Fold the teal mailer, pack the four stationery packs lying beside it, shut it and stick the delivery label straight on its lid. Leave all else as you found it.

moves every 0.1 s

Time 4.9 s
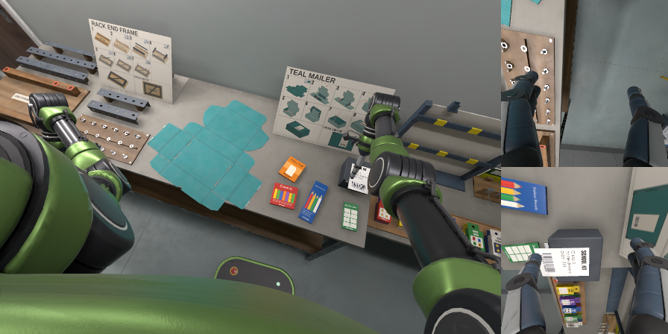C564 R600706361500600500525500597126t500425646i512574647m488574647e580620301 L348694349500600500475500403126t500575645i512426647m488426647e411635302 E515563

R500499498t500501500i500499500m500499500 L501499499t500499500i500501500m500501500
R504506503506505498500t500509500i500491500m500491500 L505503513507499503500t500491500i500509500m500509500
R510517511515512495500t500512500i500488500m500488500 L510509536517498508500t500488500i500512500m500512500
R514526511521520494500t500511499i500489499m500489499 L522514554525494510500t500489500i500511500m500511500
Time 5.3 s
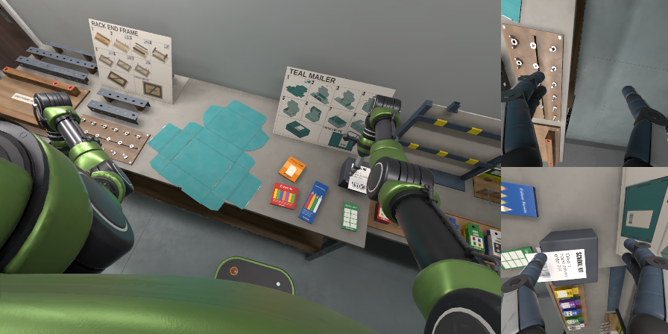C564 R602709364503600509532491594111t500435646i512563647m488563647e581622299 L350696356495599510476509403111t500565646i512437647m488437647e413636302 E515563

R515528507522526494500t500510499i500490499m500490499 L535514562529489508500t500489500i500511500m500511500
R513526497520530496500t500511500i500489500m500489500 L547512560529484504500t500489500i500511500m500511500
R510523487518533498500t500513500i500488500m500488500 L557510554528480499500t500489500i500511500m500511500
R504529477517535500500t500517502i500488500m500488500 L565509548525477494500t500489500i500511500m500511500
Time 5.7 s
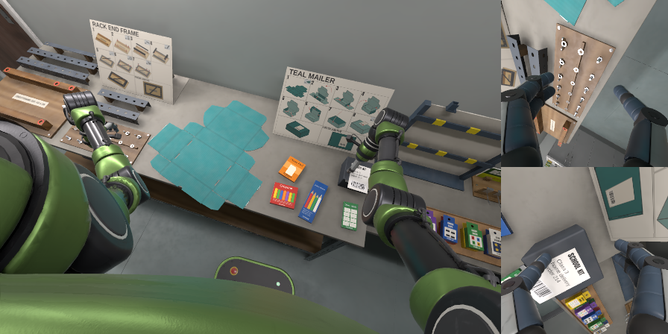C564 R607713365512596524561474575088t500445643i512549647m488549647e581633290 L365701378486591539493539408085t500552646i512450647m488450647e422641303 E515563

R500534470516536501500t500517502i500488500m500488500 L572508543523475490500t500489500i500511500m500511500
R495535462513537503500t500517503i500488500m500488500 L578508536519474487500t500489500i500511500m500511500
R492534455511538505500t500514503i500488500m500488500 L582508527515473484500t500489500i500512500m500512500
R489529446508538506500t500509504i500488500m500488500 L585507517510473481500t500489500i500512500m500512500
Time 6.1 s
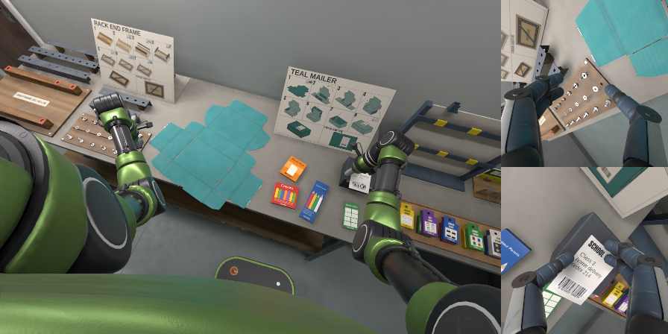C564 R605715354515594530588473540037t500481640i512535647m488535647e578645271 L391704389484583553526556421057t500538646i512463647m488463647e434646297 E515563

R485523436505537508500t500505505i500488500m500488500 L587505506506474479500t500488500i500512500m500512500
R478514426502535511500t500499506i500488500m500488500 L586502494502475478500t500488500i500512500m500512500
R470504419500534515500t500484507i500488500m500488500 L584500483499476477500t500487500i500513500m500513500
R462495422500533519500i500489500 L581500476496478477500t500487500i500513500m500513500
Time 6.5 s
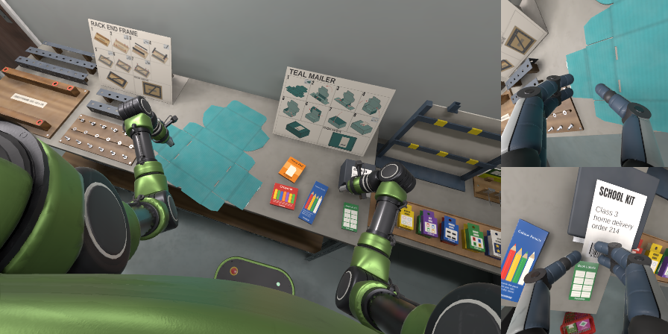C564 R595717331515596526599485501023t500482644i512521647m488524647e565654244 L417705387489585551560547435027t500523646i512478647m488478647e439650289 E515563

R458481435501532520500i500495500m500488500 L578502472492480477500t500494498i500505499m500505499
R455466444501531521500i500496500m500495500 L575503471489482478500t500485494i500512496m500512496
R453460448501529521500t500501500i500499500m500500499 L572502467486483478500t500495499i500504499m500504499
R461465459501523517500t500512496i500491497m500493497 L570500461484485479500t500490497i500508498m500508498
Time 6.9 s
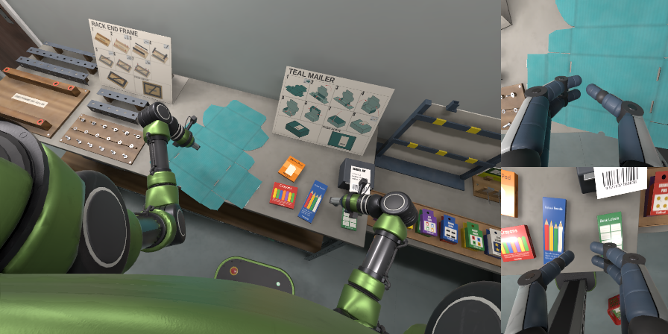C564 R581707312501597524594508466022t500477645i512516647m488517646e552655222 L442706378500592539582522447006t500511643i512487645m488488645e445653282 E515563

R476477474501513511500t500504500i500499500m500498500 L569496455482487480500t500505503i500497502m500497502
Rt500503501 L567493451481489482500
R498497495500501502500t500501502 L565491448479491483500
Rt500507497i500494498m500494498 L550492457482494486500
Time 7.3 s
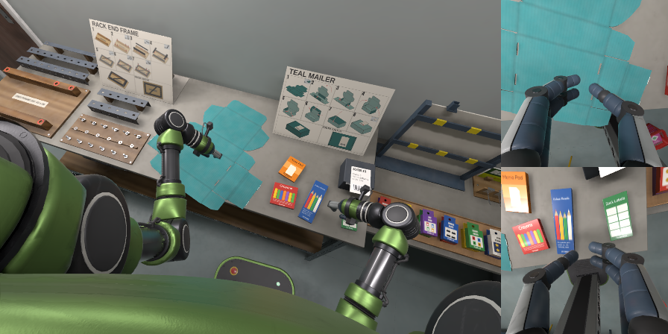C564 R577703308496597525590514459015t500483645i512515646m488515646e547654216 L464704362516597520590494456013t500516645i512485647m488485647e449655274 E515563

Rt500517493i500486495m500486495 L530495473
R500500500t500499501i500501501m500501501
hold
hold
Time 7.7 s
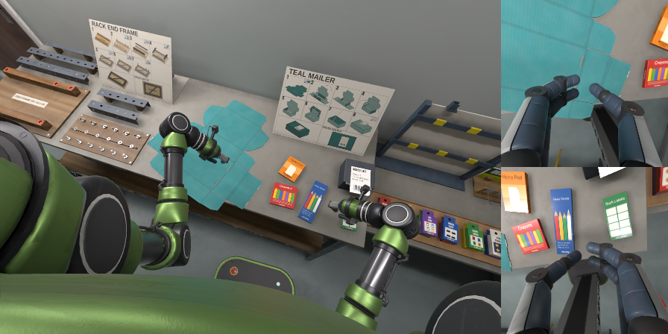C564 R577703308496597525590514459010t500486645i512512646m488513646e547654215 L470703358521597514590486459013t500516646i512485647m488485647e449655271 E515563

hold
Ri500502500
L500499499
R500500498 L500499498
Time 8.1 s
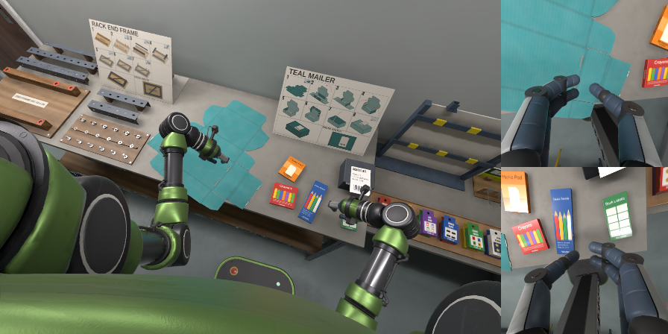C564 R577703308496597525590514459014t500484645i512515647m488515647e547654215 L469703358521597513590486458013t500516646i512485647m488485647e449655272 E515563

R500500498
hold
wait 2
B500502499
B501509498
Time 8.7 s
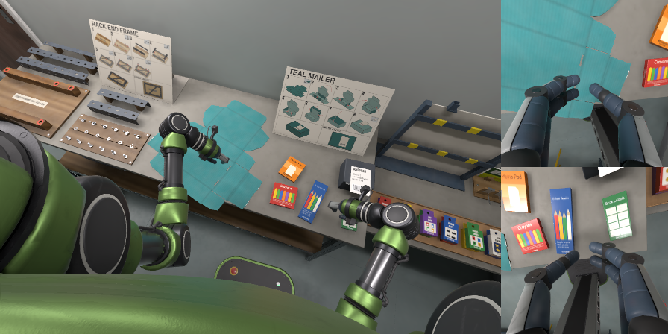C564 R577703308496597525590514459014t500484645i512515647m488515647e546654215 L469703357521597513590486458013t500516646i512485647m488485647e449655271 E515563

B502518496
B502527494
B503535491
B504543489
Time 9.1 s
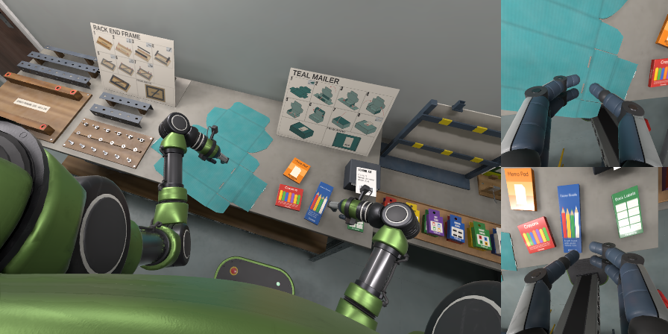C564 R576703308496597525590514459014t500484645i512515647m488515647e545654216 L468703358521597514590487459013t500516646i512485647m488485647e448655272 E515563

B505550488
B505555487
B505560486
B506563484
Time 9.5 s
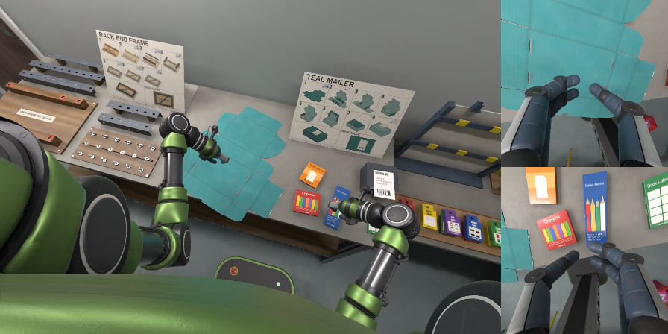C564 R577703308496597525590514459014t500484645i512515647m488515647e546654216 L469703358521597513590486458013t500516646i512485647m488485647e449655272 E515563

B506566484
R499499499 B506567484
B506567484
B506565484
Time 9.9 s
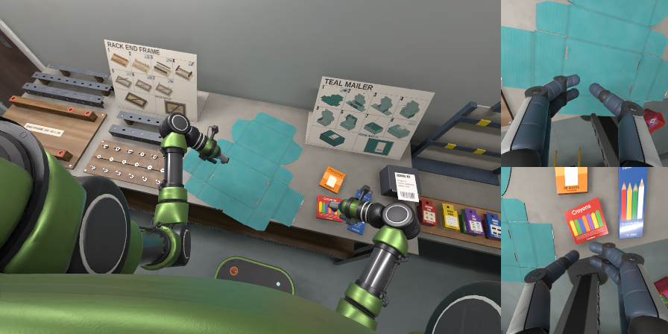C564 R577703308496597525590514459014t500484645i512515647m488515647e547654215 L470703358521597513590486458013t500516646i512485647m488485647e450655271 E515563

B506562485
B505558485
B505553487
B504547488
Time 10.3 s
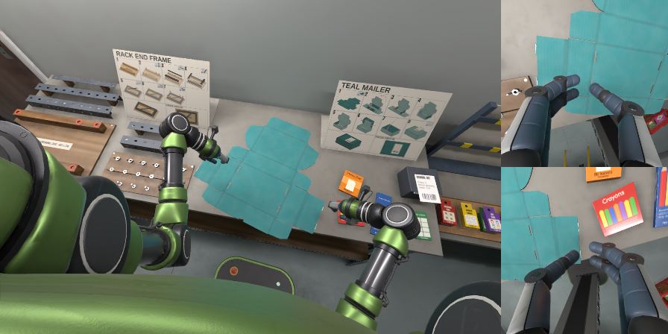C564 R577703308496597524590514459014t500484646i512515647m488515647e548654215 L470703357521597513590486458013t500516646i512485647m488485647e450655271 E515563

B504540490
B503533492
B502524494
B501515496
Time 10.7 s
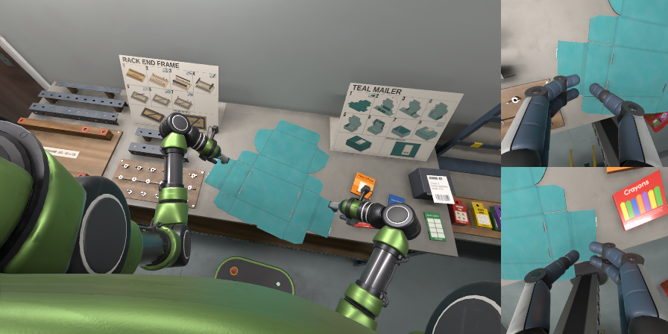C564 R578703308496597524590514459014t500484646i512515647m488515647e548654215 L470703357521597513590486458013t500516646i512485647m488485647e451655271 E515563

hold
hold
hold
L501499499
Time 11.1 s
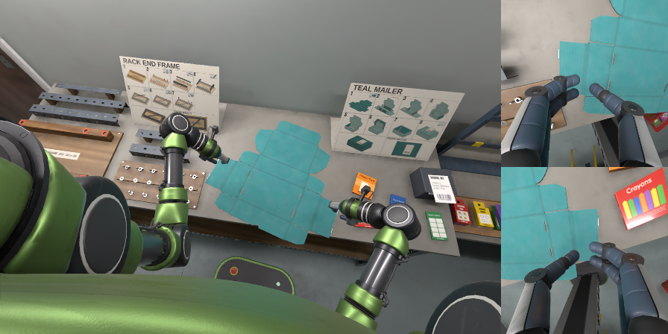C564 R577703308496597525590514459014t500484646i512515647m488515647e546654215 L470703357521597513590486458013t500516646i512485647m488485647e449655271 E515563

hold
hold
hold
hold
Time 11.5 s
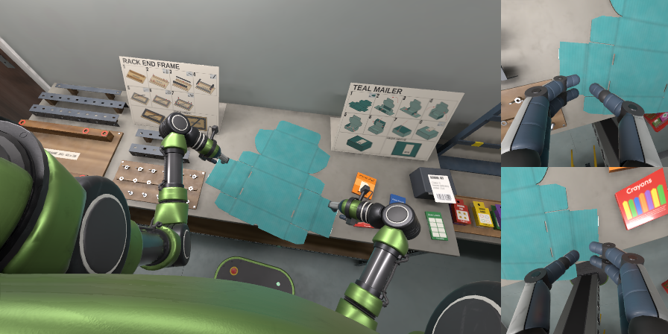C564 R577703308496597525590514459014t500484646i512515647m488515647e547654215 L470703357521597513590486458013t500516646i512485647m488485647e450655271 E515563

hold
hold
R501502499 L501502499
R500508499e500509500 L500508499e500509500
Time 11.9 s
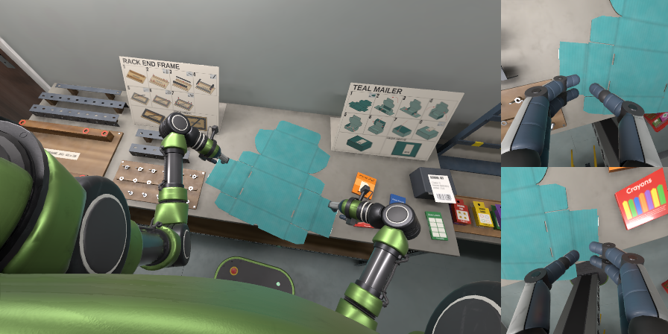C564 R577703308496597525590514459014t500484646i512515647m488515647e546654215 L469703357521597513590486458013t500516646i512485647m488485647e449655271 E515563

R499516499e500517500 L499516499e500517501
R499521499e500523500 L499521499e500523500
R500519499e500521500 L500518499e500521500
L500511499
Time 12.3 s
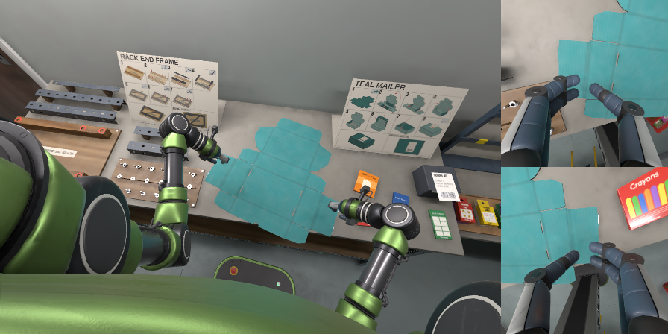C564 R577703308496597524590514459014t500484646i512515647m488515647e547654215 L470703357521597513590486458013t500516646i512485647m488485647e449655271 E515563

hold
hold
hold
L500500499 E492500
E472499
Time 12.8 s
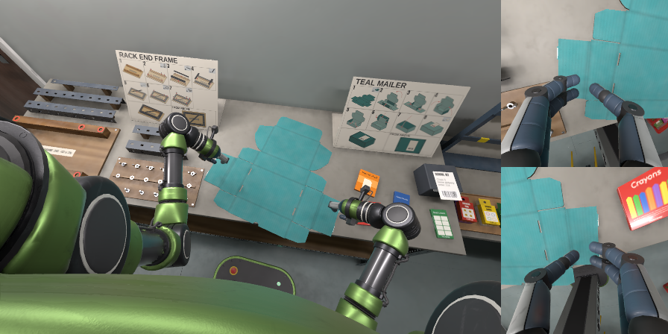C564 R576703308496597525590514459014t500484646i512515647m488515647e547654216 L469703357521597514590486459013t500516646i512485647m488485647e449655271 E515563

E449499
E439499
E450499
hold
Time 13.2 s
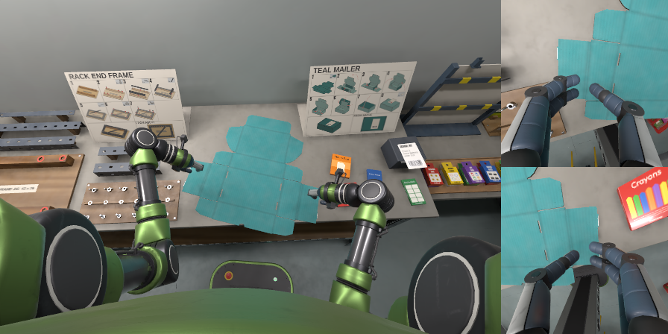C564 R559703323491597523597514479014t500484646i512515647m488515647e549654226 L443703348518597518597486479013t500516646i512485647m488485647e442655259 E503563

hold
hold
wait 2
R500500499
L500500499
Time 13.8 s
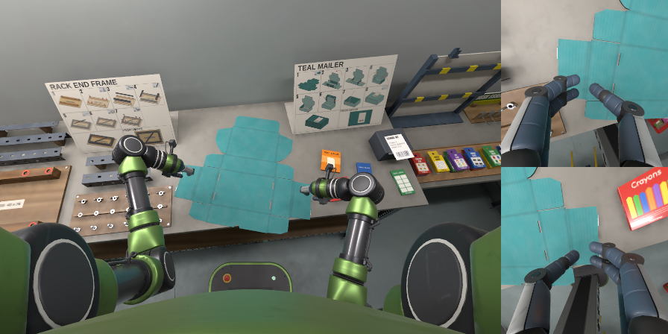C564 R555703325490597523598514484014t500484646i512515647m488515647e550654228 L438703345517597518598486483013t500516646i512485647m488485647e441655256 E500563

R505513498497499505500 L491512500496500497500
R513530498492497511500 L479530502490499494500
R520545498488496517500 L468545503485498491500
R522552498486496519500 L463552505484497489500
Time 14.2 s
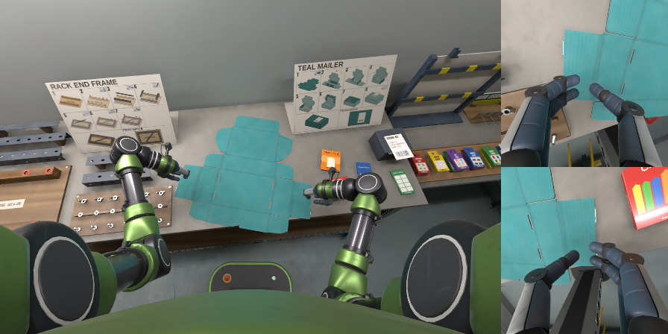C564 R558711325480597516596522485014t500484646i512515647m488515647e551655235 L433711346522597510597479486013t500516646i512485647m488485647e437654264 E500563

R518541498489497516500 L471541503487497491500
R510524498 L483523500
R504508497
hold
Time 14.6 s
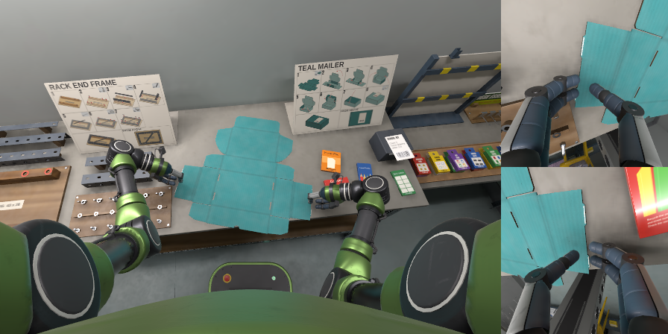C564 R562722323466594505593535485014t500484646i512515647m488515647e556656244 L426722345530595500595470491013t500516646i512485647m488485647e431650272 E500563

hold
L500499499
hold
hold
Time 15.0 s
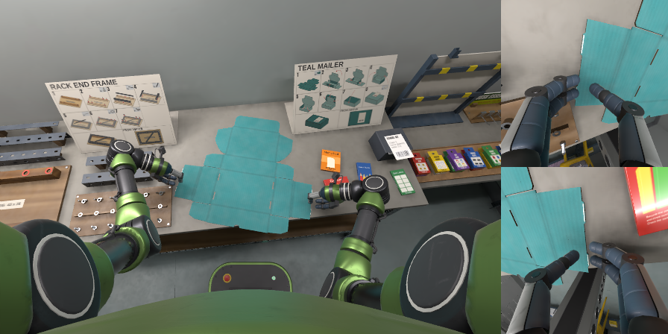C564 R562722324466594506593534485014t500484646i512515647m488515647e555656245 L426721346530595500595470491013t500516646i512485647m488485647e431650274 E500563

R500499501 L500500501
R500499500 L500499501
R500499500 L500499500
hold
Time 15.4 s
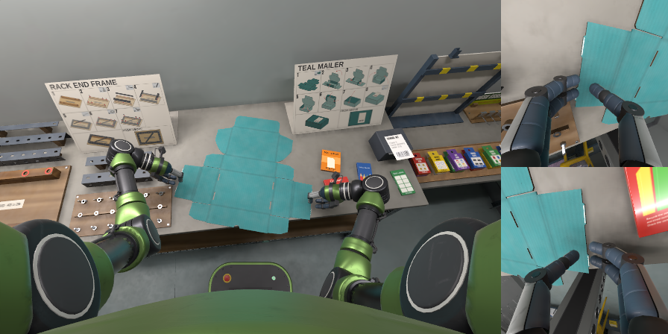C564 R562721324466594505593534485014t500484646i512515647m488515647e556656245 L426721346530595500595470491013t500516646i512485647m488485647e430650274 E500563

hold
hold
R497506506 L500507507498504498500
R494513511 L501513513497508496500
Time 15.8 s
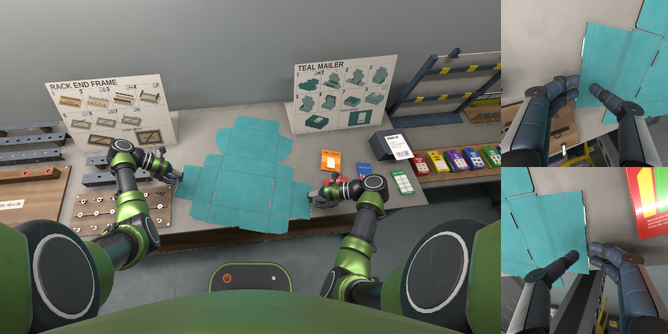C564 R561722325466594506593534485014t500484646i512515647m488515647e556656246 L425723347531595498595469489013t500516646i512485647m488485647e430649275 E500563

R494517511 L501516513497508496500
R497516507 L501515507
R499510502
L501506498i500498501m500498501
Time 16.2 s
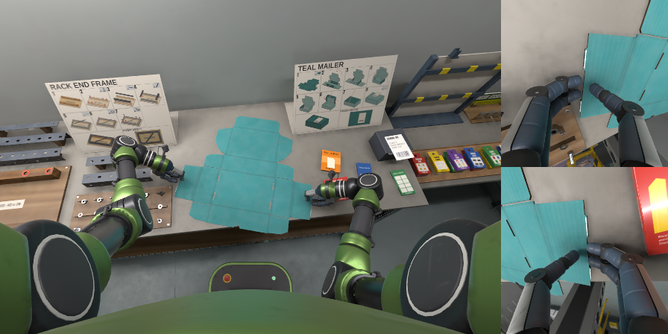C564 R561726328466594506593534485011t500484646i512512645m488512645e558656249 L425726350533594495593466485010t500516646i512488645m488488645e425644285 E500563

Rm500504502 Li500496502m500496502
R499505498i500505502m500505502 Li500495502m500495502
Rm500506503
Ri500507503m500507503 Li500494503m500494503
R498503498500500502500m500508503 L504503497500500498500i500493503m500493503
R497500498500500503500i500508504m500509504 L505500497499500496500i500492504m500492504
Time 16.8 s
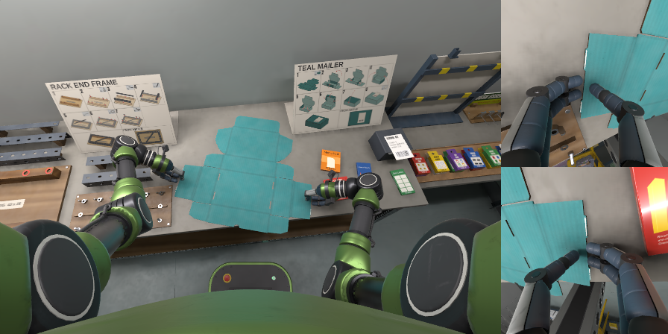C564 R561726329466594506593534485010t500484646i512511645m488511645e558656249 L425726351533594495593466485010t500516646i512488645m488488645e425644287 E500563

R495499499500500506500i500509504m500509504 L507499497499500494500i500492504m500491504
R493499499501500507500m500509504 L508499497498500493500i500492503
R492501499501500507500i500507503 L509501496499500493500
R492502499501500505500m500506502 L509502496
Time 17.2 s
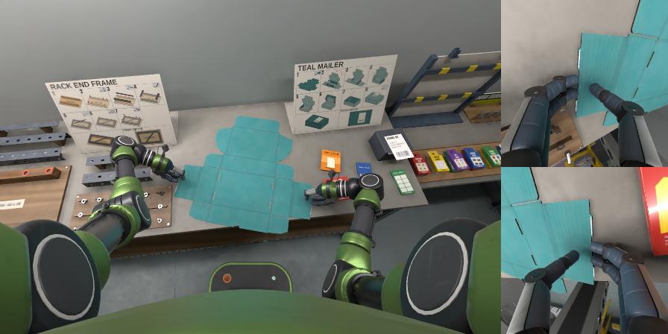C564 R559725329461592507590540485015t500484646i512516647m488516647e558656250 L427725350539592494590460485015t500516646i512483647m488484647e424643288 E500563

R493503499
Ri500504501m500504501 Li500497501m500496501
Ri500502501m500502501 L504503497m500498501
R496503498 L504502497i500499501
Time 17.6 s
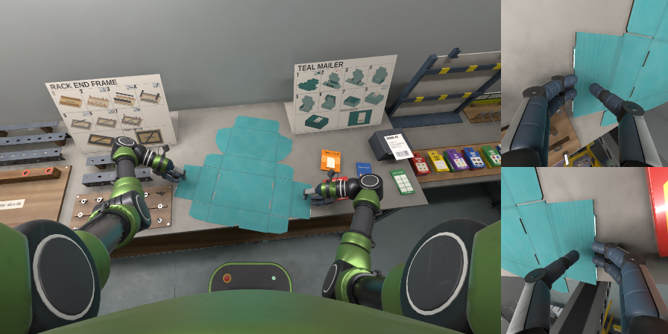C564 R558725329459591507590541485018t500484646i512519648m488519648e558656250 L428725350541591494590459485017t500516646i512481648m488482648e424643288 E500563

R497501498i500500501m500500501 L504500497i500500501m500500501
R496498498i500499500m500499500 L504497497i500501500m500501500
R497495499m500498500 L504495496499499498500i500502500
R498492501500498502500i500497499m500497499 L504492494i500504499m500503499
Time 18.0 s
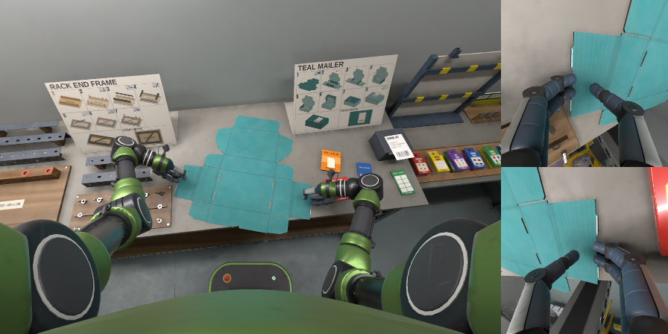C564 R557724328459591507590542485020t500484646i512521648m488521649e558656248 L429724349541591493590458485019t500516646i512480649m488480648e425644286 E500563

R500490504500497503500i500495499m500495499 L505489491499497497500m500505499
R501487506501497504500i500493498m500493498 L506487490500497497500i500507498m500506498
R500487507501497504500i500492498m500492498 L508486489500496496500i500508497m500508498
R499486508501496504500i500491497m500491497 L510486488500496496500i500509497m500509497
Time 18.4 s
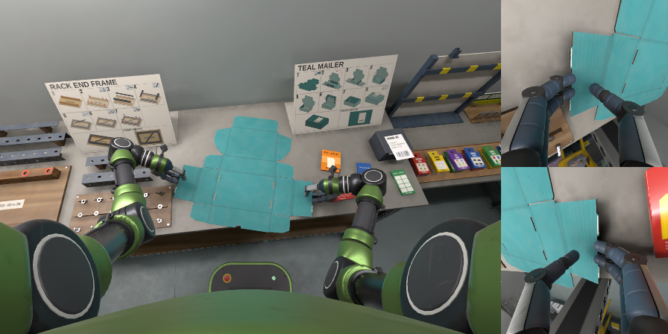C564 R558720331456590506589544489020t500484646i512521649m488521649e559656251 L430719347544590495589456489019t500516646i512479648m488479648e427647281 E500563

R497486509500495505500i500489497m500489497 L512487487499496495500i500511496m500511497
R495486509500495505500i500488496m500488496 L514488487499496495500i500511496m500511496
R493487510500495505500i500488496m500488496 L516489486499496495500i500512496m500512496
R491489509501495505500i500487496m500487496 L519490486500495494500i500513496m500513496
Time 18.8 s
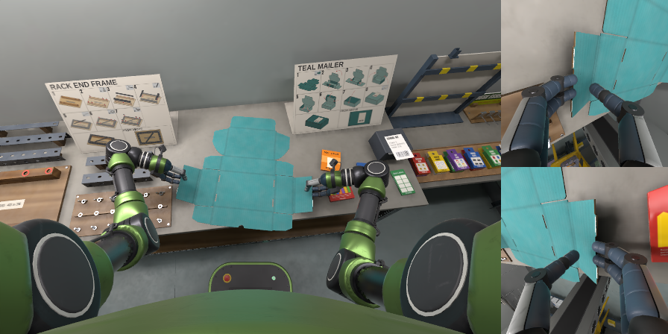C564 R558715334453588504588547493018t500484646i512519647m488518647e561655256 L432714344547588497588453493017t500516646i512482647m488481647e429650275 E500563

R490490510501496506500i500487496m500487496 L521491485500495494500m500513497
R488492509502496506500 L523493484500495493500i500511497
R487494509502496505500i500492498 L525495485500494494500
R486494510502496504500i500497500 L525496485501494496500i500501501m500501502
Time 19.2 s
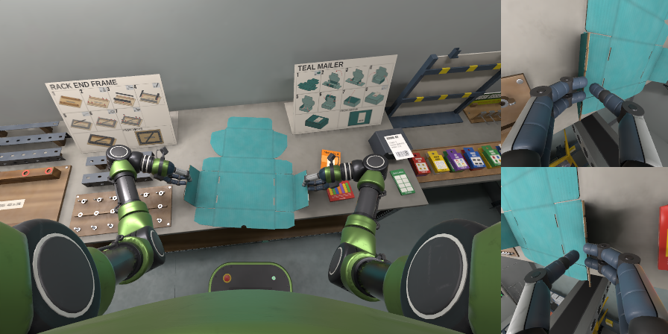C564 R555711338448586503586552498005t500484646i512506643m488506643e562655259 L439711341552586501586448498002t500516646i512496642m488496641e433652268 E500563

R485494508502497502500i500501502m500501502 L524496488502494498500i500496503m500496504
R485494504i500506503m500505503 L520495491i500492504m500492504
R487494500502500501500i500507503m500507503 L516494495502497499500i500492503m500492502
R489496498i500507502m500507502 L512496497
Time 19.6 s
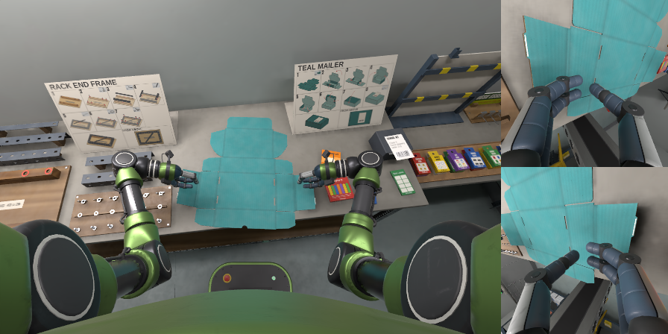C564 R550709339447585503585553501011t500484646i512512646m488512646e562655259 L445709338552585505585448501011t500516646i512488646m488488646e438654259 E500563

R491497499 L509498498i500496501
R494499500501500500500 L506499499i500498500m500498500
hold
L501499500
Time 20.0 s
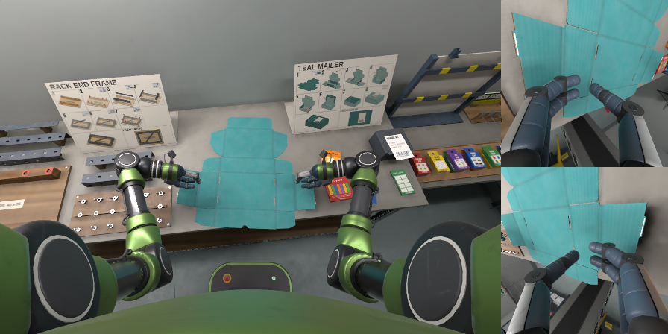C564 R548709339447585504585553501014t500484646i512515647m488515647e561655258 L447709338553585505585447501013t500516646i512485647m488485646e439655258 E500563

hold
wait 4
R500499499 L500500499
R500499498 L500500497
R500499497
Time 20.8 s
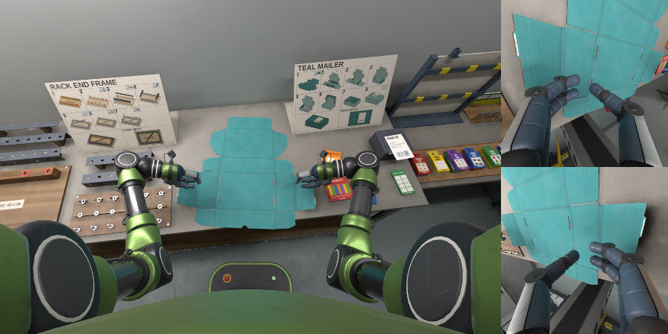C564 R548709339447585504585553501014t500484646i512515647m488515647e561655258 L447709338553585505585447501013t500516646i512485647m488485646e439655258 E500563

hold
hold
hold
hold
R494493495502504495500 L499492503503501505500
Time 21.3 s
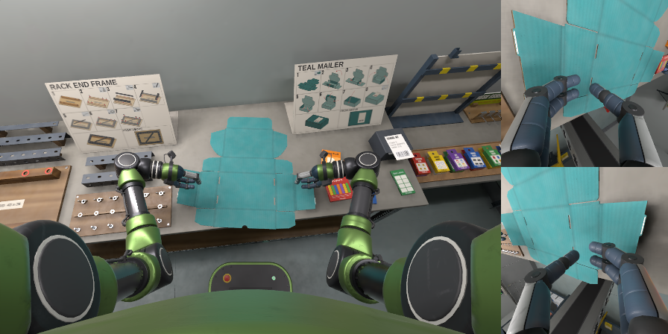C564 R548709339447585504585553501014t500484646i512515647m488515647e561655258 L447709338553585505585447501013t500516646i512485647m488485646e439655258 E500563

R488487488505507490500 L498487502506501510500
R485489469504506484500 L500489483505501516500
R486496451502503482500 L502497458503501518500
R490506438500501485500 L503507440500501516500
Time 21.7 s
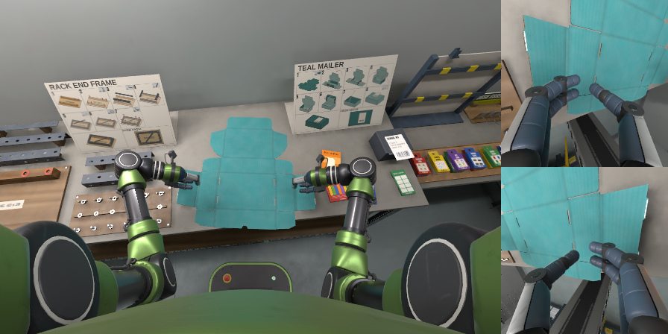C564 R545706333458590510591542498014t500484646i512515647m488515647e555656242 L447707335542590509591458498013t500516646i512485647m488485646e443656249 E500563

R494516435498499490500 L502516435498501510500
R498527442494498497500 L498528442494502504500
R501535453491497502500 L496535453491503499500
R502529471492497503500 L496529471492503497500
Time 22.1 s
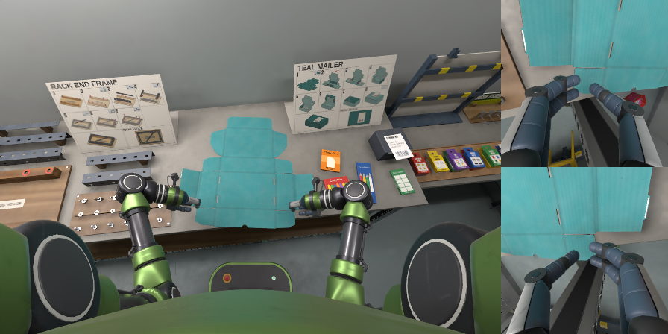C563 R543714313468594505594533497014t500484646i512515647m488515647e549654229 L446714315532595504595468498013t500516646i512485647m488485646e450655237 E500563

R501517485 L498516486
hold
hold
R500499498
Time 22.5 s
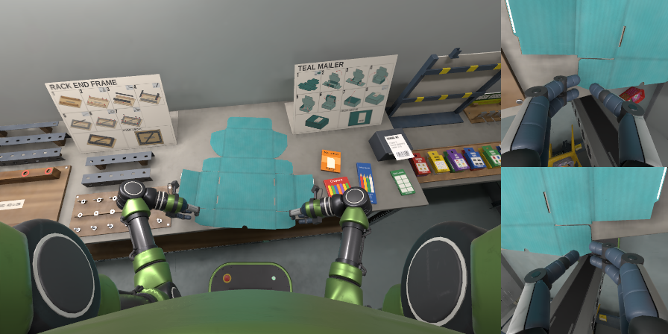C564 R544718308466594501594534498014t500484646i512515647m488515647e549654228 L446718310535594500594465498013t500516646i512485647m488485646e450655236 E500563

hold
hold
R499507501500500501500 L501507501
R499515503 L501515502
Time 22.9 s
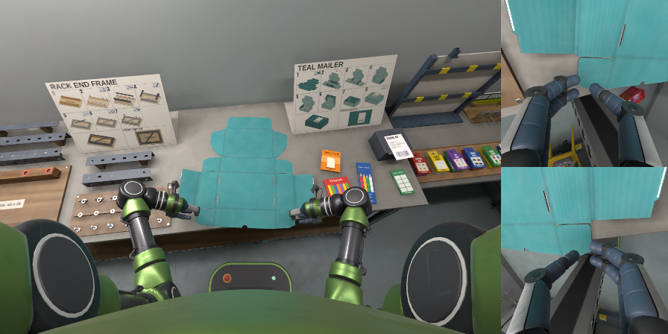C564 R543719308466594501594534498014t500484646i512515647m488515647e549654228 L446719311534594500594466498013t500516646i512485647m488485646e450655237 E500563

R498521504 L502521503500500499500
R498521504500500501500 L502521504500500498500
R495515502500500502500 L506515502
R492507501500500503500 L509507501500500498500
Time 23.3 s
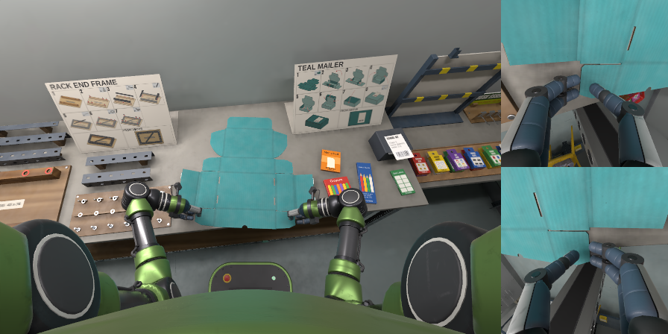C564 R543725309464593500593536498014t500484646i512515647m488515647e550655231 L447726312536593499593464498013t500516646i512485647m488485646e448656239 E500563

R490502500 L510502499
R490500499 L510501498m500499501
R492501499 L508501498500500499500
Rm500497499
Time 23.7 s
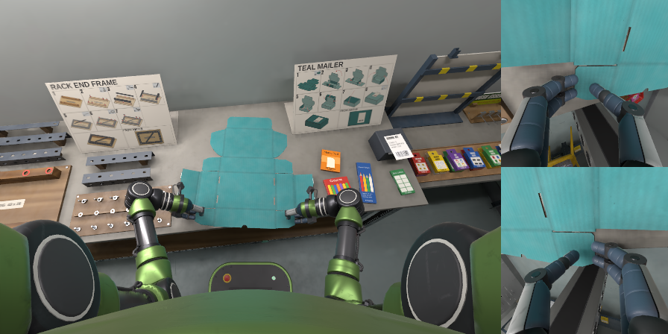C563 R540725310463593501593537498018t500484646i512519647m488519648e551655231 L449725313536593500593464498017t500516646i512482647m488482647e448656239 E500563

R496501499500500501500i500495500m500495499 L505501498m500504500
R496498499i500494499m500493498 L505499498i500505500m500505500
R495493499i500493499m500492498 L505494498i500506499m500506499
R495488499i500491498m500491498 L506489498i500508499m500508499
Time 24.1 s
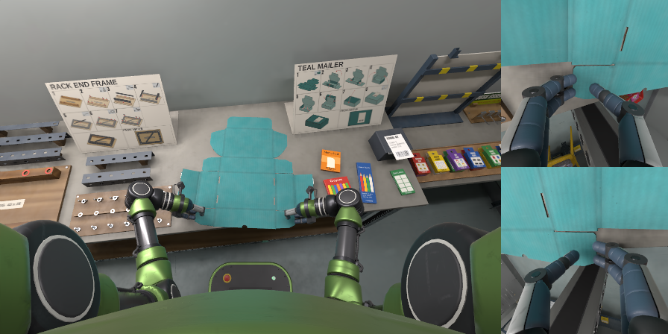C564 R540724310463593501593537498019t500484646i512520648m488520648e551654230 L450725312536593499593464498018t500516646i512480648m488480648e449656238 E500563

R493482499500500501500i500490498m500490497 L508482498500500499500i500509498m500509498
R490478498500500500500i500489497m500488497 L511477497500500500500i500511497m500511497
R484475498500500499500i500487496m500487496 L516475497i500513496m500513496
R479474498i500486496m500485496 L521475496500500500500i500515495m500515495
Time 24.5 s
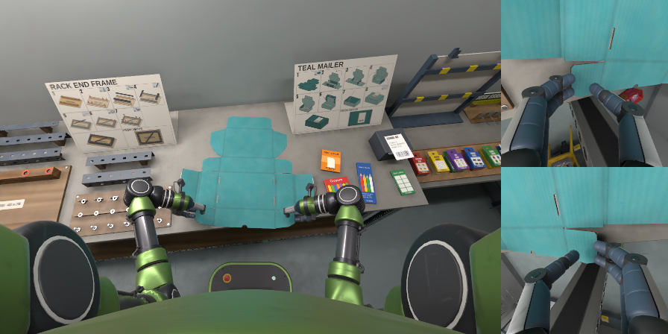C564 R539718310465593501593536497020t500484646i512521648m488521648e551654228 L451719312535594500594465498021t500516646i512478649m488478649e450655235 E500563

R473477498500500500500i500485495m500484495 L527477496500500500500i500516494m500517494
R468481499i500484495m500483495 L533481496i500517494m500518494
R463488499499500501500i500485495m500484495 L538488496i500516495m500517495
R460495499i500492498 L541495496499500498500
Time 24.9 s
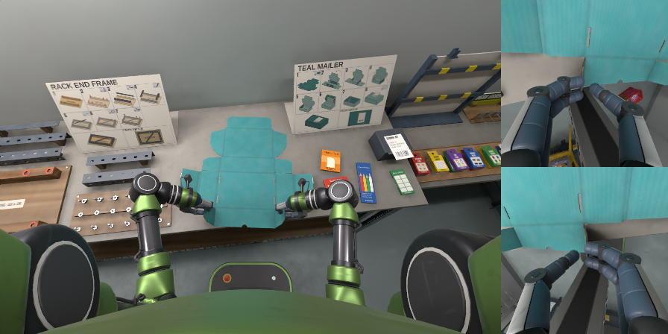C563 R529709311467594501594533497004t500484646i512505642m488505642e553653225 L460709313533594500594467498004t500516646i512494642m488495642e450655231 E500563

R461501499i500500501m500500501 L539502496i500501501m500501501
R463506499i500505503m500504503 L537506497i500496503m500496503
R466512499i500507504m500507504 L534512497i500493504m500493504
R468517499i500509505m500509504 L532517497i500490504m500491504
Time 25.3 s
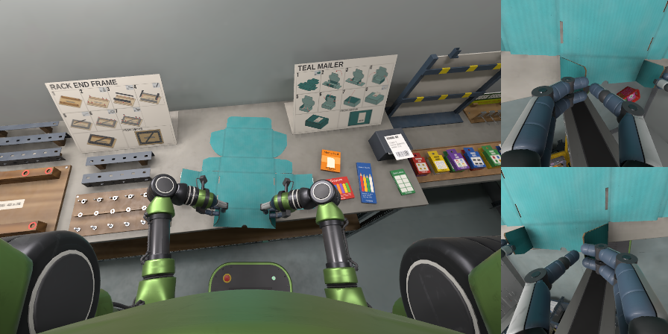C564 R517710311467594501594534497003t500484646i512504643m488504643e557653224 L473710312534594499594466498001t500516646i512497642m488497642e448654228 E500563

R471521499i500511505m500511504 L529521497i500488505m500489505
R473522501i500508502m500509503 L526523498i500491503m500489504
R479522500 L521523498m500492502
R484522500i500503500m500502500 L516521499m500494501
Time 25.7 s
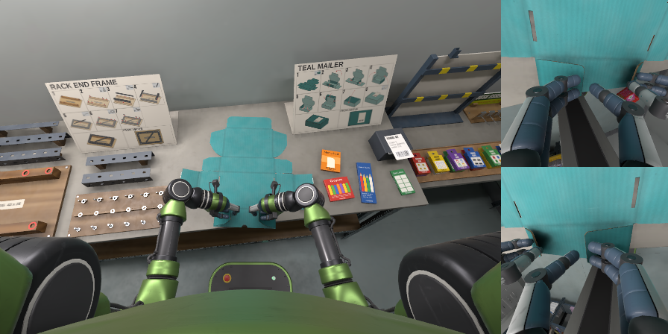C564 R508718311466594500594534497014t500484646i512514647m488515647e560654227 L482718311534594499594466498013t500516646i512486647m488485647e445654228 E500563

R490517499 L510517499m500496501
R495512499 L506511499
R498506499i500499500 L502506499m500499500
Ri500499500 L501503499
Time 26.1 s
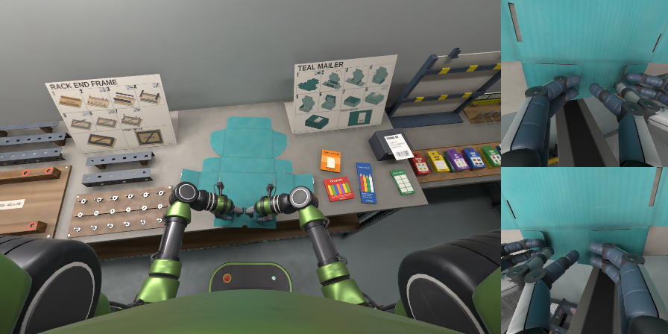C564 R505722311466594501594534497014t500484646i512515647m488515647e560654228 L484722311534594499594466498014t500516646i512485647m488483647e445654229 E500563

Lm500499500
Lm500500501
Lm500500501
hold
R504494499 L497495498m500500501
R511482498 L490483497m500501501
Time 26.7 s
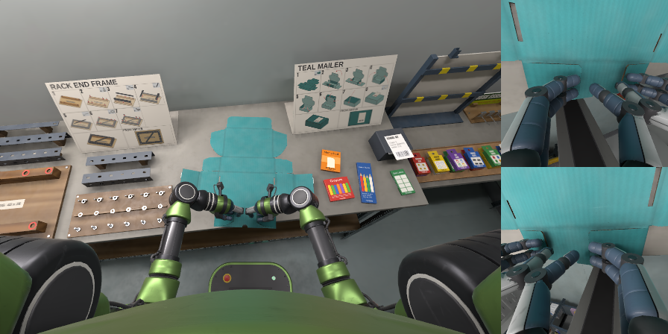C564 R506722310466594501594534497014t500484646i512514646m488515646e560654228 L484722311534594499594466498014t500516646i512485647m488484647e445654229 E500563

R520471497i500501500 L480473498
R529467497 L472468499
R536469500500499500500 L465469502
R542471504 L459470506m500500499
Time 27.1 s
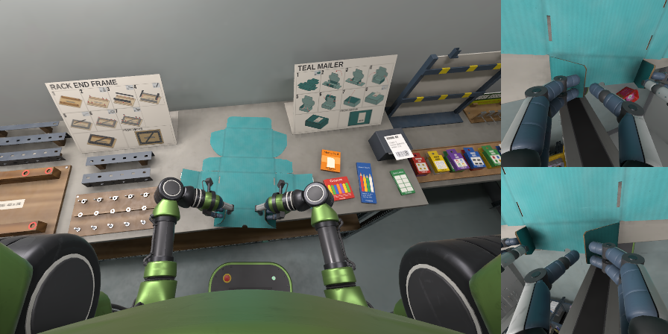C564 R515711310465594501594535497014t500484646i512515647m488515646e558653224 L475712311535594500594465498014t500516646i512485647m488485647e447654227 E500563

R549476513 L453475515
R556483523 L447483525
R561491532 L442491534
R564497537 L440496540
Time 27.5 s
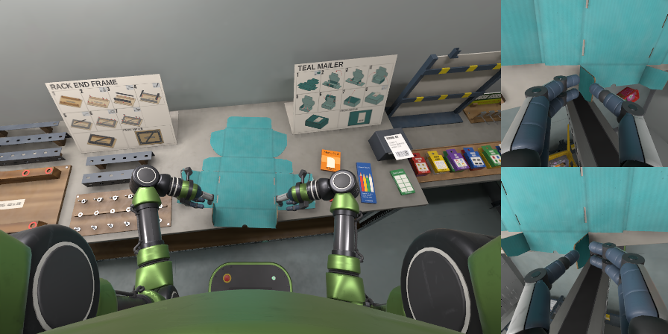C564 R534706318465594501594535498014t500484646i512515647m488515646e553655231 L457706319535594500594465498014t500516646i512485647m488485647e448655236 E500563

R564504539 L439501543
R563513539 L440507543
R561521537 L442514542
R558527536 L445519540
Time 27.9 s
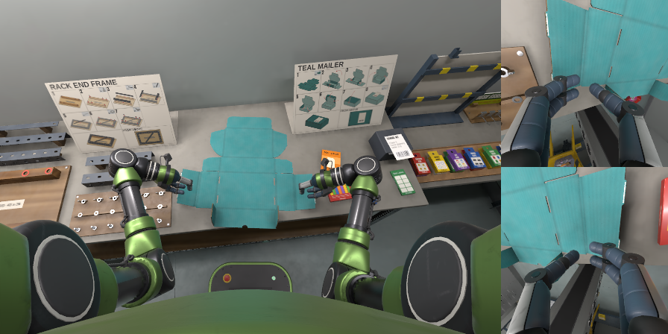C564 R554710331465594500594535498014t500484646i512515647m488515646e557656248 L437709333535594499594465498014t500516646i512485647m488485646e441655255 E500563

R547530529500500500500 L456524533500500500500
R530533518500500502500 L473529521500500498500
R514529507 L488527509
R504518501501500502500
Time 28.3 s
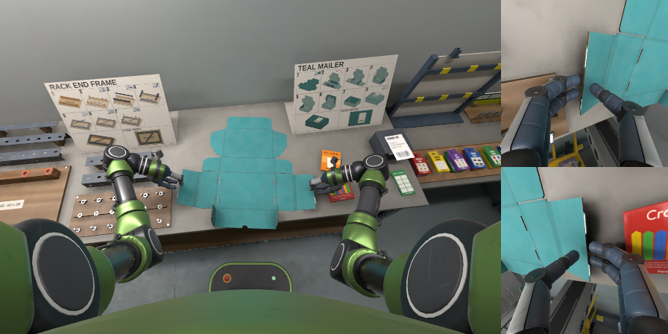C564 R564721337463593500593537498014t500484646i512515647m488515646e564654260 L428718340537593499593463498014t500516646i512485647m488485646e432652267 E500563

L499506498501500500500
L500501498
R500500499
hold
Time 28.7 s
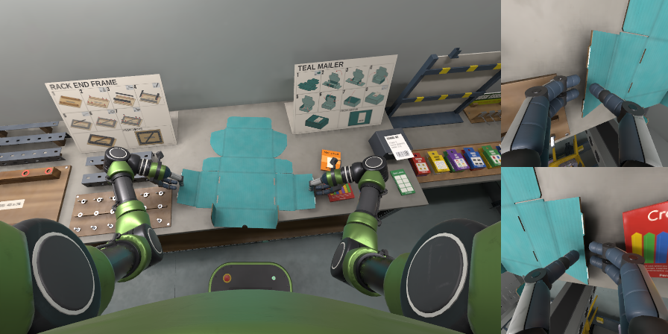C564 R564722337462593501592538498014t500484646i512515647m488515646e564654262 L428719340537593499593463498014t500516646i512485647m488485646e432652269 E500563

hold
hold
R497499499500500502500 L503499499500500498500
R494499498500500504500 L506499498500500496500
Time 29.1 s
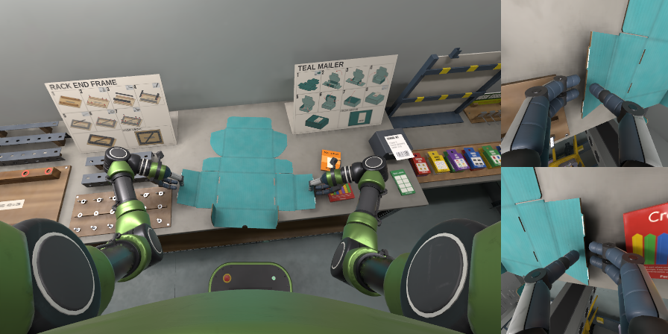C564 R564722337461592501592539498014t500484646i512515647m488515646e564654262 L428719340538592499592462498014t500516646i512485647m488485646e432652268 E500563

R492499499500500505500 L508499498500500493500
R492499499500500505500 L508499499500500492500
R493499500500500504500 L507499499500500494500
R493500499 L506500499
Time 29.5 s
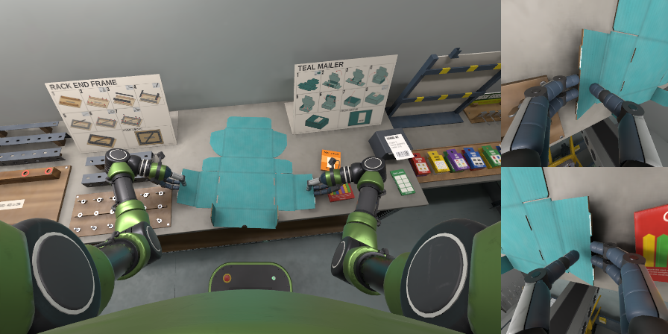C564 R561722337457590501590543498016t500484646i512517647m488517647e564654262 L431719340545589499589455498015t500516646i512484647m488484647e431651270 E500563

Ri500498500 L505501499m500501500
R497500499m500498500
R499498499 L501498499500500499500
R499497499m500499500 L501497499
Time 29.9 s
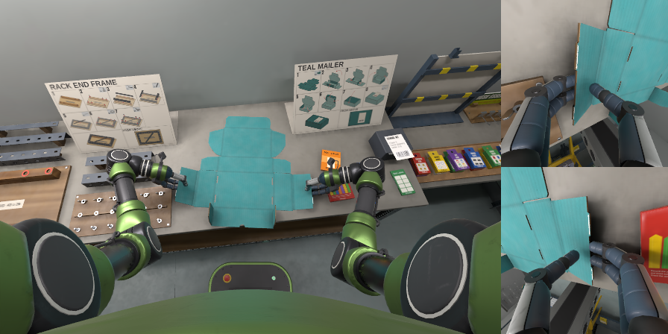C564 R560722337456590501590544498014t500484646i512515647m488515647e564654262 L432719340546589499589454498014t500516646i512484647m488484647e431651269 E500563

R498494499500500501500 L502495499
R498492499500500502500 L503493499500500498500
R496489499500500503500 L505491499
R494486499501500504500 L507489499500500497500m500501500
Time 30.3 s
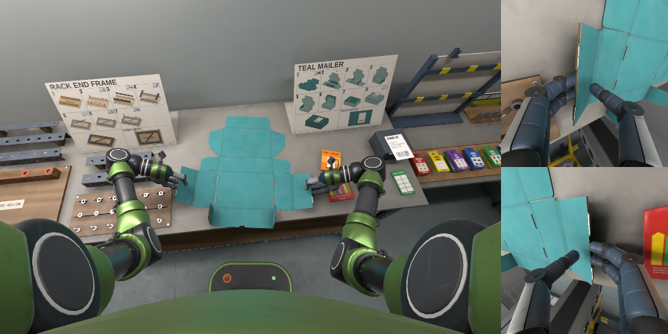C564 R559719337454589501589546498014t500484646i512515647m488515647e564654262 L433717340547588499588453498014t500516646i512484647m488484647e432652269 E500563

R491484499501500504500 L510487499500500496500
R489483500501500505500i500498499 L512486498501499495500
R486484500501501505500 L514486498501499496500m500502500
R484485500502501506500 L516488497502499496500i500501499
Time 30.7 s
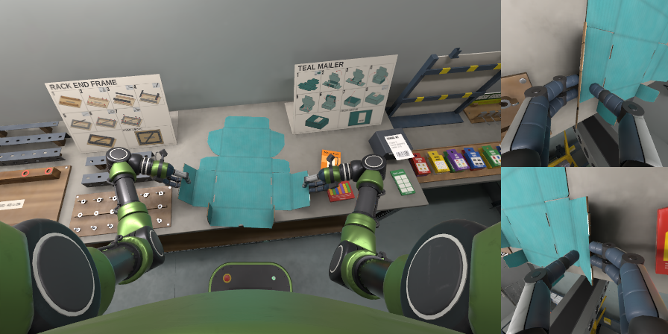C564 R555713337450586502586550498014t500484646i512515646m488515647e563654260 L437713340551586500586449498014t500516646i512484647m488484647e433652267 E500563

R482487499502502504500 L517490498502499497500m500502499
R480489499502501503500 L518492498502499498500m500502499
R480492499502501501500 L517494498502499499500i500501500m500502499
R482495499502501501500i500499500 L515495499i500501500
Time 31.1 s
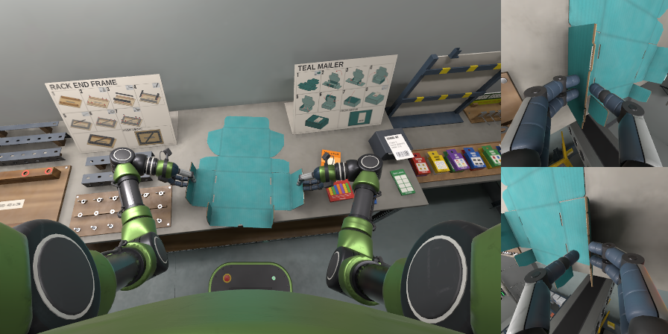C564 R549710338447585505585553498014t500484646i512514646m488515647e561655257 L443710340553585503585447498014t500516646i512485646m488485647e436653264 E500563

R485497499502501500500 L512497499502499500500
R489499499 L510499498
R493499500501501500500 L507499499
hold
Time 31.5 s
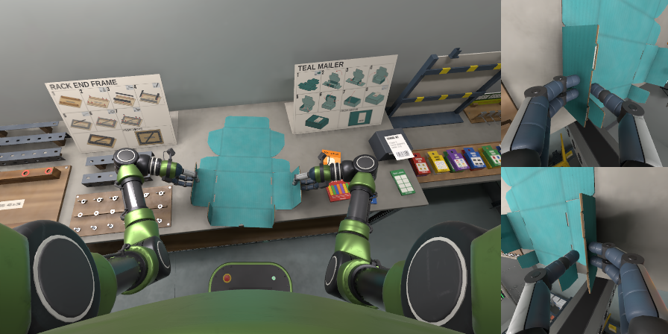C564 R546709338448585506585553498014t500484646i512515646m488515647e559655255 L446710340553585504585448498014t500516646i512485646m488484647e437654262 E500563

hold
Lm500503499
hold
Ri500500501m500500499
R496496499502501498500 L498496500502499502500
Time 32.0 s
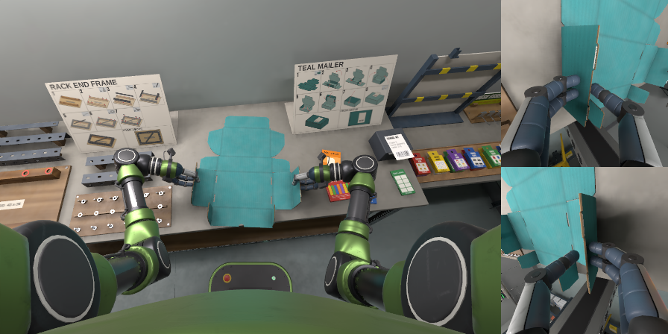C564 R545709338447585506585553498014t500484646i512515647m488515646e559655254 L446709340553585504585447498014t500516646i512485646m488484646e437654262 E500563

R489488500504502493500 L493488501504498506500m500504500
R486486512504503487500m500499500 L493486514505498512500
R487491533502502483500i500499499 L499491534504499517500
R491501552500500483500i500498499m500498500 L505501553501500517500
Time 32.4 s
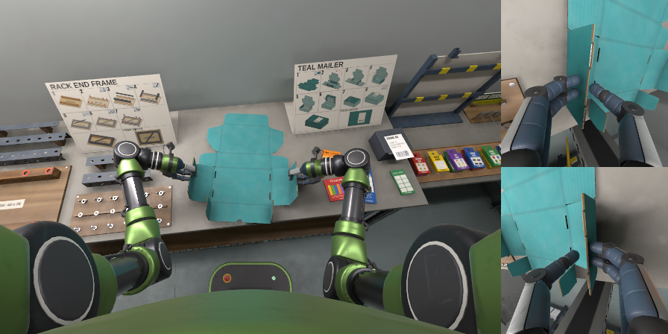C563 R542706344461591510592540497015t500484646i512516647m488516646e558656253 L444706347540591509592460497013t500516646i512485646m488485647e438654262 E500563

R496511565497499488500 L507511564498501513500
R500520562496498494500i500498499 L505521562495501507500m500504498
R503529550494498499500i500498499m500498500 L501529550494502502500
R504533535494498502500 L499533536494502499500
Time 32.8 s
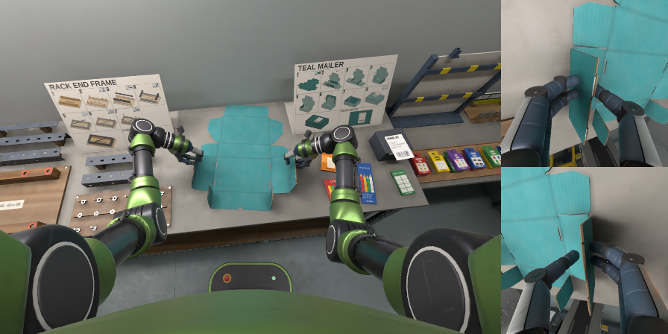C564 R541714362467594504594533497015t500484646i512516647m488516647e561651273 L445714365533594502594467497013t500516646i512485646m488486646e434647281 E500563

R503524519i500498499m500497500 L498524519496502498500m500502499
R502512508498499501500 L499512508
Lm500501500
Ri500497499
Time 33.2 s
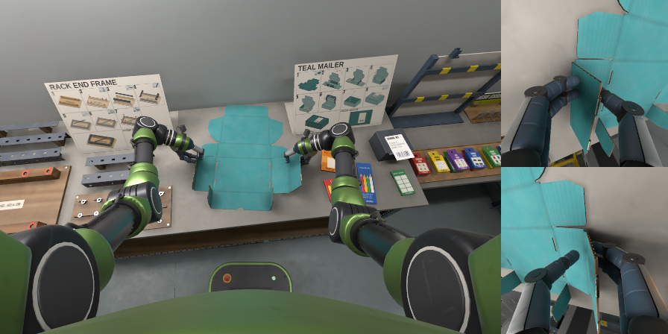C564 R542719366466594501594534497015t500484646i512516646m488516647e563647284 L444719369534594499594466497013t500516646i512485646m488486646e431641293 E500563

Rm500497499
L501500499
Lm500501500
R500499497m500497499 L502500497
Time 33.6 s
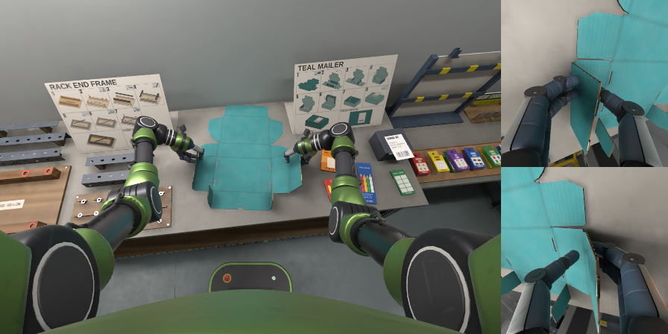C564 R542719367466594501594534497014t500484646i512515646m488515647e563647284 L444719370534594499594466497013t500516646i512485646m488486646e431641293 E500563

R501499494 L503500494
R503499488 L505500488m500501500
R506499482i500497500m500497499 L507500481
R509499474 L511500473
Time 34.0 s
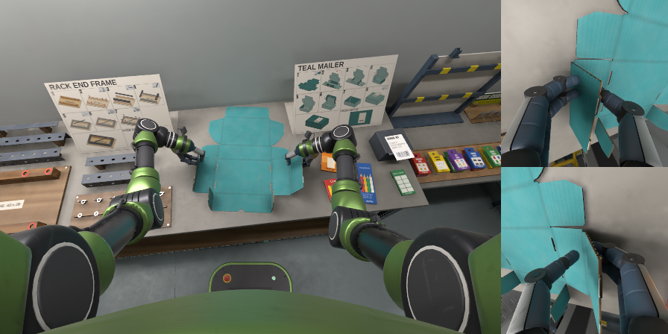C564 R544719363466594501594534497014t500484646i512515647m488515647e563648281 L446719366534594499594466497014t500516646i512485647m488485646e433643289 E500563

R512499468 L513500467
R513499464 L515500464m500501500
R513499464 L515500464i500501500
R511500469m500498499 L513500468
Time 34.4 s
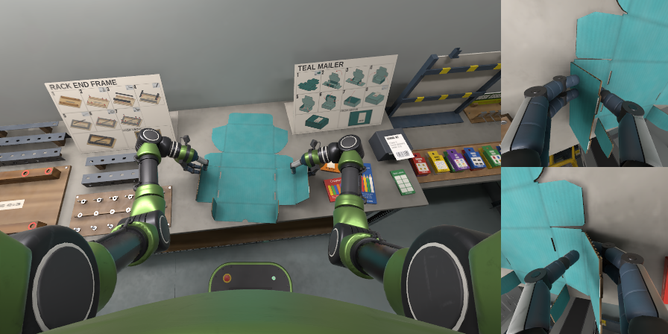C564 R548719353466594501594534497014t500484646i512515647m488515647e562652271 L450719356534594500594466497014t500516646i512484647m488485647e436649277 E500563

R508500476 L510500475
R505500484 L507500483
Li500502500
hold
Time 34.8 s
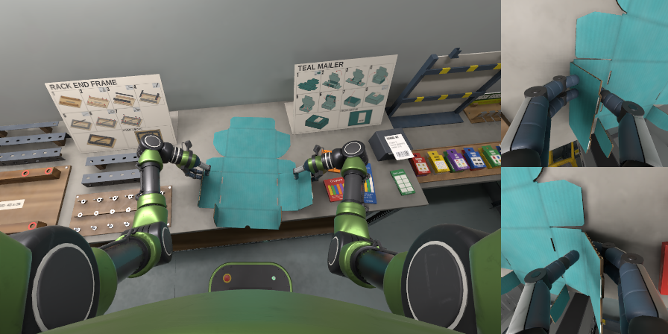C564 R550719348466594501594534497014t500484646i512515647m488515646e562653266 L452719351534594500594466497014t500516646i512484647m488485647e438652271 E500563

R500499497i500498499
hold
Li500502499
Li500503499
hold
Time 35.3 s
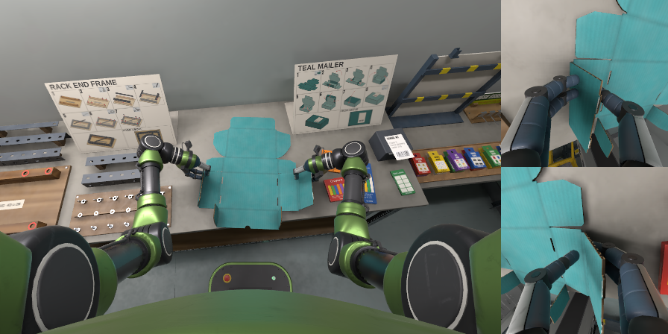C564 R550719348466594501594534497014t500484646i512514646m488514646e562653266 L452719351534594499594466497014t500516646i512484647m488485647e438652271 E500563

R501499498500500502500m500499500 L499501498500500498500m500502499
R507502498500500508500i500499500 L490502499499500493500
R515505498501500515500 L480504500499500486500
R522506499501501519500 L472503501499500481500
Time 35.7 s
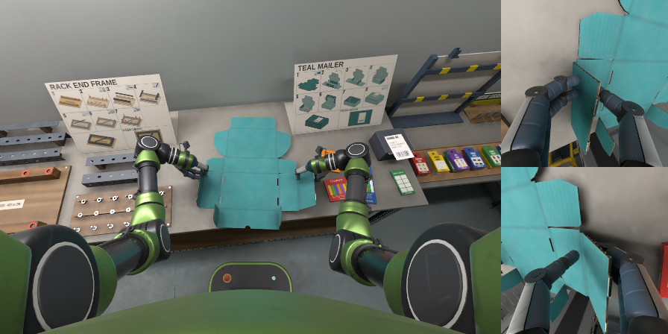C564 R552720348459591501591541498014t500484646i512515647m488515646e564653268 L450719351540592499592460497013t500516646i512486647m488486646e436651274 E500563

R526502500501501521500 L469500502499500479500m500501500
R530493500501501519500i500500499m500501500 L467490502500500481500i500500499m500500501
R532483500501500515500i500501500m500501500 L467480503500500485500i500499500m500499501
R531473506500500505500 L469470508500500494500
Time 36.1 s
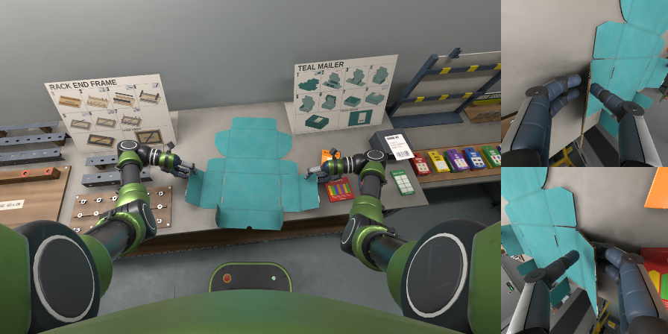C564 R561718348440580502580560497014t500484646i512514646m488515646e572649275 L440717352559581498580441497012t500516646i512486646m488486647e426645283 E500563

R525467516500500495500 L475465516500500503500
R508472532499500486500 L491473531500500512500
R489482544499500482500 L509487543500500518500i500499500
R469499542499500482500 L529504541501500519500
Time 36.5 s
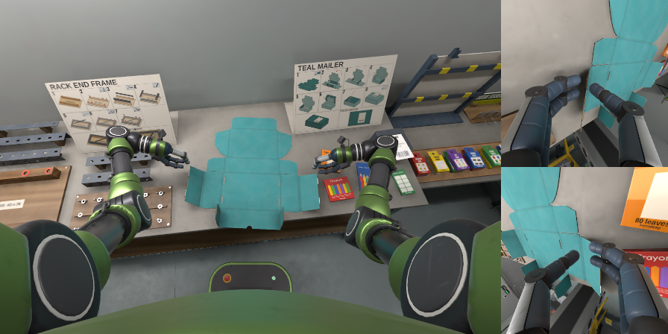C564 R565710357448586502586552497014t500484646i512515646m488515646e573647281 L435709361552585498585448497013t500516646i512486646m488486647e425643289 E500563

R457513532500500483500 L541517530501500518500
R455525517500500487500 L544527514501500514500
R459528505500500490500 L540529503501500510500
R473522499 L526522498
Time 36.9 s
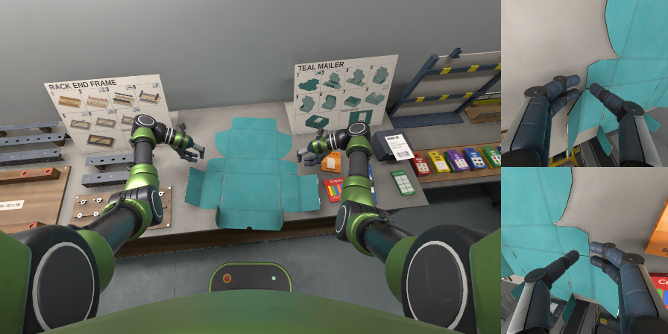C564 R552716365464593500593536497014t500484646i512515646m488515646e566647283 L447716368536593498593464497013t500516646i512485646m488486647e433642290 E500563

hold
L504504499
R499501500501500500500
hold
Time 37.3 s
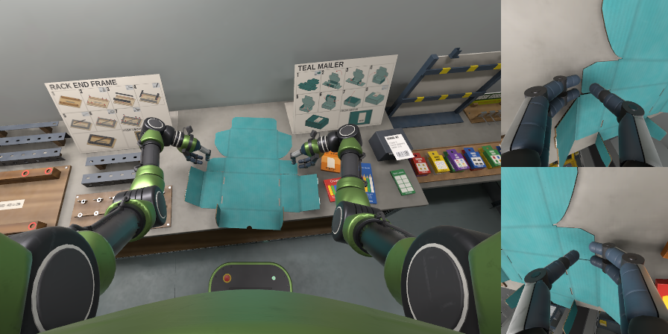C564 R548719365466594501594534497014t500484646i512515646m488515646e565647284 L451720369534594499594466497013t500516646i512485646m488486647e434643291 E500563

hold
R500499498
hold
L500498498
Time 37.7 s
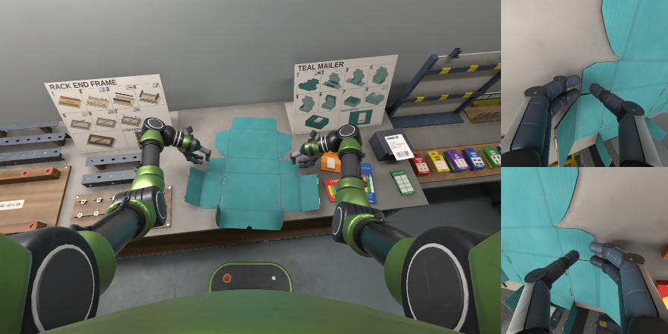C564 R548719365466594501594534497014t500484646i512515646m488515646e565647283 L451720369534594499594465497013t500516646i512485646m488486647e434643291 E500563

hold
hold
hold
R501505499 L502505498
R502512498500500501500 L505511498
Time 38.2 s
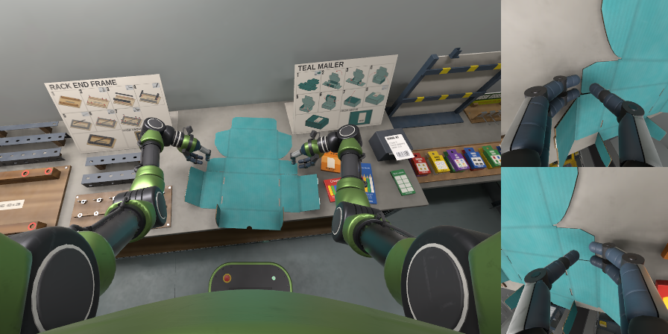C564 R548720365466594501594534497014t500484646i512515646m488515646e565647283 L451720368535594499594465497013t500516646i512485646m488486647e434643291 E500563

R503517498 L507517498500500499500
R502518498500500502500 L508517498
R498513499500500502500 L509513498500500498500
R493506499500500502500 L510506498501500498500
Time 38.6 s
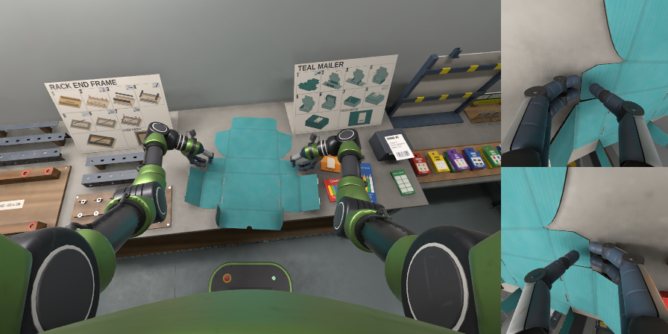C564 R549725365464593501593536497014t500484646i512515646m488515646e566646286 L453725368536593498593464497013t500516646i512485646m488486647e434641293 E500563

R490501499 L510501498500500498500
R490500498 L509500497m500499500
R491501498500500501500 L507500498500500499500
R493501498m500498500 Li500502500
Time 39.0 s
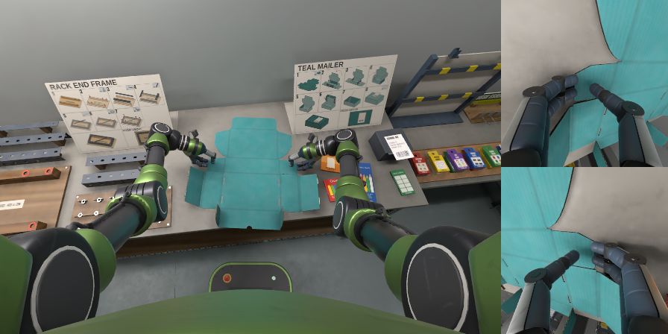C564 R547725366463593501593537497017t500484646i512518647m488518647e566646287 L456725369537593499593463497017t500516646i512482647m488482647e435641294 E500563

R495500498i500496500m500496500 L504500498m500504499
R495498498i500495500m500495500 L504497498i500505500m500505499
R495493498i500494499m500493499 L505493498m500506499
R494488498i500492499 L506487498i500507499m500507499
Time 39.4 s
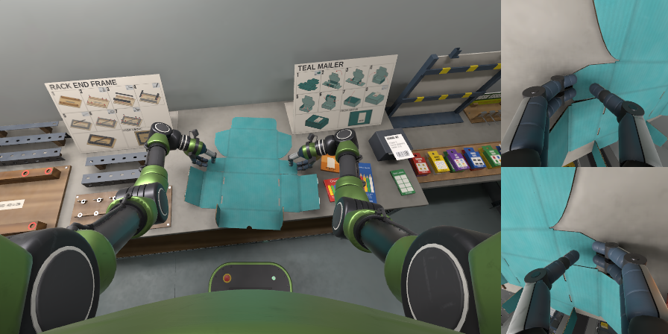C564 R547724365463593501593537497019t500484646i512520648m488520648e565646286 L456724368537593499593463497018t500516646i512480648m488480648e435642293 E500563

R492481498i500491498m500491498 L507481498500500500500m500509498
R489477498500500500500i500490497m500489497 L510476496i500510497m500510497
R484474498500500499500i500488496m500488496 L516474496500500501500i500511496m500512496
R478474498500500499500i500487496m500486496 L521474496i500513496m500513496
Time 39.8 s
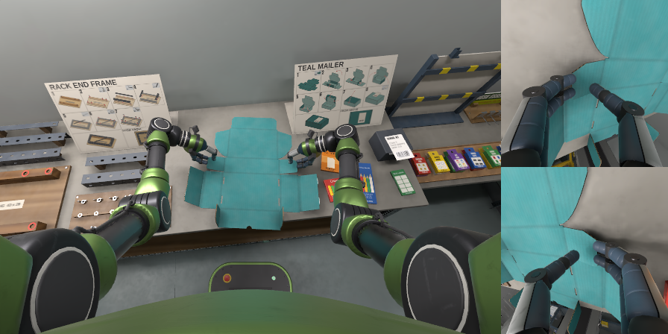C564 R545718365464593501593536496020t500484646i512521649m488521649e564648282 L457718368536593499593464497019t500516646i512479649m488479648e437645288 E500563

R472476499i500486495m500486495 L527477496500501501500i500513495m500514495
R467481499500500500500i500486495m500485495 L532482496i500513496
R461488499i500488496 L537489496i500511497m500511497
R459495499 L539495496499500499500i500505499
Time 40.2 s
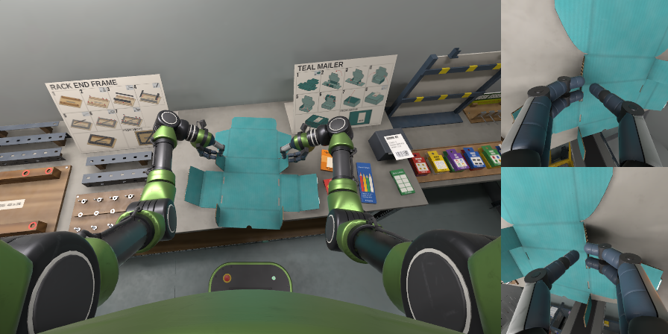C564 R536709367467594502594533497005t500484646i512506643m488506642e560649280 L467709369533594500594467496005t500516646i512494643m488494643e441647286 E500563

R460501499i500501502m500500502 L538501496i500499501m500499502
R463506499i500505503m500505503 L537506496i500495503m500495503
R466512499i500508504m500508504 L534512496i500492504m500492504
R468517499i500510504m500510504 L533517496i500490504m500490504
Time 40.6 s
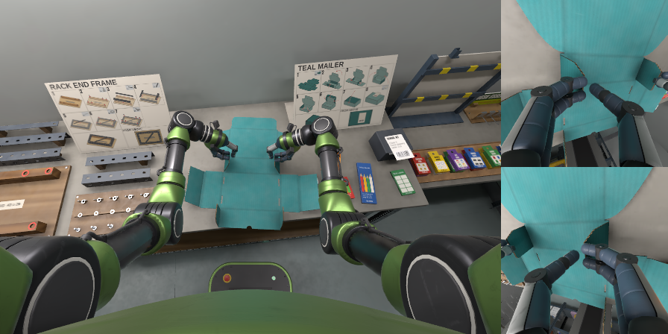C564 R525710366466594502594534497003t500484646i512504643m488504643e557650279 L478709368534594499594466496003t500516646i512495643m488496643e445647284 E500563

R471522499i500511505m500511505 L529522497i500489504m500488504
R473523500i500509503m500510504 L526524498i500491503m500489504
R478522500i500503501m500507502 L521523498i500497501m500493502
R484521499m500505501 L516521497i500499500m500498500
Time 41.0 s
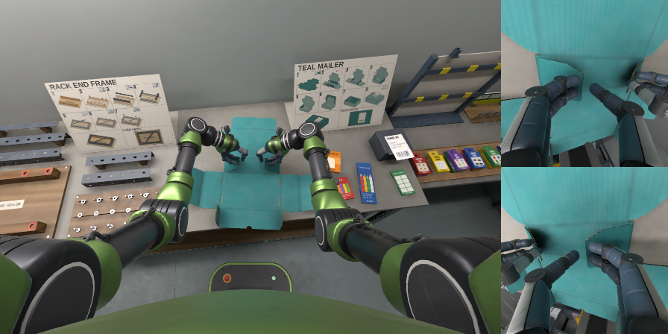C564 R514718366466594501594534496015t500484646i512515647m488516648e554649281 L488718367534594499594466497015t500516646i512485647m488483648e448646285 E500563

R490516499 L510516498
R495511499m500501500 L505510499m500502500
R497505499i500500499m500500499 L502505499m500502500
Rm500499499
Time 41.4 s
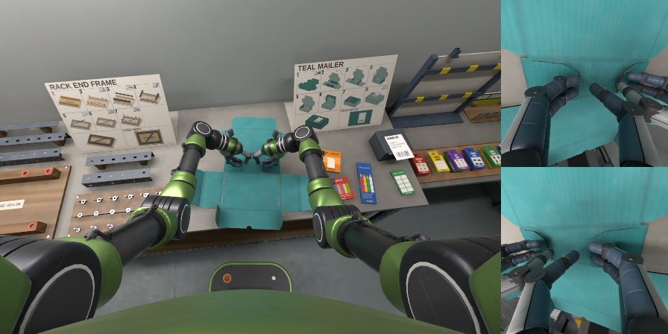C564 R512722367466594502594534496015t500484646i512515647m488518647e553648283 L491722367534594499594466497014t500516646i512485647m488484647e449645287 E500563

Rm500499500
Rm500499500
Rm500499500 Lm500501500
Rm500499500
R504493498m500498500 L496493499
R512480498 L487480500
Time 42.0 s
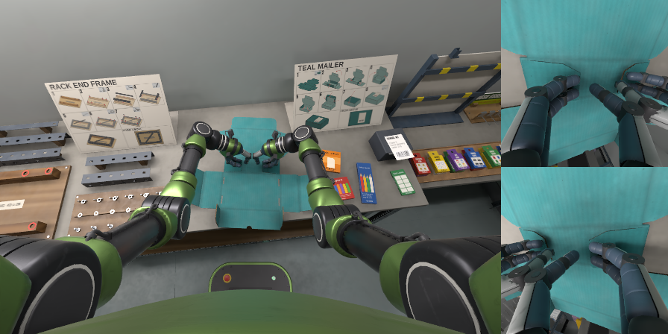C564 R512722366466594501594534496014t500484646i512515646m488516646e553648283 L491722367534594499594466497013t500516646i512485647m488486647e449646287 E500563

R522471498499500499500m500499501 L477470501500500501500
R530469498499500498500 L469469501499500502500m500499500
R534477499497499493500 L466478501498500507500
R534489500495499487500 L467489503496501513500
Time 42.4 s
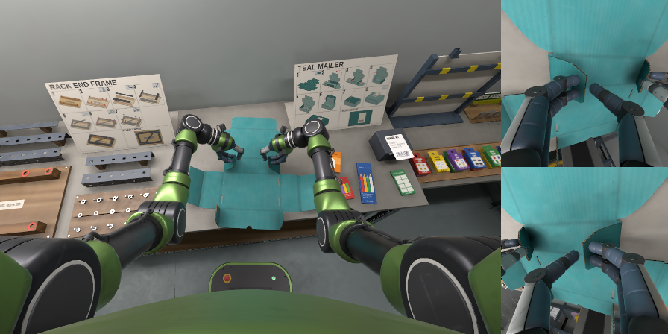C564 R521713366468595500595532496014t500484646i512515646m488515647e556649280 L482713368532595498595468497013t500516646i512485647m488485647e446647284 E500563

R530499504492498482500m500500499 L471498506493501518500
R523505506489498481500 L477504508491502520500
R515507509486498482500 L485508510488502519500
R508509510483498484500 L493510511485502518500
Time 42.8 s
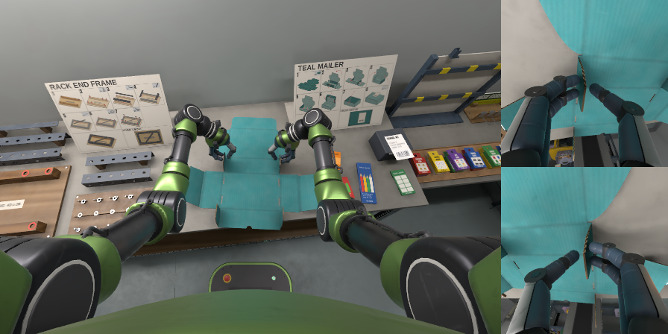C564 R529714368488599489599512496014t500484646i512515646m488515646e555646288 L473714370512599489599488497014t500516646i512485647m488485647e447643292 E500563

R503508509485499488500 L498507509486502514500
R501504505 L500503505491501509500
R500501501496500497500 L500500500
hold
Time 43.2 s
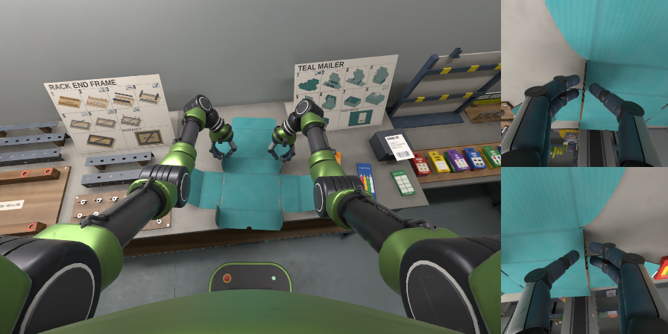C564 R531716369498597476600501496014t500484646i512515646m488515646e553639298 L472716371499597476600500497014t500516646i512485647m488485647e449635302 E500563

hold
hold
Rt500504500i500497500m500497500 Lt500496500i500504500m500504500
Rt500505500i500496500m500496500 Lt500495500i500505500m500505500
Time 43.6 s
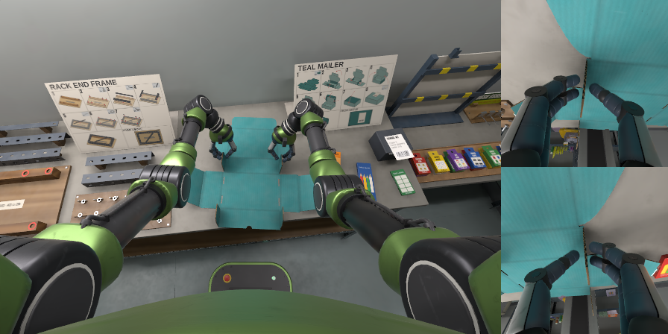C564 R531716370499597476600500496013t500485646i512515646m488514646e553639299 L472716372499597476600500497012t500515646i512486647m488486647e449635303 E500563

Rt500505500i500496500m500496500 Lt500495500i500505500m500505500
Rt500505500i500496500m500496500 Lt500495500i500505500m500506500
Rt500505500i500496500m500496500 Lt500495500i500505500m500505500
Rt500505500i500496500m500496500 Lt500495500i500505500m500506500
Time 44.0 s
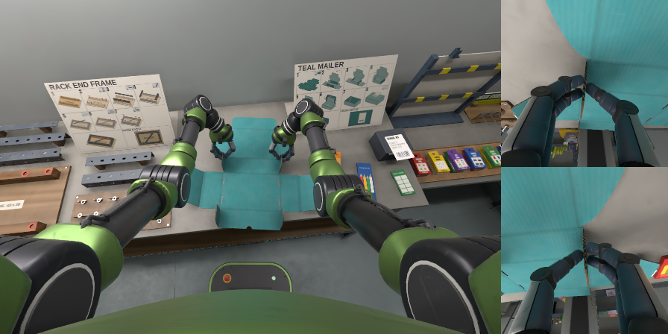C564 R531716370499597476600500496002t500491646i512510646m488510647e553639299 L472716371499597476600500497001t500509646i512491647m488491647e449635303 E500563

Rt500501500i500495500m500500501 Lt500495497i500504498m500505498
Rt500506497i500496498m500496498 Lt500485491i500512494m500512493
Rt500516491i500489494m500488494 Lt500476484i500519489m500520488
Rt500525485i500482490m500480490 Lt500474484i500520489m500521488
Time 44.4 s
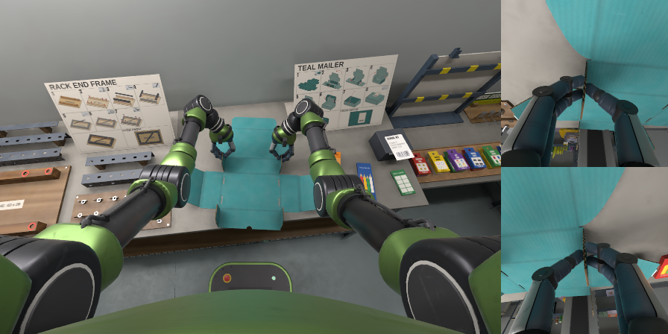C564 R531716370499597476600500496000t500493645i512508646m488508646e553639299 L472716372499597476600500497000t500507644i512493646m488493646e449635303 E500563

Rt500526484i500480489m500479489 Lt500476485
hold
Rt500524485
hold
R500499498501500500500
R500498497503500500500 L500498497503500499500
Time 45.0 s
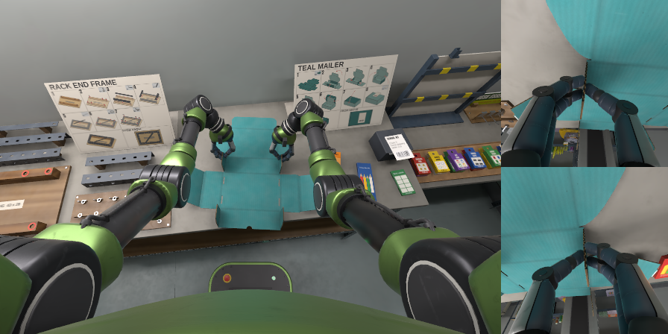C564 R531716370499597476600500496000t500494644i512508646m488508646e553639299 L472716372499597476600500497000t500507644i512493646m488493646e449635303 E500563

R500496495507500499500 L500496495506500499500
R499494491512500499500 L500494491512500499500
R499492488517500499500 L499492488517500499500
R499491484520500499500 L499491484521500499500
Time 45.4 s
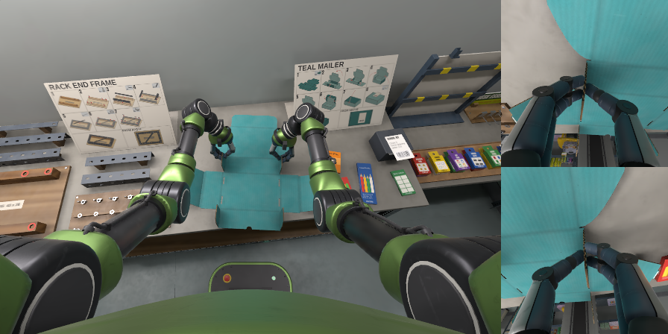C564 R531715368500599487600500496000t500494644i512508646m488508646e553645288 L472715370500599487600500497000t500507644i512493646m488493646e449642292 E500563

R499491483523500499500 L499491483522500499500
R499492482524500499500 L500492482523500499500
R499493482524500499500 L500493482524500499500
R499494482524500499500 L500495482524500499500
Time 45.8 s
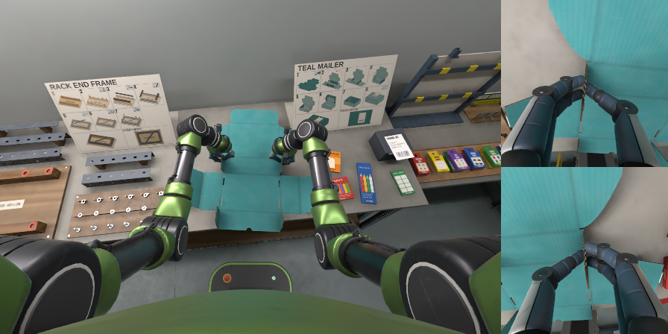C564 R530712364501599513600500496000t500494644i512508646m488508646e554653269 L472712366500599513600500496000t500507644i512493646m488493646e448651273 E500563

R499496482524500499500 L499496482525500499500
R499497481525500499500 L499497481525500499500
R499498481525500499500 L499498481525500499500
R499499481525500499500 L500499481525500499500
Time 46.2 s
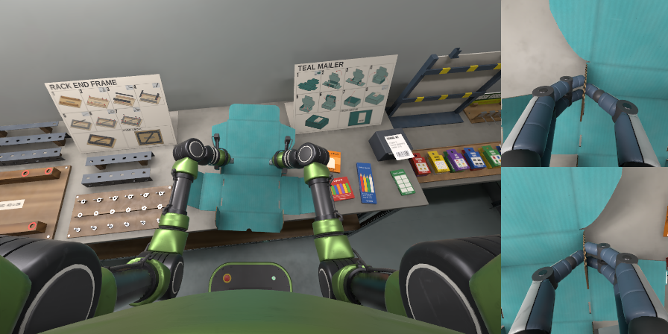C564 R530711359502592539600500496000t500494644i512508646m488508645e555656250 L471711361501592540600500496000t500507644i512493646m488493646e446655253 E500563

R499501481525500499500 L500501481525500499500
R499503481525500499500 L500502481525500498500
R499504481525500499500 L499503481525500498500
R499504482525499499500 L499504482525500498500
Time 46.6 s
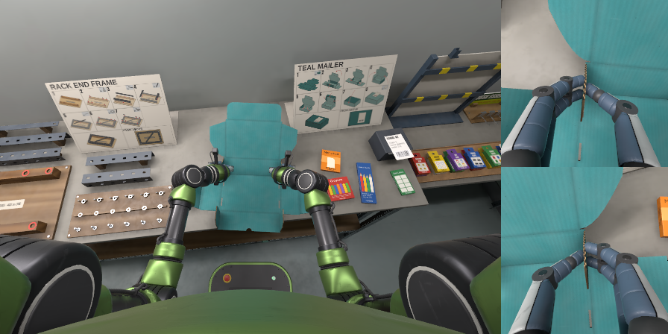C564 R530711354503577563600500496000t500494644i512508646m488508645e558655233 L472711356503577564600500496000t500507644i512493646m488493646e445655236 E500563

R500506482524500499500 L498506482524500499500
R500508482520500500500 L498507482520499500500
R500509481515500500500 L498509481514499500500
R500511482509500500500 L499510482508500500500
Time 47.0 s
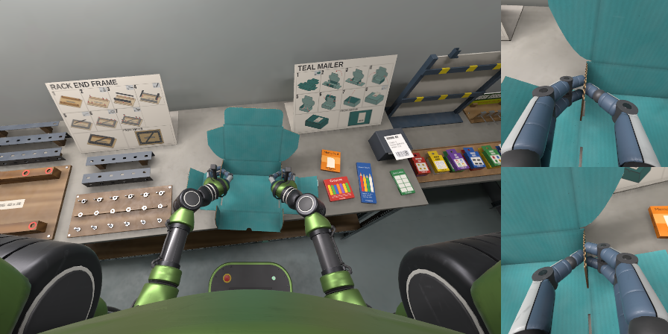C564 R530712349503560580600500497000t500494644i512508646m488508646e560653223 L471712351502560580600501497000t500507644i512493646m488493646e443654225 E500563

R500512484 L499512483
R499513486 L500512486501500499500
R499513488 L500513487
R499512491 L501511490
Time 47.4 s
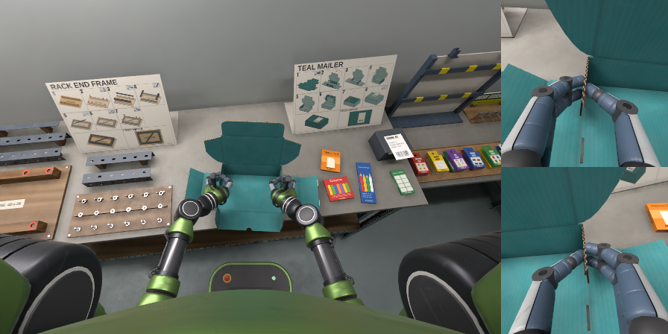C563 R530715344503556583600500496000t500494644i512508645m488508646e561652219 L471715346502556583600500497000t500506644i512493645m488492646e443653221 E500563

R499510494497500500500 L501509494497501500500t500477487i500520490m500522488
R499505500493500501500 L501504499493501500500
R499500505488499501500t500523486m500478488 L501500504488501500500
R499495511482499501500 L502495510482501500500
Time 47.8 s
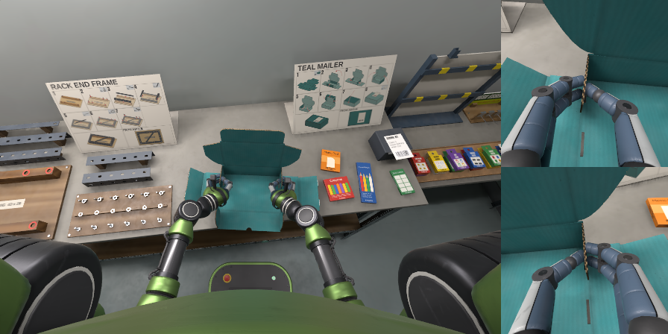C563 R530716343503558581600500496000t500494644i512508645m488508646e561652219 L471716345503558581600500497000t500506644i512493645m488492647e443653221 E500563

R500493514478499501500 L502492514478500501500
R501491518475500501500 L501491518475500501500
R502492519474500501500 L500491519474500502500
R502492521473500501500 L500492521473500501500
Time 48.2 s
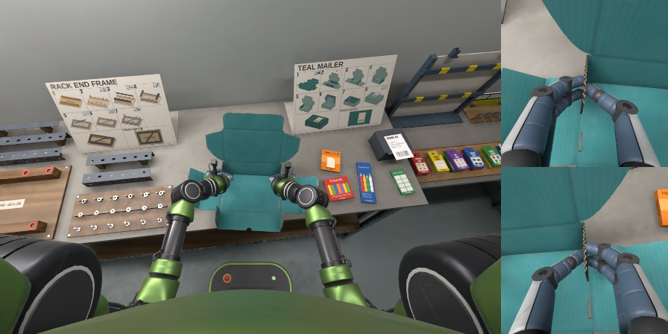C564 R529713348501577564600501497000t500494644i512508645m488508646e559654228 L471713350503577564600500496000t500507644i512493645m488493646e444655231 E500563

R502493521474500501500 L500493521473500501500
R501495520475500500500 L500494520475500501500
R501496518479500500500 L500495518479500502500
R501497513484500500500 L500496513484500501500
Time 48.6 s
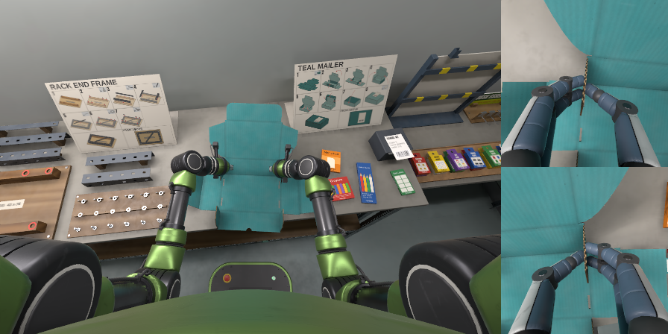C564 R530711354501592540600500497000t500494644i512508645m488508646e556656245 L471711356502592540600500496000t500507644i512493646m488493646e446656248 E500563

R501497509489500501500 L500497509490500501500
L500497504494500500500
hold
hold
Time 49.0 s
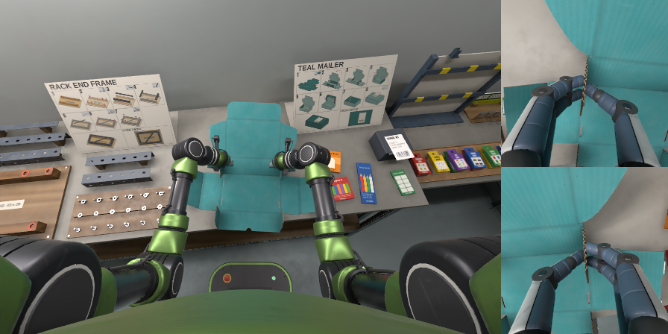C564 R530711356501595531600500497000t500494644i512508645m488508646e555656252 L471711358501595531600500496000t500507644i512493646m488493646e446655255 E500563

hold
hold
hold
hold
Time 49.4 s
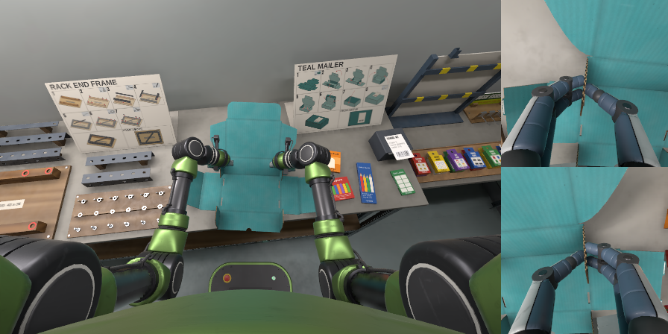C564 R530711356501595531600500497000t500494644i512508645m488508646e555656252 L471711358501595530600500496000t500507644i512493646m488493646e446655255 E500563

L500500500
R500499499t500522487m500478487 L501500500
hold
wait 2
Rt500517491i500484493m500483492 Lt500483491i500516492m500517491
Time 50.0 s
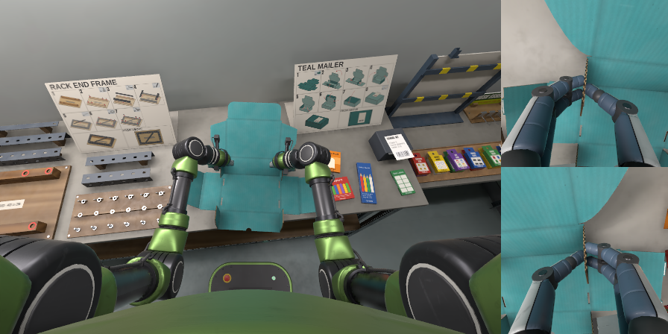C564 R530711356501595531600500497000t500494644i512508645m488508646e555656252 L471711358501595531600500496000t500507644i512493646m488493646e446655256 E500563

Rt500506497i500495498m500494497 Lt500494498i500505498m500506498
Rt500499500i500501500m500501500 Lt500501500i500499500m500499500
Rt500498500i500502500m500502500 Lt500502500i500498500m500498500
Rt500497500i500503500m500503500 Lt500503500i500497500m500497500
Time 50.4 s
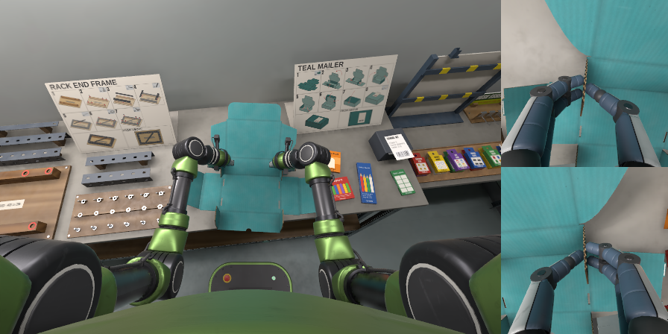C564 R530711356501595531600500497002t500491645i512511646m488510646e555656252 L472711358501595531600500496001t500509645i512491646m488490647e446655256 E500563

Rt500497500i500504500m500504500 Lt500503500i500496500m500496500
Rt500491500i500508500m500507500 Lt500508500i500492500m500492500
Ri500505500 Lt500508500
Rt500493501i500504501
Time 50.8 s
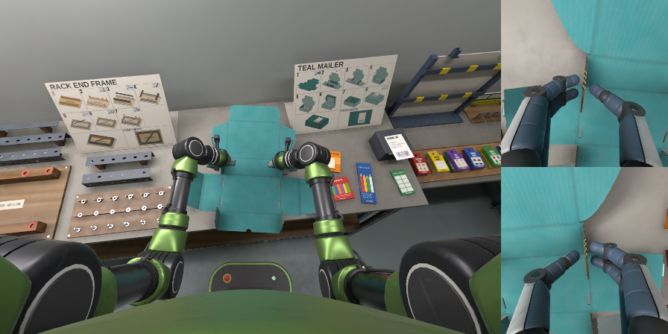C564 R530711356500595531600501497016t500483645i512517646m488517646e555656252 L472711358501595531600500496016t500517645i512484646m488483647e446655256 E500563

Lt500503501
R500497496 L499497496501500500500
R499486480502501499500 L499486481502500500500
R499475461504501499500 L499475462504500500500
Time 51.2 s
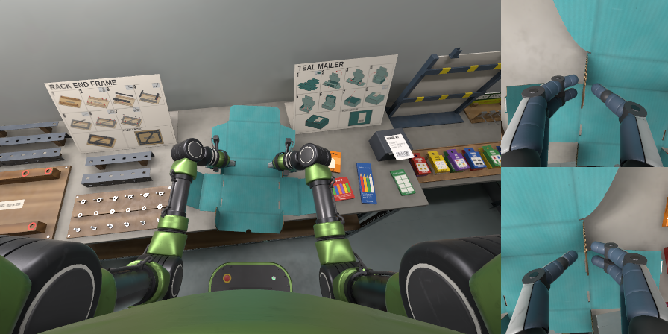C564 R530709353501595532600500496019t500481646i512518647m488518646e555656249 L471709355501595532600500496019t500519646i512482646m488482647e446655253 E500563

R498475443509501499500 L498475443509500500500
R497483432513500500500 L497483432513500499500
R496493427516500500500 L497494426516500499500
R496500426517500499500 L497500426518500499500
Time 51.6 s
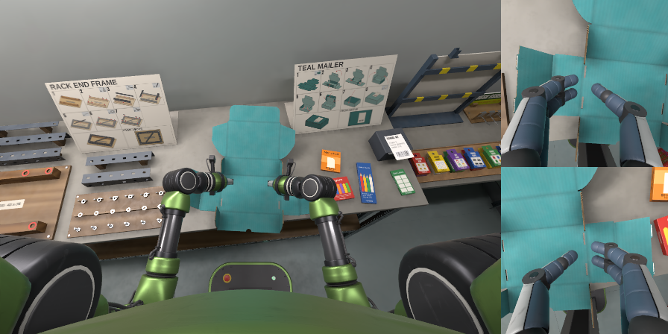C564 R529703332502589545600500496020t500481646i512518647m488518646e559653225 L471703335502589545600500496019t500519646i512482646m488482647e444654229 E500563

R496503426518500499500 L497504426518500499500
R497506429518500499500 L496506429518500499500
R498512439517500499500 L496512439517500500500
R499520452516500499500 L497520452516500500500
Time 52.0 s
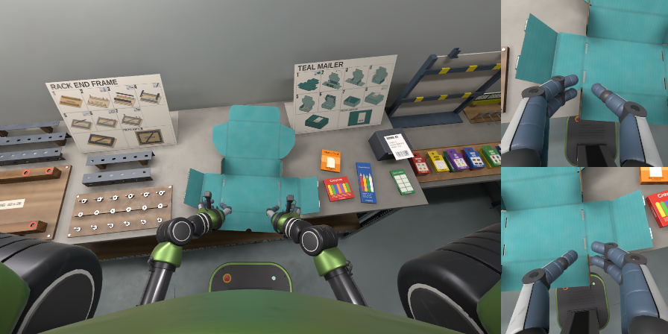C563 R528705311503579562600500496020t500481646i512518647m488518646e573641200 L470706313503578562600500496019t500519646i512482646m488482647e438643199 E500563

R500529467514500500500 L498529467514500500500
R501533479512500500500 L498534479511500500500
R501526490508500500500 L498527490507500500500
L498515496504500500500
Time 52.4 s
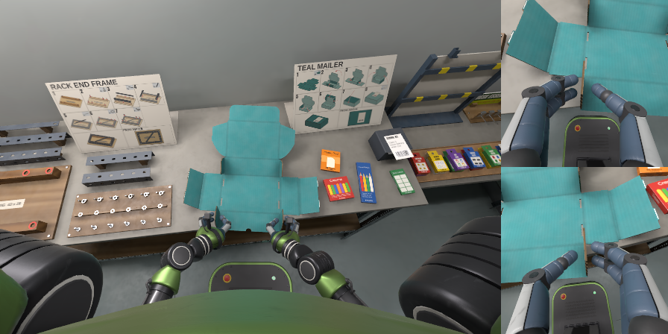C564 R528715303503570571600500496020t500481646i512518647m488518646e588637200 L469715306503570571600500496019t500519646i512482646m488482647e433638192 E500563

L499505499
hold
hold
hold
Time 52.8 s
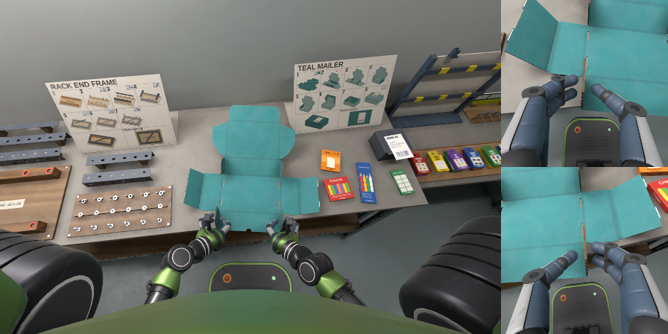C563 R528715303503570572600500496020t500481646i512518647m488518646e590637201 L470715306503569572600500496019t500519646i512482646m488482647e433638192 E500563

hold
hold
R499500502 L500500502
hold
hold
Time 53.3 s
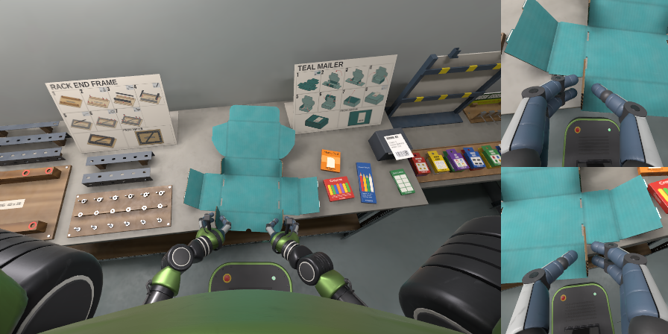C564 R528715303503570572600500496020t500481646i512518647m488518646e589637201 L470715306503569572600500496019t500519646i512482646m488482647e433638192 E500563

hold
Rt500504500i500496500m500497501 Lt500495500i500503500m500504500
Rt500505500i500495500m500496501 Li500504500m500505500
Rt500505500i500495500m500496500 Lt500494500i500504500m500505500
Rt500505500i500495500m500494500 Lt500494500i500504500m500505500
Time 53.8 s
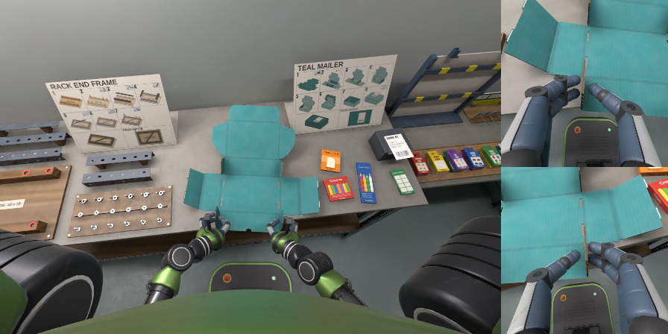C564 R528715303503570572600500496010t500486646i512513647m488514647e589637201 L470715306503569572600500496009t500513646i512486646m488487647e433638192 E500563

Rt500505500i500495500m500494500 Lt500494500i500504500m500505500
Rt500505500i500494500m500495500 Lt500494500i500504500m500505500
Rt500505500i500494500m500494500 Lt500495500i500504500m500506500
Rt500503500i500497500m500497500 Lt500498500i500504501m500501500
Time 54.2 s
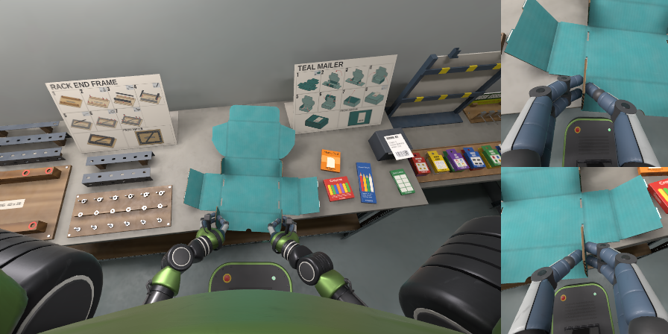C563 R528715303503570572600500496000t500491646i512508647m488508647e589637201 L470715306503569572600500496000t500508646i512490647m488491648e433638192 E500563

Rt500510495i500492496m500492496 Lt500498499i500501500m500502499
Rt500520488i500485491m500484491 Lt500488494i500507496m500510495
Rt500526483i500479488m500479488 Lt500478487i500515492m500518491
Ri500480489 Lt500472482i500520489m500523488
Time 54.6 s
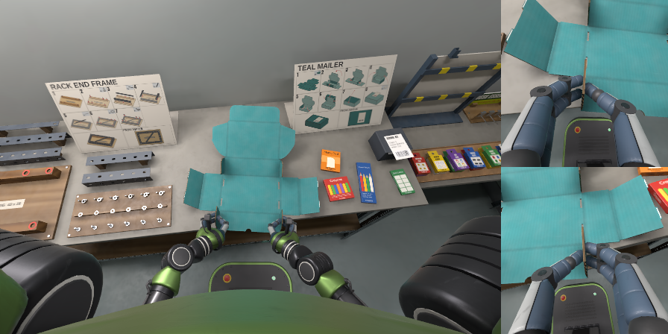C564 R528715303503570572600500496000t500493644i512507646m488507646e589637201 L469715306503569572600500496000t500506645i512491646m488492647e433638192 E500563

Ri500479489 Lt500474483
Rt500524485m500479489 Lt500475484
Li500520490
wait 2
R499500501498500500500 L500499501498500500500
R499498503495500500500 L500498503495500500500
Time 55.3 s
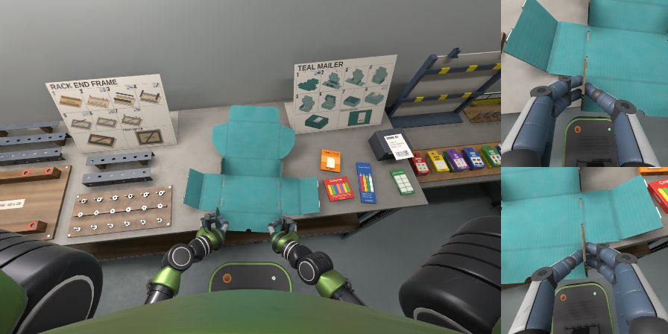C563 R528715304503570571600500496000t500493644i512507646m488507646e589637201 L469715306503570571600500496000t500505644i512491646m488492646e433638192 E500563

R499495507489500501500 L501495508489500500500
R500492512483500501500 L501492512482500500500
R500490517476500502500 L501490517475500501500
R500490521470499502500 L500490521470500502500
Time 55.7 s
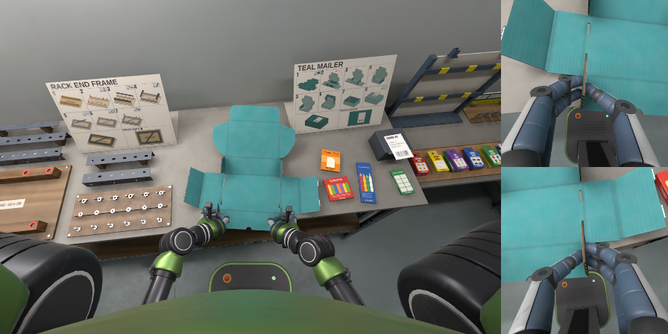C563 R528713307502583556600500496000t500493644i512507646m488507646e577640199 L470713310503583556600500496000t500505644i512492645m488492647e437642197 E500563

R501491524467500502500 L500491523467500502500
R502493525466500501500 L499493525466500502500
R503495526465500501500 L500495526465500502500
R503497527464500501500 L501497527464500502500
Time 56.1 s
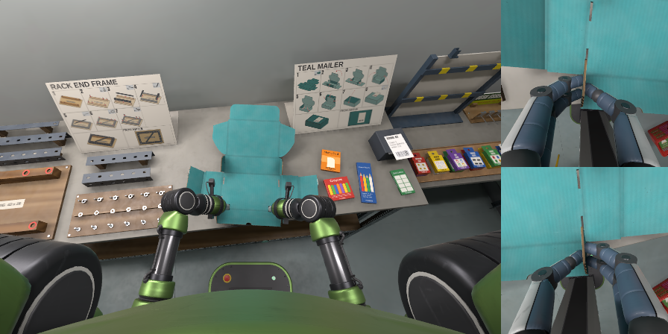C564 R528711314501598521600500496000t500493644i512507646m488507646e563650214 L470712316501598521600500496000t500505644i512492645m488492647e442651217 E500563

R503499527463500502500 L501499527464500502500
R502501526464500502500 L501501526464500502500
R502503525465500502500 L501503525465500502500
R501505524468500501500 L501505524467500501500
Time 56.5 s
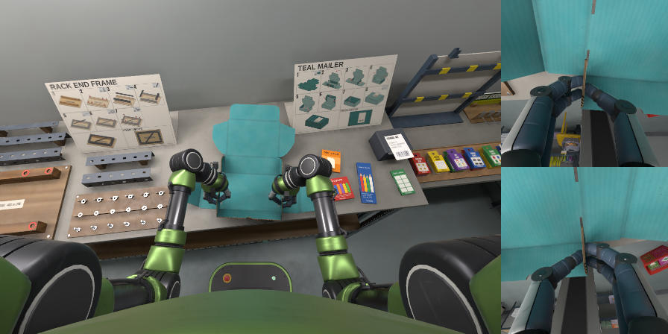C564 R529712321499598481600500496000t500493644i512507646m488507646e556656242 L470712324499598481600500496000t500505644i512492645m488492647e446656245 E500563

R501506521477500501500 L501506522477500501500
R501508518 L501508519
R501509515 L501509515
R501510512499500500500 L501511512499500500500
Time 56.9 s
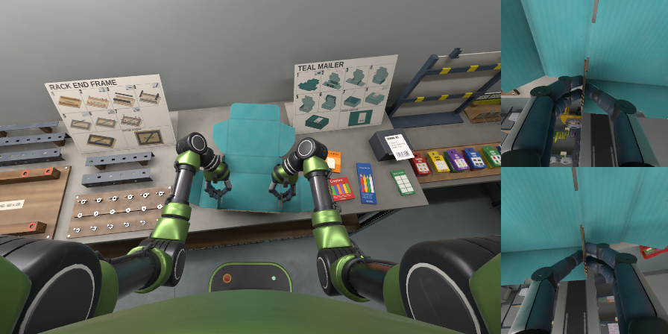C564 R529715327498594466600500496000t500493644i512507646m488507646e555655258 L470715329498594466600500496000t500505644i512491646m488492646e447654262 E500563

R500511511 L501512511
R500512510 L501513510t500476485m500523488
R500512509 L501512508
R500510506 L501510506t500476486i500521489
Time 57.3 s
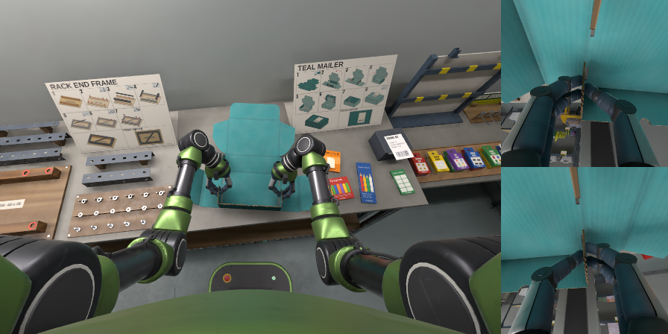C564 R529718331498594465600500496000t500494644i512508647m488507646e554654264 L470718333498594465600500496000t500505644i512491646m488492646e447653268 E500563

Rt500523486 L500506502
hold
hold
hold
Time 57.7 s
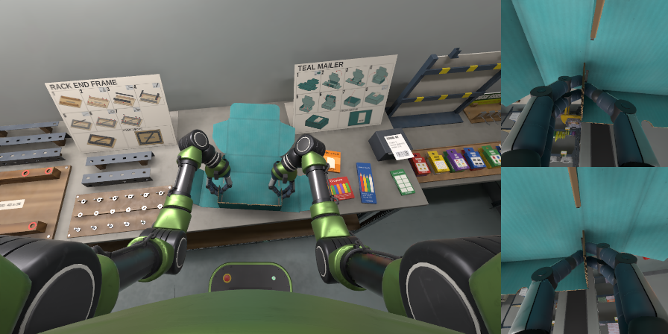C564 R529718331498594465600500496000t500494644i512508647m488507645e554654265 L470718334498594465600500496000t500505644i512491646m488492646e447653269 E500563

Li500522488m500522489
hold
Rt500512494i500488494m500489495
Rt500501500i500499500m500499500
Rt500499500i500501500m500501500
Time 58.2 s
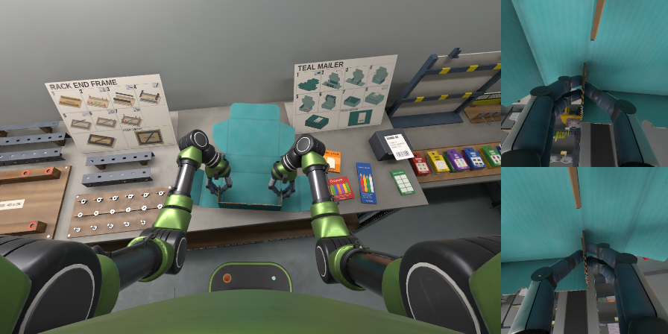C564 R529719331498594465600500496000t500492644i512509647m488508646e554654265 L470719334498594465600500496000t500505644i512491646m488492646e447653269 E500563

Rt500498500i500503500m500502500
Rt500497500i500504500m500503500
Rt500495500i500506500m500505500
Rt500494501i500504500m500505501
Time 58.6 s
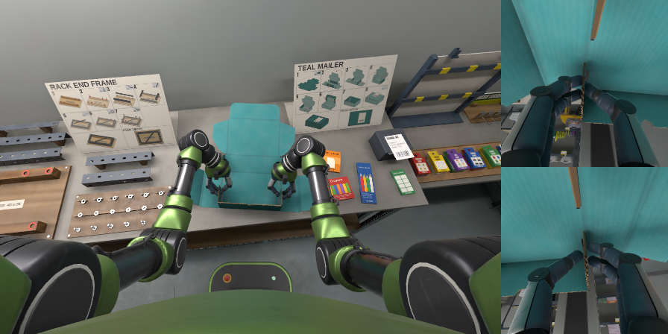C564 R529719331498594466600500496008t500488644i512514647m488513646e554654264 L470718334498594465600500496000t500505644i512491646m488492646e447653269 E500563

Lt500477486i500523487
hold
hold
R501494499504500503500t500499500
R502484499511501508500
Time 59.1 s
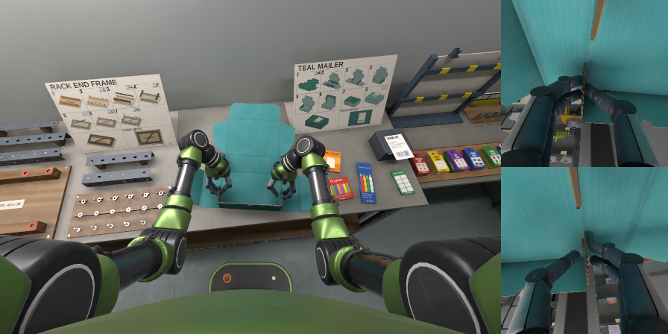C564 R529719331498594467600501496013t500485645i512515647m488515647e554654264 L470718334498594465600500496000t500505644i512491646m488492646e447653269 E500563

R503475498517501512500
R503470498521502515500
R501472498520502517500
R500478499515503521500
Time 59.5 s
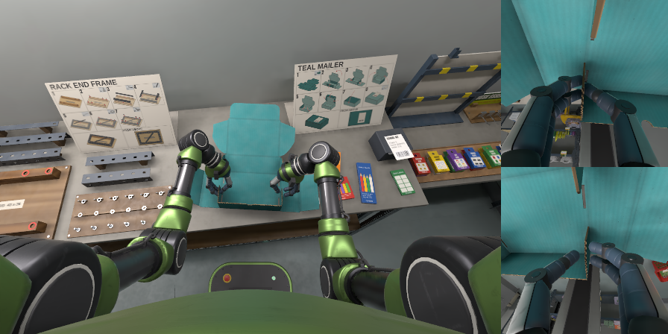C564 R530710331482598487598518496014t500484645i512515647m488515647e556656252 L470718334498594465600500496000t500505644i512491646m488492646e447653269 E500563

R498484500511503524500
R497488501507503526500
R495490500506502527500
R495491500506503527500 L501503499
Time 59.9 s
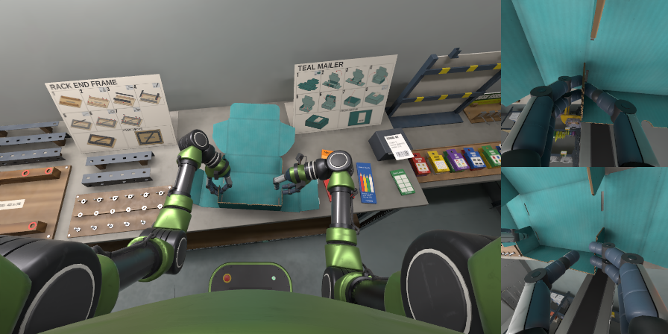C564 R528705332455589498589545496014t500484645i512515647m488515647e556656247 L470718334498594465600500496000t500505644i512491646m488492646e447653269 E500563

R495494498506506525500 Lt500477487i500524486m500521490
R495498498505511523500
R496502497504515520500
R496505498503517518500
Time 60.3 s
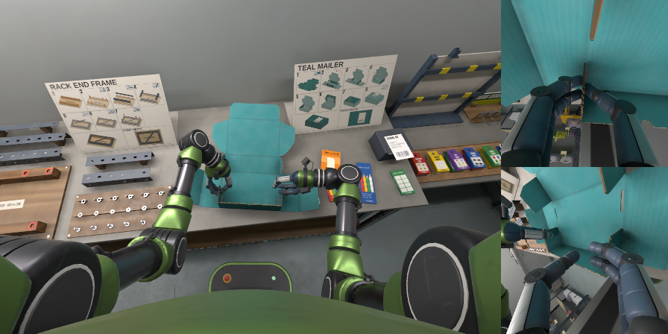C564 R526704332432573509572568491014t500484645i512515647m488515647e555656244 L470718334498594465600500496000t500505644i512491646m488492646e447653269 E500563

R497508498502514513500
R498511499502508508500
R499511500
hold
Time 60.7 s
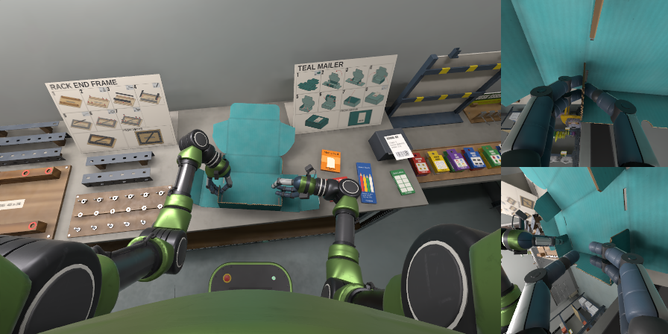C564 R525706332426564519562577484013t500484645i512515647m488513646e554656241 L470718334498594465600500496000t500505644i512491646m488492646e447653269 E500563

R500504500
Rm500504501
Rm500505501
Rm500506501
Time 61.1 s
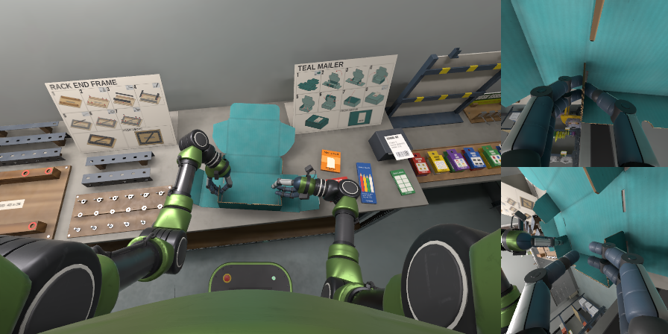C564 R525707332426564519562577484012t500484645i512515647m488511646e554656241 L470719334498594465600500496000t500505644i512491646m488492646e447653269 E500563

Rm500507502 Lt500483491i500519490m500516493
Lt500494497i500507497m500506498
Rm500508502 Lt500501500i500499500m500499500
Rm500508502 Lt500502500i500498500m500498500
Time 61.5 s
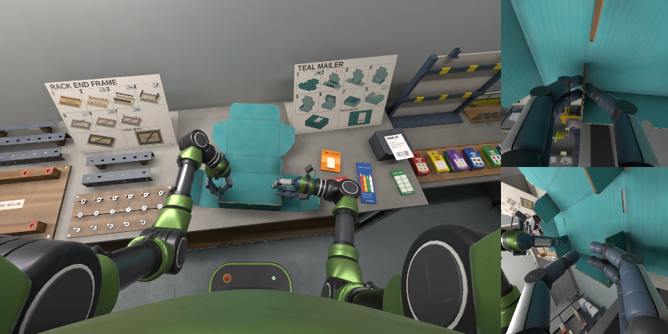C564 R525707332426564519562577484012t500484645i512515647m488512646e554656241 L470719334498594465600500496000t500507645i512490647m488491646e447653269 E500563

Rm500509502 Lt500503500i500497500m500497500
Lt500504500i500496500m500496500
Rm500509503 Lt500511500i500492500m500491500
Rm500509503 Li500494500m500494500
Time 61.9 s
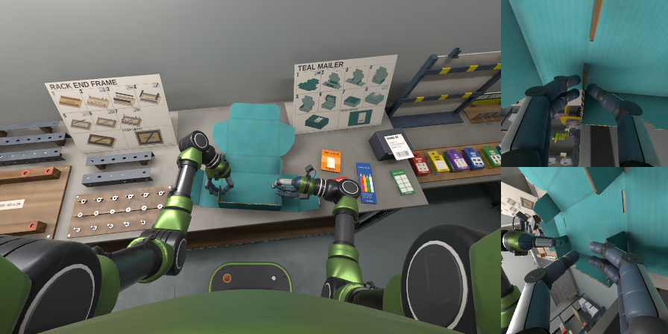C564 R525707332426564519562577485013t500484645i512515647m488513646e554656241 L471719334499594466600500496013t500515645i512484646m488484646e447653268 E500563

Rm500510503
hold
L500499502
L499494515501500500500t500500501
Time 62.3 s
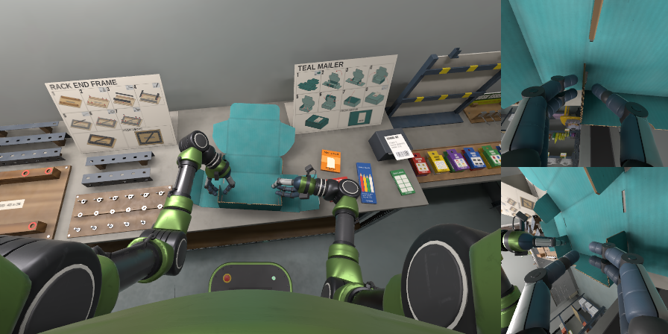C564 R525707332426564519562577484013t500484645i512515647m488514646e554656241 L471719334499594466600500496020t500519645i512482647m488483646e447653268 E500563

Rm500510502 L499489530503500500500
R499502498 L499486542504500500500
L500487546505500500500
Rm500511503 L501488548505500500500
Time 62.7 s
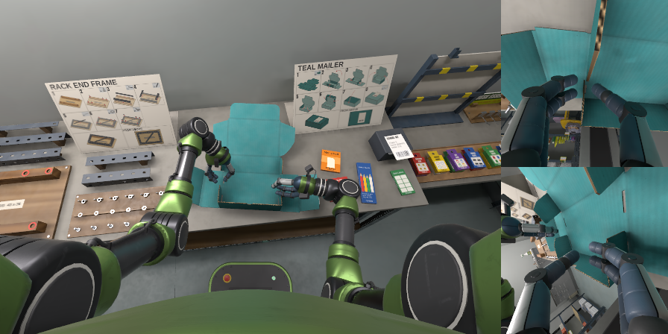C564 R525707332426564519562577485013t500484645i512515647m488514646e554656241 L470716346499595469600500496020t500519646i512482647m488483646e448650278 E500563

L503490548506500500500
L503490548506500499500
L503491545506500499500
L502493532
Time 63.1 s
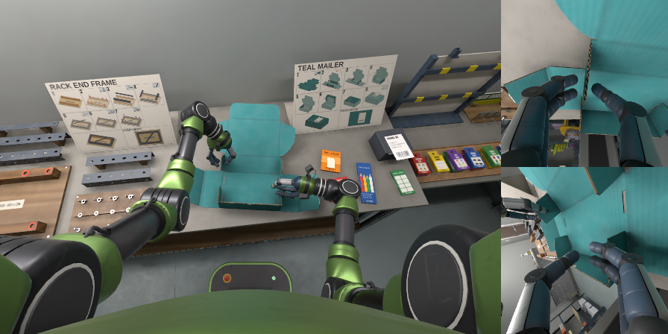C564 R525707332426564519562577485013t500484645i512515647m488515647e554656240 L471712364499597476600500496020t500519646i512482647m488483646e448643291 E500563

hold
L500498504
Rm500511502
hold
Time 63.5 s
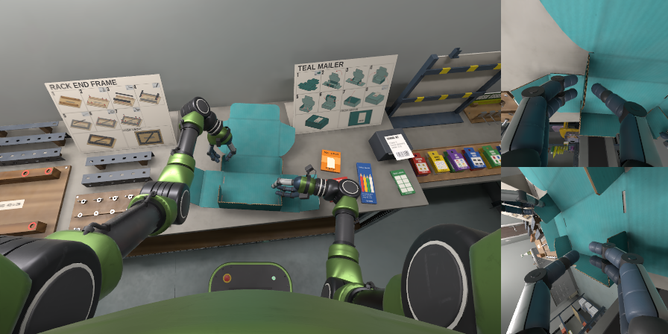C564 R525707332426564519562577485013t500484645i512515647m488515647e554656240 L471712366499597477600500496020t500519646i512482647m488483646e449641295 E500563

hold
hold
hold
Rm500511503 L500499498
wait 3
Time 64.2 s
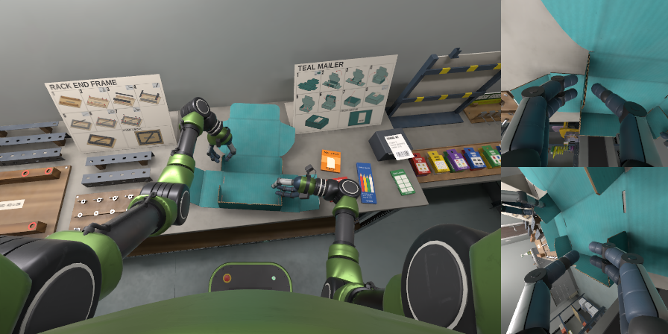C564 R525707332426564519562577485014t500484645i512515647m488515647e554656240 L471712366499597477600500496020t500519646i512482647m488483646e449641295 E500563

hold
Lt500494500i500505500m500504501
L501500499
Lt500494500i500505500m500505500
Lt500494500i500505500m500506500
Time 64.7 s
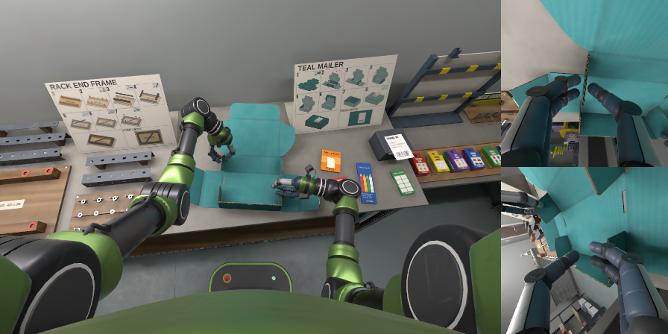C564 R525707332426564519562577485014t500484645i512515647m488515647e554656240 L472712366499597477600500496009t500513646i512487647m488487647e449641295 E500563

Lt500494500i500505500m500506500
Lt500494500i500505500m500506500
L500499498501500500500t500495500i500505500m500506500
L500498497503500500500t500499499i500505500m500501499
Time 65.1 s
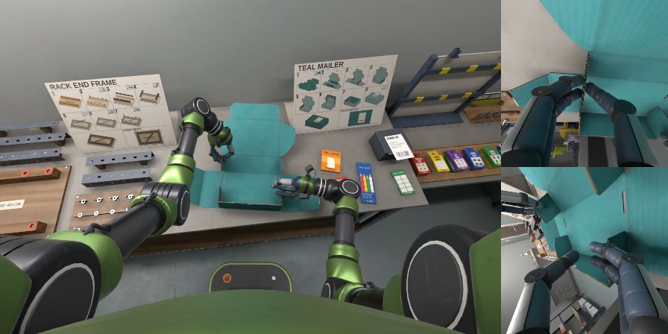C564 R525707332426564519562577485014t500484645i512515647m488515647e554656240 L472712366499597477600500496000t500508647i512491647m488491648e449641294 E500563

L500498494506500500500t500493496i500504498m500506497
L500498492510500500500t500482490i500511494m500514493
R499502497m500511502 L500497488514500500500t500474484i500518489m500521489
L499497485517500499500t500473483i500520489m500522488
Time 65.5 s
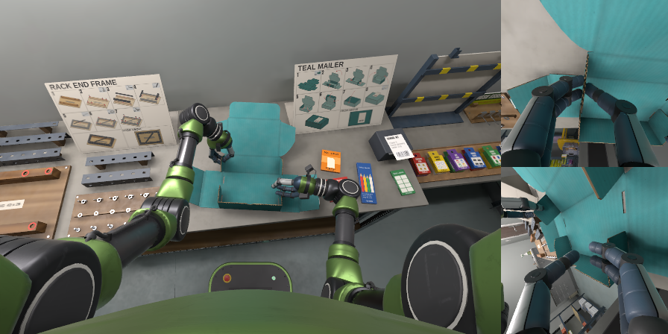C564 R525707332426564519562577485014t500484645i512515647m488515647e554656240 L472711363499599489600500496000t500506645i512493646m488492646e448646286 E500563

L499497482520500499500
L499498481522500499500
L499499481523500499500
L500500480523500499500i500520489
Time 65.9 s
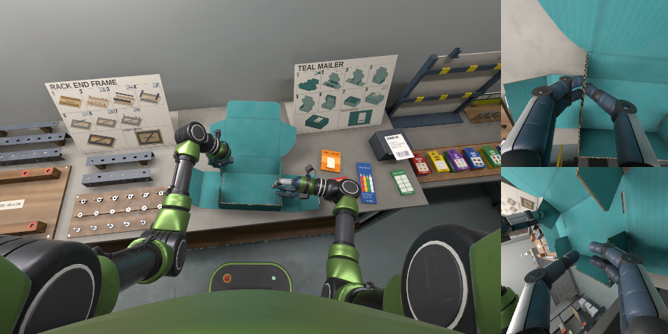C564 R525707332426564519562577485014t500484645i512515647m488515647e554656241 L471711359500599514600500496000t500506645i512493646m488492646e447653268 E500563

L500502480523500498500
L500503480523501498500
L499505481524501498500
Rm500509502 L499506482524500499500
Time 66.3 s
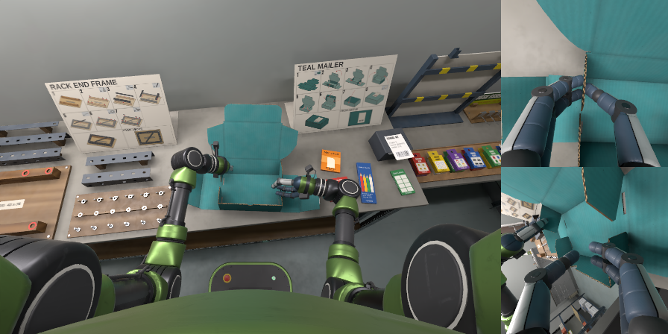C564 R525707332426564519562577484014t500484645i512515647m488516647e554656241 L471712353502592540600500496000t500506644i512492646m488493646e446656248 E500563

Rm500508502 L499508482524500499500
L499509482524500499500
L499511483523500499500
L499512485522500499500
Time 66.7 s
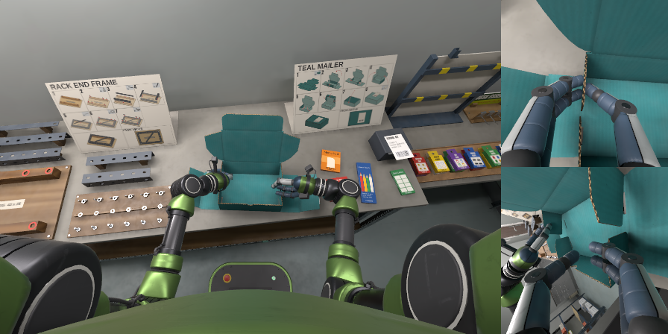C564 R525707333426564519562577485014t500484645i512515647m488516647e554656241 L471714349503578563600500496000t500506644i512492646m488493646e444655232 E500563

Rm500507502 L499512487520500499500
R499502499 L499511489517500499500
R499504504 L499510492513500499500
R499505509m500506502 L499509494509500499500
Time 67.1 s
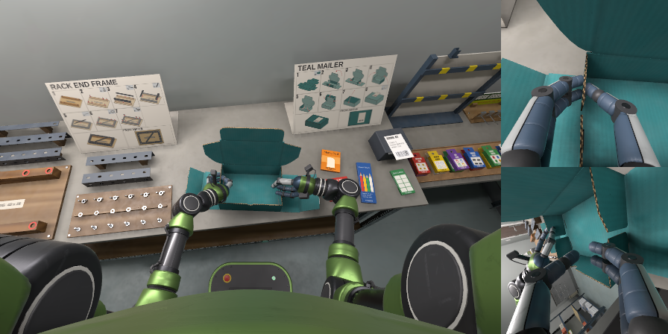C563 R525707333426564519562577484014t500484645i512515647m488515647e554656242 L471716346503564577600500496000t500506644i512493646m488492646e443653223 E500563

R500506513 L499507497505500499500t500475485i500521489m500521490
R500507514
R499507512500500500500 L500503500501500500500
R499507510
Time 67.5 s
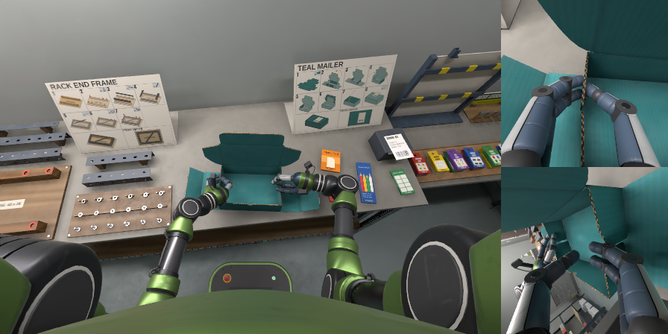C564 R525709337426564519562577484014t500484645i512515647m488515647e556656246 L471717345503561579600500496000t500506644i512493646m488492646e443653221 E500563

R499506507
R500505504m500507501
R500505503
R499504502i500505501
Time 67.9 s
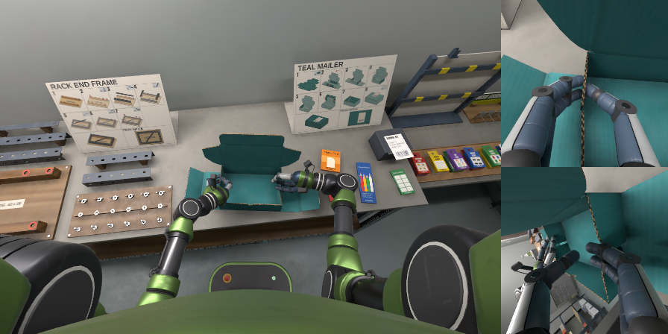C563 R525710339426564519562577484011t500484645i512510645m488515647e556656248 L471717345503561579600500496000t500506644i512493646m488492646e443653222 E500563

hold
R499503501i500508502
Ri500509502
Ri500510503
Ri500511503m500506501 Lt500487494i500511495m500512495
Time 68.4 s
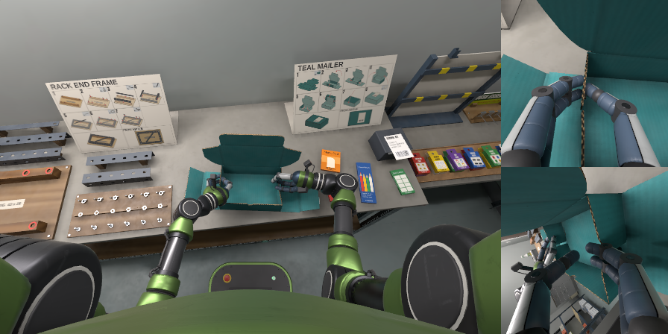C563 R525710339426564519562577484012t500484645i512510645m488516647e556656248 L471717345503561579600500496000t500506644i512493646m488492646e443653222 E500563

Ri500512503 Lt500499500i500501500m500501500
Ri500513504 Lt500501500i500499500m500499500
Ri500513504m500506502 Lt500502500i500497500m500497500
Ri500513504 Lt500503499i500497499m500497499
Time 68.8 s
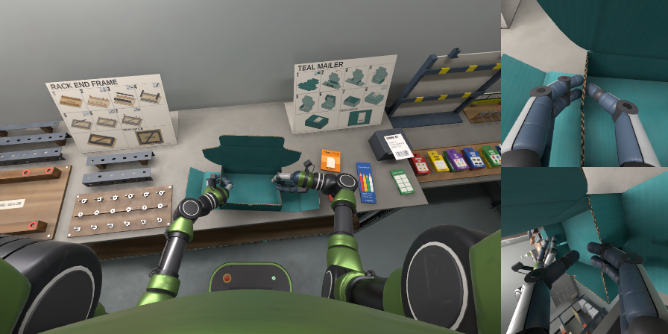C563 R525710339426564519562577484013t500484645i512512646m488516646e556656249 L471717345503561579600500496002t500509645i512490646m488490647e443653222 E500563

Ri500513504 Lt500509500i500492500m500492500
Ri500513504m500505502 Lt500518500i500484500m500485500
Ri500514504 Lt500523501i500478501m500478501
Lt500521500i500479500m500479500
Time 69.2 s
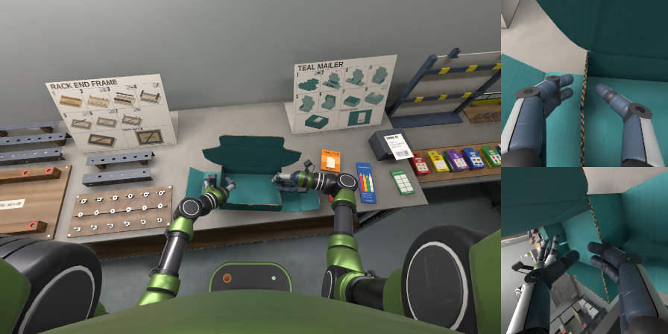C563 R525709339426564519562577484013t500484645i512513646m488516647e556656248 L471717345503561579600500496040t500529646i512472647m488472647e443653222 E500563

Ri500514503m500504501 Li500486500
Ri500515503 Lt500507500
hold
hold
Ri500516503m500503501
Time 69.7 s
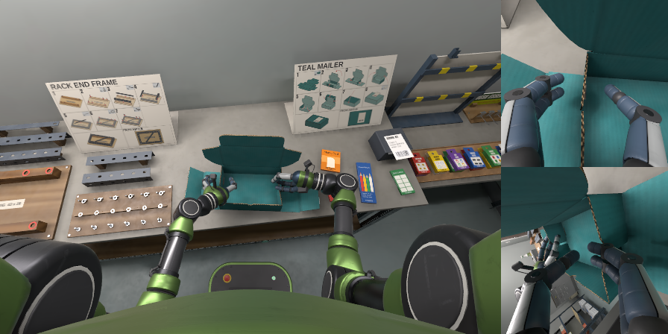C563 R525709339426564519562577484013t500484645i512513646m488516647e556656248 L471717345503561579600500496059t500539646i512462646m488462647e443653222 E500563

L500490500494500500500
L499473498483500500500
Ri500517504 L494458496473499500500
L489452495468499500500
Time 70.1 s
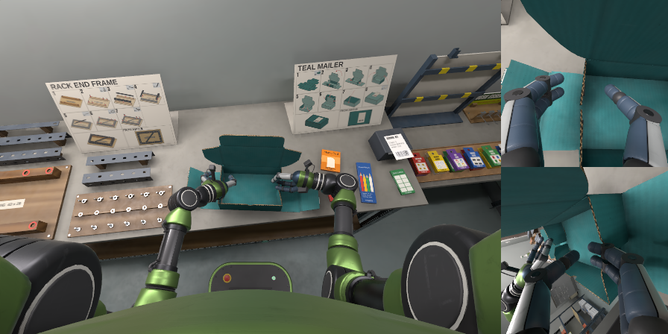C563 R525709339426564519562577484013t500484645i512513646m488516647e556656248 L471709344504575566600499495060t500539646i512462646m488462647e444653223 E500563

Rm500503501 L480459493469499495500
Ri500517504 L471470492475501485500
L463482492480502476500
Ri500518504m500503500 L459488492484503470500
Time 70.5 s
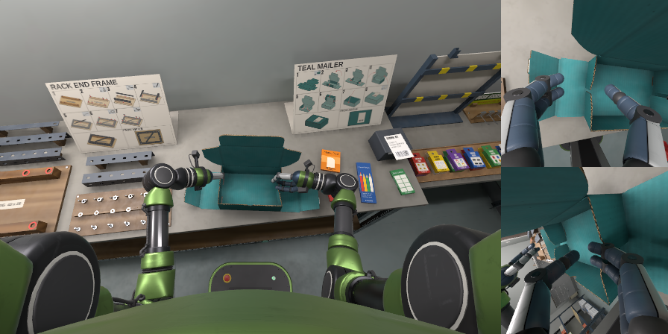C563 R525709339426564519562577484013t500484645i512514646m488515647e556656248 L463700341516588545599484497060t500539646i512462646m488462647e447655232 E500563

L453493495487504468500
L444498497489504467500
Rm500503501 L448501500491503473500
Ri500518504 L464502500495502483500
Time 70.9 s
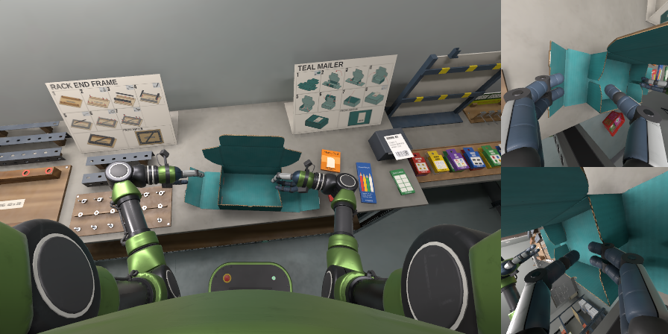C564 R525709339426564519562577484013t500484645i512514646m488515646e556656248 L446698339551580531585447498060t500539646i512462646m488462647e445656246 E500563

hold
L496500500
Ri500519504
Rm500504502
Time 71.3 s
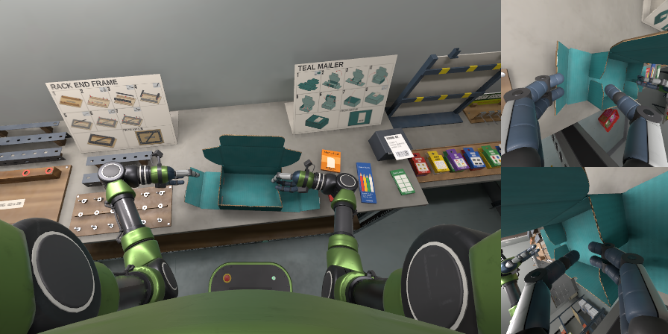C563 R525709339426564520562577484013t500484645i512514647m488515646e556656248 L443698339554579530583444497060t500539646i512462646m488462647e443656250 E500563

hold
hold
L500500501
L500501502
hold
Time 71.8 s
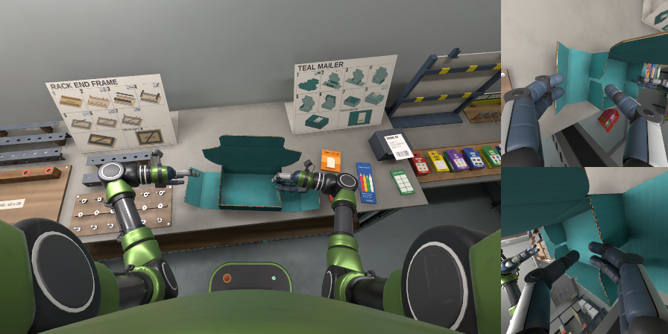C563 R525709339426564520562577484013t500484645i512514647m488515647e557656248 L443698339554579530583444497060t500539646i512462646m488462647e443656250 E500563

hold
hold
Ri500519503 L499507500499500499500t500504500i500496500m500496500
L497515500498501497500t500513500i500487500m500488500
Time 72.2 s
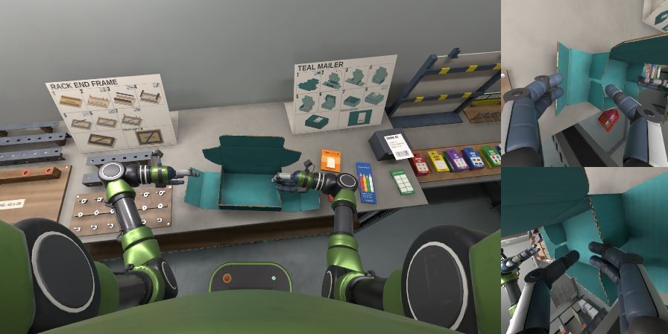C563 R525709339426564520562577484013t500484645i512514647m488515647e556656248 L443700339554579529583444498064t500541646i512460646m488460647e443656250 E500563

L496529500497502494500t500519500i500481500m500481500
Rm500505501 L498538501496503492500
Ri500519504 L507541501495503490500
L517536501495503489500
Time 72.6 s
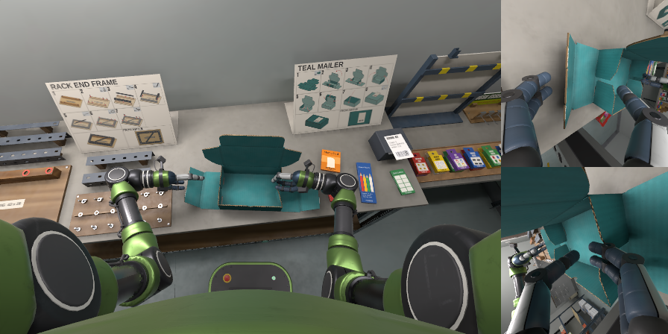C563 R525709339426564520562576484013t500484645i512515647m488515647e557656248 L444711339563574524576436498098t500558646i512443647m488443647e439655256 E500563

L528525500495504491500
L534514500495504493500
L529498499
L521485499498501498500
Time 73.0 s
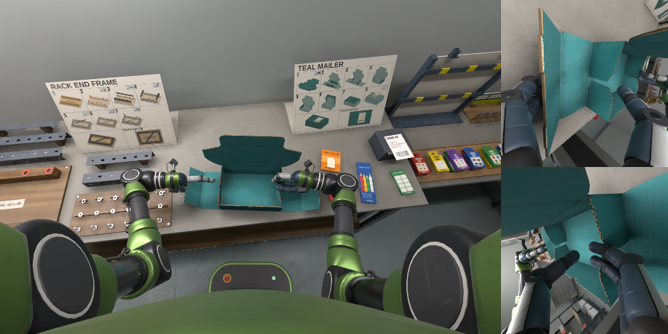C564 R525709339426564520562576484013t500484645i512515647m488515646e557656248 L453715339569570518571430498099t500559646i512443646m488442647e438654260 E500563

Ri500519504 L515475499
L515469499
L520467499
L526468499
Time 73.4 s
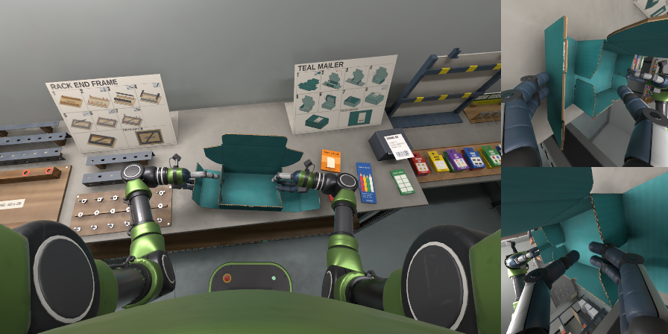C563 R525709339426564520563576484014t500484645i512515647m488516647e557656248 L459705339569570518571430498101t500559646i512442646m488439646e442655255 E500563

L531472499m500503501
Rm500499500 L534476499m500505501
Rm500497499 L534482499m500506501
L529488499m500508501
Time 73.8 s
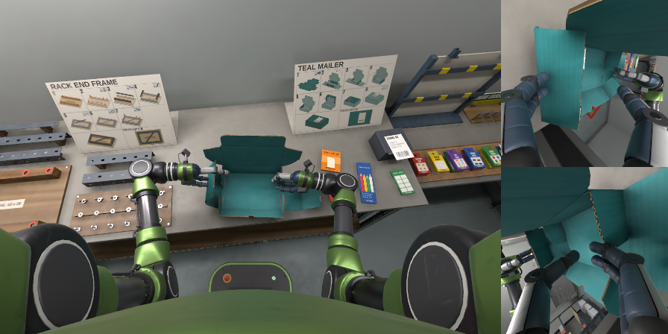C564 R525709339426564520562577484015t500484645i512516647m488517647e557656248 L469698339569570517572430499101t500559646i512442646m488438646e444656249 E500563

L510492499m500508501
Rm500499500 L488497500m500508501
Ri500517503m500499500 L468506501m500507501
L459517502
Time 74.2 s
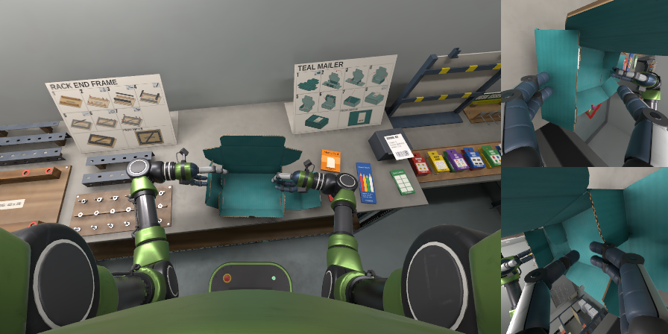C564 R525710339426564520562577485014t500484645i512516647m488516647e556656248 L467697339569570518571430499098t500559646i512442646m488444646e444656249 E500563

L462531501
L472540501m500501501
L491539500500500499500m500497500
Ri500516503 L507530500500500498500m500496500
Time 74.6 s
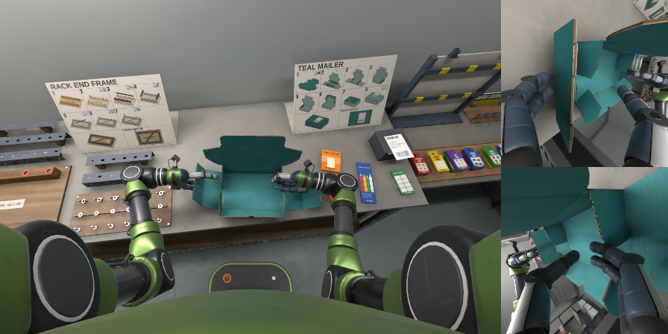C564 R525709339426564520563576484014t500484645i512516647m488515647e557656248 L457709339571568518570428498098t500559646i512442646m488445647e441655256 E500563

L516516499501500496500
L518503499501499494500
L515490499502497491500
Ri500516502 L512482499502496488500
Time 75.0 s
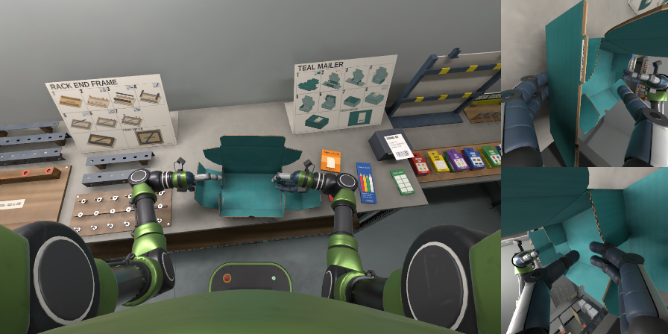C564 R525710339426564520562577484014t500484645i512516647m488515647e557656248 L463710339576562520564423498099t500559646i512442646m488443647e441655256 E500563

L511479500504494486500m500499500
Ri500515502 L512480500504493485500
L514483501504493484500
Ri500515503 L514486501504492485500m500501500
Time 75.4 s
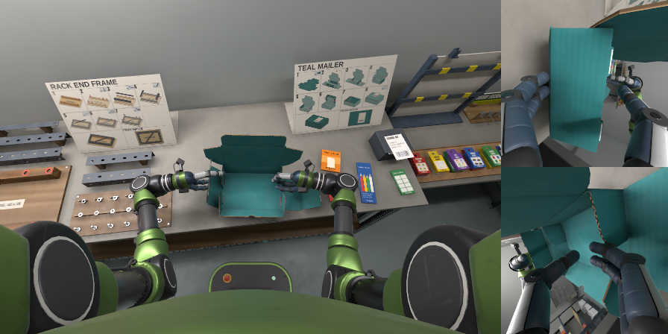C564 R525710339426564520563576484014t500484645i512515646m488515647e557656248 L467703339583548528550413499100t500559646i512442646m488440647e442656252 E500563

L513490501504492486500m500502500
L511493501504492488500m500503500
Ri500515504 L508496501504493491500m500505500
L505498501503494493500
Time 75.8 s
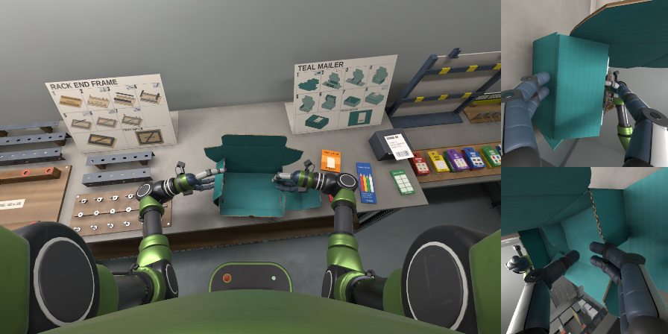C564 R525709339426564520563576485014t500484645i512516647m488515647e557656248 L470701340585536538539408499100t500559646i512442646m488440646e444656250 E500563

Ri500514504 L503500500502496495500m500506501
hold
L502500500
Lm500506502
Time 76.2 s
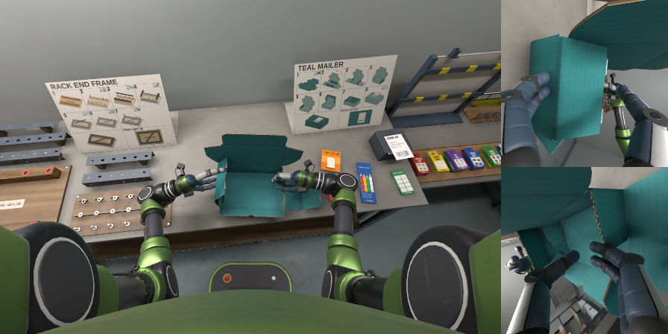C564 R525709339426564520563576485014t500484645i512516647m488515647e557656248 L470701340585533540536407499100t500559646i512442646m488440646e444656249 E500563

Ri500513503
Lm500506502
hold
Ri500513502 L501501500t500495500i500506500m500502500
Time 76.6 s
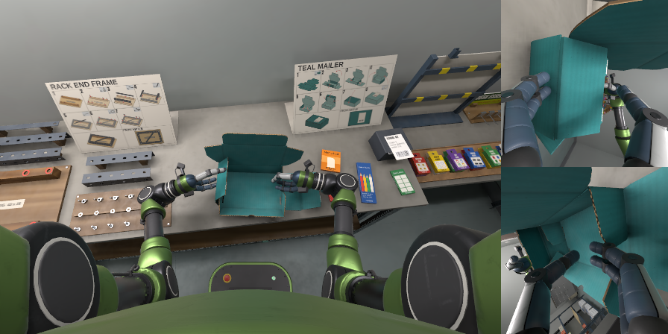C564 R525710339426564520563576484014t500484645i512516647m488515647e557656248 L470700340585533540536407499099t500559646i512442646m488442647e444656249 E500563

L501502500m500501500
Ri500512502 L501503500t500495500i500506500m500501500
L500504500t500495500i500506500m500501500
L499504500t500495500i500506500
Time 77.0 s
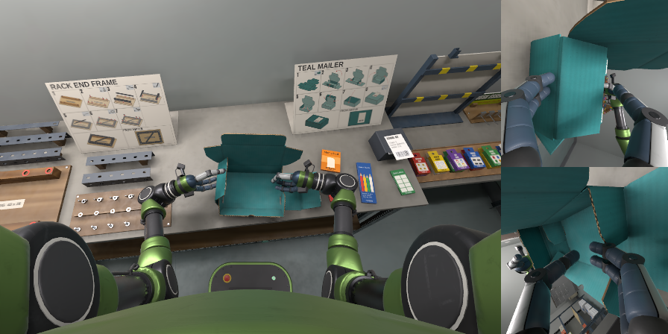C564 R525710339426564519562577484014t500484645i512516647m488515647e557656248 L470701340586533540536407499089t500552646i512450646m488441646e444656249 E500563

L499504500t500495500i500506500
L500504500t500495500i500506500
L500505500500500501500t500495500i500506500
Ri500511502 L500505500500500502500t500495500i500501500
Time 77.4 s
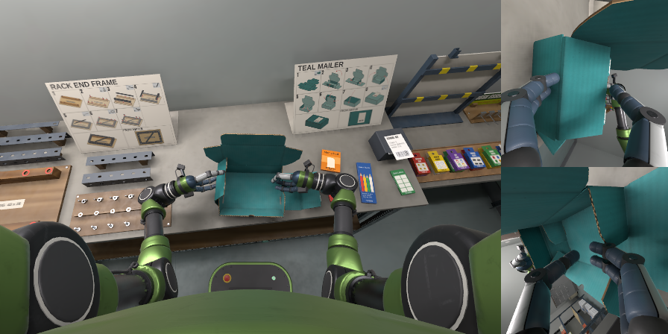C564 R525710339426564519562577484014t500484645i512516647m488515647e557656248 L469703340585533540536407499079t500546646i512457646m488442646e444656250 E500563

L500505499500500503500t500495500
Ri500511503 L501505500500500505500t500495500
L502505501500500508500t500495500
L504505504501499512500t500495500
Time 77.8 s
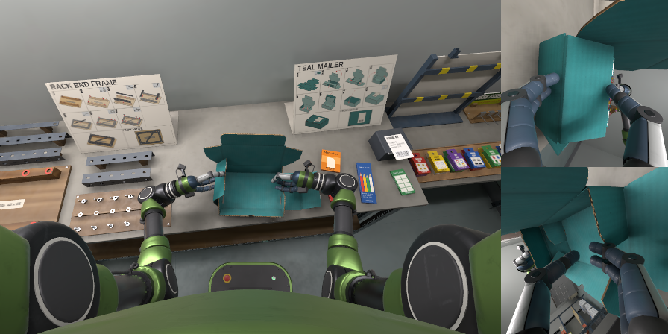C564 R525710339426564519562577484014t500484645i512515647m488515647e557656248 L469705341583539540543410499074t500540646i512456646m488442646e444656250 E500563

L506506505501499516500t500495500
L507506506502498521500t500495500
L508507507503496525500t500499500i500501501m500502501
Ri500511502 L508507508506495528500t500495499i500506500m500506501
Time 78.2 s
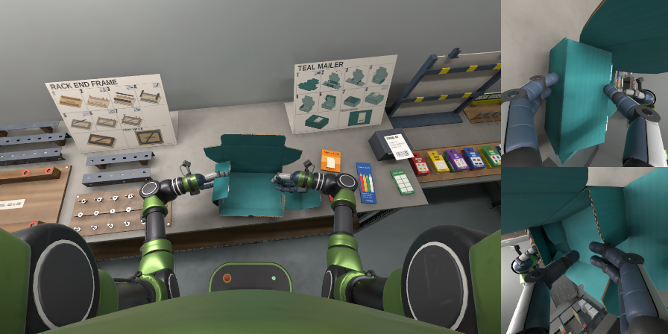C564 R525710339426564519562577484014t500484645i512515647m488515647e557656248 L471708343570557543563423499071t500537646i512455647m488443647e446656245 E500563

L509509508507494531500t500494499m500506501
L508511509509493533500t500493499i500506500m500505501
L507514509511493535500t500492499m500504500
L505516510513493534500t500491499i500504500m500503500
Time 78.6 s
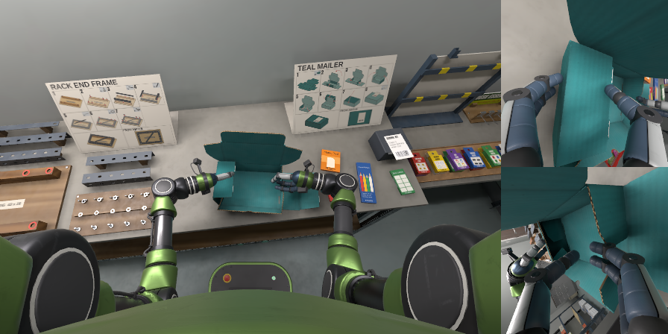C563 R525710340426564520562577485014t500484645i512516647m488515647e556656249 L473711346542573554587451497068t500541645i512461647m488449647e447655236 E500563

Ri500510502 L502519509514494533500t500489499i500503500m500503500
Ri500509502 L500521509513495529500t500485498i500503499m500503500
L498522508512496526500t500483498i500503499m500503500
Ri500508502 L496525506511496523500m500503500
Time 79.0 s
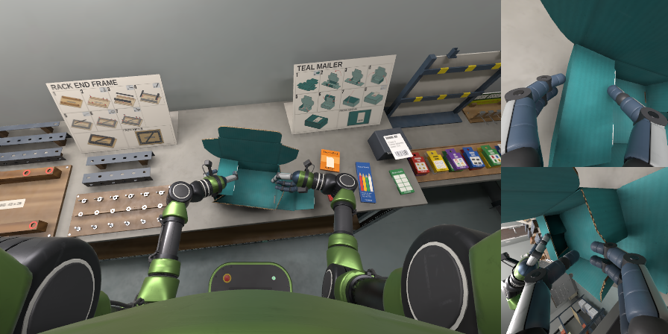C563 R525710340426564520562577485015t500484645i512518647m488515647e556656251 L474712350519571568598479495067t500543643i512465646m488452647e445655231 E500563

L494529507510496521500t500481499i500503500m500503500
Ri500505501 L493532508508496518500t500480499
Ri500503501 L491534509506496517500t500478499i500503500m500503500
R498502505499500500500i500502500 L498503505499500499500i500503500
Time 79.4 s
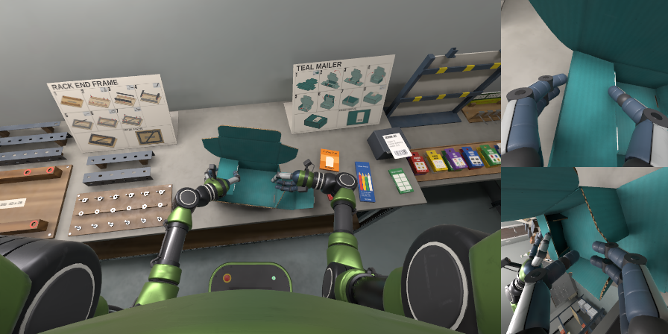C563 R525710342426564520562577485016t500484645i512520648m488515647e556656253 L473712352511562577599490494065t500544642i512467646m488455647e443654230 E500563

Ri500501500 Lt500477500m500503501
Ri500501500 Lt500476499i500503500
Ri500501500 Li500508499m500503500
Ri500500501 Lt500481497i500511499m500504500
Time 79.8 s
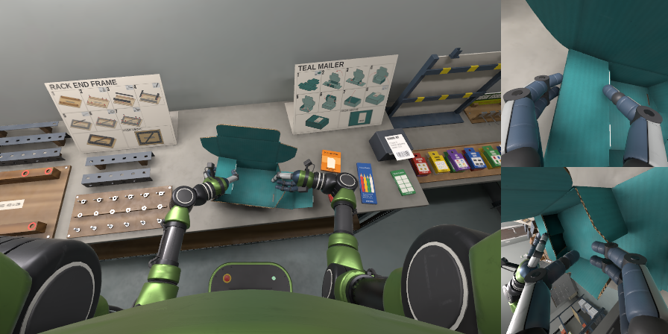C564 R525710339426564519562577485016t500484645i512519647m488515647e557656248 L474710349515565575599484494060t500536644i512461646m488456648e445654225 E500563

Ri500499500 Lm500505499
Ri500497499 L500505498t500480496i500512498m500506499
Ri500496499 L500504498t500476494i500518497m500512498
L499503499t500475494i500519497
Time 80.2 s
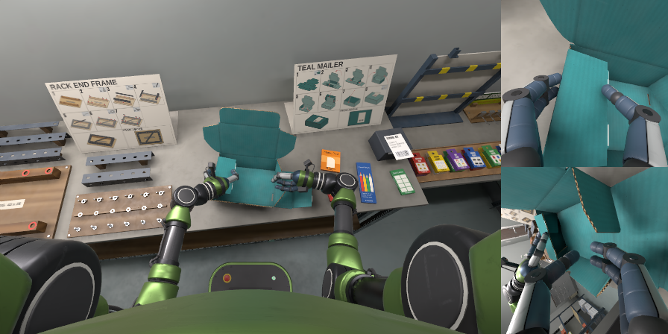C564 R525710340426564519562577485014t500484645i512516647m488515647e556656249 L474710350514565575599486494059t500534644i512460646m488455647e444654226 E500563

L499502499i500520497m500514499
L499501499t500474493i500521497m500514499
Lm500515499
Lt500473492i500523496m500516498
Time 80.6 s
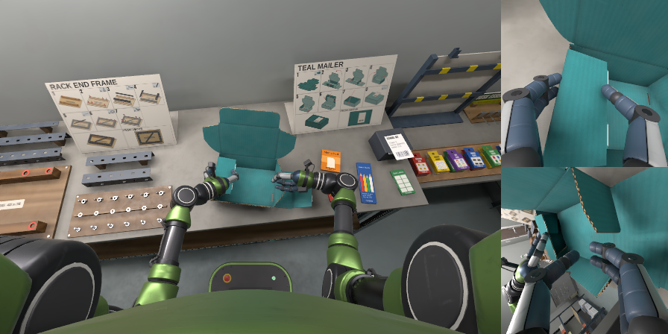C564 R525710339426564519562577485014t500484645i512515647m488515647e556656249 L474710350514565575599486494059t500533644i512460647m488455647e444654226 E500563

Lt500472492m500517498
R500498499 Lt500472491i500524495
R502490499
R504481498 Lt500470490i500526495m500519498
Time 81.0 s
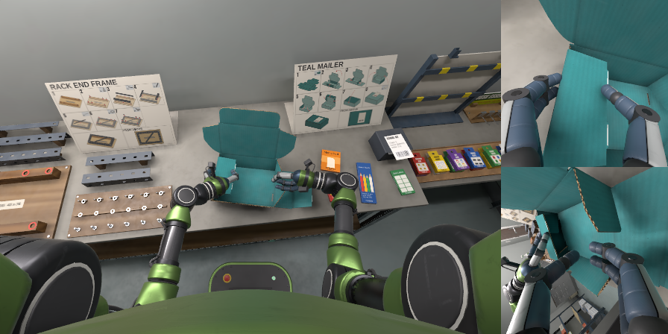C564 R526708339426564519562577485014t500484645i512515647m488515647e556656248 L474710350514565574599486494059t500533644i512460646m488455647e444654226 E500563

R505471498
R504469496500500498500
R501475495500499491500
R499484494499498484500
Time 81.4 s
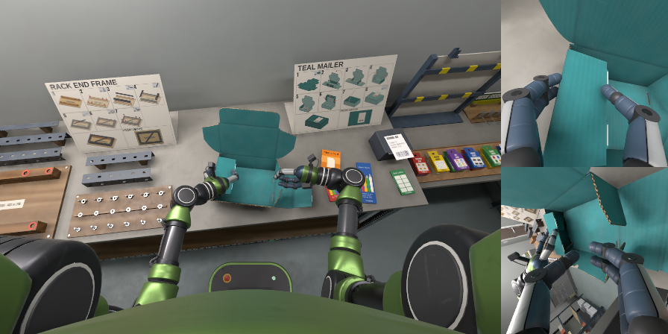C564 R527700338429568519566573485014t500484645i512515647m488515647e555656245 L474710350514565575599486494059t500533644i512460646m488455647e444654226 E500563

R497490494498498479500
R496494493498498476500
R496496492498498475500
R496498492498497475500
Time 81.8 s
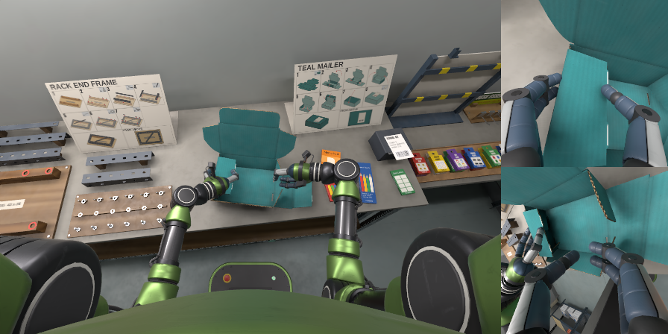C564 R526698337447583516582555485014t500484645i512515647m488515647e555656241 L474710350514565575599486494059t500533644i512460646m488455647e444654226 E500563

R496498492498497475500
R496499492498497475500
R495498492498498475500
R495499492498498475500
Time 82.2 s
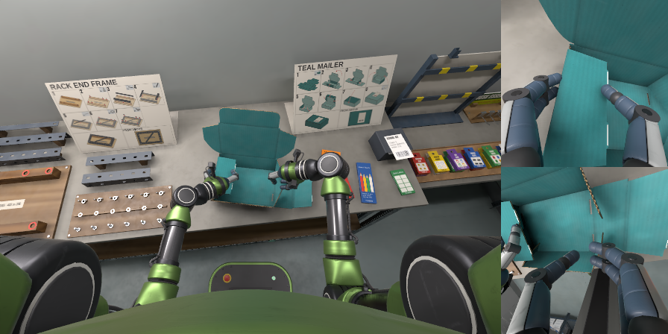C564 R525698334477596512596525487014t500484645i512515647m488515647e556656239 L474710350514565575599486494059t500533644i512460646m488455647e444654226 E500563

R495499492498498475500
R496499492498498477500
R497499494499499484500
hold
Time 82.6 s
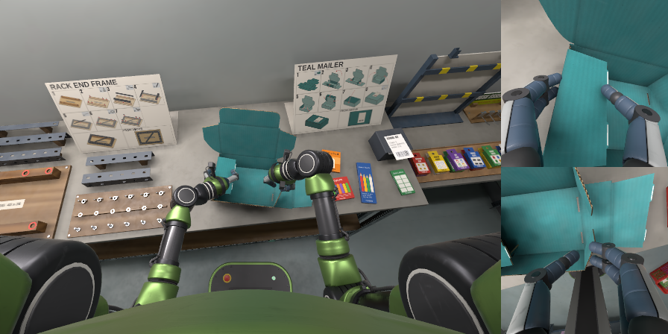C564 R525698331500600510599501489014t500484645i512515647m488515647e557656240 L474710350514565575599486494059t500533644i512460646m488455647e444654226 E500563

hold
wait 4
R500500498
hold
hold
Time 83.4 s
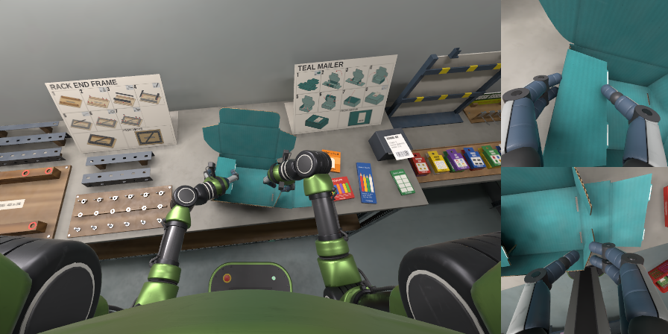C564 R525698331501600510599500489014t500484645i512515647m488515647e557656240 L474710350514565575599486494058t500533644i512460646m488455647e444654226 E500563

R500499498
hold
hold
R500500499
R501503499499500500500t500495500i500505500m500505500
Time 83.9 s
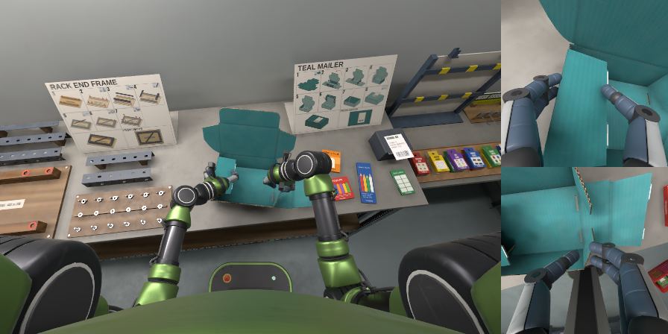C564 R525698331501599510599500489014t500484645i512515647m488515647e557656239 L474710350514565575599486494058t500533644i512460646m488455647e444654226 E500563

R506517500498500500500t500493500i500506500m500507500
R510531500496500500500
R510540500i500503500m500503500
R506538500
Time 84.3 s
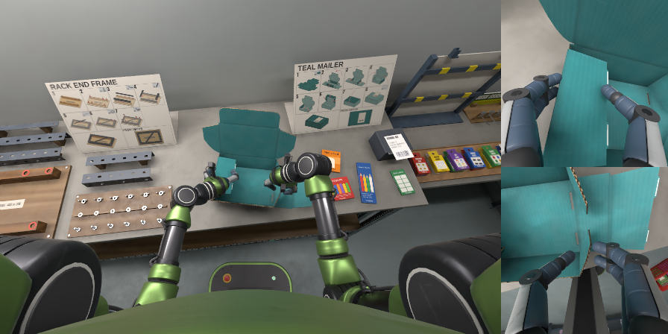C564 R527706331501600506599500489026t500478645i512521647m488521647e557656240 L474710350514565575599486494058t500533644i512460646m488455647e444654226 E500563

R502525499
R500512499
hold
hold
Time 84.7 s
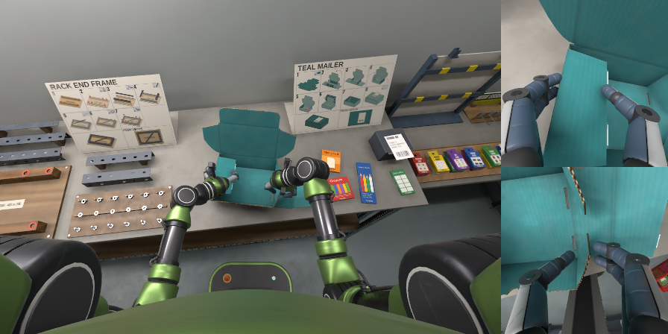C564 R528713331501600506599500489027t500477645i512521647m488521647e557656240 L474710350514565575599486494058t500533644i512460646m488455647e444654226 E500563

hold
R499500499t500505500i500494500m500495500 Lt500479494i500518497m500513499
R498500499 Lt500494499i500505500m500504500
R495500500t500505500i500494500m500495500 Lt500501500i500499500m500499500
R493499500t500505500i500494500m500495500 Lt500501500m500499500
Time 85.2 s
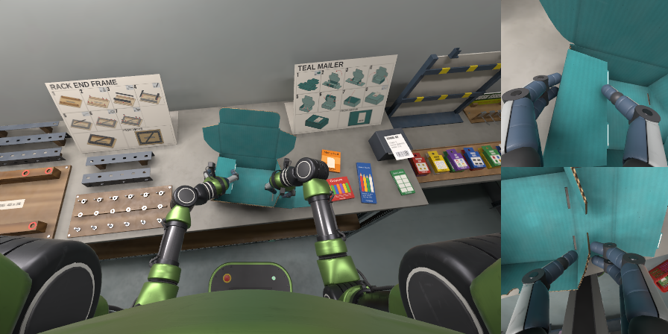C564 R527713331501600506599500489017t500482645i512516647m488517647e557656240 L474710350514565575599486494060t500534644i512459647m488454647e444654226 E500563

R491499500t500505500i500494500m500495500
R491499500t500505500i500494500m500495500
R492500500t500505500i500494499m500495500
R494500501t500505500i500494499m500495500 L500501499499500500500
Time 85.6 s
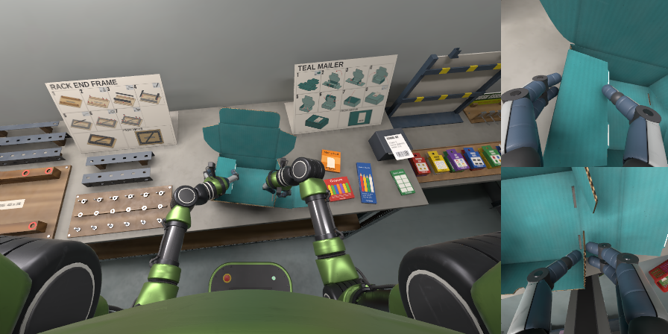C564 R524713331501600506599499489005t500488645i512509647m488511647e557656241 L474710350513565575599486495061t500535644i512458647m488454647e444654226 E500563

R496500500t500505500i500495500m500495500 L500501499498501498500
Rt500499500i500499500m500495500 L499501500496501496500
R499501501497500501500t500505497i500495497m500496498 L497500501494503492500
R500502503494500501500t500516491i500487493m500489494 L495499503491504489500
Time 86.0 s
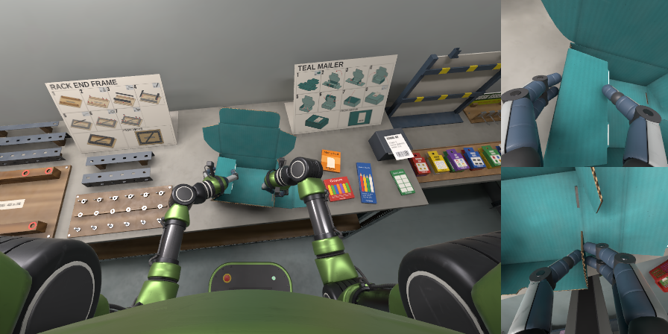C564 R523713332501600506599500489000t500490645i512507647m488507647e557656242 L474710350517567572598482494061t500535644i512458647m488454647e445654227 E500563

R501503506491500502500t500525485i500481490m500483490 L494498504489505485500
R501504509489500502500t500526485i500480490m500481490 L493497505488506483500
R501505510486500502500 L492497505488506482500
R500506510485500502500t500524486 L492497505488506482500
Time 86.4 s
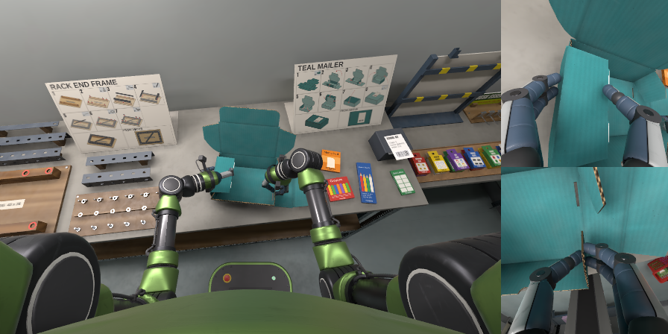C564 R523714334499600494599500489000t500492644i512506646m488506646e555656250 L472710351534571562593463491063t500536644i512458647m488453647e447655235 E500563

R500507509485500502500 L493497505488506483500
R500507508486500502500 L493497504488506484500t500498500
R501506506488500501500 L494497504490505486500
R500505505490500501500 L495498503492504488500t500497500
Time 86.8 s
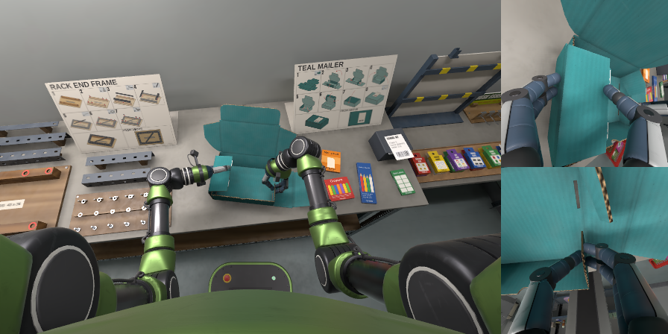C564 R523716336497597477599500489000t500492644i512505646m488506646e554654262 L470709352551570549583445491064t500537645i512458646m488452647e445656245 E500563

L497498502495502492500m500502500
Lt500496499m500503500
R500501499499500500500 Lt500498500m500501499
L501500499t500496500i500504500m500503500
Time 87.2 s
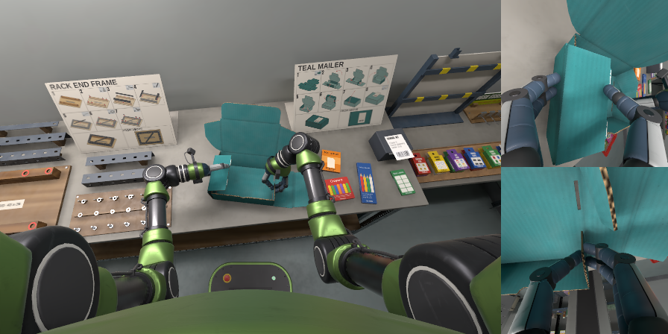C564 R523717337497596472599500489000t500492644i512505646m488506646e554654265 L469708353557569545579439492065t500537645i512458646m488451647e445656249 E500563

Lt500493500i500507500m500506500
Li500506500
hold
Lt500494499i500505500m500505500
L496501499499500499500t500487498i500510499m500510500
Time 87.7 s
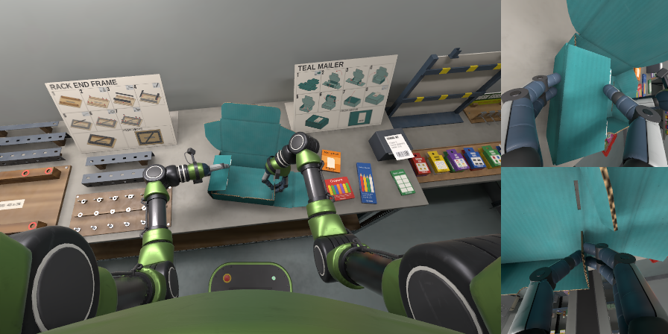C564 R523717337497596471599500489000t500492644i512505646m488506646e553654266 L469708353557568545579439492064t500537645i512458647m488451647e445656249 E500563

L488504500498501497500t500477494i500518498m500518499
L480506500497502495500t500470490i500524496m500524498
L474505501496503493500
L470503500495503493500t500478492i500520495m500520495
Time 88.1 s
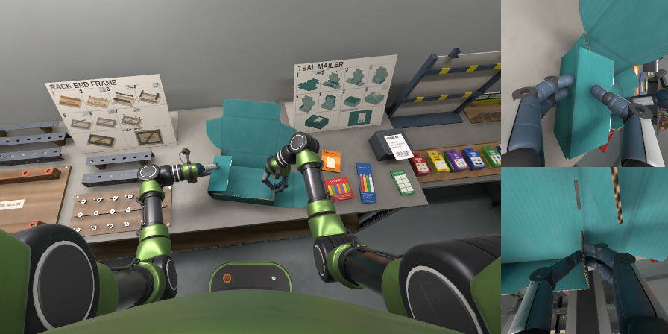C564 R523717337497596471599500489000t500492644i512505646m488506646e553654266 L464709353561566543576435492023t500515639i512478643m488471645e442655253 E500563

L467501499494504494500t500483495i500515496m500516496
L467495498494503496500t500484496i500512497m500513497
L469486498494502498500t500491499i500508499
L474473497494501499500t500495501i500505500m500505499
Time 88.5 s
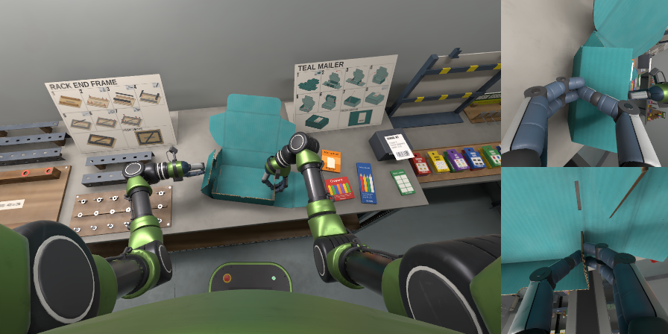C564 R523717337497596471599500489000t500492644i512505646m488506646e554654265 L454708352567565536571430494000t500499635i512492641m488487642e439654260 E500563

L479461494494499500500i500507499m500505499
L487454492493499500500i500508499m500505500
L494464493t500518509i500493505m500495505
Li500492504m500495505
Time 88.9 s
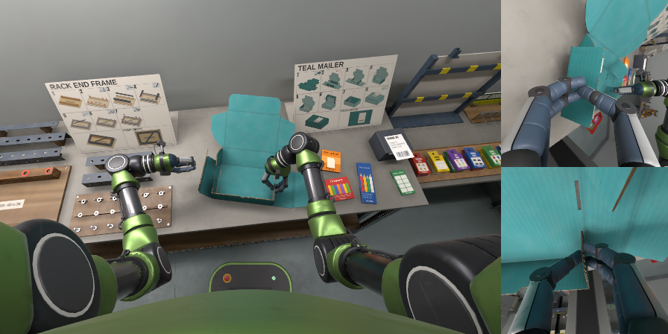C564 R523717337497596471599500489000t500492644i512505646m488506646e553654266 L448695351567568532571430500000t500501639i512492644m488489643e438655258 E500563

hold
Lm500499501
hold
R500499499
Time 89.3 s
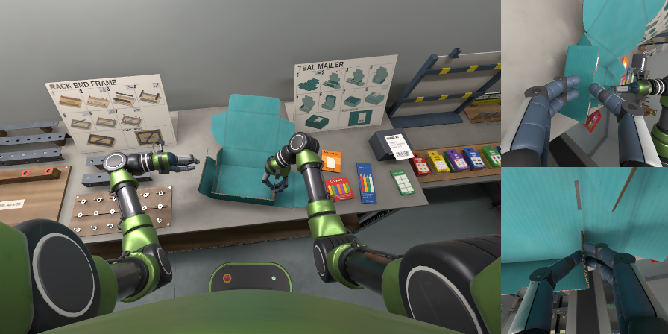C564 R523717337497596471599500489000t500492644i512505646m488506646e553654266 L448694350567568531571430500013t500515646i512485646m488485647e439655257 E500563

hold
hold
hold
Rt500523487i500480489m500481489
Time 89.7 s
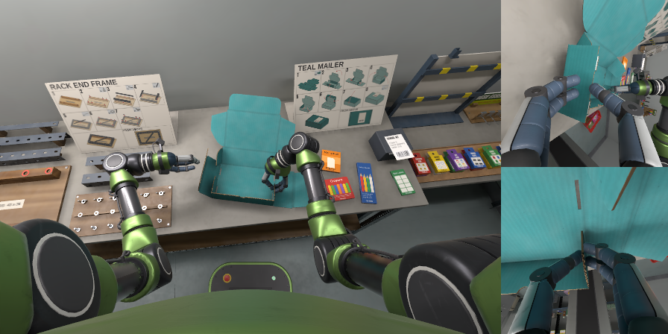C564 R523717337497596471599500489000t500492644i512505646m488506646e553654266 L448694350567567531571430500013t500516646i512485646m488485647e439655258 E500563

L501495498499500500500
L503484497497501499500
L509474494494503498500
L521472491492505497500
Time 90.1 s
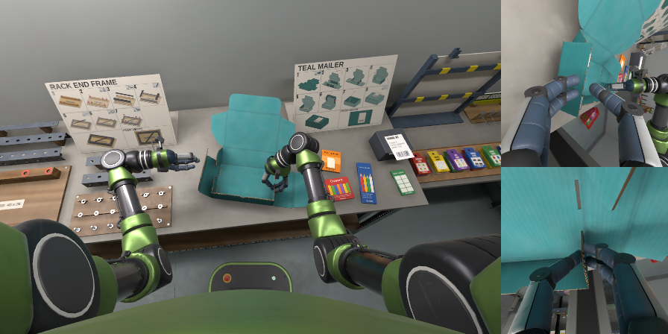C564 R523717337497596472599500489000t500492644i512505646m488506646e554654265 L449688349568568527570429502013t500516646i512485646m488485647e439655257 E500563

L533479488491506496500
L543490486490507495500
R501500499 L547501486490507494500
L548513488491507494500
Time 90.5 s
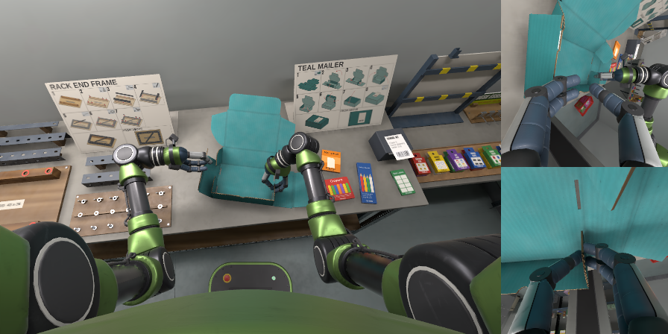C564 R523717337497596472599500489000t500492644i512505646m488506646e553654266 L463686345573566514566425505013t500516646i512485646m488485647e441655256 E500563

L543524490493507495500
L532534493
L520540495498503499500
L507538498
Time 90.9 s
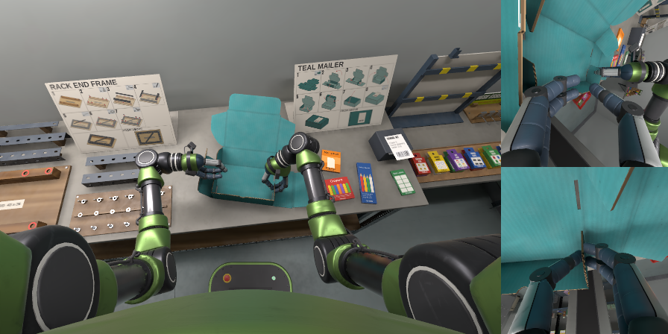C564 R523717337497596472599500489000t500492644i512505646m488506645e553654265 L474697343576564506564423506013t500516646i512485646m488485647e442655257 E500563

L497531499
L489522500
L487516501
L490513501
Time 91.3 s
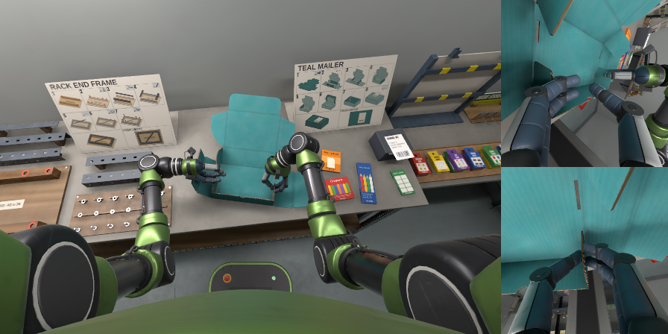C564 R523717337497596472599500489000t500492644i512505646m488506645e553654265 L471705343576564506564423506013t500516646i512485646m488485647e441654260 E500563

L495511501
L498508500
hold
hold
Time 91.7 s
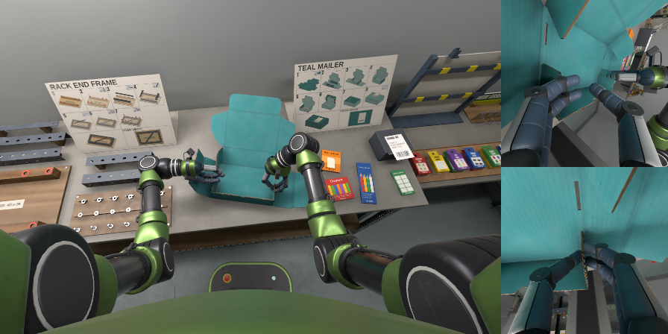C564 R523717337497596471599500489000t500492644i512505646m488506645e553654265 L469707344576565506564424506011t500516646i512485646m488490645e440654262 E500563

Lm500494502
Lm500493502
L501501499m500492503
Lm500491503
Rt500521489i500481490m500483491 Lm500490503
Rt500510496i500491496m500492497 Lm500490503
Rt500499500i500501500m500501500 Lm500489503
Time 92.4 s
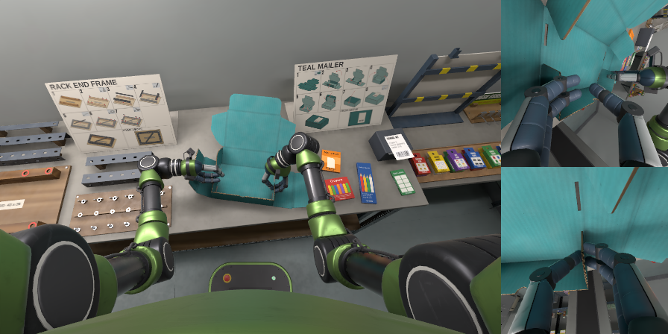C564 R523717337497596471599500489000t500491644i512505646m488506646e553654266 L469707344576565506565424506011t500516646i512485646m488489646e440654262 E500563

Rt500499500i500502500m500502500
Rt500498500i500503500m500503500 Lm500488502
Rt500497500i500503500m500503500
Rt500489500i500511500m500510500 Lm500488502
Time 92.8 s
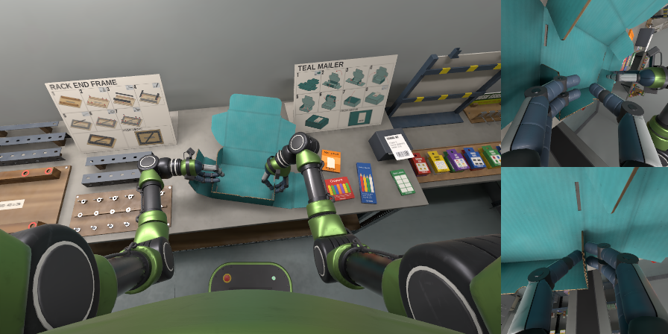C564 R523717337497596471599500489004t500488645i512509646m488509646e553654266 L469707344576565506565424505012t500516646i512485646m488487646e440654262 E500563

Rt500484500i500517500m500517500 Lm500488502
Rt500487501
Lm500488503
Ri500504500 Lm500487503
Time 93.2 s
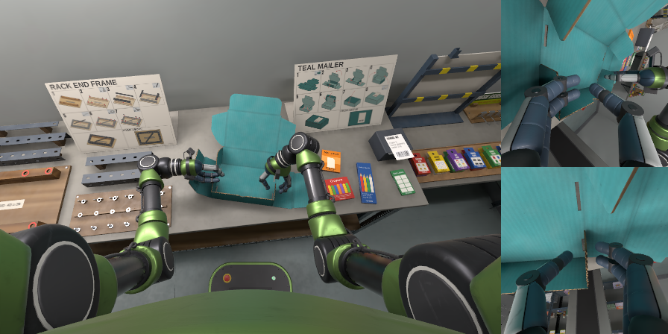C564 R523717337497596471599500489034t500473645i512525646m488525646e553654266 L469707344576565506565424505012t500516646i512485646m488487646e440654262 E500563

hold
Rt500499500m500501501
R505497507501501500500
R513493518502501500500 Lm500487503
R516489529506502499500
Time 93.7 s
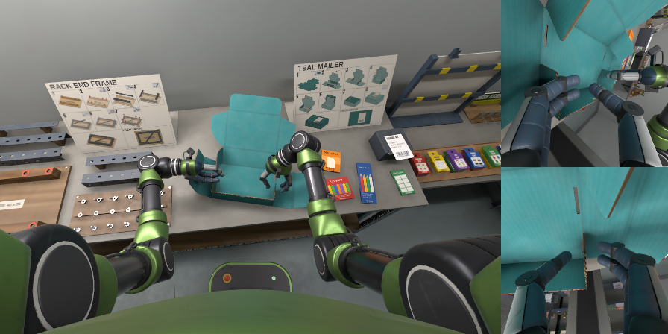C564 R525716339497596472599500488037t500472646i512526646m488527647e554653267 L469707344576565506565424505012t500516646i512485646m488486646e440654262 E500563

R515487534510501498500
R511486537514500498500 Lm500487503
R509487537516500498500
R508488539518500498500 Lm500487503
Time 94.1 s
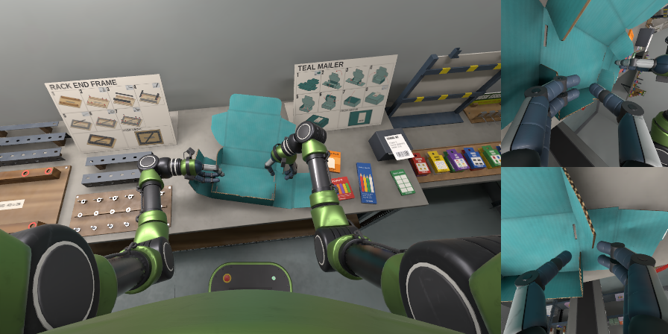C564 R529712351498599485599500488037t500472646i512526646m488527647e554652271 L469707344576565506565424505013t500516646i512485646m488486647e440654262 E500563

R507490539518500497500
R505493530515500498500
R502496517
hold
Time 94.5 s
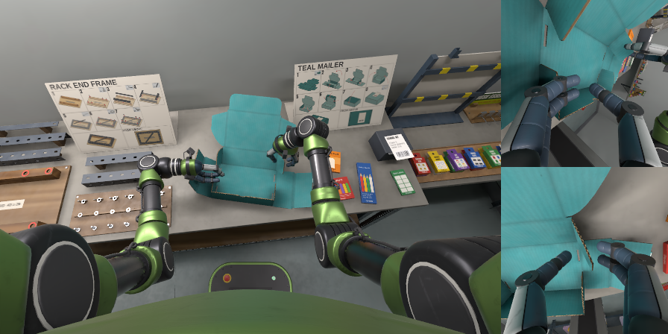C564 R531710363500600502599500487037t500472646i512526646m488527647e554652273 L469707344576565506565424505013t500516646i512485646m488485647e440654262 E500563

hold
hold
Rt500502500i500499501m500498500 Lm500487502
R499500500t500505500i500496501m500494500
R498500500t500505500i500495500
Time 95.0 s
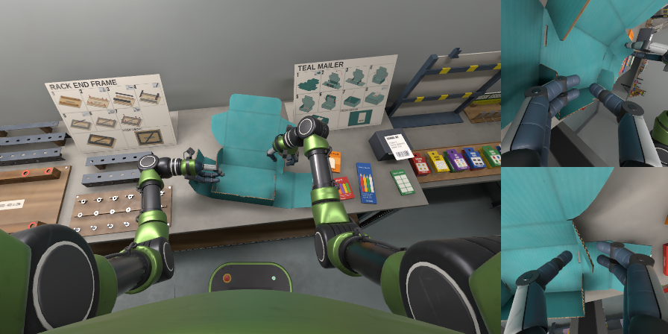C564 R531710363500600503599500488034t500474646i512525647m488525647e554652273 L469707344576565506565424505013t500516646i512485646m488485647e440654262 E500563

R497500500t500505500i500494500m500494500
R495499500t500505500i500494500m500494500
R494499500t500505500i500494500m500494500
R494499500t500505500i500494500m500494500
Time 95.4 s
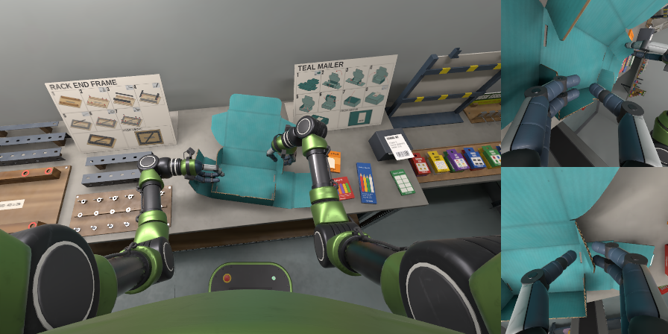C564 R529710363500600503599500488020t500480646i512518647m488518647e554652273 L469707344576565506565424505013t500516646i512485646m488486647e440654262 E500563

R494500500t500505500i500494500m500494500
R495499500t500505500i500494500m500494500
R495499500t500505500i500494500m500494500
Rt500505500i500494500m500494500
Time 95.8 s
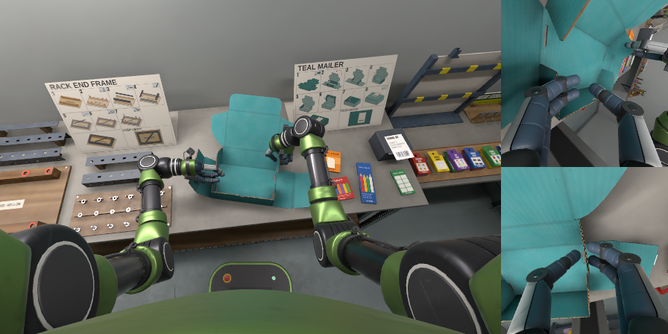C564 R528710364500600503599500487009t500486646i512512647m488512647e553652273 L469707344576565506565424505013t500516646i512485646m488486647e440654262 E500563

Rt500505500i500494500m500494500
Rt500505500i500494500m500495500
Rt500501499i500498499m500498499
R499500498501500500500t500511494i500491495m500491495
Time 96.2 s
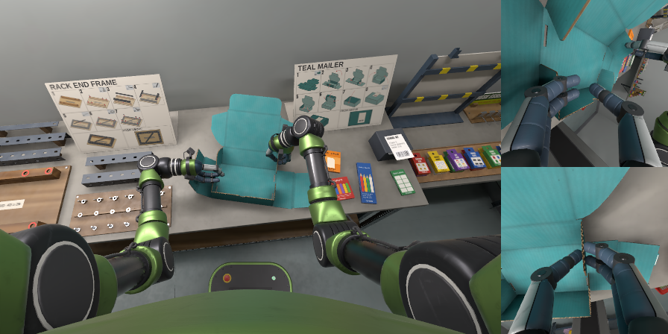C564 R527710364500600503599500487000t500490646i512507648m488507648e553652274 L469707344576565506565424505013t500516646i512485646m488486647e440654262 E500563

R499500497503500499500t500521488i500484491m500483491
R499499493507500499500t500527483i500479488m500479488 Lm500486503
R498499490511500498500t500525485
R498500487515500498500
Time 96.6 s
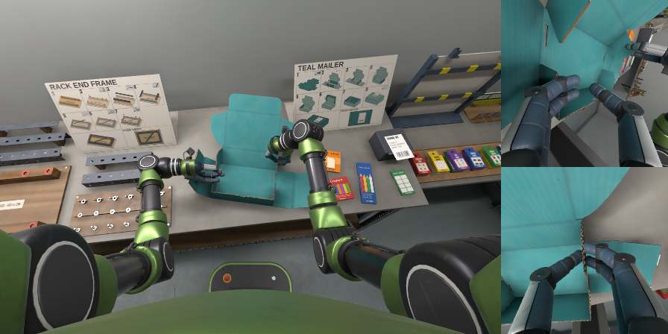C564 R527710362502600510599500487000t500492644i512506646m488506646e553653269 L469707344576565506565424505013t500516646i512485646m488485647e440654262 E500563

R497501485518500498500m500479489
R497502483519500498500
R497503482520500498500 Lm500487502
R497504483521500497500
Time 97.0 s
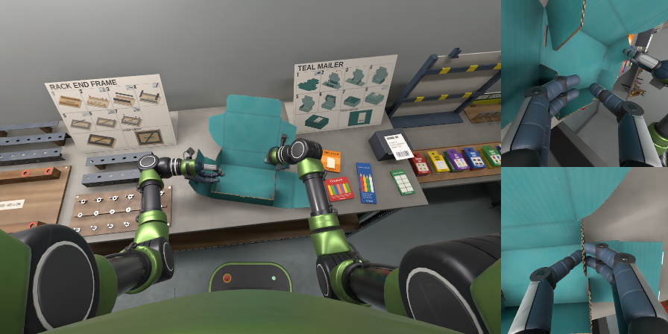C564 R526710359504596527599500487000t500492644i512506646m488506646e555656254 L469707344576565506565424505013t500516646i512485646m488485647e440654262 E500563

R497505483521500497500
R497506483522500497500
R497507483521500497500
R497508484521499498500
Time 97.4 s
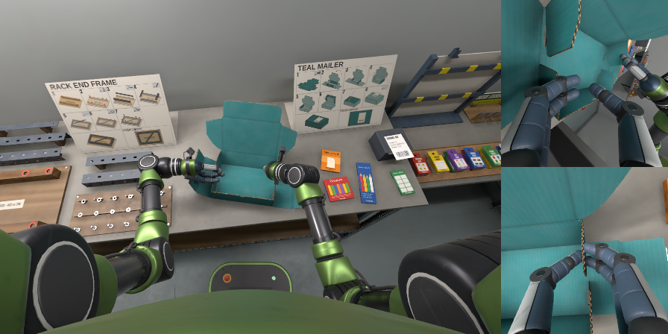C564 R525712354508585553599499487000t500492644i512506646m488505646e558656238 L469707344576565506565424505013t500516646i512485646m488485647e440654262 E500563

R497509485520499498500
R498510486520499498500
R498511487519500497500
R499510489516500498500
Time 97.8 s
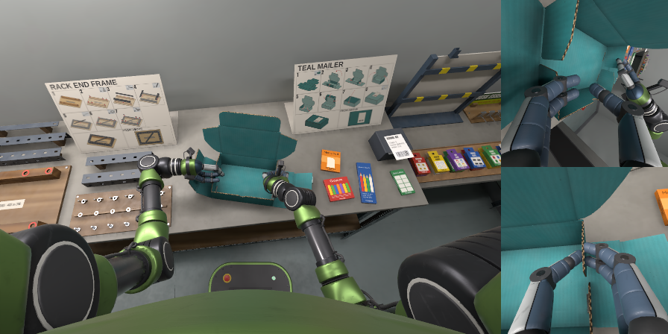C564 R525714350509572569599500487000t500492644i512506646m488505646e561654228 L469707344576565506565424505013t500516646i512485646m488485647e440654263 E500563

R499510491513500498500
R499507494509500499500
hold
hold
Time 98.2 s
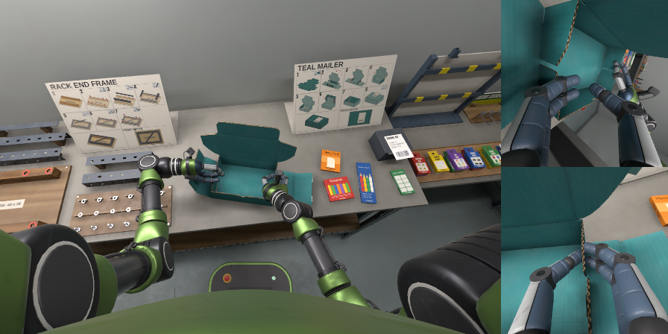C564 R525716348511561579599500487000t500492644i512506646m488505646e563653225 L469707345576565506565424505013t500516646i512485646m488485647e440654263 E500563

hold
hold
L501504501
L501506505
L502507509
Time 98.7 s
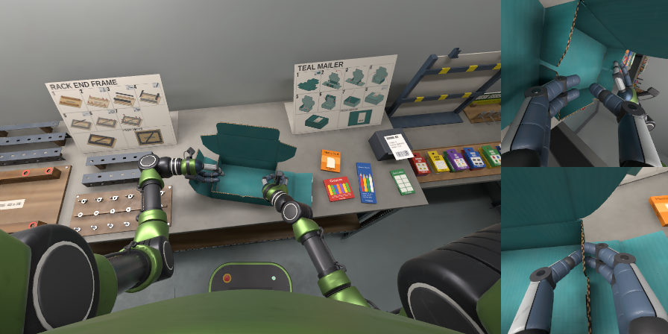C564 R525716348511560579599500487000t500492644i512506646m488505646e563653225 L469707345576565506565424506013t500516646i512485646m488485647e440654264 E500563

L502508511m500487503
L502507510
L503508509
L503508505
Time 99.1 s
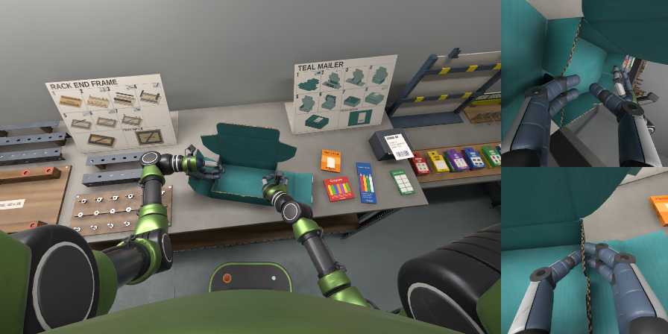C564 R525716348511560579599500487000t500492644i512506646m488505646e564653225 L470709349576565506565424506013t500516646i512485646m488485647e439653268 E500563

L502507503
L502506500
Lm500488503
L502505498
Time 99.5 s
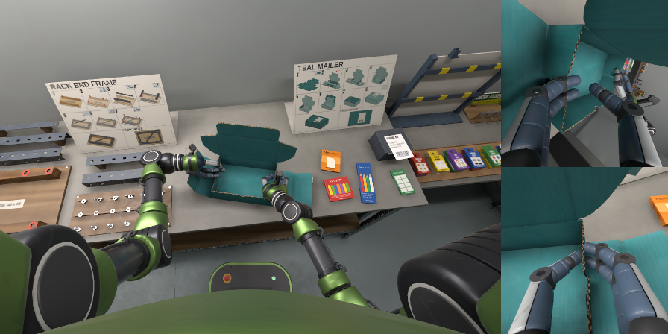C564 R525716348511560579599500487000t500492644i512506646m488505646e563653225 L470709350576565506565424505012t500516646i512486646m488485647e438652270 E500563

hold
Li500498501
hold
Lm500487503
Li500497501
Rt500513494i500489495m500489495
Rt500499500i500499500m500499500 Li500496501m500486503
Rt500499500i500501500m500501500
R500502500t500498500i500503500m500503500
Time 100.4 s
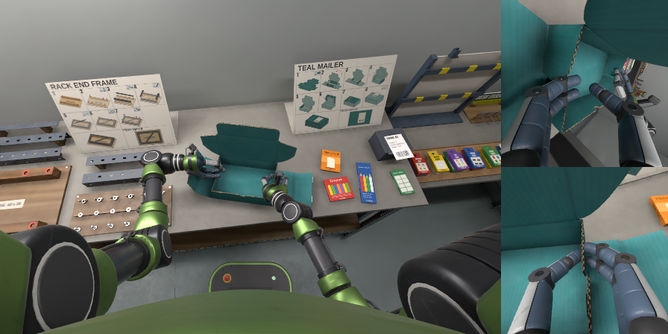C564 R525716348511560579599500487001t500489645i512507646m488507647e564653225 L470710350576565506565424505012t500516646i512486646m488486647e438652270 E500563

Rt500498500i500504500m500504500 Li500496502
Rt500492500i500510500m500511500 Li500495502
Rt500483500i500517500m500518500
Rt500477500i500523500m500523500
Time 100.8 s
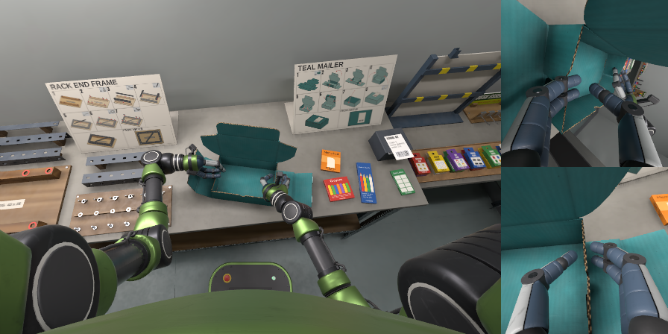C564 R525717348510561579599500487026t500477645i512520646m488520647e563653225 L470710350576565506565424505012t500516646i512487646m488486647e438652270 E500563

Rt500480500i500521500m500521500
Li500494502m500485503
hold
Ri500503500
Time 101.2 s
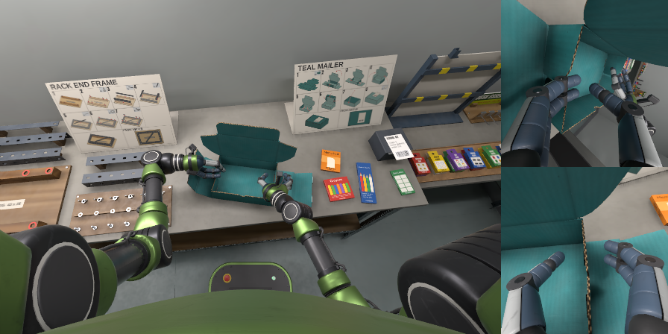C564 R525717348510561579599500487059t500461645i512537646m488537647e563653225 L470709350576565506565424505012t500516646i512486647m488485647e438652270 E500563

Li500493501
hold
R500490499494499501500t500500501
R501473496484499502500 Li500493502
R506458494474500504500
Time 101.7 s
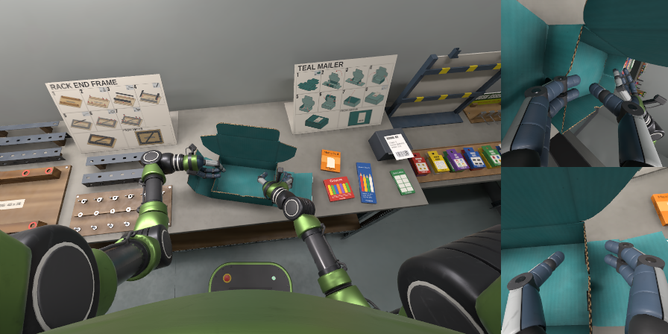C564 R524712347508568573599500488059t500461646i512538646m488537646e563653225 L470709350576565506565424505013t500516646i512486646m488485647e438652270 E500563

R512453491469500506500
R523458489470500511500
R534470487477498520500 Li500493502
R544481486484497528500
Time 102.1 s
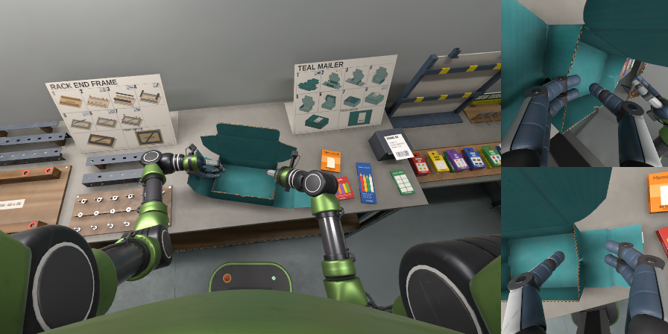C564 R532700343496588548599512488059t500461646i512538646m488537646e558654228 L470709350576565506565424505013t500516646i512486646m488485647e438652270 E500563

R549488486490497533500
R553497488493497534500
R558512489495496533500
R553520492497497527500
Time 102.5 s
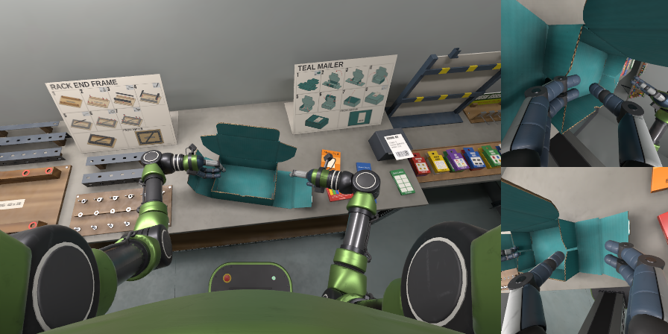C564 R549700339461583539588547489059t500461646i512538646m488537647e552655235 L470709350576565506565424505013t500516646i512486646m488485647e438652270 E500563

R536516495499498517500
Li500492503
hold
hold
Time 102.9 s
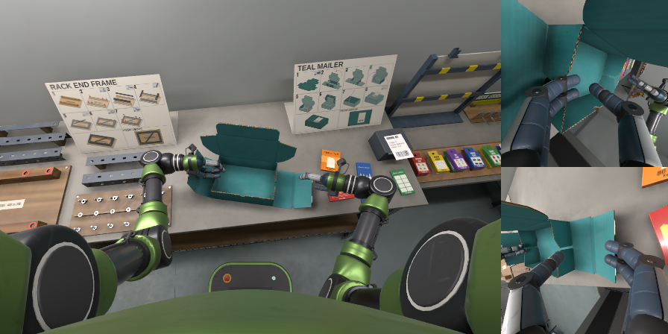C564 R555703338452579538583556490059t500461646i512538646m488537646e553656242 L470709350576565506565424505013t500516646i512485647m488485647e438652270 E500563

hold
hold
Li500492502
hold
R500500500
hold
Lm500486503
Li500492501
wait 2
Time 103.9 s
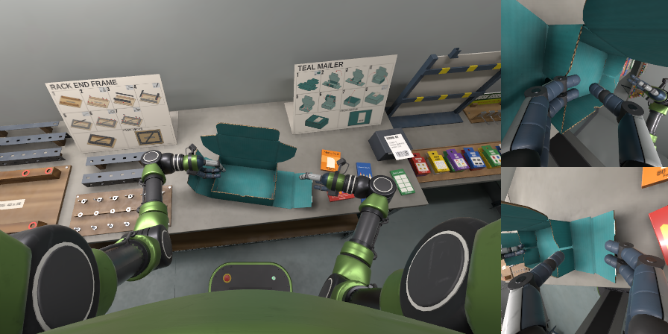C564 R555703338452579538583555490059t500461646i512538646m488537646e553656242 L470709350576565506565424505013t500516646i512485646m488485647e438652270 E500563

R502507500499500501500t500497500i500503500m500503500 Li500492502
R504515500499499503500t500488500i500512500m500512500
R505526500498498506500t500480500i500519500m500520500 Lm500487503
R503531500497497509500i500516500
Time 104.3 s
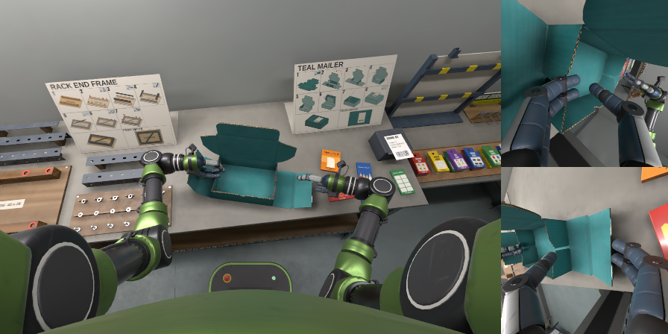C564 R556709338448577536580559490088t500446646i512552647m488552647e555656244 L470709350576565506565424505013t500516646i512485646m488485647e438652270 E500563

R494528501497496511500
R483520503497496512500
R473512504497496510500
R468505505497496508500i500501500
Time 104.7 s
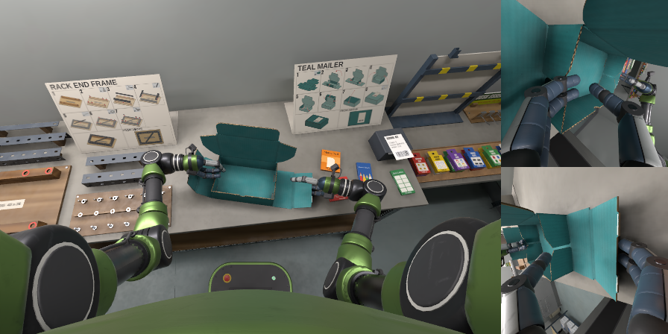C564 R550715339437571531573568491099t500441646i512557647m488558647e558656251 L470709350576565506565424505013t500516646i512485646m488485647e438652270 E500563

R474493504498497505500 Li500492503
R481481502
R485470501 Li500491503
R483463501
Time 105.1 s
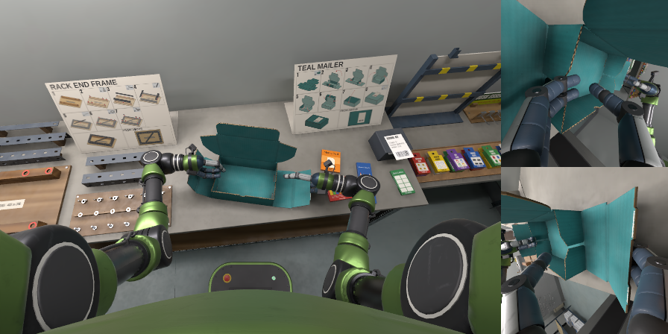C564 R543709340434570528571570492100t500441646i512559647m488558646e557656250 L470709350576565506565424505013t500516646i512485647m488485647e438652270 E500563

R477460502
R471460502
R465465503i500499500
R462470504m500497501
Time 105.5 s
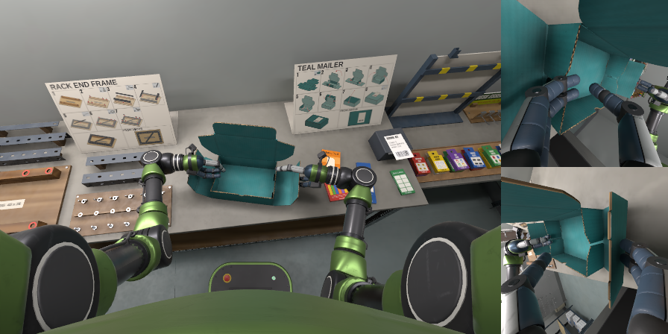C564 R534697341434570528571570492101t500441646i512559647m488560646e555656244 L470709350576565506565424505013t500516646i512485647m488485647e438652270 E500563

R461478504
R467484503m500496501 Li500492502
R489491501m500495501
R514497498
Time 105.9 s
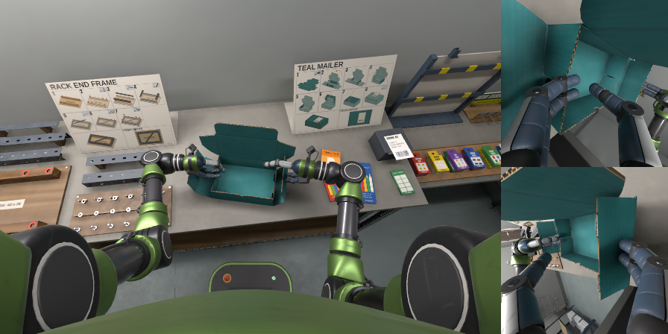C564 R526691342434570528571570492101t500441646i512558647m488559647e555656242 L470709350576565506565424505013t500516646i512485647m488485647e438652270 E500563

R537509495m500495501
R546522494
R536540495m500497500
R518552498
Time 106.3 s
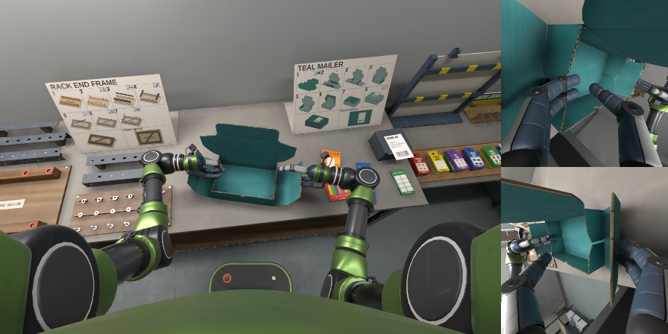C564 R538700341433569529570571492099t500441646i512558647m488556647e555656245 L470709350576565507565424505013t500516646i512485647m488485647e438652270 E500563

R498550500500500500500
R486537501500500501500m500501500
R482518501501501504500m500502500
R482503502502502506500m500502500
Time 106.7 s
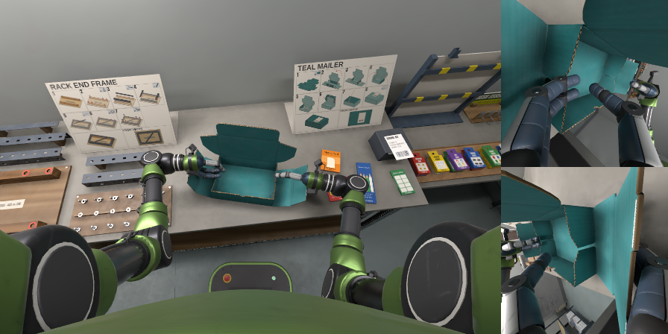C564 R535711341432567529568573492099t500441646i512558647m488557647e556656248 L470709350576565507565424505013t500516646i512485647m488485647e438652270 E500563

R486490501503503509500m500502500
R488482501505504512500
R489479502506505514500 Li500491502
R488480502507506515500
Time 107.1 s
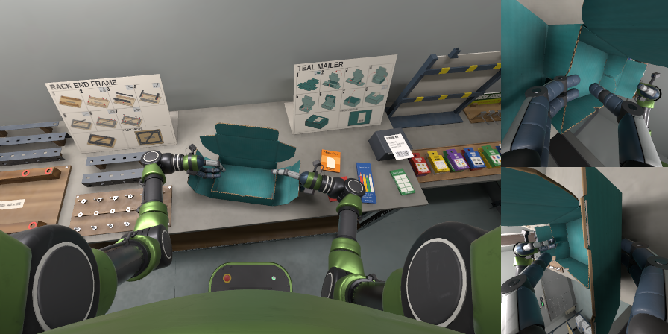C564 R530705342425556536557582493101t500441646i512559646m488559647e556656246 L470709350576565507565424505013t500516646i512485647m488485647e438652270 E500563

R486483503507507515500 L501505498i500492502
R486486503507508514500m500498500 Li500492502
R487490503506508512500m500497500 Li500492501
R489494502505508511500m500496500
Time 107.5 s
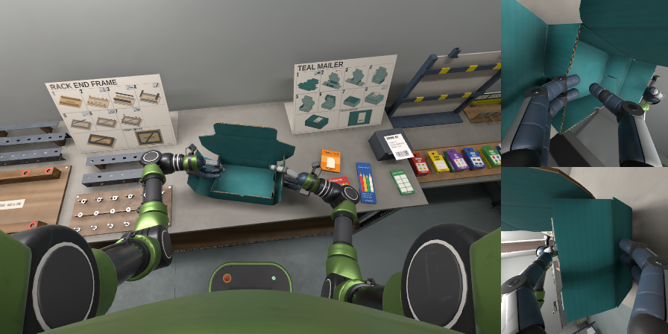C564 R526701343421541546544590495102t500441646i512558647m488561646e555656243 L470709350576565507565424505013t500516646i512485646m488485647e438652270 E500563

R492497502505507509500m500495500
R495498502504506507500m500495501 Li500492502
R498499502503504505500m500495501
Rm500495501
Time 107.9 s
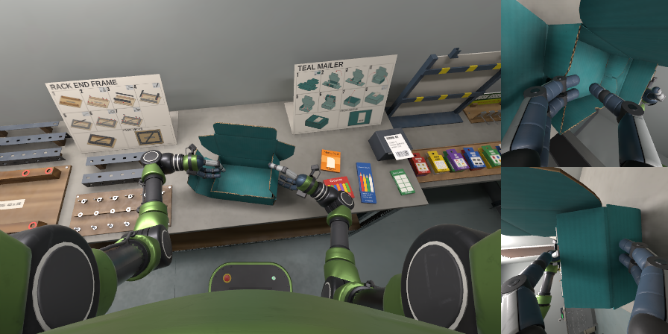C564 R525700344421534552537593496101t500441646i512558647m488560646e554656242 L470709350576565507565424505013t500516646i512485646m488485647e438652270 E500563

R499500500501501501500
Rm500495501
Rm500494502
Li500492503
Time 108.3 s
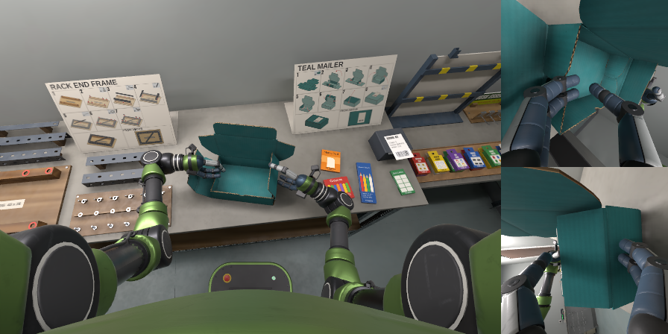C564 R525700344422533553536593496100t500441646i512558647m488558646e554656242 L470709350576565506565424505013t500516646i512485646m488485647e438652270 E500563

R499500501500500502500t500507500i500491500m500489501 Lm500487504
R499501502501499504500t500511500i500488500m500488500 Li500493503
R500502503501498506500t500511500i500488500m500489500
R502503502501499507500t500511500i500488500m500488500 Lm500487503
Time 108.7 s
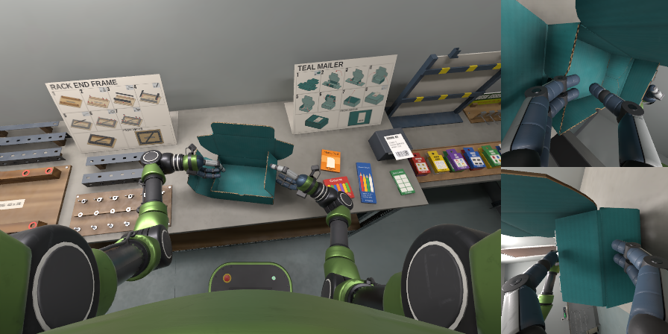C564 R525700345420529552533594497080t500452646i512546647m488551646e555656244 L470709350576565507565424505013t500516646i512485647m488485648e438652270 E500563

R502503501501499507500t500511499i500488500m500487500
R501504500t500511499i500488500m500487500 Lm500487502
R500504500t500512500i500488500m500487500
R499504500t500510500i500495500m500488500
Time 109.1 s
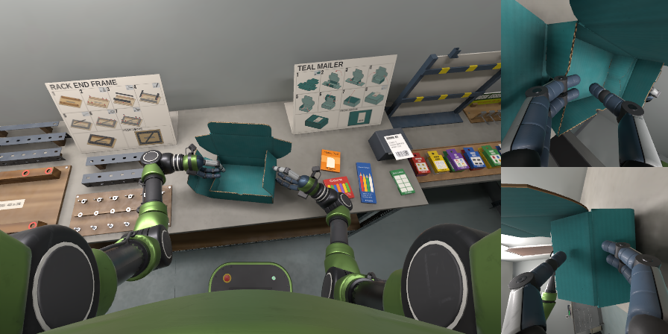C564 R526701345418525552528596498052t500466645i512532647m488539646e556656247 L470709350576565506565424505013t500516646i512485647m488485647e438652270 E500563

R499504500500500499500t500505500i500495500m500488501
R498505500500500496500t500502500m500498501 Li500492502
R496506501499500493500t500511497i500489498m500493499
R495506502499500489500t500521494i500483496m500486498
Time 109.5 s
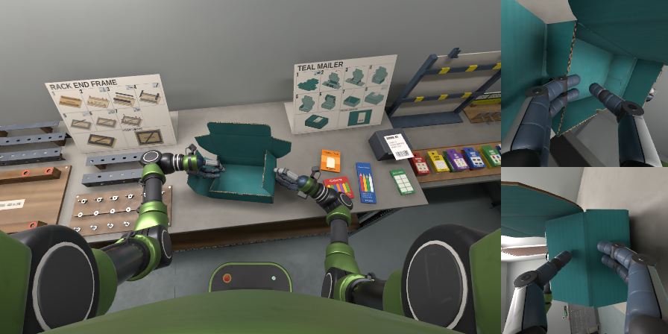C564 R526703345420530552533594497035t500475644i512524646m488532645e556656247 L470709350576565506565424505013t500516646i512485647m488485647e438652270 E500563

R494506504498501486500t500522492i500483495m500483496
R493506505498501482500t500491503i500507502m500499502 Li500492501
R491507507498502478500t500483506 Lm500487502
R489508508499503474500t500478507i500512503m500506503
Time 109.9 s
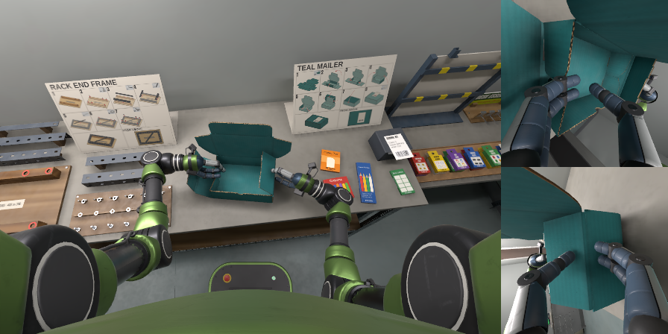C564 R524706347429547552553585495035t500474645i512525646m488529647e554656243 L469709350576565507565424505013t500516646i512485646m488485647e438652270 E500563

R489508509500505471500t500486503
R490508509501506468500t500491501
R492509509503507466500m500497500
R493512510505507463500t500505499i500498500m500496499 Li500491503
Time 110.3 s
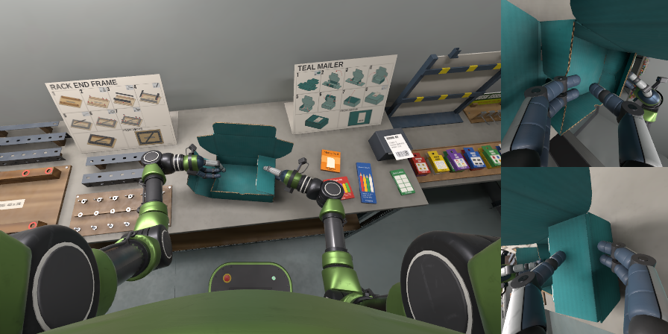C564 R522709350454568557579560491049t500463647i512528647m488530647e555655236 L470710350576565507565424505013t500516646i512486646m488485646e438652270 E500563

R495513510507507465500t500512497i500495499m500495498 Lm500487503
R497512508507506470500
R499508506506504479500
R500505503504502488500t500505500i500498500m500497500
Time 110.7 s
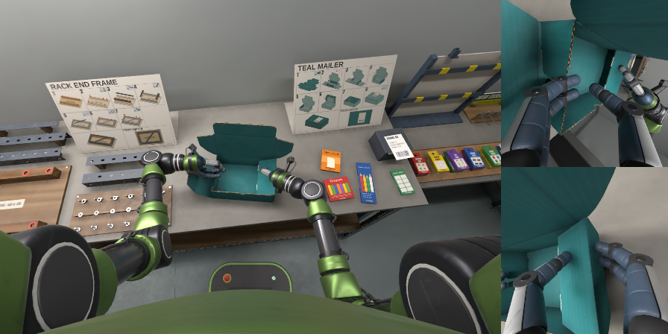C564 R522713353481574564594533490034t500473644i512523646m488526646e557655233 L470709350576565507565424505013t500516646i512485647m488485646e438652270 E500563

hold
Ri500498500
Rt500502500i500498500m500497500
hold
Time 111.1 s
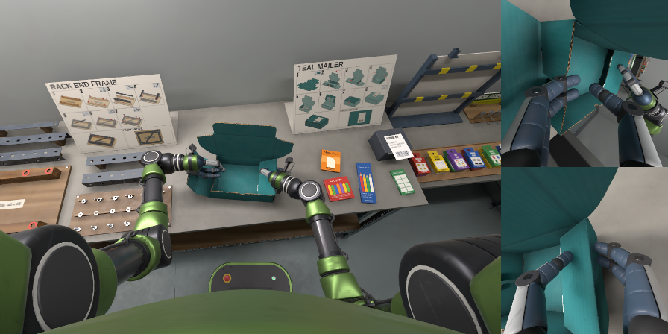C564 R522713353483574565595530490031t500475645i512521646m488525646e558655232 L470709350576565507565424505013t500516646i512485647m488485646e438652270 E500563

Rt500501500m500498500
Ri500501500m500499500
R499502502501500498500t500502500i500499500m500496499
R499509510505499487500t500503500i500498500m500495499 Lm500487504
R498516518510498476500
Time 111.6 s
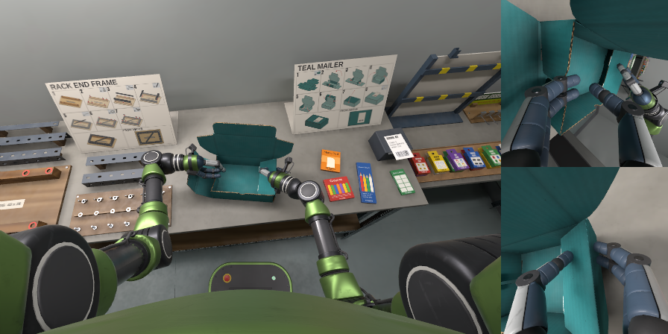C564 R522714354486574566596527490030t500475645i512521646m488524646e558655233 L470709350576565507565424505013t500516646i512485647m488485647e438652270 E500563

R499516517512498474500t500503500i500498500
R500513512511499480500t500504499i500496499m500496499 Lm500488503
R503509505509500487500t500505499i500495499m500496500
R504506502508500491500t500506499i500495499m500497500
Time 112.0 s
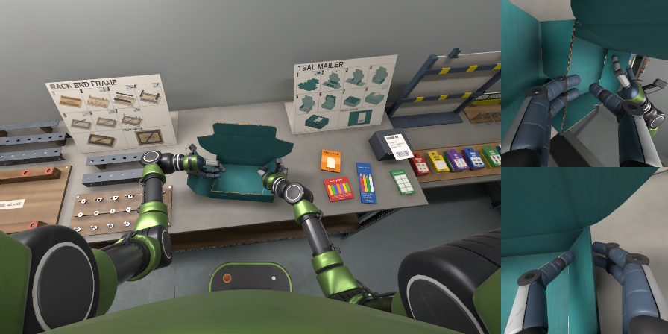C564 R522719358503566575600503494024t500478644i512518646m488520645e559655236 L470709350576565507565424505013t500516646i512485647m488485647e438652270 E500563

R504504501506500494500t500506499i500495499m500497500
R504503500505500497500t500508499i500495499m500497500 Lm500487502
R505503501503502499500t500509498m500496499
R505504501503503500500t500509498i500495499
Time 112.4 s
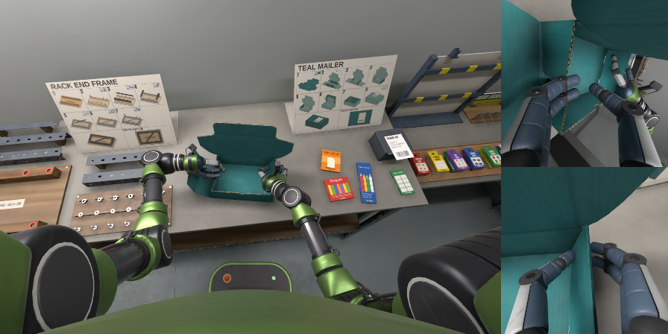C564 R523719359506560579600498494020t500479645i512515645m488516645e559655236 L470709350576565507565424505013t500516646i512485647m488485647e439652270 E500563

R505505501t500510497i500495498m500497499 Li500491502
R503505500501502499500t500512497i500493498m500495499
R503506500
R503506501t500513496m500495499
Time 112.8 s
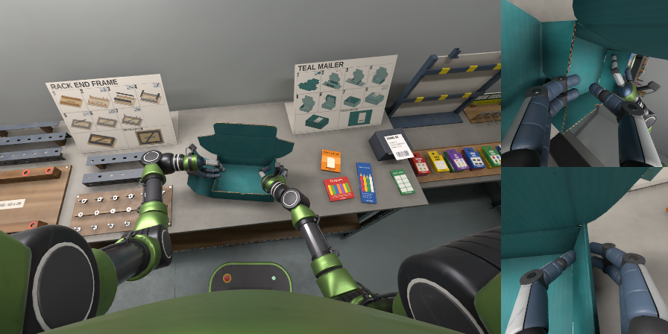C564 R523720359508559581600498492016t500481644i512514645m488514645e559655236 L470709350576565507565424505013t500516646i512485647m488485647e439652270 E500563

R503507501499501500500t500513496i500493497m500495498
R503508501i500492497m500494498
R502508500t500513496i500492497
R502508500t500513495i500492497m500493497
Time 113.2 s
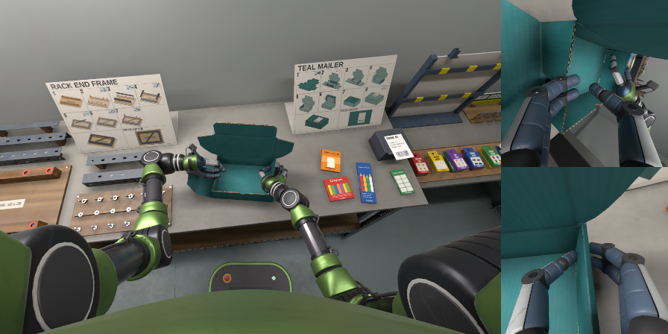C563 R524721359509559580600497491012t500483644i512513644m488513644e559655236 L470709351576565507565424505013t500516646i512485647m488485647e439652270 E500563

Ri500491497
Rt500514495i500488496m500490497
Rt500516494i500489496m500491497
Rt500516493i500489496m500491497
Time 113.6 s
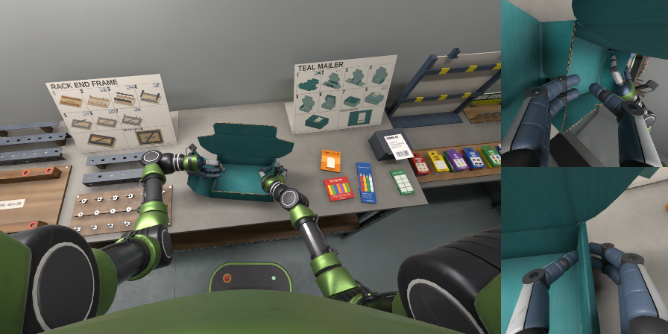C563 R524721359510559580599497490010t500485643i512512644m488512644e559655237 L470709351576565507565424505013t500516646i512485647m488485647e439652271 E500563

hold
Rt500517492i500487495m500490496
hold
Rt500518492i500486495m500488496
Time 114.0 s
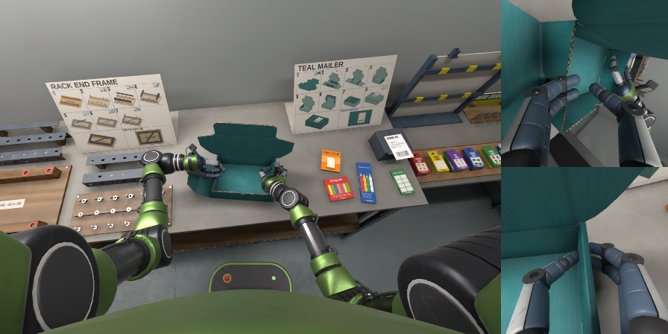C563 R524721359510559580599497490009t500486643i512512644m488512644e559655237 L470709351576565507565424505013t500516646i512485647m488485647e439652271 E500563

R502503499
R502499499t500519491i500485494m500487495
R502496500t500520490 Li500492502m500487502
R502495500
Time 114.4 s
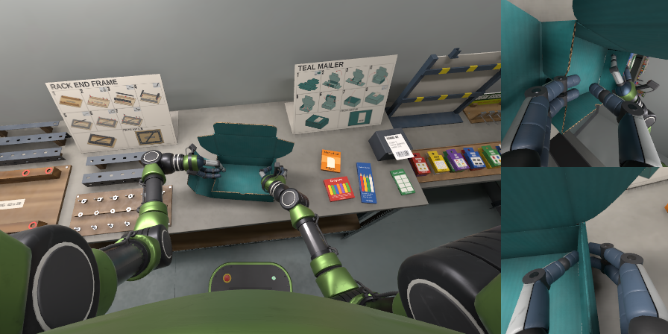C564 R524721359510560580599497490009t500486643i512511644m488511644e559655236 L470709350576565507565424505013t500516646i512485647m488486646e439652270 E500563

R501497500t500522489i500484493m500486494
R501500499 Li500491502
R501504499
R501506499
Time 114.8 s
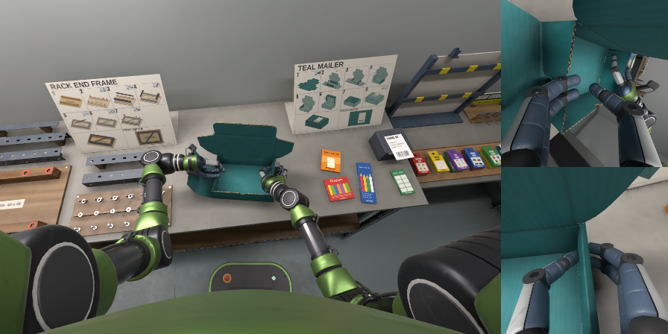C564 R524721359510560580599497490008t500486643i512511644m488511644e559655236 L470709350576565507565424505013t500516646i512486646m488485646e439652270 E500563

R501508499 Lm500486503
R501509499 Li500491502
R501510499
R501511499
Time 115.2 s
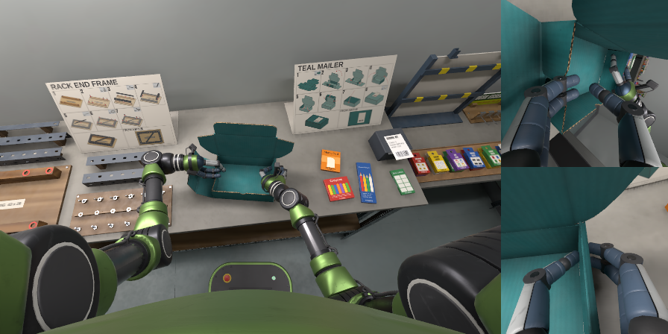C563 R524721360510560580599497490007t500487642i512511644m488511644e559655237 L470710351576565507565424505013t500516646i512485647m488485646e439652271 E500563

Lm500487504
R501510499
hold
hold
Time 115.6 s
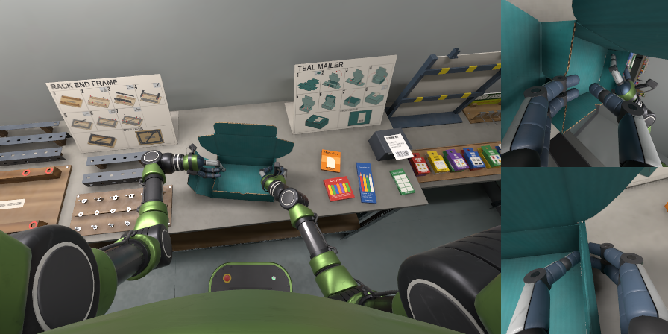C563 R524722360511560579599497489006t500488642i512511644m488511644e559655238 L470709351576565507565424505013t500516646i512484647m488485647e439652271 E500563

hold
R501506499 Li500493502
R501503499501497502500
R501505499
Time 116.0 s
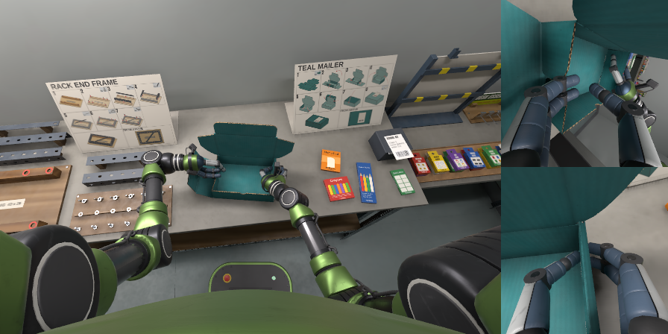C563 R524721360510561579599497489006t500488642i512511644m488511644e559655237 L470709351576565507565424505013t500516646i512485647m488485647e439652271 E500563

R501507499 Lm500487502
R501509499
R501510499
hold
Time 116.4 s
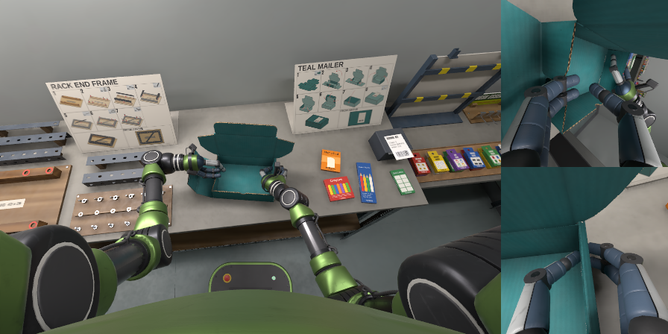C563 R524722360510560579599497489006t500488642i512511644m488511644e559655238 L470709351576565507565424505013t500516646i512485647m488485647e439652271 E500563

R501510499 Li500493502
hold
hold
R501507499 L500480498
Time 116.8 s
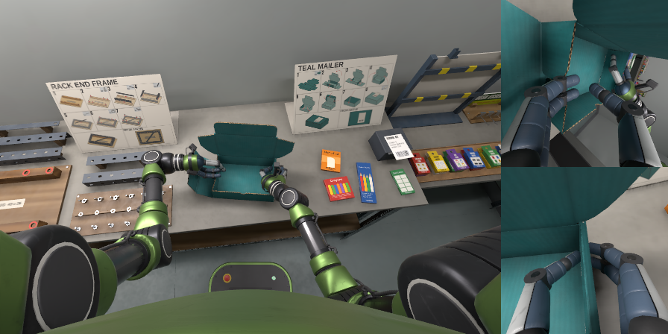C563 R524721360511560580599495490006t500488642i512511644m488511644e559655238 L470709351576565507565424505013t500516646i512485647m488485647e439652271 E500563

R501503498 L496456498499498500500i500494502
R501502498 L484439500502496501500i500497501m500492502
L470441500505496503500i500504499m500506499
R500502498502498501500 L451457500509499506500i500505498m500511498
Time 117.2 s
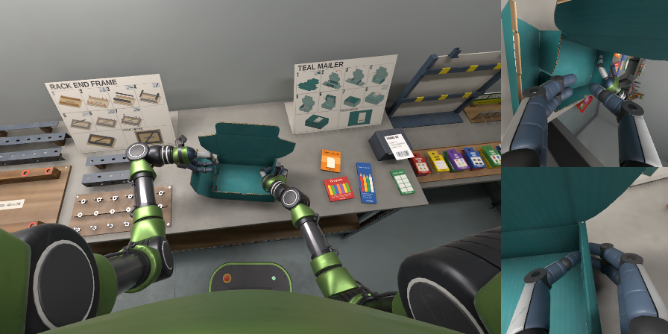C564 R524721359509560579600498491005t500489642i512511644m488511644e559655236 L463692350574566511566425505019t500516646i512481648m488477649e439654263 E500563

L437476502512502509500i500505499
Ri500483493m500486494 L429498502513500511500i500503499m500506498
L431512503513497511500
L451515501509496508500
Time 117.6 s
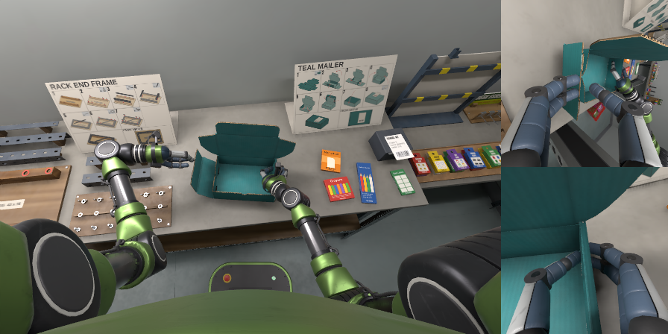C564 R524721359509560579600497491005t500489642i512511644m488511644e559655236 L443690351567572521574432496014t500516646i512485647m488485647e435653265 E500563

L475509500505497505500
hold
L500501499
hold
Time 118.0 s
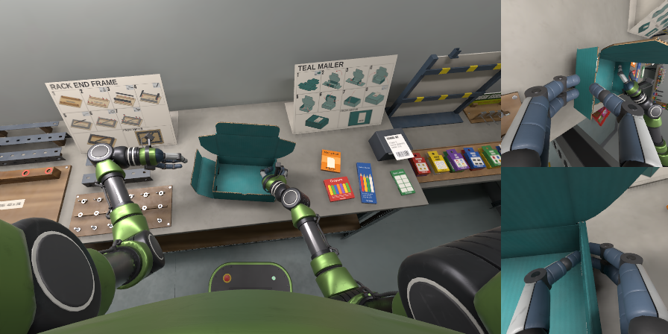C564 R524721359509560579600497491005t500489642i512511644m488511644e559655236 L437692351563573525576436495013t500516646i512485647m488485646e433653265 E500563

hold
hold
hold
L501499498
hold
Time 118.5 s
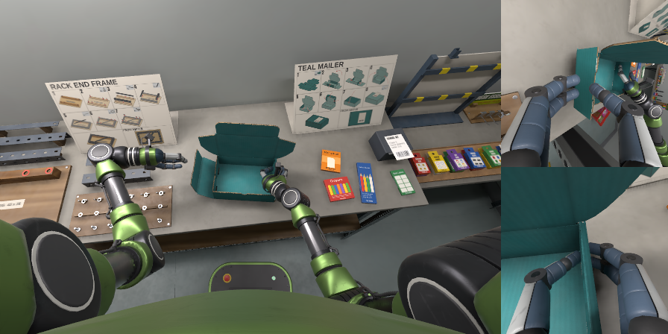C564 R524721359509560579600497491005t500489642i512511644m488511644e559655236 L437692351563573525577436495013t500516646i512485647m488485646e433653265 E500563

hold
L501500499
hold
hold
L514494498499500499500t500509500i500492500m500492500
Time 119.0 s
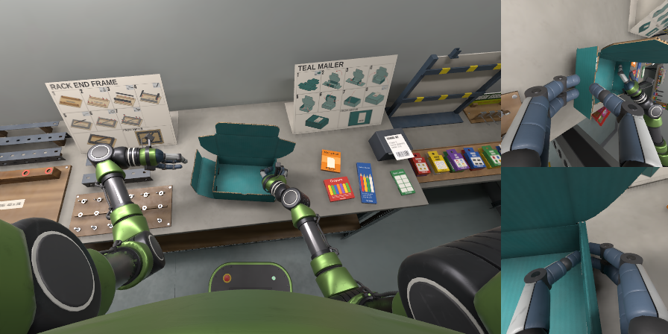C564 R524721359509560579600497491005t500489642i512511644m488511644e559655236 L437692351563573525577436495013t500516646i512485647m488485646e434653265 E500563

L525491496498501498500t500517500i500484500m500484500
L528507496497502497500t500523500i500477500m500477500
L522530497496503495500t500526500i500474500m500474500
L519547498496503494500t500527500i500472500m500473500
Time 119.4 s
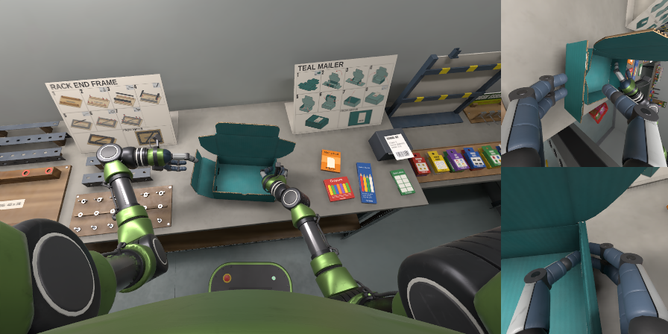C564 R524721359509560579600497491005t500489642i512511644m488511644e559655236 L444694350566572522574433496059t500539646i512463647m488463647e435653264 E500563

L519550498497502494500t500520500i500479500m500479500
L523543498498502496500t500511499i500488499
L526533498498502497500
L526519498499501496500
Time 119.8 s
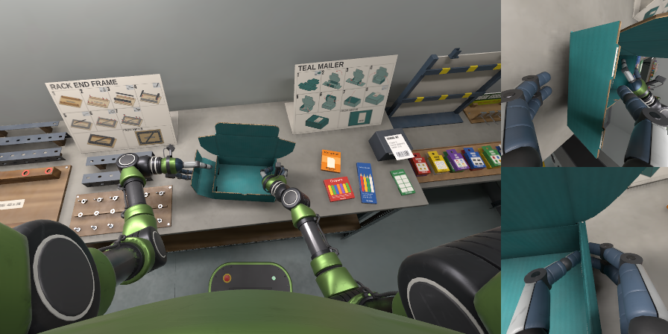C564 R524721359509560579600497491005t500489642i512511644m488511644e559655236 L452709350571568518570429496099t500559646i512442647m488442647e435652268 E500563

L523505498499500493500
L517492498501498490500
L513483498502497487500
L511480499503495486500
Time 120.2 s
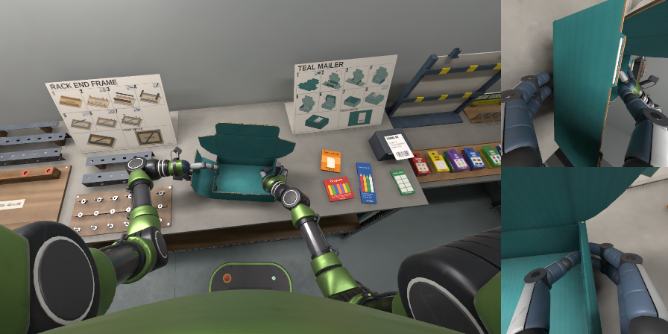C564 R524721359509560579600497491005t500489642i512511644m488511644e559655236 L458710349576563518564423497100t500559645i512442646m488442647e436653268 E500563

L512480500503494485500
L514483500503493485500
L515486501504492485500
L513490500504492486500m500501500
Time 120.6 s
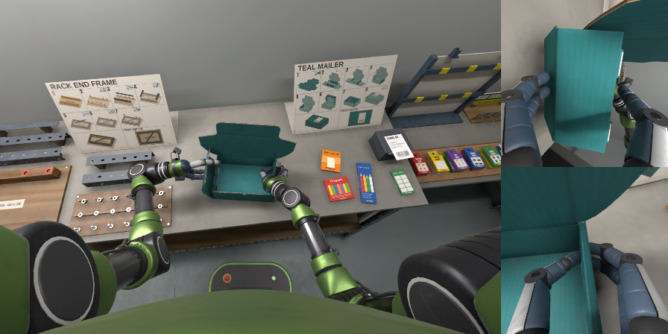C564 R524721359509560579600498491005t500489642i512511644m488511644e559655236 L462703350584546527549413498100t500559645i512442646m488441647e437653264 E500563

L511493500504492488500m500502500
L508496500503492490500
L505498501503493493500m500503500
hold
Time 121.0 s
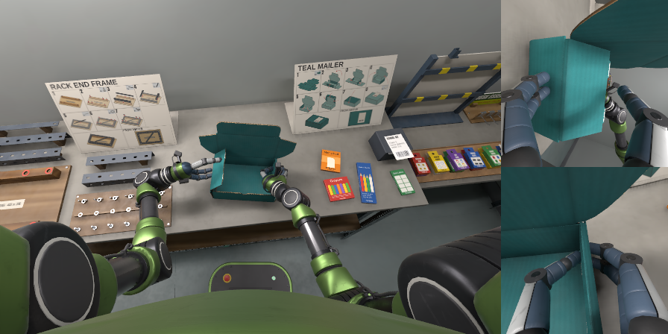C564 R524721359509560579600498491005t500489642i512511644m488511644e559655236 L465701350587535536538408498101t500559645i512442646m488440646e439654262 E500563

L502500500501498498500
Lm500504501
L501499499500500499500
hold
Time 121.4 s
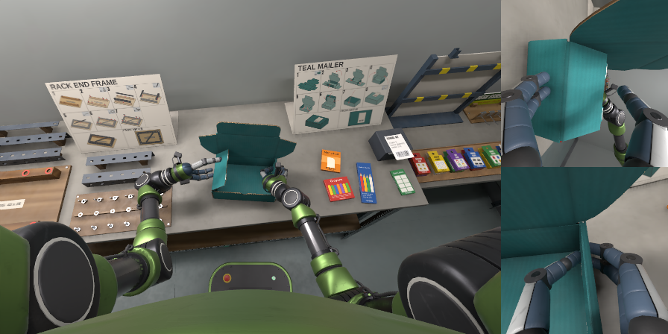C564 R524721359509560579600498491005t500489642i512511644m488511644e559655236 L465701351586533538537407498100t500559645i512442646m488441646e439654261 E500563

Lm500504501
L501500500t500491500i500509500m500510500
L501501500t500488500i500512500m500513500
L501502500t500488500i500512500m500513500
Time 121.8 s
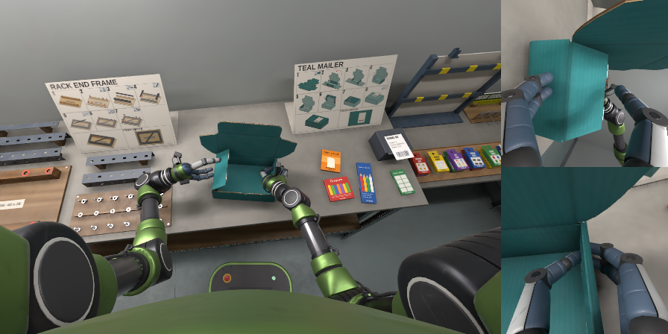C564 R524721359508560580600498491005t500489642i512511644m488511644e559655236 L465701351586533538537407498087t500552645i512449646m488445646e439654262 E500563

Rt500518491i500482492 L501503500t500488500i500512500m500514501
L501504500t500488500i500512500m500514501
L501504500t500488500i500512500m500514501
L501504500t500488500i500512500m500513501
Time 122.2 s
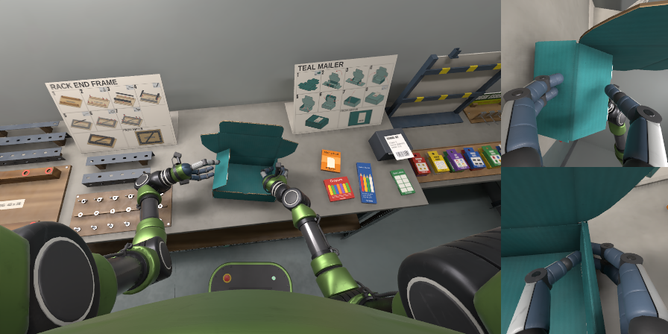C564 R525721359508560580600498491004t500490642i512511645m488511644e559655236 L465702351586534538537407498062t500537646i512463647m488453646e438654262 E500563

L502504499t500495500i500505500m500513501
L502504499t500495500i500505500m500513500
Ri500480491 L502505500m500512500
L503506501500500501500i500503500m500512500
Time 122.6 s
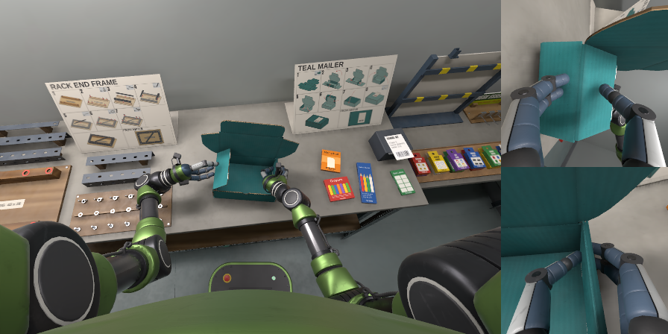C564 R525721359509559580600498491004t500490642i512512645m488511644e559655236 L464703351586534538537407498046t500530646i512470647m488462646e438654263 E500563

L505506502501500505500t500496499i500503499m500502500
L507506503501500511500t500489497i500508498m500507500
L509506505502499516500t500483495i500513497m500512499
L511507506503498521500i500512498m500514499
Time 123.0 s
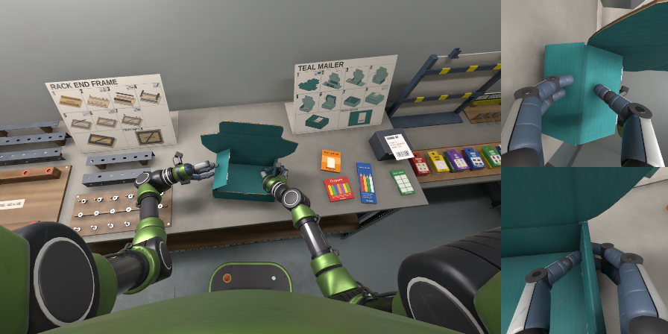C564 R525721359509559580600497491004t500490642i512512645m488511644e559655236 L465705352582543538547412498030t500519643i512478645m488465646e439654262 E500563

L513507507505497525500t500510503i500494502m500508501
L513508508507495529500t500517504m500508501
L513509508509494531500t500518504m500508501
L512511508511493533500t500510501m500510500
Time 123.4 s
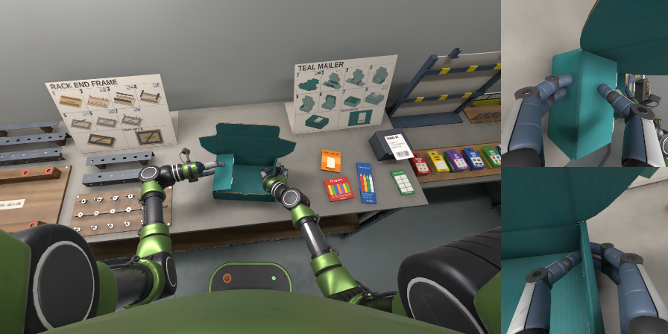C564 R525721359509559580599497490004t500490642i512511645m488512644e559655236 L468709354563564544573431496043t500531646i512474647m488466647e443656253 E500563

L511513508513493534500t500502500i500501500m500504500
L509513507513494531500t500492499i500505499m500504499
L506511506512496525500t500489498
L503507504508497517500i500505499
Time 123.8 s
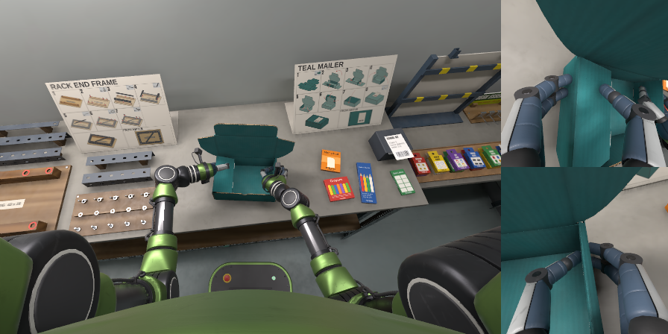C564 R524721359510559580599497490004t500490642i512511645m488512644e559655236 L469713357534575557592462495040t500529645i512474646m488469647e446656244 E500563

L502504503t500495499i500505499m500503499
Li500504500
L501501501501500501500m500501500
hold
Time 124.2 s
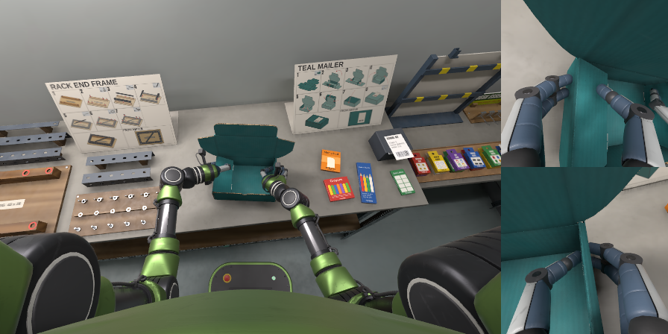C564 R524721359510559580599497490004t500490642i512511645m488512644e559655236 L469714358527575560595470495036t500526644i512475646m488470646e446656242 E500563

Lt500499500i500503499
L500502501501500501500i500505499m500502500
L499507501505498509500
L498512502509496516500t500497500i500506499m500503500
L498514502512496520500i500506499
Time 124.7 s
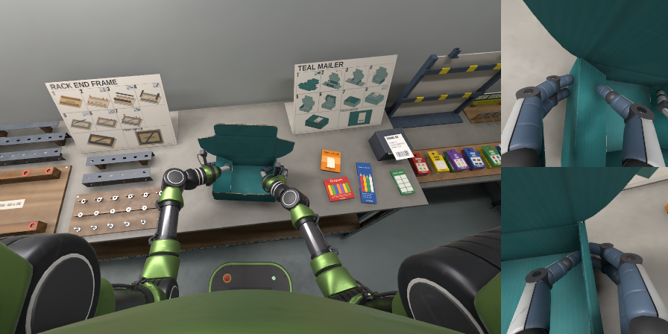C564 R524721359510559580599497490004t500490642i512511645m488512644e559655236 L469715358521574564597477495034t500526645i512477646m488471646e446656241 E500563

L498513503513497518500t500497500m500502500
L497511502512498515500t500496499i500505499m500503499
L497509502510499511500t500495499i500505499m500504499
L496507502509499509500t500494499i500505499m500504499
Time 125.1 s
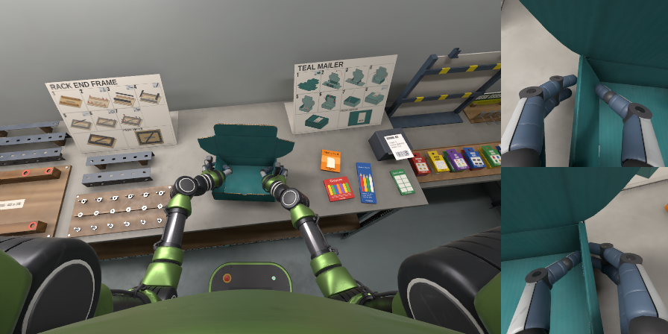C564 R524721359510559580599497490004t500490642i512511645m488512644e559655236 L468719360506568573600494496028t500523644i512481645m488474646e445656237 E500563

L496505502508500506500t500494499i500505499m500504499
L496503501506500504500t500494499i500505499m500504499
L497502501504500502500t500493498m500504499
L496503501503499501500t500491498i500504499m500504500
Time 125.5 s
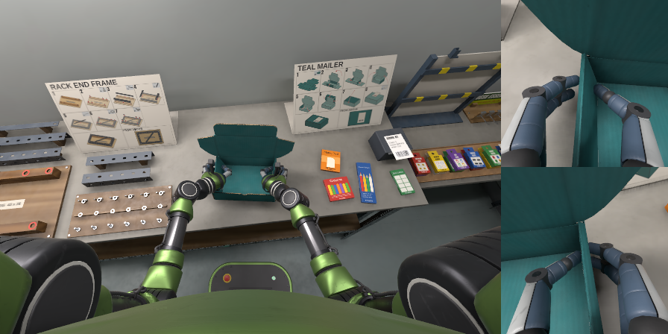C564 R524721360510559580599497490004t500490642i512511644m488511644e559655237 L467720360502562579600502496021t500521644i512485645m488479644e445655236 E500563

L496503501502498500500t500490498i500504499m500503500
L496504501501497500500i500505499m500503500
L497505502t500489497
L497505502500498501500i500505498m500502499
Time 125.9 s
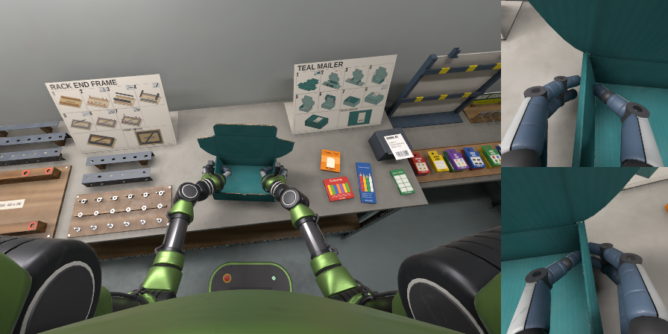C564 R524721360510559580599497490004t500490642i512511644m488511644e558655237 L466721360500560580600502498017t500519644i512487644m488483644e445655236 E500563

L497505502t500489496i500505498m500502499
L497506501t500487496i500508498m500505499
L498507501t500486496i500508498m500505499
L498508501i500509497
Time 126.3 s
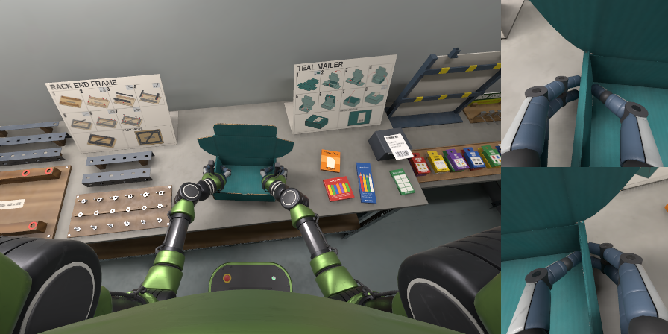C563 R524721360510559580599497490004t500490642i512511644m488511644e558655237 L466721360499561579600503499011t500516643i512488644m488487643e445655236 E500563

L498508501t500484494i500510497m500504499
Lt500484494i500511497m500505499
Lt500484493i500512496m500506498
L497507501t500484493i500513495m500507498
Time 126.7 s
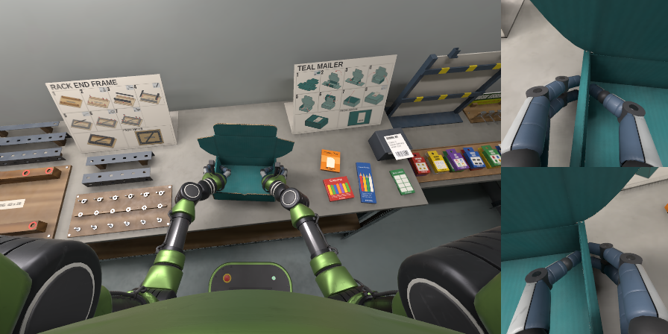C563 R524721360510559580599497490004t500490642i512511644m488511644e558655237 L466722361498562579600503500007t500513643i512489645m488488643e445656237 E500563

Lt500483493i500514495m500507498
Lt500482492m500508497
Li500515494m500508497
Lt500481491m500509497
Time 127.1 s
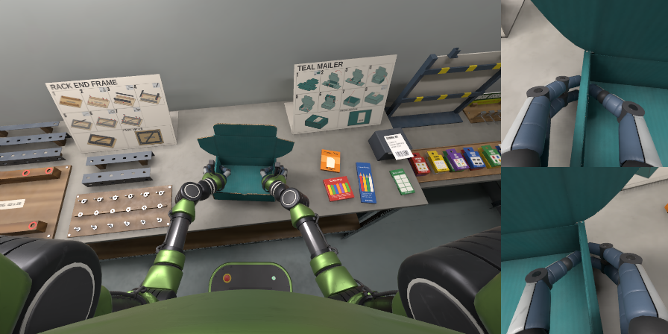C563 R524721360510559580599497490004t500490642i512510644m488511644e558655237 L466722361498562579600503500006t500513643i512489645m488489643e445656237 E500563

hold
R499505498500496502500t500512495i500485493m500490497 L498508501t500483492i500514494m500507497
R499509500500492503500t500507497i500489495m500494498 L498511500502501499500t500488495i500510497m500503499
R499510500500491504500t500504499i500491496m500496499 L498513500t500491497i500507498m500501500
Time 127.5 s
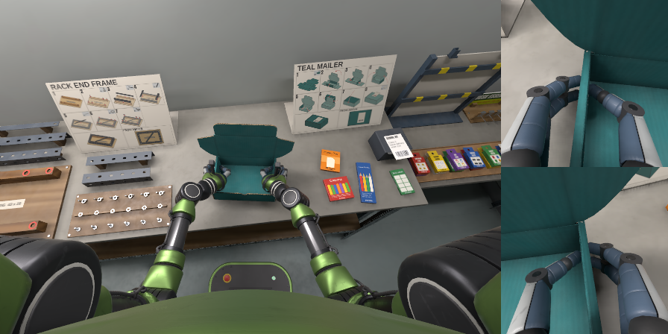C563 R524722360508560580600498491005t500489642i512511645m488512644e558655238 L466722361498562579600503501006t500512643i512489645m488488643e445656237 E500563

R499511500i500495499m500497499 Lt500493498i500506499m500499501
R500512501501493503500t500502499i500495499m500497499 L498513501502501500500t500495499i500504499m500498501
Rt500501500i500496500m500497500 L498513501t500497499i500503499m500497501
R501513500m500497500 L498513501
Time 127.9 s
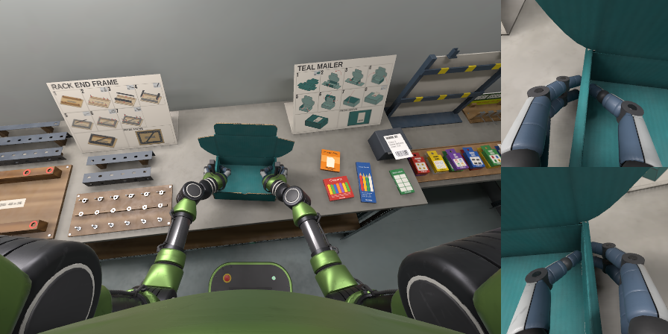C563 R524721361506559581600496496009t500489643i512515646m488515645e558656239 L466722362496563578600504502007t500512643i512489645m488487645e445656239 E500563

Rt500500501i500495498m500497499 L499513501i500504499m500499500
R502514500m500497499 Lt500497500i500503500
Ri500495498
Rt500500499 Lt500498500m500499501
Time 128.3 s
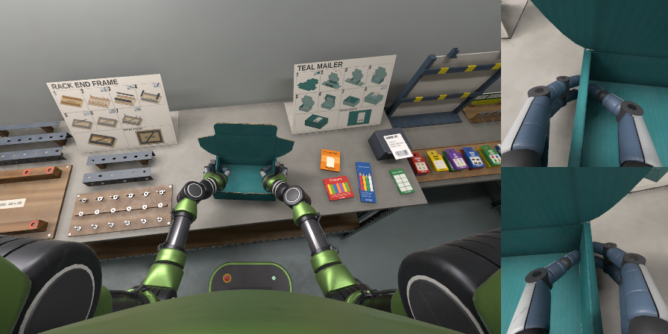C563 R523721362505559581600497497012t500487644i512516646m488516646e558656240 L466722362495562578600507501007t500512644i512489646m488486645e445656239 E500563

Lm500500501
Rm500497500
Rt500501500 Lt500497499i500504499
hold
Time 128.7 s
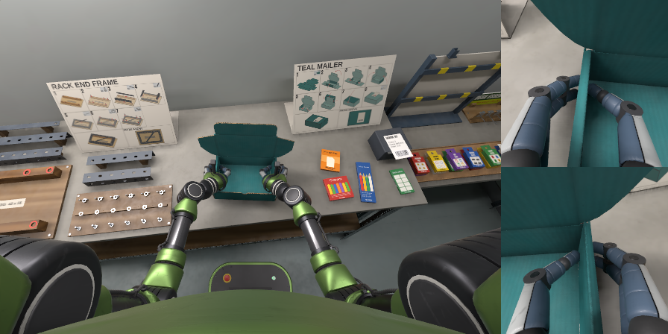C563 R523721362505559581600497497014t500485644i512516646m488516646e558656240 L466722362495562578600507501007t500512644i512489646m488485646e445656239 E500563

Ri500495499m500497499
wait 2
R505514499499501502500t500501500i500497500m500499500 L497513501503499497500t500499500i500502500
R507514499499504500500t500500499i500499500m500500501 L495513501503497499500t500500501i500501500
R509514499499507498500t500498500i500502500m500502500 L494513500503495500500t500501500i500498500m500498500
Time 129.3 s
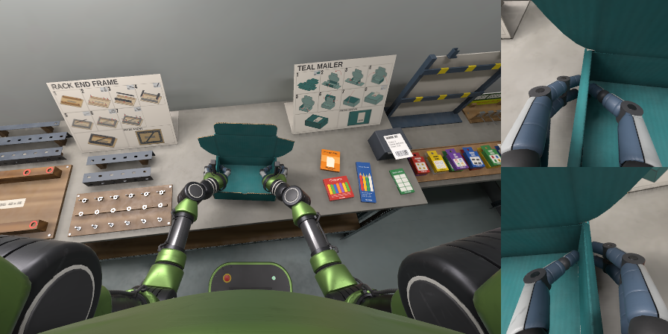C563 R524722362508559581600495494014t500485644i512516647m488516647e558656240 L465722362493561579600508503009t500514645i512490646m488486646e445656239 E500563

R510513498499508498500t500497500i500504500m500504500 L493513500502494500500t500502499i500496500m500497500
R511513498500508497500t500497500i500505500m500505500 L493513500502494500500t500502499i500495500m500495500
R510512498500507498500t500498500i500504500 L493513500502495500500t500503499i500491500m500494500
R509511498500506498500m500502500 L494512500502496499500t500503500i500492500m500496501
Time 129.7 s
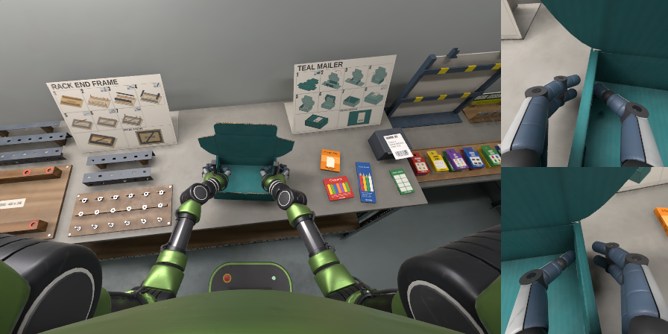C563 R526722361519559579598489485024t500479644i512520647m488520647e559656240 L464722362484561578599513509022t500522645i512484646m488481646e444656238 E500563

L496512500502497499500t500502500
R506511499501502501500 Lm500499501
Rt500504500
Rt500505499 L498512500i500499500
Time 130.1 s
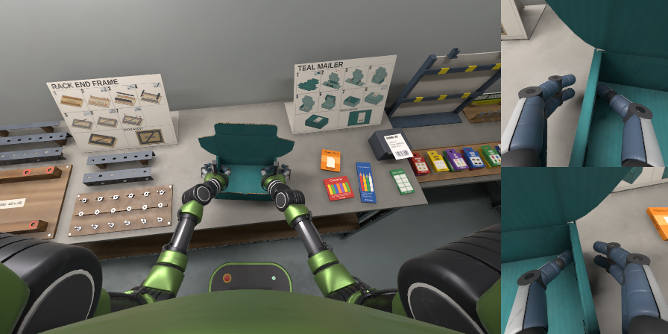C563 R528722361523558578597486482028t500476645i512521647m488521647e559656240 L463722362481560578598515512030t500526645i512479646m488478647e444656238 E500563

Rt500506499 Lt500497500
hold
Rt500507498 Lt500496500
Rt500508498 Lt500495500
Rt500509498
R502511499500497504500t500502499i500505500m500506500 L500512500502503494500t500500499i500495500m500495500
R498511499500492508500t500500499 L505511500502508490500t500501499
R494509500501488511500t500499500 L508509501502512487500
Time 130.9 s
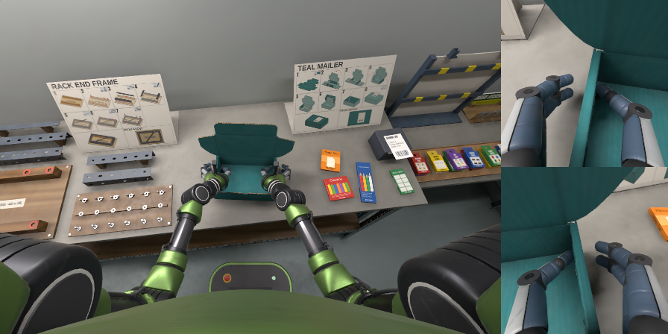C563 R527722361520559578598488484031t500476644i512525647m488525647e559656240 L464722362484560578599513510033t500526645i512475647m488475647e444656238 E500563

R493506500501487512500t500498500i500502500 L509507500501513486500t500502500
R495498499501489511500t500498501 L507498500502511488500
R497485499501492509500t500498501 L505485501503509491500
R498471499500494507500 L502471500503507496500
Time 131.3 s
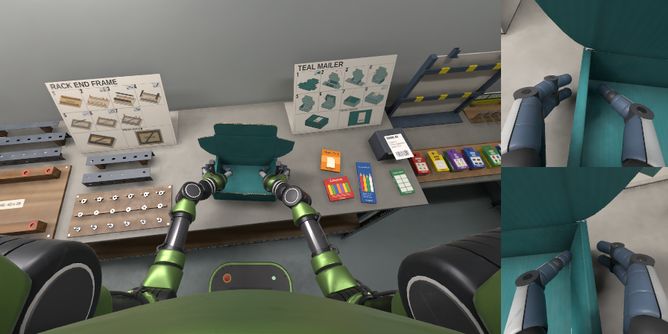C564 R525721359506562579600498494037t500473645i512526647m488527647e559655236 L467721360499563578600502500037t500528645i512473647m488474647e445655236 E500563

R499460497500495503500t500499500 L500460497500504498500
R501455491493498502500 L498455492493502499500
R503452485486500501500 L495452486486500500500
R505458485484501500500 L493459486484500501500
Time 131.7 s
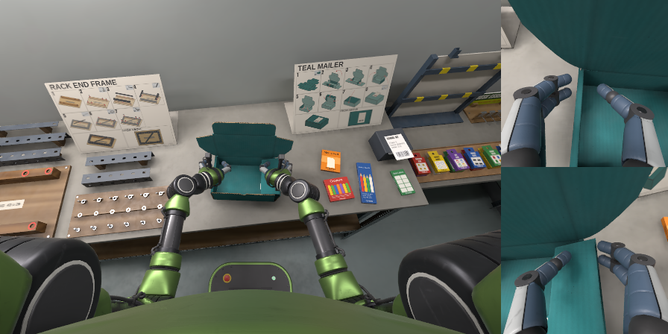C564 R524707357501566575600501498038t500472646i512527647m488527647e559655232 L466708358503567574600499496037t500528645i512473647m488473647e445655232 E500563

R505475490488501499500 L494474491
R504490495 L496489496494499501500
hold
hold
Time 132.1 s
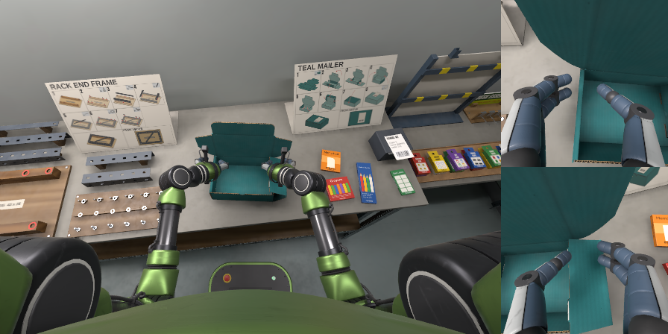C564 R526701355502574568600499497038t500472646i512527647m488527647e559655232 L465701355502574567600500497037t500528645i512473647m488473647e445655232 E500563

hold
hold
hold
R499500499
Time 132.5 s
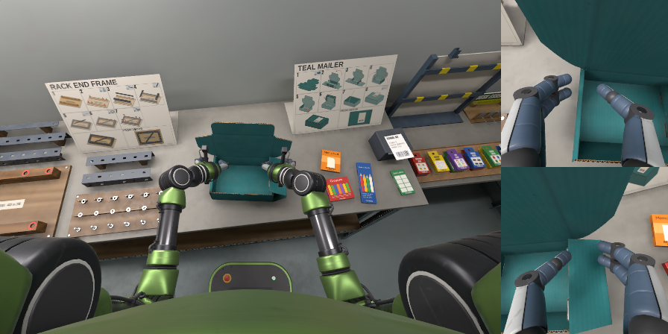C564 R526701355502574568600499497038t500472646i512527647m488527647e559655232 L465701356502574567600500497037t500528645i512473647m488473647e445655233 E500563

R499500499
L500500499
R500500498
hold
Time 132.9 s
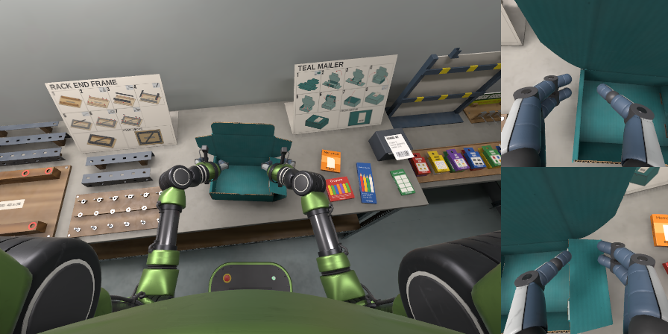C564 R525701354502574568600499497038t500472646i512527647m488527647e559655232 L465701355502574567600500497037t500528645i512473647m488473647e445655232 E500563

hold
hold
L499517504506500500500t500496500i500504500m500505500
L498533509512500500500t500495500i500505500
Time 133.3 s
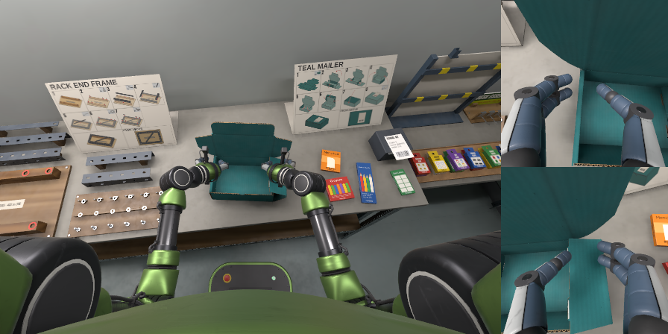C564 R525701354502574568600499497038t500472646i512527647m488527647e559655232 L465704356502572569600500497033t500526645i512475647m488476647e445655233 E500563

L497544511515500500500t500495500i500505500m500505500
L497543510515499500500t500495500i500505500m500505500
L497535506511499500500t500495500i500505500m500505500
L498526502t500495500i500505500m500505500
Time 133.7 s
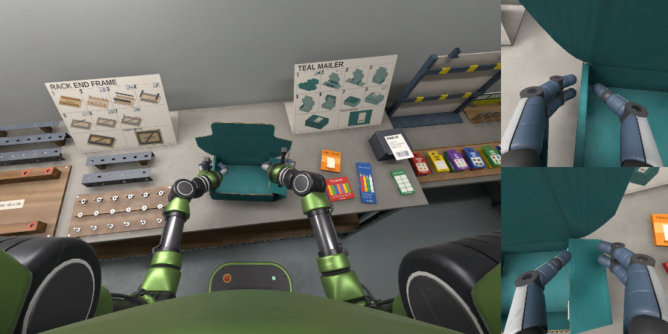C564 R525701354502574568600499497038t500472646i512527647m488527647e559655231 L464717360502561579600501498021t500519645i512481647m488482647e446655234 E500563

L499516499t500495500i500505500m500505500
L500510499t500495500i500505500m500505500
L500506499t500495500i500505500m500505500
L500503499t500495500i500505500m500506500
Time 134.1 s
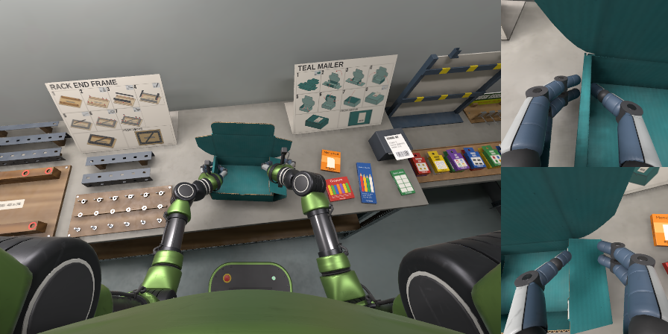C564 R525701354502574568600499497038t500472646i512527647m488527647e559655232 L464721360501560580600501498009t500514645i512487647m488487647e446655236 E500563

L500502499t500495500i500505500m500506500
L500502499t500501500i500505500m500501500
Lt500495498i500504499m500505498
Lt500484492i500511495m500513494
Lt500475486i500518490m500520490
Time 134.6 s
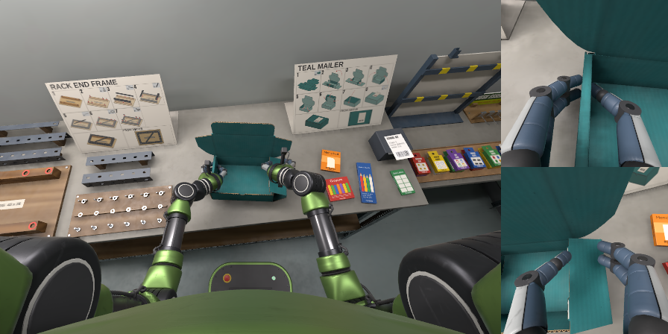C564 R525701354502574568600499497038t500472646i512527647m488527647e559655232 L464721360501560580600501498004t500512645i512490647m488490647e446655236 E500563

Lt500473484i500520489m500522489
Lt500474485
hold
L500502498t500479489i500516492m500518491
L499504498t500482491i500514494m500515493
L499507498t500485493i500512495m500513494
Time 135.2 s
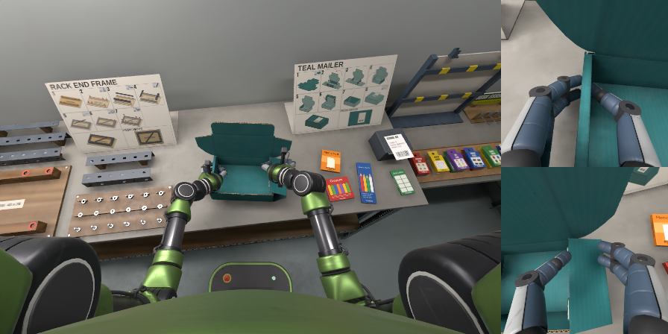C564 R525701354502574568600499497038t500472646i512527647m488527647e559655232 L464721361501560580600501498003t500511644i512490646m488490646e445656236 E500563

L499510498t500486494i500511495m500512495
L499512498t500487495i500509496m500511496
L499514498t500488495m500510496
L499516498i500508497
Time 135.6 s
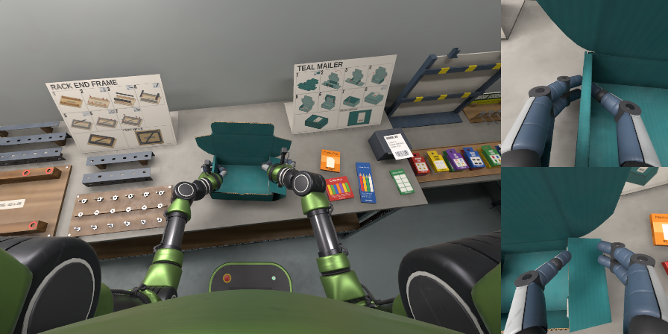C563 R525701355502573568600500497038t500472646i512527647m488527647e558655233 L463722362501560580600501498004t500511645i512490646m488490646e445656238 E500563

L499517498t500489495m500509496
hold
Lt500489496
Li500507497m500509497
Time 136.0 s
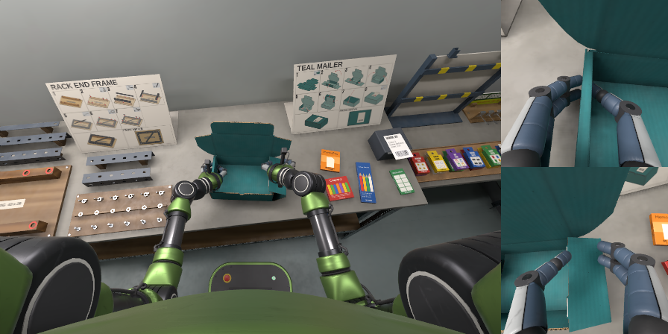C563 R525701355502573568600500497038t500472646i512527647m488527647e558655233 L463723362501562578600501498004t500512645i512490646m488490646e445656239 E500563

R499500502
Lt500489496m500508497
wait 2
L500508499
L500503499504500500500
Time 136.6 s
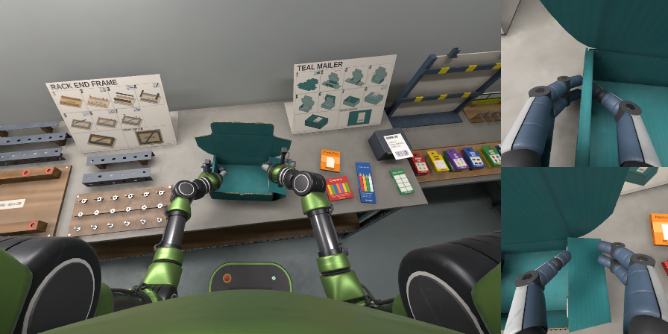C563 R525701355502574568600500497038t500472646i512527647m488527647e558655233 L463723361501563578600501498004t500512645i512490646m488490646e445656239 E500563

L500500499504499501500
L500497499504498502500
L501498499504498502500
L501500499504498502500
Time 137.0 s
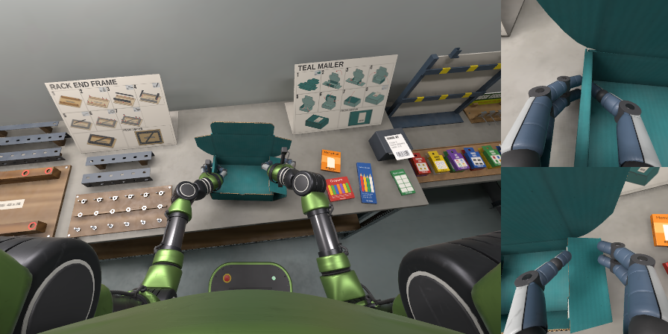C564 R525701354502574568600499497038t500472646i512527647m488527647e559655232 L463722360499563578600502499004t500512645i512490646m488490646e445655236 E500563

L501504499
L501509499
L501512499502500500500
L501513498
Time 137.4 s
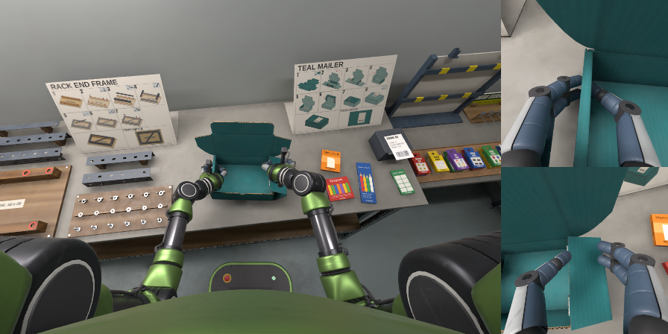C563 R525701355502574568600499497038t500472646i512527647m488527647e559655232 L463723361498562578600503500004t500512645i512490646m488490646e445656238 E500563

L501514498
L501514498
L501514498
hold
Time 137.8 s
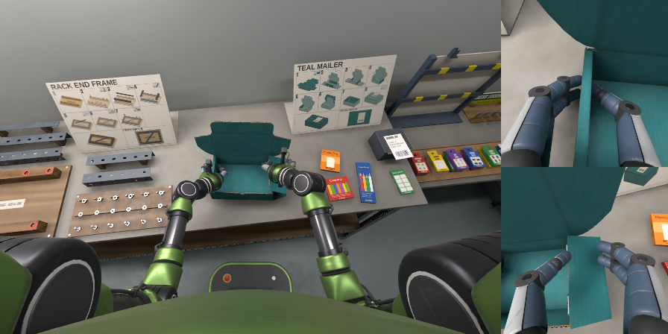C563 R525701355502573568600500497038t500472646i512527647m488527647e558655233 L463723361498563578600503500004t500512645i512490646m488490646e445656239 E500563

hold
hold
hold
hold
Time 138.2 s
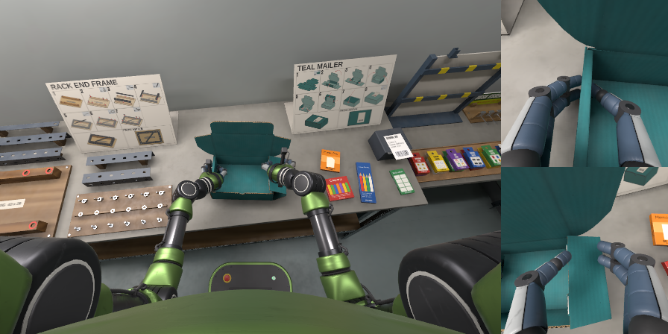C563 R525701355502574568600500497038t500472646i512527647m488527647e558655233 L463723361498563577600503500004t500512645i512490646m488490646e445656239 E500563

R504496504497499510500t500496500i500504500m500504500 L500511499505499500500
R509493506494498520500t500494500i500506500m500506500 L500508499
R518496505491497531500 L500506499
R522504502490496537500 L500504499505499500500
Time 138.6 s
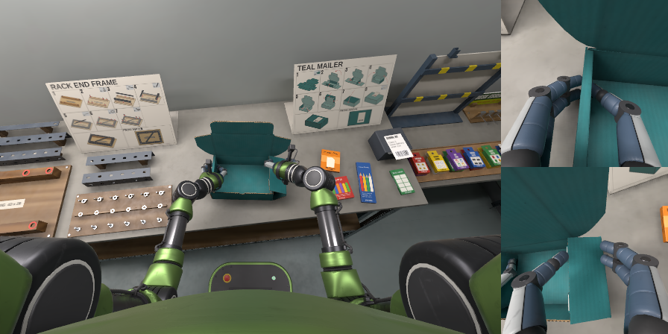C563 R528699356487576563598517498048t500467646i512532647m488532647e556655234 L463723361497563577600503501004t500512645i512490646m488490646e445656238 E500563

R522513499490495541500
R519520497491495541500 L500504499
R512523497493494537500 L500504499504499500500
R506524496494495532500
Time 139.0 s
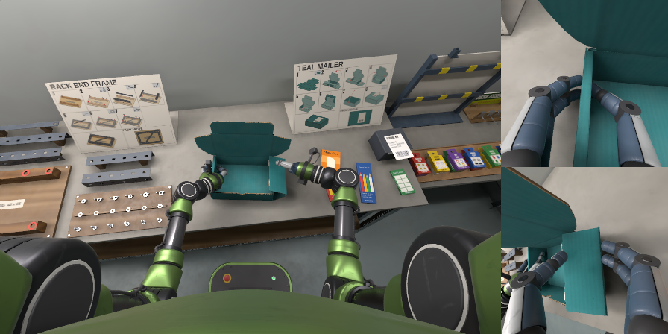C564 R533705354450568553580560500050t500466645i512533647m488533647e555656244 L463723361497563578600503501004t500512645i512490646m488490646e445656237 E500563

R498522497495495525500
R492519497497497518500
R485509499499499508500
R479499500500501499500
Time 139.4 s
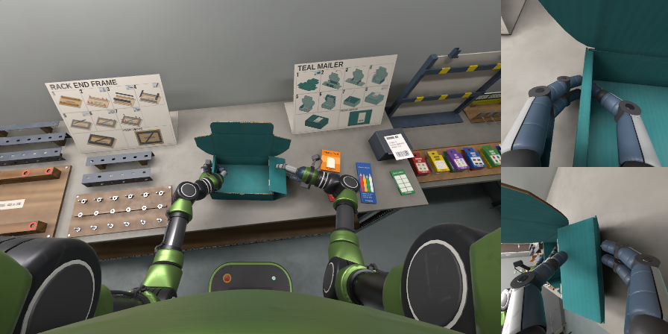C564 R531711353432556548564577500050t500466645i512533647m488533647e557656252 L463723360497563578600503501004t500512645i512490646m488490646e445656237 E500563

R476492501501502492500
R476490502501502488500
R478492503502502487500m500499500
R481495503502502488500
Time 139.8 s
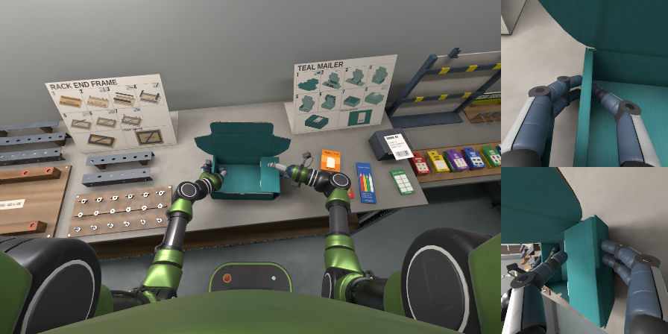C564 R524709354440563550572569499051t500466645i512533647m488534647e556656247 L463723361497563578600503502004t500512645i512490646m488490646e445656237 E500563

R485498502502501491500
R490500501501501494500m500498500
hold
R497501500m500497500
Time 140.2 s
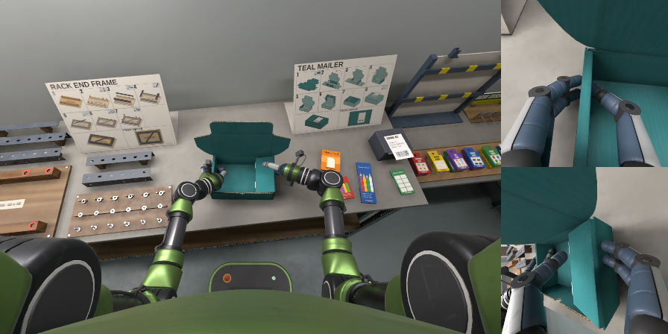C564 R520708355446567551578563499051t500466645i512533647m488535647e556656244 L463723361497563578600503502004t500512645i512490646m488490647e445656237 E500563

hold
hold
hold
R496506505504501487500t500504500i500496500m500499500
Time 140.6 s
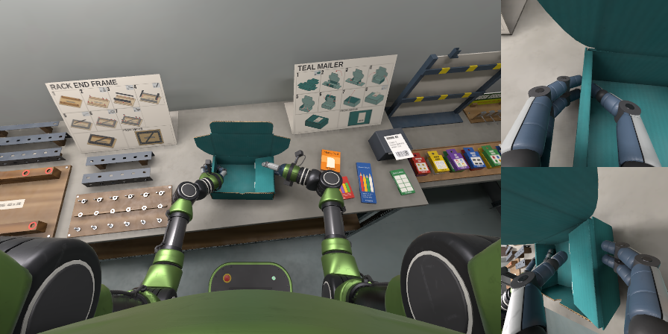C564 R520708355446567551578563499050t500466645i512533647m488534647e556656244 L463723361497563578600503502004t500512645i512490646m488490647e445656237 E500563

R494511510507503474500t500505500i500495500
R493514511511505466500t500505500i500495500
R495514510513505467500t500505500i500495500
R498514509513504471500t500505500i500498500
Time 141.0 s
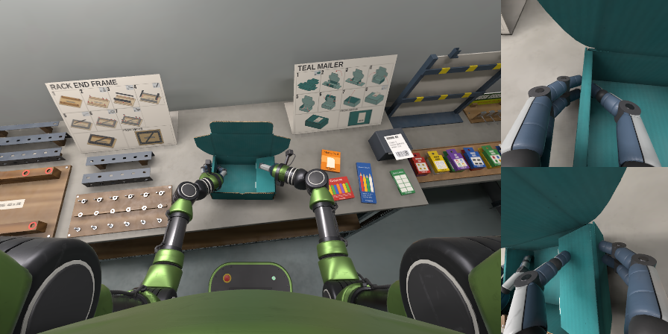C564 R519713358472575560594535500042t500471646i512528647m488533647e556656241 L463723361497563578600503502004t500512645i512490646m488490647e445656237 E500563

R500513508512503475500t500505499i500496499m500495499
R501512506512503479500t500514495i500487496m500487497
R502511504511502483500t500517493i500484495m500484496
R503510503511501487500t500511496i500490497m500492498
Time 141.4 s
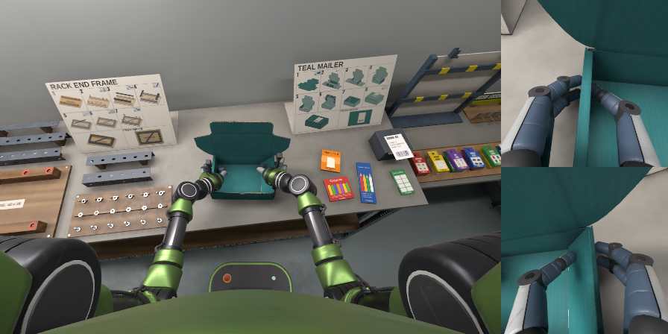C564 R520717360493570571600509500021t500483642i512520644m488522644e557656240 L463723361497563578600503502004t500512645i512490646m488490647e445656237 E500563

R503508503509500490500t500505500i500491499m500495500
R503507502508500492500t500504500i500492499m500496500
R503505502507500494500t500503500i500494499m500497500
R503503501505500497500t500505498i500494498m500496499
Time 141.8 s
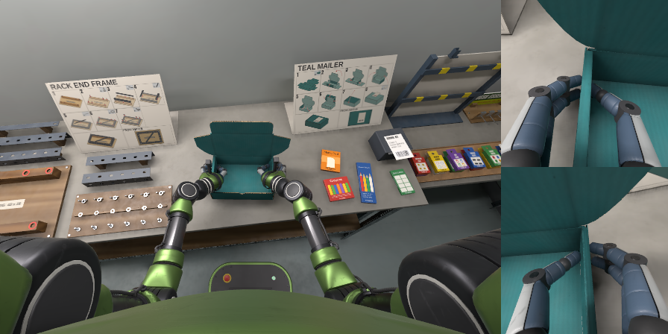C564 R521719361500563577600500500012t500487642i512515644m488517644e558656239 L463723361497563578600503502004t500512645i512490646m488490647e445656237 E500563

R502502501503500499500t500507498i500493498m500495499
R502502500502501500500t500509496i500492497m500494498
R502503500t500511495i500491497m500493498
R502503500501502501500t500513494i500489496m500493497
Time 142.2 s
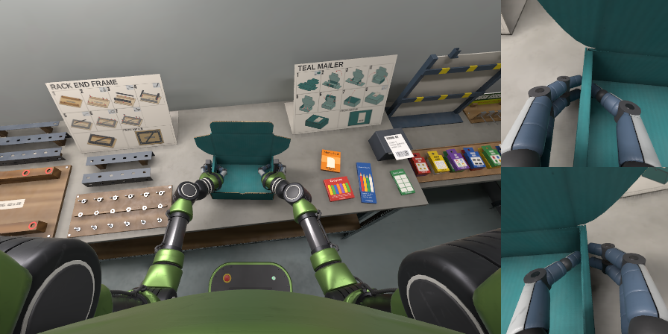C564 R521720362502560580600498500005t500489641i512512643m488512643e558656239 L463723361497563578600503502004t500512645i512490646m488490647e445656237 E500563

R502504500t500512494
R501505500500501500500t500517493i500485495m500490496
R501505500
R501505500m500490496
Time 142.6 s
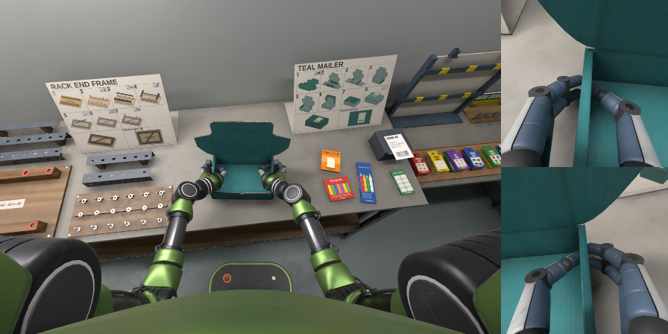C563 R522720362502559581600498498003t500490641i512511643m488511642e558656239 L463723361497563578600503502004t500512645i512490646m488490647e445656237 E500563

R501506500499501499500m500489496
hold
hold
hold
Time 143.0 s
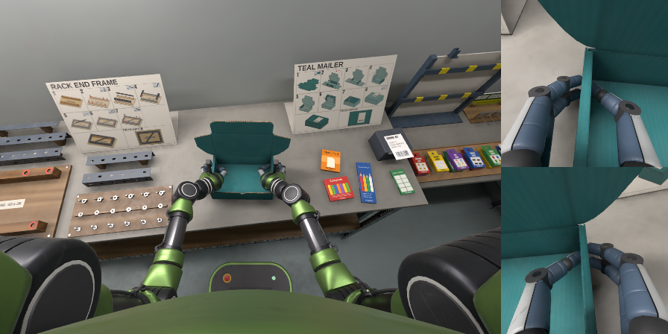C563 R522720362504559581600497497003t500490641i512511644m488511643e558656239 L463723361497563578600503502004t500512645i512490646m488490647e445656238 E500563

hold
Rt500512496i500490497m500492497 L501503499504500500500t500495498i500504499m500505498
R502506501t500508498i500492498m500494498 L501500499504500499500t500501500i500501500m500501500
Rt500506498i500493498m500496498 L501489499504501498500t500501500i500499500m500498500
R502507501t500504499i500494498 L501477499503501498500t500502500i500497500m500497500
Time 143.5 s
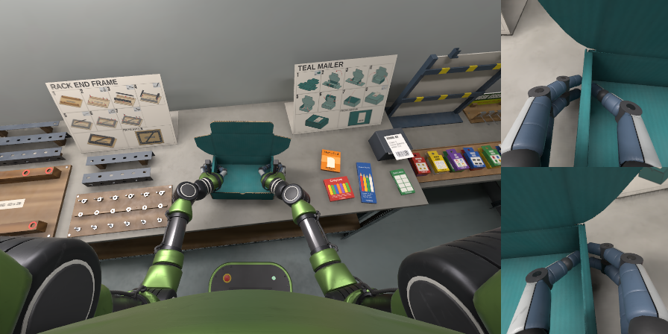C564 R522720362504559581600497497004t500490642i512511644m488511643e558656239 L463721360498562578600501501008t500514646i512488646m488488647e446655237 E500563

R502507501t500504499i500495499m500498499 L501465498501501499500t500503500i500496500m500496500
R501508500t500503500i500496500 L501459496496501500500t500508500i500492500m500492500
R501509500t500504500m500497500 L499455491489501500500t500513500i500487500m500486500
R501510500 L497455487483501499500
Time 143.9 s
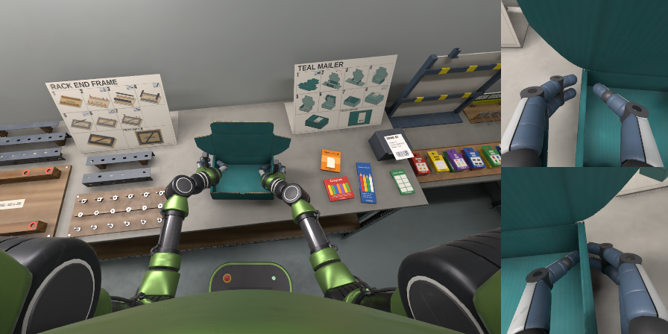C563 R522721362504560580600497497005t500489644i512511645m488511643e558656239 L463708359500567574600500500028t500524646i512478646m488478647e446655233 E500563

R501512500t500505499i500495499 L497467489485500500500
R501513500t500508497i500494498m500499501 L498483494
R501514500 L499495499i500498500
R500514500
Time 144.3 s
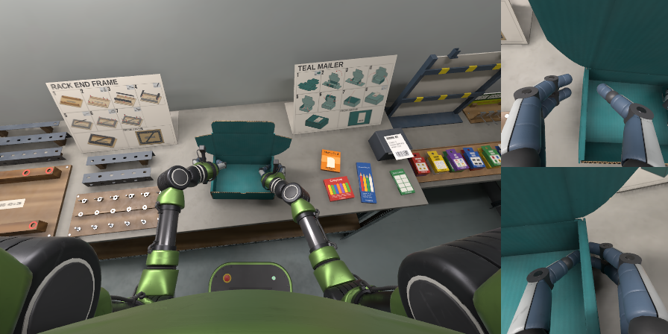C563 R522722362504562579600497497005t500489644i512511646m488512644e558656241 L463701356500574567600500500037t500528646i512474646m488473647e446655234 E500563

hold
hold
hold
hold
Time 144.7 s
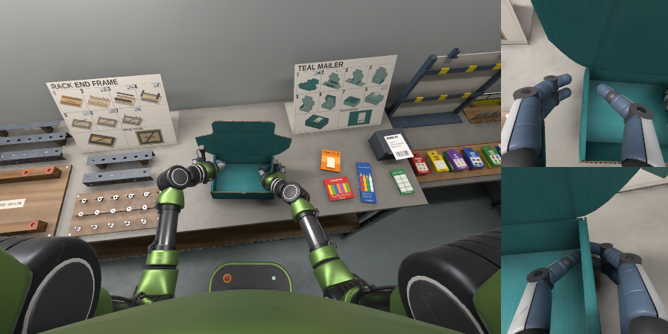C563 R522723363505562579600495498005t500489644i512511646m488512645e558656241 L462701356500574567600500500037t500528646i512473646m488473647e446655234 E500563

hold
hold
hold
L502501503
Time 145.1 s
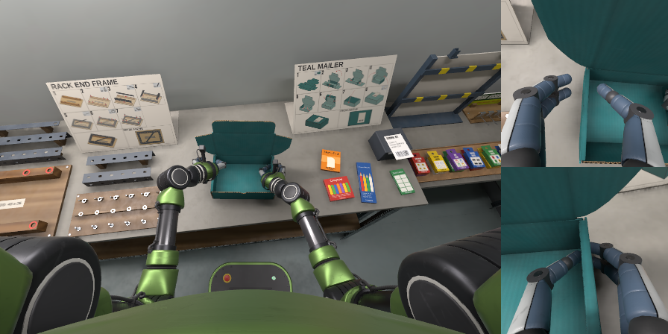C563 R522723363505562579600495498005t500489644i512511646m488512644e558656241 L462701356500574567600500500037t500528646i512473646m488473647e446655234 E500563

L502501505
hold
hold
hold
R500509500t500507497i500494498
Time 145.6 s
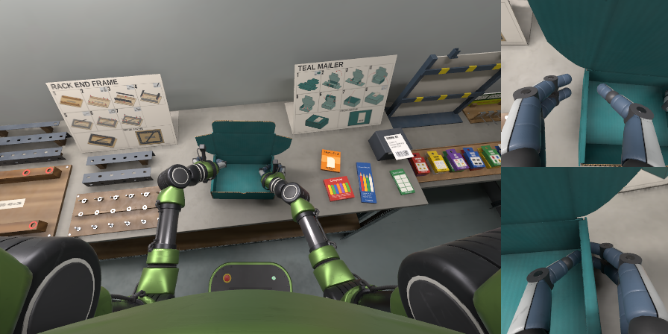C563 R522723363505562579600495498005t500489644i512511646m488512644e558656241 L463701357500574567600500500037t500528646i512473646m488473647e446655235 E500563

R501506500t500503499i500497499m500499500
R501502500t500499500i500501500m500501500
R500496500t500498500i500502500m500502500
R500485501505498501500t500498500i500503500m500503500
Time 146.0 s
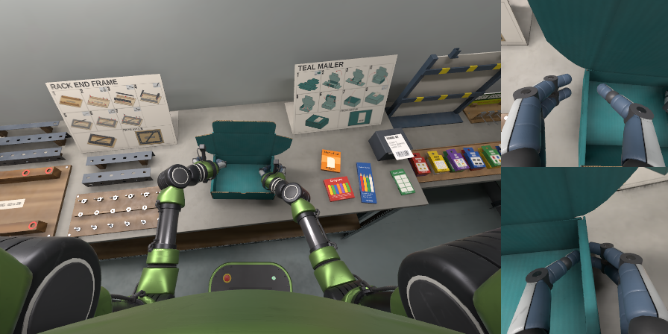C564 R522722361504563578600497497008t500487644i512512646m488512645e558656240 L463701357500574567600500500037t500528646i512473646m488473647e446655234 E500563

R499472500504498501500t500497500i500504500m500505500
R499462498501498502500t500490500i500511500m500511501
R500458493496499501500t500488501i500512501m500511502
R502456489489499502500t500490501
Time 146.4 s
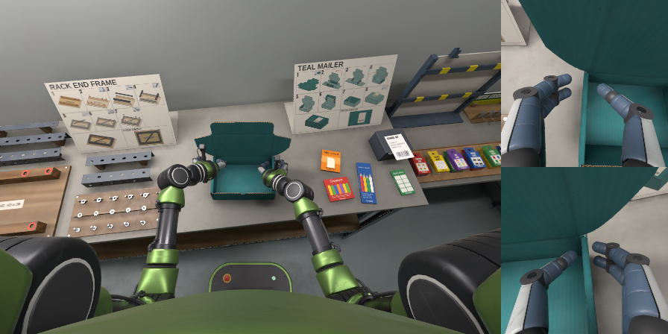C564 R522712361502562578600499499026t500478644i512522646m488522646e558655235 L462701356500575567600501500037t500528646i512473646m488473647e445655233 E500563

R505456486484499501500t500494501m500504501
R506468488486499501500m500502500
R504483492491500500500
Ri500501500m500501500
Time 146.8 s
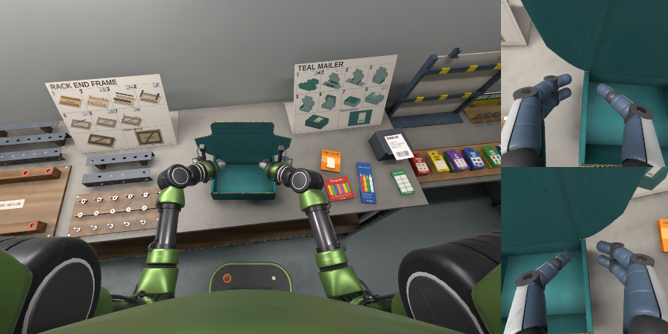C564 R523701357500573568600500500036t500473645i512526647m488526646e558655234 L462701357500575567600501500037t500528646i512473646m488473647e446655233 E500563

L501500499
R500499499
hold
R510494491494500500500 L491494491495499499500
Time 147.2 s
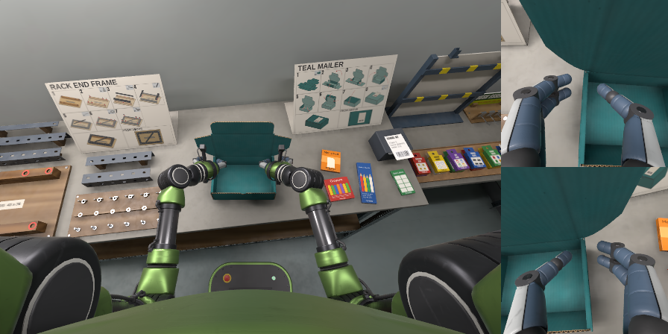C564 R523701357500574568600499500037t500473645i512527647m488526646e558655235 L463702357500575567600501500037t500528646i512473646m488473647e446655233 E500563

R527483477484499501500 L475483477484498498500
R545477463476498504500 L456475468476495495500
R557477454473498508500 L440475467474491490500
R562482451474498511500 L431479470475487485500
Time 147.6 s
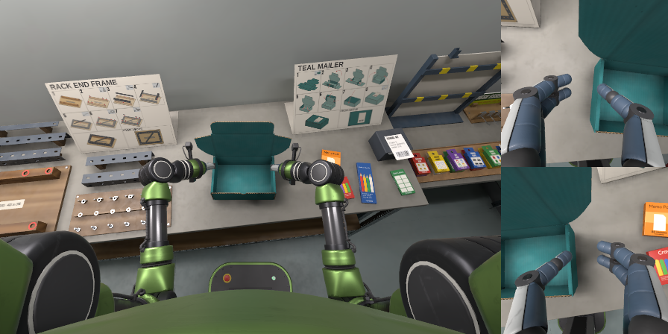C564 R535695347496586550600504502037t500473645i512527647m488526646e556655233 L451696348502587550600495505037t500528646i512473646m488473647e447655235 E500563

R563485451475498512500 L426482472476484483500
R552488459480498511500 L425482474476484482500
R533492474487499507500 L424483474476484482500
L437486478480487485500
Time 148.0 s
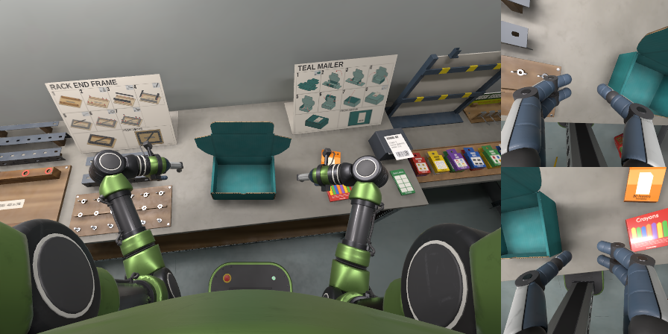C564 R551691334484594530599516502037t500473645i512527647m488526646e553655236 L430691340513595530595480523037t500528646i512473646m488473647e445656246 E500563

L460491485487491491500
L482495492
hold
hold
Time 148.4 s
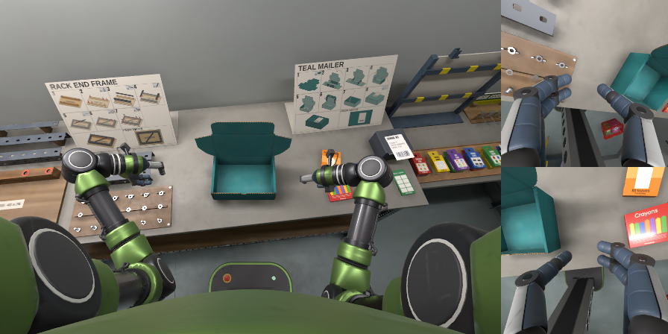C564 R554691332483595527599517501037t500473645i512527647m488526646e553655236 L418688335521596517590474536037t500528646i512473646m488473647e441656251 E500563

hold
hold
hold
hold
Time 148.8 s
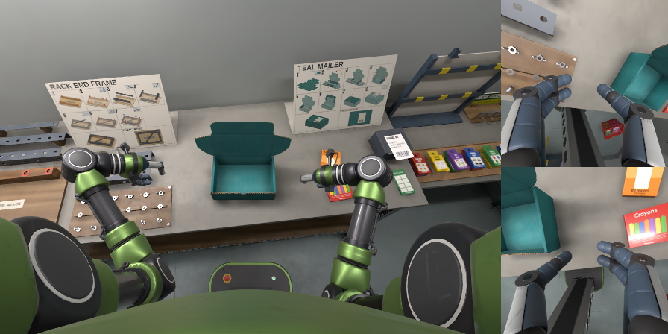C564 R553691332483595527599517501037t500473645i512527647m488526646e553655237 L417688335521596517590474536037t500528646i512473646m488473647e441656251 E500563

L499499497
R501500499
hold
hold
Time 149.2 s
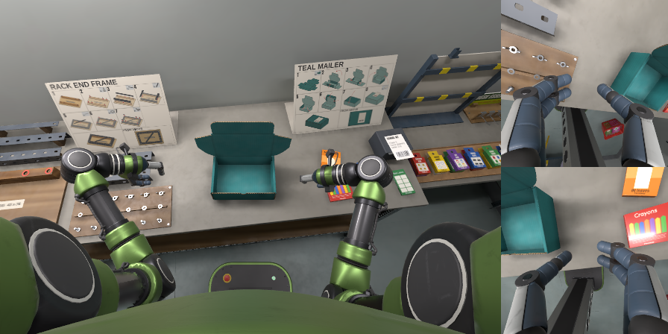C564 R554691332483595527599517501037t500473645i512527647m488526646e553655237 L417688334521596517590474536037t500528646i512473646m488473647e441656251 E500563

hold
hold
B500494502
B501481508
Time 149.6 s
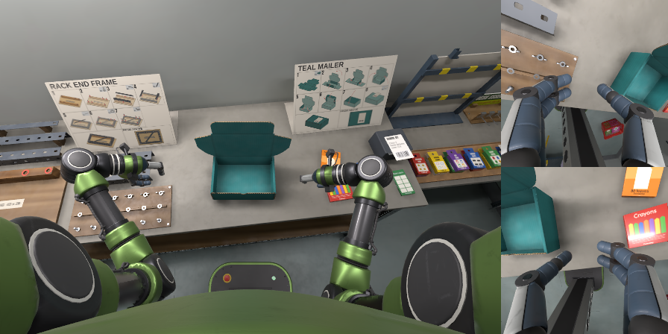C564 R554691332484595527599517501037t500473645i512527647m488526646e554655237 L418688334521596517590474536037t500528646i512473646m488473647e442656251 E500563

B502466514
B503455519
B502452519
B502457517
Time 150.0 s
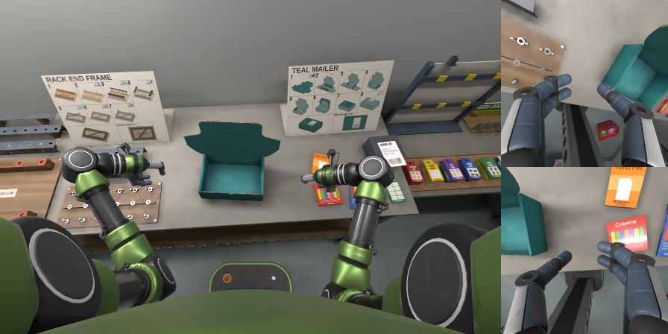C564 R554691332483595527598518501037t500473645i512527647m488526646e550655237 L417687334520596517590475536037t500528646i512473646m488473647e438656251 E500563

R498499499 B502470512
B501487506
hold
hold
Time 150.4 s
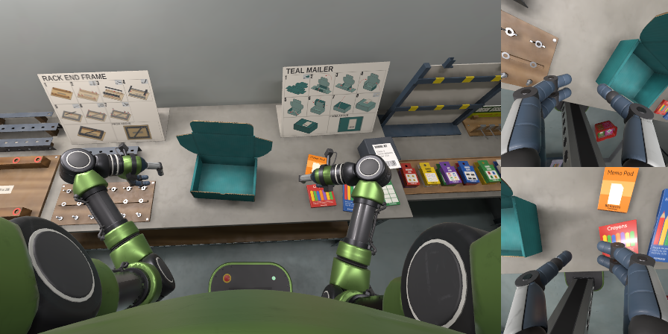C564 R552691332483595527598517501037t500473645i512527647m488526646e552655236 L416688334521596517590475536037t500528646i512473646m488473647e439656251 E500563

hold
R505500499500500500500
hold
hold
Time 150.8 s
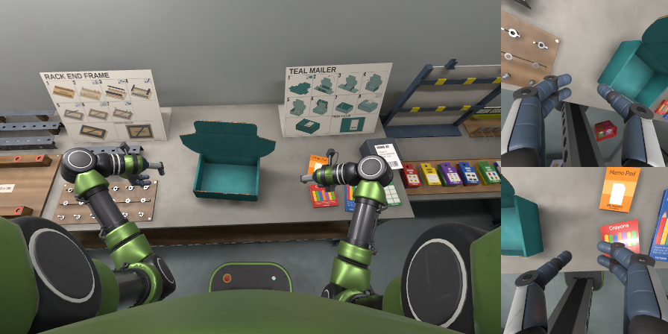C564 R554691332483595527599517501037t500473645i512527647m488526646e553655237 L417688334520596517590475536037t500528646i512473646m488473647e441656251 E500563

R501500499
hold
hold
hold
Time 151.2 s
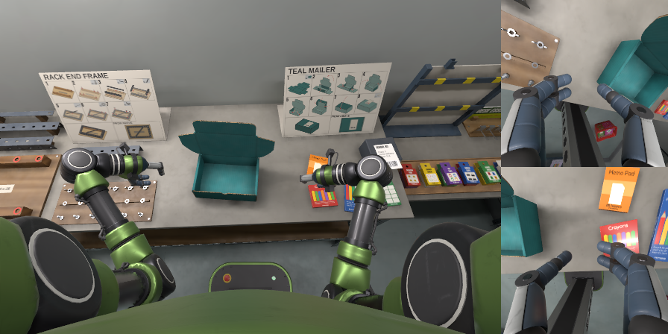C564 R554691332484595527599517501037t500473645i512527647m488526646e553655237 L417688334521596517590474536037t500528646i512473646m488473647e441656251 E500563

hold
hold
R520514501493497495500t500496500i500504500m500504500 Li500501500m500501500
R537528503486495489500t500487500i500512500m500513500
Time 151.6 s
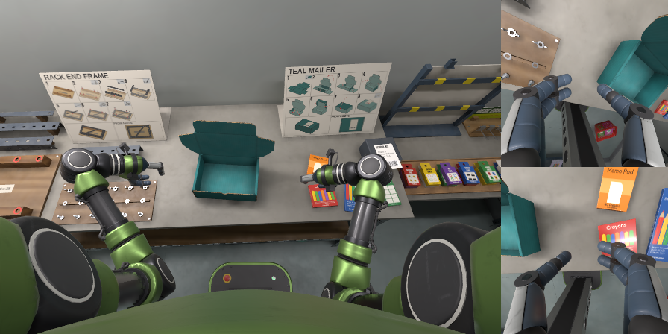C564 R556693333486596523599514502041t500470645i512529647m488528646e553656238 L417688334521596517590474536037t500528646i512473646m488473647e441656251 E500563

R549540505483495483500t500480500i500520500m500521500
R549546505483496482500t500475500i500525500m500525500
R537553503486496487500t500474500i500527500m500526500
R522556501489494495500t500473500i500527500m500526500
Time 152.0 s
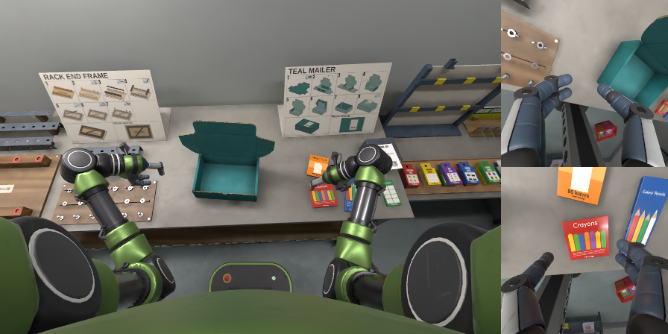C564 R571710334502600504600498506102t500440646i512559648m488559647e558656250 L417688334521596517590475536036t500528646i512474646m488474647e441656251 E500563

R510543499t500484500i500516500m500516500
R503523498497497501500t500490499i500510499m500511499
R501507499
hold
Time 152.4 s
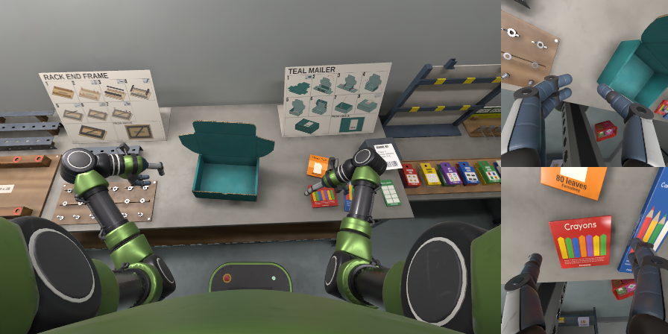C564 R573718334501600500599499510126t500425645i512574647m488574646e559655255 L417688334521596517590474536036t500528646i512474646m488474647e441656251 E500563

hold
hold
R500507499t500505500i500495500m500494500
R500515499
R500521499t500505500i500496500m500495500
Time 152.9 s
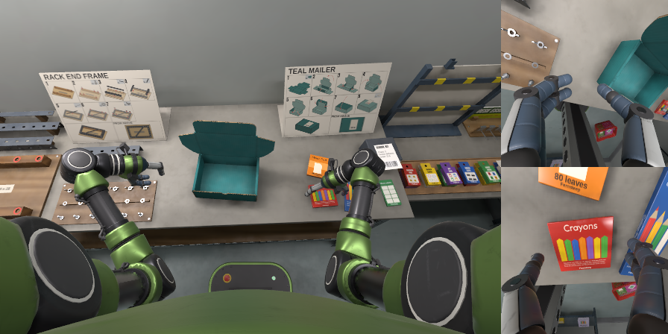C564 R573721334501600500599499510122t500430646i512569647m488568647e559655255 L417688334521596517590474536036t500528646i512474646m488474647e441656251 E500563

R500521499t500505500i500496500m500495500
R500517499t500505500i500496500m500495500
R500512499t500505500i500496500m500495500
Rt500504500i500496500m500496500
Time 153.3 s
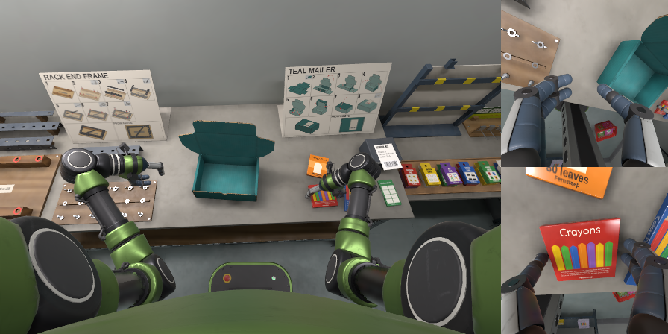C564 R573727334501600500599499510110t500436646i512564647m488562647e560655256 L417688334521596517590475536036t500528646i512474646m488474647e441656251 E500563

Rt500504500i500496500m500496500
Rt500505500i500496500m500496500
Rt500505500i500496500m500495500
Rt500505500i500496500m500495500
Rt500506500i500496500m500495500
Rt500506500i500496500m500495500
Rt500501500i500495500m500499500
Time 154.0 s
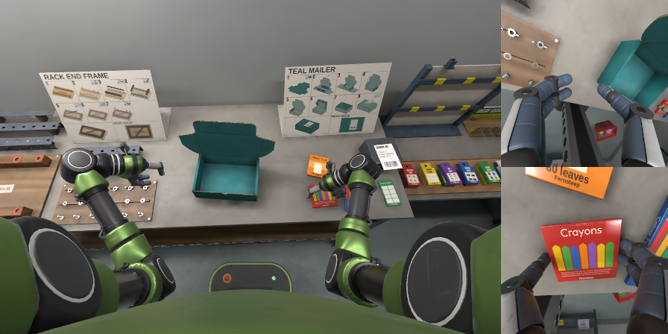C564 R573727334501600500599499510098t500442645i512558647m488556646e560655256 L417688334521596517590474536036t500528646i512474646m488474647e441656251 E500563

Ri500495500
Ri500495500
Ri500499500
Rt500507501i500497501m500496501
R500490499t500512501i500493501m500492501
R500472499t500515501i500490501m500489501
R498452499502501499500
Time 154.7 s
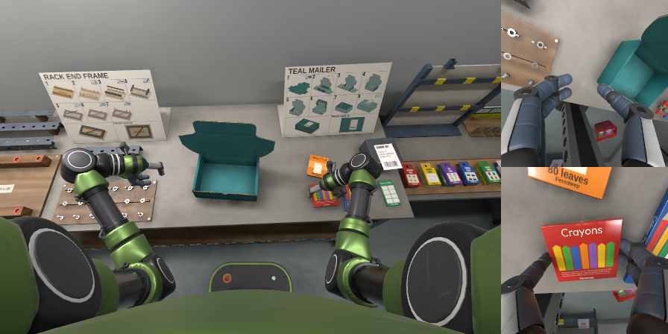C564 R573724334501600500599499510095t500444645i512556647m488556647e560655255 L417688334521596517590475536036t500528646i512474646m488474647e441656251 E500563

R494438499505504497500i500489501m500488501
R480439499504506498500
R462450501500505500500
R443465503496505503500
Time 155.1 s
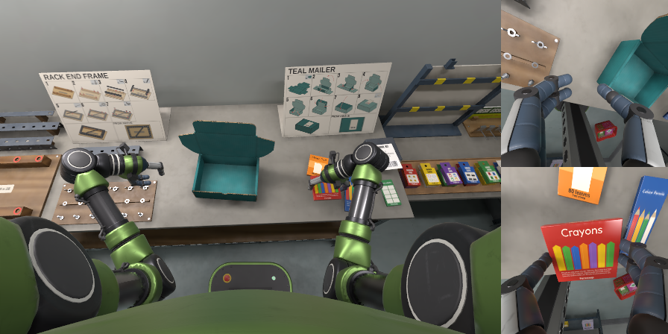C564 R568705334503600504600497505095t500444645i512556647m488556647e557656251 L417688334520596517590475536036t500528646i512474646m488474647e441656251 E500563

R431477505496506503500
R424483506498508503500
R421486506499508502500
R420490507500507502500
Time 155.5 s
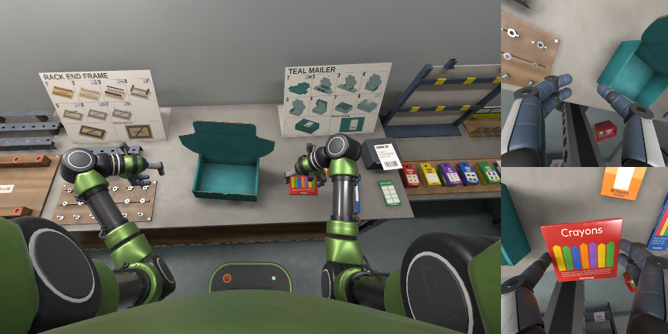C564 R544698336501600500600499497095t500444645i512556647m488556647e556656250 L417688334520596517590475536036t500528646i512474646m488474647e441656251 E500563

R419494508
R419498510
R419500511
R419501512
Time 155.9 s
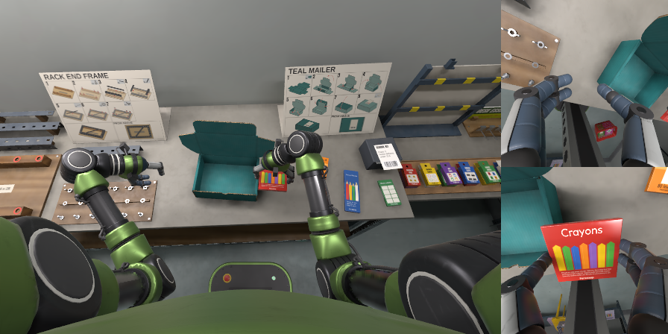C564 R517697339501600500600499494095t500444645i512556647m488556647e554655255 L417688334520596517590475536036t500528646i512474646m488474647e441656251 E500563

R419501511
R420502511501500500500
R423504510
R434516509
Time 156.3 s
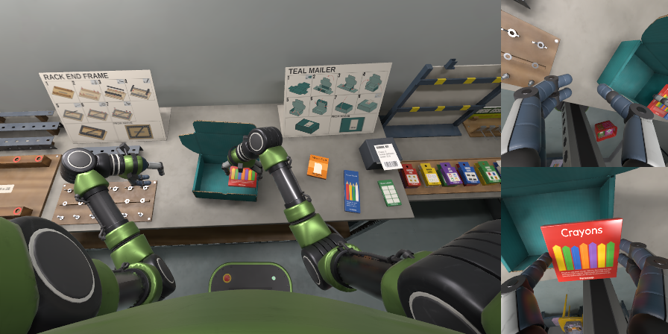C564 R490698343502600500600498494095t500444645i512556647m488556647e546653265 L417688334520596517590475536036t500528646i512474646m488474647e441656251 E500563

R453534507
R472553504
R488566501
R497563500
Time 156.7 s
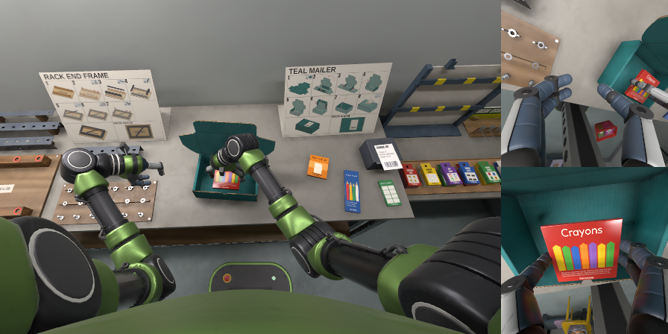C564 R478709344502600499600498494095t500444645i512556647m488556647e541651271 L417688334521596517590474536036t500528646i512474646m488474647e442656251 E500563

R501549499
R502530499
hold
hold
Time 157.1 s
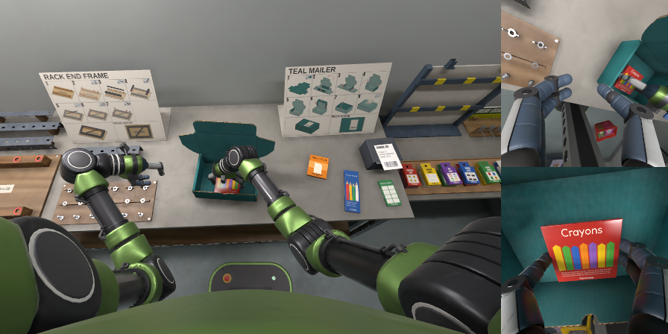C564 R477725344501600500600499494095t500444645i512556647m488556647e539650272 L417688334521596517590474536036t500528646i512474646m488474647e441656251 E500563

hold
hold
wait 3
R502499499
hold
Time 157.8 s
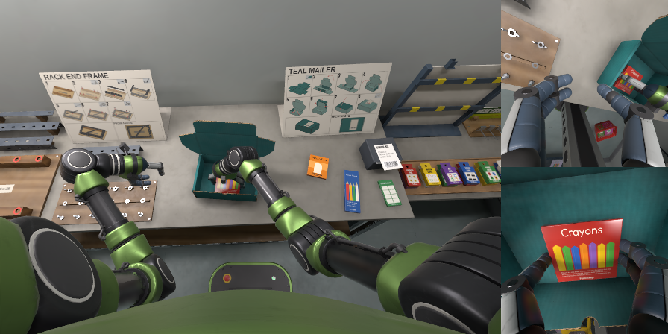C564 R477726344501600500600499494095t500444645i512556647m488556647e540651272 L417688334521596517590474536036t500528646i512474646m488474647e441656251 E500563

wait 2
Rt500510501i500492501m500492501
Rt500503500i500497500m500497500
Rt500499500i500501500m500501500
Rt500498500i500502500m500502500
Rt500497500i500503500m500503500
Rt500496500i500504500m500504500
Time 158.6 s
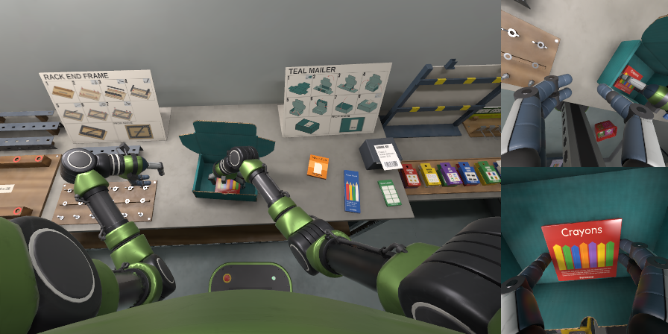C564 R477726344501600500600499494099t500441645i512558647m488558647e540651272 L417688334521596517590474536036t500528646i512474646m488474647e441656251 E500563

Rt500493500i500506500m500506500
hold
Rt500497501
hold
R501496499
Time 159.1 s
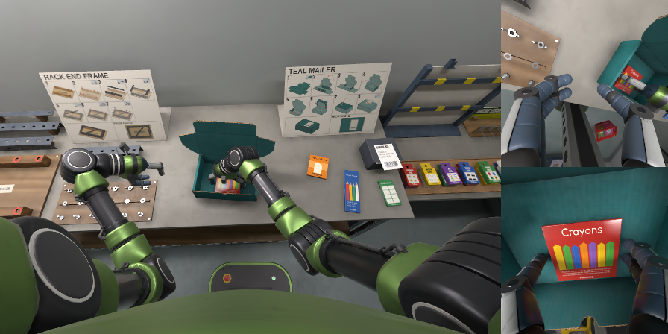C564 R477726344501600500600499494112t500434646i512564647m488564647e540651272 L417688334521596517590474536036t500528646i512474646m488474647e441656251 E500563

R501482499
R502465499
R506448498
R514441497
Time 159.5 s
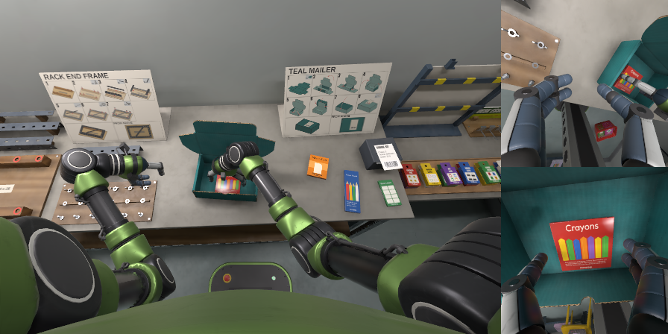C564 R478716344501600500600499494112t500434646i512564647m488564647e541651270 L417688334521596517590474536036t500528646i512474646m488474647e441656251 E500563

R535452493
R556469491
R574486487499500500500
R582494487
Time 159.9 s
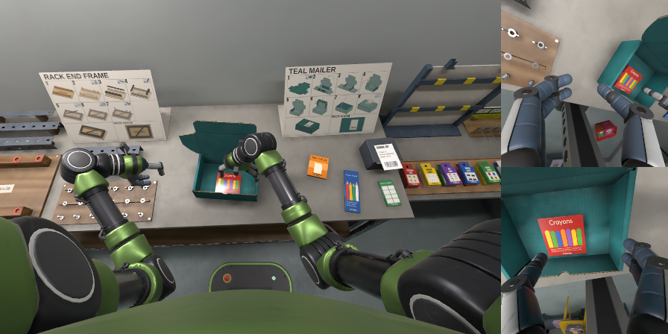C564 R493704342501600501600499494112t500434646i512564647m488564647e548654263 L417688334521596517590474536036t500528646i512474646m488474647e441656251 E500563

R585497486
R586499486
R585499489500500500500
R583500494
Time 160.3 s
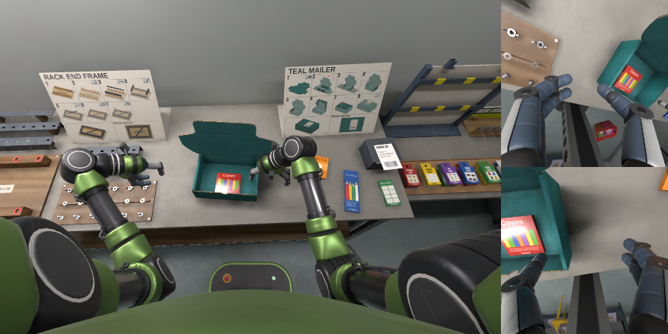C564 R521703339500600500600500494112t500434646i512564647m488564647e555656253 L417688334521596517590474536036t500528646i512474646m488474647e441656251 E500563

R579503509499503500500
R575506525499506499500
R571508540499508499500
R569510548500509498500
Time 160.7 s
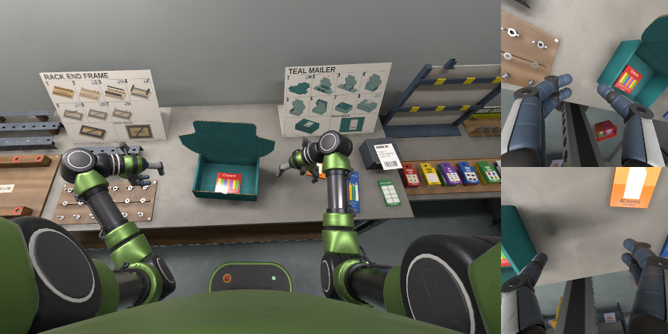C564 R546704345499600500599501489112t500434646i512564647m488564647e557655258 L417688334521596517590474536036t500528646i512474646m488474647e441656251 E500563

R568510552500510498500
R566513551500510498500
R554526541500508498500
R538539528
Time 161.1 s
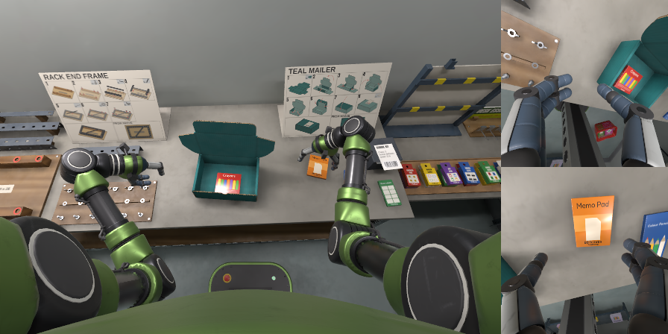C564 R567709362500600499598499478112t500434646i512564647m488564647e563651274 L417688334521596517590474536036t500528646i512474646m488474647e441656250 E500563

R520535514501503499500
hold
hold
R500501499
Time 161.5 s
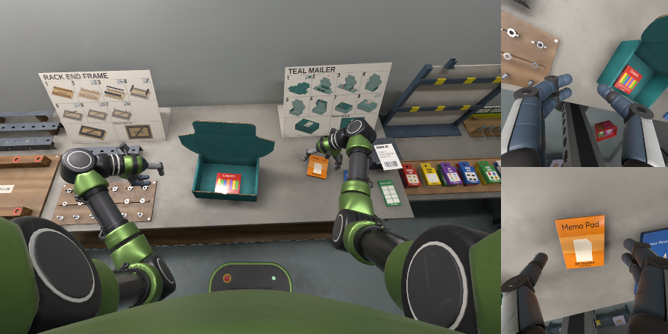C564 R572718366501600499597499475112t500434646i512564647m488564647e565649279 L417688334520596517590475536036t500528646i512474646m488474647e441656250 E500563

hold
hold
R500508500t500504500i500495500m500495500
R500515500
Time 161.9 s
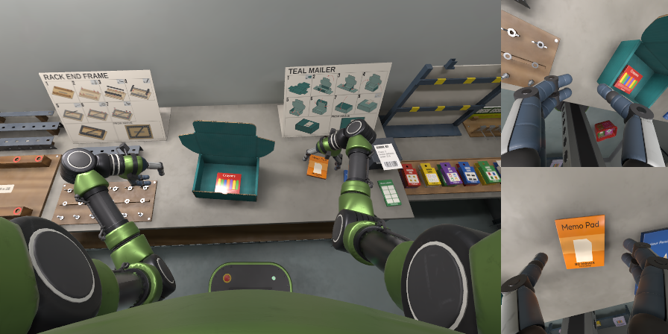C564 R572718366501600500597499475110t500436646i512563647m488563647e565649279 L417688334521596517590474536036t500528646i512474646m488474647e441656251 E500563

R500520499t500504500i500495500m500495500
R500520499t500504500i500495500m500495500
R500516499i500495500m500495500
R500512499t500504500i500495500m500495500
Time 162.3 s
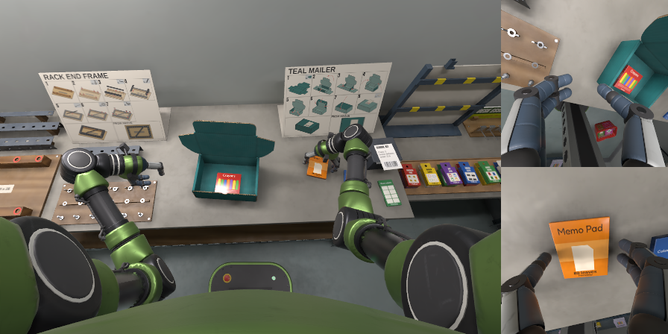C564 R572725366501600500597499475098t500441646i512556647m488556647e566648281 L417688334521596517590475536036t500528646i512474646m488474647e441656251 E500563

Rt500504500i500495500m500495500
Ri500495500m500495500
Rt500504500i500495500m500495500
Rt500504500i500495500m500495500
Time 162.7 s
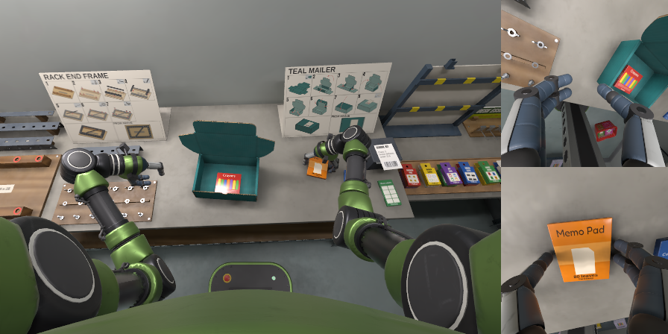C564 R572727366501600500597499475090t500443646i512550647m488550646e566648281 L417688334521596517590474536036t500528646i512474646m488474647e441656251 E500563

Rt500504500i500495500m500495500
Rt500505500i500495500m500495500
Rt500505500i500495500m500495500
Rt500505500i500495500m500495500
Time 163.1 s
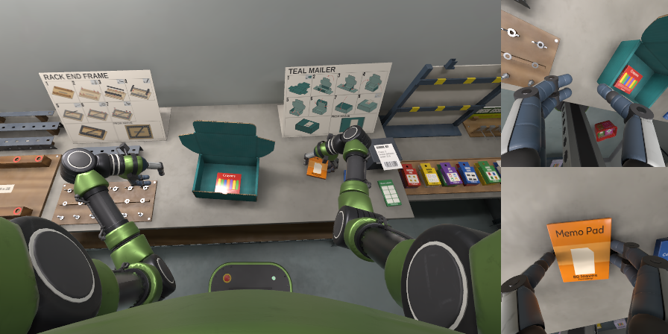C564 R572727366501600500597499475081t500447645i512545647m488545646e566648281 L417688334521596517590474536036t500528646i512474646m488474647e441656251 E500563

Rt500506500i500495500m500495500
Rt500501500i500495500m500495500
Rt500502500i500499500m500499500
Rt500507501i500496500m500496500
R500489499t500512501i500493500m500493500
R500470499t500514500i500491499m500491499
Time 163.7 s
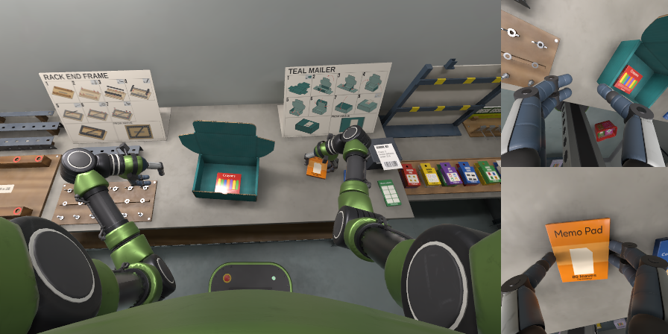C564 R572726366501600500597499475076t500450646i512543647m488543647e566648281 L417688334521596517590474536036t500528646i512474646m488474647e441656251 E500563

R498450497i500490499m500490499
R494436494
R482440484500498500500
R467452472500495501500
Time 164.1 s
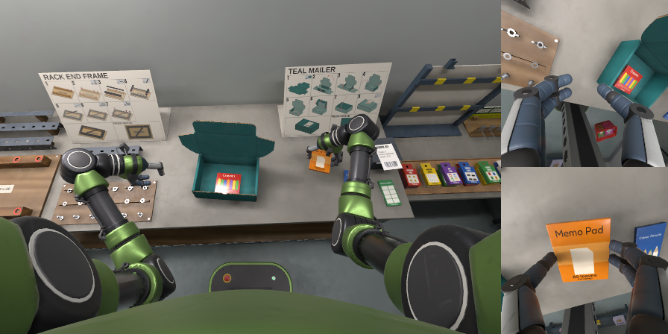C564 R570708364501600500597499476075t500450645i512542647m488543646e564650276 L417688334520596517590475536036t500528646i512474646m488474647e441656250 E500563

R452469459499492501500
R441480451499491501500
R437485448499490501500
R435487448500490501500
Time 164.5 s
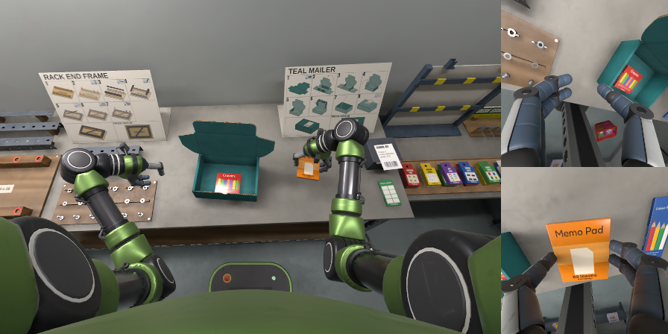C564 R553699350501600500599499485075t500450645i512542647m488543646e558654262 L417688334521596517590475536036t500528646i512474646m488474647e441656251 E500563

R433489455500492501500
R429492468500494501500
R424496484
R420499499499498501500
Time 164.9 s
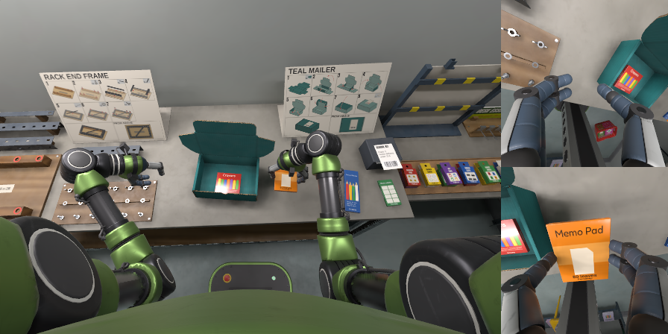C564 R529696339501600501600499493075t500450645i512542647m488542646e555656252 L417688334521596517590474536036t500528646i512474646m488474647e441656251 E500563

R418501507
R416501512
R415501512500500500500
R415501512
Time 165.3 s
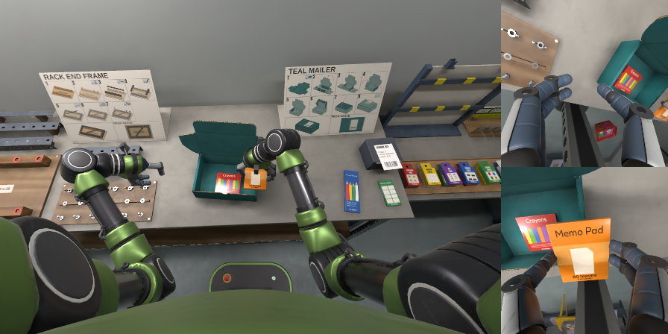C564 R502697341501600499600499494075t500450645i512542647m488542646e550654261 L417688334520596517590475536036t500528646i512474646m488474647e441656251 E500563

R424509510
R438522508
R457542506
R477561503
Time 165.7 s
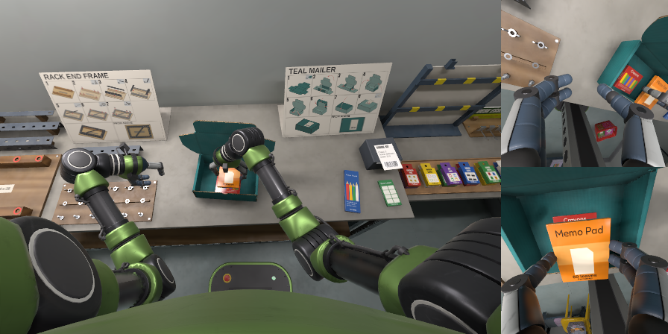C564 R480703344502600499600498494075t500450645i512542647m488542646e542652270 L417688334521596517590474536036t500528646i512474646m488474647e441656251 E500563

R492563501
R499550500501500501500
R501530500
R501514500
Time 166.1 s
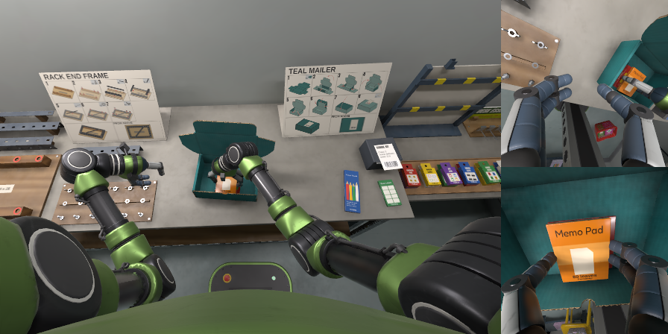C564 R477721344502600499600498494075t500450645i512542647m488542646e540651271 L417688334521596517590474536036t500528646i512474646m488474647e441656251 E500563

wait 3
Rt500509500i500492500m500492500
Rt500503500i500497500m500497500
Rt500499500i500501500m500501500
Rt500498500i500502500m500502500
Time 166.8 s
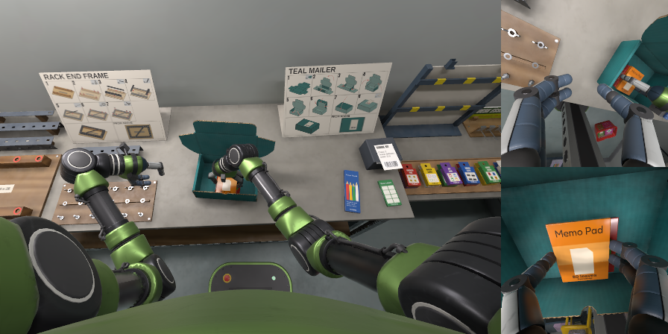C564 R477723345501600500600499494077t500449645i512543647m488543647e540651272 L417688334521596517590474536036t500528646i512474646m488474647e441656251 E500563

Rt500497500i500503500m500503500
Rt500496500i500504500m500504500
Rt500495500i500509500m500509500
Rt500498500
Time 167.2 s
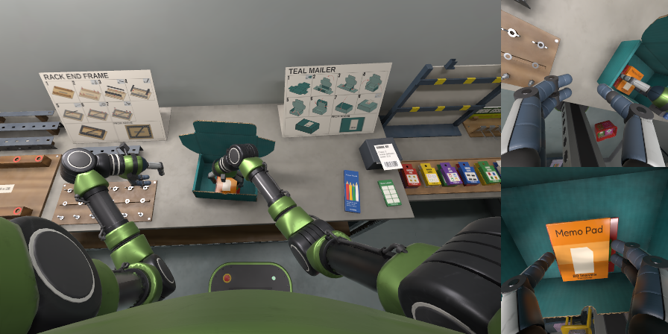C564 R477722345501600500600499494086t500445645i512548647m488548647e540651272 L417688334521596517590474536036t500528646i512474646m488474647e441656251 E500563

Rt500501500
Rt500501500
R501497499
R501483499
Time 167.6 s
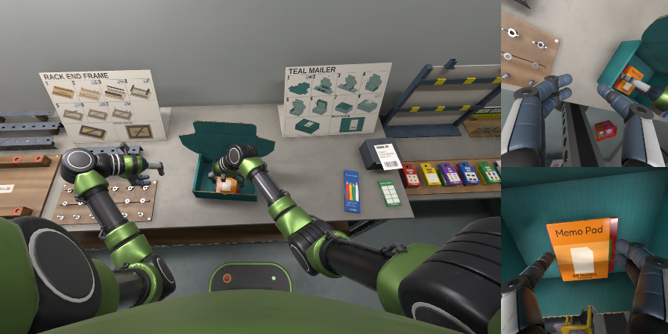C564 R477722345501600500600499494091t500445645i512553647m488553647e540651272 L417688334521596517590474536036t500528646i512474646m488474647e441656251 E500563

R502466498
R509451497
R520447496
R543460493
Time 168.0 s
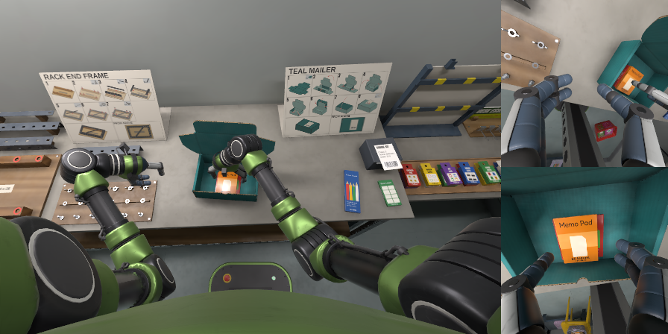C564 R481707344501600500600499494091t500445645i512553647m488553647e542652269 L417688334521596517590474536036t500528646i512474646m488474647e441656251 E500563

R563477490
R578491487
R584496486500500500500
R585498486
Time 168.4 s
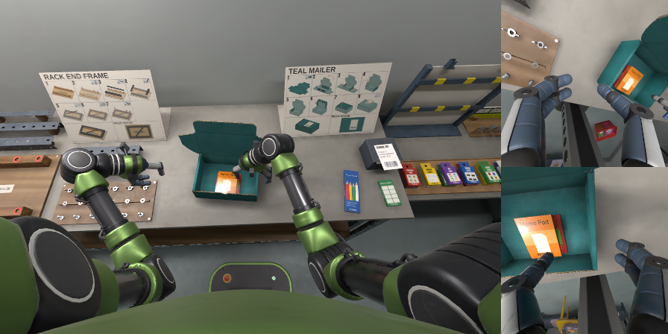C564 R505703341500600500600500494091t500445645i512553647m488553647e551655260 L417688334521596517590474536036t500528646i512474646m488474647e441656251 E500563

R585499486500500500500
R585499486
R585500488499499500500
R585501491
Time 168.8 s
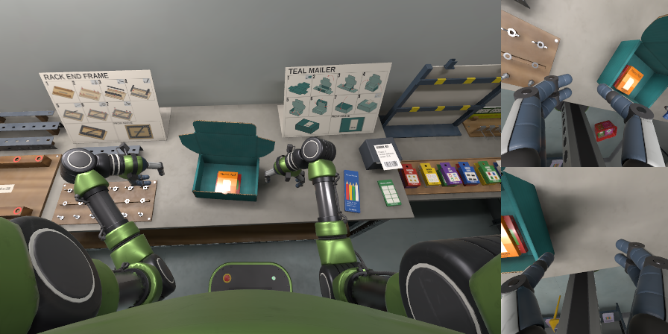C564 R533702337499600500600501494091t500445645i512553647m488553647e556656250 L417688334521596517590474536036t500528646i512474646m488474647e441656251 E500563

R585503494499497499500
R586505496500496499500
R586505498500496498500
R586505498503499497500
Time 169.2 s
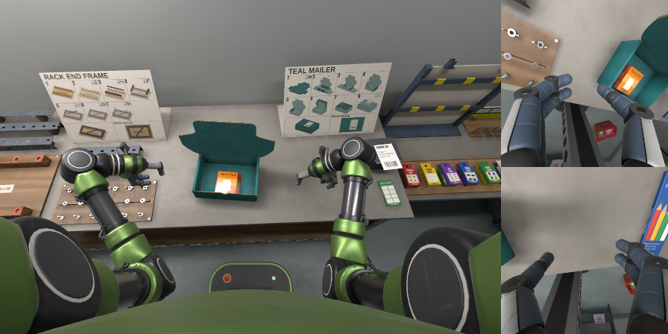C564 R562704336500600501600500498091t500445645i512553647m488553647e557656251 L417688334521596517590474536036t500528646i512474646m488474647e441656251 E500563

R585504498505501495500
R585505497507503492500
R585505497508503491500
R585505497507503490500
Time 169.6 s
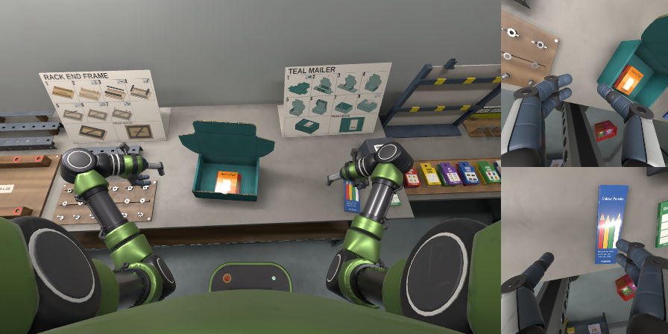C564 R590705336507599509600494495091t500445645i512553647m488553647e561655255 L417688334521596517590474536036t500528646i512474646m488474647e441656251 E500563

R585505498506502490500
R586505498504501490500
R586505498503500491500
R586505498501498492500
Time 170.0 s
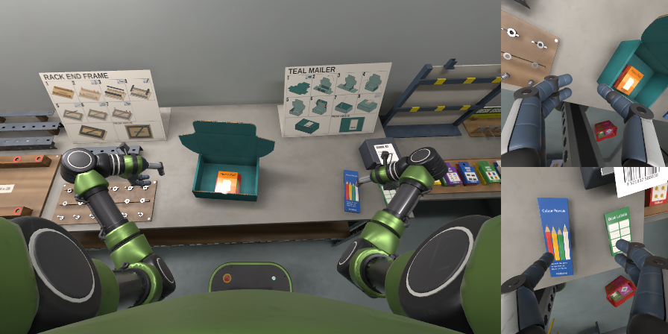C564 R614707336515598513599485493091t500445645i512553647m488553647e569654261 L417688334521596517590474536036t500528646i512474646m488474647e441656251 E500563

R582507499499497494500
R566519500494494500500
R547532500490492507500
R527532499490492509500
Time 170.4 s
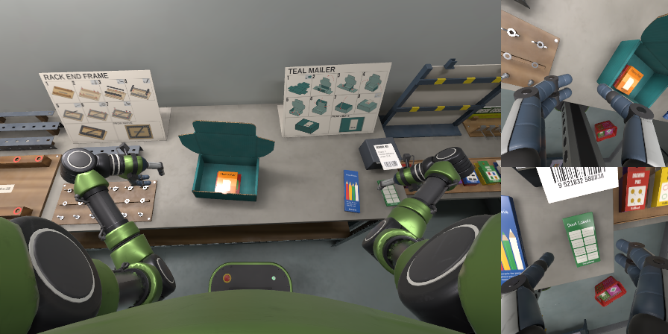C564 R639715337514599508599486501091t500445645i512553647m488553647e584648272 L417688334521596517590474536036t500528646i512474646m488474647e440656251 E500563

R513520499493495507500
hold
hold
hold
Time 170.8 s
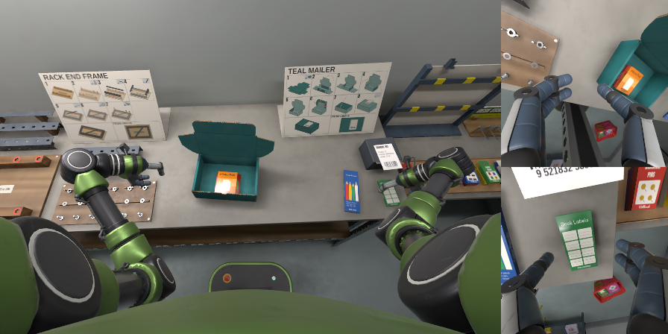C564 R641718336509600504599491505091t500445645i512553647m488553647e591643277 L417688334520596517590475536036t500528646i512474646m488474647e440656251 E500563

R499499499
hold
R500502500500499500500t500505500i500495500m500495500
R500508499499498502500
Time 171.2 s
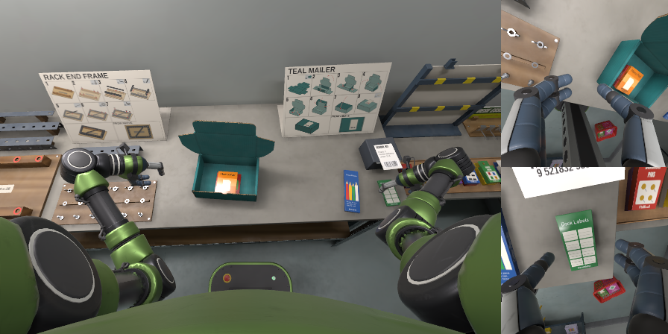C564 R641718336509600504599491505087t500447645i512551647m488551647e591643278 L417688334520596517590475536036t500528646i512474646m488474647e440656251 E500563

R500515499498496504500t500505500i500495500m500495500
R500519499497495505500t500505500i500495500m500495500
R500519500497495505500t500505500i500495500m500495500
R500516499498496504500t500505500i500495500m500495500
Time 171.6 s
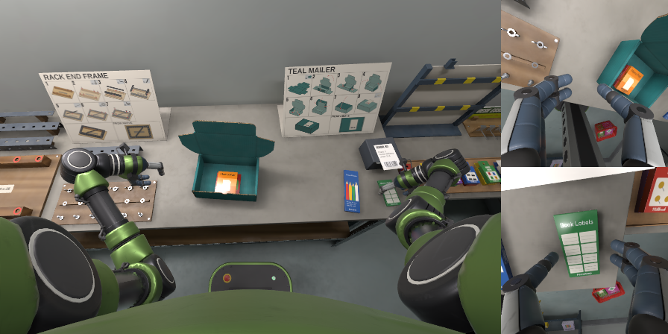C564 R641724336504600501599496510076t500453645i512546647m488546647e596638282 L417688334520596517590475536036t500528646i512474646m488474647e441656251 E500563

R499511499499498503500t500505500i500495500m500495500
Rt500505500i500495500m500495500
Rt500505500i500495500m500495500
R500501499500500500500t500505500i500495500m500495500
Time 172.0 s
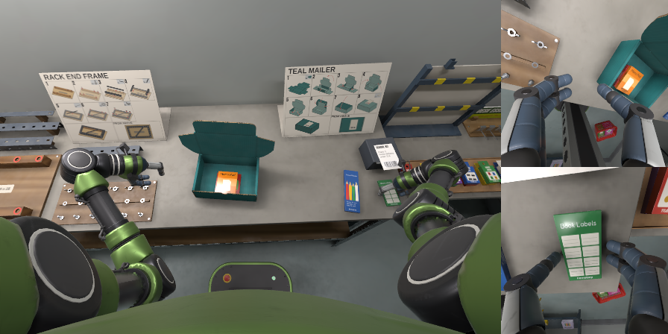C564 R641727336501600500599499512067t500456645i512540647m488540647e600635285 L417688334520596517590475536036t500528646i512474646m488474647e441656251 E500563

Rt500505500i500495500m500495500
R501501499t500505500i500495500m500495500
Rt500505500i500495500m500495500
Rt500505500i500495500m500495500
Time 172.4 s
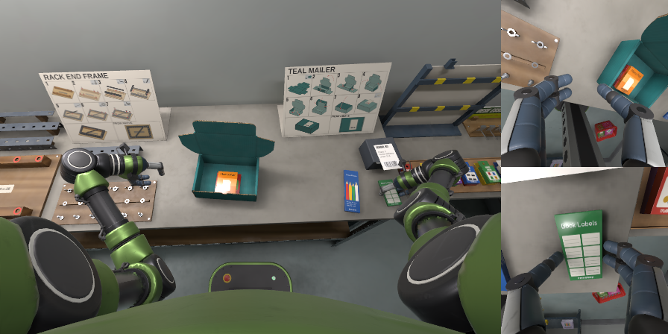C564 R641727337501600500599499512058t500460645i512536647m488535647e600635286 L417688334520596517590475536036t500528646i512474646m488474647e441656251 E500563

Rt500505500i500495500m500495500
Rt500501500i500495500m500499500
Ri500499500
Rt500505500i500497500m500496500
Rt500509499i500494499m500493499
R499493499501502497500t500512498i500492498m500491498
R499481499503504494500
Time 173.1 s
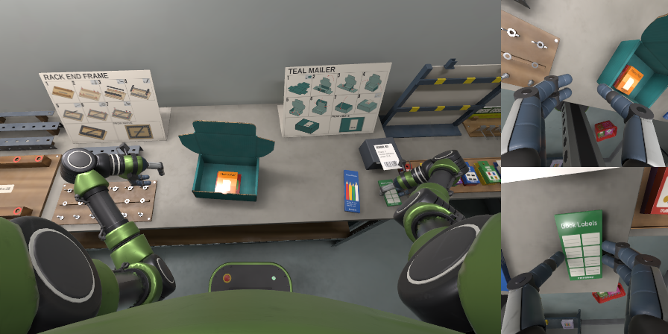C564 R641726337501600500599499512054t500462645i512533647m488533647e599635285 L417688334520596517590475536036t500528646i512474646m488474647e441656251 E500563

R498468498505507491500t500512498i500491498m500491498
R495457497508509488500i500491499
R490449497512510485500
R480447497514511485500
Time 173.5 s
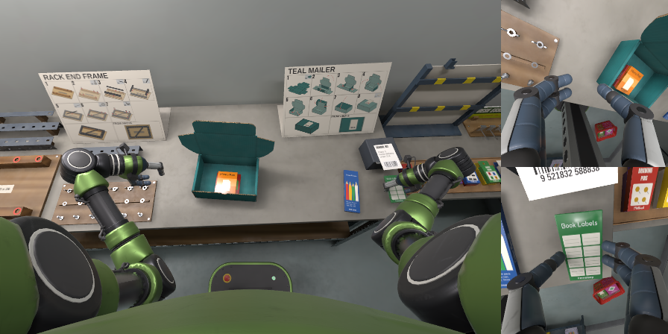C564 R640714336514599508599486502053t500463645i512533646m488533646e587646274 L417688334520596517590475536036t500528646i512474646m488474647e440656251 E500563

R461456497512509491500
R442470498508507497500
R427483499504505503500
R420490500501503506500
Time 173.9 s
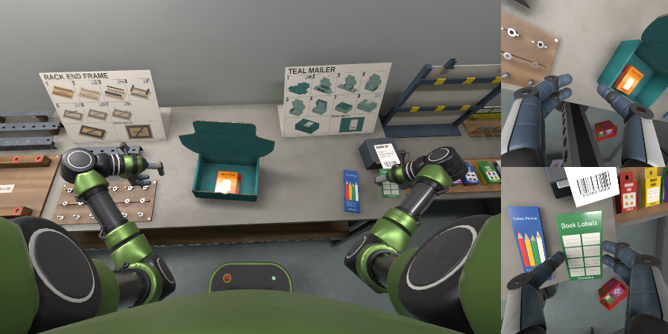C564 R625703336523596517597479491053t500463645i512533647m488533646e571653262 L417688334520596517590475536036t500528646i512474646m488474647e441656251 E500563

R417492500499501509500
R416493500497500510500
R416493500495499510500
R416494500494498510500
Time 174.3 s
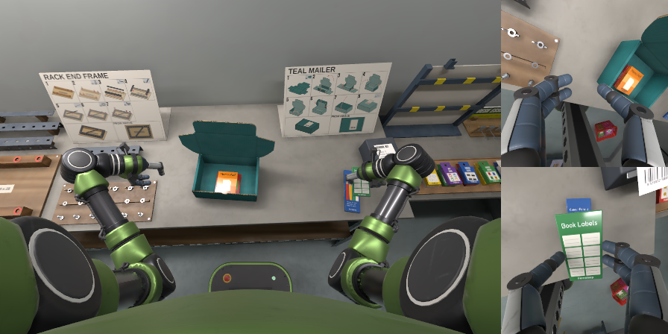C564 R597700336513598514599488490053t500463645i512533647m488533646e562655255 L417688334520596517590475536036t500528646i512474646m488474647e441656251 E500563

R416494500492496510500
R416494500491496510500
R416494500491496508500
R416494500493497506500
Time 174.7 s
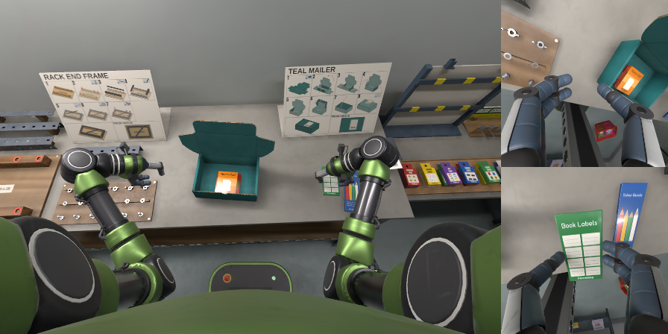C564 R569698336504600504600496495053t500463645i512533647m488533646e558656252 L417688334520596517590475536036t500528646i512474646m488474647e441656251 E500563

R415494500495499504500
R415494500498501503500
R415495501499502502500
R416497504500502502500
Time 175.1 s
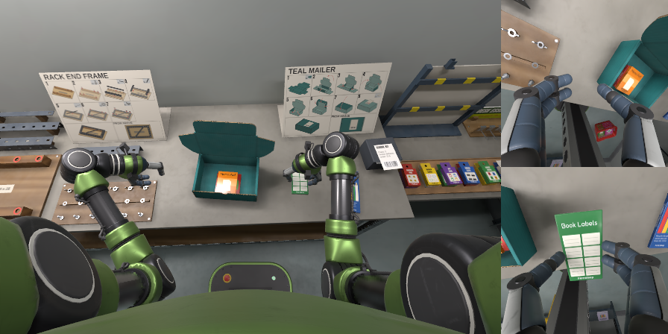C564 R541697336501600500600499495053t500463645i512533647m488533646e556656251 L417688334520596517590475536036t500528646i512474646m488474647e441656251 E500563

R416499507
R416500510501501501500
R416501511
R415501512
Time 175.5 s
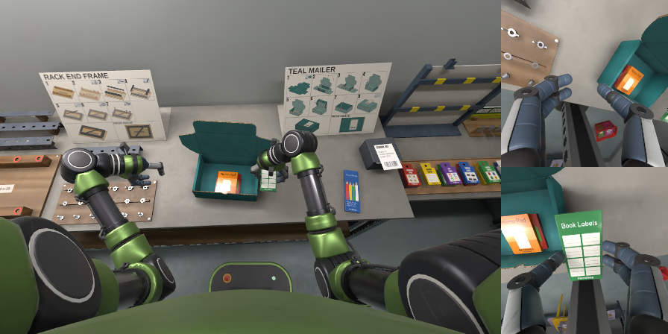C564 R517697339501600500600499494053t500463645i512533647m488533646e553655256 L417688334520596517590475536036t500528646i512474646m488474647e441656251 E500563

R415501512
R419504511500500501500
R428513510
R444528507
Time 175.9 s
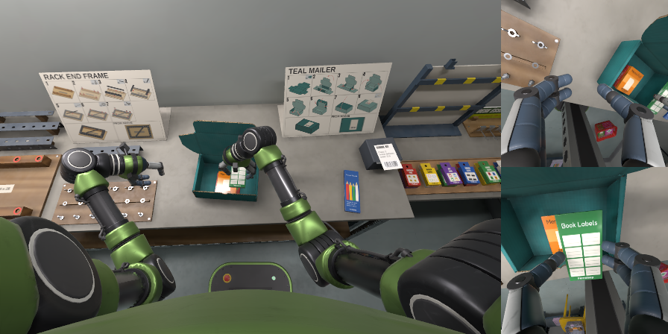C564 R487699343502600499600498494053t500463645i512533647m488533646e545653267 L417688334520596517590475536036t500528646i512474646m488474647e441656251 E500563

R465548504
R483559501
R495552500
R500536499
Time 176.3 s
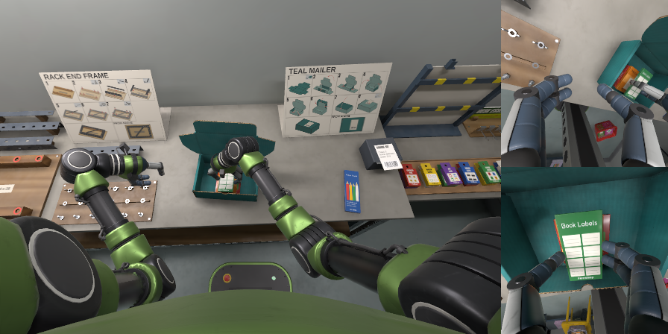C564 R477715344502600499600498494053t500463645i512533647m488533646e541651271 L417688334521596517590474536036t500528646i512474646m488474647e441656251 E500563

hold
R501507499501500500500
hold
hold
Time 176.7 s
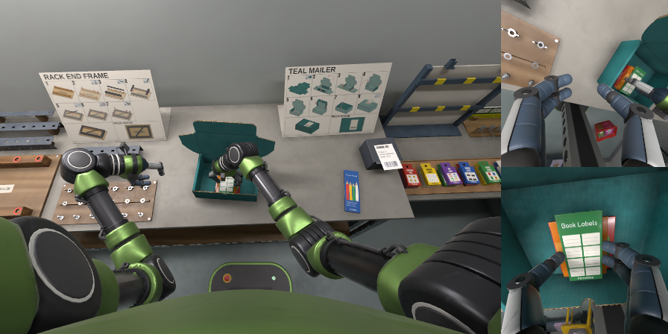C564 R477720344501600500600499494053t500463645i512533647m488533646e540651271 L417688334521596517590474536036t500528646i512474646m488474647e441656251 E500563

hold
Rt500507499i500494499m500494499
Rt500502500i500499500m500499500
Rt500499500i500501500m500501500
Rt500498500i500502500m500502500
Rt500497500i500503500m500503500
Rt500495500i500507500m500507500
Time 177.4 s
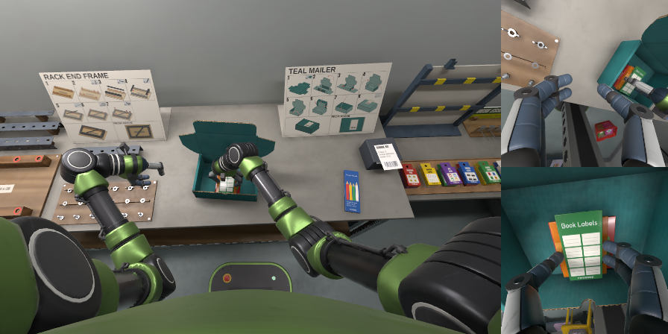C564 R477720344501600500600499494058t500460645i512535647m488535646e540651271 L417688334521596517590474536036t500528646i512474646m488474647e441656251 E500563

Rt500487500i500515500m500515500
Rt500487500i500516500m500516500
Rm500511500
hold
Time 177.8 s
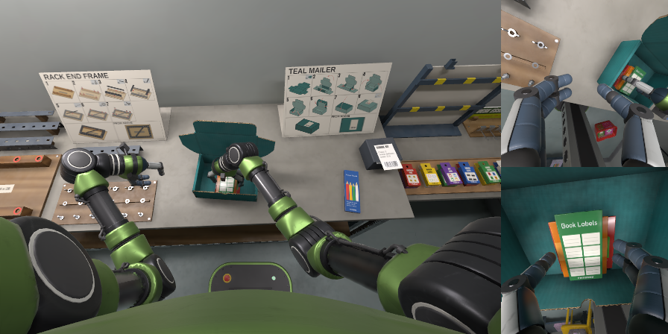C564 R477720344501600500600499494084t500448645i512550647m488550647e540651271 L417688334521596517590474536036t500528646i512474646m488474647e441656251 E500563

hold
hold
R501494499
R501479499
R505464499
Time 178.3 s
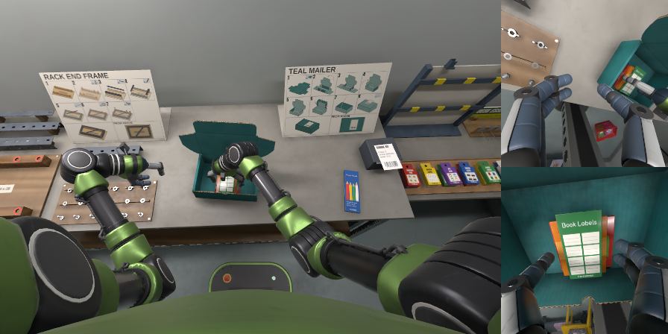C564 R477718344501600500600499494089t500446645i512553647m488552647e540651271 L417688334521596517590474536036t500528646i512474646m488474647e441656251 E500563

R517455497
R534457494
R555470491
R572484488
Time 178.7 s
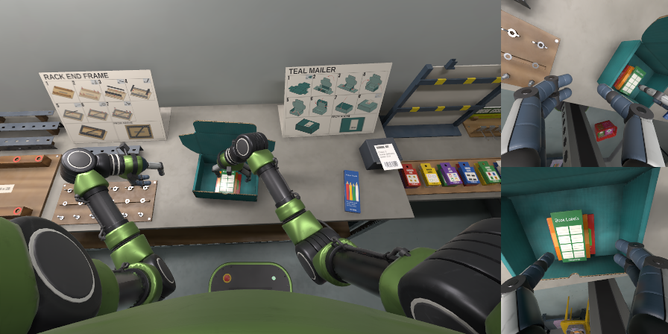C564 R486704343501600500600499494089t500446645i512553647m488552647e545653266 L417688334521596517590474536036t500528646i512474646m488474647e441656251 E500563

R583494486
R586498486500500501500
R586499486
R586499487
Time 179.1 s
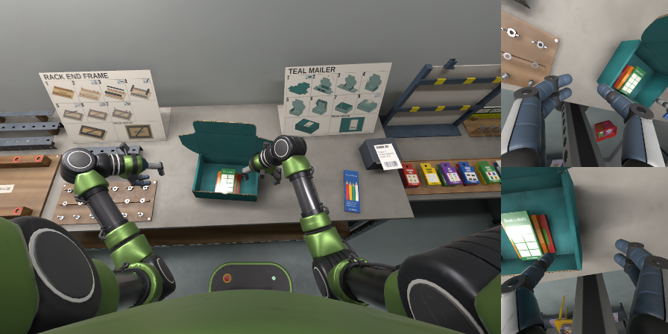C564 R513703339500600501600500494089t500446645i512553647m488552647e554655255 L417688334521596517590474536036t500528646i512474646m488474647e441656251 E500563

R586500488
R586501491499501499500
R586504495499502499500
R587506499
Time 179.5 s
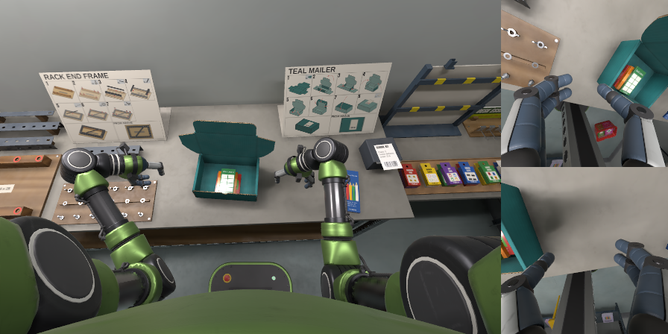C564 R542703337499600500600501493089t500446645i512553647m488552647e556656249 L417688334521596517590474536036t500528646i512474646m488474647e441656251 E500563

R587507501500503498500
R587507502500503498500
R587507502500503498500
R587508502500503498500
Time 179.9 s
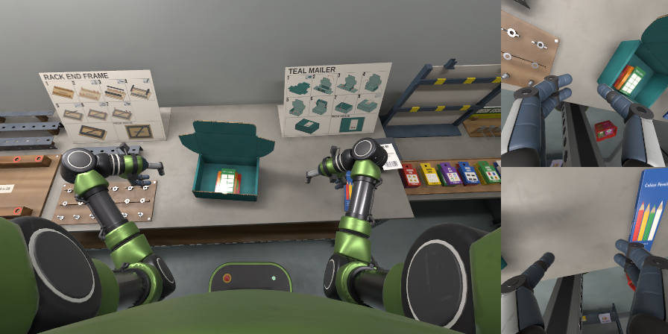C564 R570705338500600500599500490089t500446645i512553647m488552647e559655254 L417688334521596517590474536036t500528646i512474646m488474647e441656251 E500563

R587507502501504497500
R582512502501505497500
R565528501500503498500
R545538500499500500500
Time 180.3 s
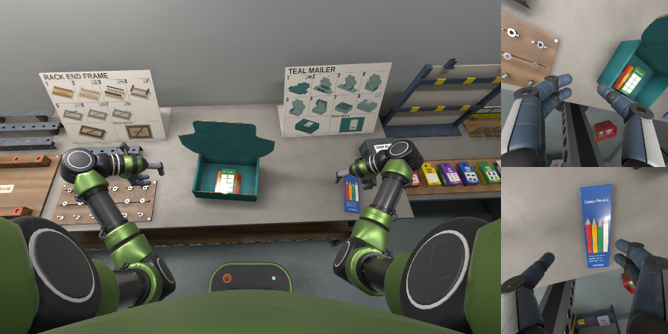C564 R597710339501600501599499485089t500446645i512553647m488552647e567654263 L417688334521596517590474536036t500528646i512474646m488474647e441656251 E500563

R523532500
R510517500499499500500
hold
hold
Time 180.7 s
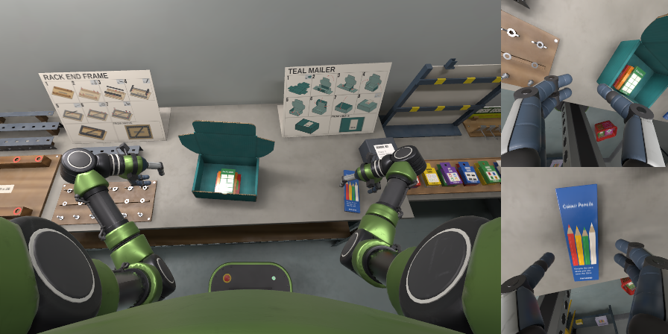C564 R603718339501600500599499486089t500446645i512553647m488552647e570652266 L417688334520596517590475536036t500528646i512474646m488474647e441656251 E500563

hold
hold
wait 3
R499499499
hold
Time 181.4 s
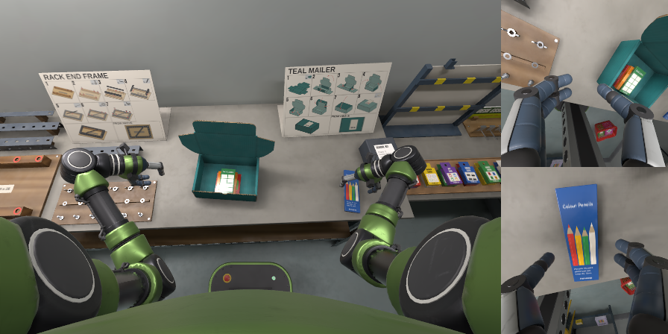C564 R603718339501600500599499486089t500446645i512553647m488552647e570652266 L417688334520596517590475536036t500528646i512474646m488474647e441656251 E500563

hold
hold
R500508499t500503501i500499500m500499500
R500515499t500506501i500495500m500495500
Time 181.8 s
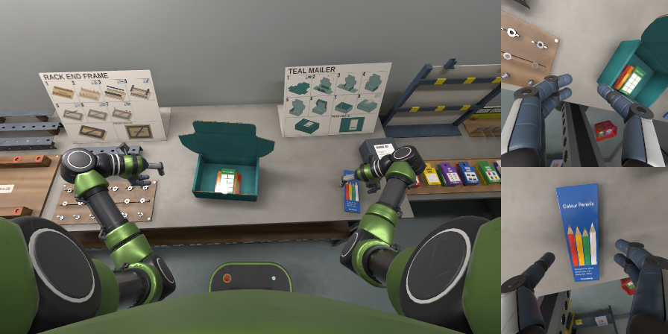C564 R603719339501600500599499486088t500447645i512552647m488552647e570652266 L417688334520596517590475536036t500528646i512474646m488474647e441656251 E500563

R500521499
R500520499t500505500i500495500m500495500
R500517499t500504500i500495500m500495500
R500512499t500504500i500495500m500495500
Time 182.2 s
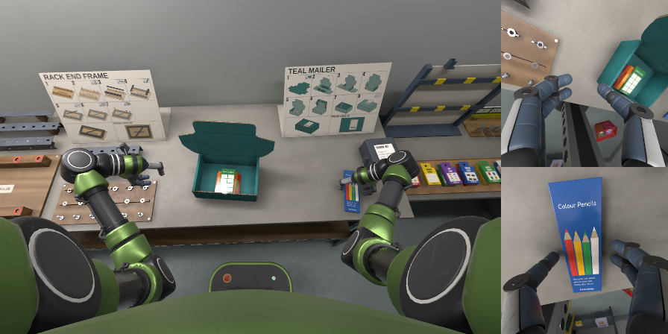C564 R603726339501600499599499486075t500453646i512546647m488545647e571652267 L417688334520596517590475536036t500528646i512474646m488474647e441656251 E500563

Rt500504500i500495500m500495500
Rt500504500i500495500m500495500
Rt500505500i500495500m500495500
Ri500495500m500495500
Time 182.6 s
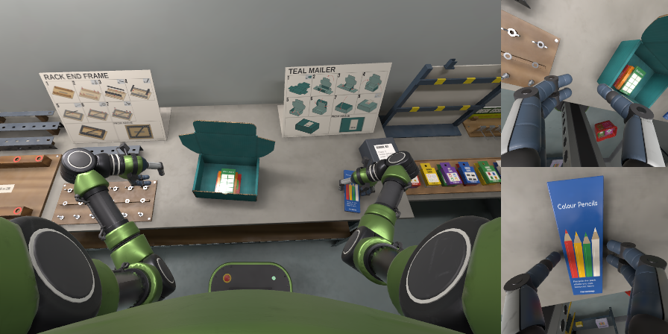C564 R603727339500600500599499486067t500455646i512540647m488540647e572652268 L417688334521596517590474536036t500528646i512474646m488474647e441656251 E500563

Rt500505500i500495500m500495500
Rt500505500i500495500m500495500
Ri500495500m500495500
Rt500505500i500495500m500495500
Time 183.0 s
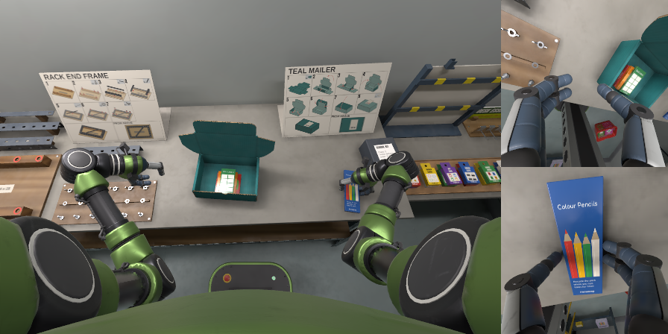C564 R603727339500600500599500486060t500457645i512535647m488534647e572652268 L417688334521596517590474536036t500528646i512474646m488474647e441656251 E500563

Rt500505500i500495500m500495500
Rt500505500i500495500m500495500
Rt500501500i500495500m500495500
Ri500499500m500499500
R499490498t500506499i500497499m500496499
R499471499t500510499i500494499m500494499
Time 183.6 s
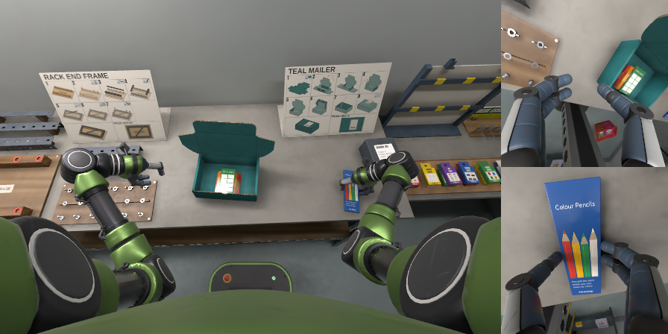C564 R603726339501600500599499486055t500459645i512531647m488531647e571652268 L417688334521596517590475536036t500528646i512474646m488474647e441656251 E500563

R496450499502501498500t500513498i500492498m500491498
R491436498504503496500t500511499
R475440497506501495500t500512499i500490498m500490498
R455455496507493494500
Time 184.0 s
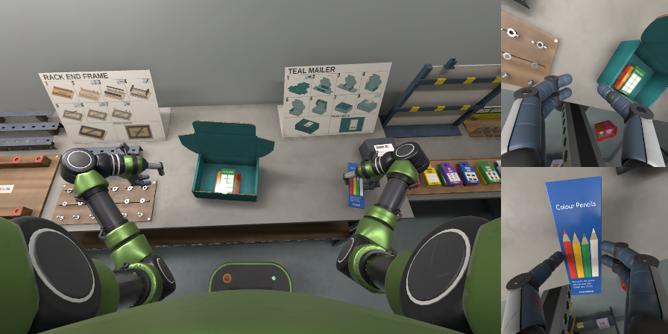C564 R600708339505600504599496484053t500461645i512531646m488531647e567654262 L417688334520596517590475536036t500528646i512474646m488474647e441656251 E500563

R435472495507485495500
R423483495506479496500
R417488495505476498500
R416490496504475499500
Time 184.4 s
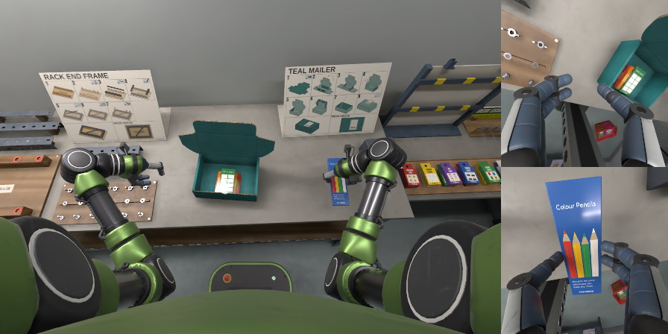C564 R577701338509599512599491504053t500461645i512531646m488531647e559656252 L417688334520596517590475536036t500528646i512474646m488474647e441656251 E500563

R415491495504474500500 L501501505496497497500
R415491495503474500500 L504503515488492492500
R415492496503473501500 L506505526480487487500
R415492500503473501500 L507506531475485484500
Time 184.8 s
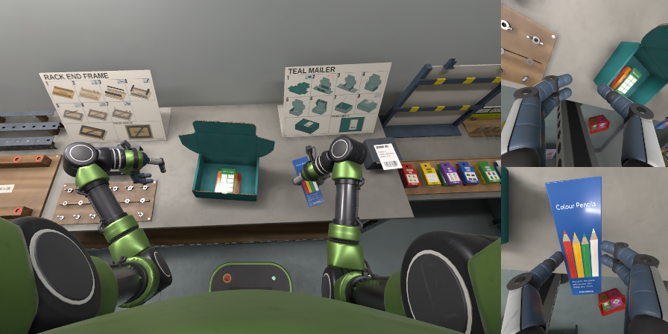C564 R549698337506598518594489532053t500461645i512531646m488531647e556656248 L418689338527596508585473545036t500528646i512474646m488474647e437655257 E500563

R415495504503471500500 L507507533474484484500
R416497508503470498500 L507507533474483484500
R416498510504469497500 L507507532475483484500
R416498512505469497500 L507506532475483483500
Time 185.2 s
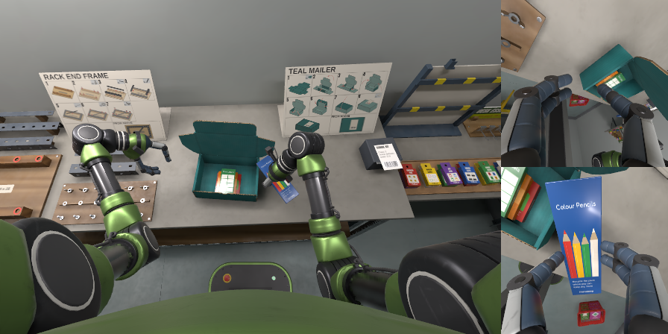C564 R521697339502597523578485561053t500461645i512531646m488531647e554655254 L421691349545588486569475568036t500528646i512474646m488474647e429650271 E500563

R415499513505469496500 L506506536478483484500
R415499514506469496500 L506506545482483485500
R419503514505470495500 L506506555487483487500
R425509512503470494500 L505506563491483488500
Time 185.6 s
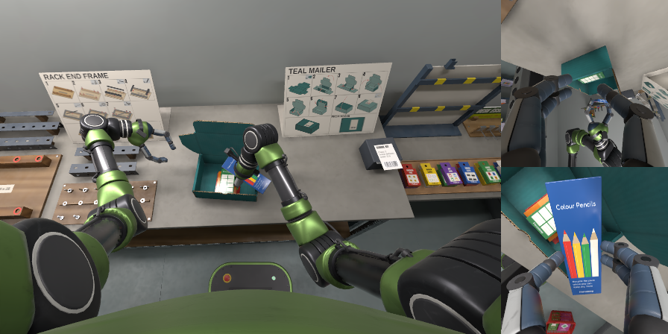C564 R493697343498596528551476583053t500461645i512531646m488531647e544653267 L423694363564573478550482585036t500528646i512474646m488474647e421642287 E500563

R442523510497473492500 L510505560494484490500
R464541506490478491500 L518504550497486492500
R484551503486484491500 L530504537498490495500
R496545500489491494500 L546504523500494497500
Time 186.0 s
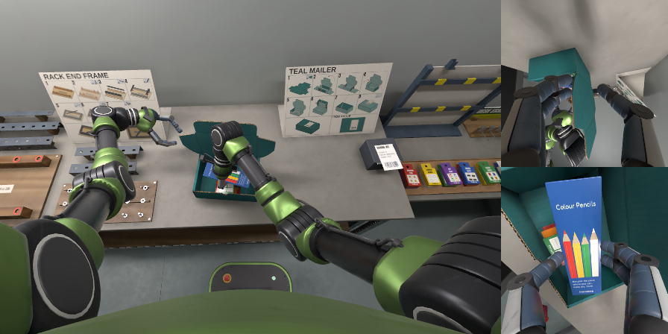C564 R478709346501598520524480595053t500461645i512531646m488531647e532645280 L429695381575564484534483593036t500528646i512474646m488474647e418631301 E500563

R500530498 L554503511
R502515498 L542502502
hold
hold
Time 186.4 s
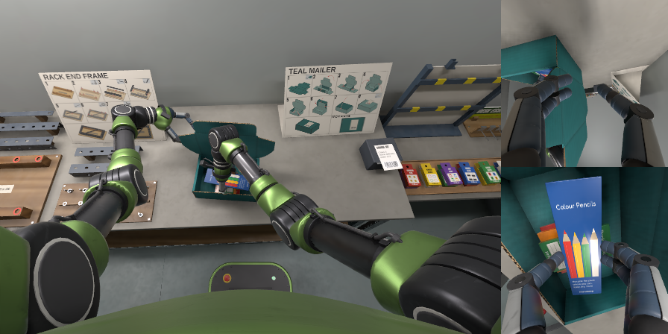C564 R477716346503599515520484597053t500461645i512531646m488531647e528643284 L442696385576563486532483593036t500528646i512474646m488474647e424634300 E500563

R500501499500500500500
hold
L501499500
hold
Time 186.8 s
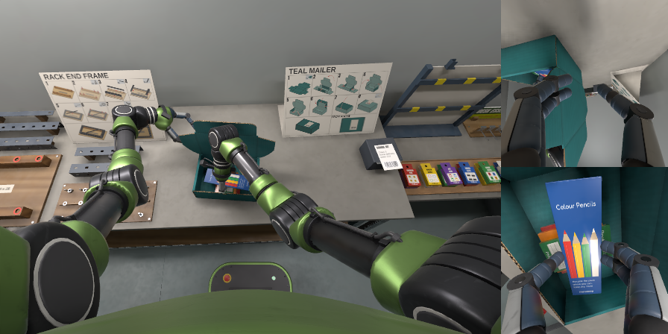C564 R477716346503599515520485597053t500461645i512531646m488531647e528642285 L442697385576563486531482593036t500528646i512474646m488474647e424634300 E500563

hold
hold
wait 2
R502503499t500507499i500494499m500494499 L500499498
R502505499t500501500i500499500m500499500 L499499496
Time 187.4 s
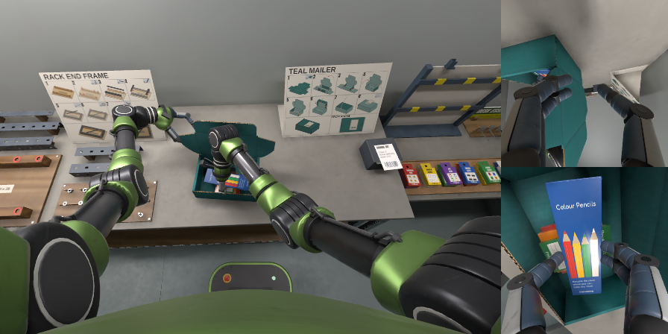C564 R477716346503599515520485597053t500461645i512531647m488531647e528642285 L442696385576563486531482593036t500528646i512474646m488474647e424634300 E500563

R502507499t500499500i500501500m500501500 L499499490
R502508498t500497500i500502500m500502500 L499499484
Rt500496501i500503500m500503500 L499499481
Rt500493501i500507500m500507500 L498499480
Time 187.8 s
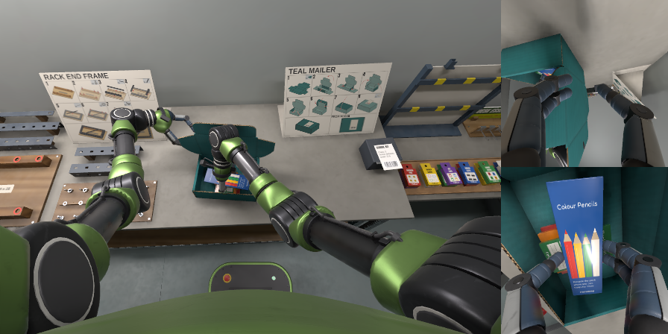C564 R477717346502599514520486597056t500461644i512535647m488535647e528642286 L441696381576563487531482593036t500528646i512474646m488474647e425638296 E500563

Rt500492502i500508500m500508500 L498499479
R502507499t500490502i500505500m500505500 L499499477
Rt500489502 L502500474m500496500
Rt500489502 L507500473m500495500
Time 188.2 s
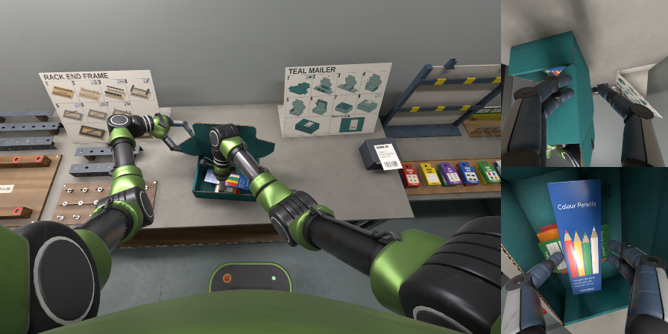C564 R477717347502599513520486597064t500460645i512541647m488541647e528642286 L441696374576564487531482593035t500528646i512474646m488478646e426643288 E500563

Rt500488501 L513500474m500494500
Rt500488501 L519499478
Rt500487501 L525499483m500492502
L530499489m500491502
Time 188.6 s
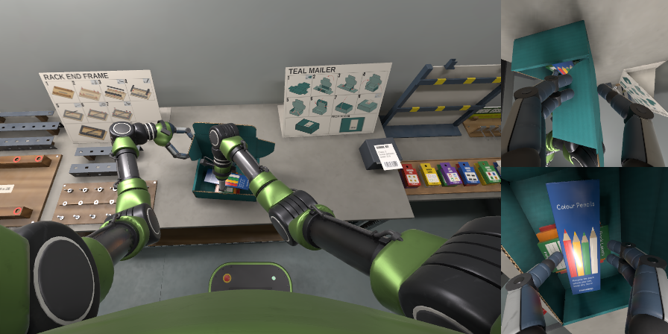C564 R477716347502599513520486597065t500458646i512541647m488541647e528641287 L445696367576564487531482593035t500528646i512474646m488476645e431648280 E500563

Rt500486500 L533499496m500492502
Rt500486500 L533499501
Rt500485500 L524500502m500498501
R501509495 Lm500501501
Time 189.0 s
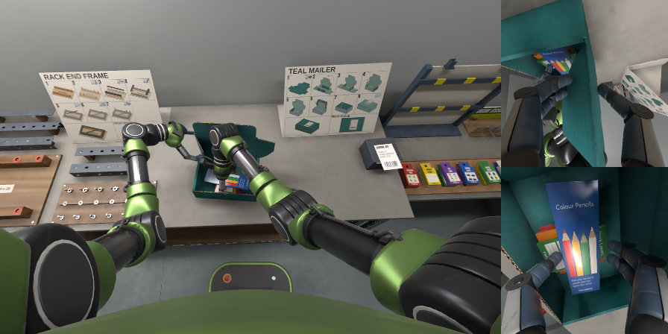C564 R477716347502599514520486597066t500457646i512541647m488541647e527641287 L455696366576563486532483593039t500528646i512474646m488468647e435649277 E500563

R501509495t500484500 Lm500503500
Lm500504500
Rt500483499 L501499500m500505500
Lm500505500
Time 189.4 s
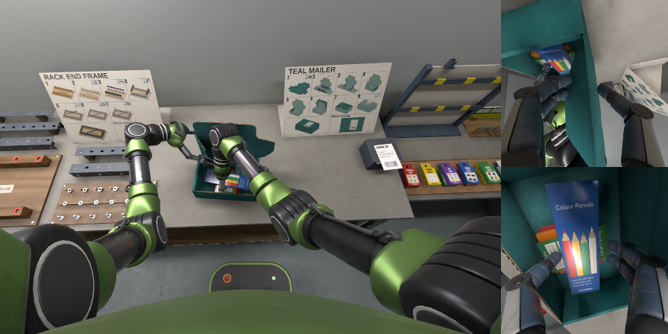C564 R477716347502599514520486597068t500456646i512541647m488541647e527641287 L456696367576563486532482593038t500528646i512474646m488470647e435650277 E500563

Lm500505499
Lm500505499
hold
Rt500489500 Lt500495500i500504500m500502499
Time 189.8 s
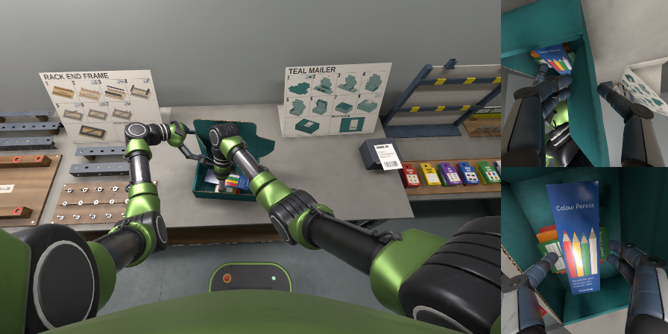C564 R477716347502599513520487597073t500451645i512541647m488541647e527641287 L456696367576563486532482593037t500528646i512474646m488473647e435649277 E500563

Rt500491500 L506500502m500501500
L510500505t500495500i500504500
Rt500494501 L514499507t500495500i500504500
Rt500495501 L514499508t500495500i500499500
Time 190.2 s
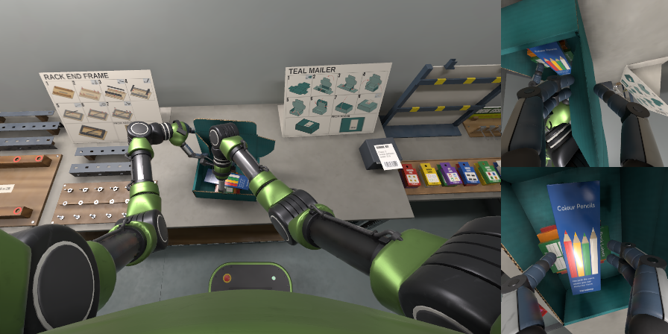C564 R477716347502599513520487597075t500449645i512541647m488541647e528641287 L458696368576563486531482593029t500522646i512477647m488473647e436649278 E500563

Rt500497501 L512499508t500495500m500500499
Rt500498501 L510500508t500495500m500499500
Rt500500501 L508500507t500495500i500501500m500499500
Rt500501501 L506500506t500495500i500501500
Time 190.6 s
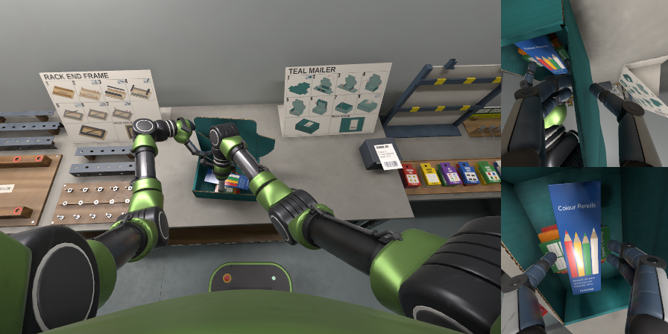C564 R477716347502599512520487597075t500449646i512541647m488541647e527641287 L462696371576563486531483593025t500515646i512474647m488473647e436648280 E500563

Rt500501501 Lt500495500i500501500
Rt500502501 L503500502t500495500
Rt500503501 L502500501t500494500i500501500
Rt500504501 Lt500494500
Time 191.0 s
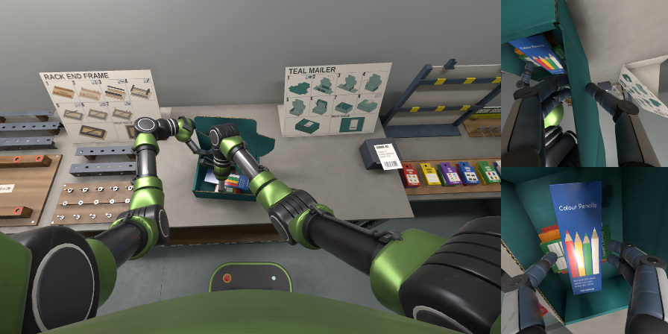C564 R477716347502599512520488597074t500450646i512541647m488541647e528641287 L462696372576563486531482593019t500509646i512472647m488473647e436648281 E500563

Lt500495497i500506498m500504499
Rt500505501 Lt500487492i500515496m500513497
Rt500505501 Lt500480486i500522493m500520494
Rt500506501 Lt500480487i500522493m500518494
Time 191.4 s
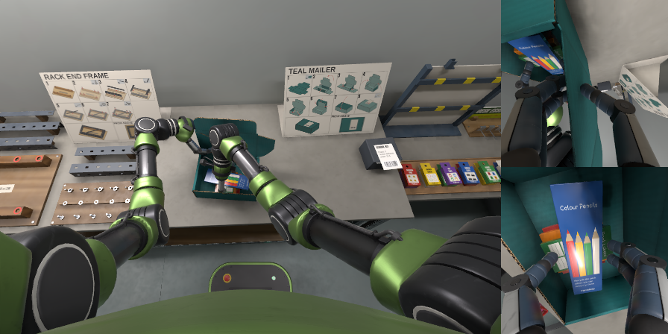C564 R477716347502599512520488597073t500451646i512541647m488541647e527641287 L463697372576563486531482593005t500501642i512476646m488481645e436648282 E500563

Rt500507500 Lt500484491m500513496
Lt500483490i500522493m500515495
Rt500507501 Lm500515494
Rt500507501 Lt500482489i500522492m500516494
Rt500508501
hold
Rt500509501 L500499499t500491495i500511497m500508497
L498499496t500500499i500501500m500501500
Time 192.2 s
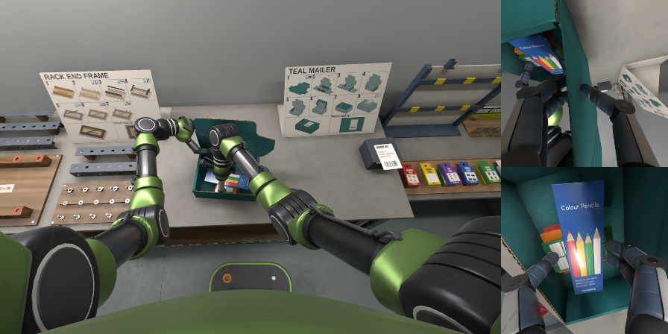C564 R477717346502599512520488597071t500453645i512541647m488541647e527641288 L462697372576563486531483593005t500502642i512477646m488482645e436648282 E500563

Rt500509501 L493499491t500501500i500499500m500499500
Rt500510501 L485499486t500502500i500497500m500497500
L473499484t500502500i500496500m500496500
L461500485t500512500i500492500m500492500
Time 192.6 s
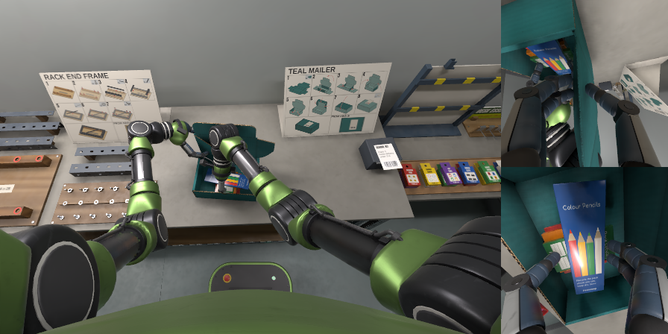C564 R476717346502599512520488597069t500455645i512541647m488541647e527641287 L457696368576563487531482593019t500511645i512473646m488477646e435649279 E500563

R503497500505501499500 L449501491t500524500i500485500m500482500
R503478500508503500500 L439501498t500530498i500485500m500477500
R502457500512506503500 L444498497503504504500t500526499i500491500m500487501
R502441498516509507500t500499500 L462494487509511511500t500509501i500499500m500498501
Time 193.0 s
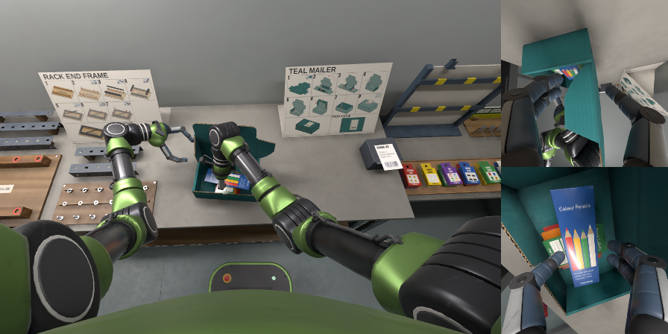C564 R477708346501598520524481595062t500462646i512541647m488541647e531644282 L438696366575565486533481592067t500543644i512459647m488457646e429647280 E500563

R510446494513516510500 L480492473515518518500t500498501i500504500m500506500
R524462491505525510500t500497500 L491491466518521522500t500494501i500505500m500506500
R537479490495533510500 L494491465519523522500
R543489491490538510500 L494492466519523522500
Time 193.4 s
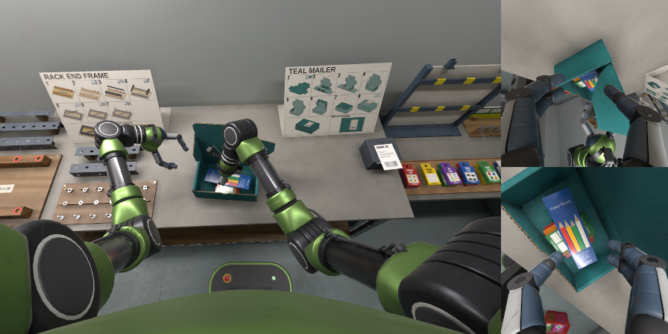C564 R484696345497597525552481583065t500459646i512541647m488541647e539650273 L433694356553583486559475577057t500538645i512464647m488463646e431650274 E500563

R543493491488540511500 L494493467518523522500
R543494491488540510500 L495493467518523522500
R543493490488540510500 L501493467519523521500
R544493489488539510500 L510494468520523518500
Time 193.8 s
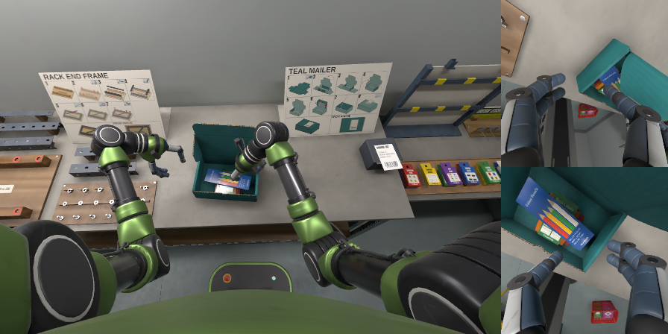C564 R499694341494599512586499551065t500459646i512541647m488541647e548653265 L431692345528596496582479552056t500537645i512464647m488464646e437654262 E500563

R544493489488539511500 L527497473520523514500
R544494491488540511500 L547500480521524510500
R542495495487539510500 L564503485521525507500
R538497500485538510500 L573504488521525505500
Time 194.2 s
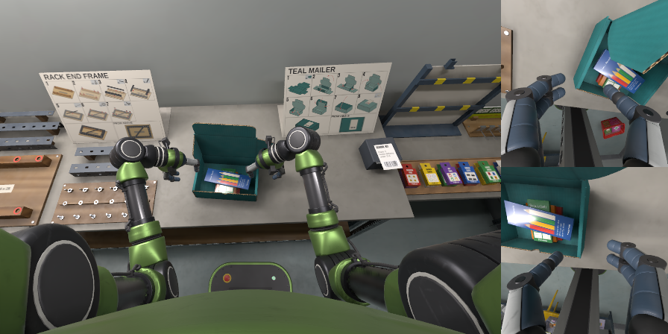C564 R513692339485599502599515507065t500459646i512541647m488541647e554655257 L446692340516598514596481522056t500537645i512464647m488464646e444656249 E500563

R533498505483536511500 L574506491520524504500
R528499508481535513500 L572510497519521505500
R525501511479534514500 L568517505516516507500
R523502513478534514500 L562526515511509509500
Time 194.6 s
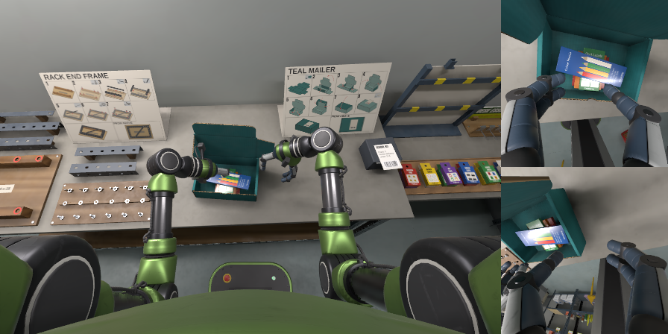C564 R522692342469594489589525463065t500459646i512541647m488541647e556655256 L470696340513594530599487496056t500537645i512464647m488464646e446656239 E500563

R522502515478533514500 L549533519507504508500
R521502517479533515500 L532535516504501505500
R520502518479533515500 L516536509
R518503518478533515500 L506536503
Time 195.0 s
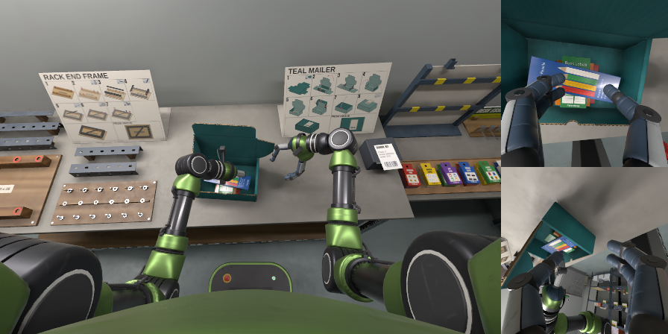C564 R528693347447583482563524426065t500459646i512541647m488541647e557655258 L480708345508594534600494494056t500537645i512464647m488464646e445656241 E500563

R516504529481531515500 L501530500
R516505548486528515500
R512506565491525514500 L499508499
R503506573494522514500
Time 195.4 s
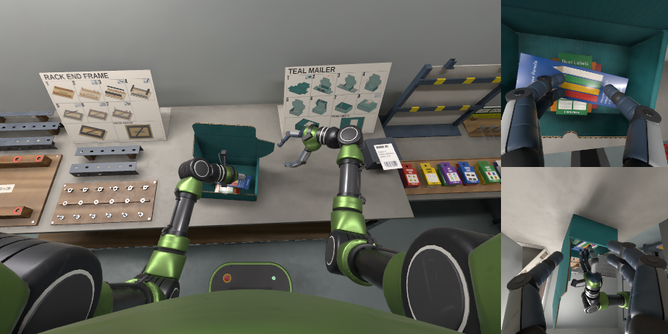C564 R532694361430571487536518408065t500459646i512541647m488541647e560653268 L480714346508594534600493494056t500537645i512464647m488464646e445656243 E500563

R482507565496517511500
R455506548
R446505528 Lm500500501
R459502512
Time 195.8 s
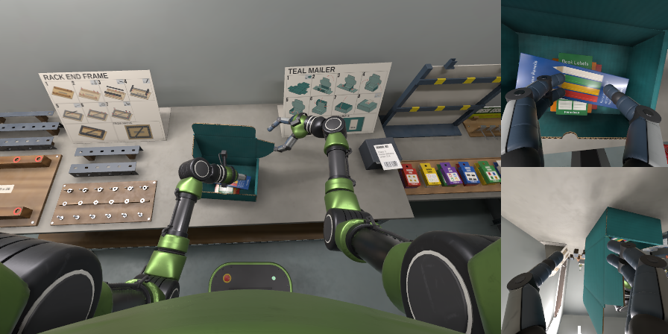C564 R520696380422563495520517403065t500459646i512541647m488541647e559649281 L480714345508594534600494494056t500537645i512464647m488464646e445656242 E500563

R479501503
hold
R499500499 Lm500499502
hold
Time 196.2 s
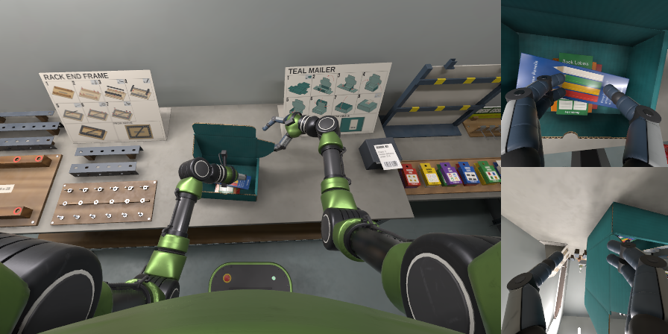C564 R517696381423563495520517404065t500459646i512541647m488541647e558649281 L480714345508594534600494494055t500537645i512464647m488465646e445656242 E500563

Rt500504500i500496500m500496500 Lm500499502
R500500498t500512500i500488500m500488500 L500504499m500499501
R501500497i500488500 L500506499
Rt500502499i500497500m500497500 L500508499
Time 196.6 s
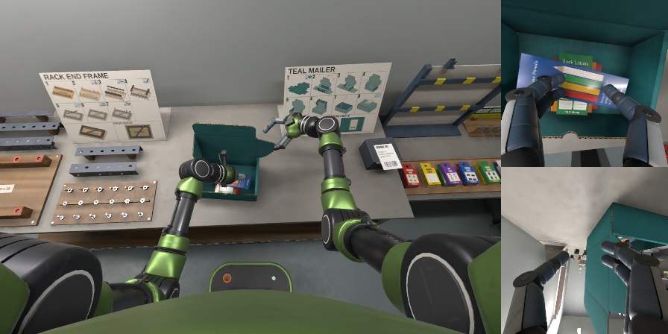C564 R517697380423563495520517404045t500469646i512531647m488531647e558649281 L480714346507594534600494494055t500537645i512464647m488465646e445656243 E500563

R501499497t500506498i500496499m500496499 L500510499m500498501
R500499493t500504500i500496500m500496500 L500511499
R499499487t500504499i500497499m500497499 L500512499
R499500483t500507499i500494499m500494499
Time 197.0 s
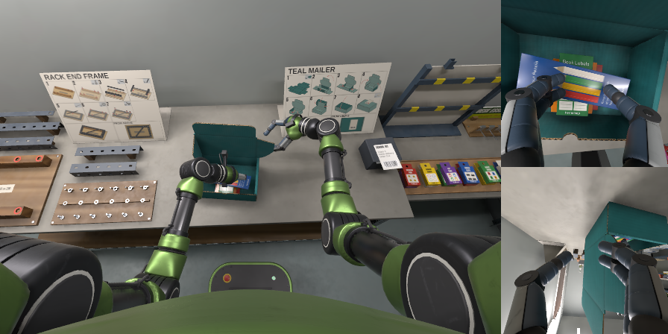C564 R517696378423563496520518404038t500473645i512528646m488528646e558650280 L480714346506594535600495494055t500537645i512464647m488465645e445656243 E500563

R500500481t500501500i500499500m500499500 L500511498m500497503
R500500479t500504500i500497500m500497500 Lm500497504
R499500477t500497501i500500501m500501501
R495500476 Lm500496504
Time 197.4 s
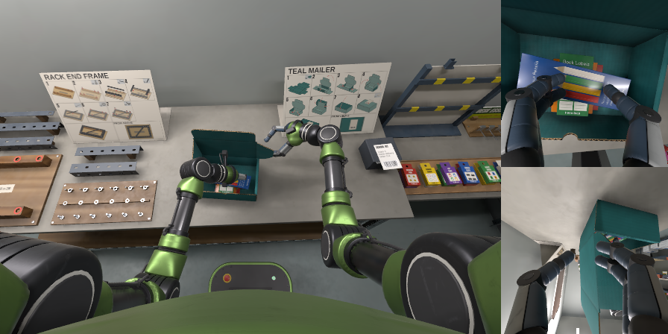C564 R517696371423563496520518404032t500475645i512526647m488522646e558652273 L480714346506594534600496494055t500537645i512464647m488465645e445656243 E500563

R490500475m500505501 Lm500496504
R484499477 Lm500496505
R479499481m500506501
R473500487m500507501 Lm500495504
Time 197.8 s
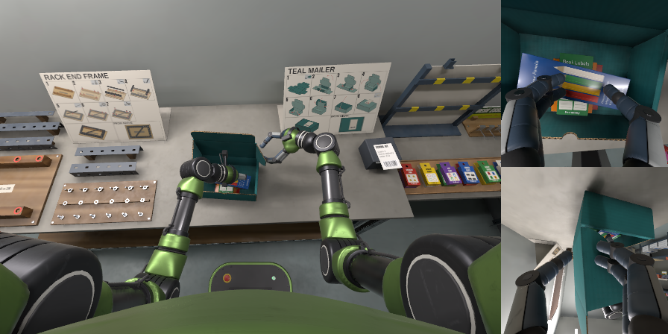C563 R512696364423564496520518404034t500473646i512526647m488523646e556654265 L480714346506594535600496494055t500537645i512464647m488465646e445656244 E500563

R469500494 Lm500495504
R466500501m500508502
R467500506
R476500507
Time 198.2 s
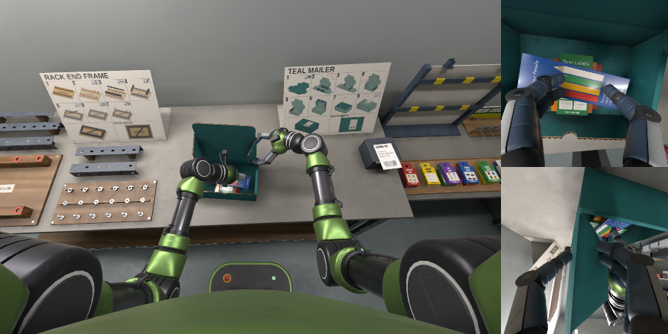C563 R502696364423563495520517404039t500473646i512526647m488531648e555654264 L480714347506594535600496494055t500537645i512464647m488465647e445656244 E500563

R487500505
Rm500498500 Lm500494503
Rm500497499
Rm500496499 Lm500493503
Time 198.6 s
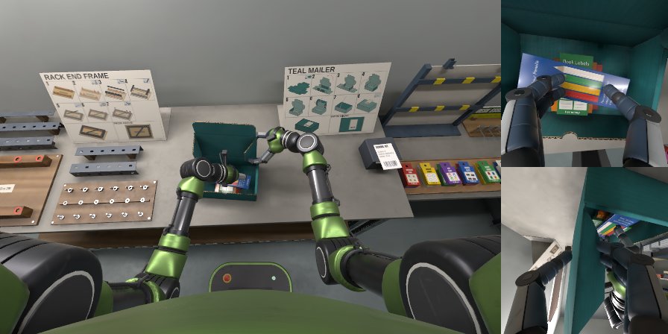C563 R500696365423563495520517404038t500473646i512526647m488530647e554654265 L480714346506594535600496494055t500537645i512464647m488465647e445656244 E500563

Rm500496499
Rm500496499
R497500503t500505500i500494500m500499500
R492500506
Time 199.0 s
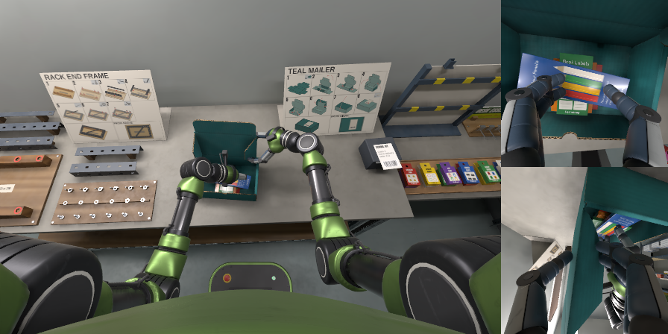C563 R500696365423563495520517404034t500475646i512523647m488529647e554654266 L480714347506594535600496494055t500537645i512464647m488465647e445656244 E500563

R489500509t500505500i500494500 L499512498499500497500m500493502
R488500511t500505500i500499500
R489500511t500505500 Lm500492502
R490501511t500505500 L499512498
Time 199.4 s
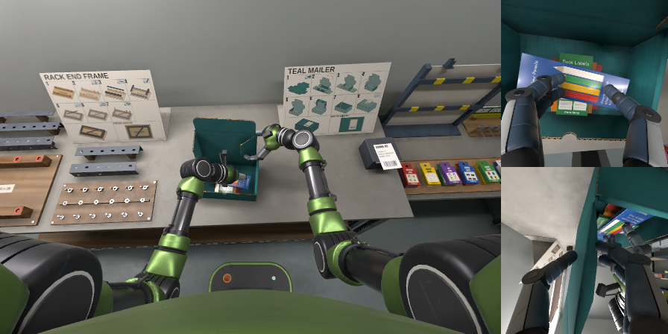C563 R497696368423563495520517404027t500481646i512523647m488529647e553653268 L480714346506594535600496494056t500537645i512464647m488464646e445656244 E500563

R492500510t500505500
R494500509t500505500
R496500507t500505500
Rt500505500i500498499 Lm500492503
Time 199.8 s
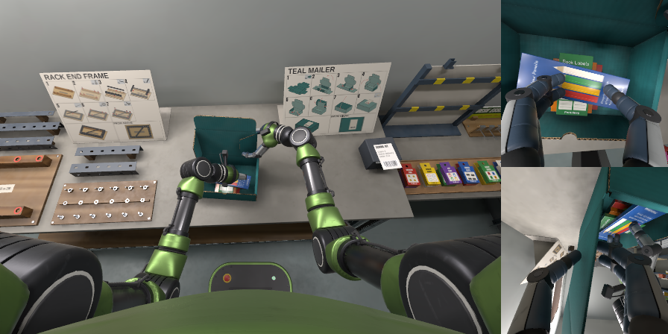C563 R495696371423563495520517404022t500487646i512524647m488529647e552653272 L480714346506594535600496494056t500537645i512464647m488464646e445656244 E500563

Rt500505500
Rt500505500
Ri500498500m500499500
Rt500506497i500493498m500494499 Lm500492504
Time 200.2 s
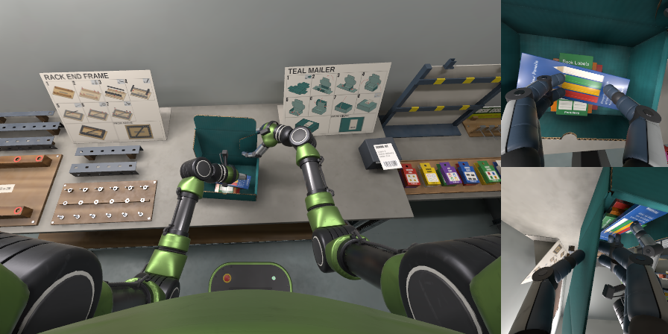C563 R495696371423563495520517404017t500493646i512525647m488528647e552652272 L480714346506594535600496494056t500537645i512464647m488464646e445656244 E500563

Rt500514491i500485495m500486496
Rt500522486i500477492m500480494
Rt500514491i500483494m500488496
Ri500481494 Lm500491503
Rt500514492i500479493m500491497 Lm500490503
Rt500516490i500477491m500489496
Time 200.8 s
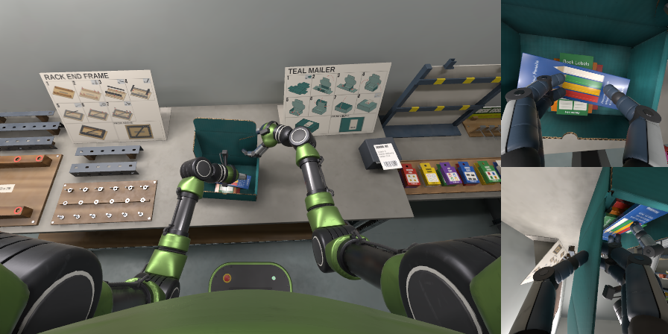C563 R495696371423563495520517403004t500499642i512522646m488517644e552652272 L480714346506594535600496494055t500537645i512464647m488465647e445656244 E500563

hold
Rt500518490i500476491m500487495 Lm500490503
Rt500513493i500481494m500490497 Lt500502500i500498500m500487503
R501500498t500505498i500494499m500497499
R504500494t500499500i500501500m500501500 Lm500486502
R510500487t500498500i500502500m500502500
R518500482t500497499i500503500m500503500 L499512498m500486502
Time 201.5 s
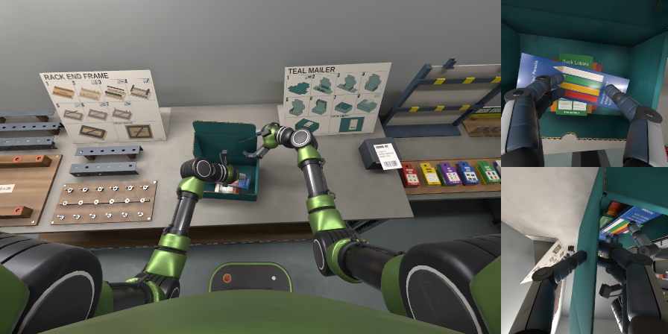C564 R497696368423563496520518404010t500494643i512524646m488520645e553653270 L480714346506594534600496494058t500539645i512462647m488464646e445656244 E500563

R531501480t500497499i500504500m500504500
R543501482t500479501i500512500m500514501 L499509498m500485503
R555501487t500468501i500517500m500524501 L499495498
R559500492501499499500t500467499i500512500m500518501 L499478498
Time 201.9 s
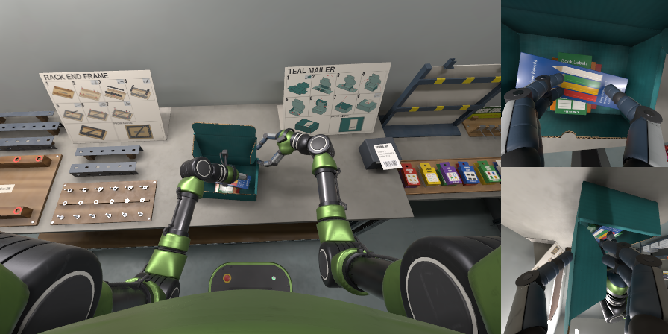C564 R512696363423563496520518404052t500468645i512537647m488538646e555654263 L480713346506594534600495494062t500539645i512462647m488458648e445656243 E500563

R545498489507493496500t500483500i500504500m500507501 L498462499m500486501
R526497482513486491500t500499501i500498500m500497501 L498450499501502499500m500502499
R510496474518481488500t500505501i500496500m500494500 L494450496505509507500m500510498
R504496471520479486500t500505501i500497500 L489453493510518515500m500511498
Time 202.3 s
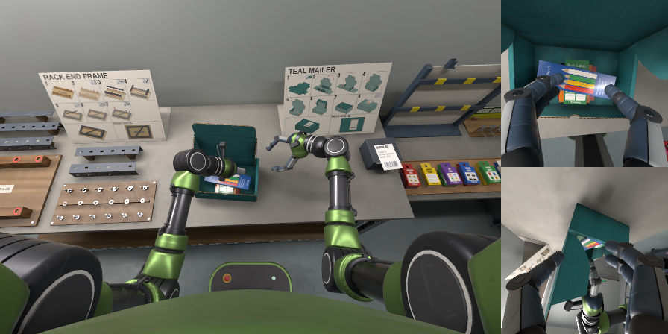C564 R521696356430571495536529411059t500461645i512537647m488538647e557655258 L479698345506593536599498489062t500539645i512462647m488457648e445656242 E500563

R503496471521478486500 L485454493514525522500
R503496471521478486500 L483454493514527525500
R503497472521478486500 L482453494514528527500
R502498472520478487500 L482452495513527528500m500501500
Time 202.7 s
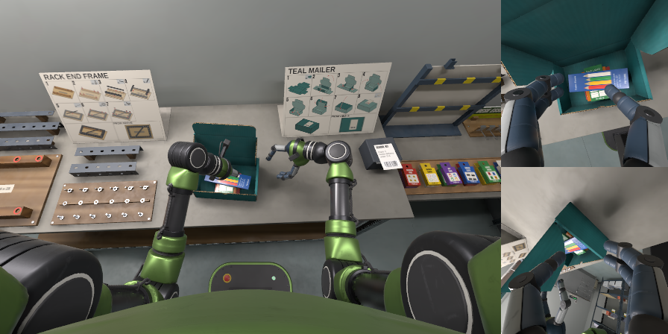C564 R523695348444583498562540432056t500463646i512536647m488536646e556656252 L474682343494586551587530461060t500539645i512462647m488461647e445656241 E500563

R501500473520478487500 L486453497513527528500
R500504474520477487500 L491456501514527527500
R499512476520476490500 L498464507516528525500
R497520478520475493500 L505472511517529523500
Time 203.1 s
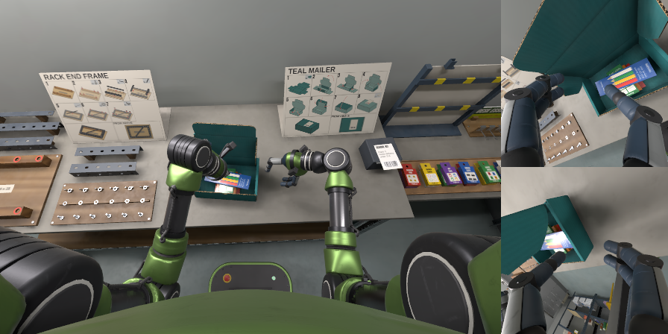C564 R523696340455589504580543458056t500463646i512536647m488536646e556656244 L471669344488574566562557446060t500539645i512462647m488462647e445656243 E500563

R496527481519474495500 L510479515518529522500
R494530483518475496500 L513482517518529522500
R496522489513482497500 L514484519517529523500
R497512494507490499500 L514486522515528524500
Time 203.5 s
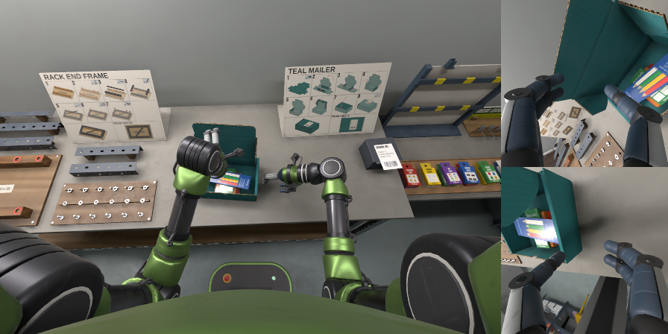C564 R522706335457590511590544493056t500463646i512536647m488536646e555656241 L475662351498555583520582446060t500539645i512462647m488462647e445656243 E500563

L517490535511522520500
L519494546505516514500
L516497540
L509498523500504503500
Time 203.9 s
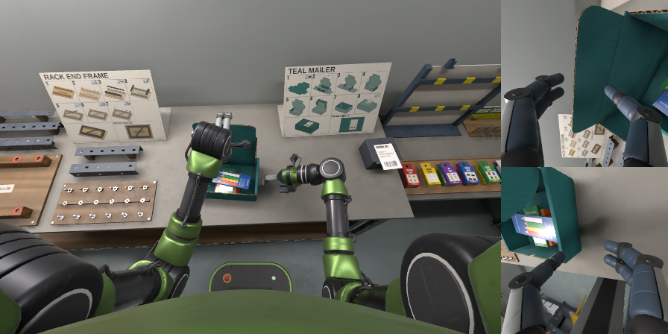C564 R522706335457589511590544495056t500463646i512536647m488536646e555656241 L481660365505550586497586450060t500539645i512462647m488462647e449655253 E500563

hold
hold
L499499497
hold
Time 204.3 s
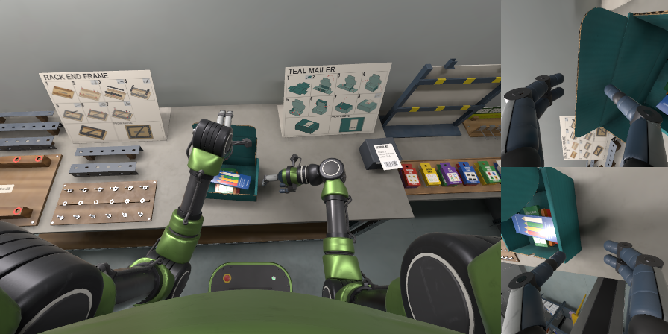C564 R522706334457589511590544495056t500463646i512536647m488536646e556656241 L481659365505550586497587450060t500539645i512462647m488462647e450655255 E500563

hold
hold
hold
L499500499
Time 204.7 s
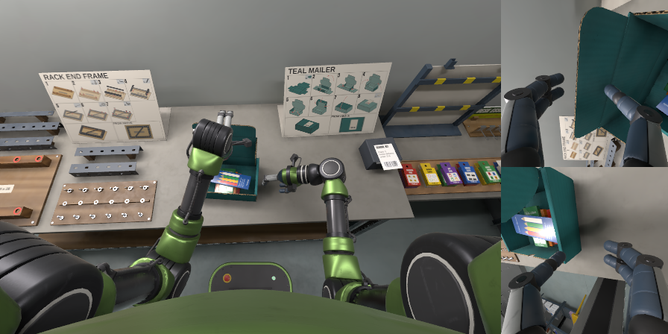C564 R522706334457589511590544494056t500463646i512536647m488536646e555656241 L481660365505550586497587450060t500539645i512462647m488462647e449655254 E500563

hold
hold
R488504500
R478510501
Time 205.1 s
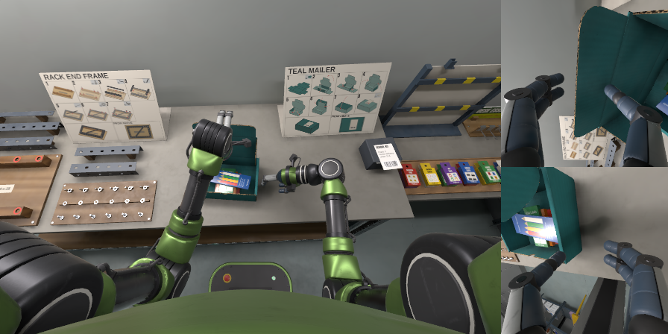C564 R520707335457589511590544494056t500463646i512536647m488536646e555656242 L481660366505550586497587450060t500539645i512462647m488462647e449655255 E500563

R478514501
R487516500
R496515499
R499513498 L500501499501500500500
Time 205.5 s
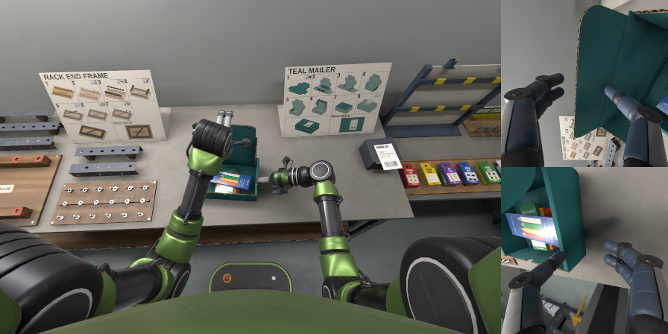C564 R516712335457589511590544494056t500463646i512536647m488536646e556656242 L481660366505550586497587450060t500539645i512462647m488462647e449655254 E500563

R500511499 L500508499504500500500
R500510499 L500516500508500500500
R500510498 L500519502513500499500
R499509498 L500518504518500499500
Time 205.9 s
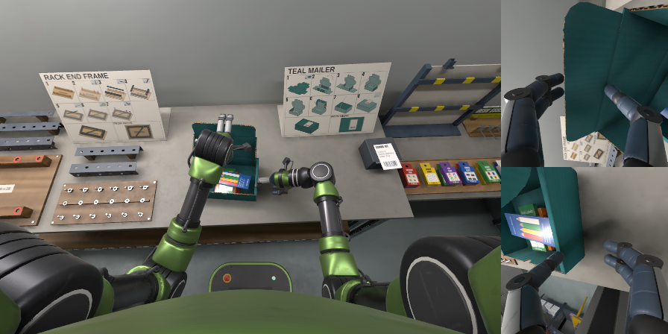C564 R515714336455588512589546495059t500460645i512536647m488536646e555656244 L481664367505541591497591459060t500539645i512462647m488462647e447656250 E500563

Rt500504500 L499513499522500498500
L498509493526500498500
Rt500506501 L497507487531500498500
L497507484535500498500
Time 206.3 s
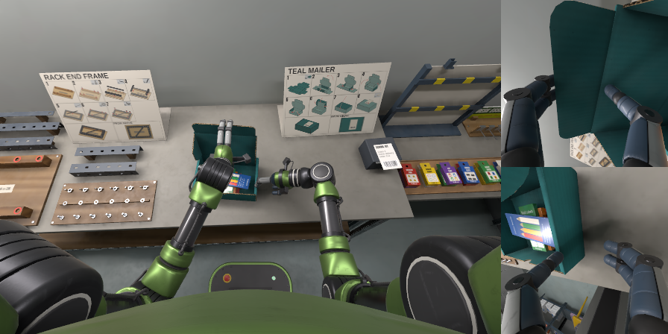C564 R515714336454588512588547495060t500460645i512536647m488536646e555656244 L480667365505512599499599488061t500539645i512461647m488461647e441656238 E500563

Rt500507501 L497509483537500498500
Rt500508501 L498510485536501497500
L499512487533502497500t500500501i500502500m500502500
Rt500509500 L500513489528502498500m500503500
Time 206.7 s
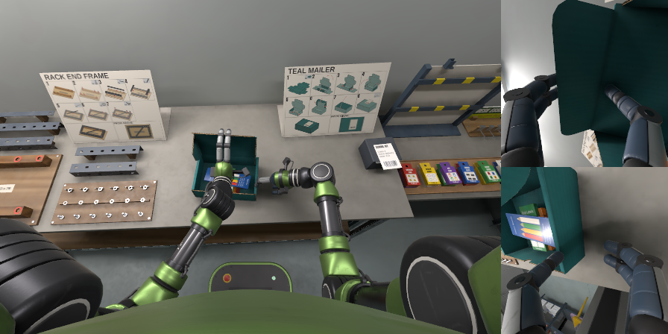C563 R515713336454588512588547495059t500460646i512536647m488536646e556656244 L480669361504477597501597523061t500539645i512460647m488460647e436654228 E500563

Rt500509500 L500513490524501499500i500503500
Rt500510500 L501513491521501499500i500504499m500504499
L500514492521501498500
Rt500510500 L500516493521501498500t500503500i500505499m500505499
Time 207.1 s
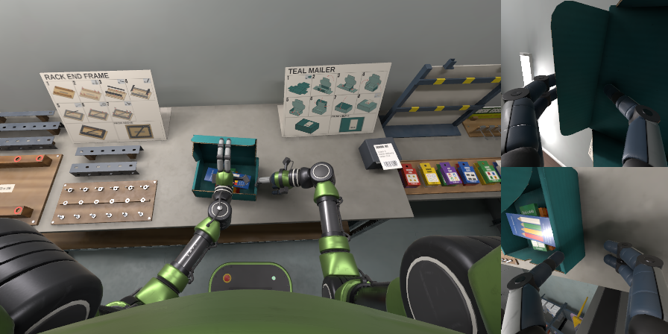C563 R515713336454588512588547495059t500461646i512536647m488536646e556656244 L480672357505450587502587550060t500538646i512460647m488460647e436654230 E500563

Rt500511500 L500518493521501498500t500503500
L501522491512501499500
L501527489500501500500t500501500i500506500m500506500
Rt500512499 L500528488488500501500t500499500
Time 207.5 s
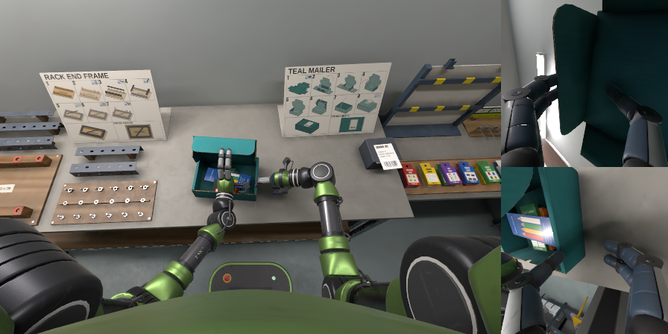C564 R515713336454588512588547495058t500461646i512536647m488536646e556656244 L480680354505442581503581558061t500540646i512462646m488462646e439655234 E500563

L499525488479499502500t500499500
R500508498t500512499 L499520489475499502500
L500516492474500501500
Rt500512499 L500513494474501501500
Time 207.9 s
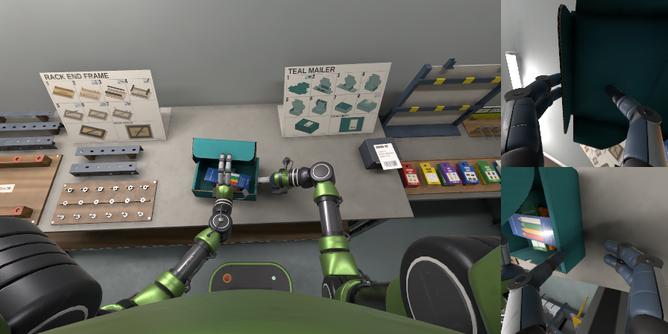C563 R515713336454588512588547495057t500462645i512536647m488536646e556656244 L479687351505466594501594534059t500539646i512462647m488462647e434654228 E500563

L501512499479501501500
L502511504485501501500
Rt500512499 L502510511494501500500m500504499
Rt500512500 L502509516501500500500
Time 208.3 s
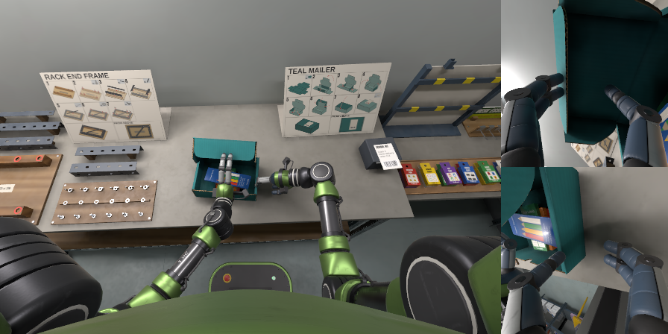C563 R515713336454588512588547495057t500462645i512536647m488536646e556656244 L480690352506480598501598519059t500539646i512462647m488462646e433653226 E500563

Rt500512500 L502507515503500500500
hold
L501502505501500500500i500504499
Rt500513499 Lm500503500
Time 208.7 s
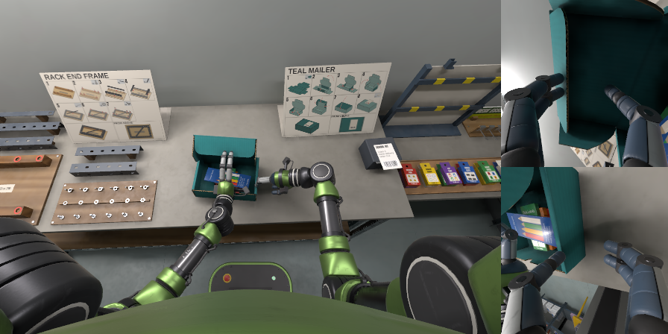C563 R515713336454588512588547495057t500462646i512536647m488536646e556656244 L480691355506478597501597522059t500539646i512462646m488463646e435654229 E500563

hold
hold
L498491490492499501500t500506500i500496500m500496500
L497480479484499502500t500512500i500489501m500488501
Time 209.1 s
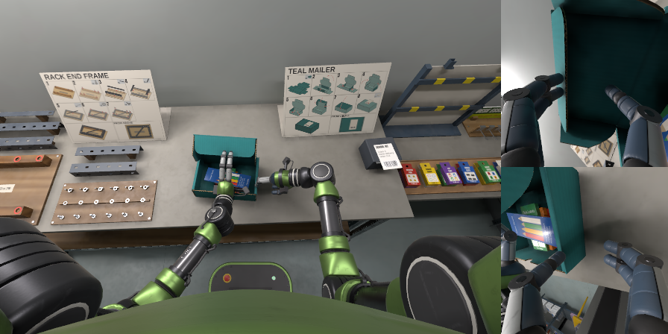C564 R515713336454588512588547495057t500462646i512536647m488536646e556656244 L480690353506481598501598519065t500542646i512460646m488460647e435654228 E500563

L497471469476499502500i500487500m500487500
L498466465470500502500i500490500m500489500
L499463469465500502500i500494499m500496499
L501461486463501502500i500499500m500500499
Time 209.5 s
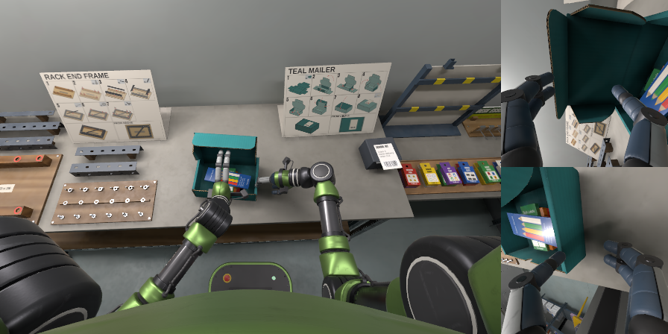C563 R516713336454588512588547495056t500463646i512536647m488536646e556656244 L479680343505516599498599484086t500551646i512448646m488448647e428651220 E500563

L503463507462501502500i500502500m500502500
L505471529465501502500
L505482544468500502500
L504497555473500502500
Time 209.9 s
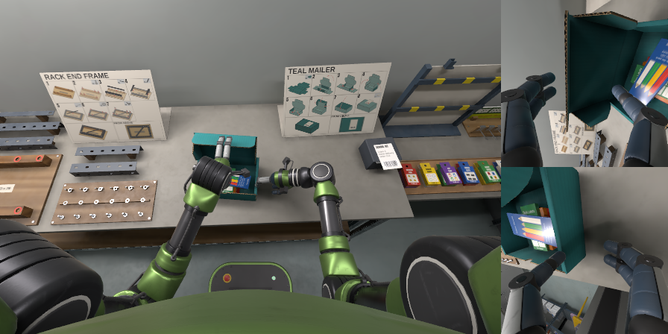C563 R515713336454588512588547495057t500463646i512536647m488536646e556656244 L480672349506549587496587451084t500551646i512450646m488450647e441655236 E500563

Rt500513498 L503512556479499501500
L501529543485499501500
L500537523491499501500
L499530498495500501500
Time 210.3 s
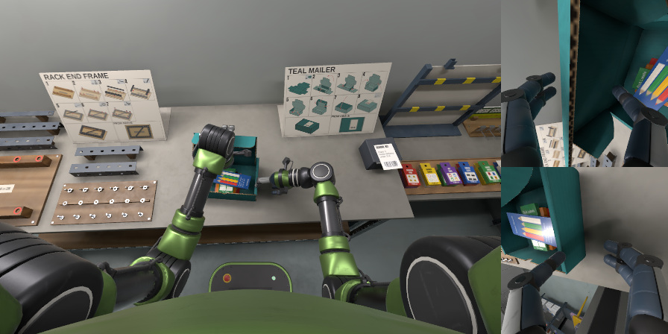C564 R515713335454588512588547495057t500463645i512536647m488536646e556656243 L481682363504567575496575434084t500551646i512450646m488450647e450655256 E500563

L498516480497500500500
L498506467497500500500
Rt500513499 L497503461496500500500
L497505457495500501500
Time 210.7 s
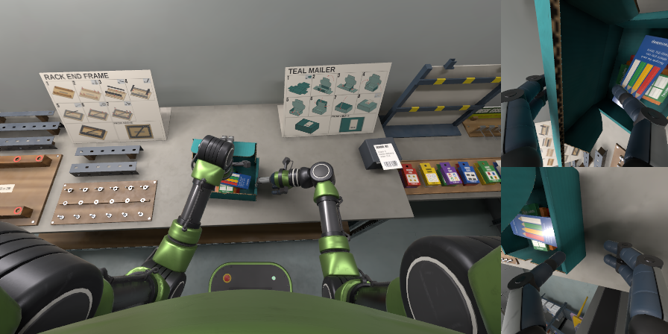C564 R515713336454588512588547495056t500463645i512536647m488536646e556656244 L480684353505569572496572431084t500551646i512450646m488450647e447656250 E500563

L497509454493500501500
L497513453491500501500m500501500
L497517454489500501500i500501500
L497521458488500501500
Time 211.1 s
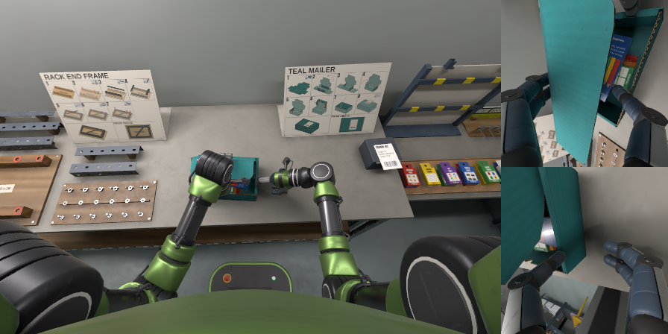C564 R515713336454588512588547495056t500463645i512536647m488536646e556656244 L479689338504576564495564424085t500551646i512449646m488449647e443656240 E500563

L498523463487500501500i500502500m500502500
Rt500513500 L498524468487500501500
L498524473488500501500i500503501
L499524479491500500500
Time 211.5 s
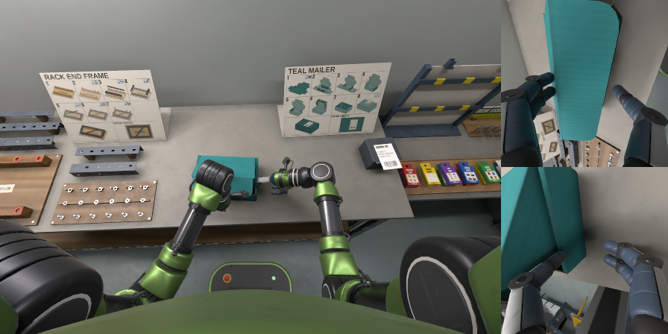C564 R515713336454588512588547495056t500463646i512536647m488536646e556656244 L478697327503585553494553415085t500551646i512449647m488449647e441655236 E500563

L499522485m500503500
L499519489497500500500i500504500
L499514493
Rt500513499
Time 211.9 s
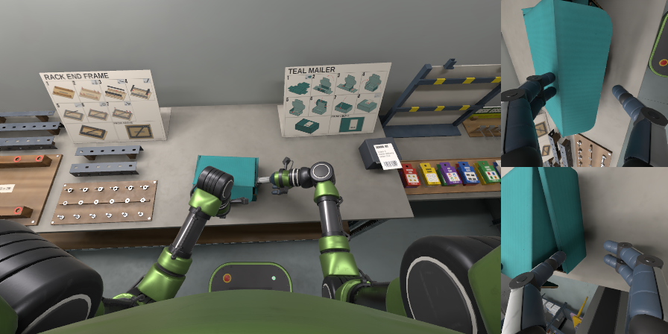C563 R515713336454588512588547495056t500463646i512536647m488536646e556656244 L478703323503587550494550414084t500551646i512450647m488450647e440655234 E500563

hold
Lm500502500
hold
Rt500513498
Lt500499500i500502500
L501503500500499500500t500490500i500500499m500501500
L501507499500498500500t500489500i500499500
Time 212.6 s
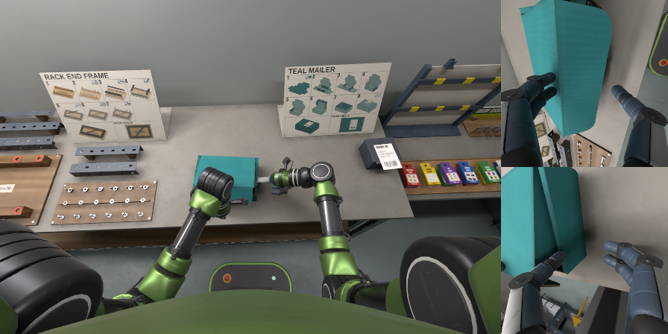C564 R515713336454588512588547495056t500463645i512536647m488536646e556656244 L478704323503587550494550414082t500550646i512450647m488450646e440655234 E500563

L501510499500497500500t500489500m500501500
L500511499t500488500m500501500
L500509501t500488500m500501500
Rt500512499 L500506502t500498499i500505500m500505500
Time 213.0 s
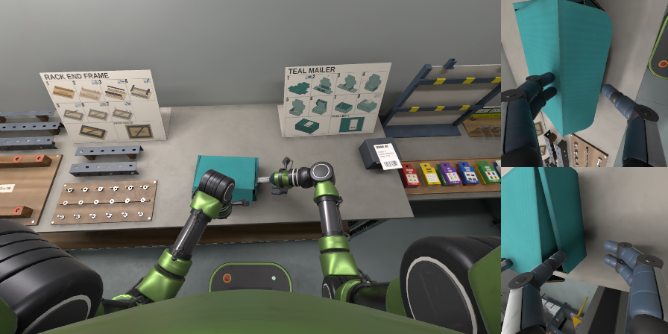C563 R515713336454588512588547495056t500463645i512536647m488536646e556656244 L478707323501586550497550414066t500533646i512449647m488451646e440655234 E500563

L500502503t500501499
L500500504t500498499i500509500m500509500
L500499504
L500498504t500496500i500506500m500506500
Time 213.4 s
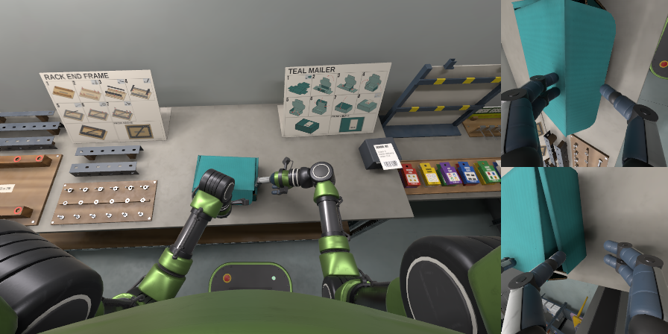C563 R515713336454588512588547495056t500463645i512536647m488536646e556656244 L478707324502586550497550414057t500531645i512456647m488457646e440655234 E500563

L501498504t500496500i500505500m500506500
L501498504t500496500i500505500m500506500
L501498504t500496500i500505500m500506500
L500498504t500496500i500505500m500506500
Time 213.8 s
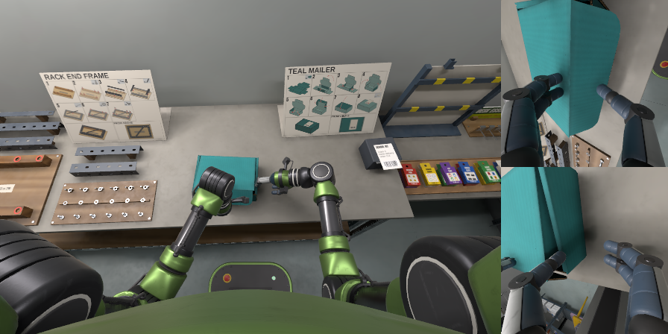C563 R515713336454588512588547495056t500463645i512536647m488536646e556656244 L478706325502587550497550414048t500526645i512461647m488462646e441655235 E500563

L500498504t500496500i500505500m500505500
L500497504t500496499i500505499m500505499
L501492505t500496499i500505499m500505499
L501486506i500504500m500505500
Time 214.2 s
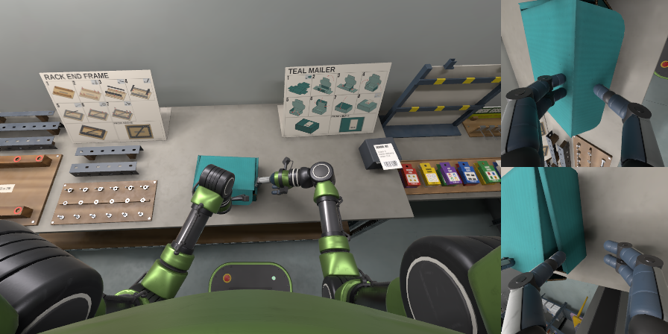C564 R515713336454588512588547495056t500463645i512536647m488536646e556656244 L478705327502587550497550414038t500522644i512466646m488466646e441655237 E500563

Rt500511500 L501481507t500498500i500504500
L501479509t500509502i500505501m500505501
L501482511503500500500t500511502m500505501
L501487513507500500500t500511501i500503500m500503500
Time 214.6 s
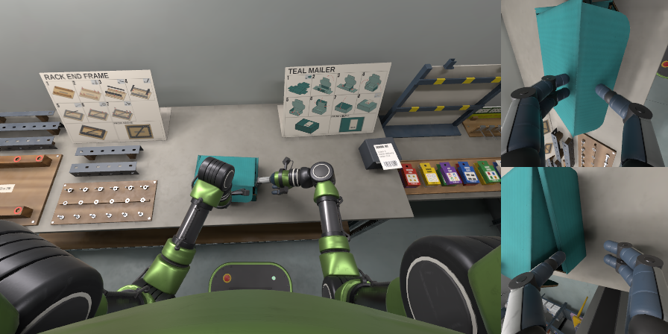C563 R515713336454588512588547495057t500463646i512536647m488536646e556656244 L478699329502586551497551414039t500527645i512471647m488472647e443656239 E500563

Rt500512499 L500492513511500500500m500501500
L500496513513500499500t500503500
L500500511514500499500m500499500
L500504508515500499500t500498500
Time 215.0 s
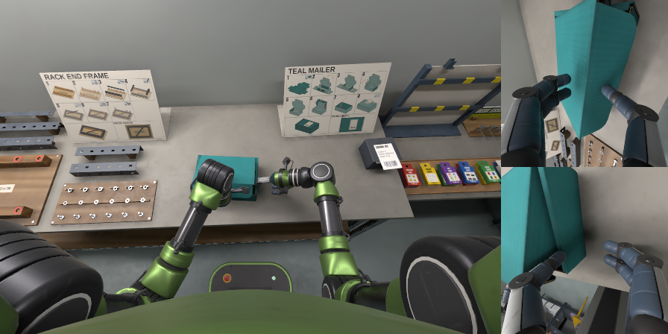C563 R515713336454588512588547495056t500463646i512536647m488536646e556656244 L478697333502579561497561421045t500535646i512472646m488473647e441655237 E500563

L500506506514500500500t500496500
L500508503512501500500t500495500
L500509502510500500500t500495500
L500511499508500499500t500496500
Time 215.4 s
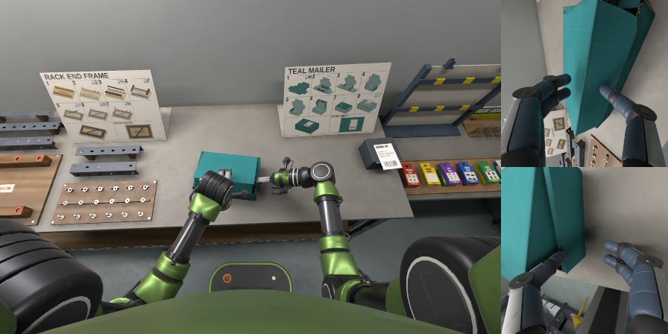C563 R515713336454588512588547495056t500463646i512536647m488536646e556656244 L478698335502570572497572430042t500531646i512472646m488472647e438655231 E500563

L500512498507500499500t500496500
L500513498506500499500
L501511500
L501508501502500500500
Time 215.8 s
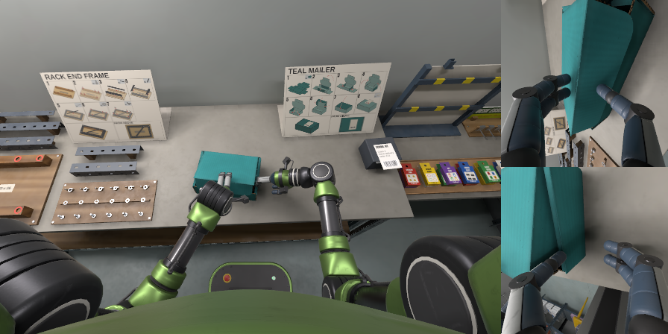C563 R515713337454588512588547495056t500464646i512536647m488536646e556656245 L478701333503565576498576435037t500527645i512472646m488472647e435654228 E500563

Lt500501501
Rt500510499 Lt500502501
Lt500503501
hold
L500501503501501500500t500503501
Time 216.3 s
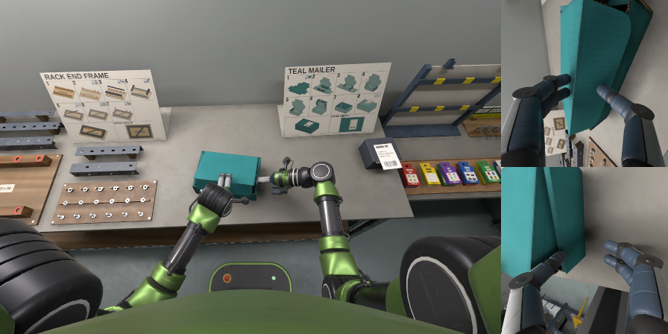C563 R515713336454588512588547495056t500464645i512536647m488536646e556656244 L478702333503565576497576435038t500527645i512472646m488472647e435654227 E500563

L500499501501505500500t500503502
L499496499500507500500t500503502
L499494500498506500500t500503501
L500490502496504501500
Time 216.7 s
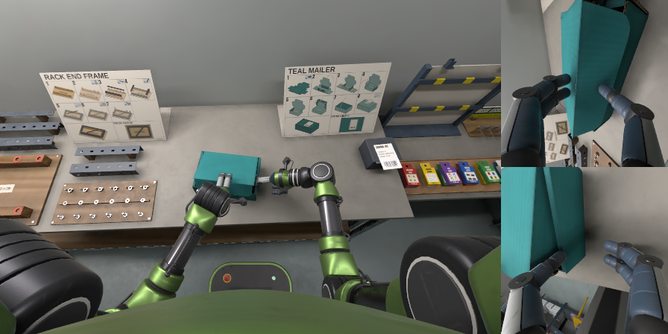C563 R515713336454588512588547495056t500463645i512536647m488536646e556656244 L478701332508565575493576435041t500531647i512472646m488472647e435653226 E500563

Rt500510499 L501487506494501501500
L502484509492500501500t500499499
Rt500509500 L502484511491500501500
L501485511492500501500t500498499
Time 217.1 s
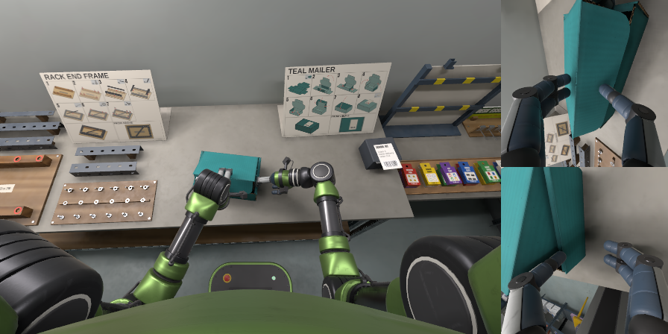C563 R515713336454588512588547495056t500463645i512536647m488536646e556656244 L479696335508572569492569429042t500531646i512472646m488472647e439655231 E500563

L501489510493500501500
L501492508t500498500
Lt500498500
hold
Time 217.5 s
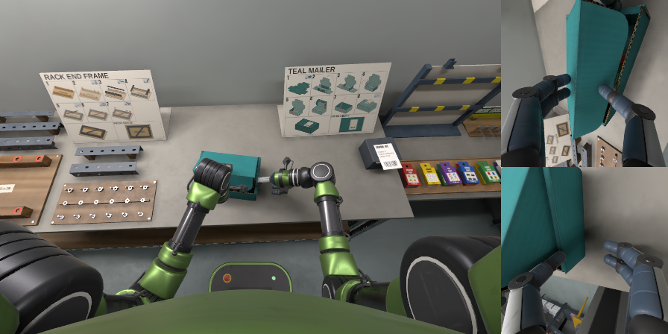C564 R515713336454588512588547495056t500463645i512536647m488536646e556656244 L479693337507575565491566425041t500530646i512472646m488472647e441655236 E500563

Lt500498500
hold
hold
L500502503t500498500
L501503505
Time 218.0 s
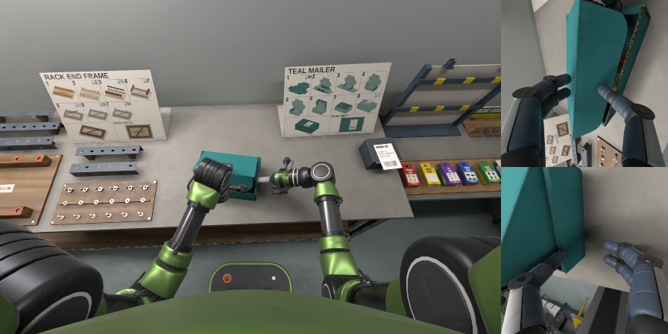C563 R515713336454588512588547495056t500463645i512536647m488536646e556656244 L479693337507575565491566425040t500529646i512472646m488472647e442655237 E500563

L501505506
L501507505
L500509503499500500500
L500511501498500500500
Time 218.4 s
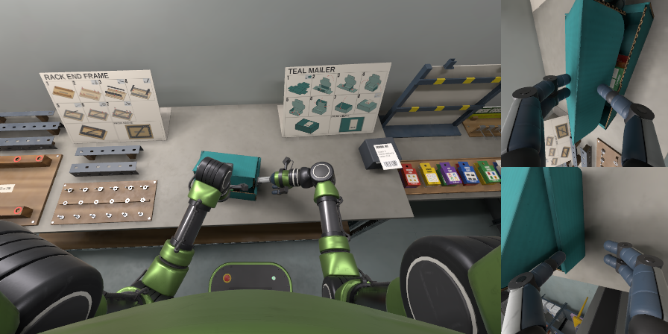C563 R515713336454588512588547495056t500463645i512536647m488536646e556656244 L479695338507576565491565425039t500528646i512472646m488472647e442656238 E500563

L500513499497500500500
L499514498497500500500t500500499
L499514498497500500500
L499513498497500500500
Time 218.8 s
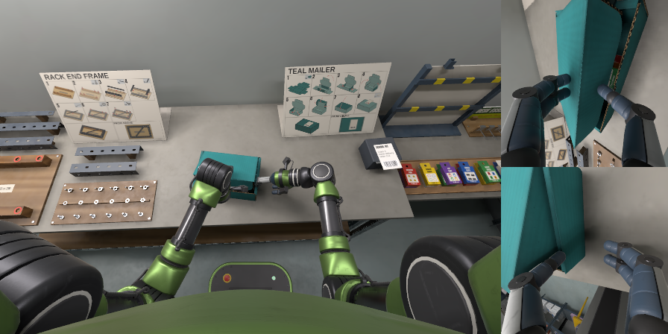C563 R515713336454588512588547495057t500463645i512536647m488536646e556656244 L479700337507578562491563422039t500528645i512472646m488472647e442656238 E500563

Rt500510500 L500511498t500501500
L500509498t500500501
hold
Lt500498500i500502500m500502500
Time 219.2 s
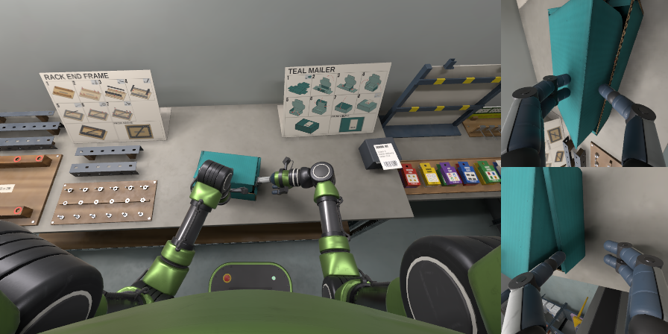C563 R515713336454588512588547495057t500463646i512536647m488536646e556656244 L479702337507579561491562422041t500530646i512472646m488472647e442656238 E500563

L500502500t500495499i500504499m500504499
hold
Rt500511499 Lt500495499i500504499m500504499
Li500503500
L500500499499500500500t500496499m500503500
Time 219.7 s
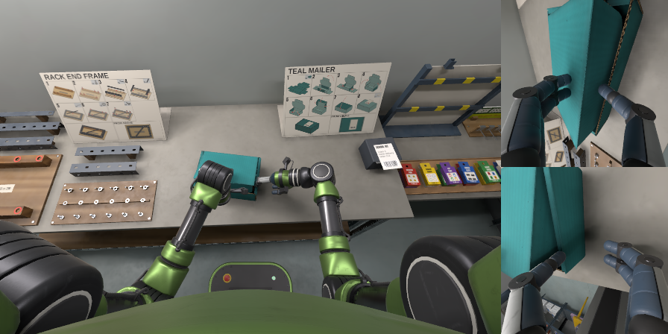C564 R515713336454588512588547495056t500463645i512536647m488536646e556656244 L479702337507579561491562422039t500529645i512473646m488473646e442656238 E500563

L499500495497500501500
L499502492496500501500i500502500m500502500
L499504491496500501500t500498500
L499508490496500500500
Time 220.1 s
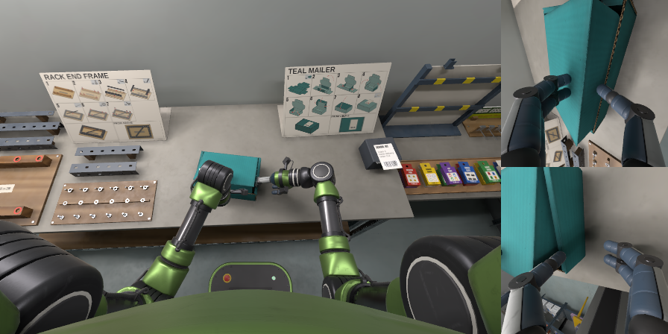C564 R515713336454588512588547495056t500463645i512536647m488536646e556656244 L479703335506581559491559420037t500527645i512473647m488473647e442656238 E500563

Rt500510500 L498512490496500500500t500502501i500499500m500499500
L498515491
L499517493
L499519494
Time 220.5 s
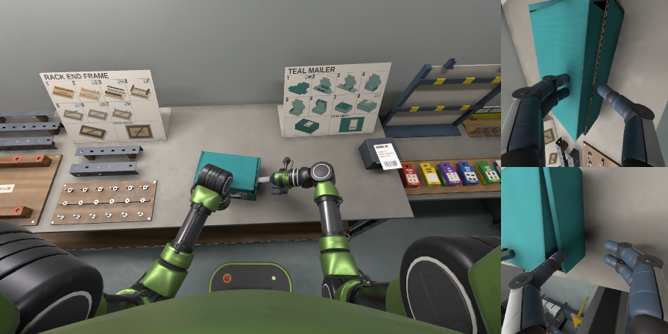C564 R515713336454588512588547495056t500463646i512536647m488536646e556656244 L478707332506583556491556418040t500528645i512471647m488471647e441655236 E500563

Rt500510499 L500520495
L499517497m500502499
L500513498i500502499
Li500503499m500503499
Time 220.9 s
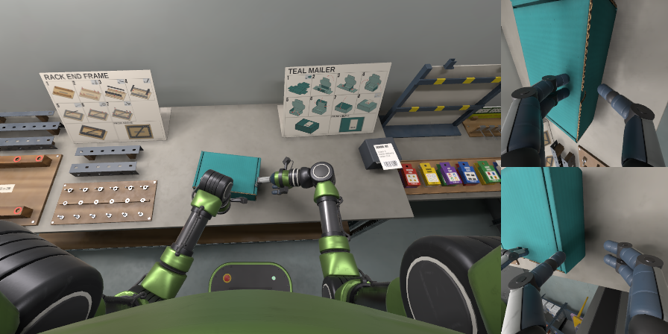C564 R515713336454588512588547495056t500463645i512536647m488536646e556656244 L478713330506583556491556418040t500528646i512471647m488471646e441655235 E500563

hold
L500502500
Li500503500m500503500
hold
Rt500509500
R500508498t500505500i500496500m500496500 L500501500t500496500i500501500m500501500
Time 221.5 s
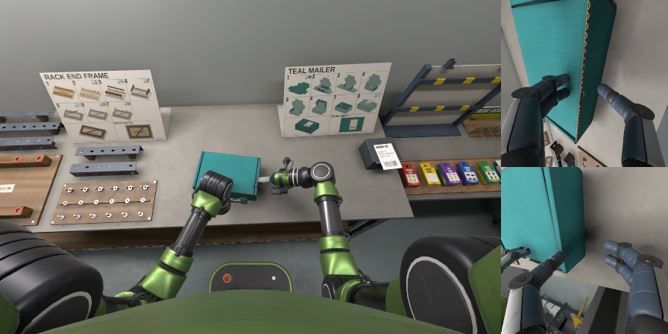C563 R515713336454588512588547495056t500463645i512536647m488536646e556656244 L478713330506582556491557418040t500528646i512471647m488471646e441655235 E500563

R500501498t500501500i500489500m500489500 L500499500t500488500i500500501m500499500
R503492497500500496500t500508499i500495499m500495500 L500494500t500496500i500501500m500501500
R516478497503497494500t500519496i500490497m500491498 L498480503498497499500t500498498i500505499m500504499
R534466497507494490500t500528492i500485496m500486496 L496467507497492497500t500497498i500509498m500508499
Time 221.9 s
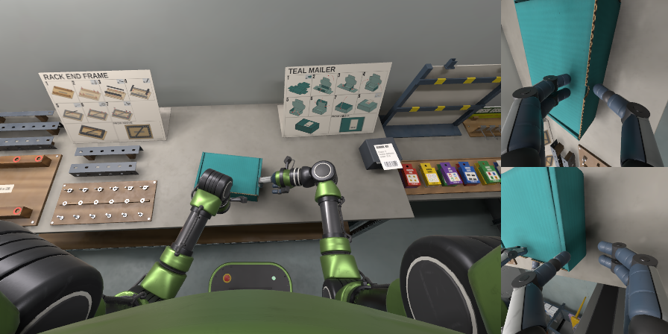C564 R518709335457590513590543497034t500475643i512526645m488526645e556656242 L478710330506583555492555417031t500522645i512473646m488473646e441655234 E500563

R553470498514489484500t500528490i500479494m500479494 L492468511493484493500t500495498m500508499
R566483498519484479500t500519493i500483495m500482495 L488477516490477489500t500498501i500505501m500504501
R572495499522481475500t500485507i500509504m500508504 L485487520488473486500t500499502m500508501
R575500500524480474500 L483493522488471484500t500499502i500503501m500503501
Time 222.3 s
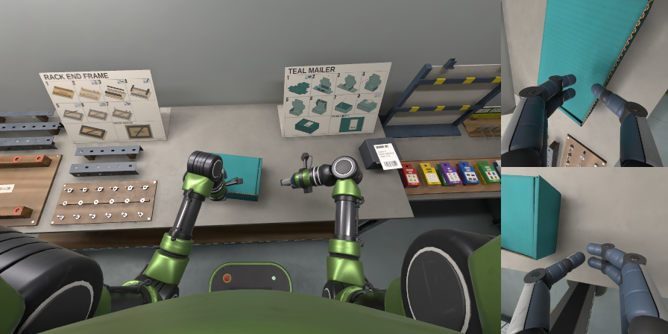C564 R540704336475593527596520520013t500486641i512516644m488516644e555656240 L474703336504588547521545413021t500519645i512480647m488481647e444656242 E500563

R575501500524480473500 L482495522488471484500t500497501i500505500m500505500
R575502499524479473500 L483495522489471483500t500497499i500503499m500503499
R575502498524479472500 L483495521488471483500t500487494i500510496m500511496
R575502498525479472500 L483495521488471483500t500499500i500502500m500501500
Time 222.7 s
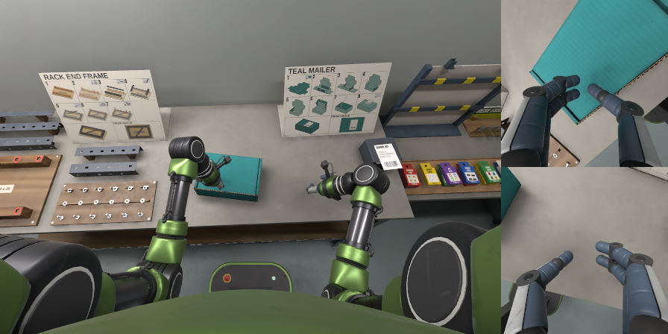C564 R565704337493586550589483543033t500474645i512524647m488524647e552655236 L468701343508593536557526422005t500510643i512487645m488488645e446656250 E500563

R575502498525480472500 L482495521486472482500t500496499i500503500m500502500
R576502499525480473500 L483496521485473482500t500506503i500498502m500496502
R576503499524480473500 L482496522483475481500m500498501
R576503499524480472500 L482496522482476481500
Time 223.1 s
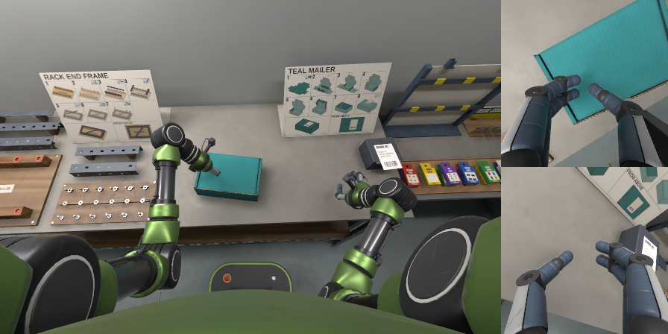C564 R591704338501568573567445550033t500474645i512525647m488525647e549655237 L463700350519596523581498441012t500515645i512486646m488486646e445655260 E500563

R576503499524480472500 L482495522480478481500
R577503499525480472500 L482495522479479481500
R578503499525480473500 L481495522478481480500
R578504499525480473500 L480495523478482479500
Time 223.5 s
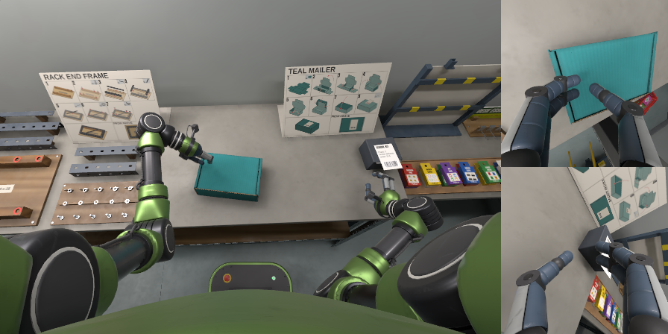C564 R616705339499544590535416541033t500474645i512525647m488525647e553656243 L457699357537593506588467466013t500516646i512486647m488486646e440651274 E500563

R578504499525481472500 L480495523478482479500
R575506503524482473500 L481495522480482481500
R557515517519486479500 L486497515486486487500
R537523531512491486500 L492498508493492493500
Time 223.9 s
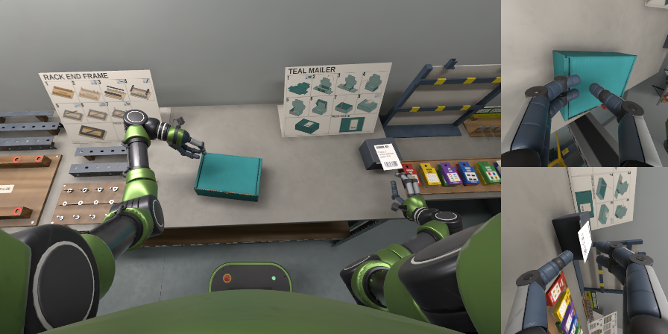C564 R638708342489520597503402520033t500474645i512525647m488525647e569655252 L452697364555583496583445492013t500516646i512486647m488486646e432645286 E500563

R517520529506496492500
hold
R501504505
hold
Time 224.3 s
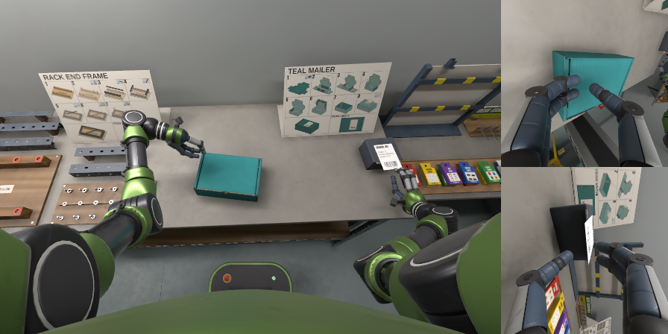C564 R641712348487517598498401517033t500474645i512525647m488525647e577652257 L451697364556583496582444494013t500516646i512486647m488486646e431645287 E500563

R499499500500500500500
hold
hold
hold
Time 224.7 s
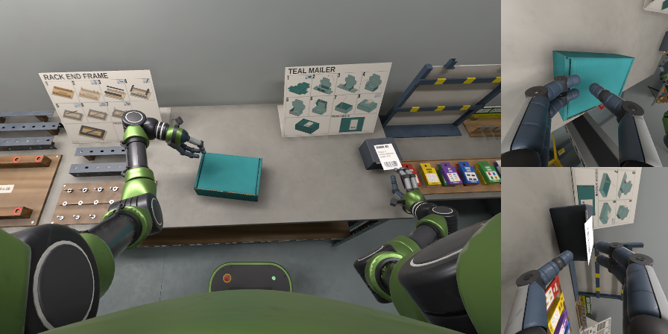C564 R641712348487517598498401517033t500474645i512525647m488525647e578652258 L451697364556583496582444494013t500516646i512486647m488486646e431645287 E500563

hold
L500499498
hold
hold
hold
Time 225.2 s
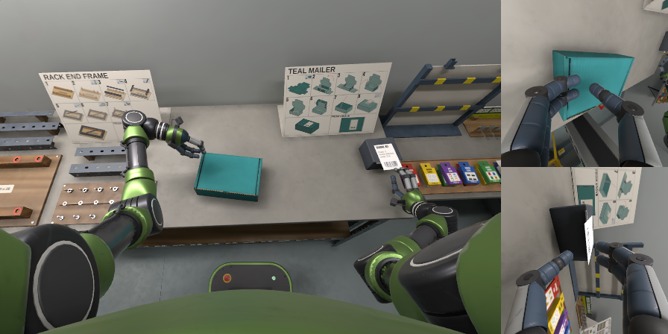C564 R641712348487517598498401517033t500474645i512525647m488525647e578652258 L451697364556583496582444493013t500516646i512486647m488486646e432645286 E500563

R499500508t500504500i500496500m500495500
R498500516i500495500
R497499522t500504500i500495500m500494500
R497499520t500504500i500495500m500494500
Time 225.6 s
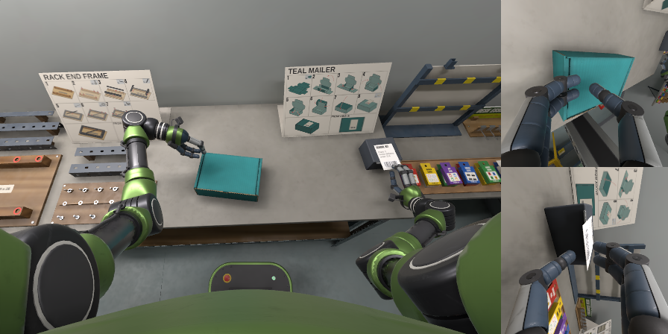C564 R640712354487517598498401517024t500478645i512520647m488519647e579652260 L451697364556583496582444493013t500516646i512486647m488486646e432645286 E500563

R497499514t500504500i500495500m500494500
Rt500504500i500495500m500494500
Rt500504500i500495500m500494500
Rt500504500i500495500m500494500
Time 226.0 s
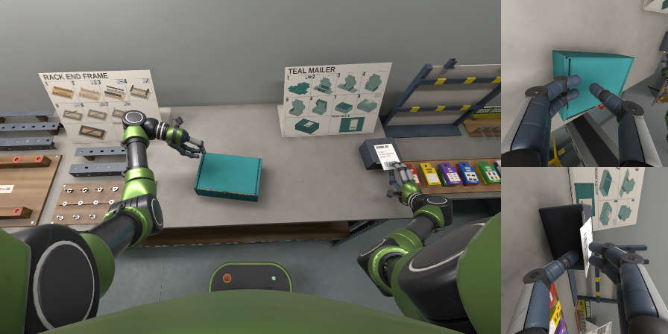C564 R640712356487517598498402517012t500483645i512514647m488512647e580651261 L451697364556583496582444493013t500516646i512486647m488486646e432645286 E500563

Rt500504500i500495500m500494500
Rt500504500i500495500m500494500
Rt500504501i500495500m500495500
Rt500504500i500494499
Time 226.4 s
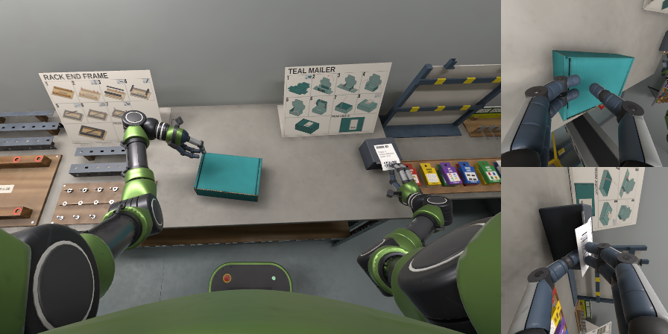C564 R640712356487517598498402517002t500488646i512508647m488506647e580651261 L451697364556583496582444493013t500516646i512486647m488486646e432645286 E500563

Rt500505500i500495500
Rt500506500m500498499
Rt500506497i500497498m500493497
Rt500515491i500488493m500485492
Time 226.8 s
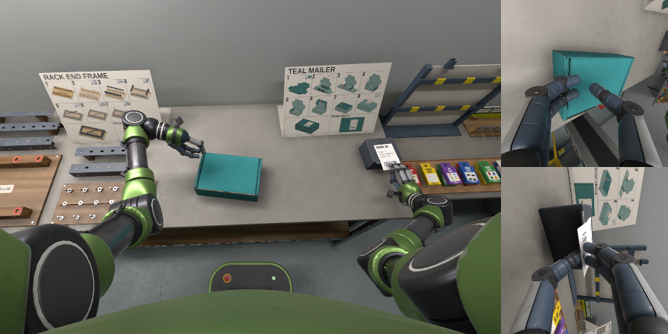C564 R640712356487517598498401517000t500492645i512506647m488506647e580651261 L451697364556583496582444493013t500516646i512486647m488486646e432645287 E500563

Rt500523485i500480489m500477488
Rt500524485i500479488m500476487
Rt500523486
Ri500480489
hold
L500499499
R500498497
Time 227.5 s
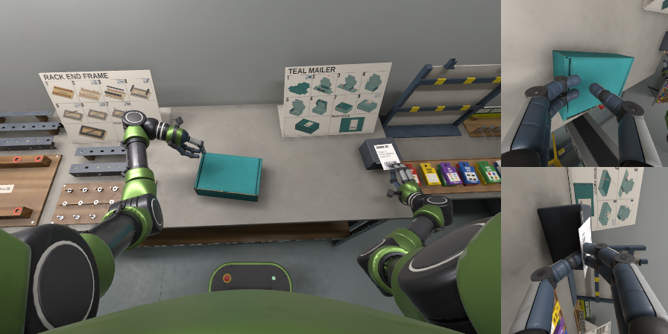C564 R640711357487517598498401517000t500493644i512505646m488505647e580651261 L451697364556583496582444493013t500516646i512486647m488486646e432645287 E500563

R500493495
R501484491
R501474486
R501460482
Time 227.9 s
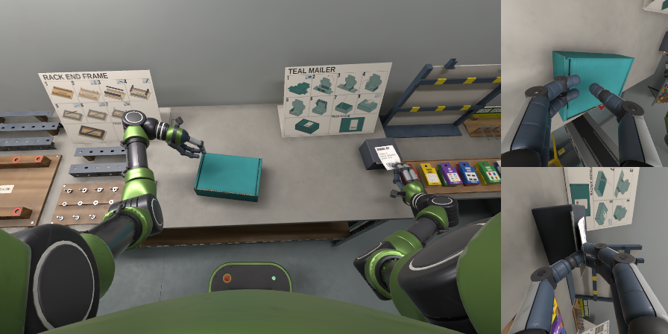C564 R640706354487517598498402517000t500494643i512504645m488504647e578652259 L451697364556583496582444494013t500516646i512486647m488486646e431645286 E500563

R501446482
R492443485500500500500t500521488
R474453488499500500500
R454470492498501500500
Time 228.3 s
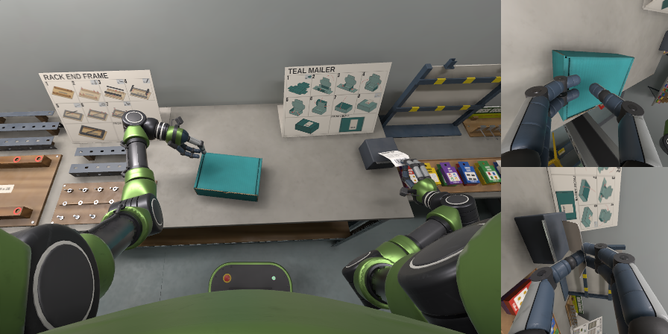C564 R636689349488519597498402519000t500494644i512504645m488504647e571654254 L451697364556583496582444493013t500516646i512486647m488486646e431645287 E500563

R438484495498502500500
R428492496498503500500
R424496496498503500500
R423498496497503500500
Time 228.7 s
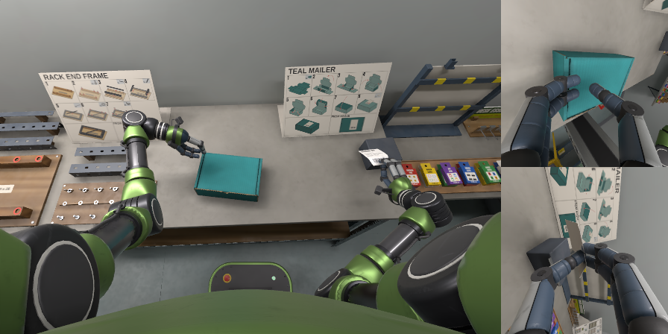C564 R617687348491522597498402522000t500494644i512504645m488504647e554656244 L451697364556583496582444493013t500516646i512486647m488486646e432645286 E500563

R423499496497503500500t500519490i500482490m500479488
R424499497497503500500t500513493i500486492m500483491
R424499497498502500500
R427498497498502500500i500486493
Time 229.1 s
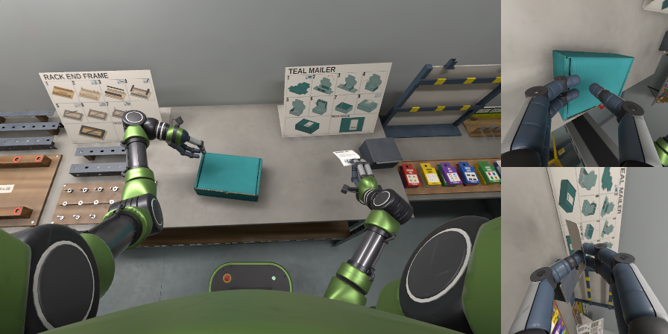C564 R588687347495526596499404526000t500493644i512504645m488504647e543653228 L452697364556583496582444493013t500516646i512486647m488486646e432645287 E500563

R446498496t500517492i500484492m500481490
R471499497t500519490i500483491m500479489
R491499498500500501500t500522488i500481489m500477487
Rt500517492i500485492m500482490
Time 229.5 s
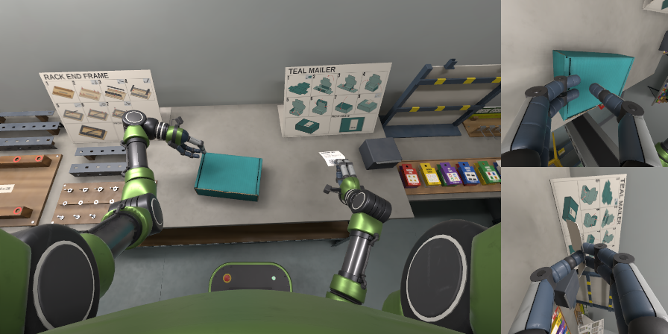C564 R577686347496527596500404527000t500493644i512504645m488504647e544651219 L452697364556583496582444493013t500516646i512486647m488486646e432645287 E500563

R500500500t500514493i500487493m500484491
hold
hold
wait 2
R501500498
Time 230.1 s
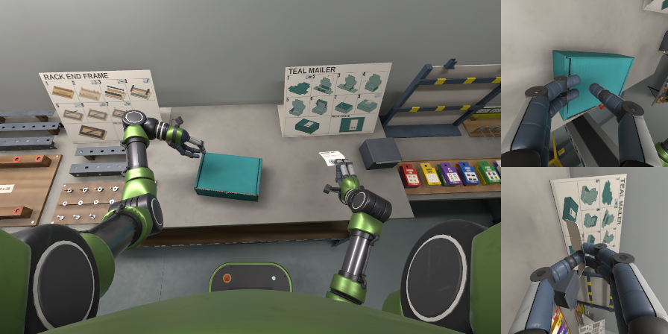C564 R577686347496527596500404527000t500493644i512504645m488504647e544651219 L451697364556583496582444493013t500516646i512486647m488486646e432645287 E500563

hold
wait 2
R489498514494495499500 L500499499
R476497529488491498500
R460496535485490497500
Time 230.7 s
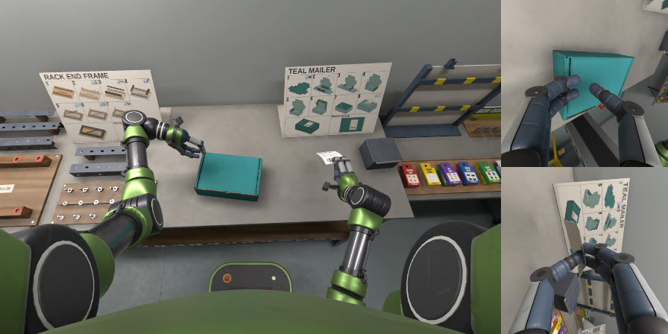C564 R574686351492532594498405532000t500493644i512504645m488504647e547653223 L452697364556583496582444493013t500516646i512486647m488486646e432645287 E500563

R448497529485493498500t500515493i500485492m500482490
R439497519487496498500t500514494i500486493m500483491
R433497510490498499500t500515493i500485492m500482490
R430497500493500499500t500518491i500483491m500480489
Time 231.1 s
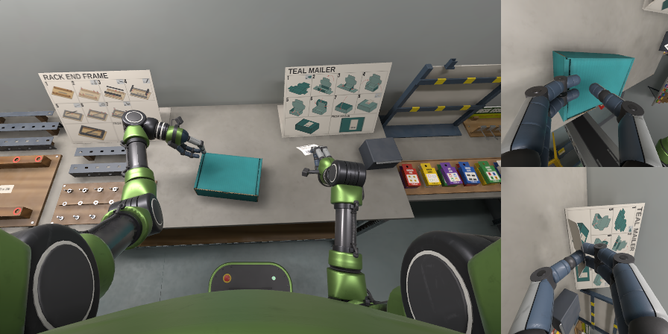C564 R555686358488547587493412547000t500493644i512504645m488504647e555655232 L451697364556583496582444494013t500516646i512486647m488486646e432645286 E500563

R429498493496502500500t500520489i500481489m500478487
R429499489499504500500t500521488m500477486
R430499487500505501500
R430500486500505501500
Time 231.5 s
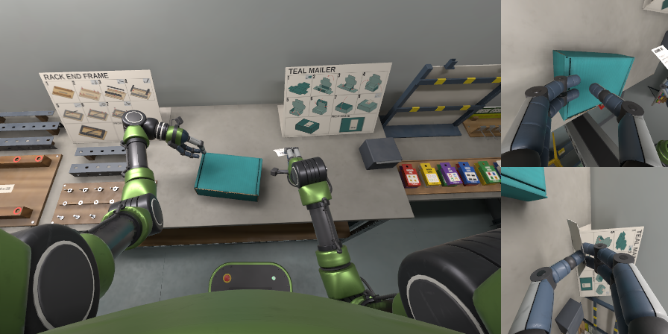C564 R531686356492550586494414550000t500493644i512504645m488504646e559655234 L451697364556583496582444493013t500516646i512486647m488486646e432645287 E500563

R430500485500505501500
R430500484501505501500
R429500483503506500500
R430500481504508500500
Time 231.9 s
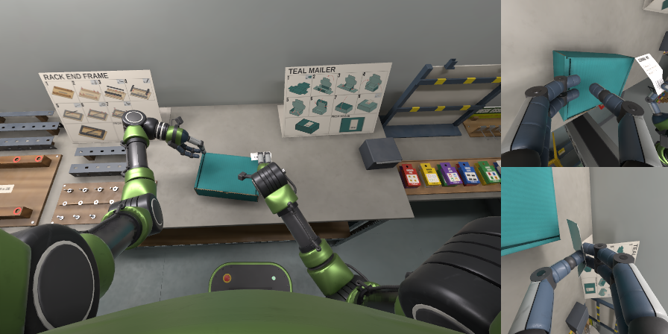C564 R508686351498549587498413549000t500493644i512504645m488504646e559656241 L451697364556583496582444493013t500516646i512486647m488486646e432645287 E500563

R430500480505509500500
R430500481505509501500t500518491i500482490m500479488
R434500482505509501500t500519490i500481489m500478487
R453500486504506501500t500514493i500485492m500482490
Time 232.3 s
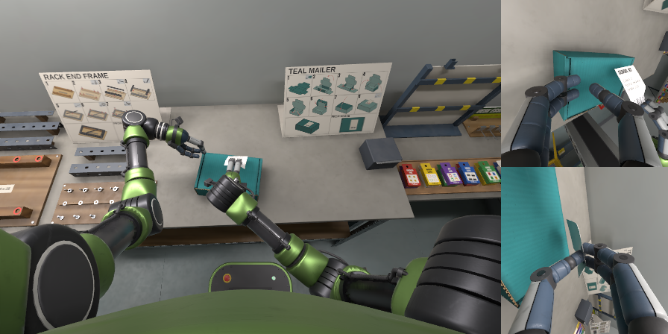C564 R485686345508544590503410544000t500493644i512504645m488504646e550655250 L452697364556583496582444493013t500516646i512486647m488486646e432645287 E500563

Rt500513494i500486492m500483490
R493499496
hold
hold
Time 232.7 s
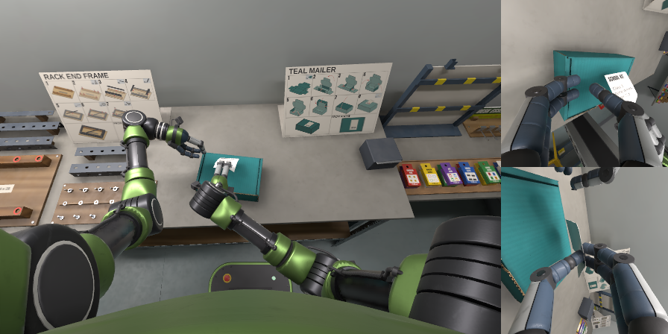C564 R479686343510542590505409542000t500492644i512504645m488503646e546655252 L452697364556583496582444493013t500516646i512486647m488486646e432645286 E500563

hold
hold
hold
R501500500
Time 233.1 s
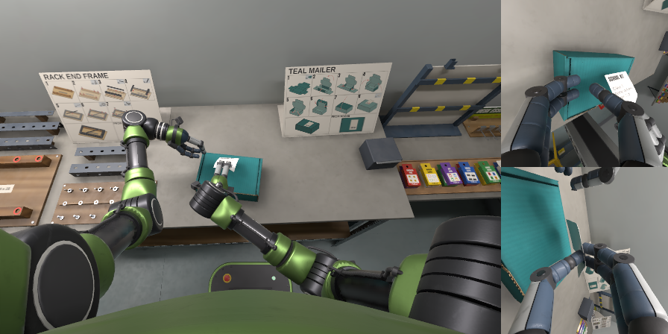C564 R479686343510542590505409542000t500492644i512504645m488504646e546655252 L452697364556583496582444493013t500516646i512486647m488486646e432645286 E500563

hold
hold
hold
R505507503
R507515506
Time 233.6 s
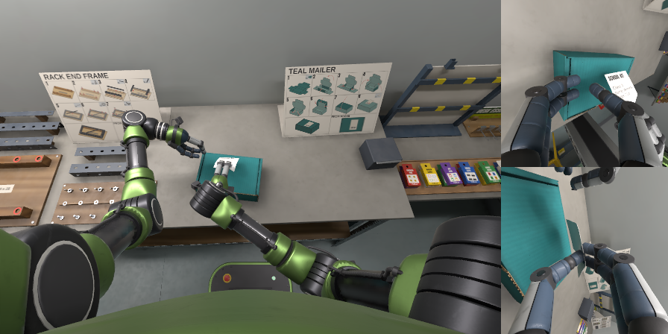C564 R479687343510542590505409542000t500492644i512504645m488504646e546655252 L452697364556583496582444493013t500516646i512486647m488486646e432645287 E500563

R508519507
R505519504 L504499498
R502520497 L518501493500502500500
R500521490 L534502487500503499500
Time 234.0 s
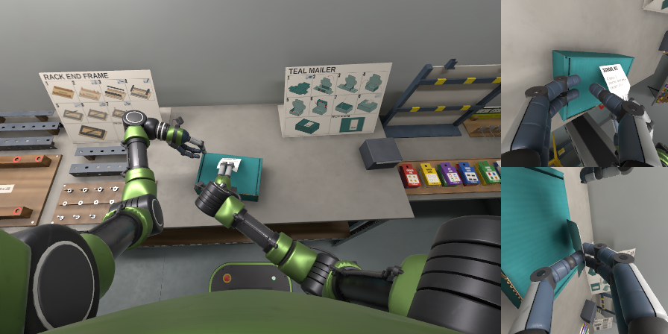C564 R481693345510542590505409542000t500492644i512504645m488504646e547655252 L453697363556583495582444493013t500516646i512486647m488486646e433645286 E500563

R499521486 L547504486500503499500
R500520485 L552504488
R500518488 L554505491
R500515491 L553507492
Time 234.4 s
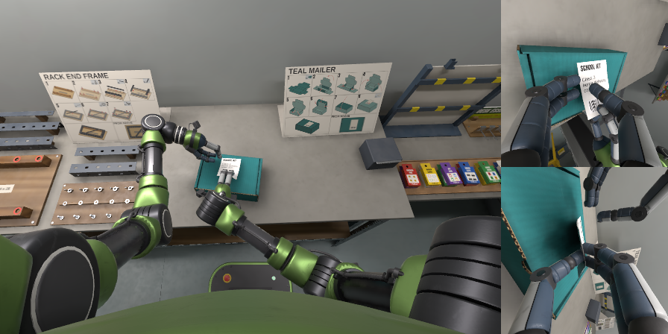C564 R480700341510542590505409542000t500492644i512504645m488504646e548655251 L467699360556582494582443491013t500516646i512486647m488486646e439648281 E500563

R500509494 L548510493
R500504497 L540513494
L528516495
L517517497
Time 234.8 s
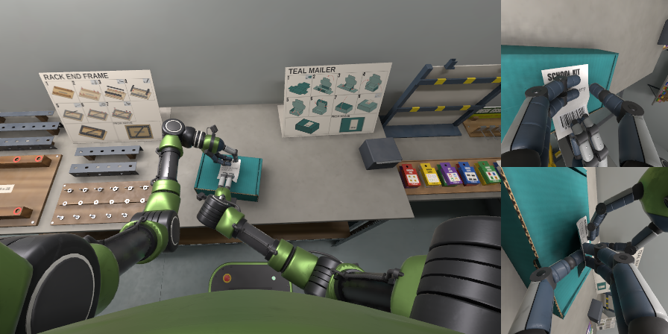C564 R480703340510542590505409542000t500492644i512504645m488504646e548655251 L483703358556582494582443491013t500516646i512486647m488486646e443649279 E500563

L509516498
L504514499
L501510499
L501509498i500497501
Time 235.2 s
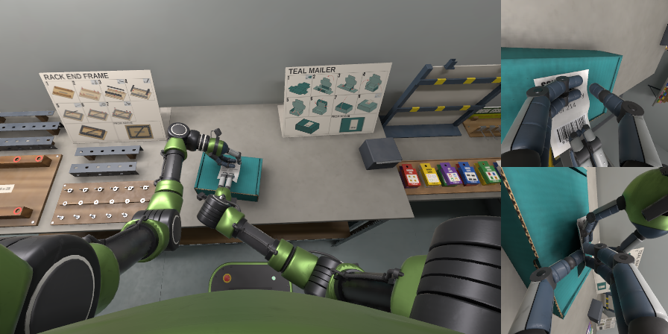C564 R480703340510542590505409542000t500492644i512504645m488503646e548655251 L485707358557582494582443491010t500516646i512489645m488488645e444649280 E500563

Ri500485491m500482489 Li500494502m500495502
Rt500517492i500483490m500480488 Li500492503m500493503
Rt500519490i500480488m500478487 Li500490504m500492504
Rt500521489m500477486 L502506498i500489504m500491504
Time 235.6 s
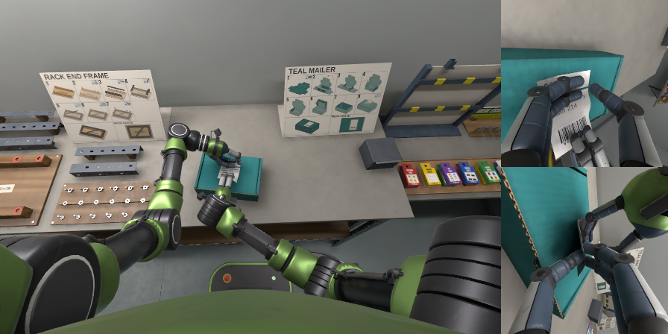C564 R480703340510542590505409542000t500492644i512504645m488503646e548655251 L485708359556582494582443491008t500516646i512491644m488490644e444649281 E500563

Li500488504m500490504
Li500487505m500489505
Li500486505m500488505
Li500485505m500487505
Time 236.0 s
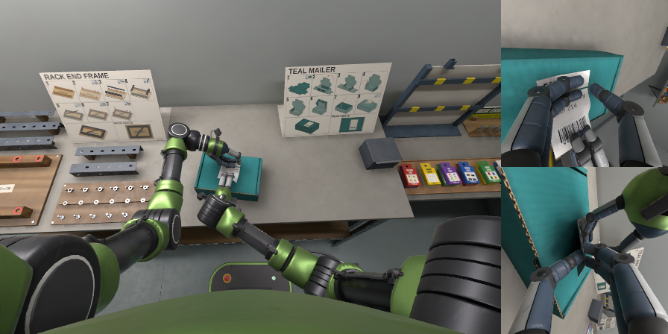C564 R480703341510542590505409542000t500492644i512504645m488503646e548655252 L485707359556582494582443491008t500516646i512490645m488490645e444649281 E500563

Li500484505m500486505
Li500483505m500485505
Rt500511495i500489494m500488494 Li500482506m500484505
Rt500500499i500499500m500499500 Li500481506m500483505
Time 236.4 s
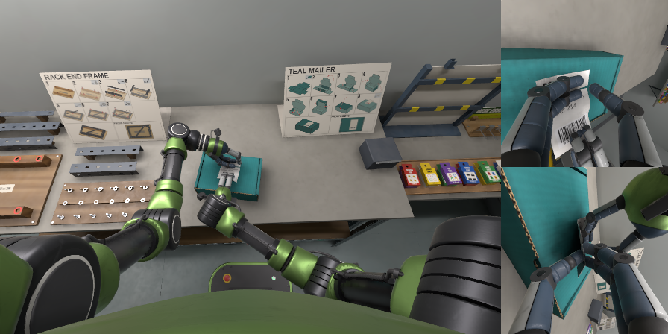C564 R480703341510542590505409542000t500492644i512504645m488503646e548655252 L485707359557582494582443491009t500516646i512490645m488489645e444649281 E500563

R500498499t500498500i500501500m500501500 Li500480506m500482505
Rt500497500i500503500m500503500 Li500479505m500482505
Rt500497500i500504500m500504500 Li500478505m500481505
Rt500492500i500510500m500512500 Li500478505
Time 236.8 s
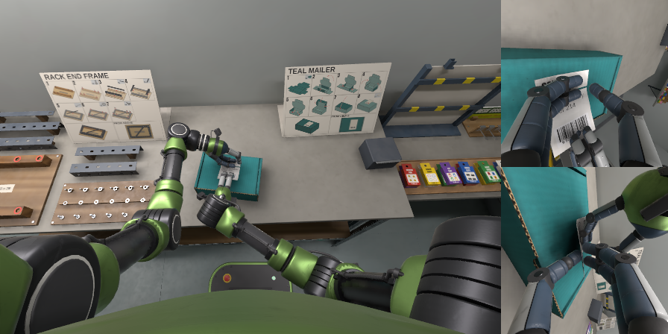C563 R480703341510542590505409542001t500488645i512506645m488506646e548655252 L485707359557582495582443491010t500516646i512489646m488488646e444649281 E500563

Rt500490500i500511501m500512500 Li500477505m500480505
Rt500490501 Li500477505
Rt500492501i500505501 Li500476505m500480505
Lm500479505
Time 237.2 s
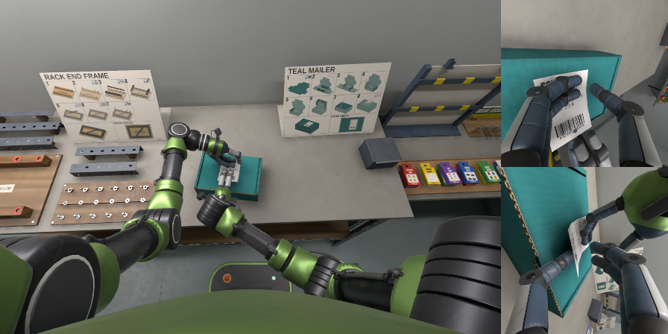C563 R480703341510542590505409542023t500477645i512517646m488517646e547655252 L485707359557582495582443490011t500516646i512488646m488487646e443649281 E500563

R500500500t500497500 Li500476505
Rt500499500 Li500475505
R500499499 Lm500479505
R500499497t500502500 Li500474505m500478505
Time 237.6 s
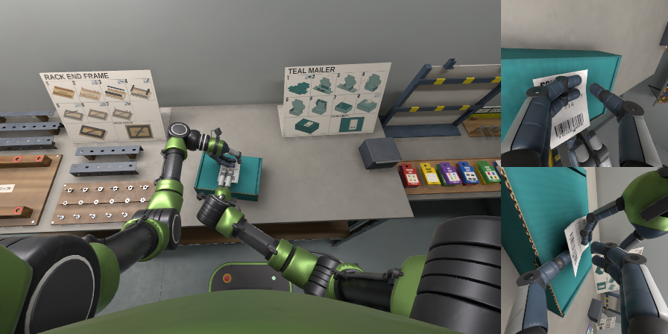C563 R480703340510542590505409542026t500474646i512517646m488518647e547655252 L485707359557582495582443490011t500516646i512487646m488487646e443649281 E500563

R500500496
R500500495t500503500 Li500474505
R499500493t500504499 Li500473505m500477505
R499500493t500504499
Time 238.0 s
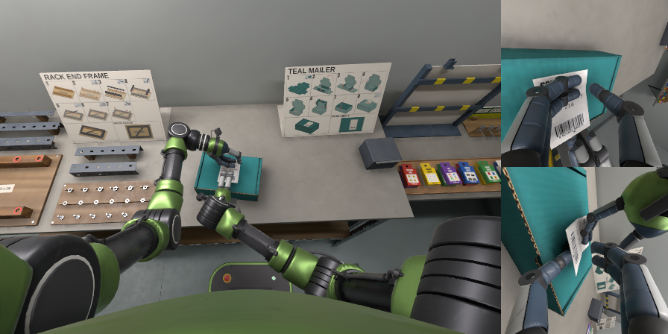C564 R480702339510542590505409541025t500475646i512517646m488518647e548655251 L485707359557582494582443491011t500516646i512487646m488487646e443649281 E500563

R499500492t500504499 Li500472505
R499499491t500504499 Lm500476504
R499499491t500504498 Li500471505
R499499490t500505498
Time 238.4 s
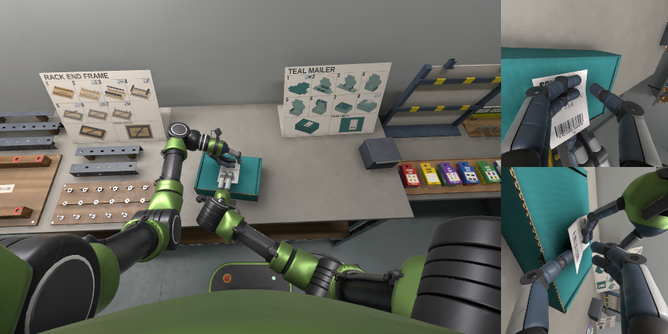C564 R479703338510541590505409541024t500477647i512517646m488518647e548655251 L485707359557582494582443491012t500516646i512487646m488486646e443649281 E500563

R498499489
R498499488 Li500471505
R498498486t500505497 Li500470505m500476505
R497498484
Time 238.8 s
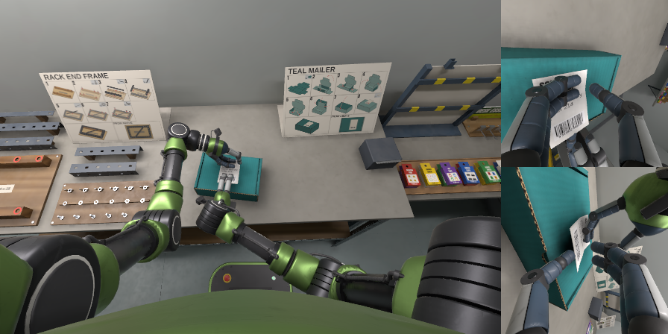C564 R479703337510541591505409541023t500477647i512517646m488518647e549656250 L485707359557582494582443491012t500516646i512486646m488486646e443649280 E500563

R497497484
hold
hold
Rt500501500
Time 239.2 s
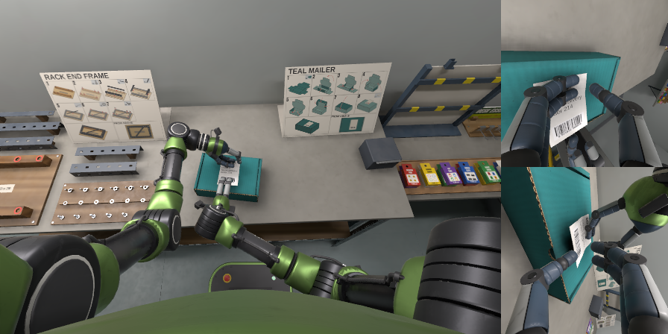C563 R479702333510542590505409541019t500482644i512517646m488518647e550656250 L485706360557582495582443491015t500516646i512484647m488483647e444649281 E500563

Lm500479504
Rt500499501 Lm500480504
Li500474504m500481504
Rt500500501
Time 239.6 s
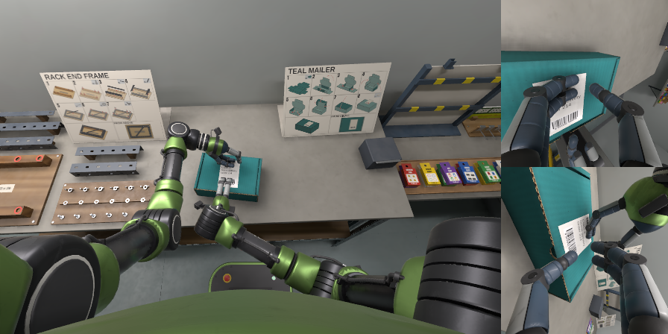C563 R479702333510542590505409542020t500481645i512517646m488518647e550656250 L485706360556582495582443490015t500516646i512483647m488483647e444649281 E500563

R500501502 Li500475504m500482503
R500501503
Lm500483503
Li500476504
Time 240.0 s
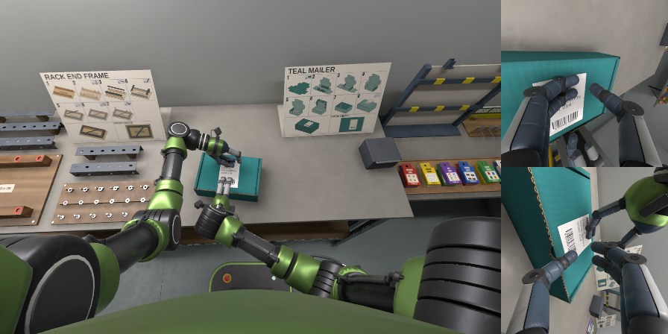C563 R479702333510542590505409542019t500481646i512517646m488518647e550656250 L485706360556582495582443490015t500516646i512484647m488483647e444649281 E500563

Lm500484503
hold
R500501501 Li500476505m500485504
R500501500 Li500477505m500485503
R501498490 Lm500486503
R504495478
R519493476 Lm500486503
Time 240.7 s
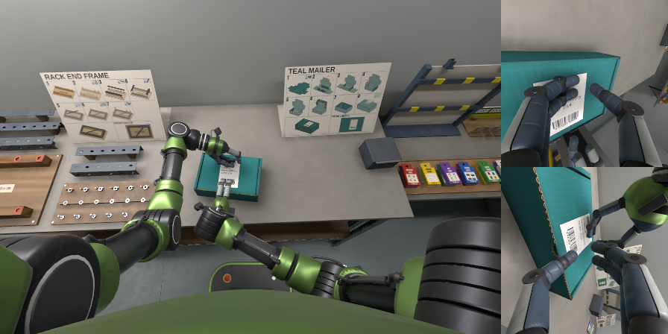C563 R479702330510542590505409542019t500481646i512517646m488518647e551656249 L485706360556583495582444490014t500516646i512484647m488484647e444649281 E500563

R537494484 Li500477505m500486503
R549498502495504501500
R552501518490509502500 Lm500487503
R546504528487513502500
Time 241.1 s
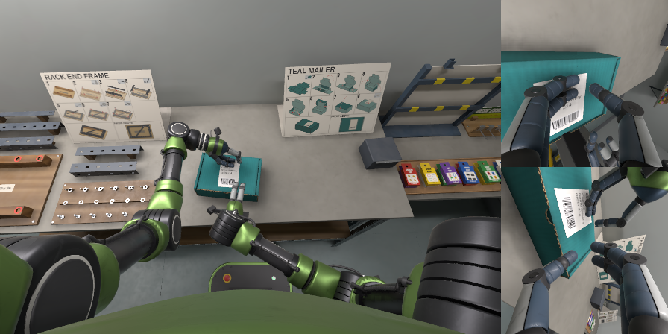C563 R490700327511545589506411544019t500481646i512517646m488518647e561656244 L485706360556583495582444490014t500516646i512484647m488483647e443649282 E500563

R540508531487514502500 L502511498m500488503
R527514524490511502500 L511510498i500478505
R515519514 L523509498
R506516505 L527509499m500489503
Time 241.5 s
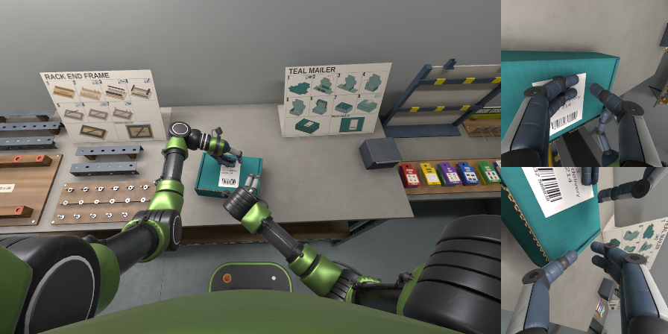C563 R504705336522557579516418555019t500481646i512517646m488518647e559656245 L487706360556583495582444491016t500516646i512483647m488482648e445649281 E500563

L523509498i500480504m500491502
R503505500 L506509498498500499500i500481504m500493502
Rt500495501 L489510499i500484504m500496502
Rt500494501 L475510500i500485503m500498501
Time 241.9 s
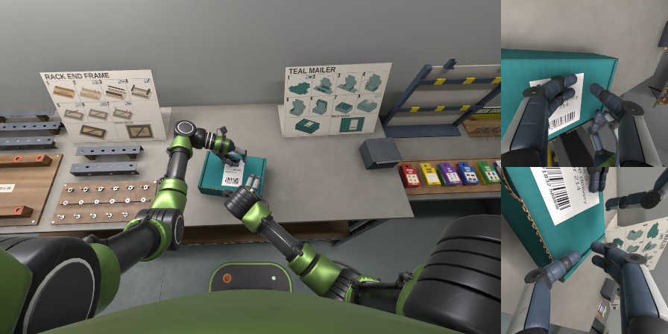C563 R504706336522558578516418556015t500485644i512517646m488518647e558656245 L490706360556583495582444490017t500516646i512482648m488481648e445649282 E500563

Rt500493502 L466509501i500484504m500497502
Rt500492502 L463506498i500480504m500493502
Rt500491502 L466506490m500493501
Rt500490502 L475506480i500479504m500491501
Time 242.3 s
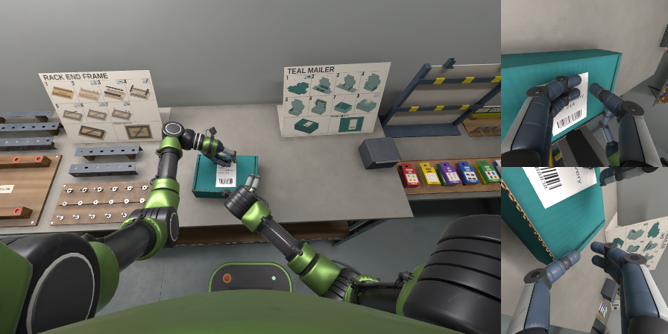C564 R503706337522558578517419555015t500485644i512517646m488518647e557656245 L479707360557582495581443491011t500516646i512487646m488487647e441649281 E500563

Rt500489503 L485505472m500490501
Rt500488503 L504506472i500478505
Rt500487503 L520506478i500479504m500491502
Rt500486503 L532507485
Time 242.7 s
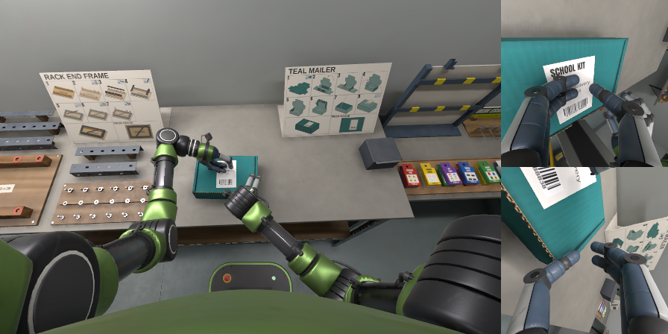C564 R504706336522558579516418555016t500485644i512517646m488518647e558656244 L478706353557582495582443491015t500516646i512483647m488483647e442651274 E500563

L539508489
Rt500485503 L540509490m500496501
Rt500485504 L538509488i500484504m500497501
Rt500484504 L526509480i500485504m500498501
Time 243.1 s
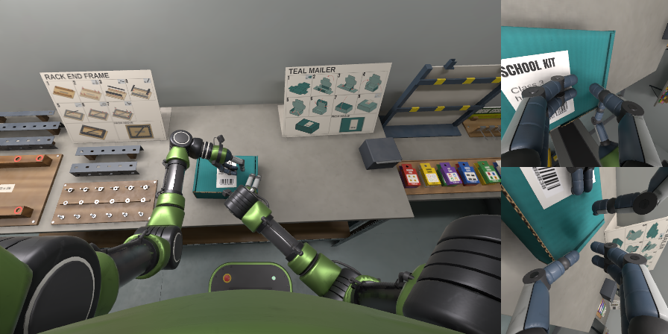C563 R504706337522558579516418555017t500484644i512517646m488518647e558656245 L488706351556583495582444491017t500516646i512482647m488482647e445652271 E500563

L511509471i500486504m500498501
Rt500484503 L495509470i500487504m500499501
Rt500483504 L483508475m500499501
L472506485i500485504
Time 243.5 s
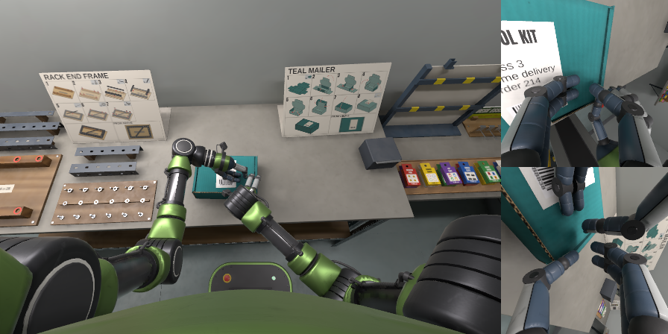C564 R503706336522558579516418555017t500483645i512517646m488518647e558656245 L490707343556582495582443491013t500516646i512485646m488485647e445654263 E500563

R502505498500500499500t500483504 L466505493
Rt500482503 L461505500
Rt500482503 L461505502i500482505
L470505502
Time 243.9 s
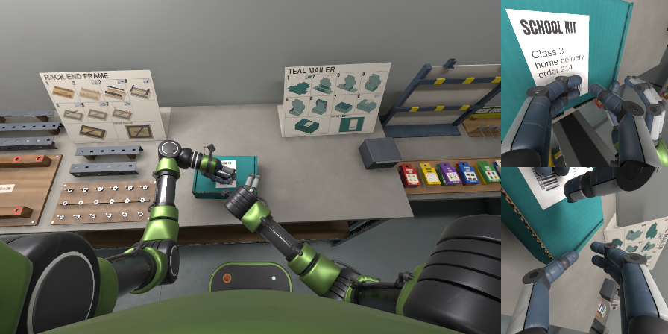C564 R503706337522557579516418555018t500482645i512517646m488518647e558656245 L479707342557582495581443491011t500516646i512487646m488487646e443654263 E500563

L482504501i500481505m500494502
Rt500482504 Li500480505
Rt500481504 Li500479505m500493502
hold
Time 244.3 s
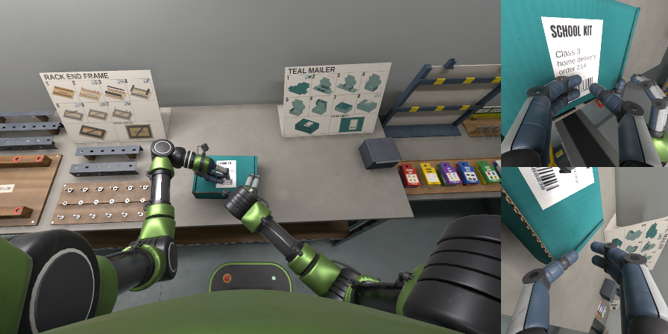C564 R503705337522557579516418555019t500482645i512517646m488518647e558656245 L474707343557582494581443491012t500516646i512487647m488486646e442654264 E500563

Li500478504m500493502
Rt500481503
R502504499t500475502i500506500m500505500 L500503499t500506500i500472503m500487502
R502497499t500474502 L500496499t500508500i500468502m500483501
R507487498t500474502i500504500 L494486499i500467502m500482501
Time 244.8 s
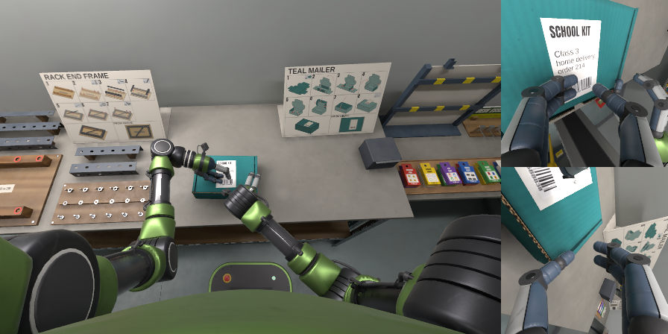C564 R503704337522557579516418555030t500474646i512522647m488522647e557656245 L474706343557582494582443491026t500522646i512478647m488478647e442654264 E500563

R518472495499502500500 L481471500500499501500i500470501m500485500
R527463492497506503500t500483501 L465461499501497502500m500495500
R529465490495514508500t500493500 L451462496504493505500i500495500m500505500
R526474489493522512500t500510499 L441470492506489509500i500516500m500508500
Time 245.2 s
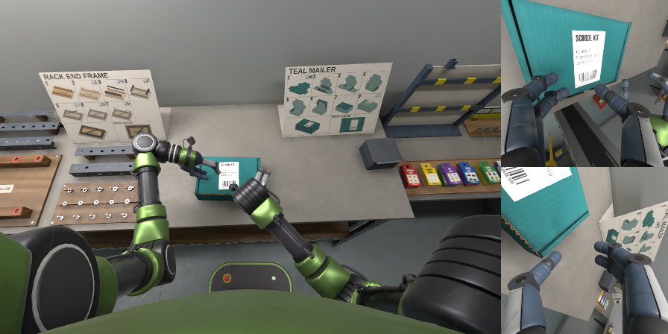C564 R512694334526562574526422557049t500457647i512523647m488523647e561656240 L463695342554584499584446494043t500524646i512456648m488471647e441654261 E500563

R523484490491526514500t500518499 L436479490507486512500i500521499m500507500
R520489490490528514500t500517498 L433484490507484514500i500517498m500504499
R520491491489528514500 L432485491507483514500i500509499
R520492491489528514500 L432486491506482515500
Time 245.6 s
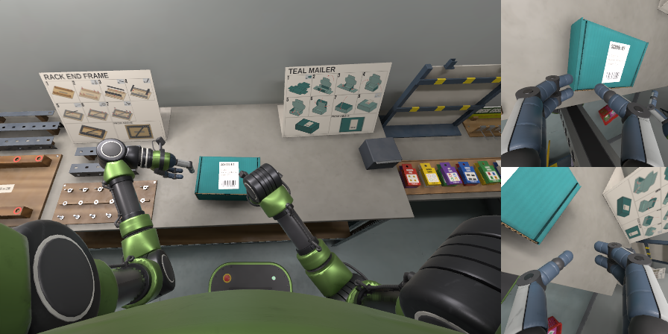C564 R519690331535575556555435552031t500475645i512523647m488523647e560656241 L440689339540590515591459506030t500524646i512476647m488477646e441655254 E500563

R521492490489528514500 L432486491506482516500i500502500
R522492489488528513500 L441488492505484515500
R523492489488528513500 L461492494503489510500
R523491489488528513500 L481496497
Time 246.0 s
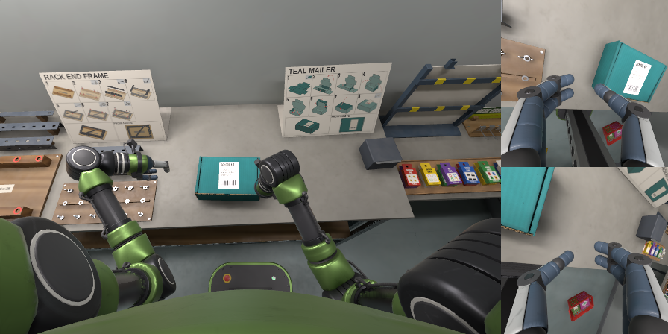C564 R526688327537587532579452538030t500475645i512523647m488523647e558656242 L422685337523594525594471520030t500524646i512477647m488477646e441656251 E500563

R524491489487528512500
R521492490488525511500
R514495494492517507500
R507498496
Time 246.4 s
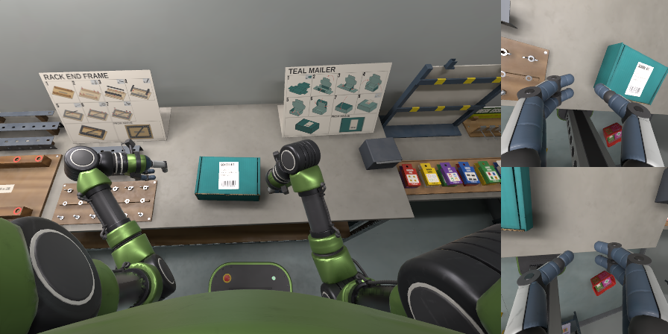C564 R532685324532594512592466521030t500475645i512523647m488523647e557656243 L421685337522594525594472521030t500524646i512477647m488477646e441656251 E500563

hold
hold
hold
hold
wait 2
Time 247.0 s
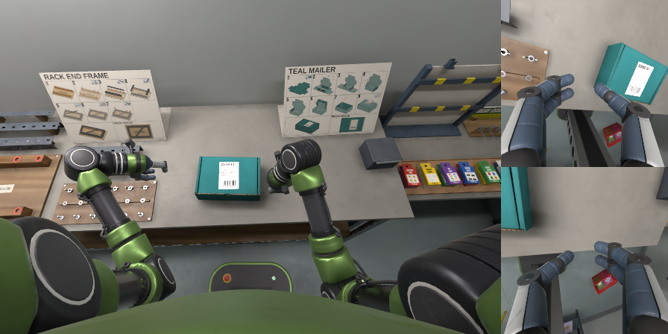C564 R532686324532594511592466520030t500475645i512523647m488523647e557656244 L421685337522594525594472521030t500524646i512477647m488477646e441656251 E500563

R501499497
hold
hold
hold
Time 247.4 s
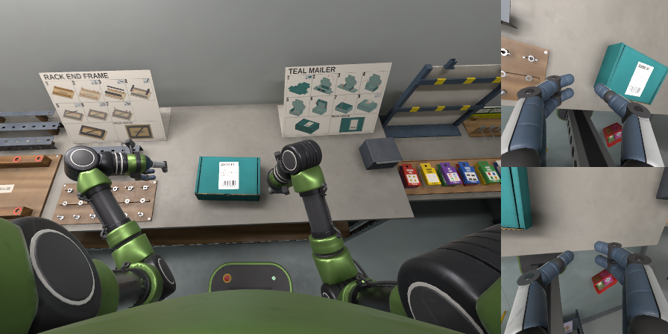C564 R532685323533594511592466520030t500475645i512523647m488523647e557656243 L421685337522594525594472521030t500524646i512477647m488477646e441656251 E500563

hold
hold
hold
hold
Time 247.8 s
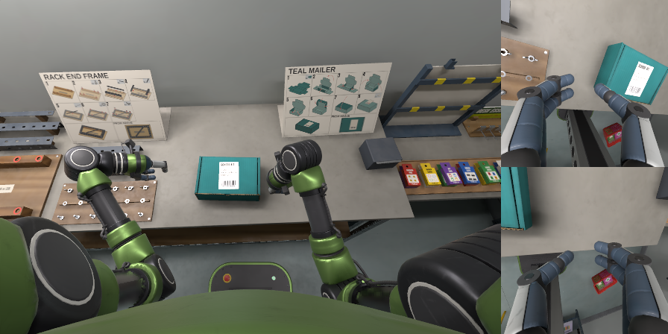C564 R532685323533594511592466520030t500475645i512523647m488523647e557656243 L421685337522594525594472521030t500524646i512477647m488477646e441656251 E500563

hold
hold
hold
hold
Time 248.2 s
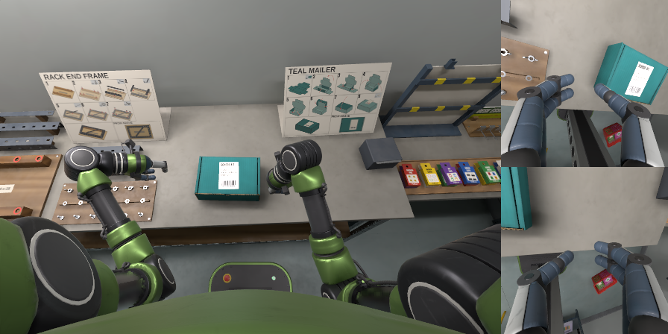C564 R532685323533594511592466520030t500475645i512523647m488523647e557656243 L421685337522594525594472521030t500524646i512477647m488477646e441656251 E500563

done
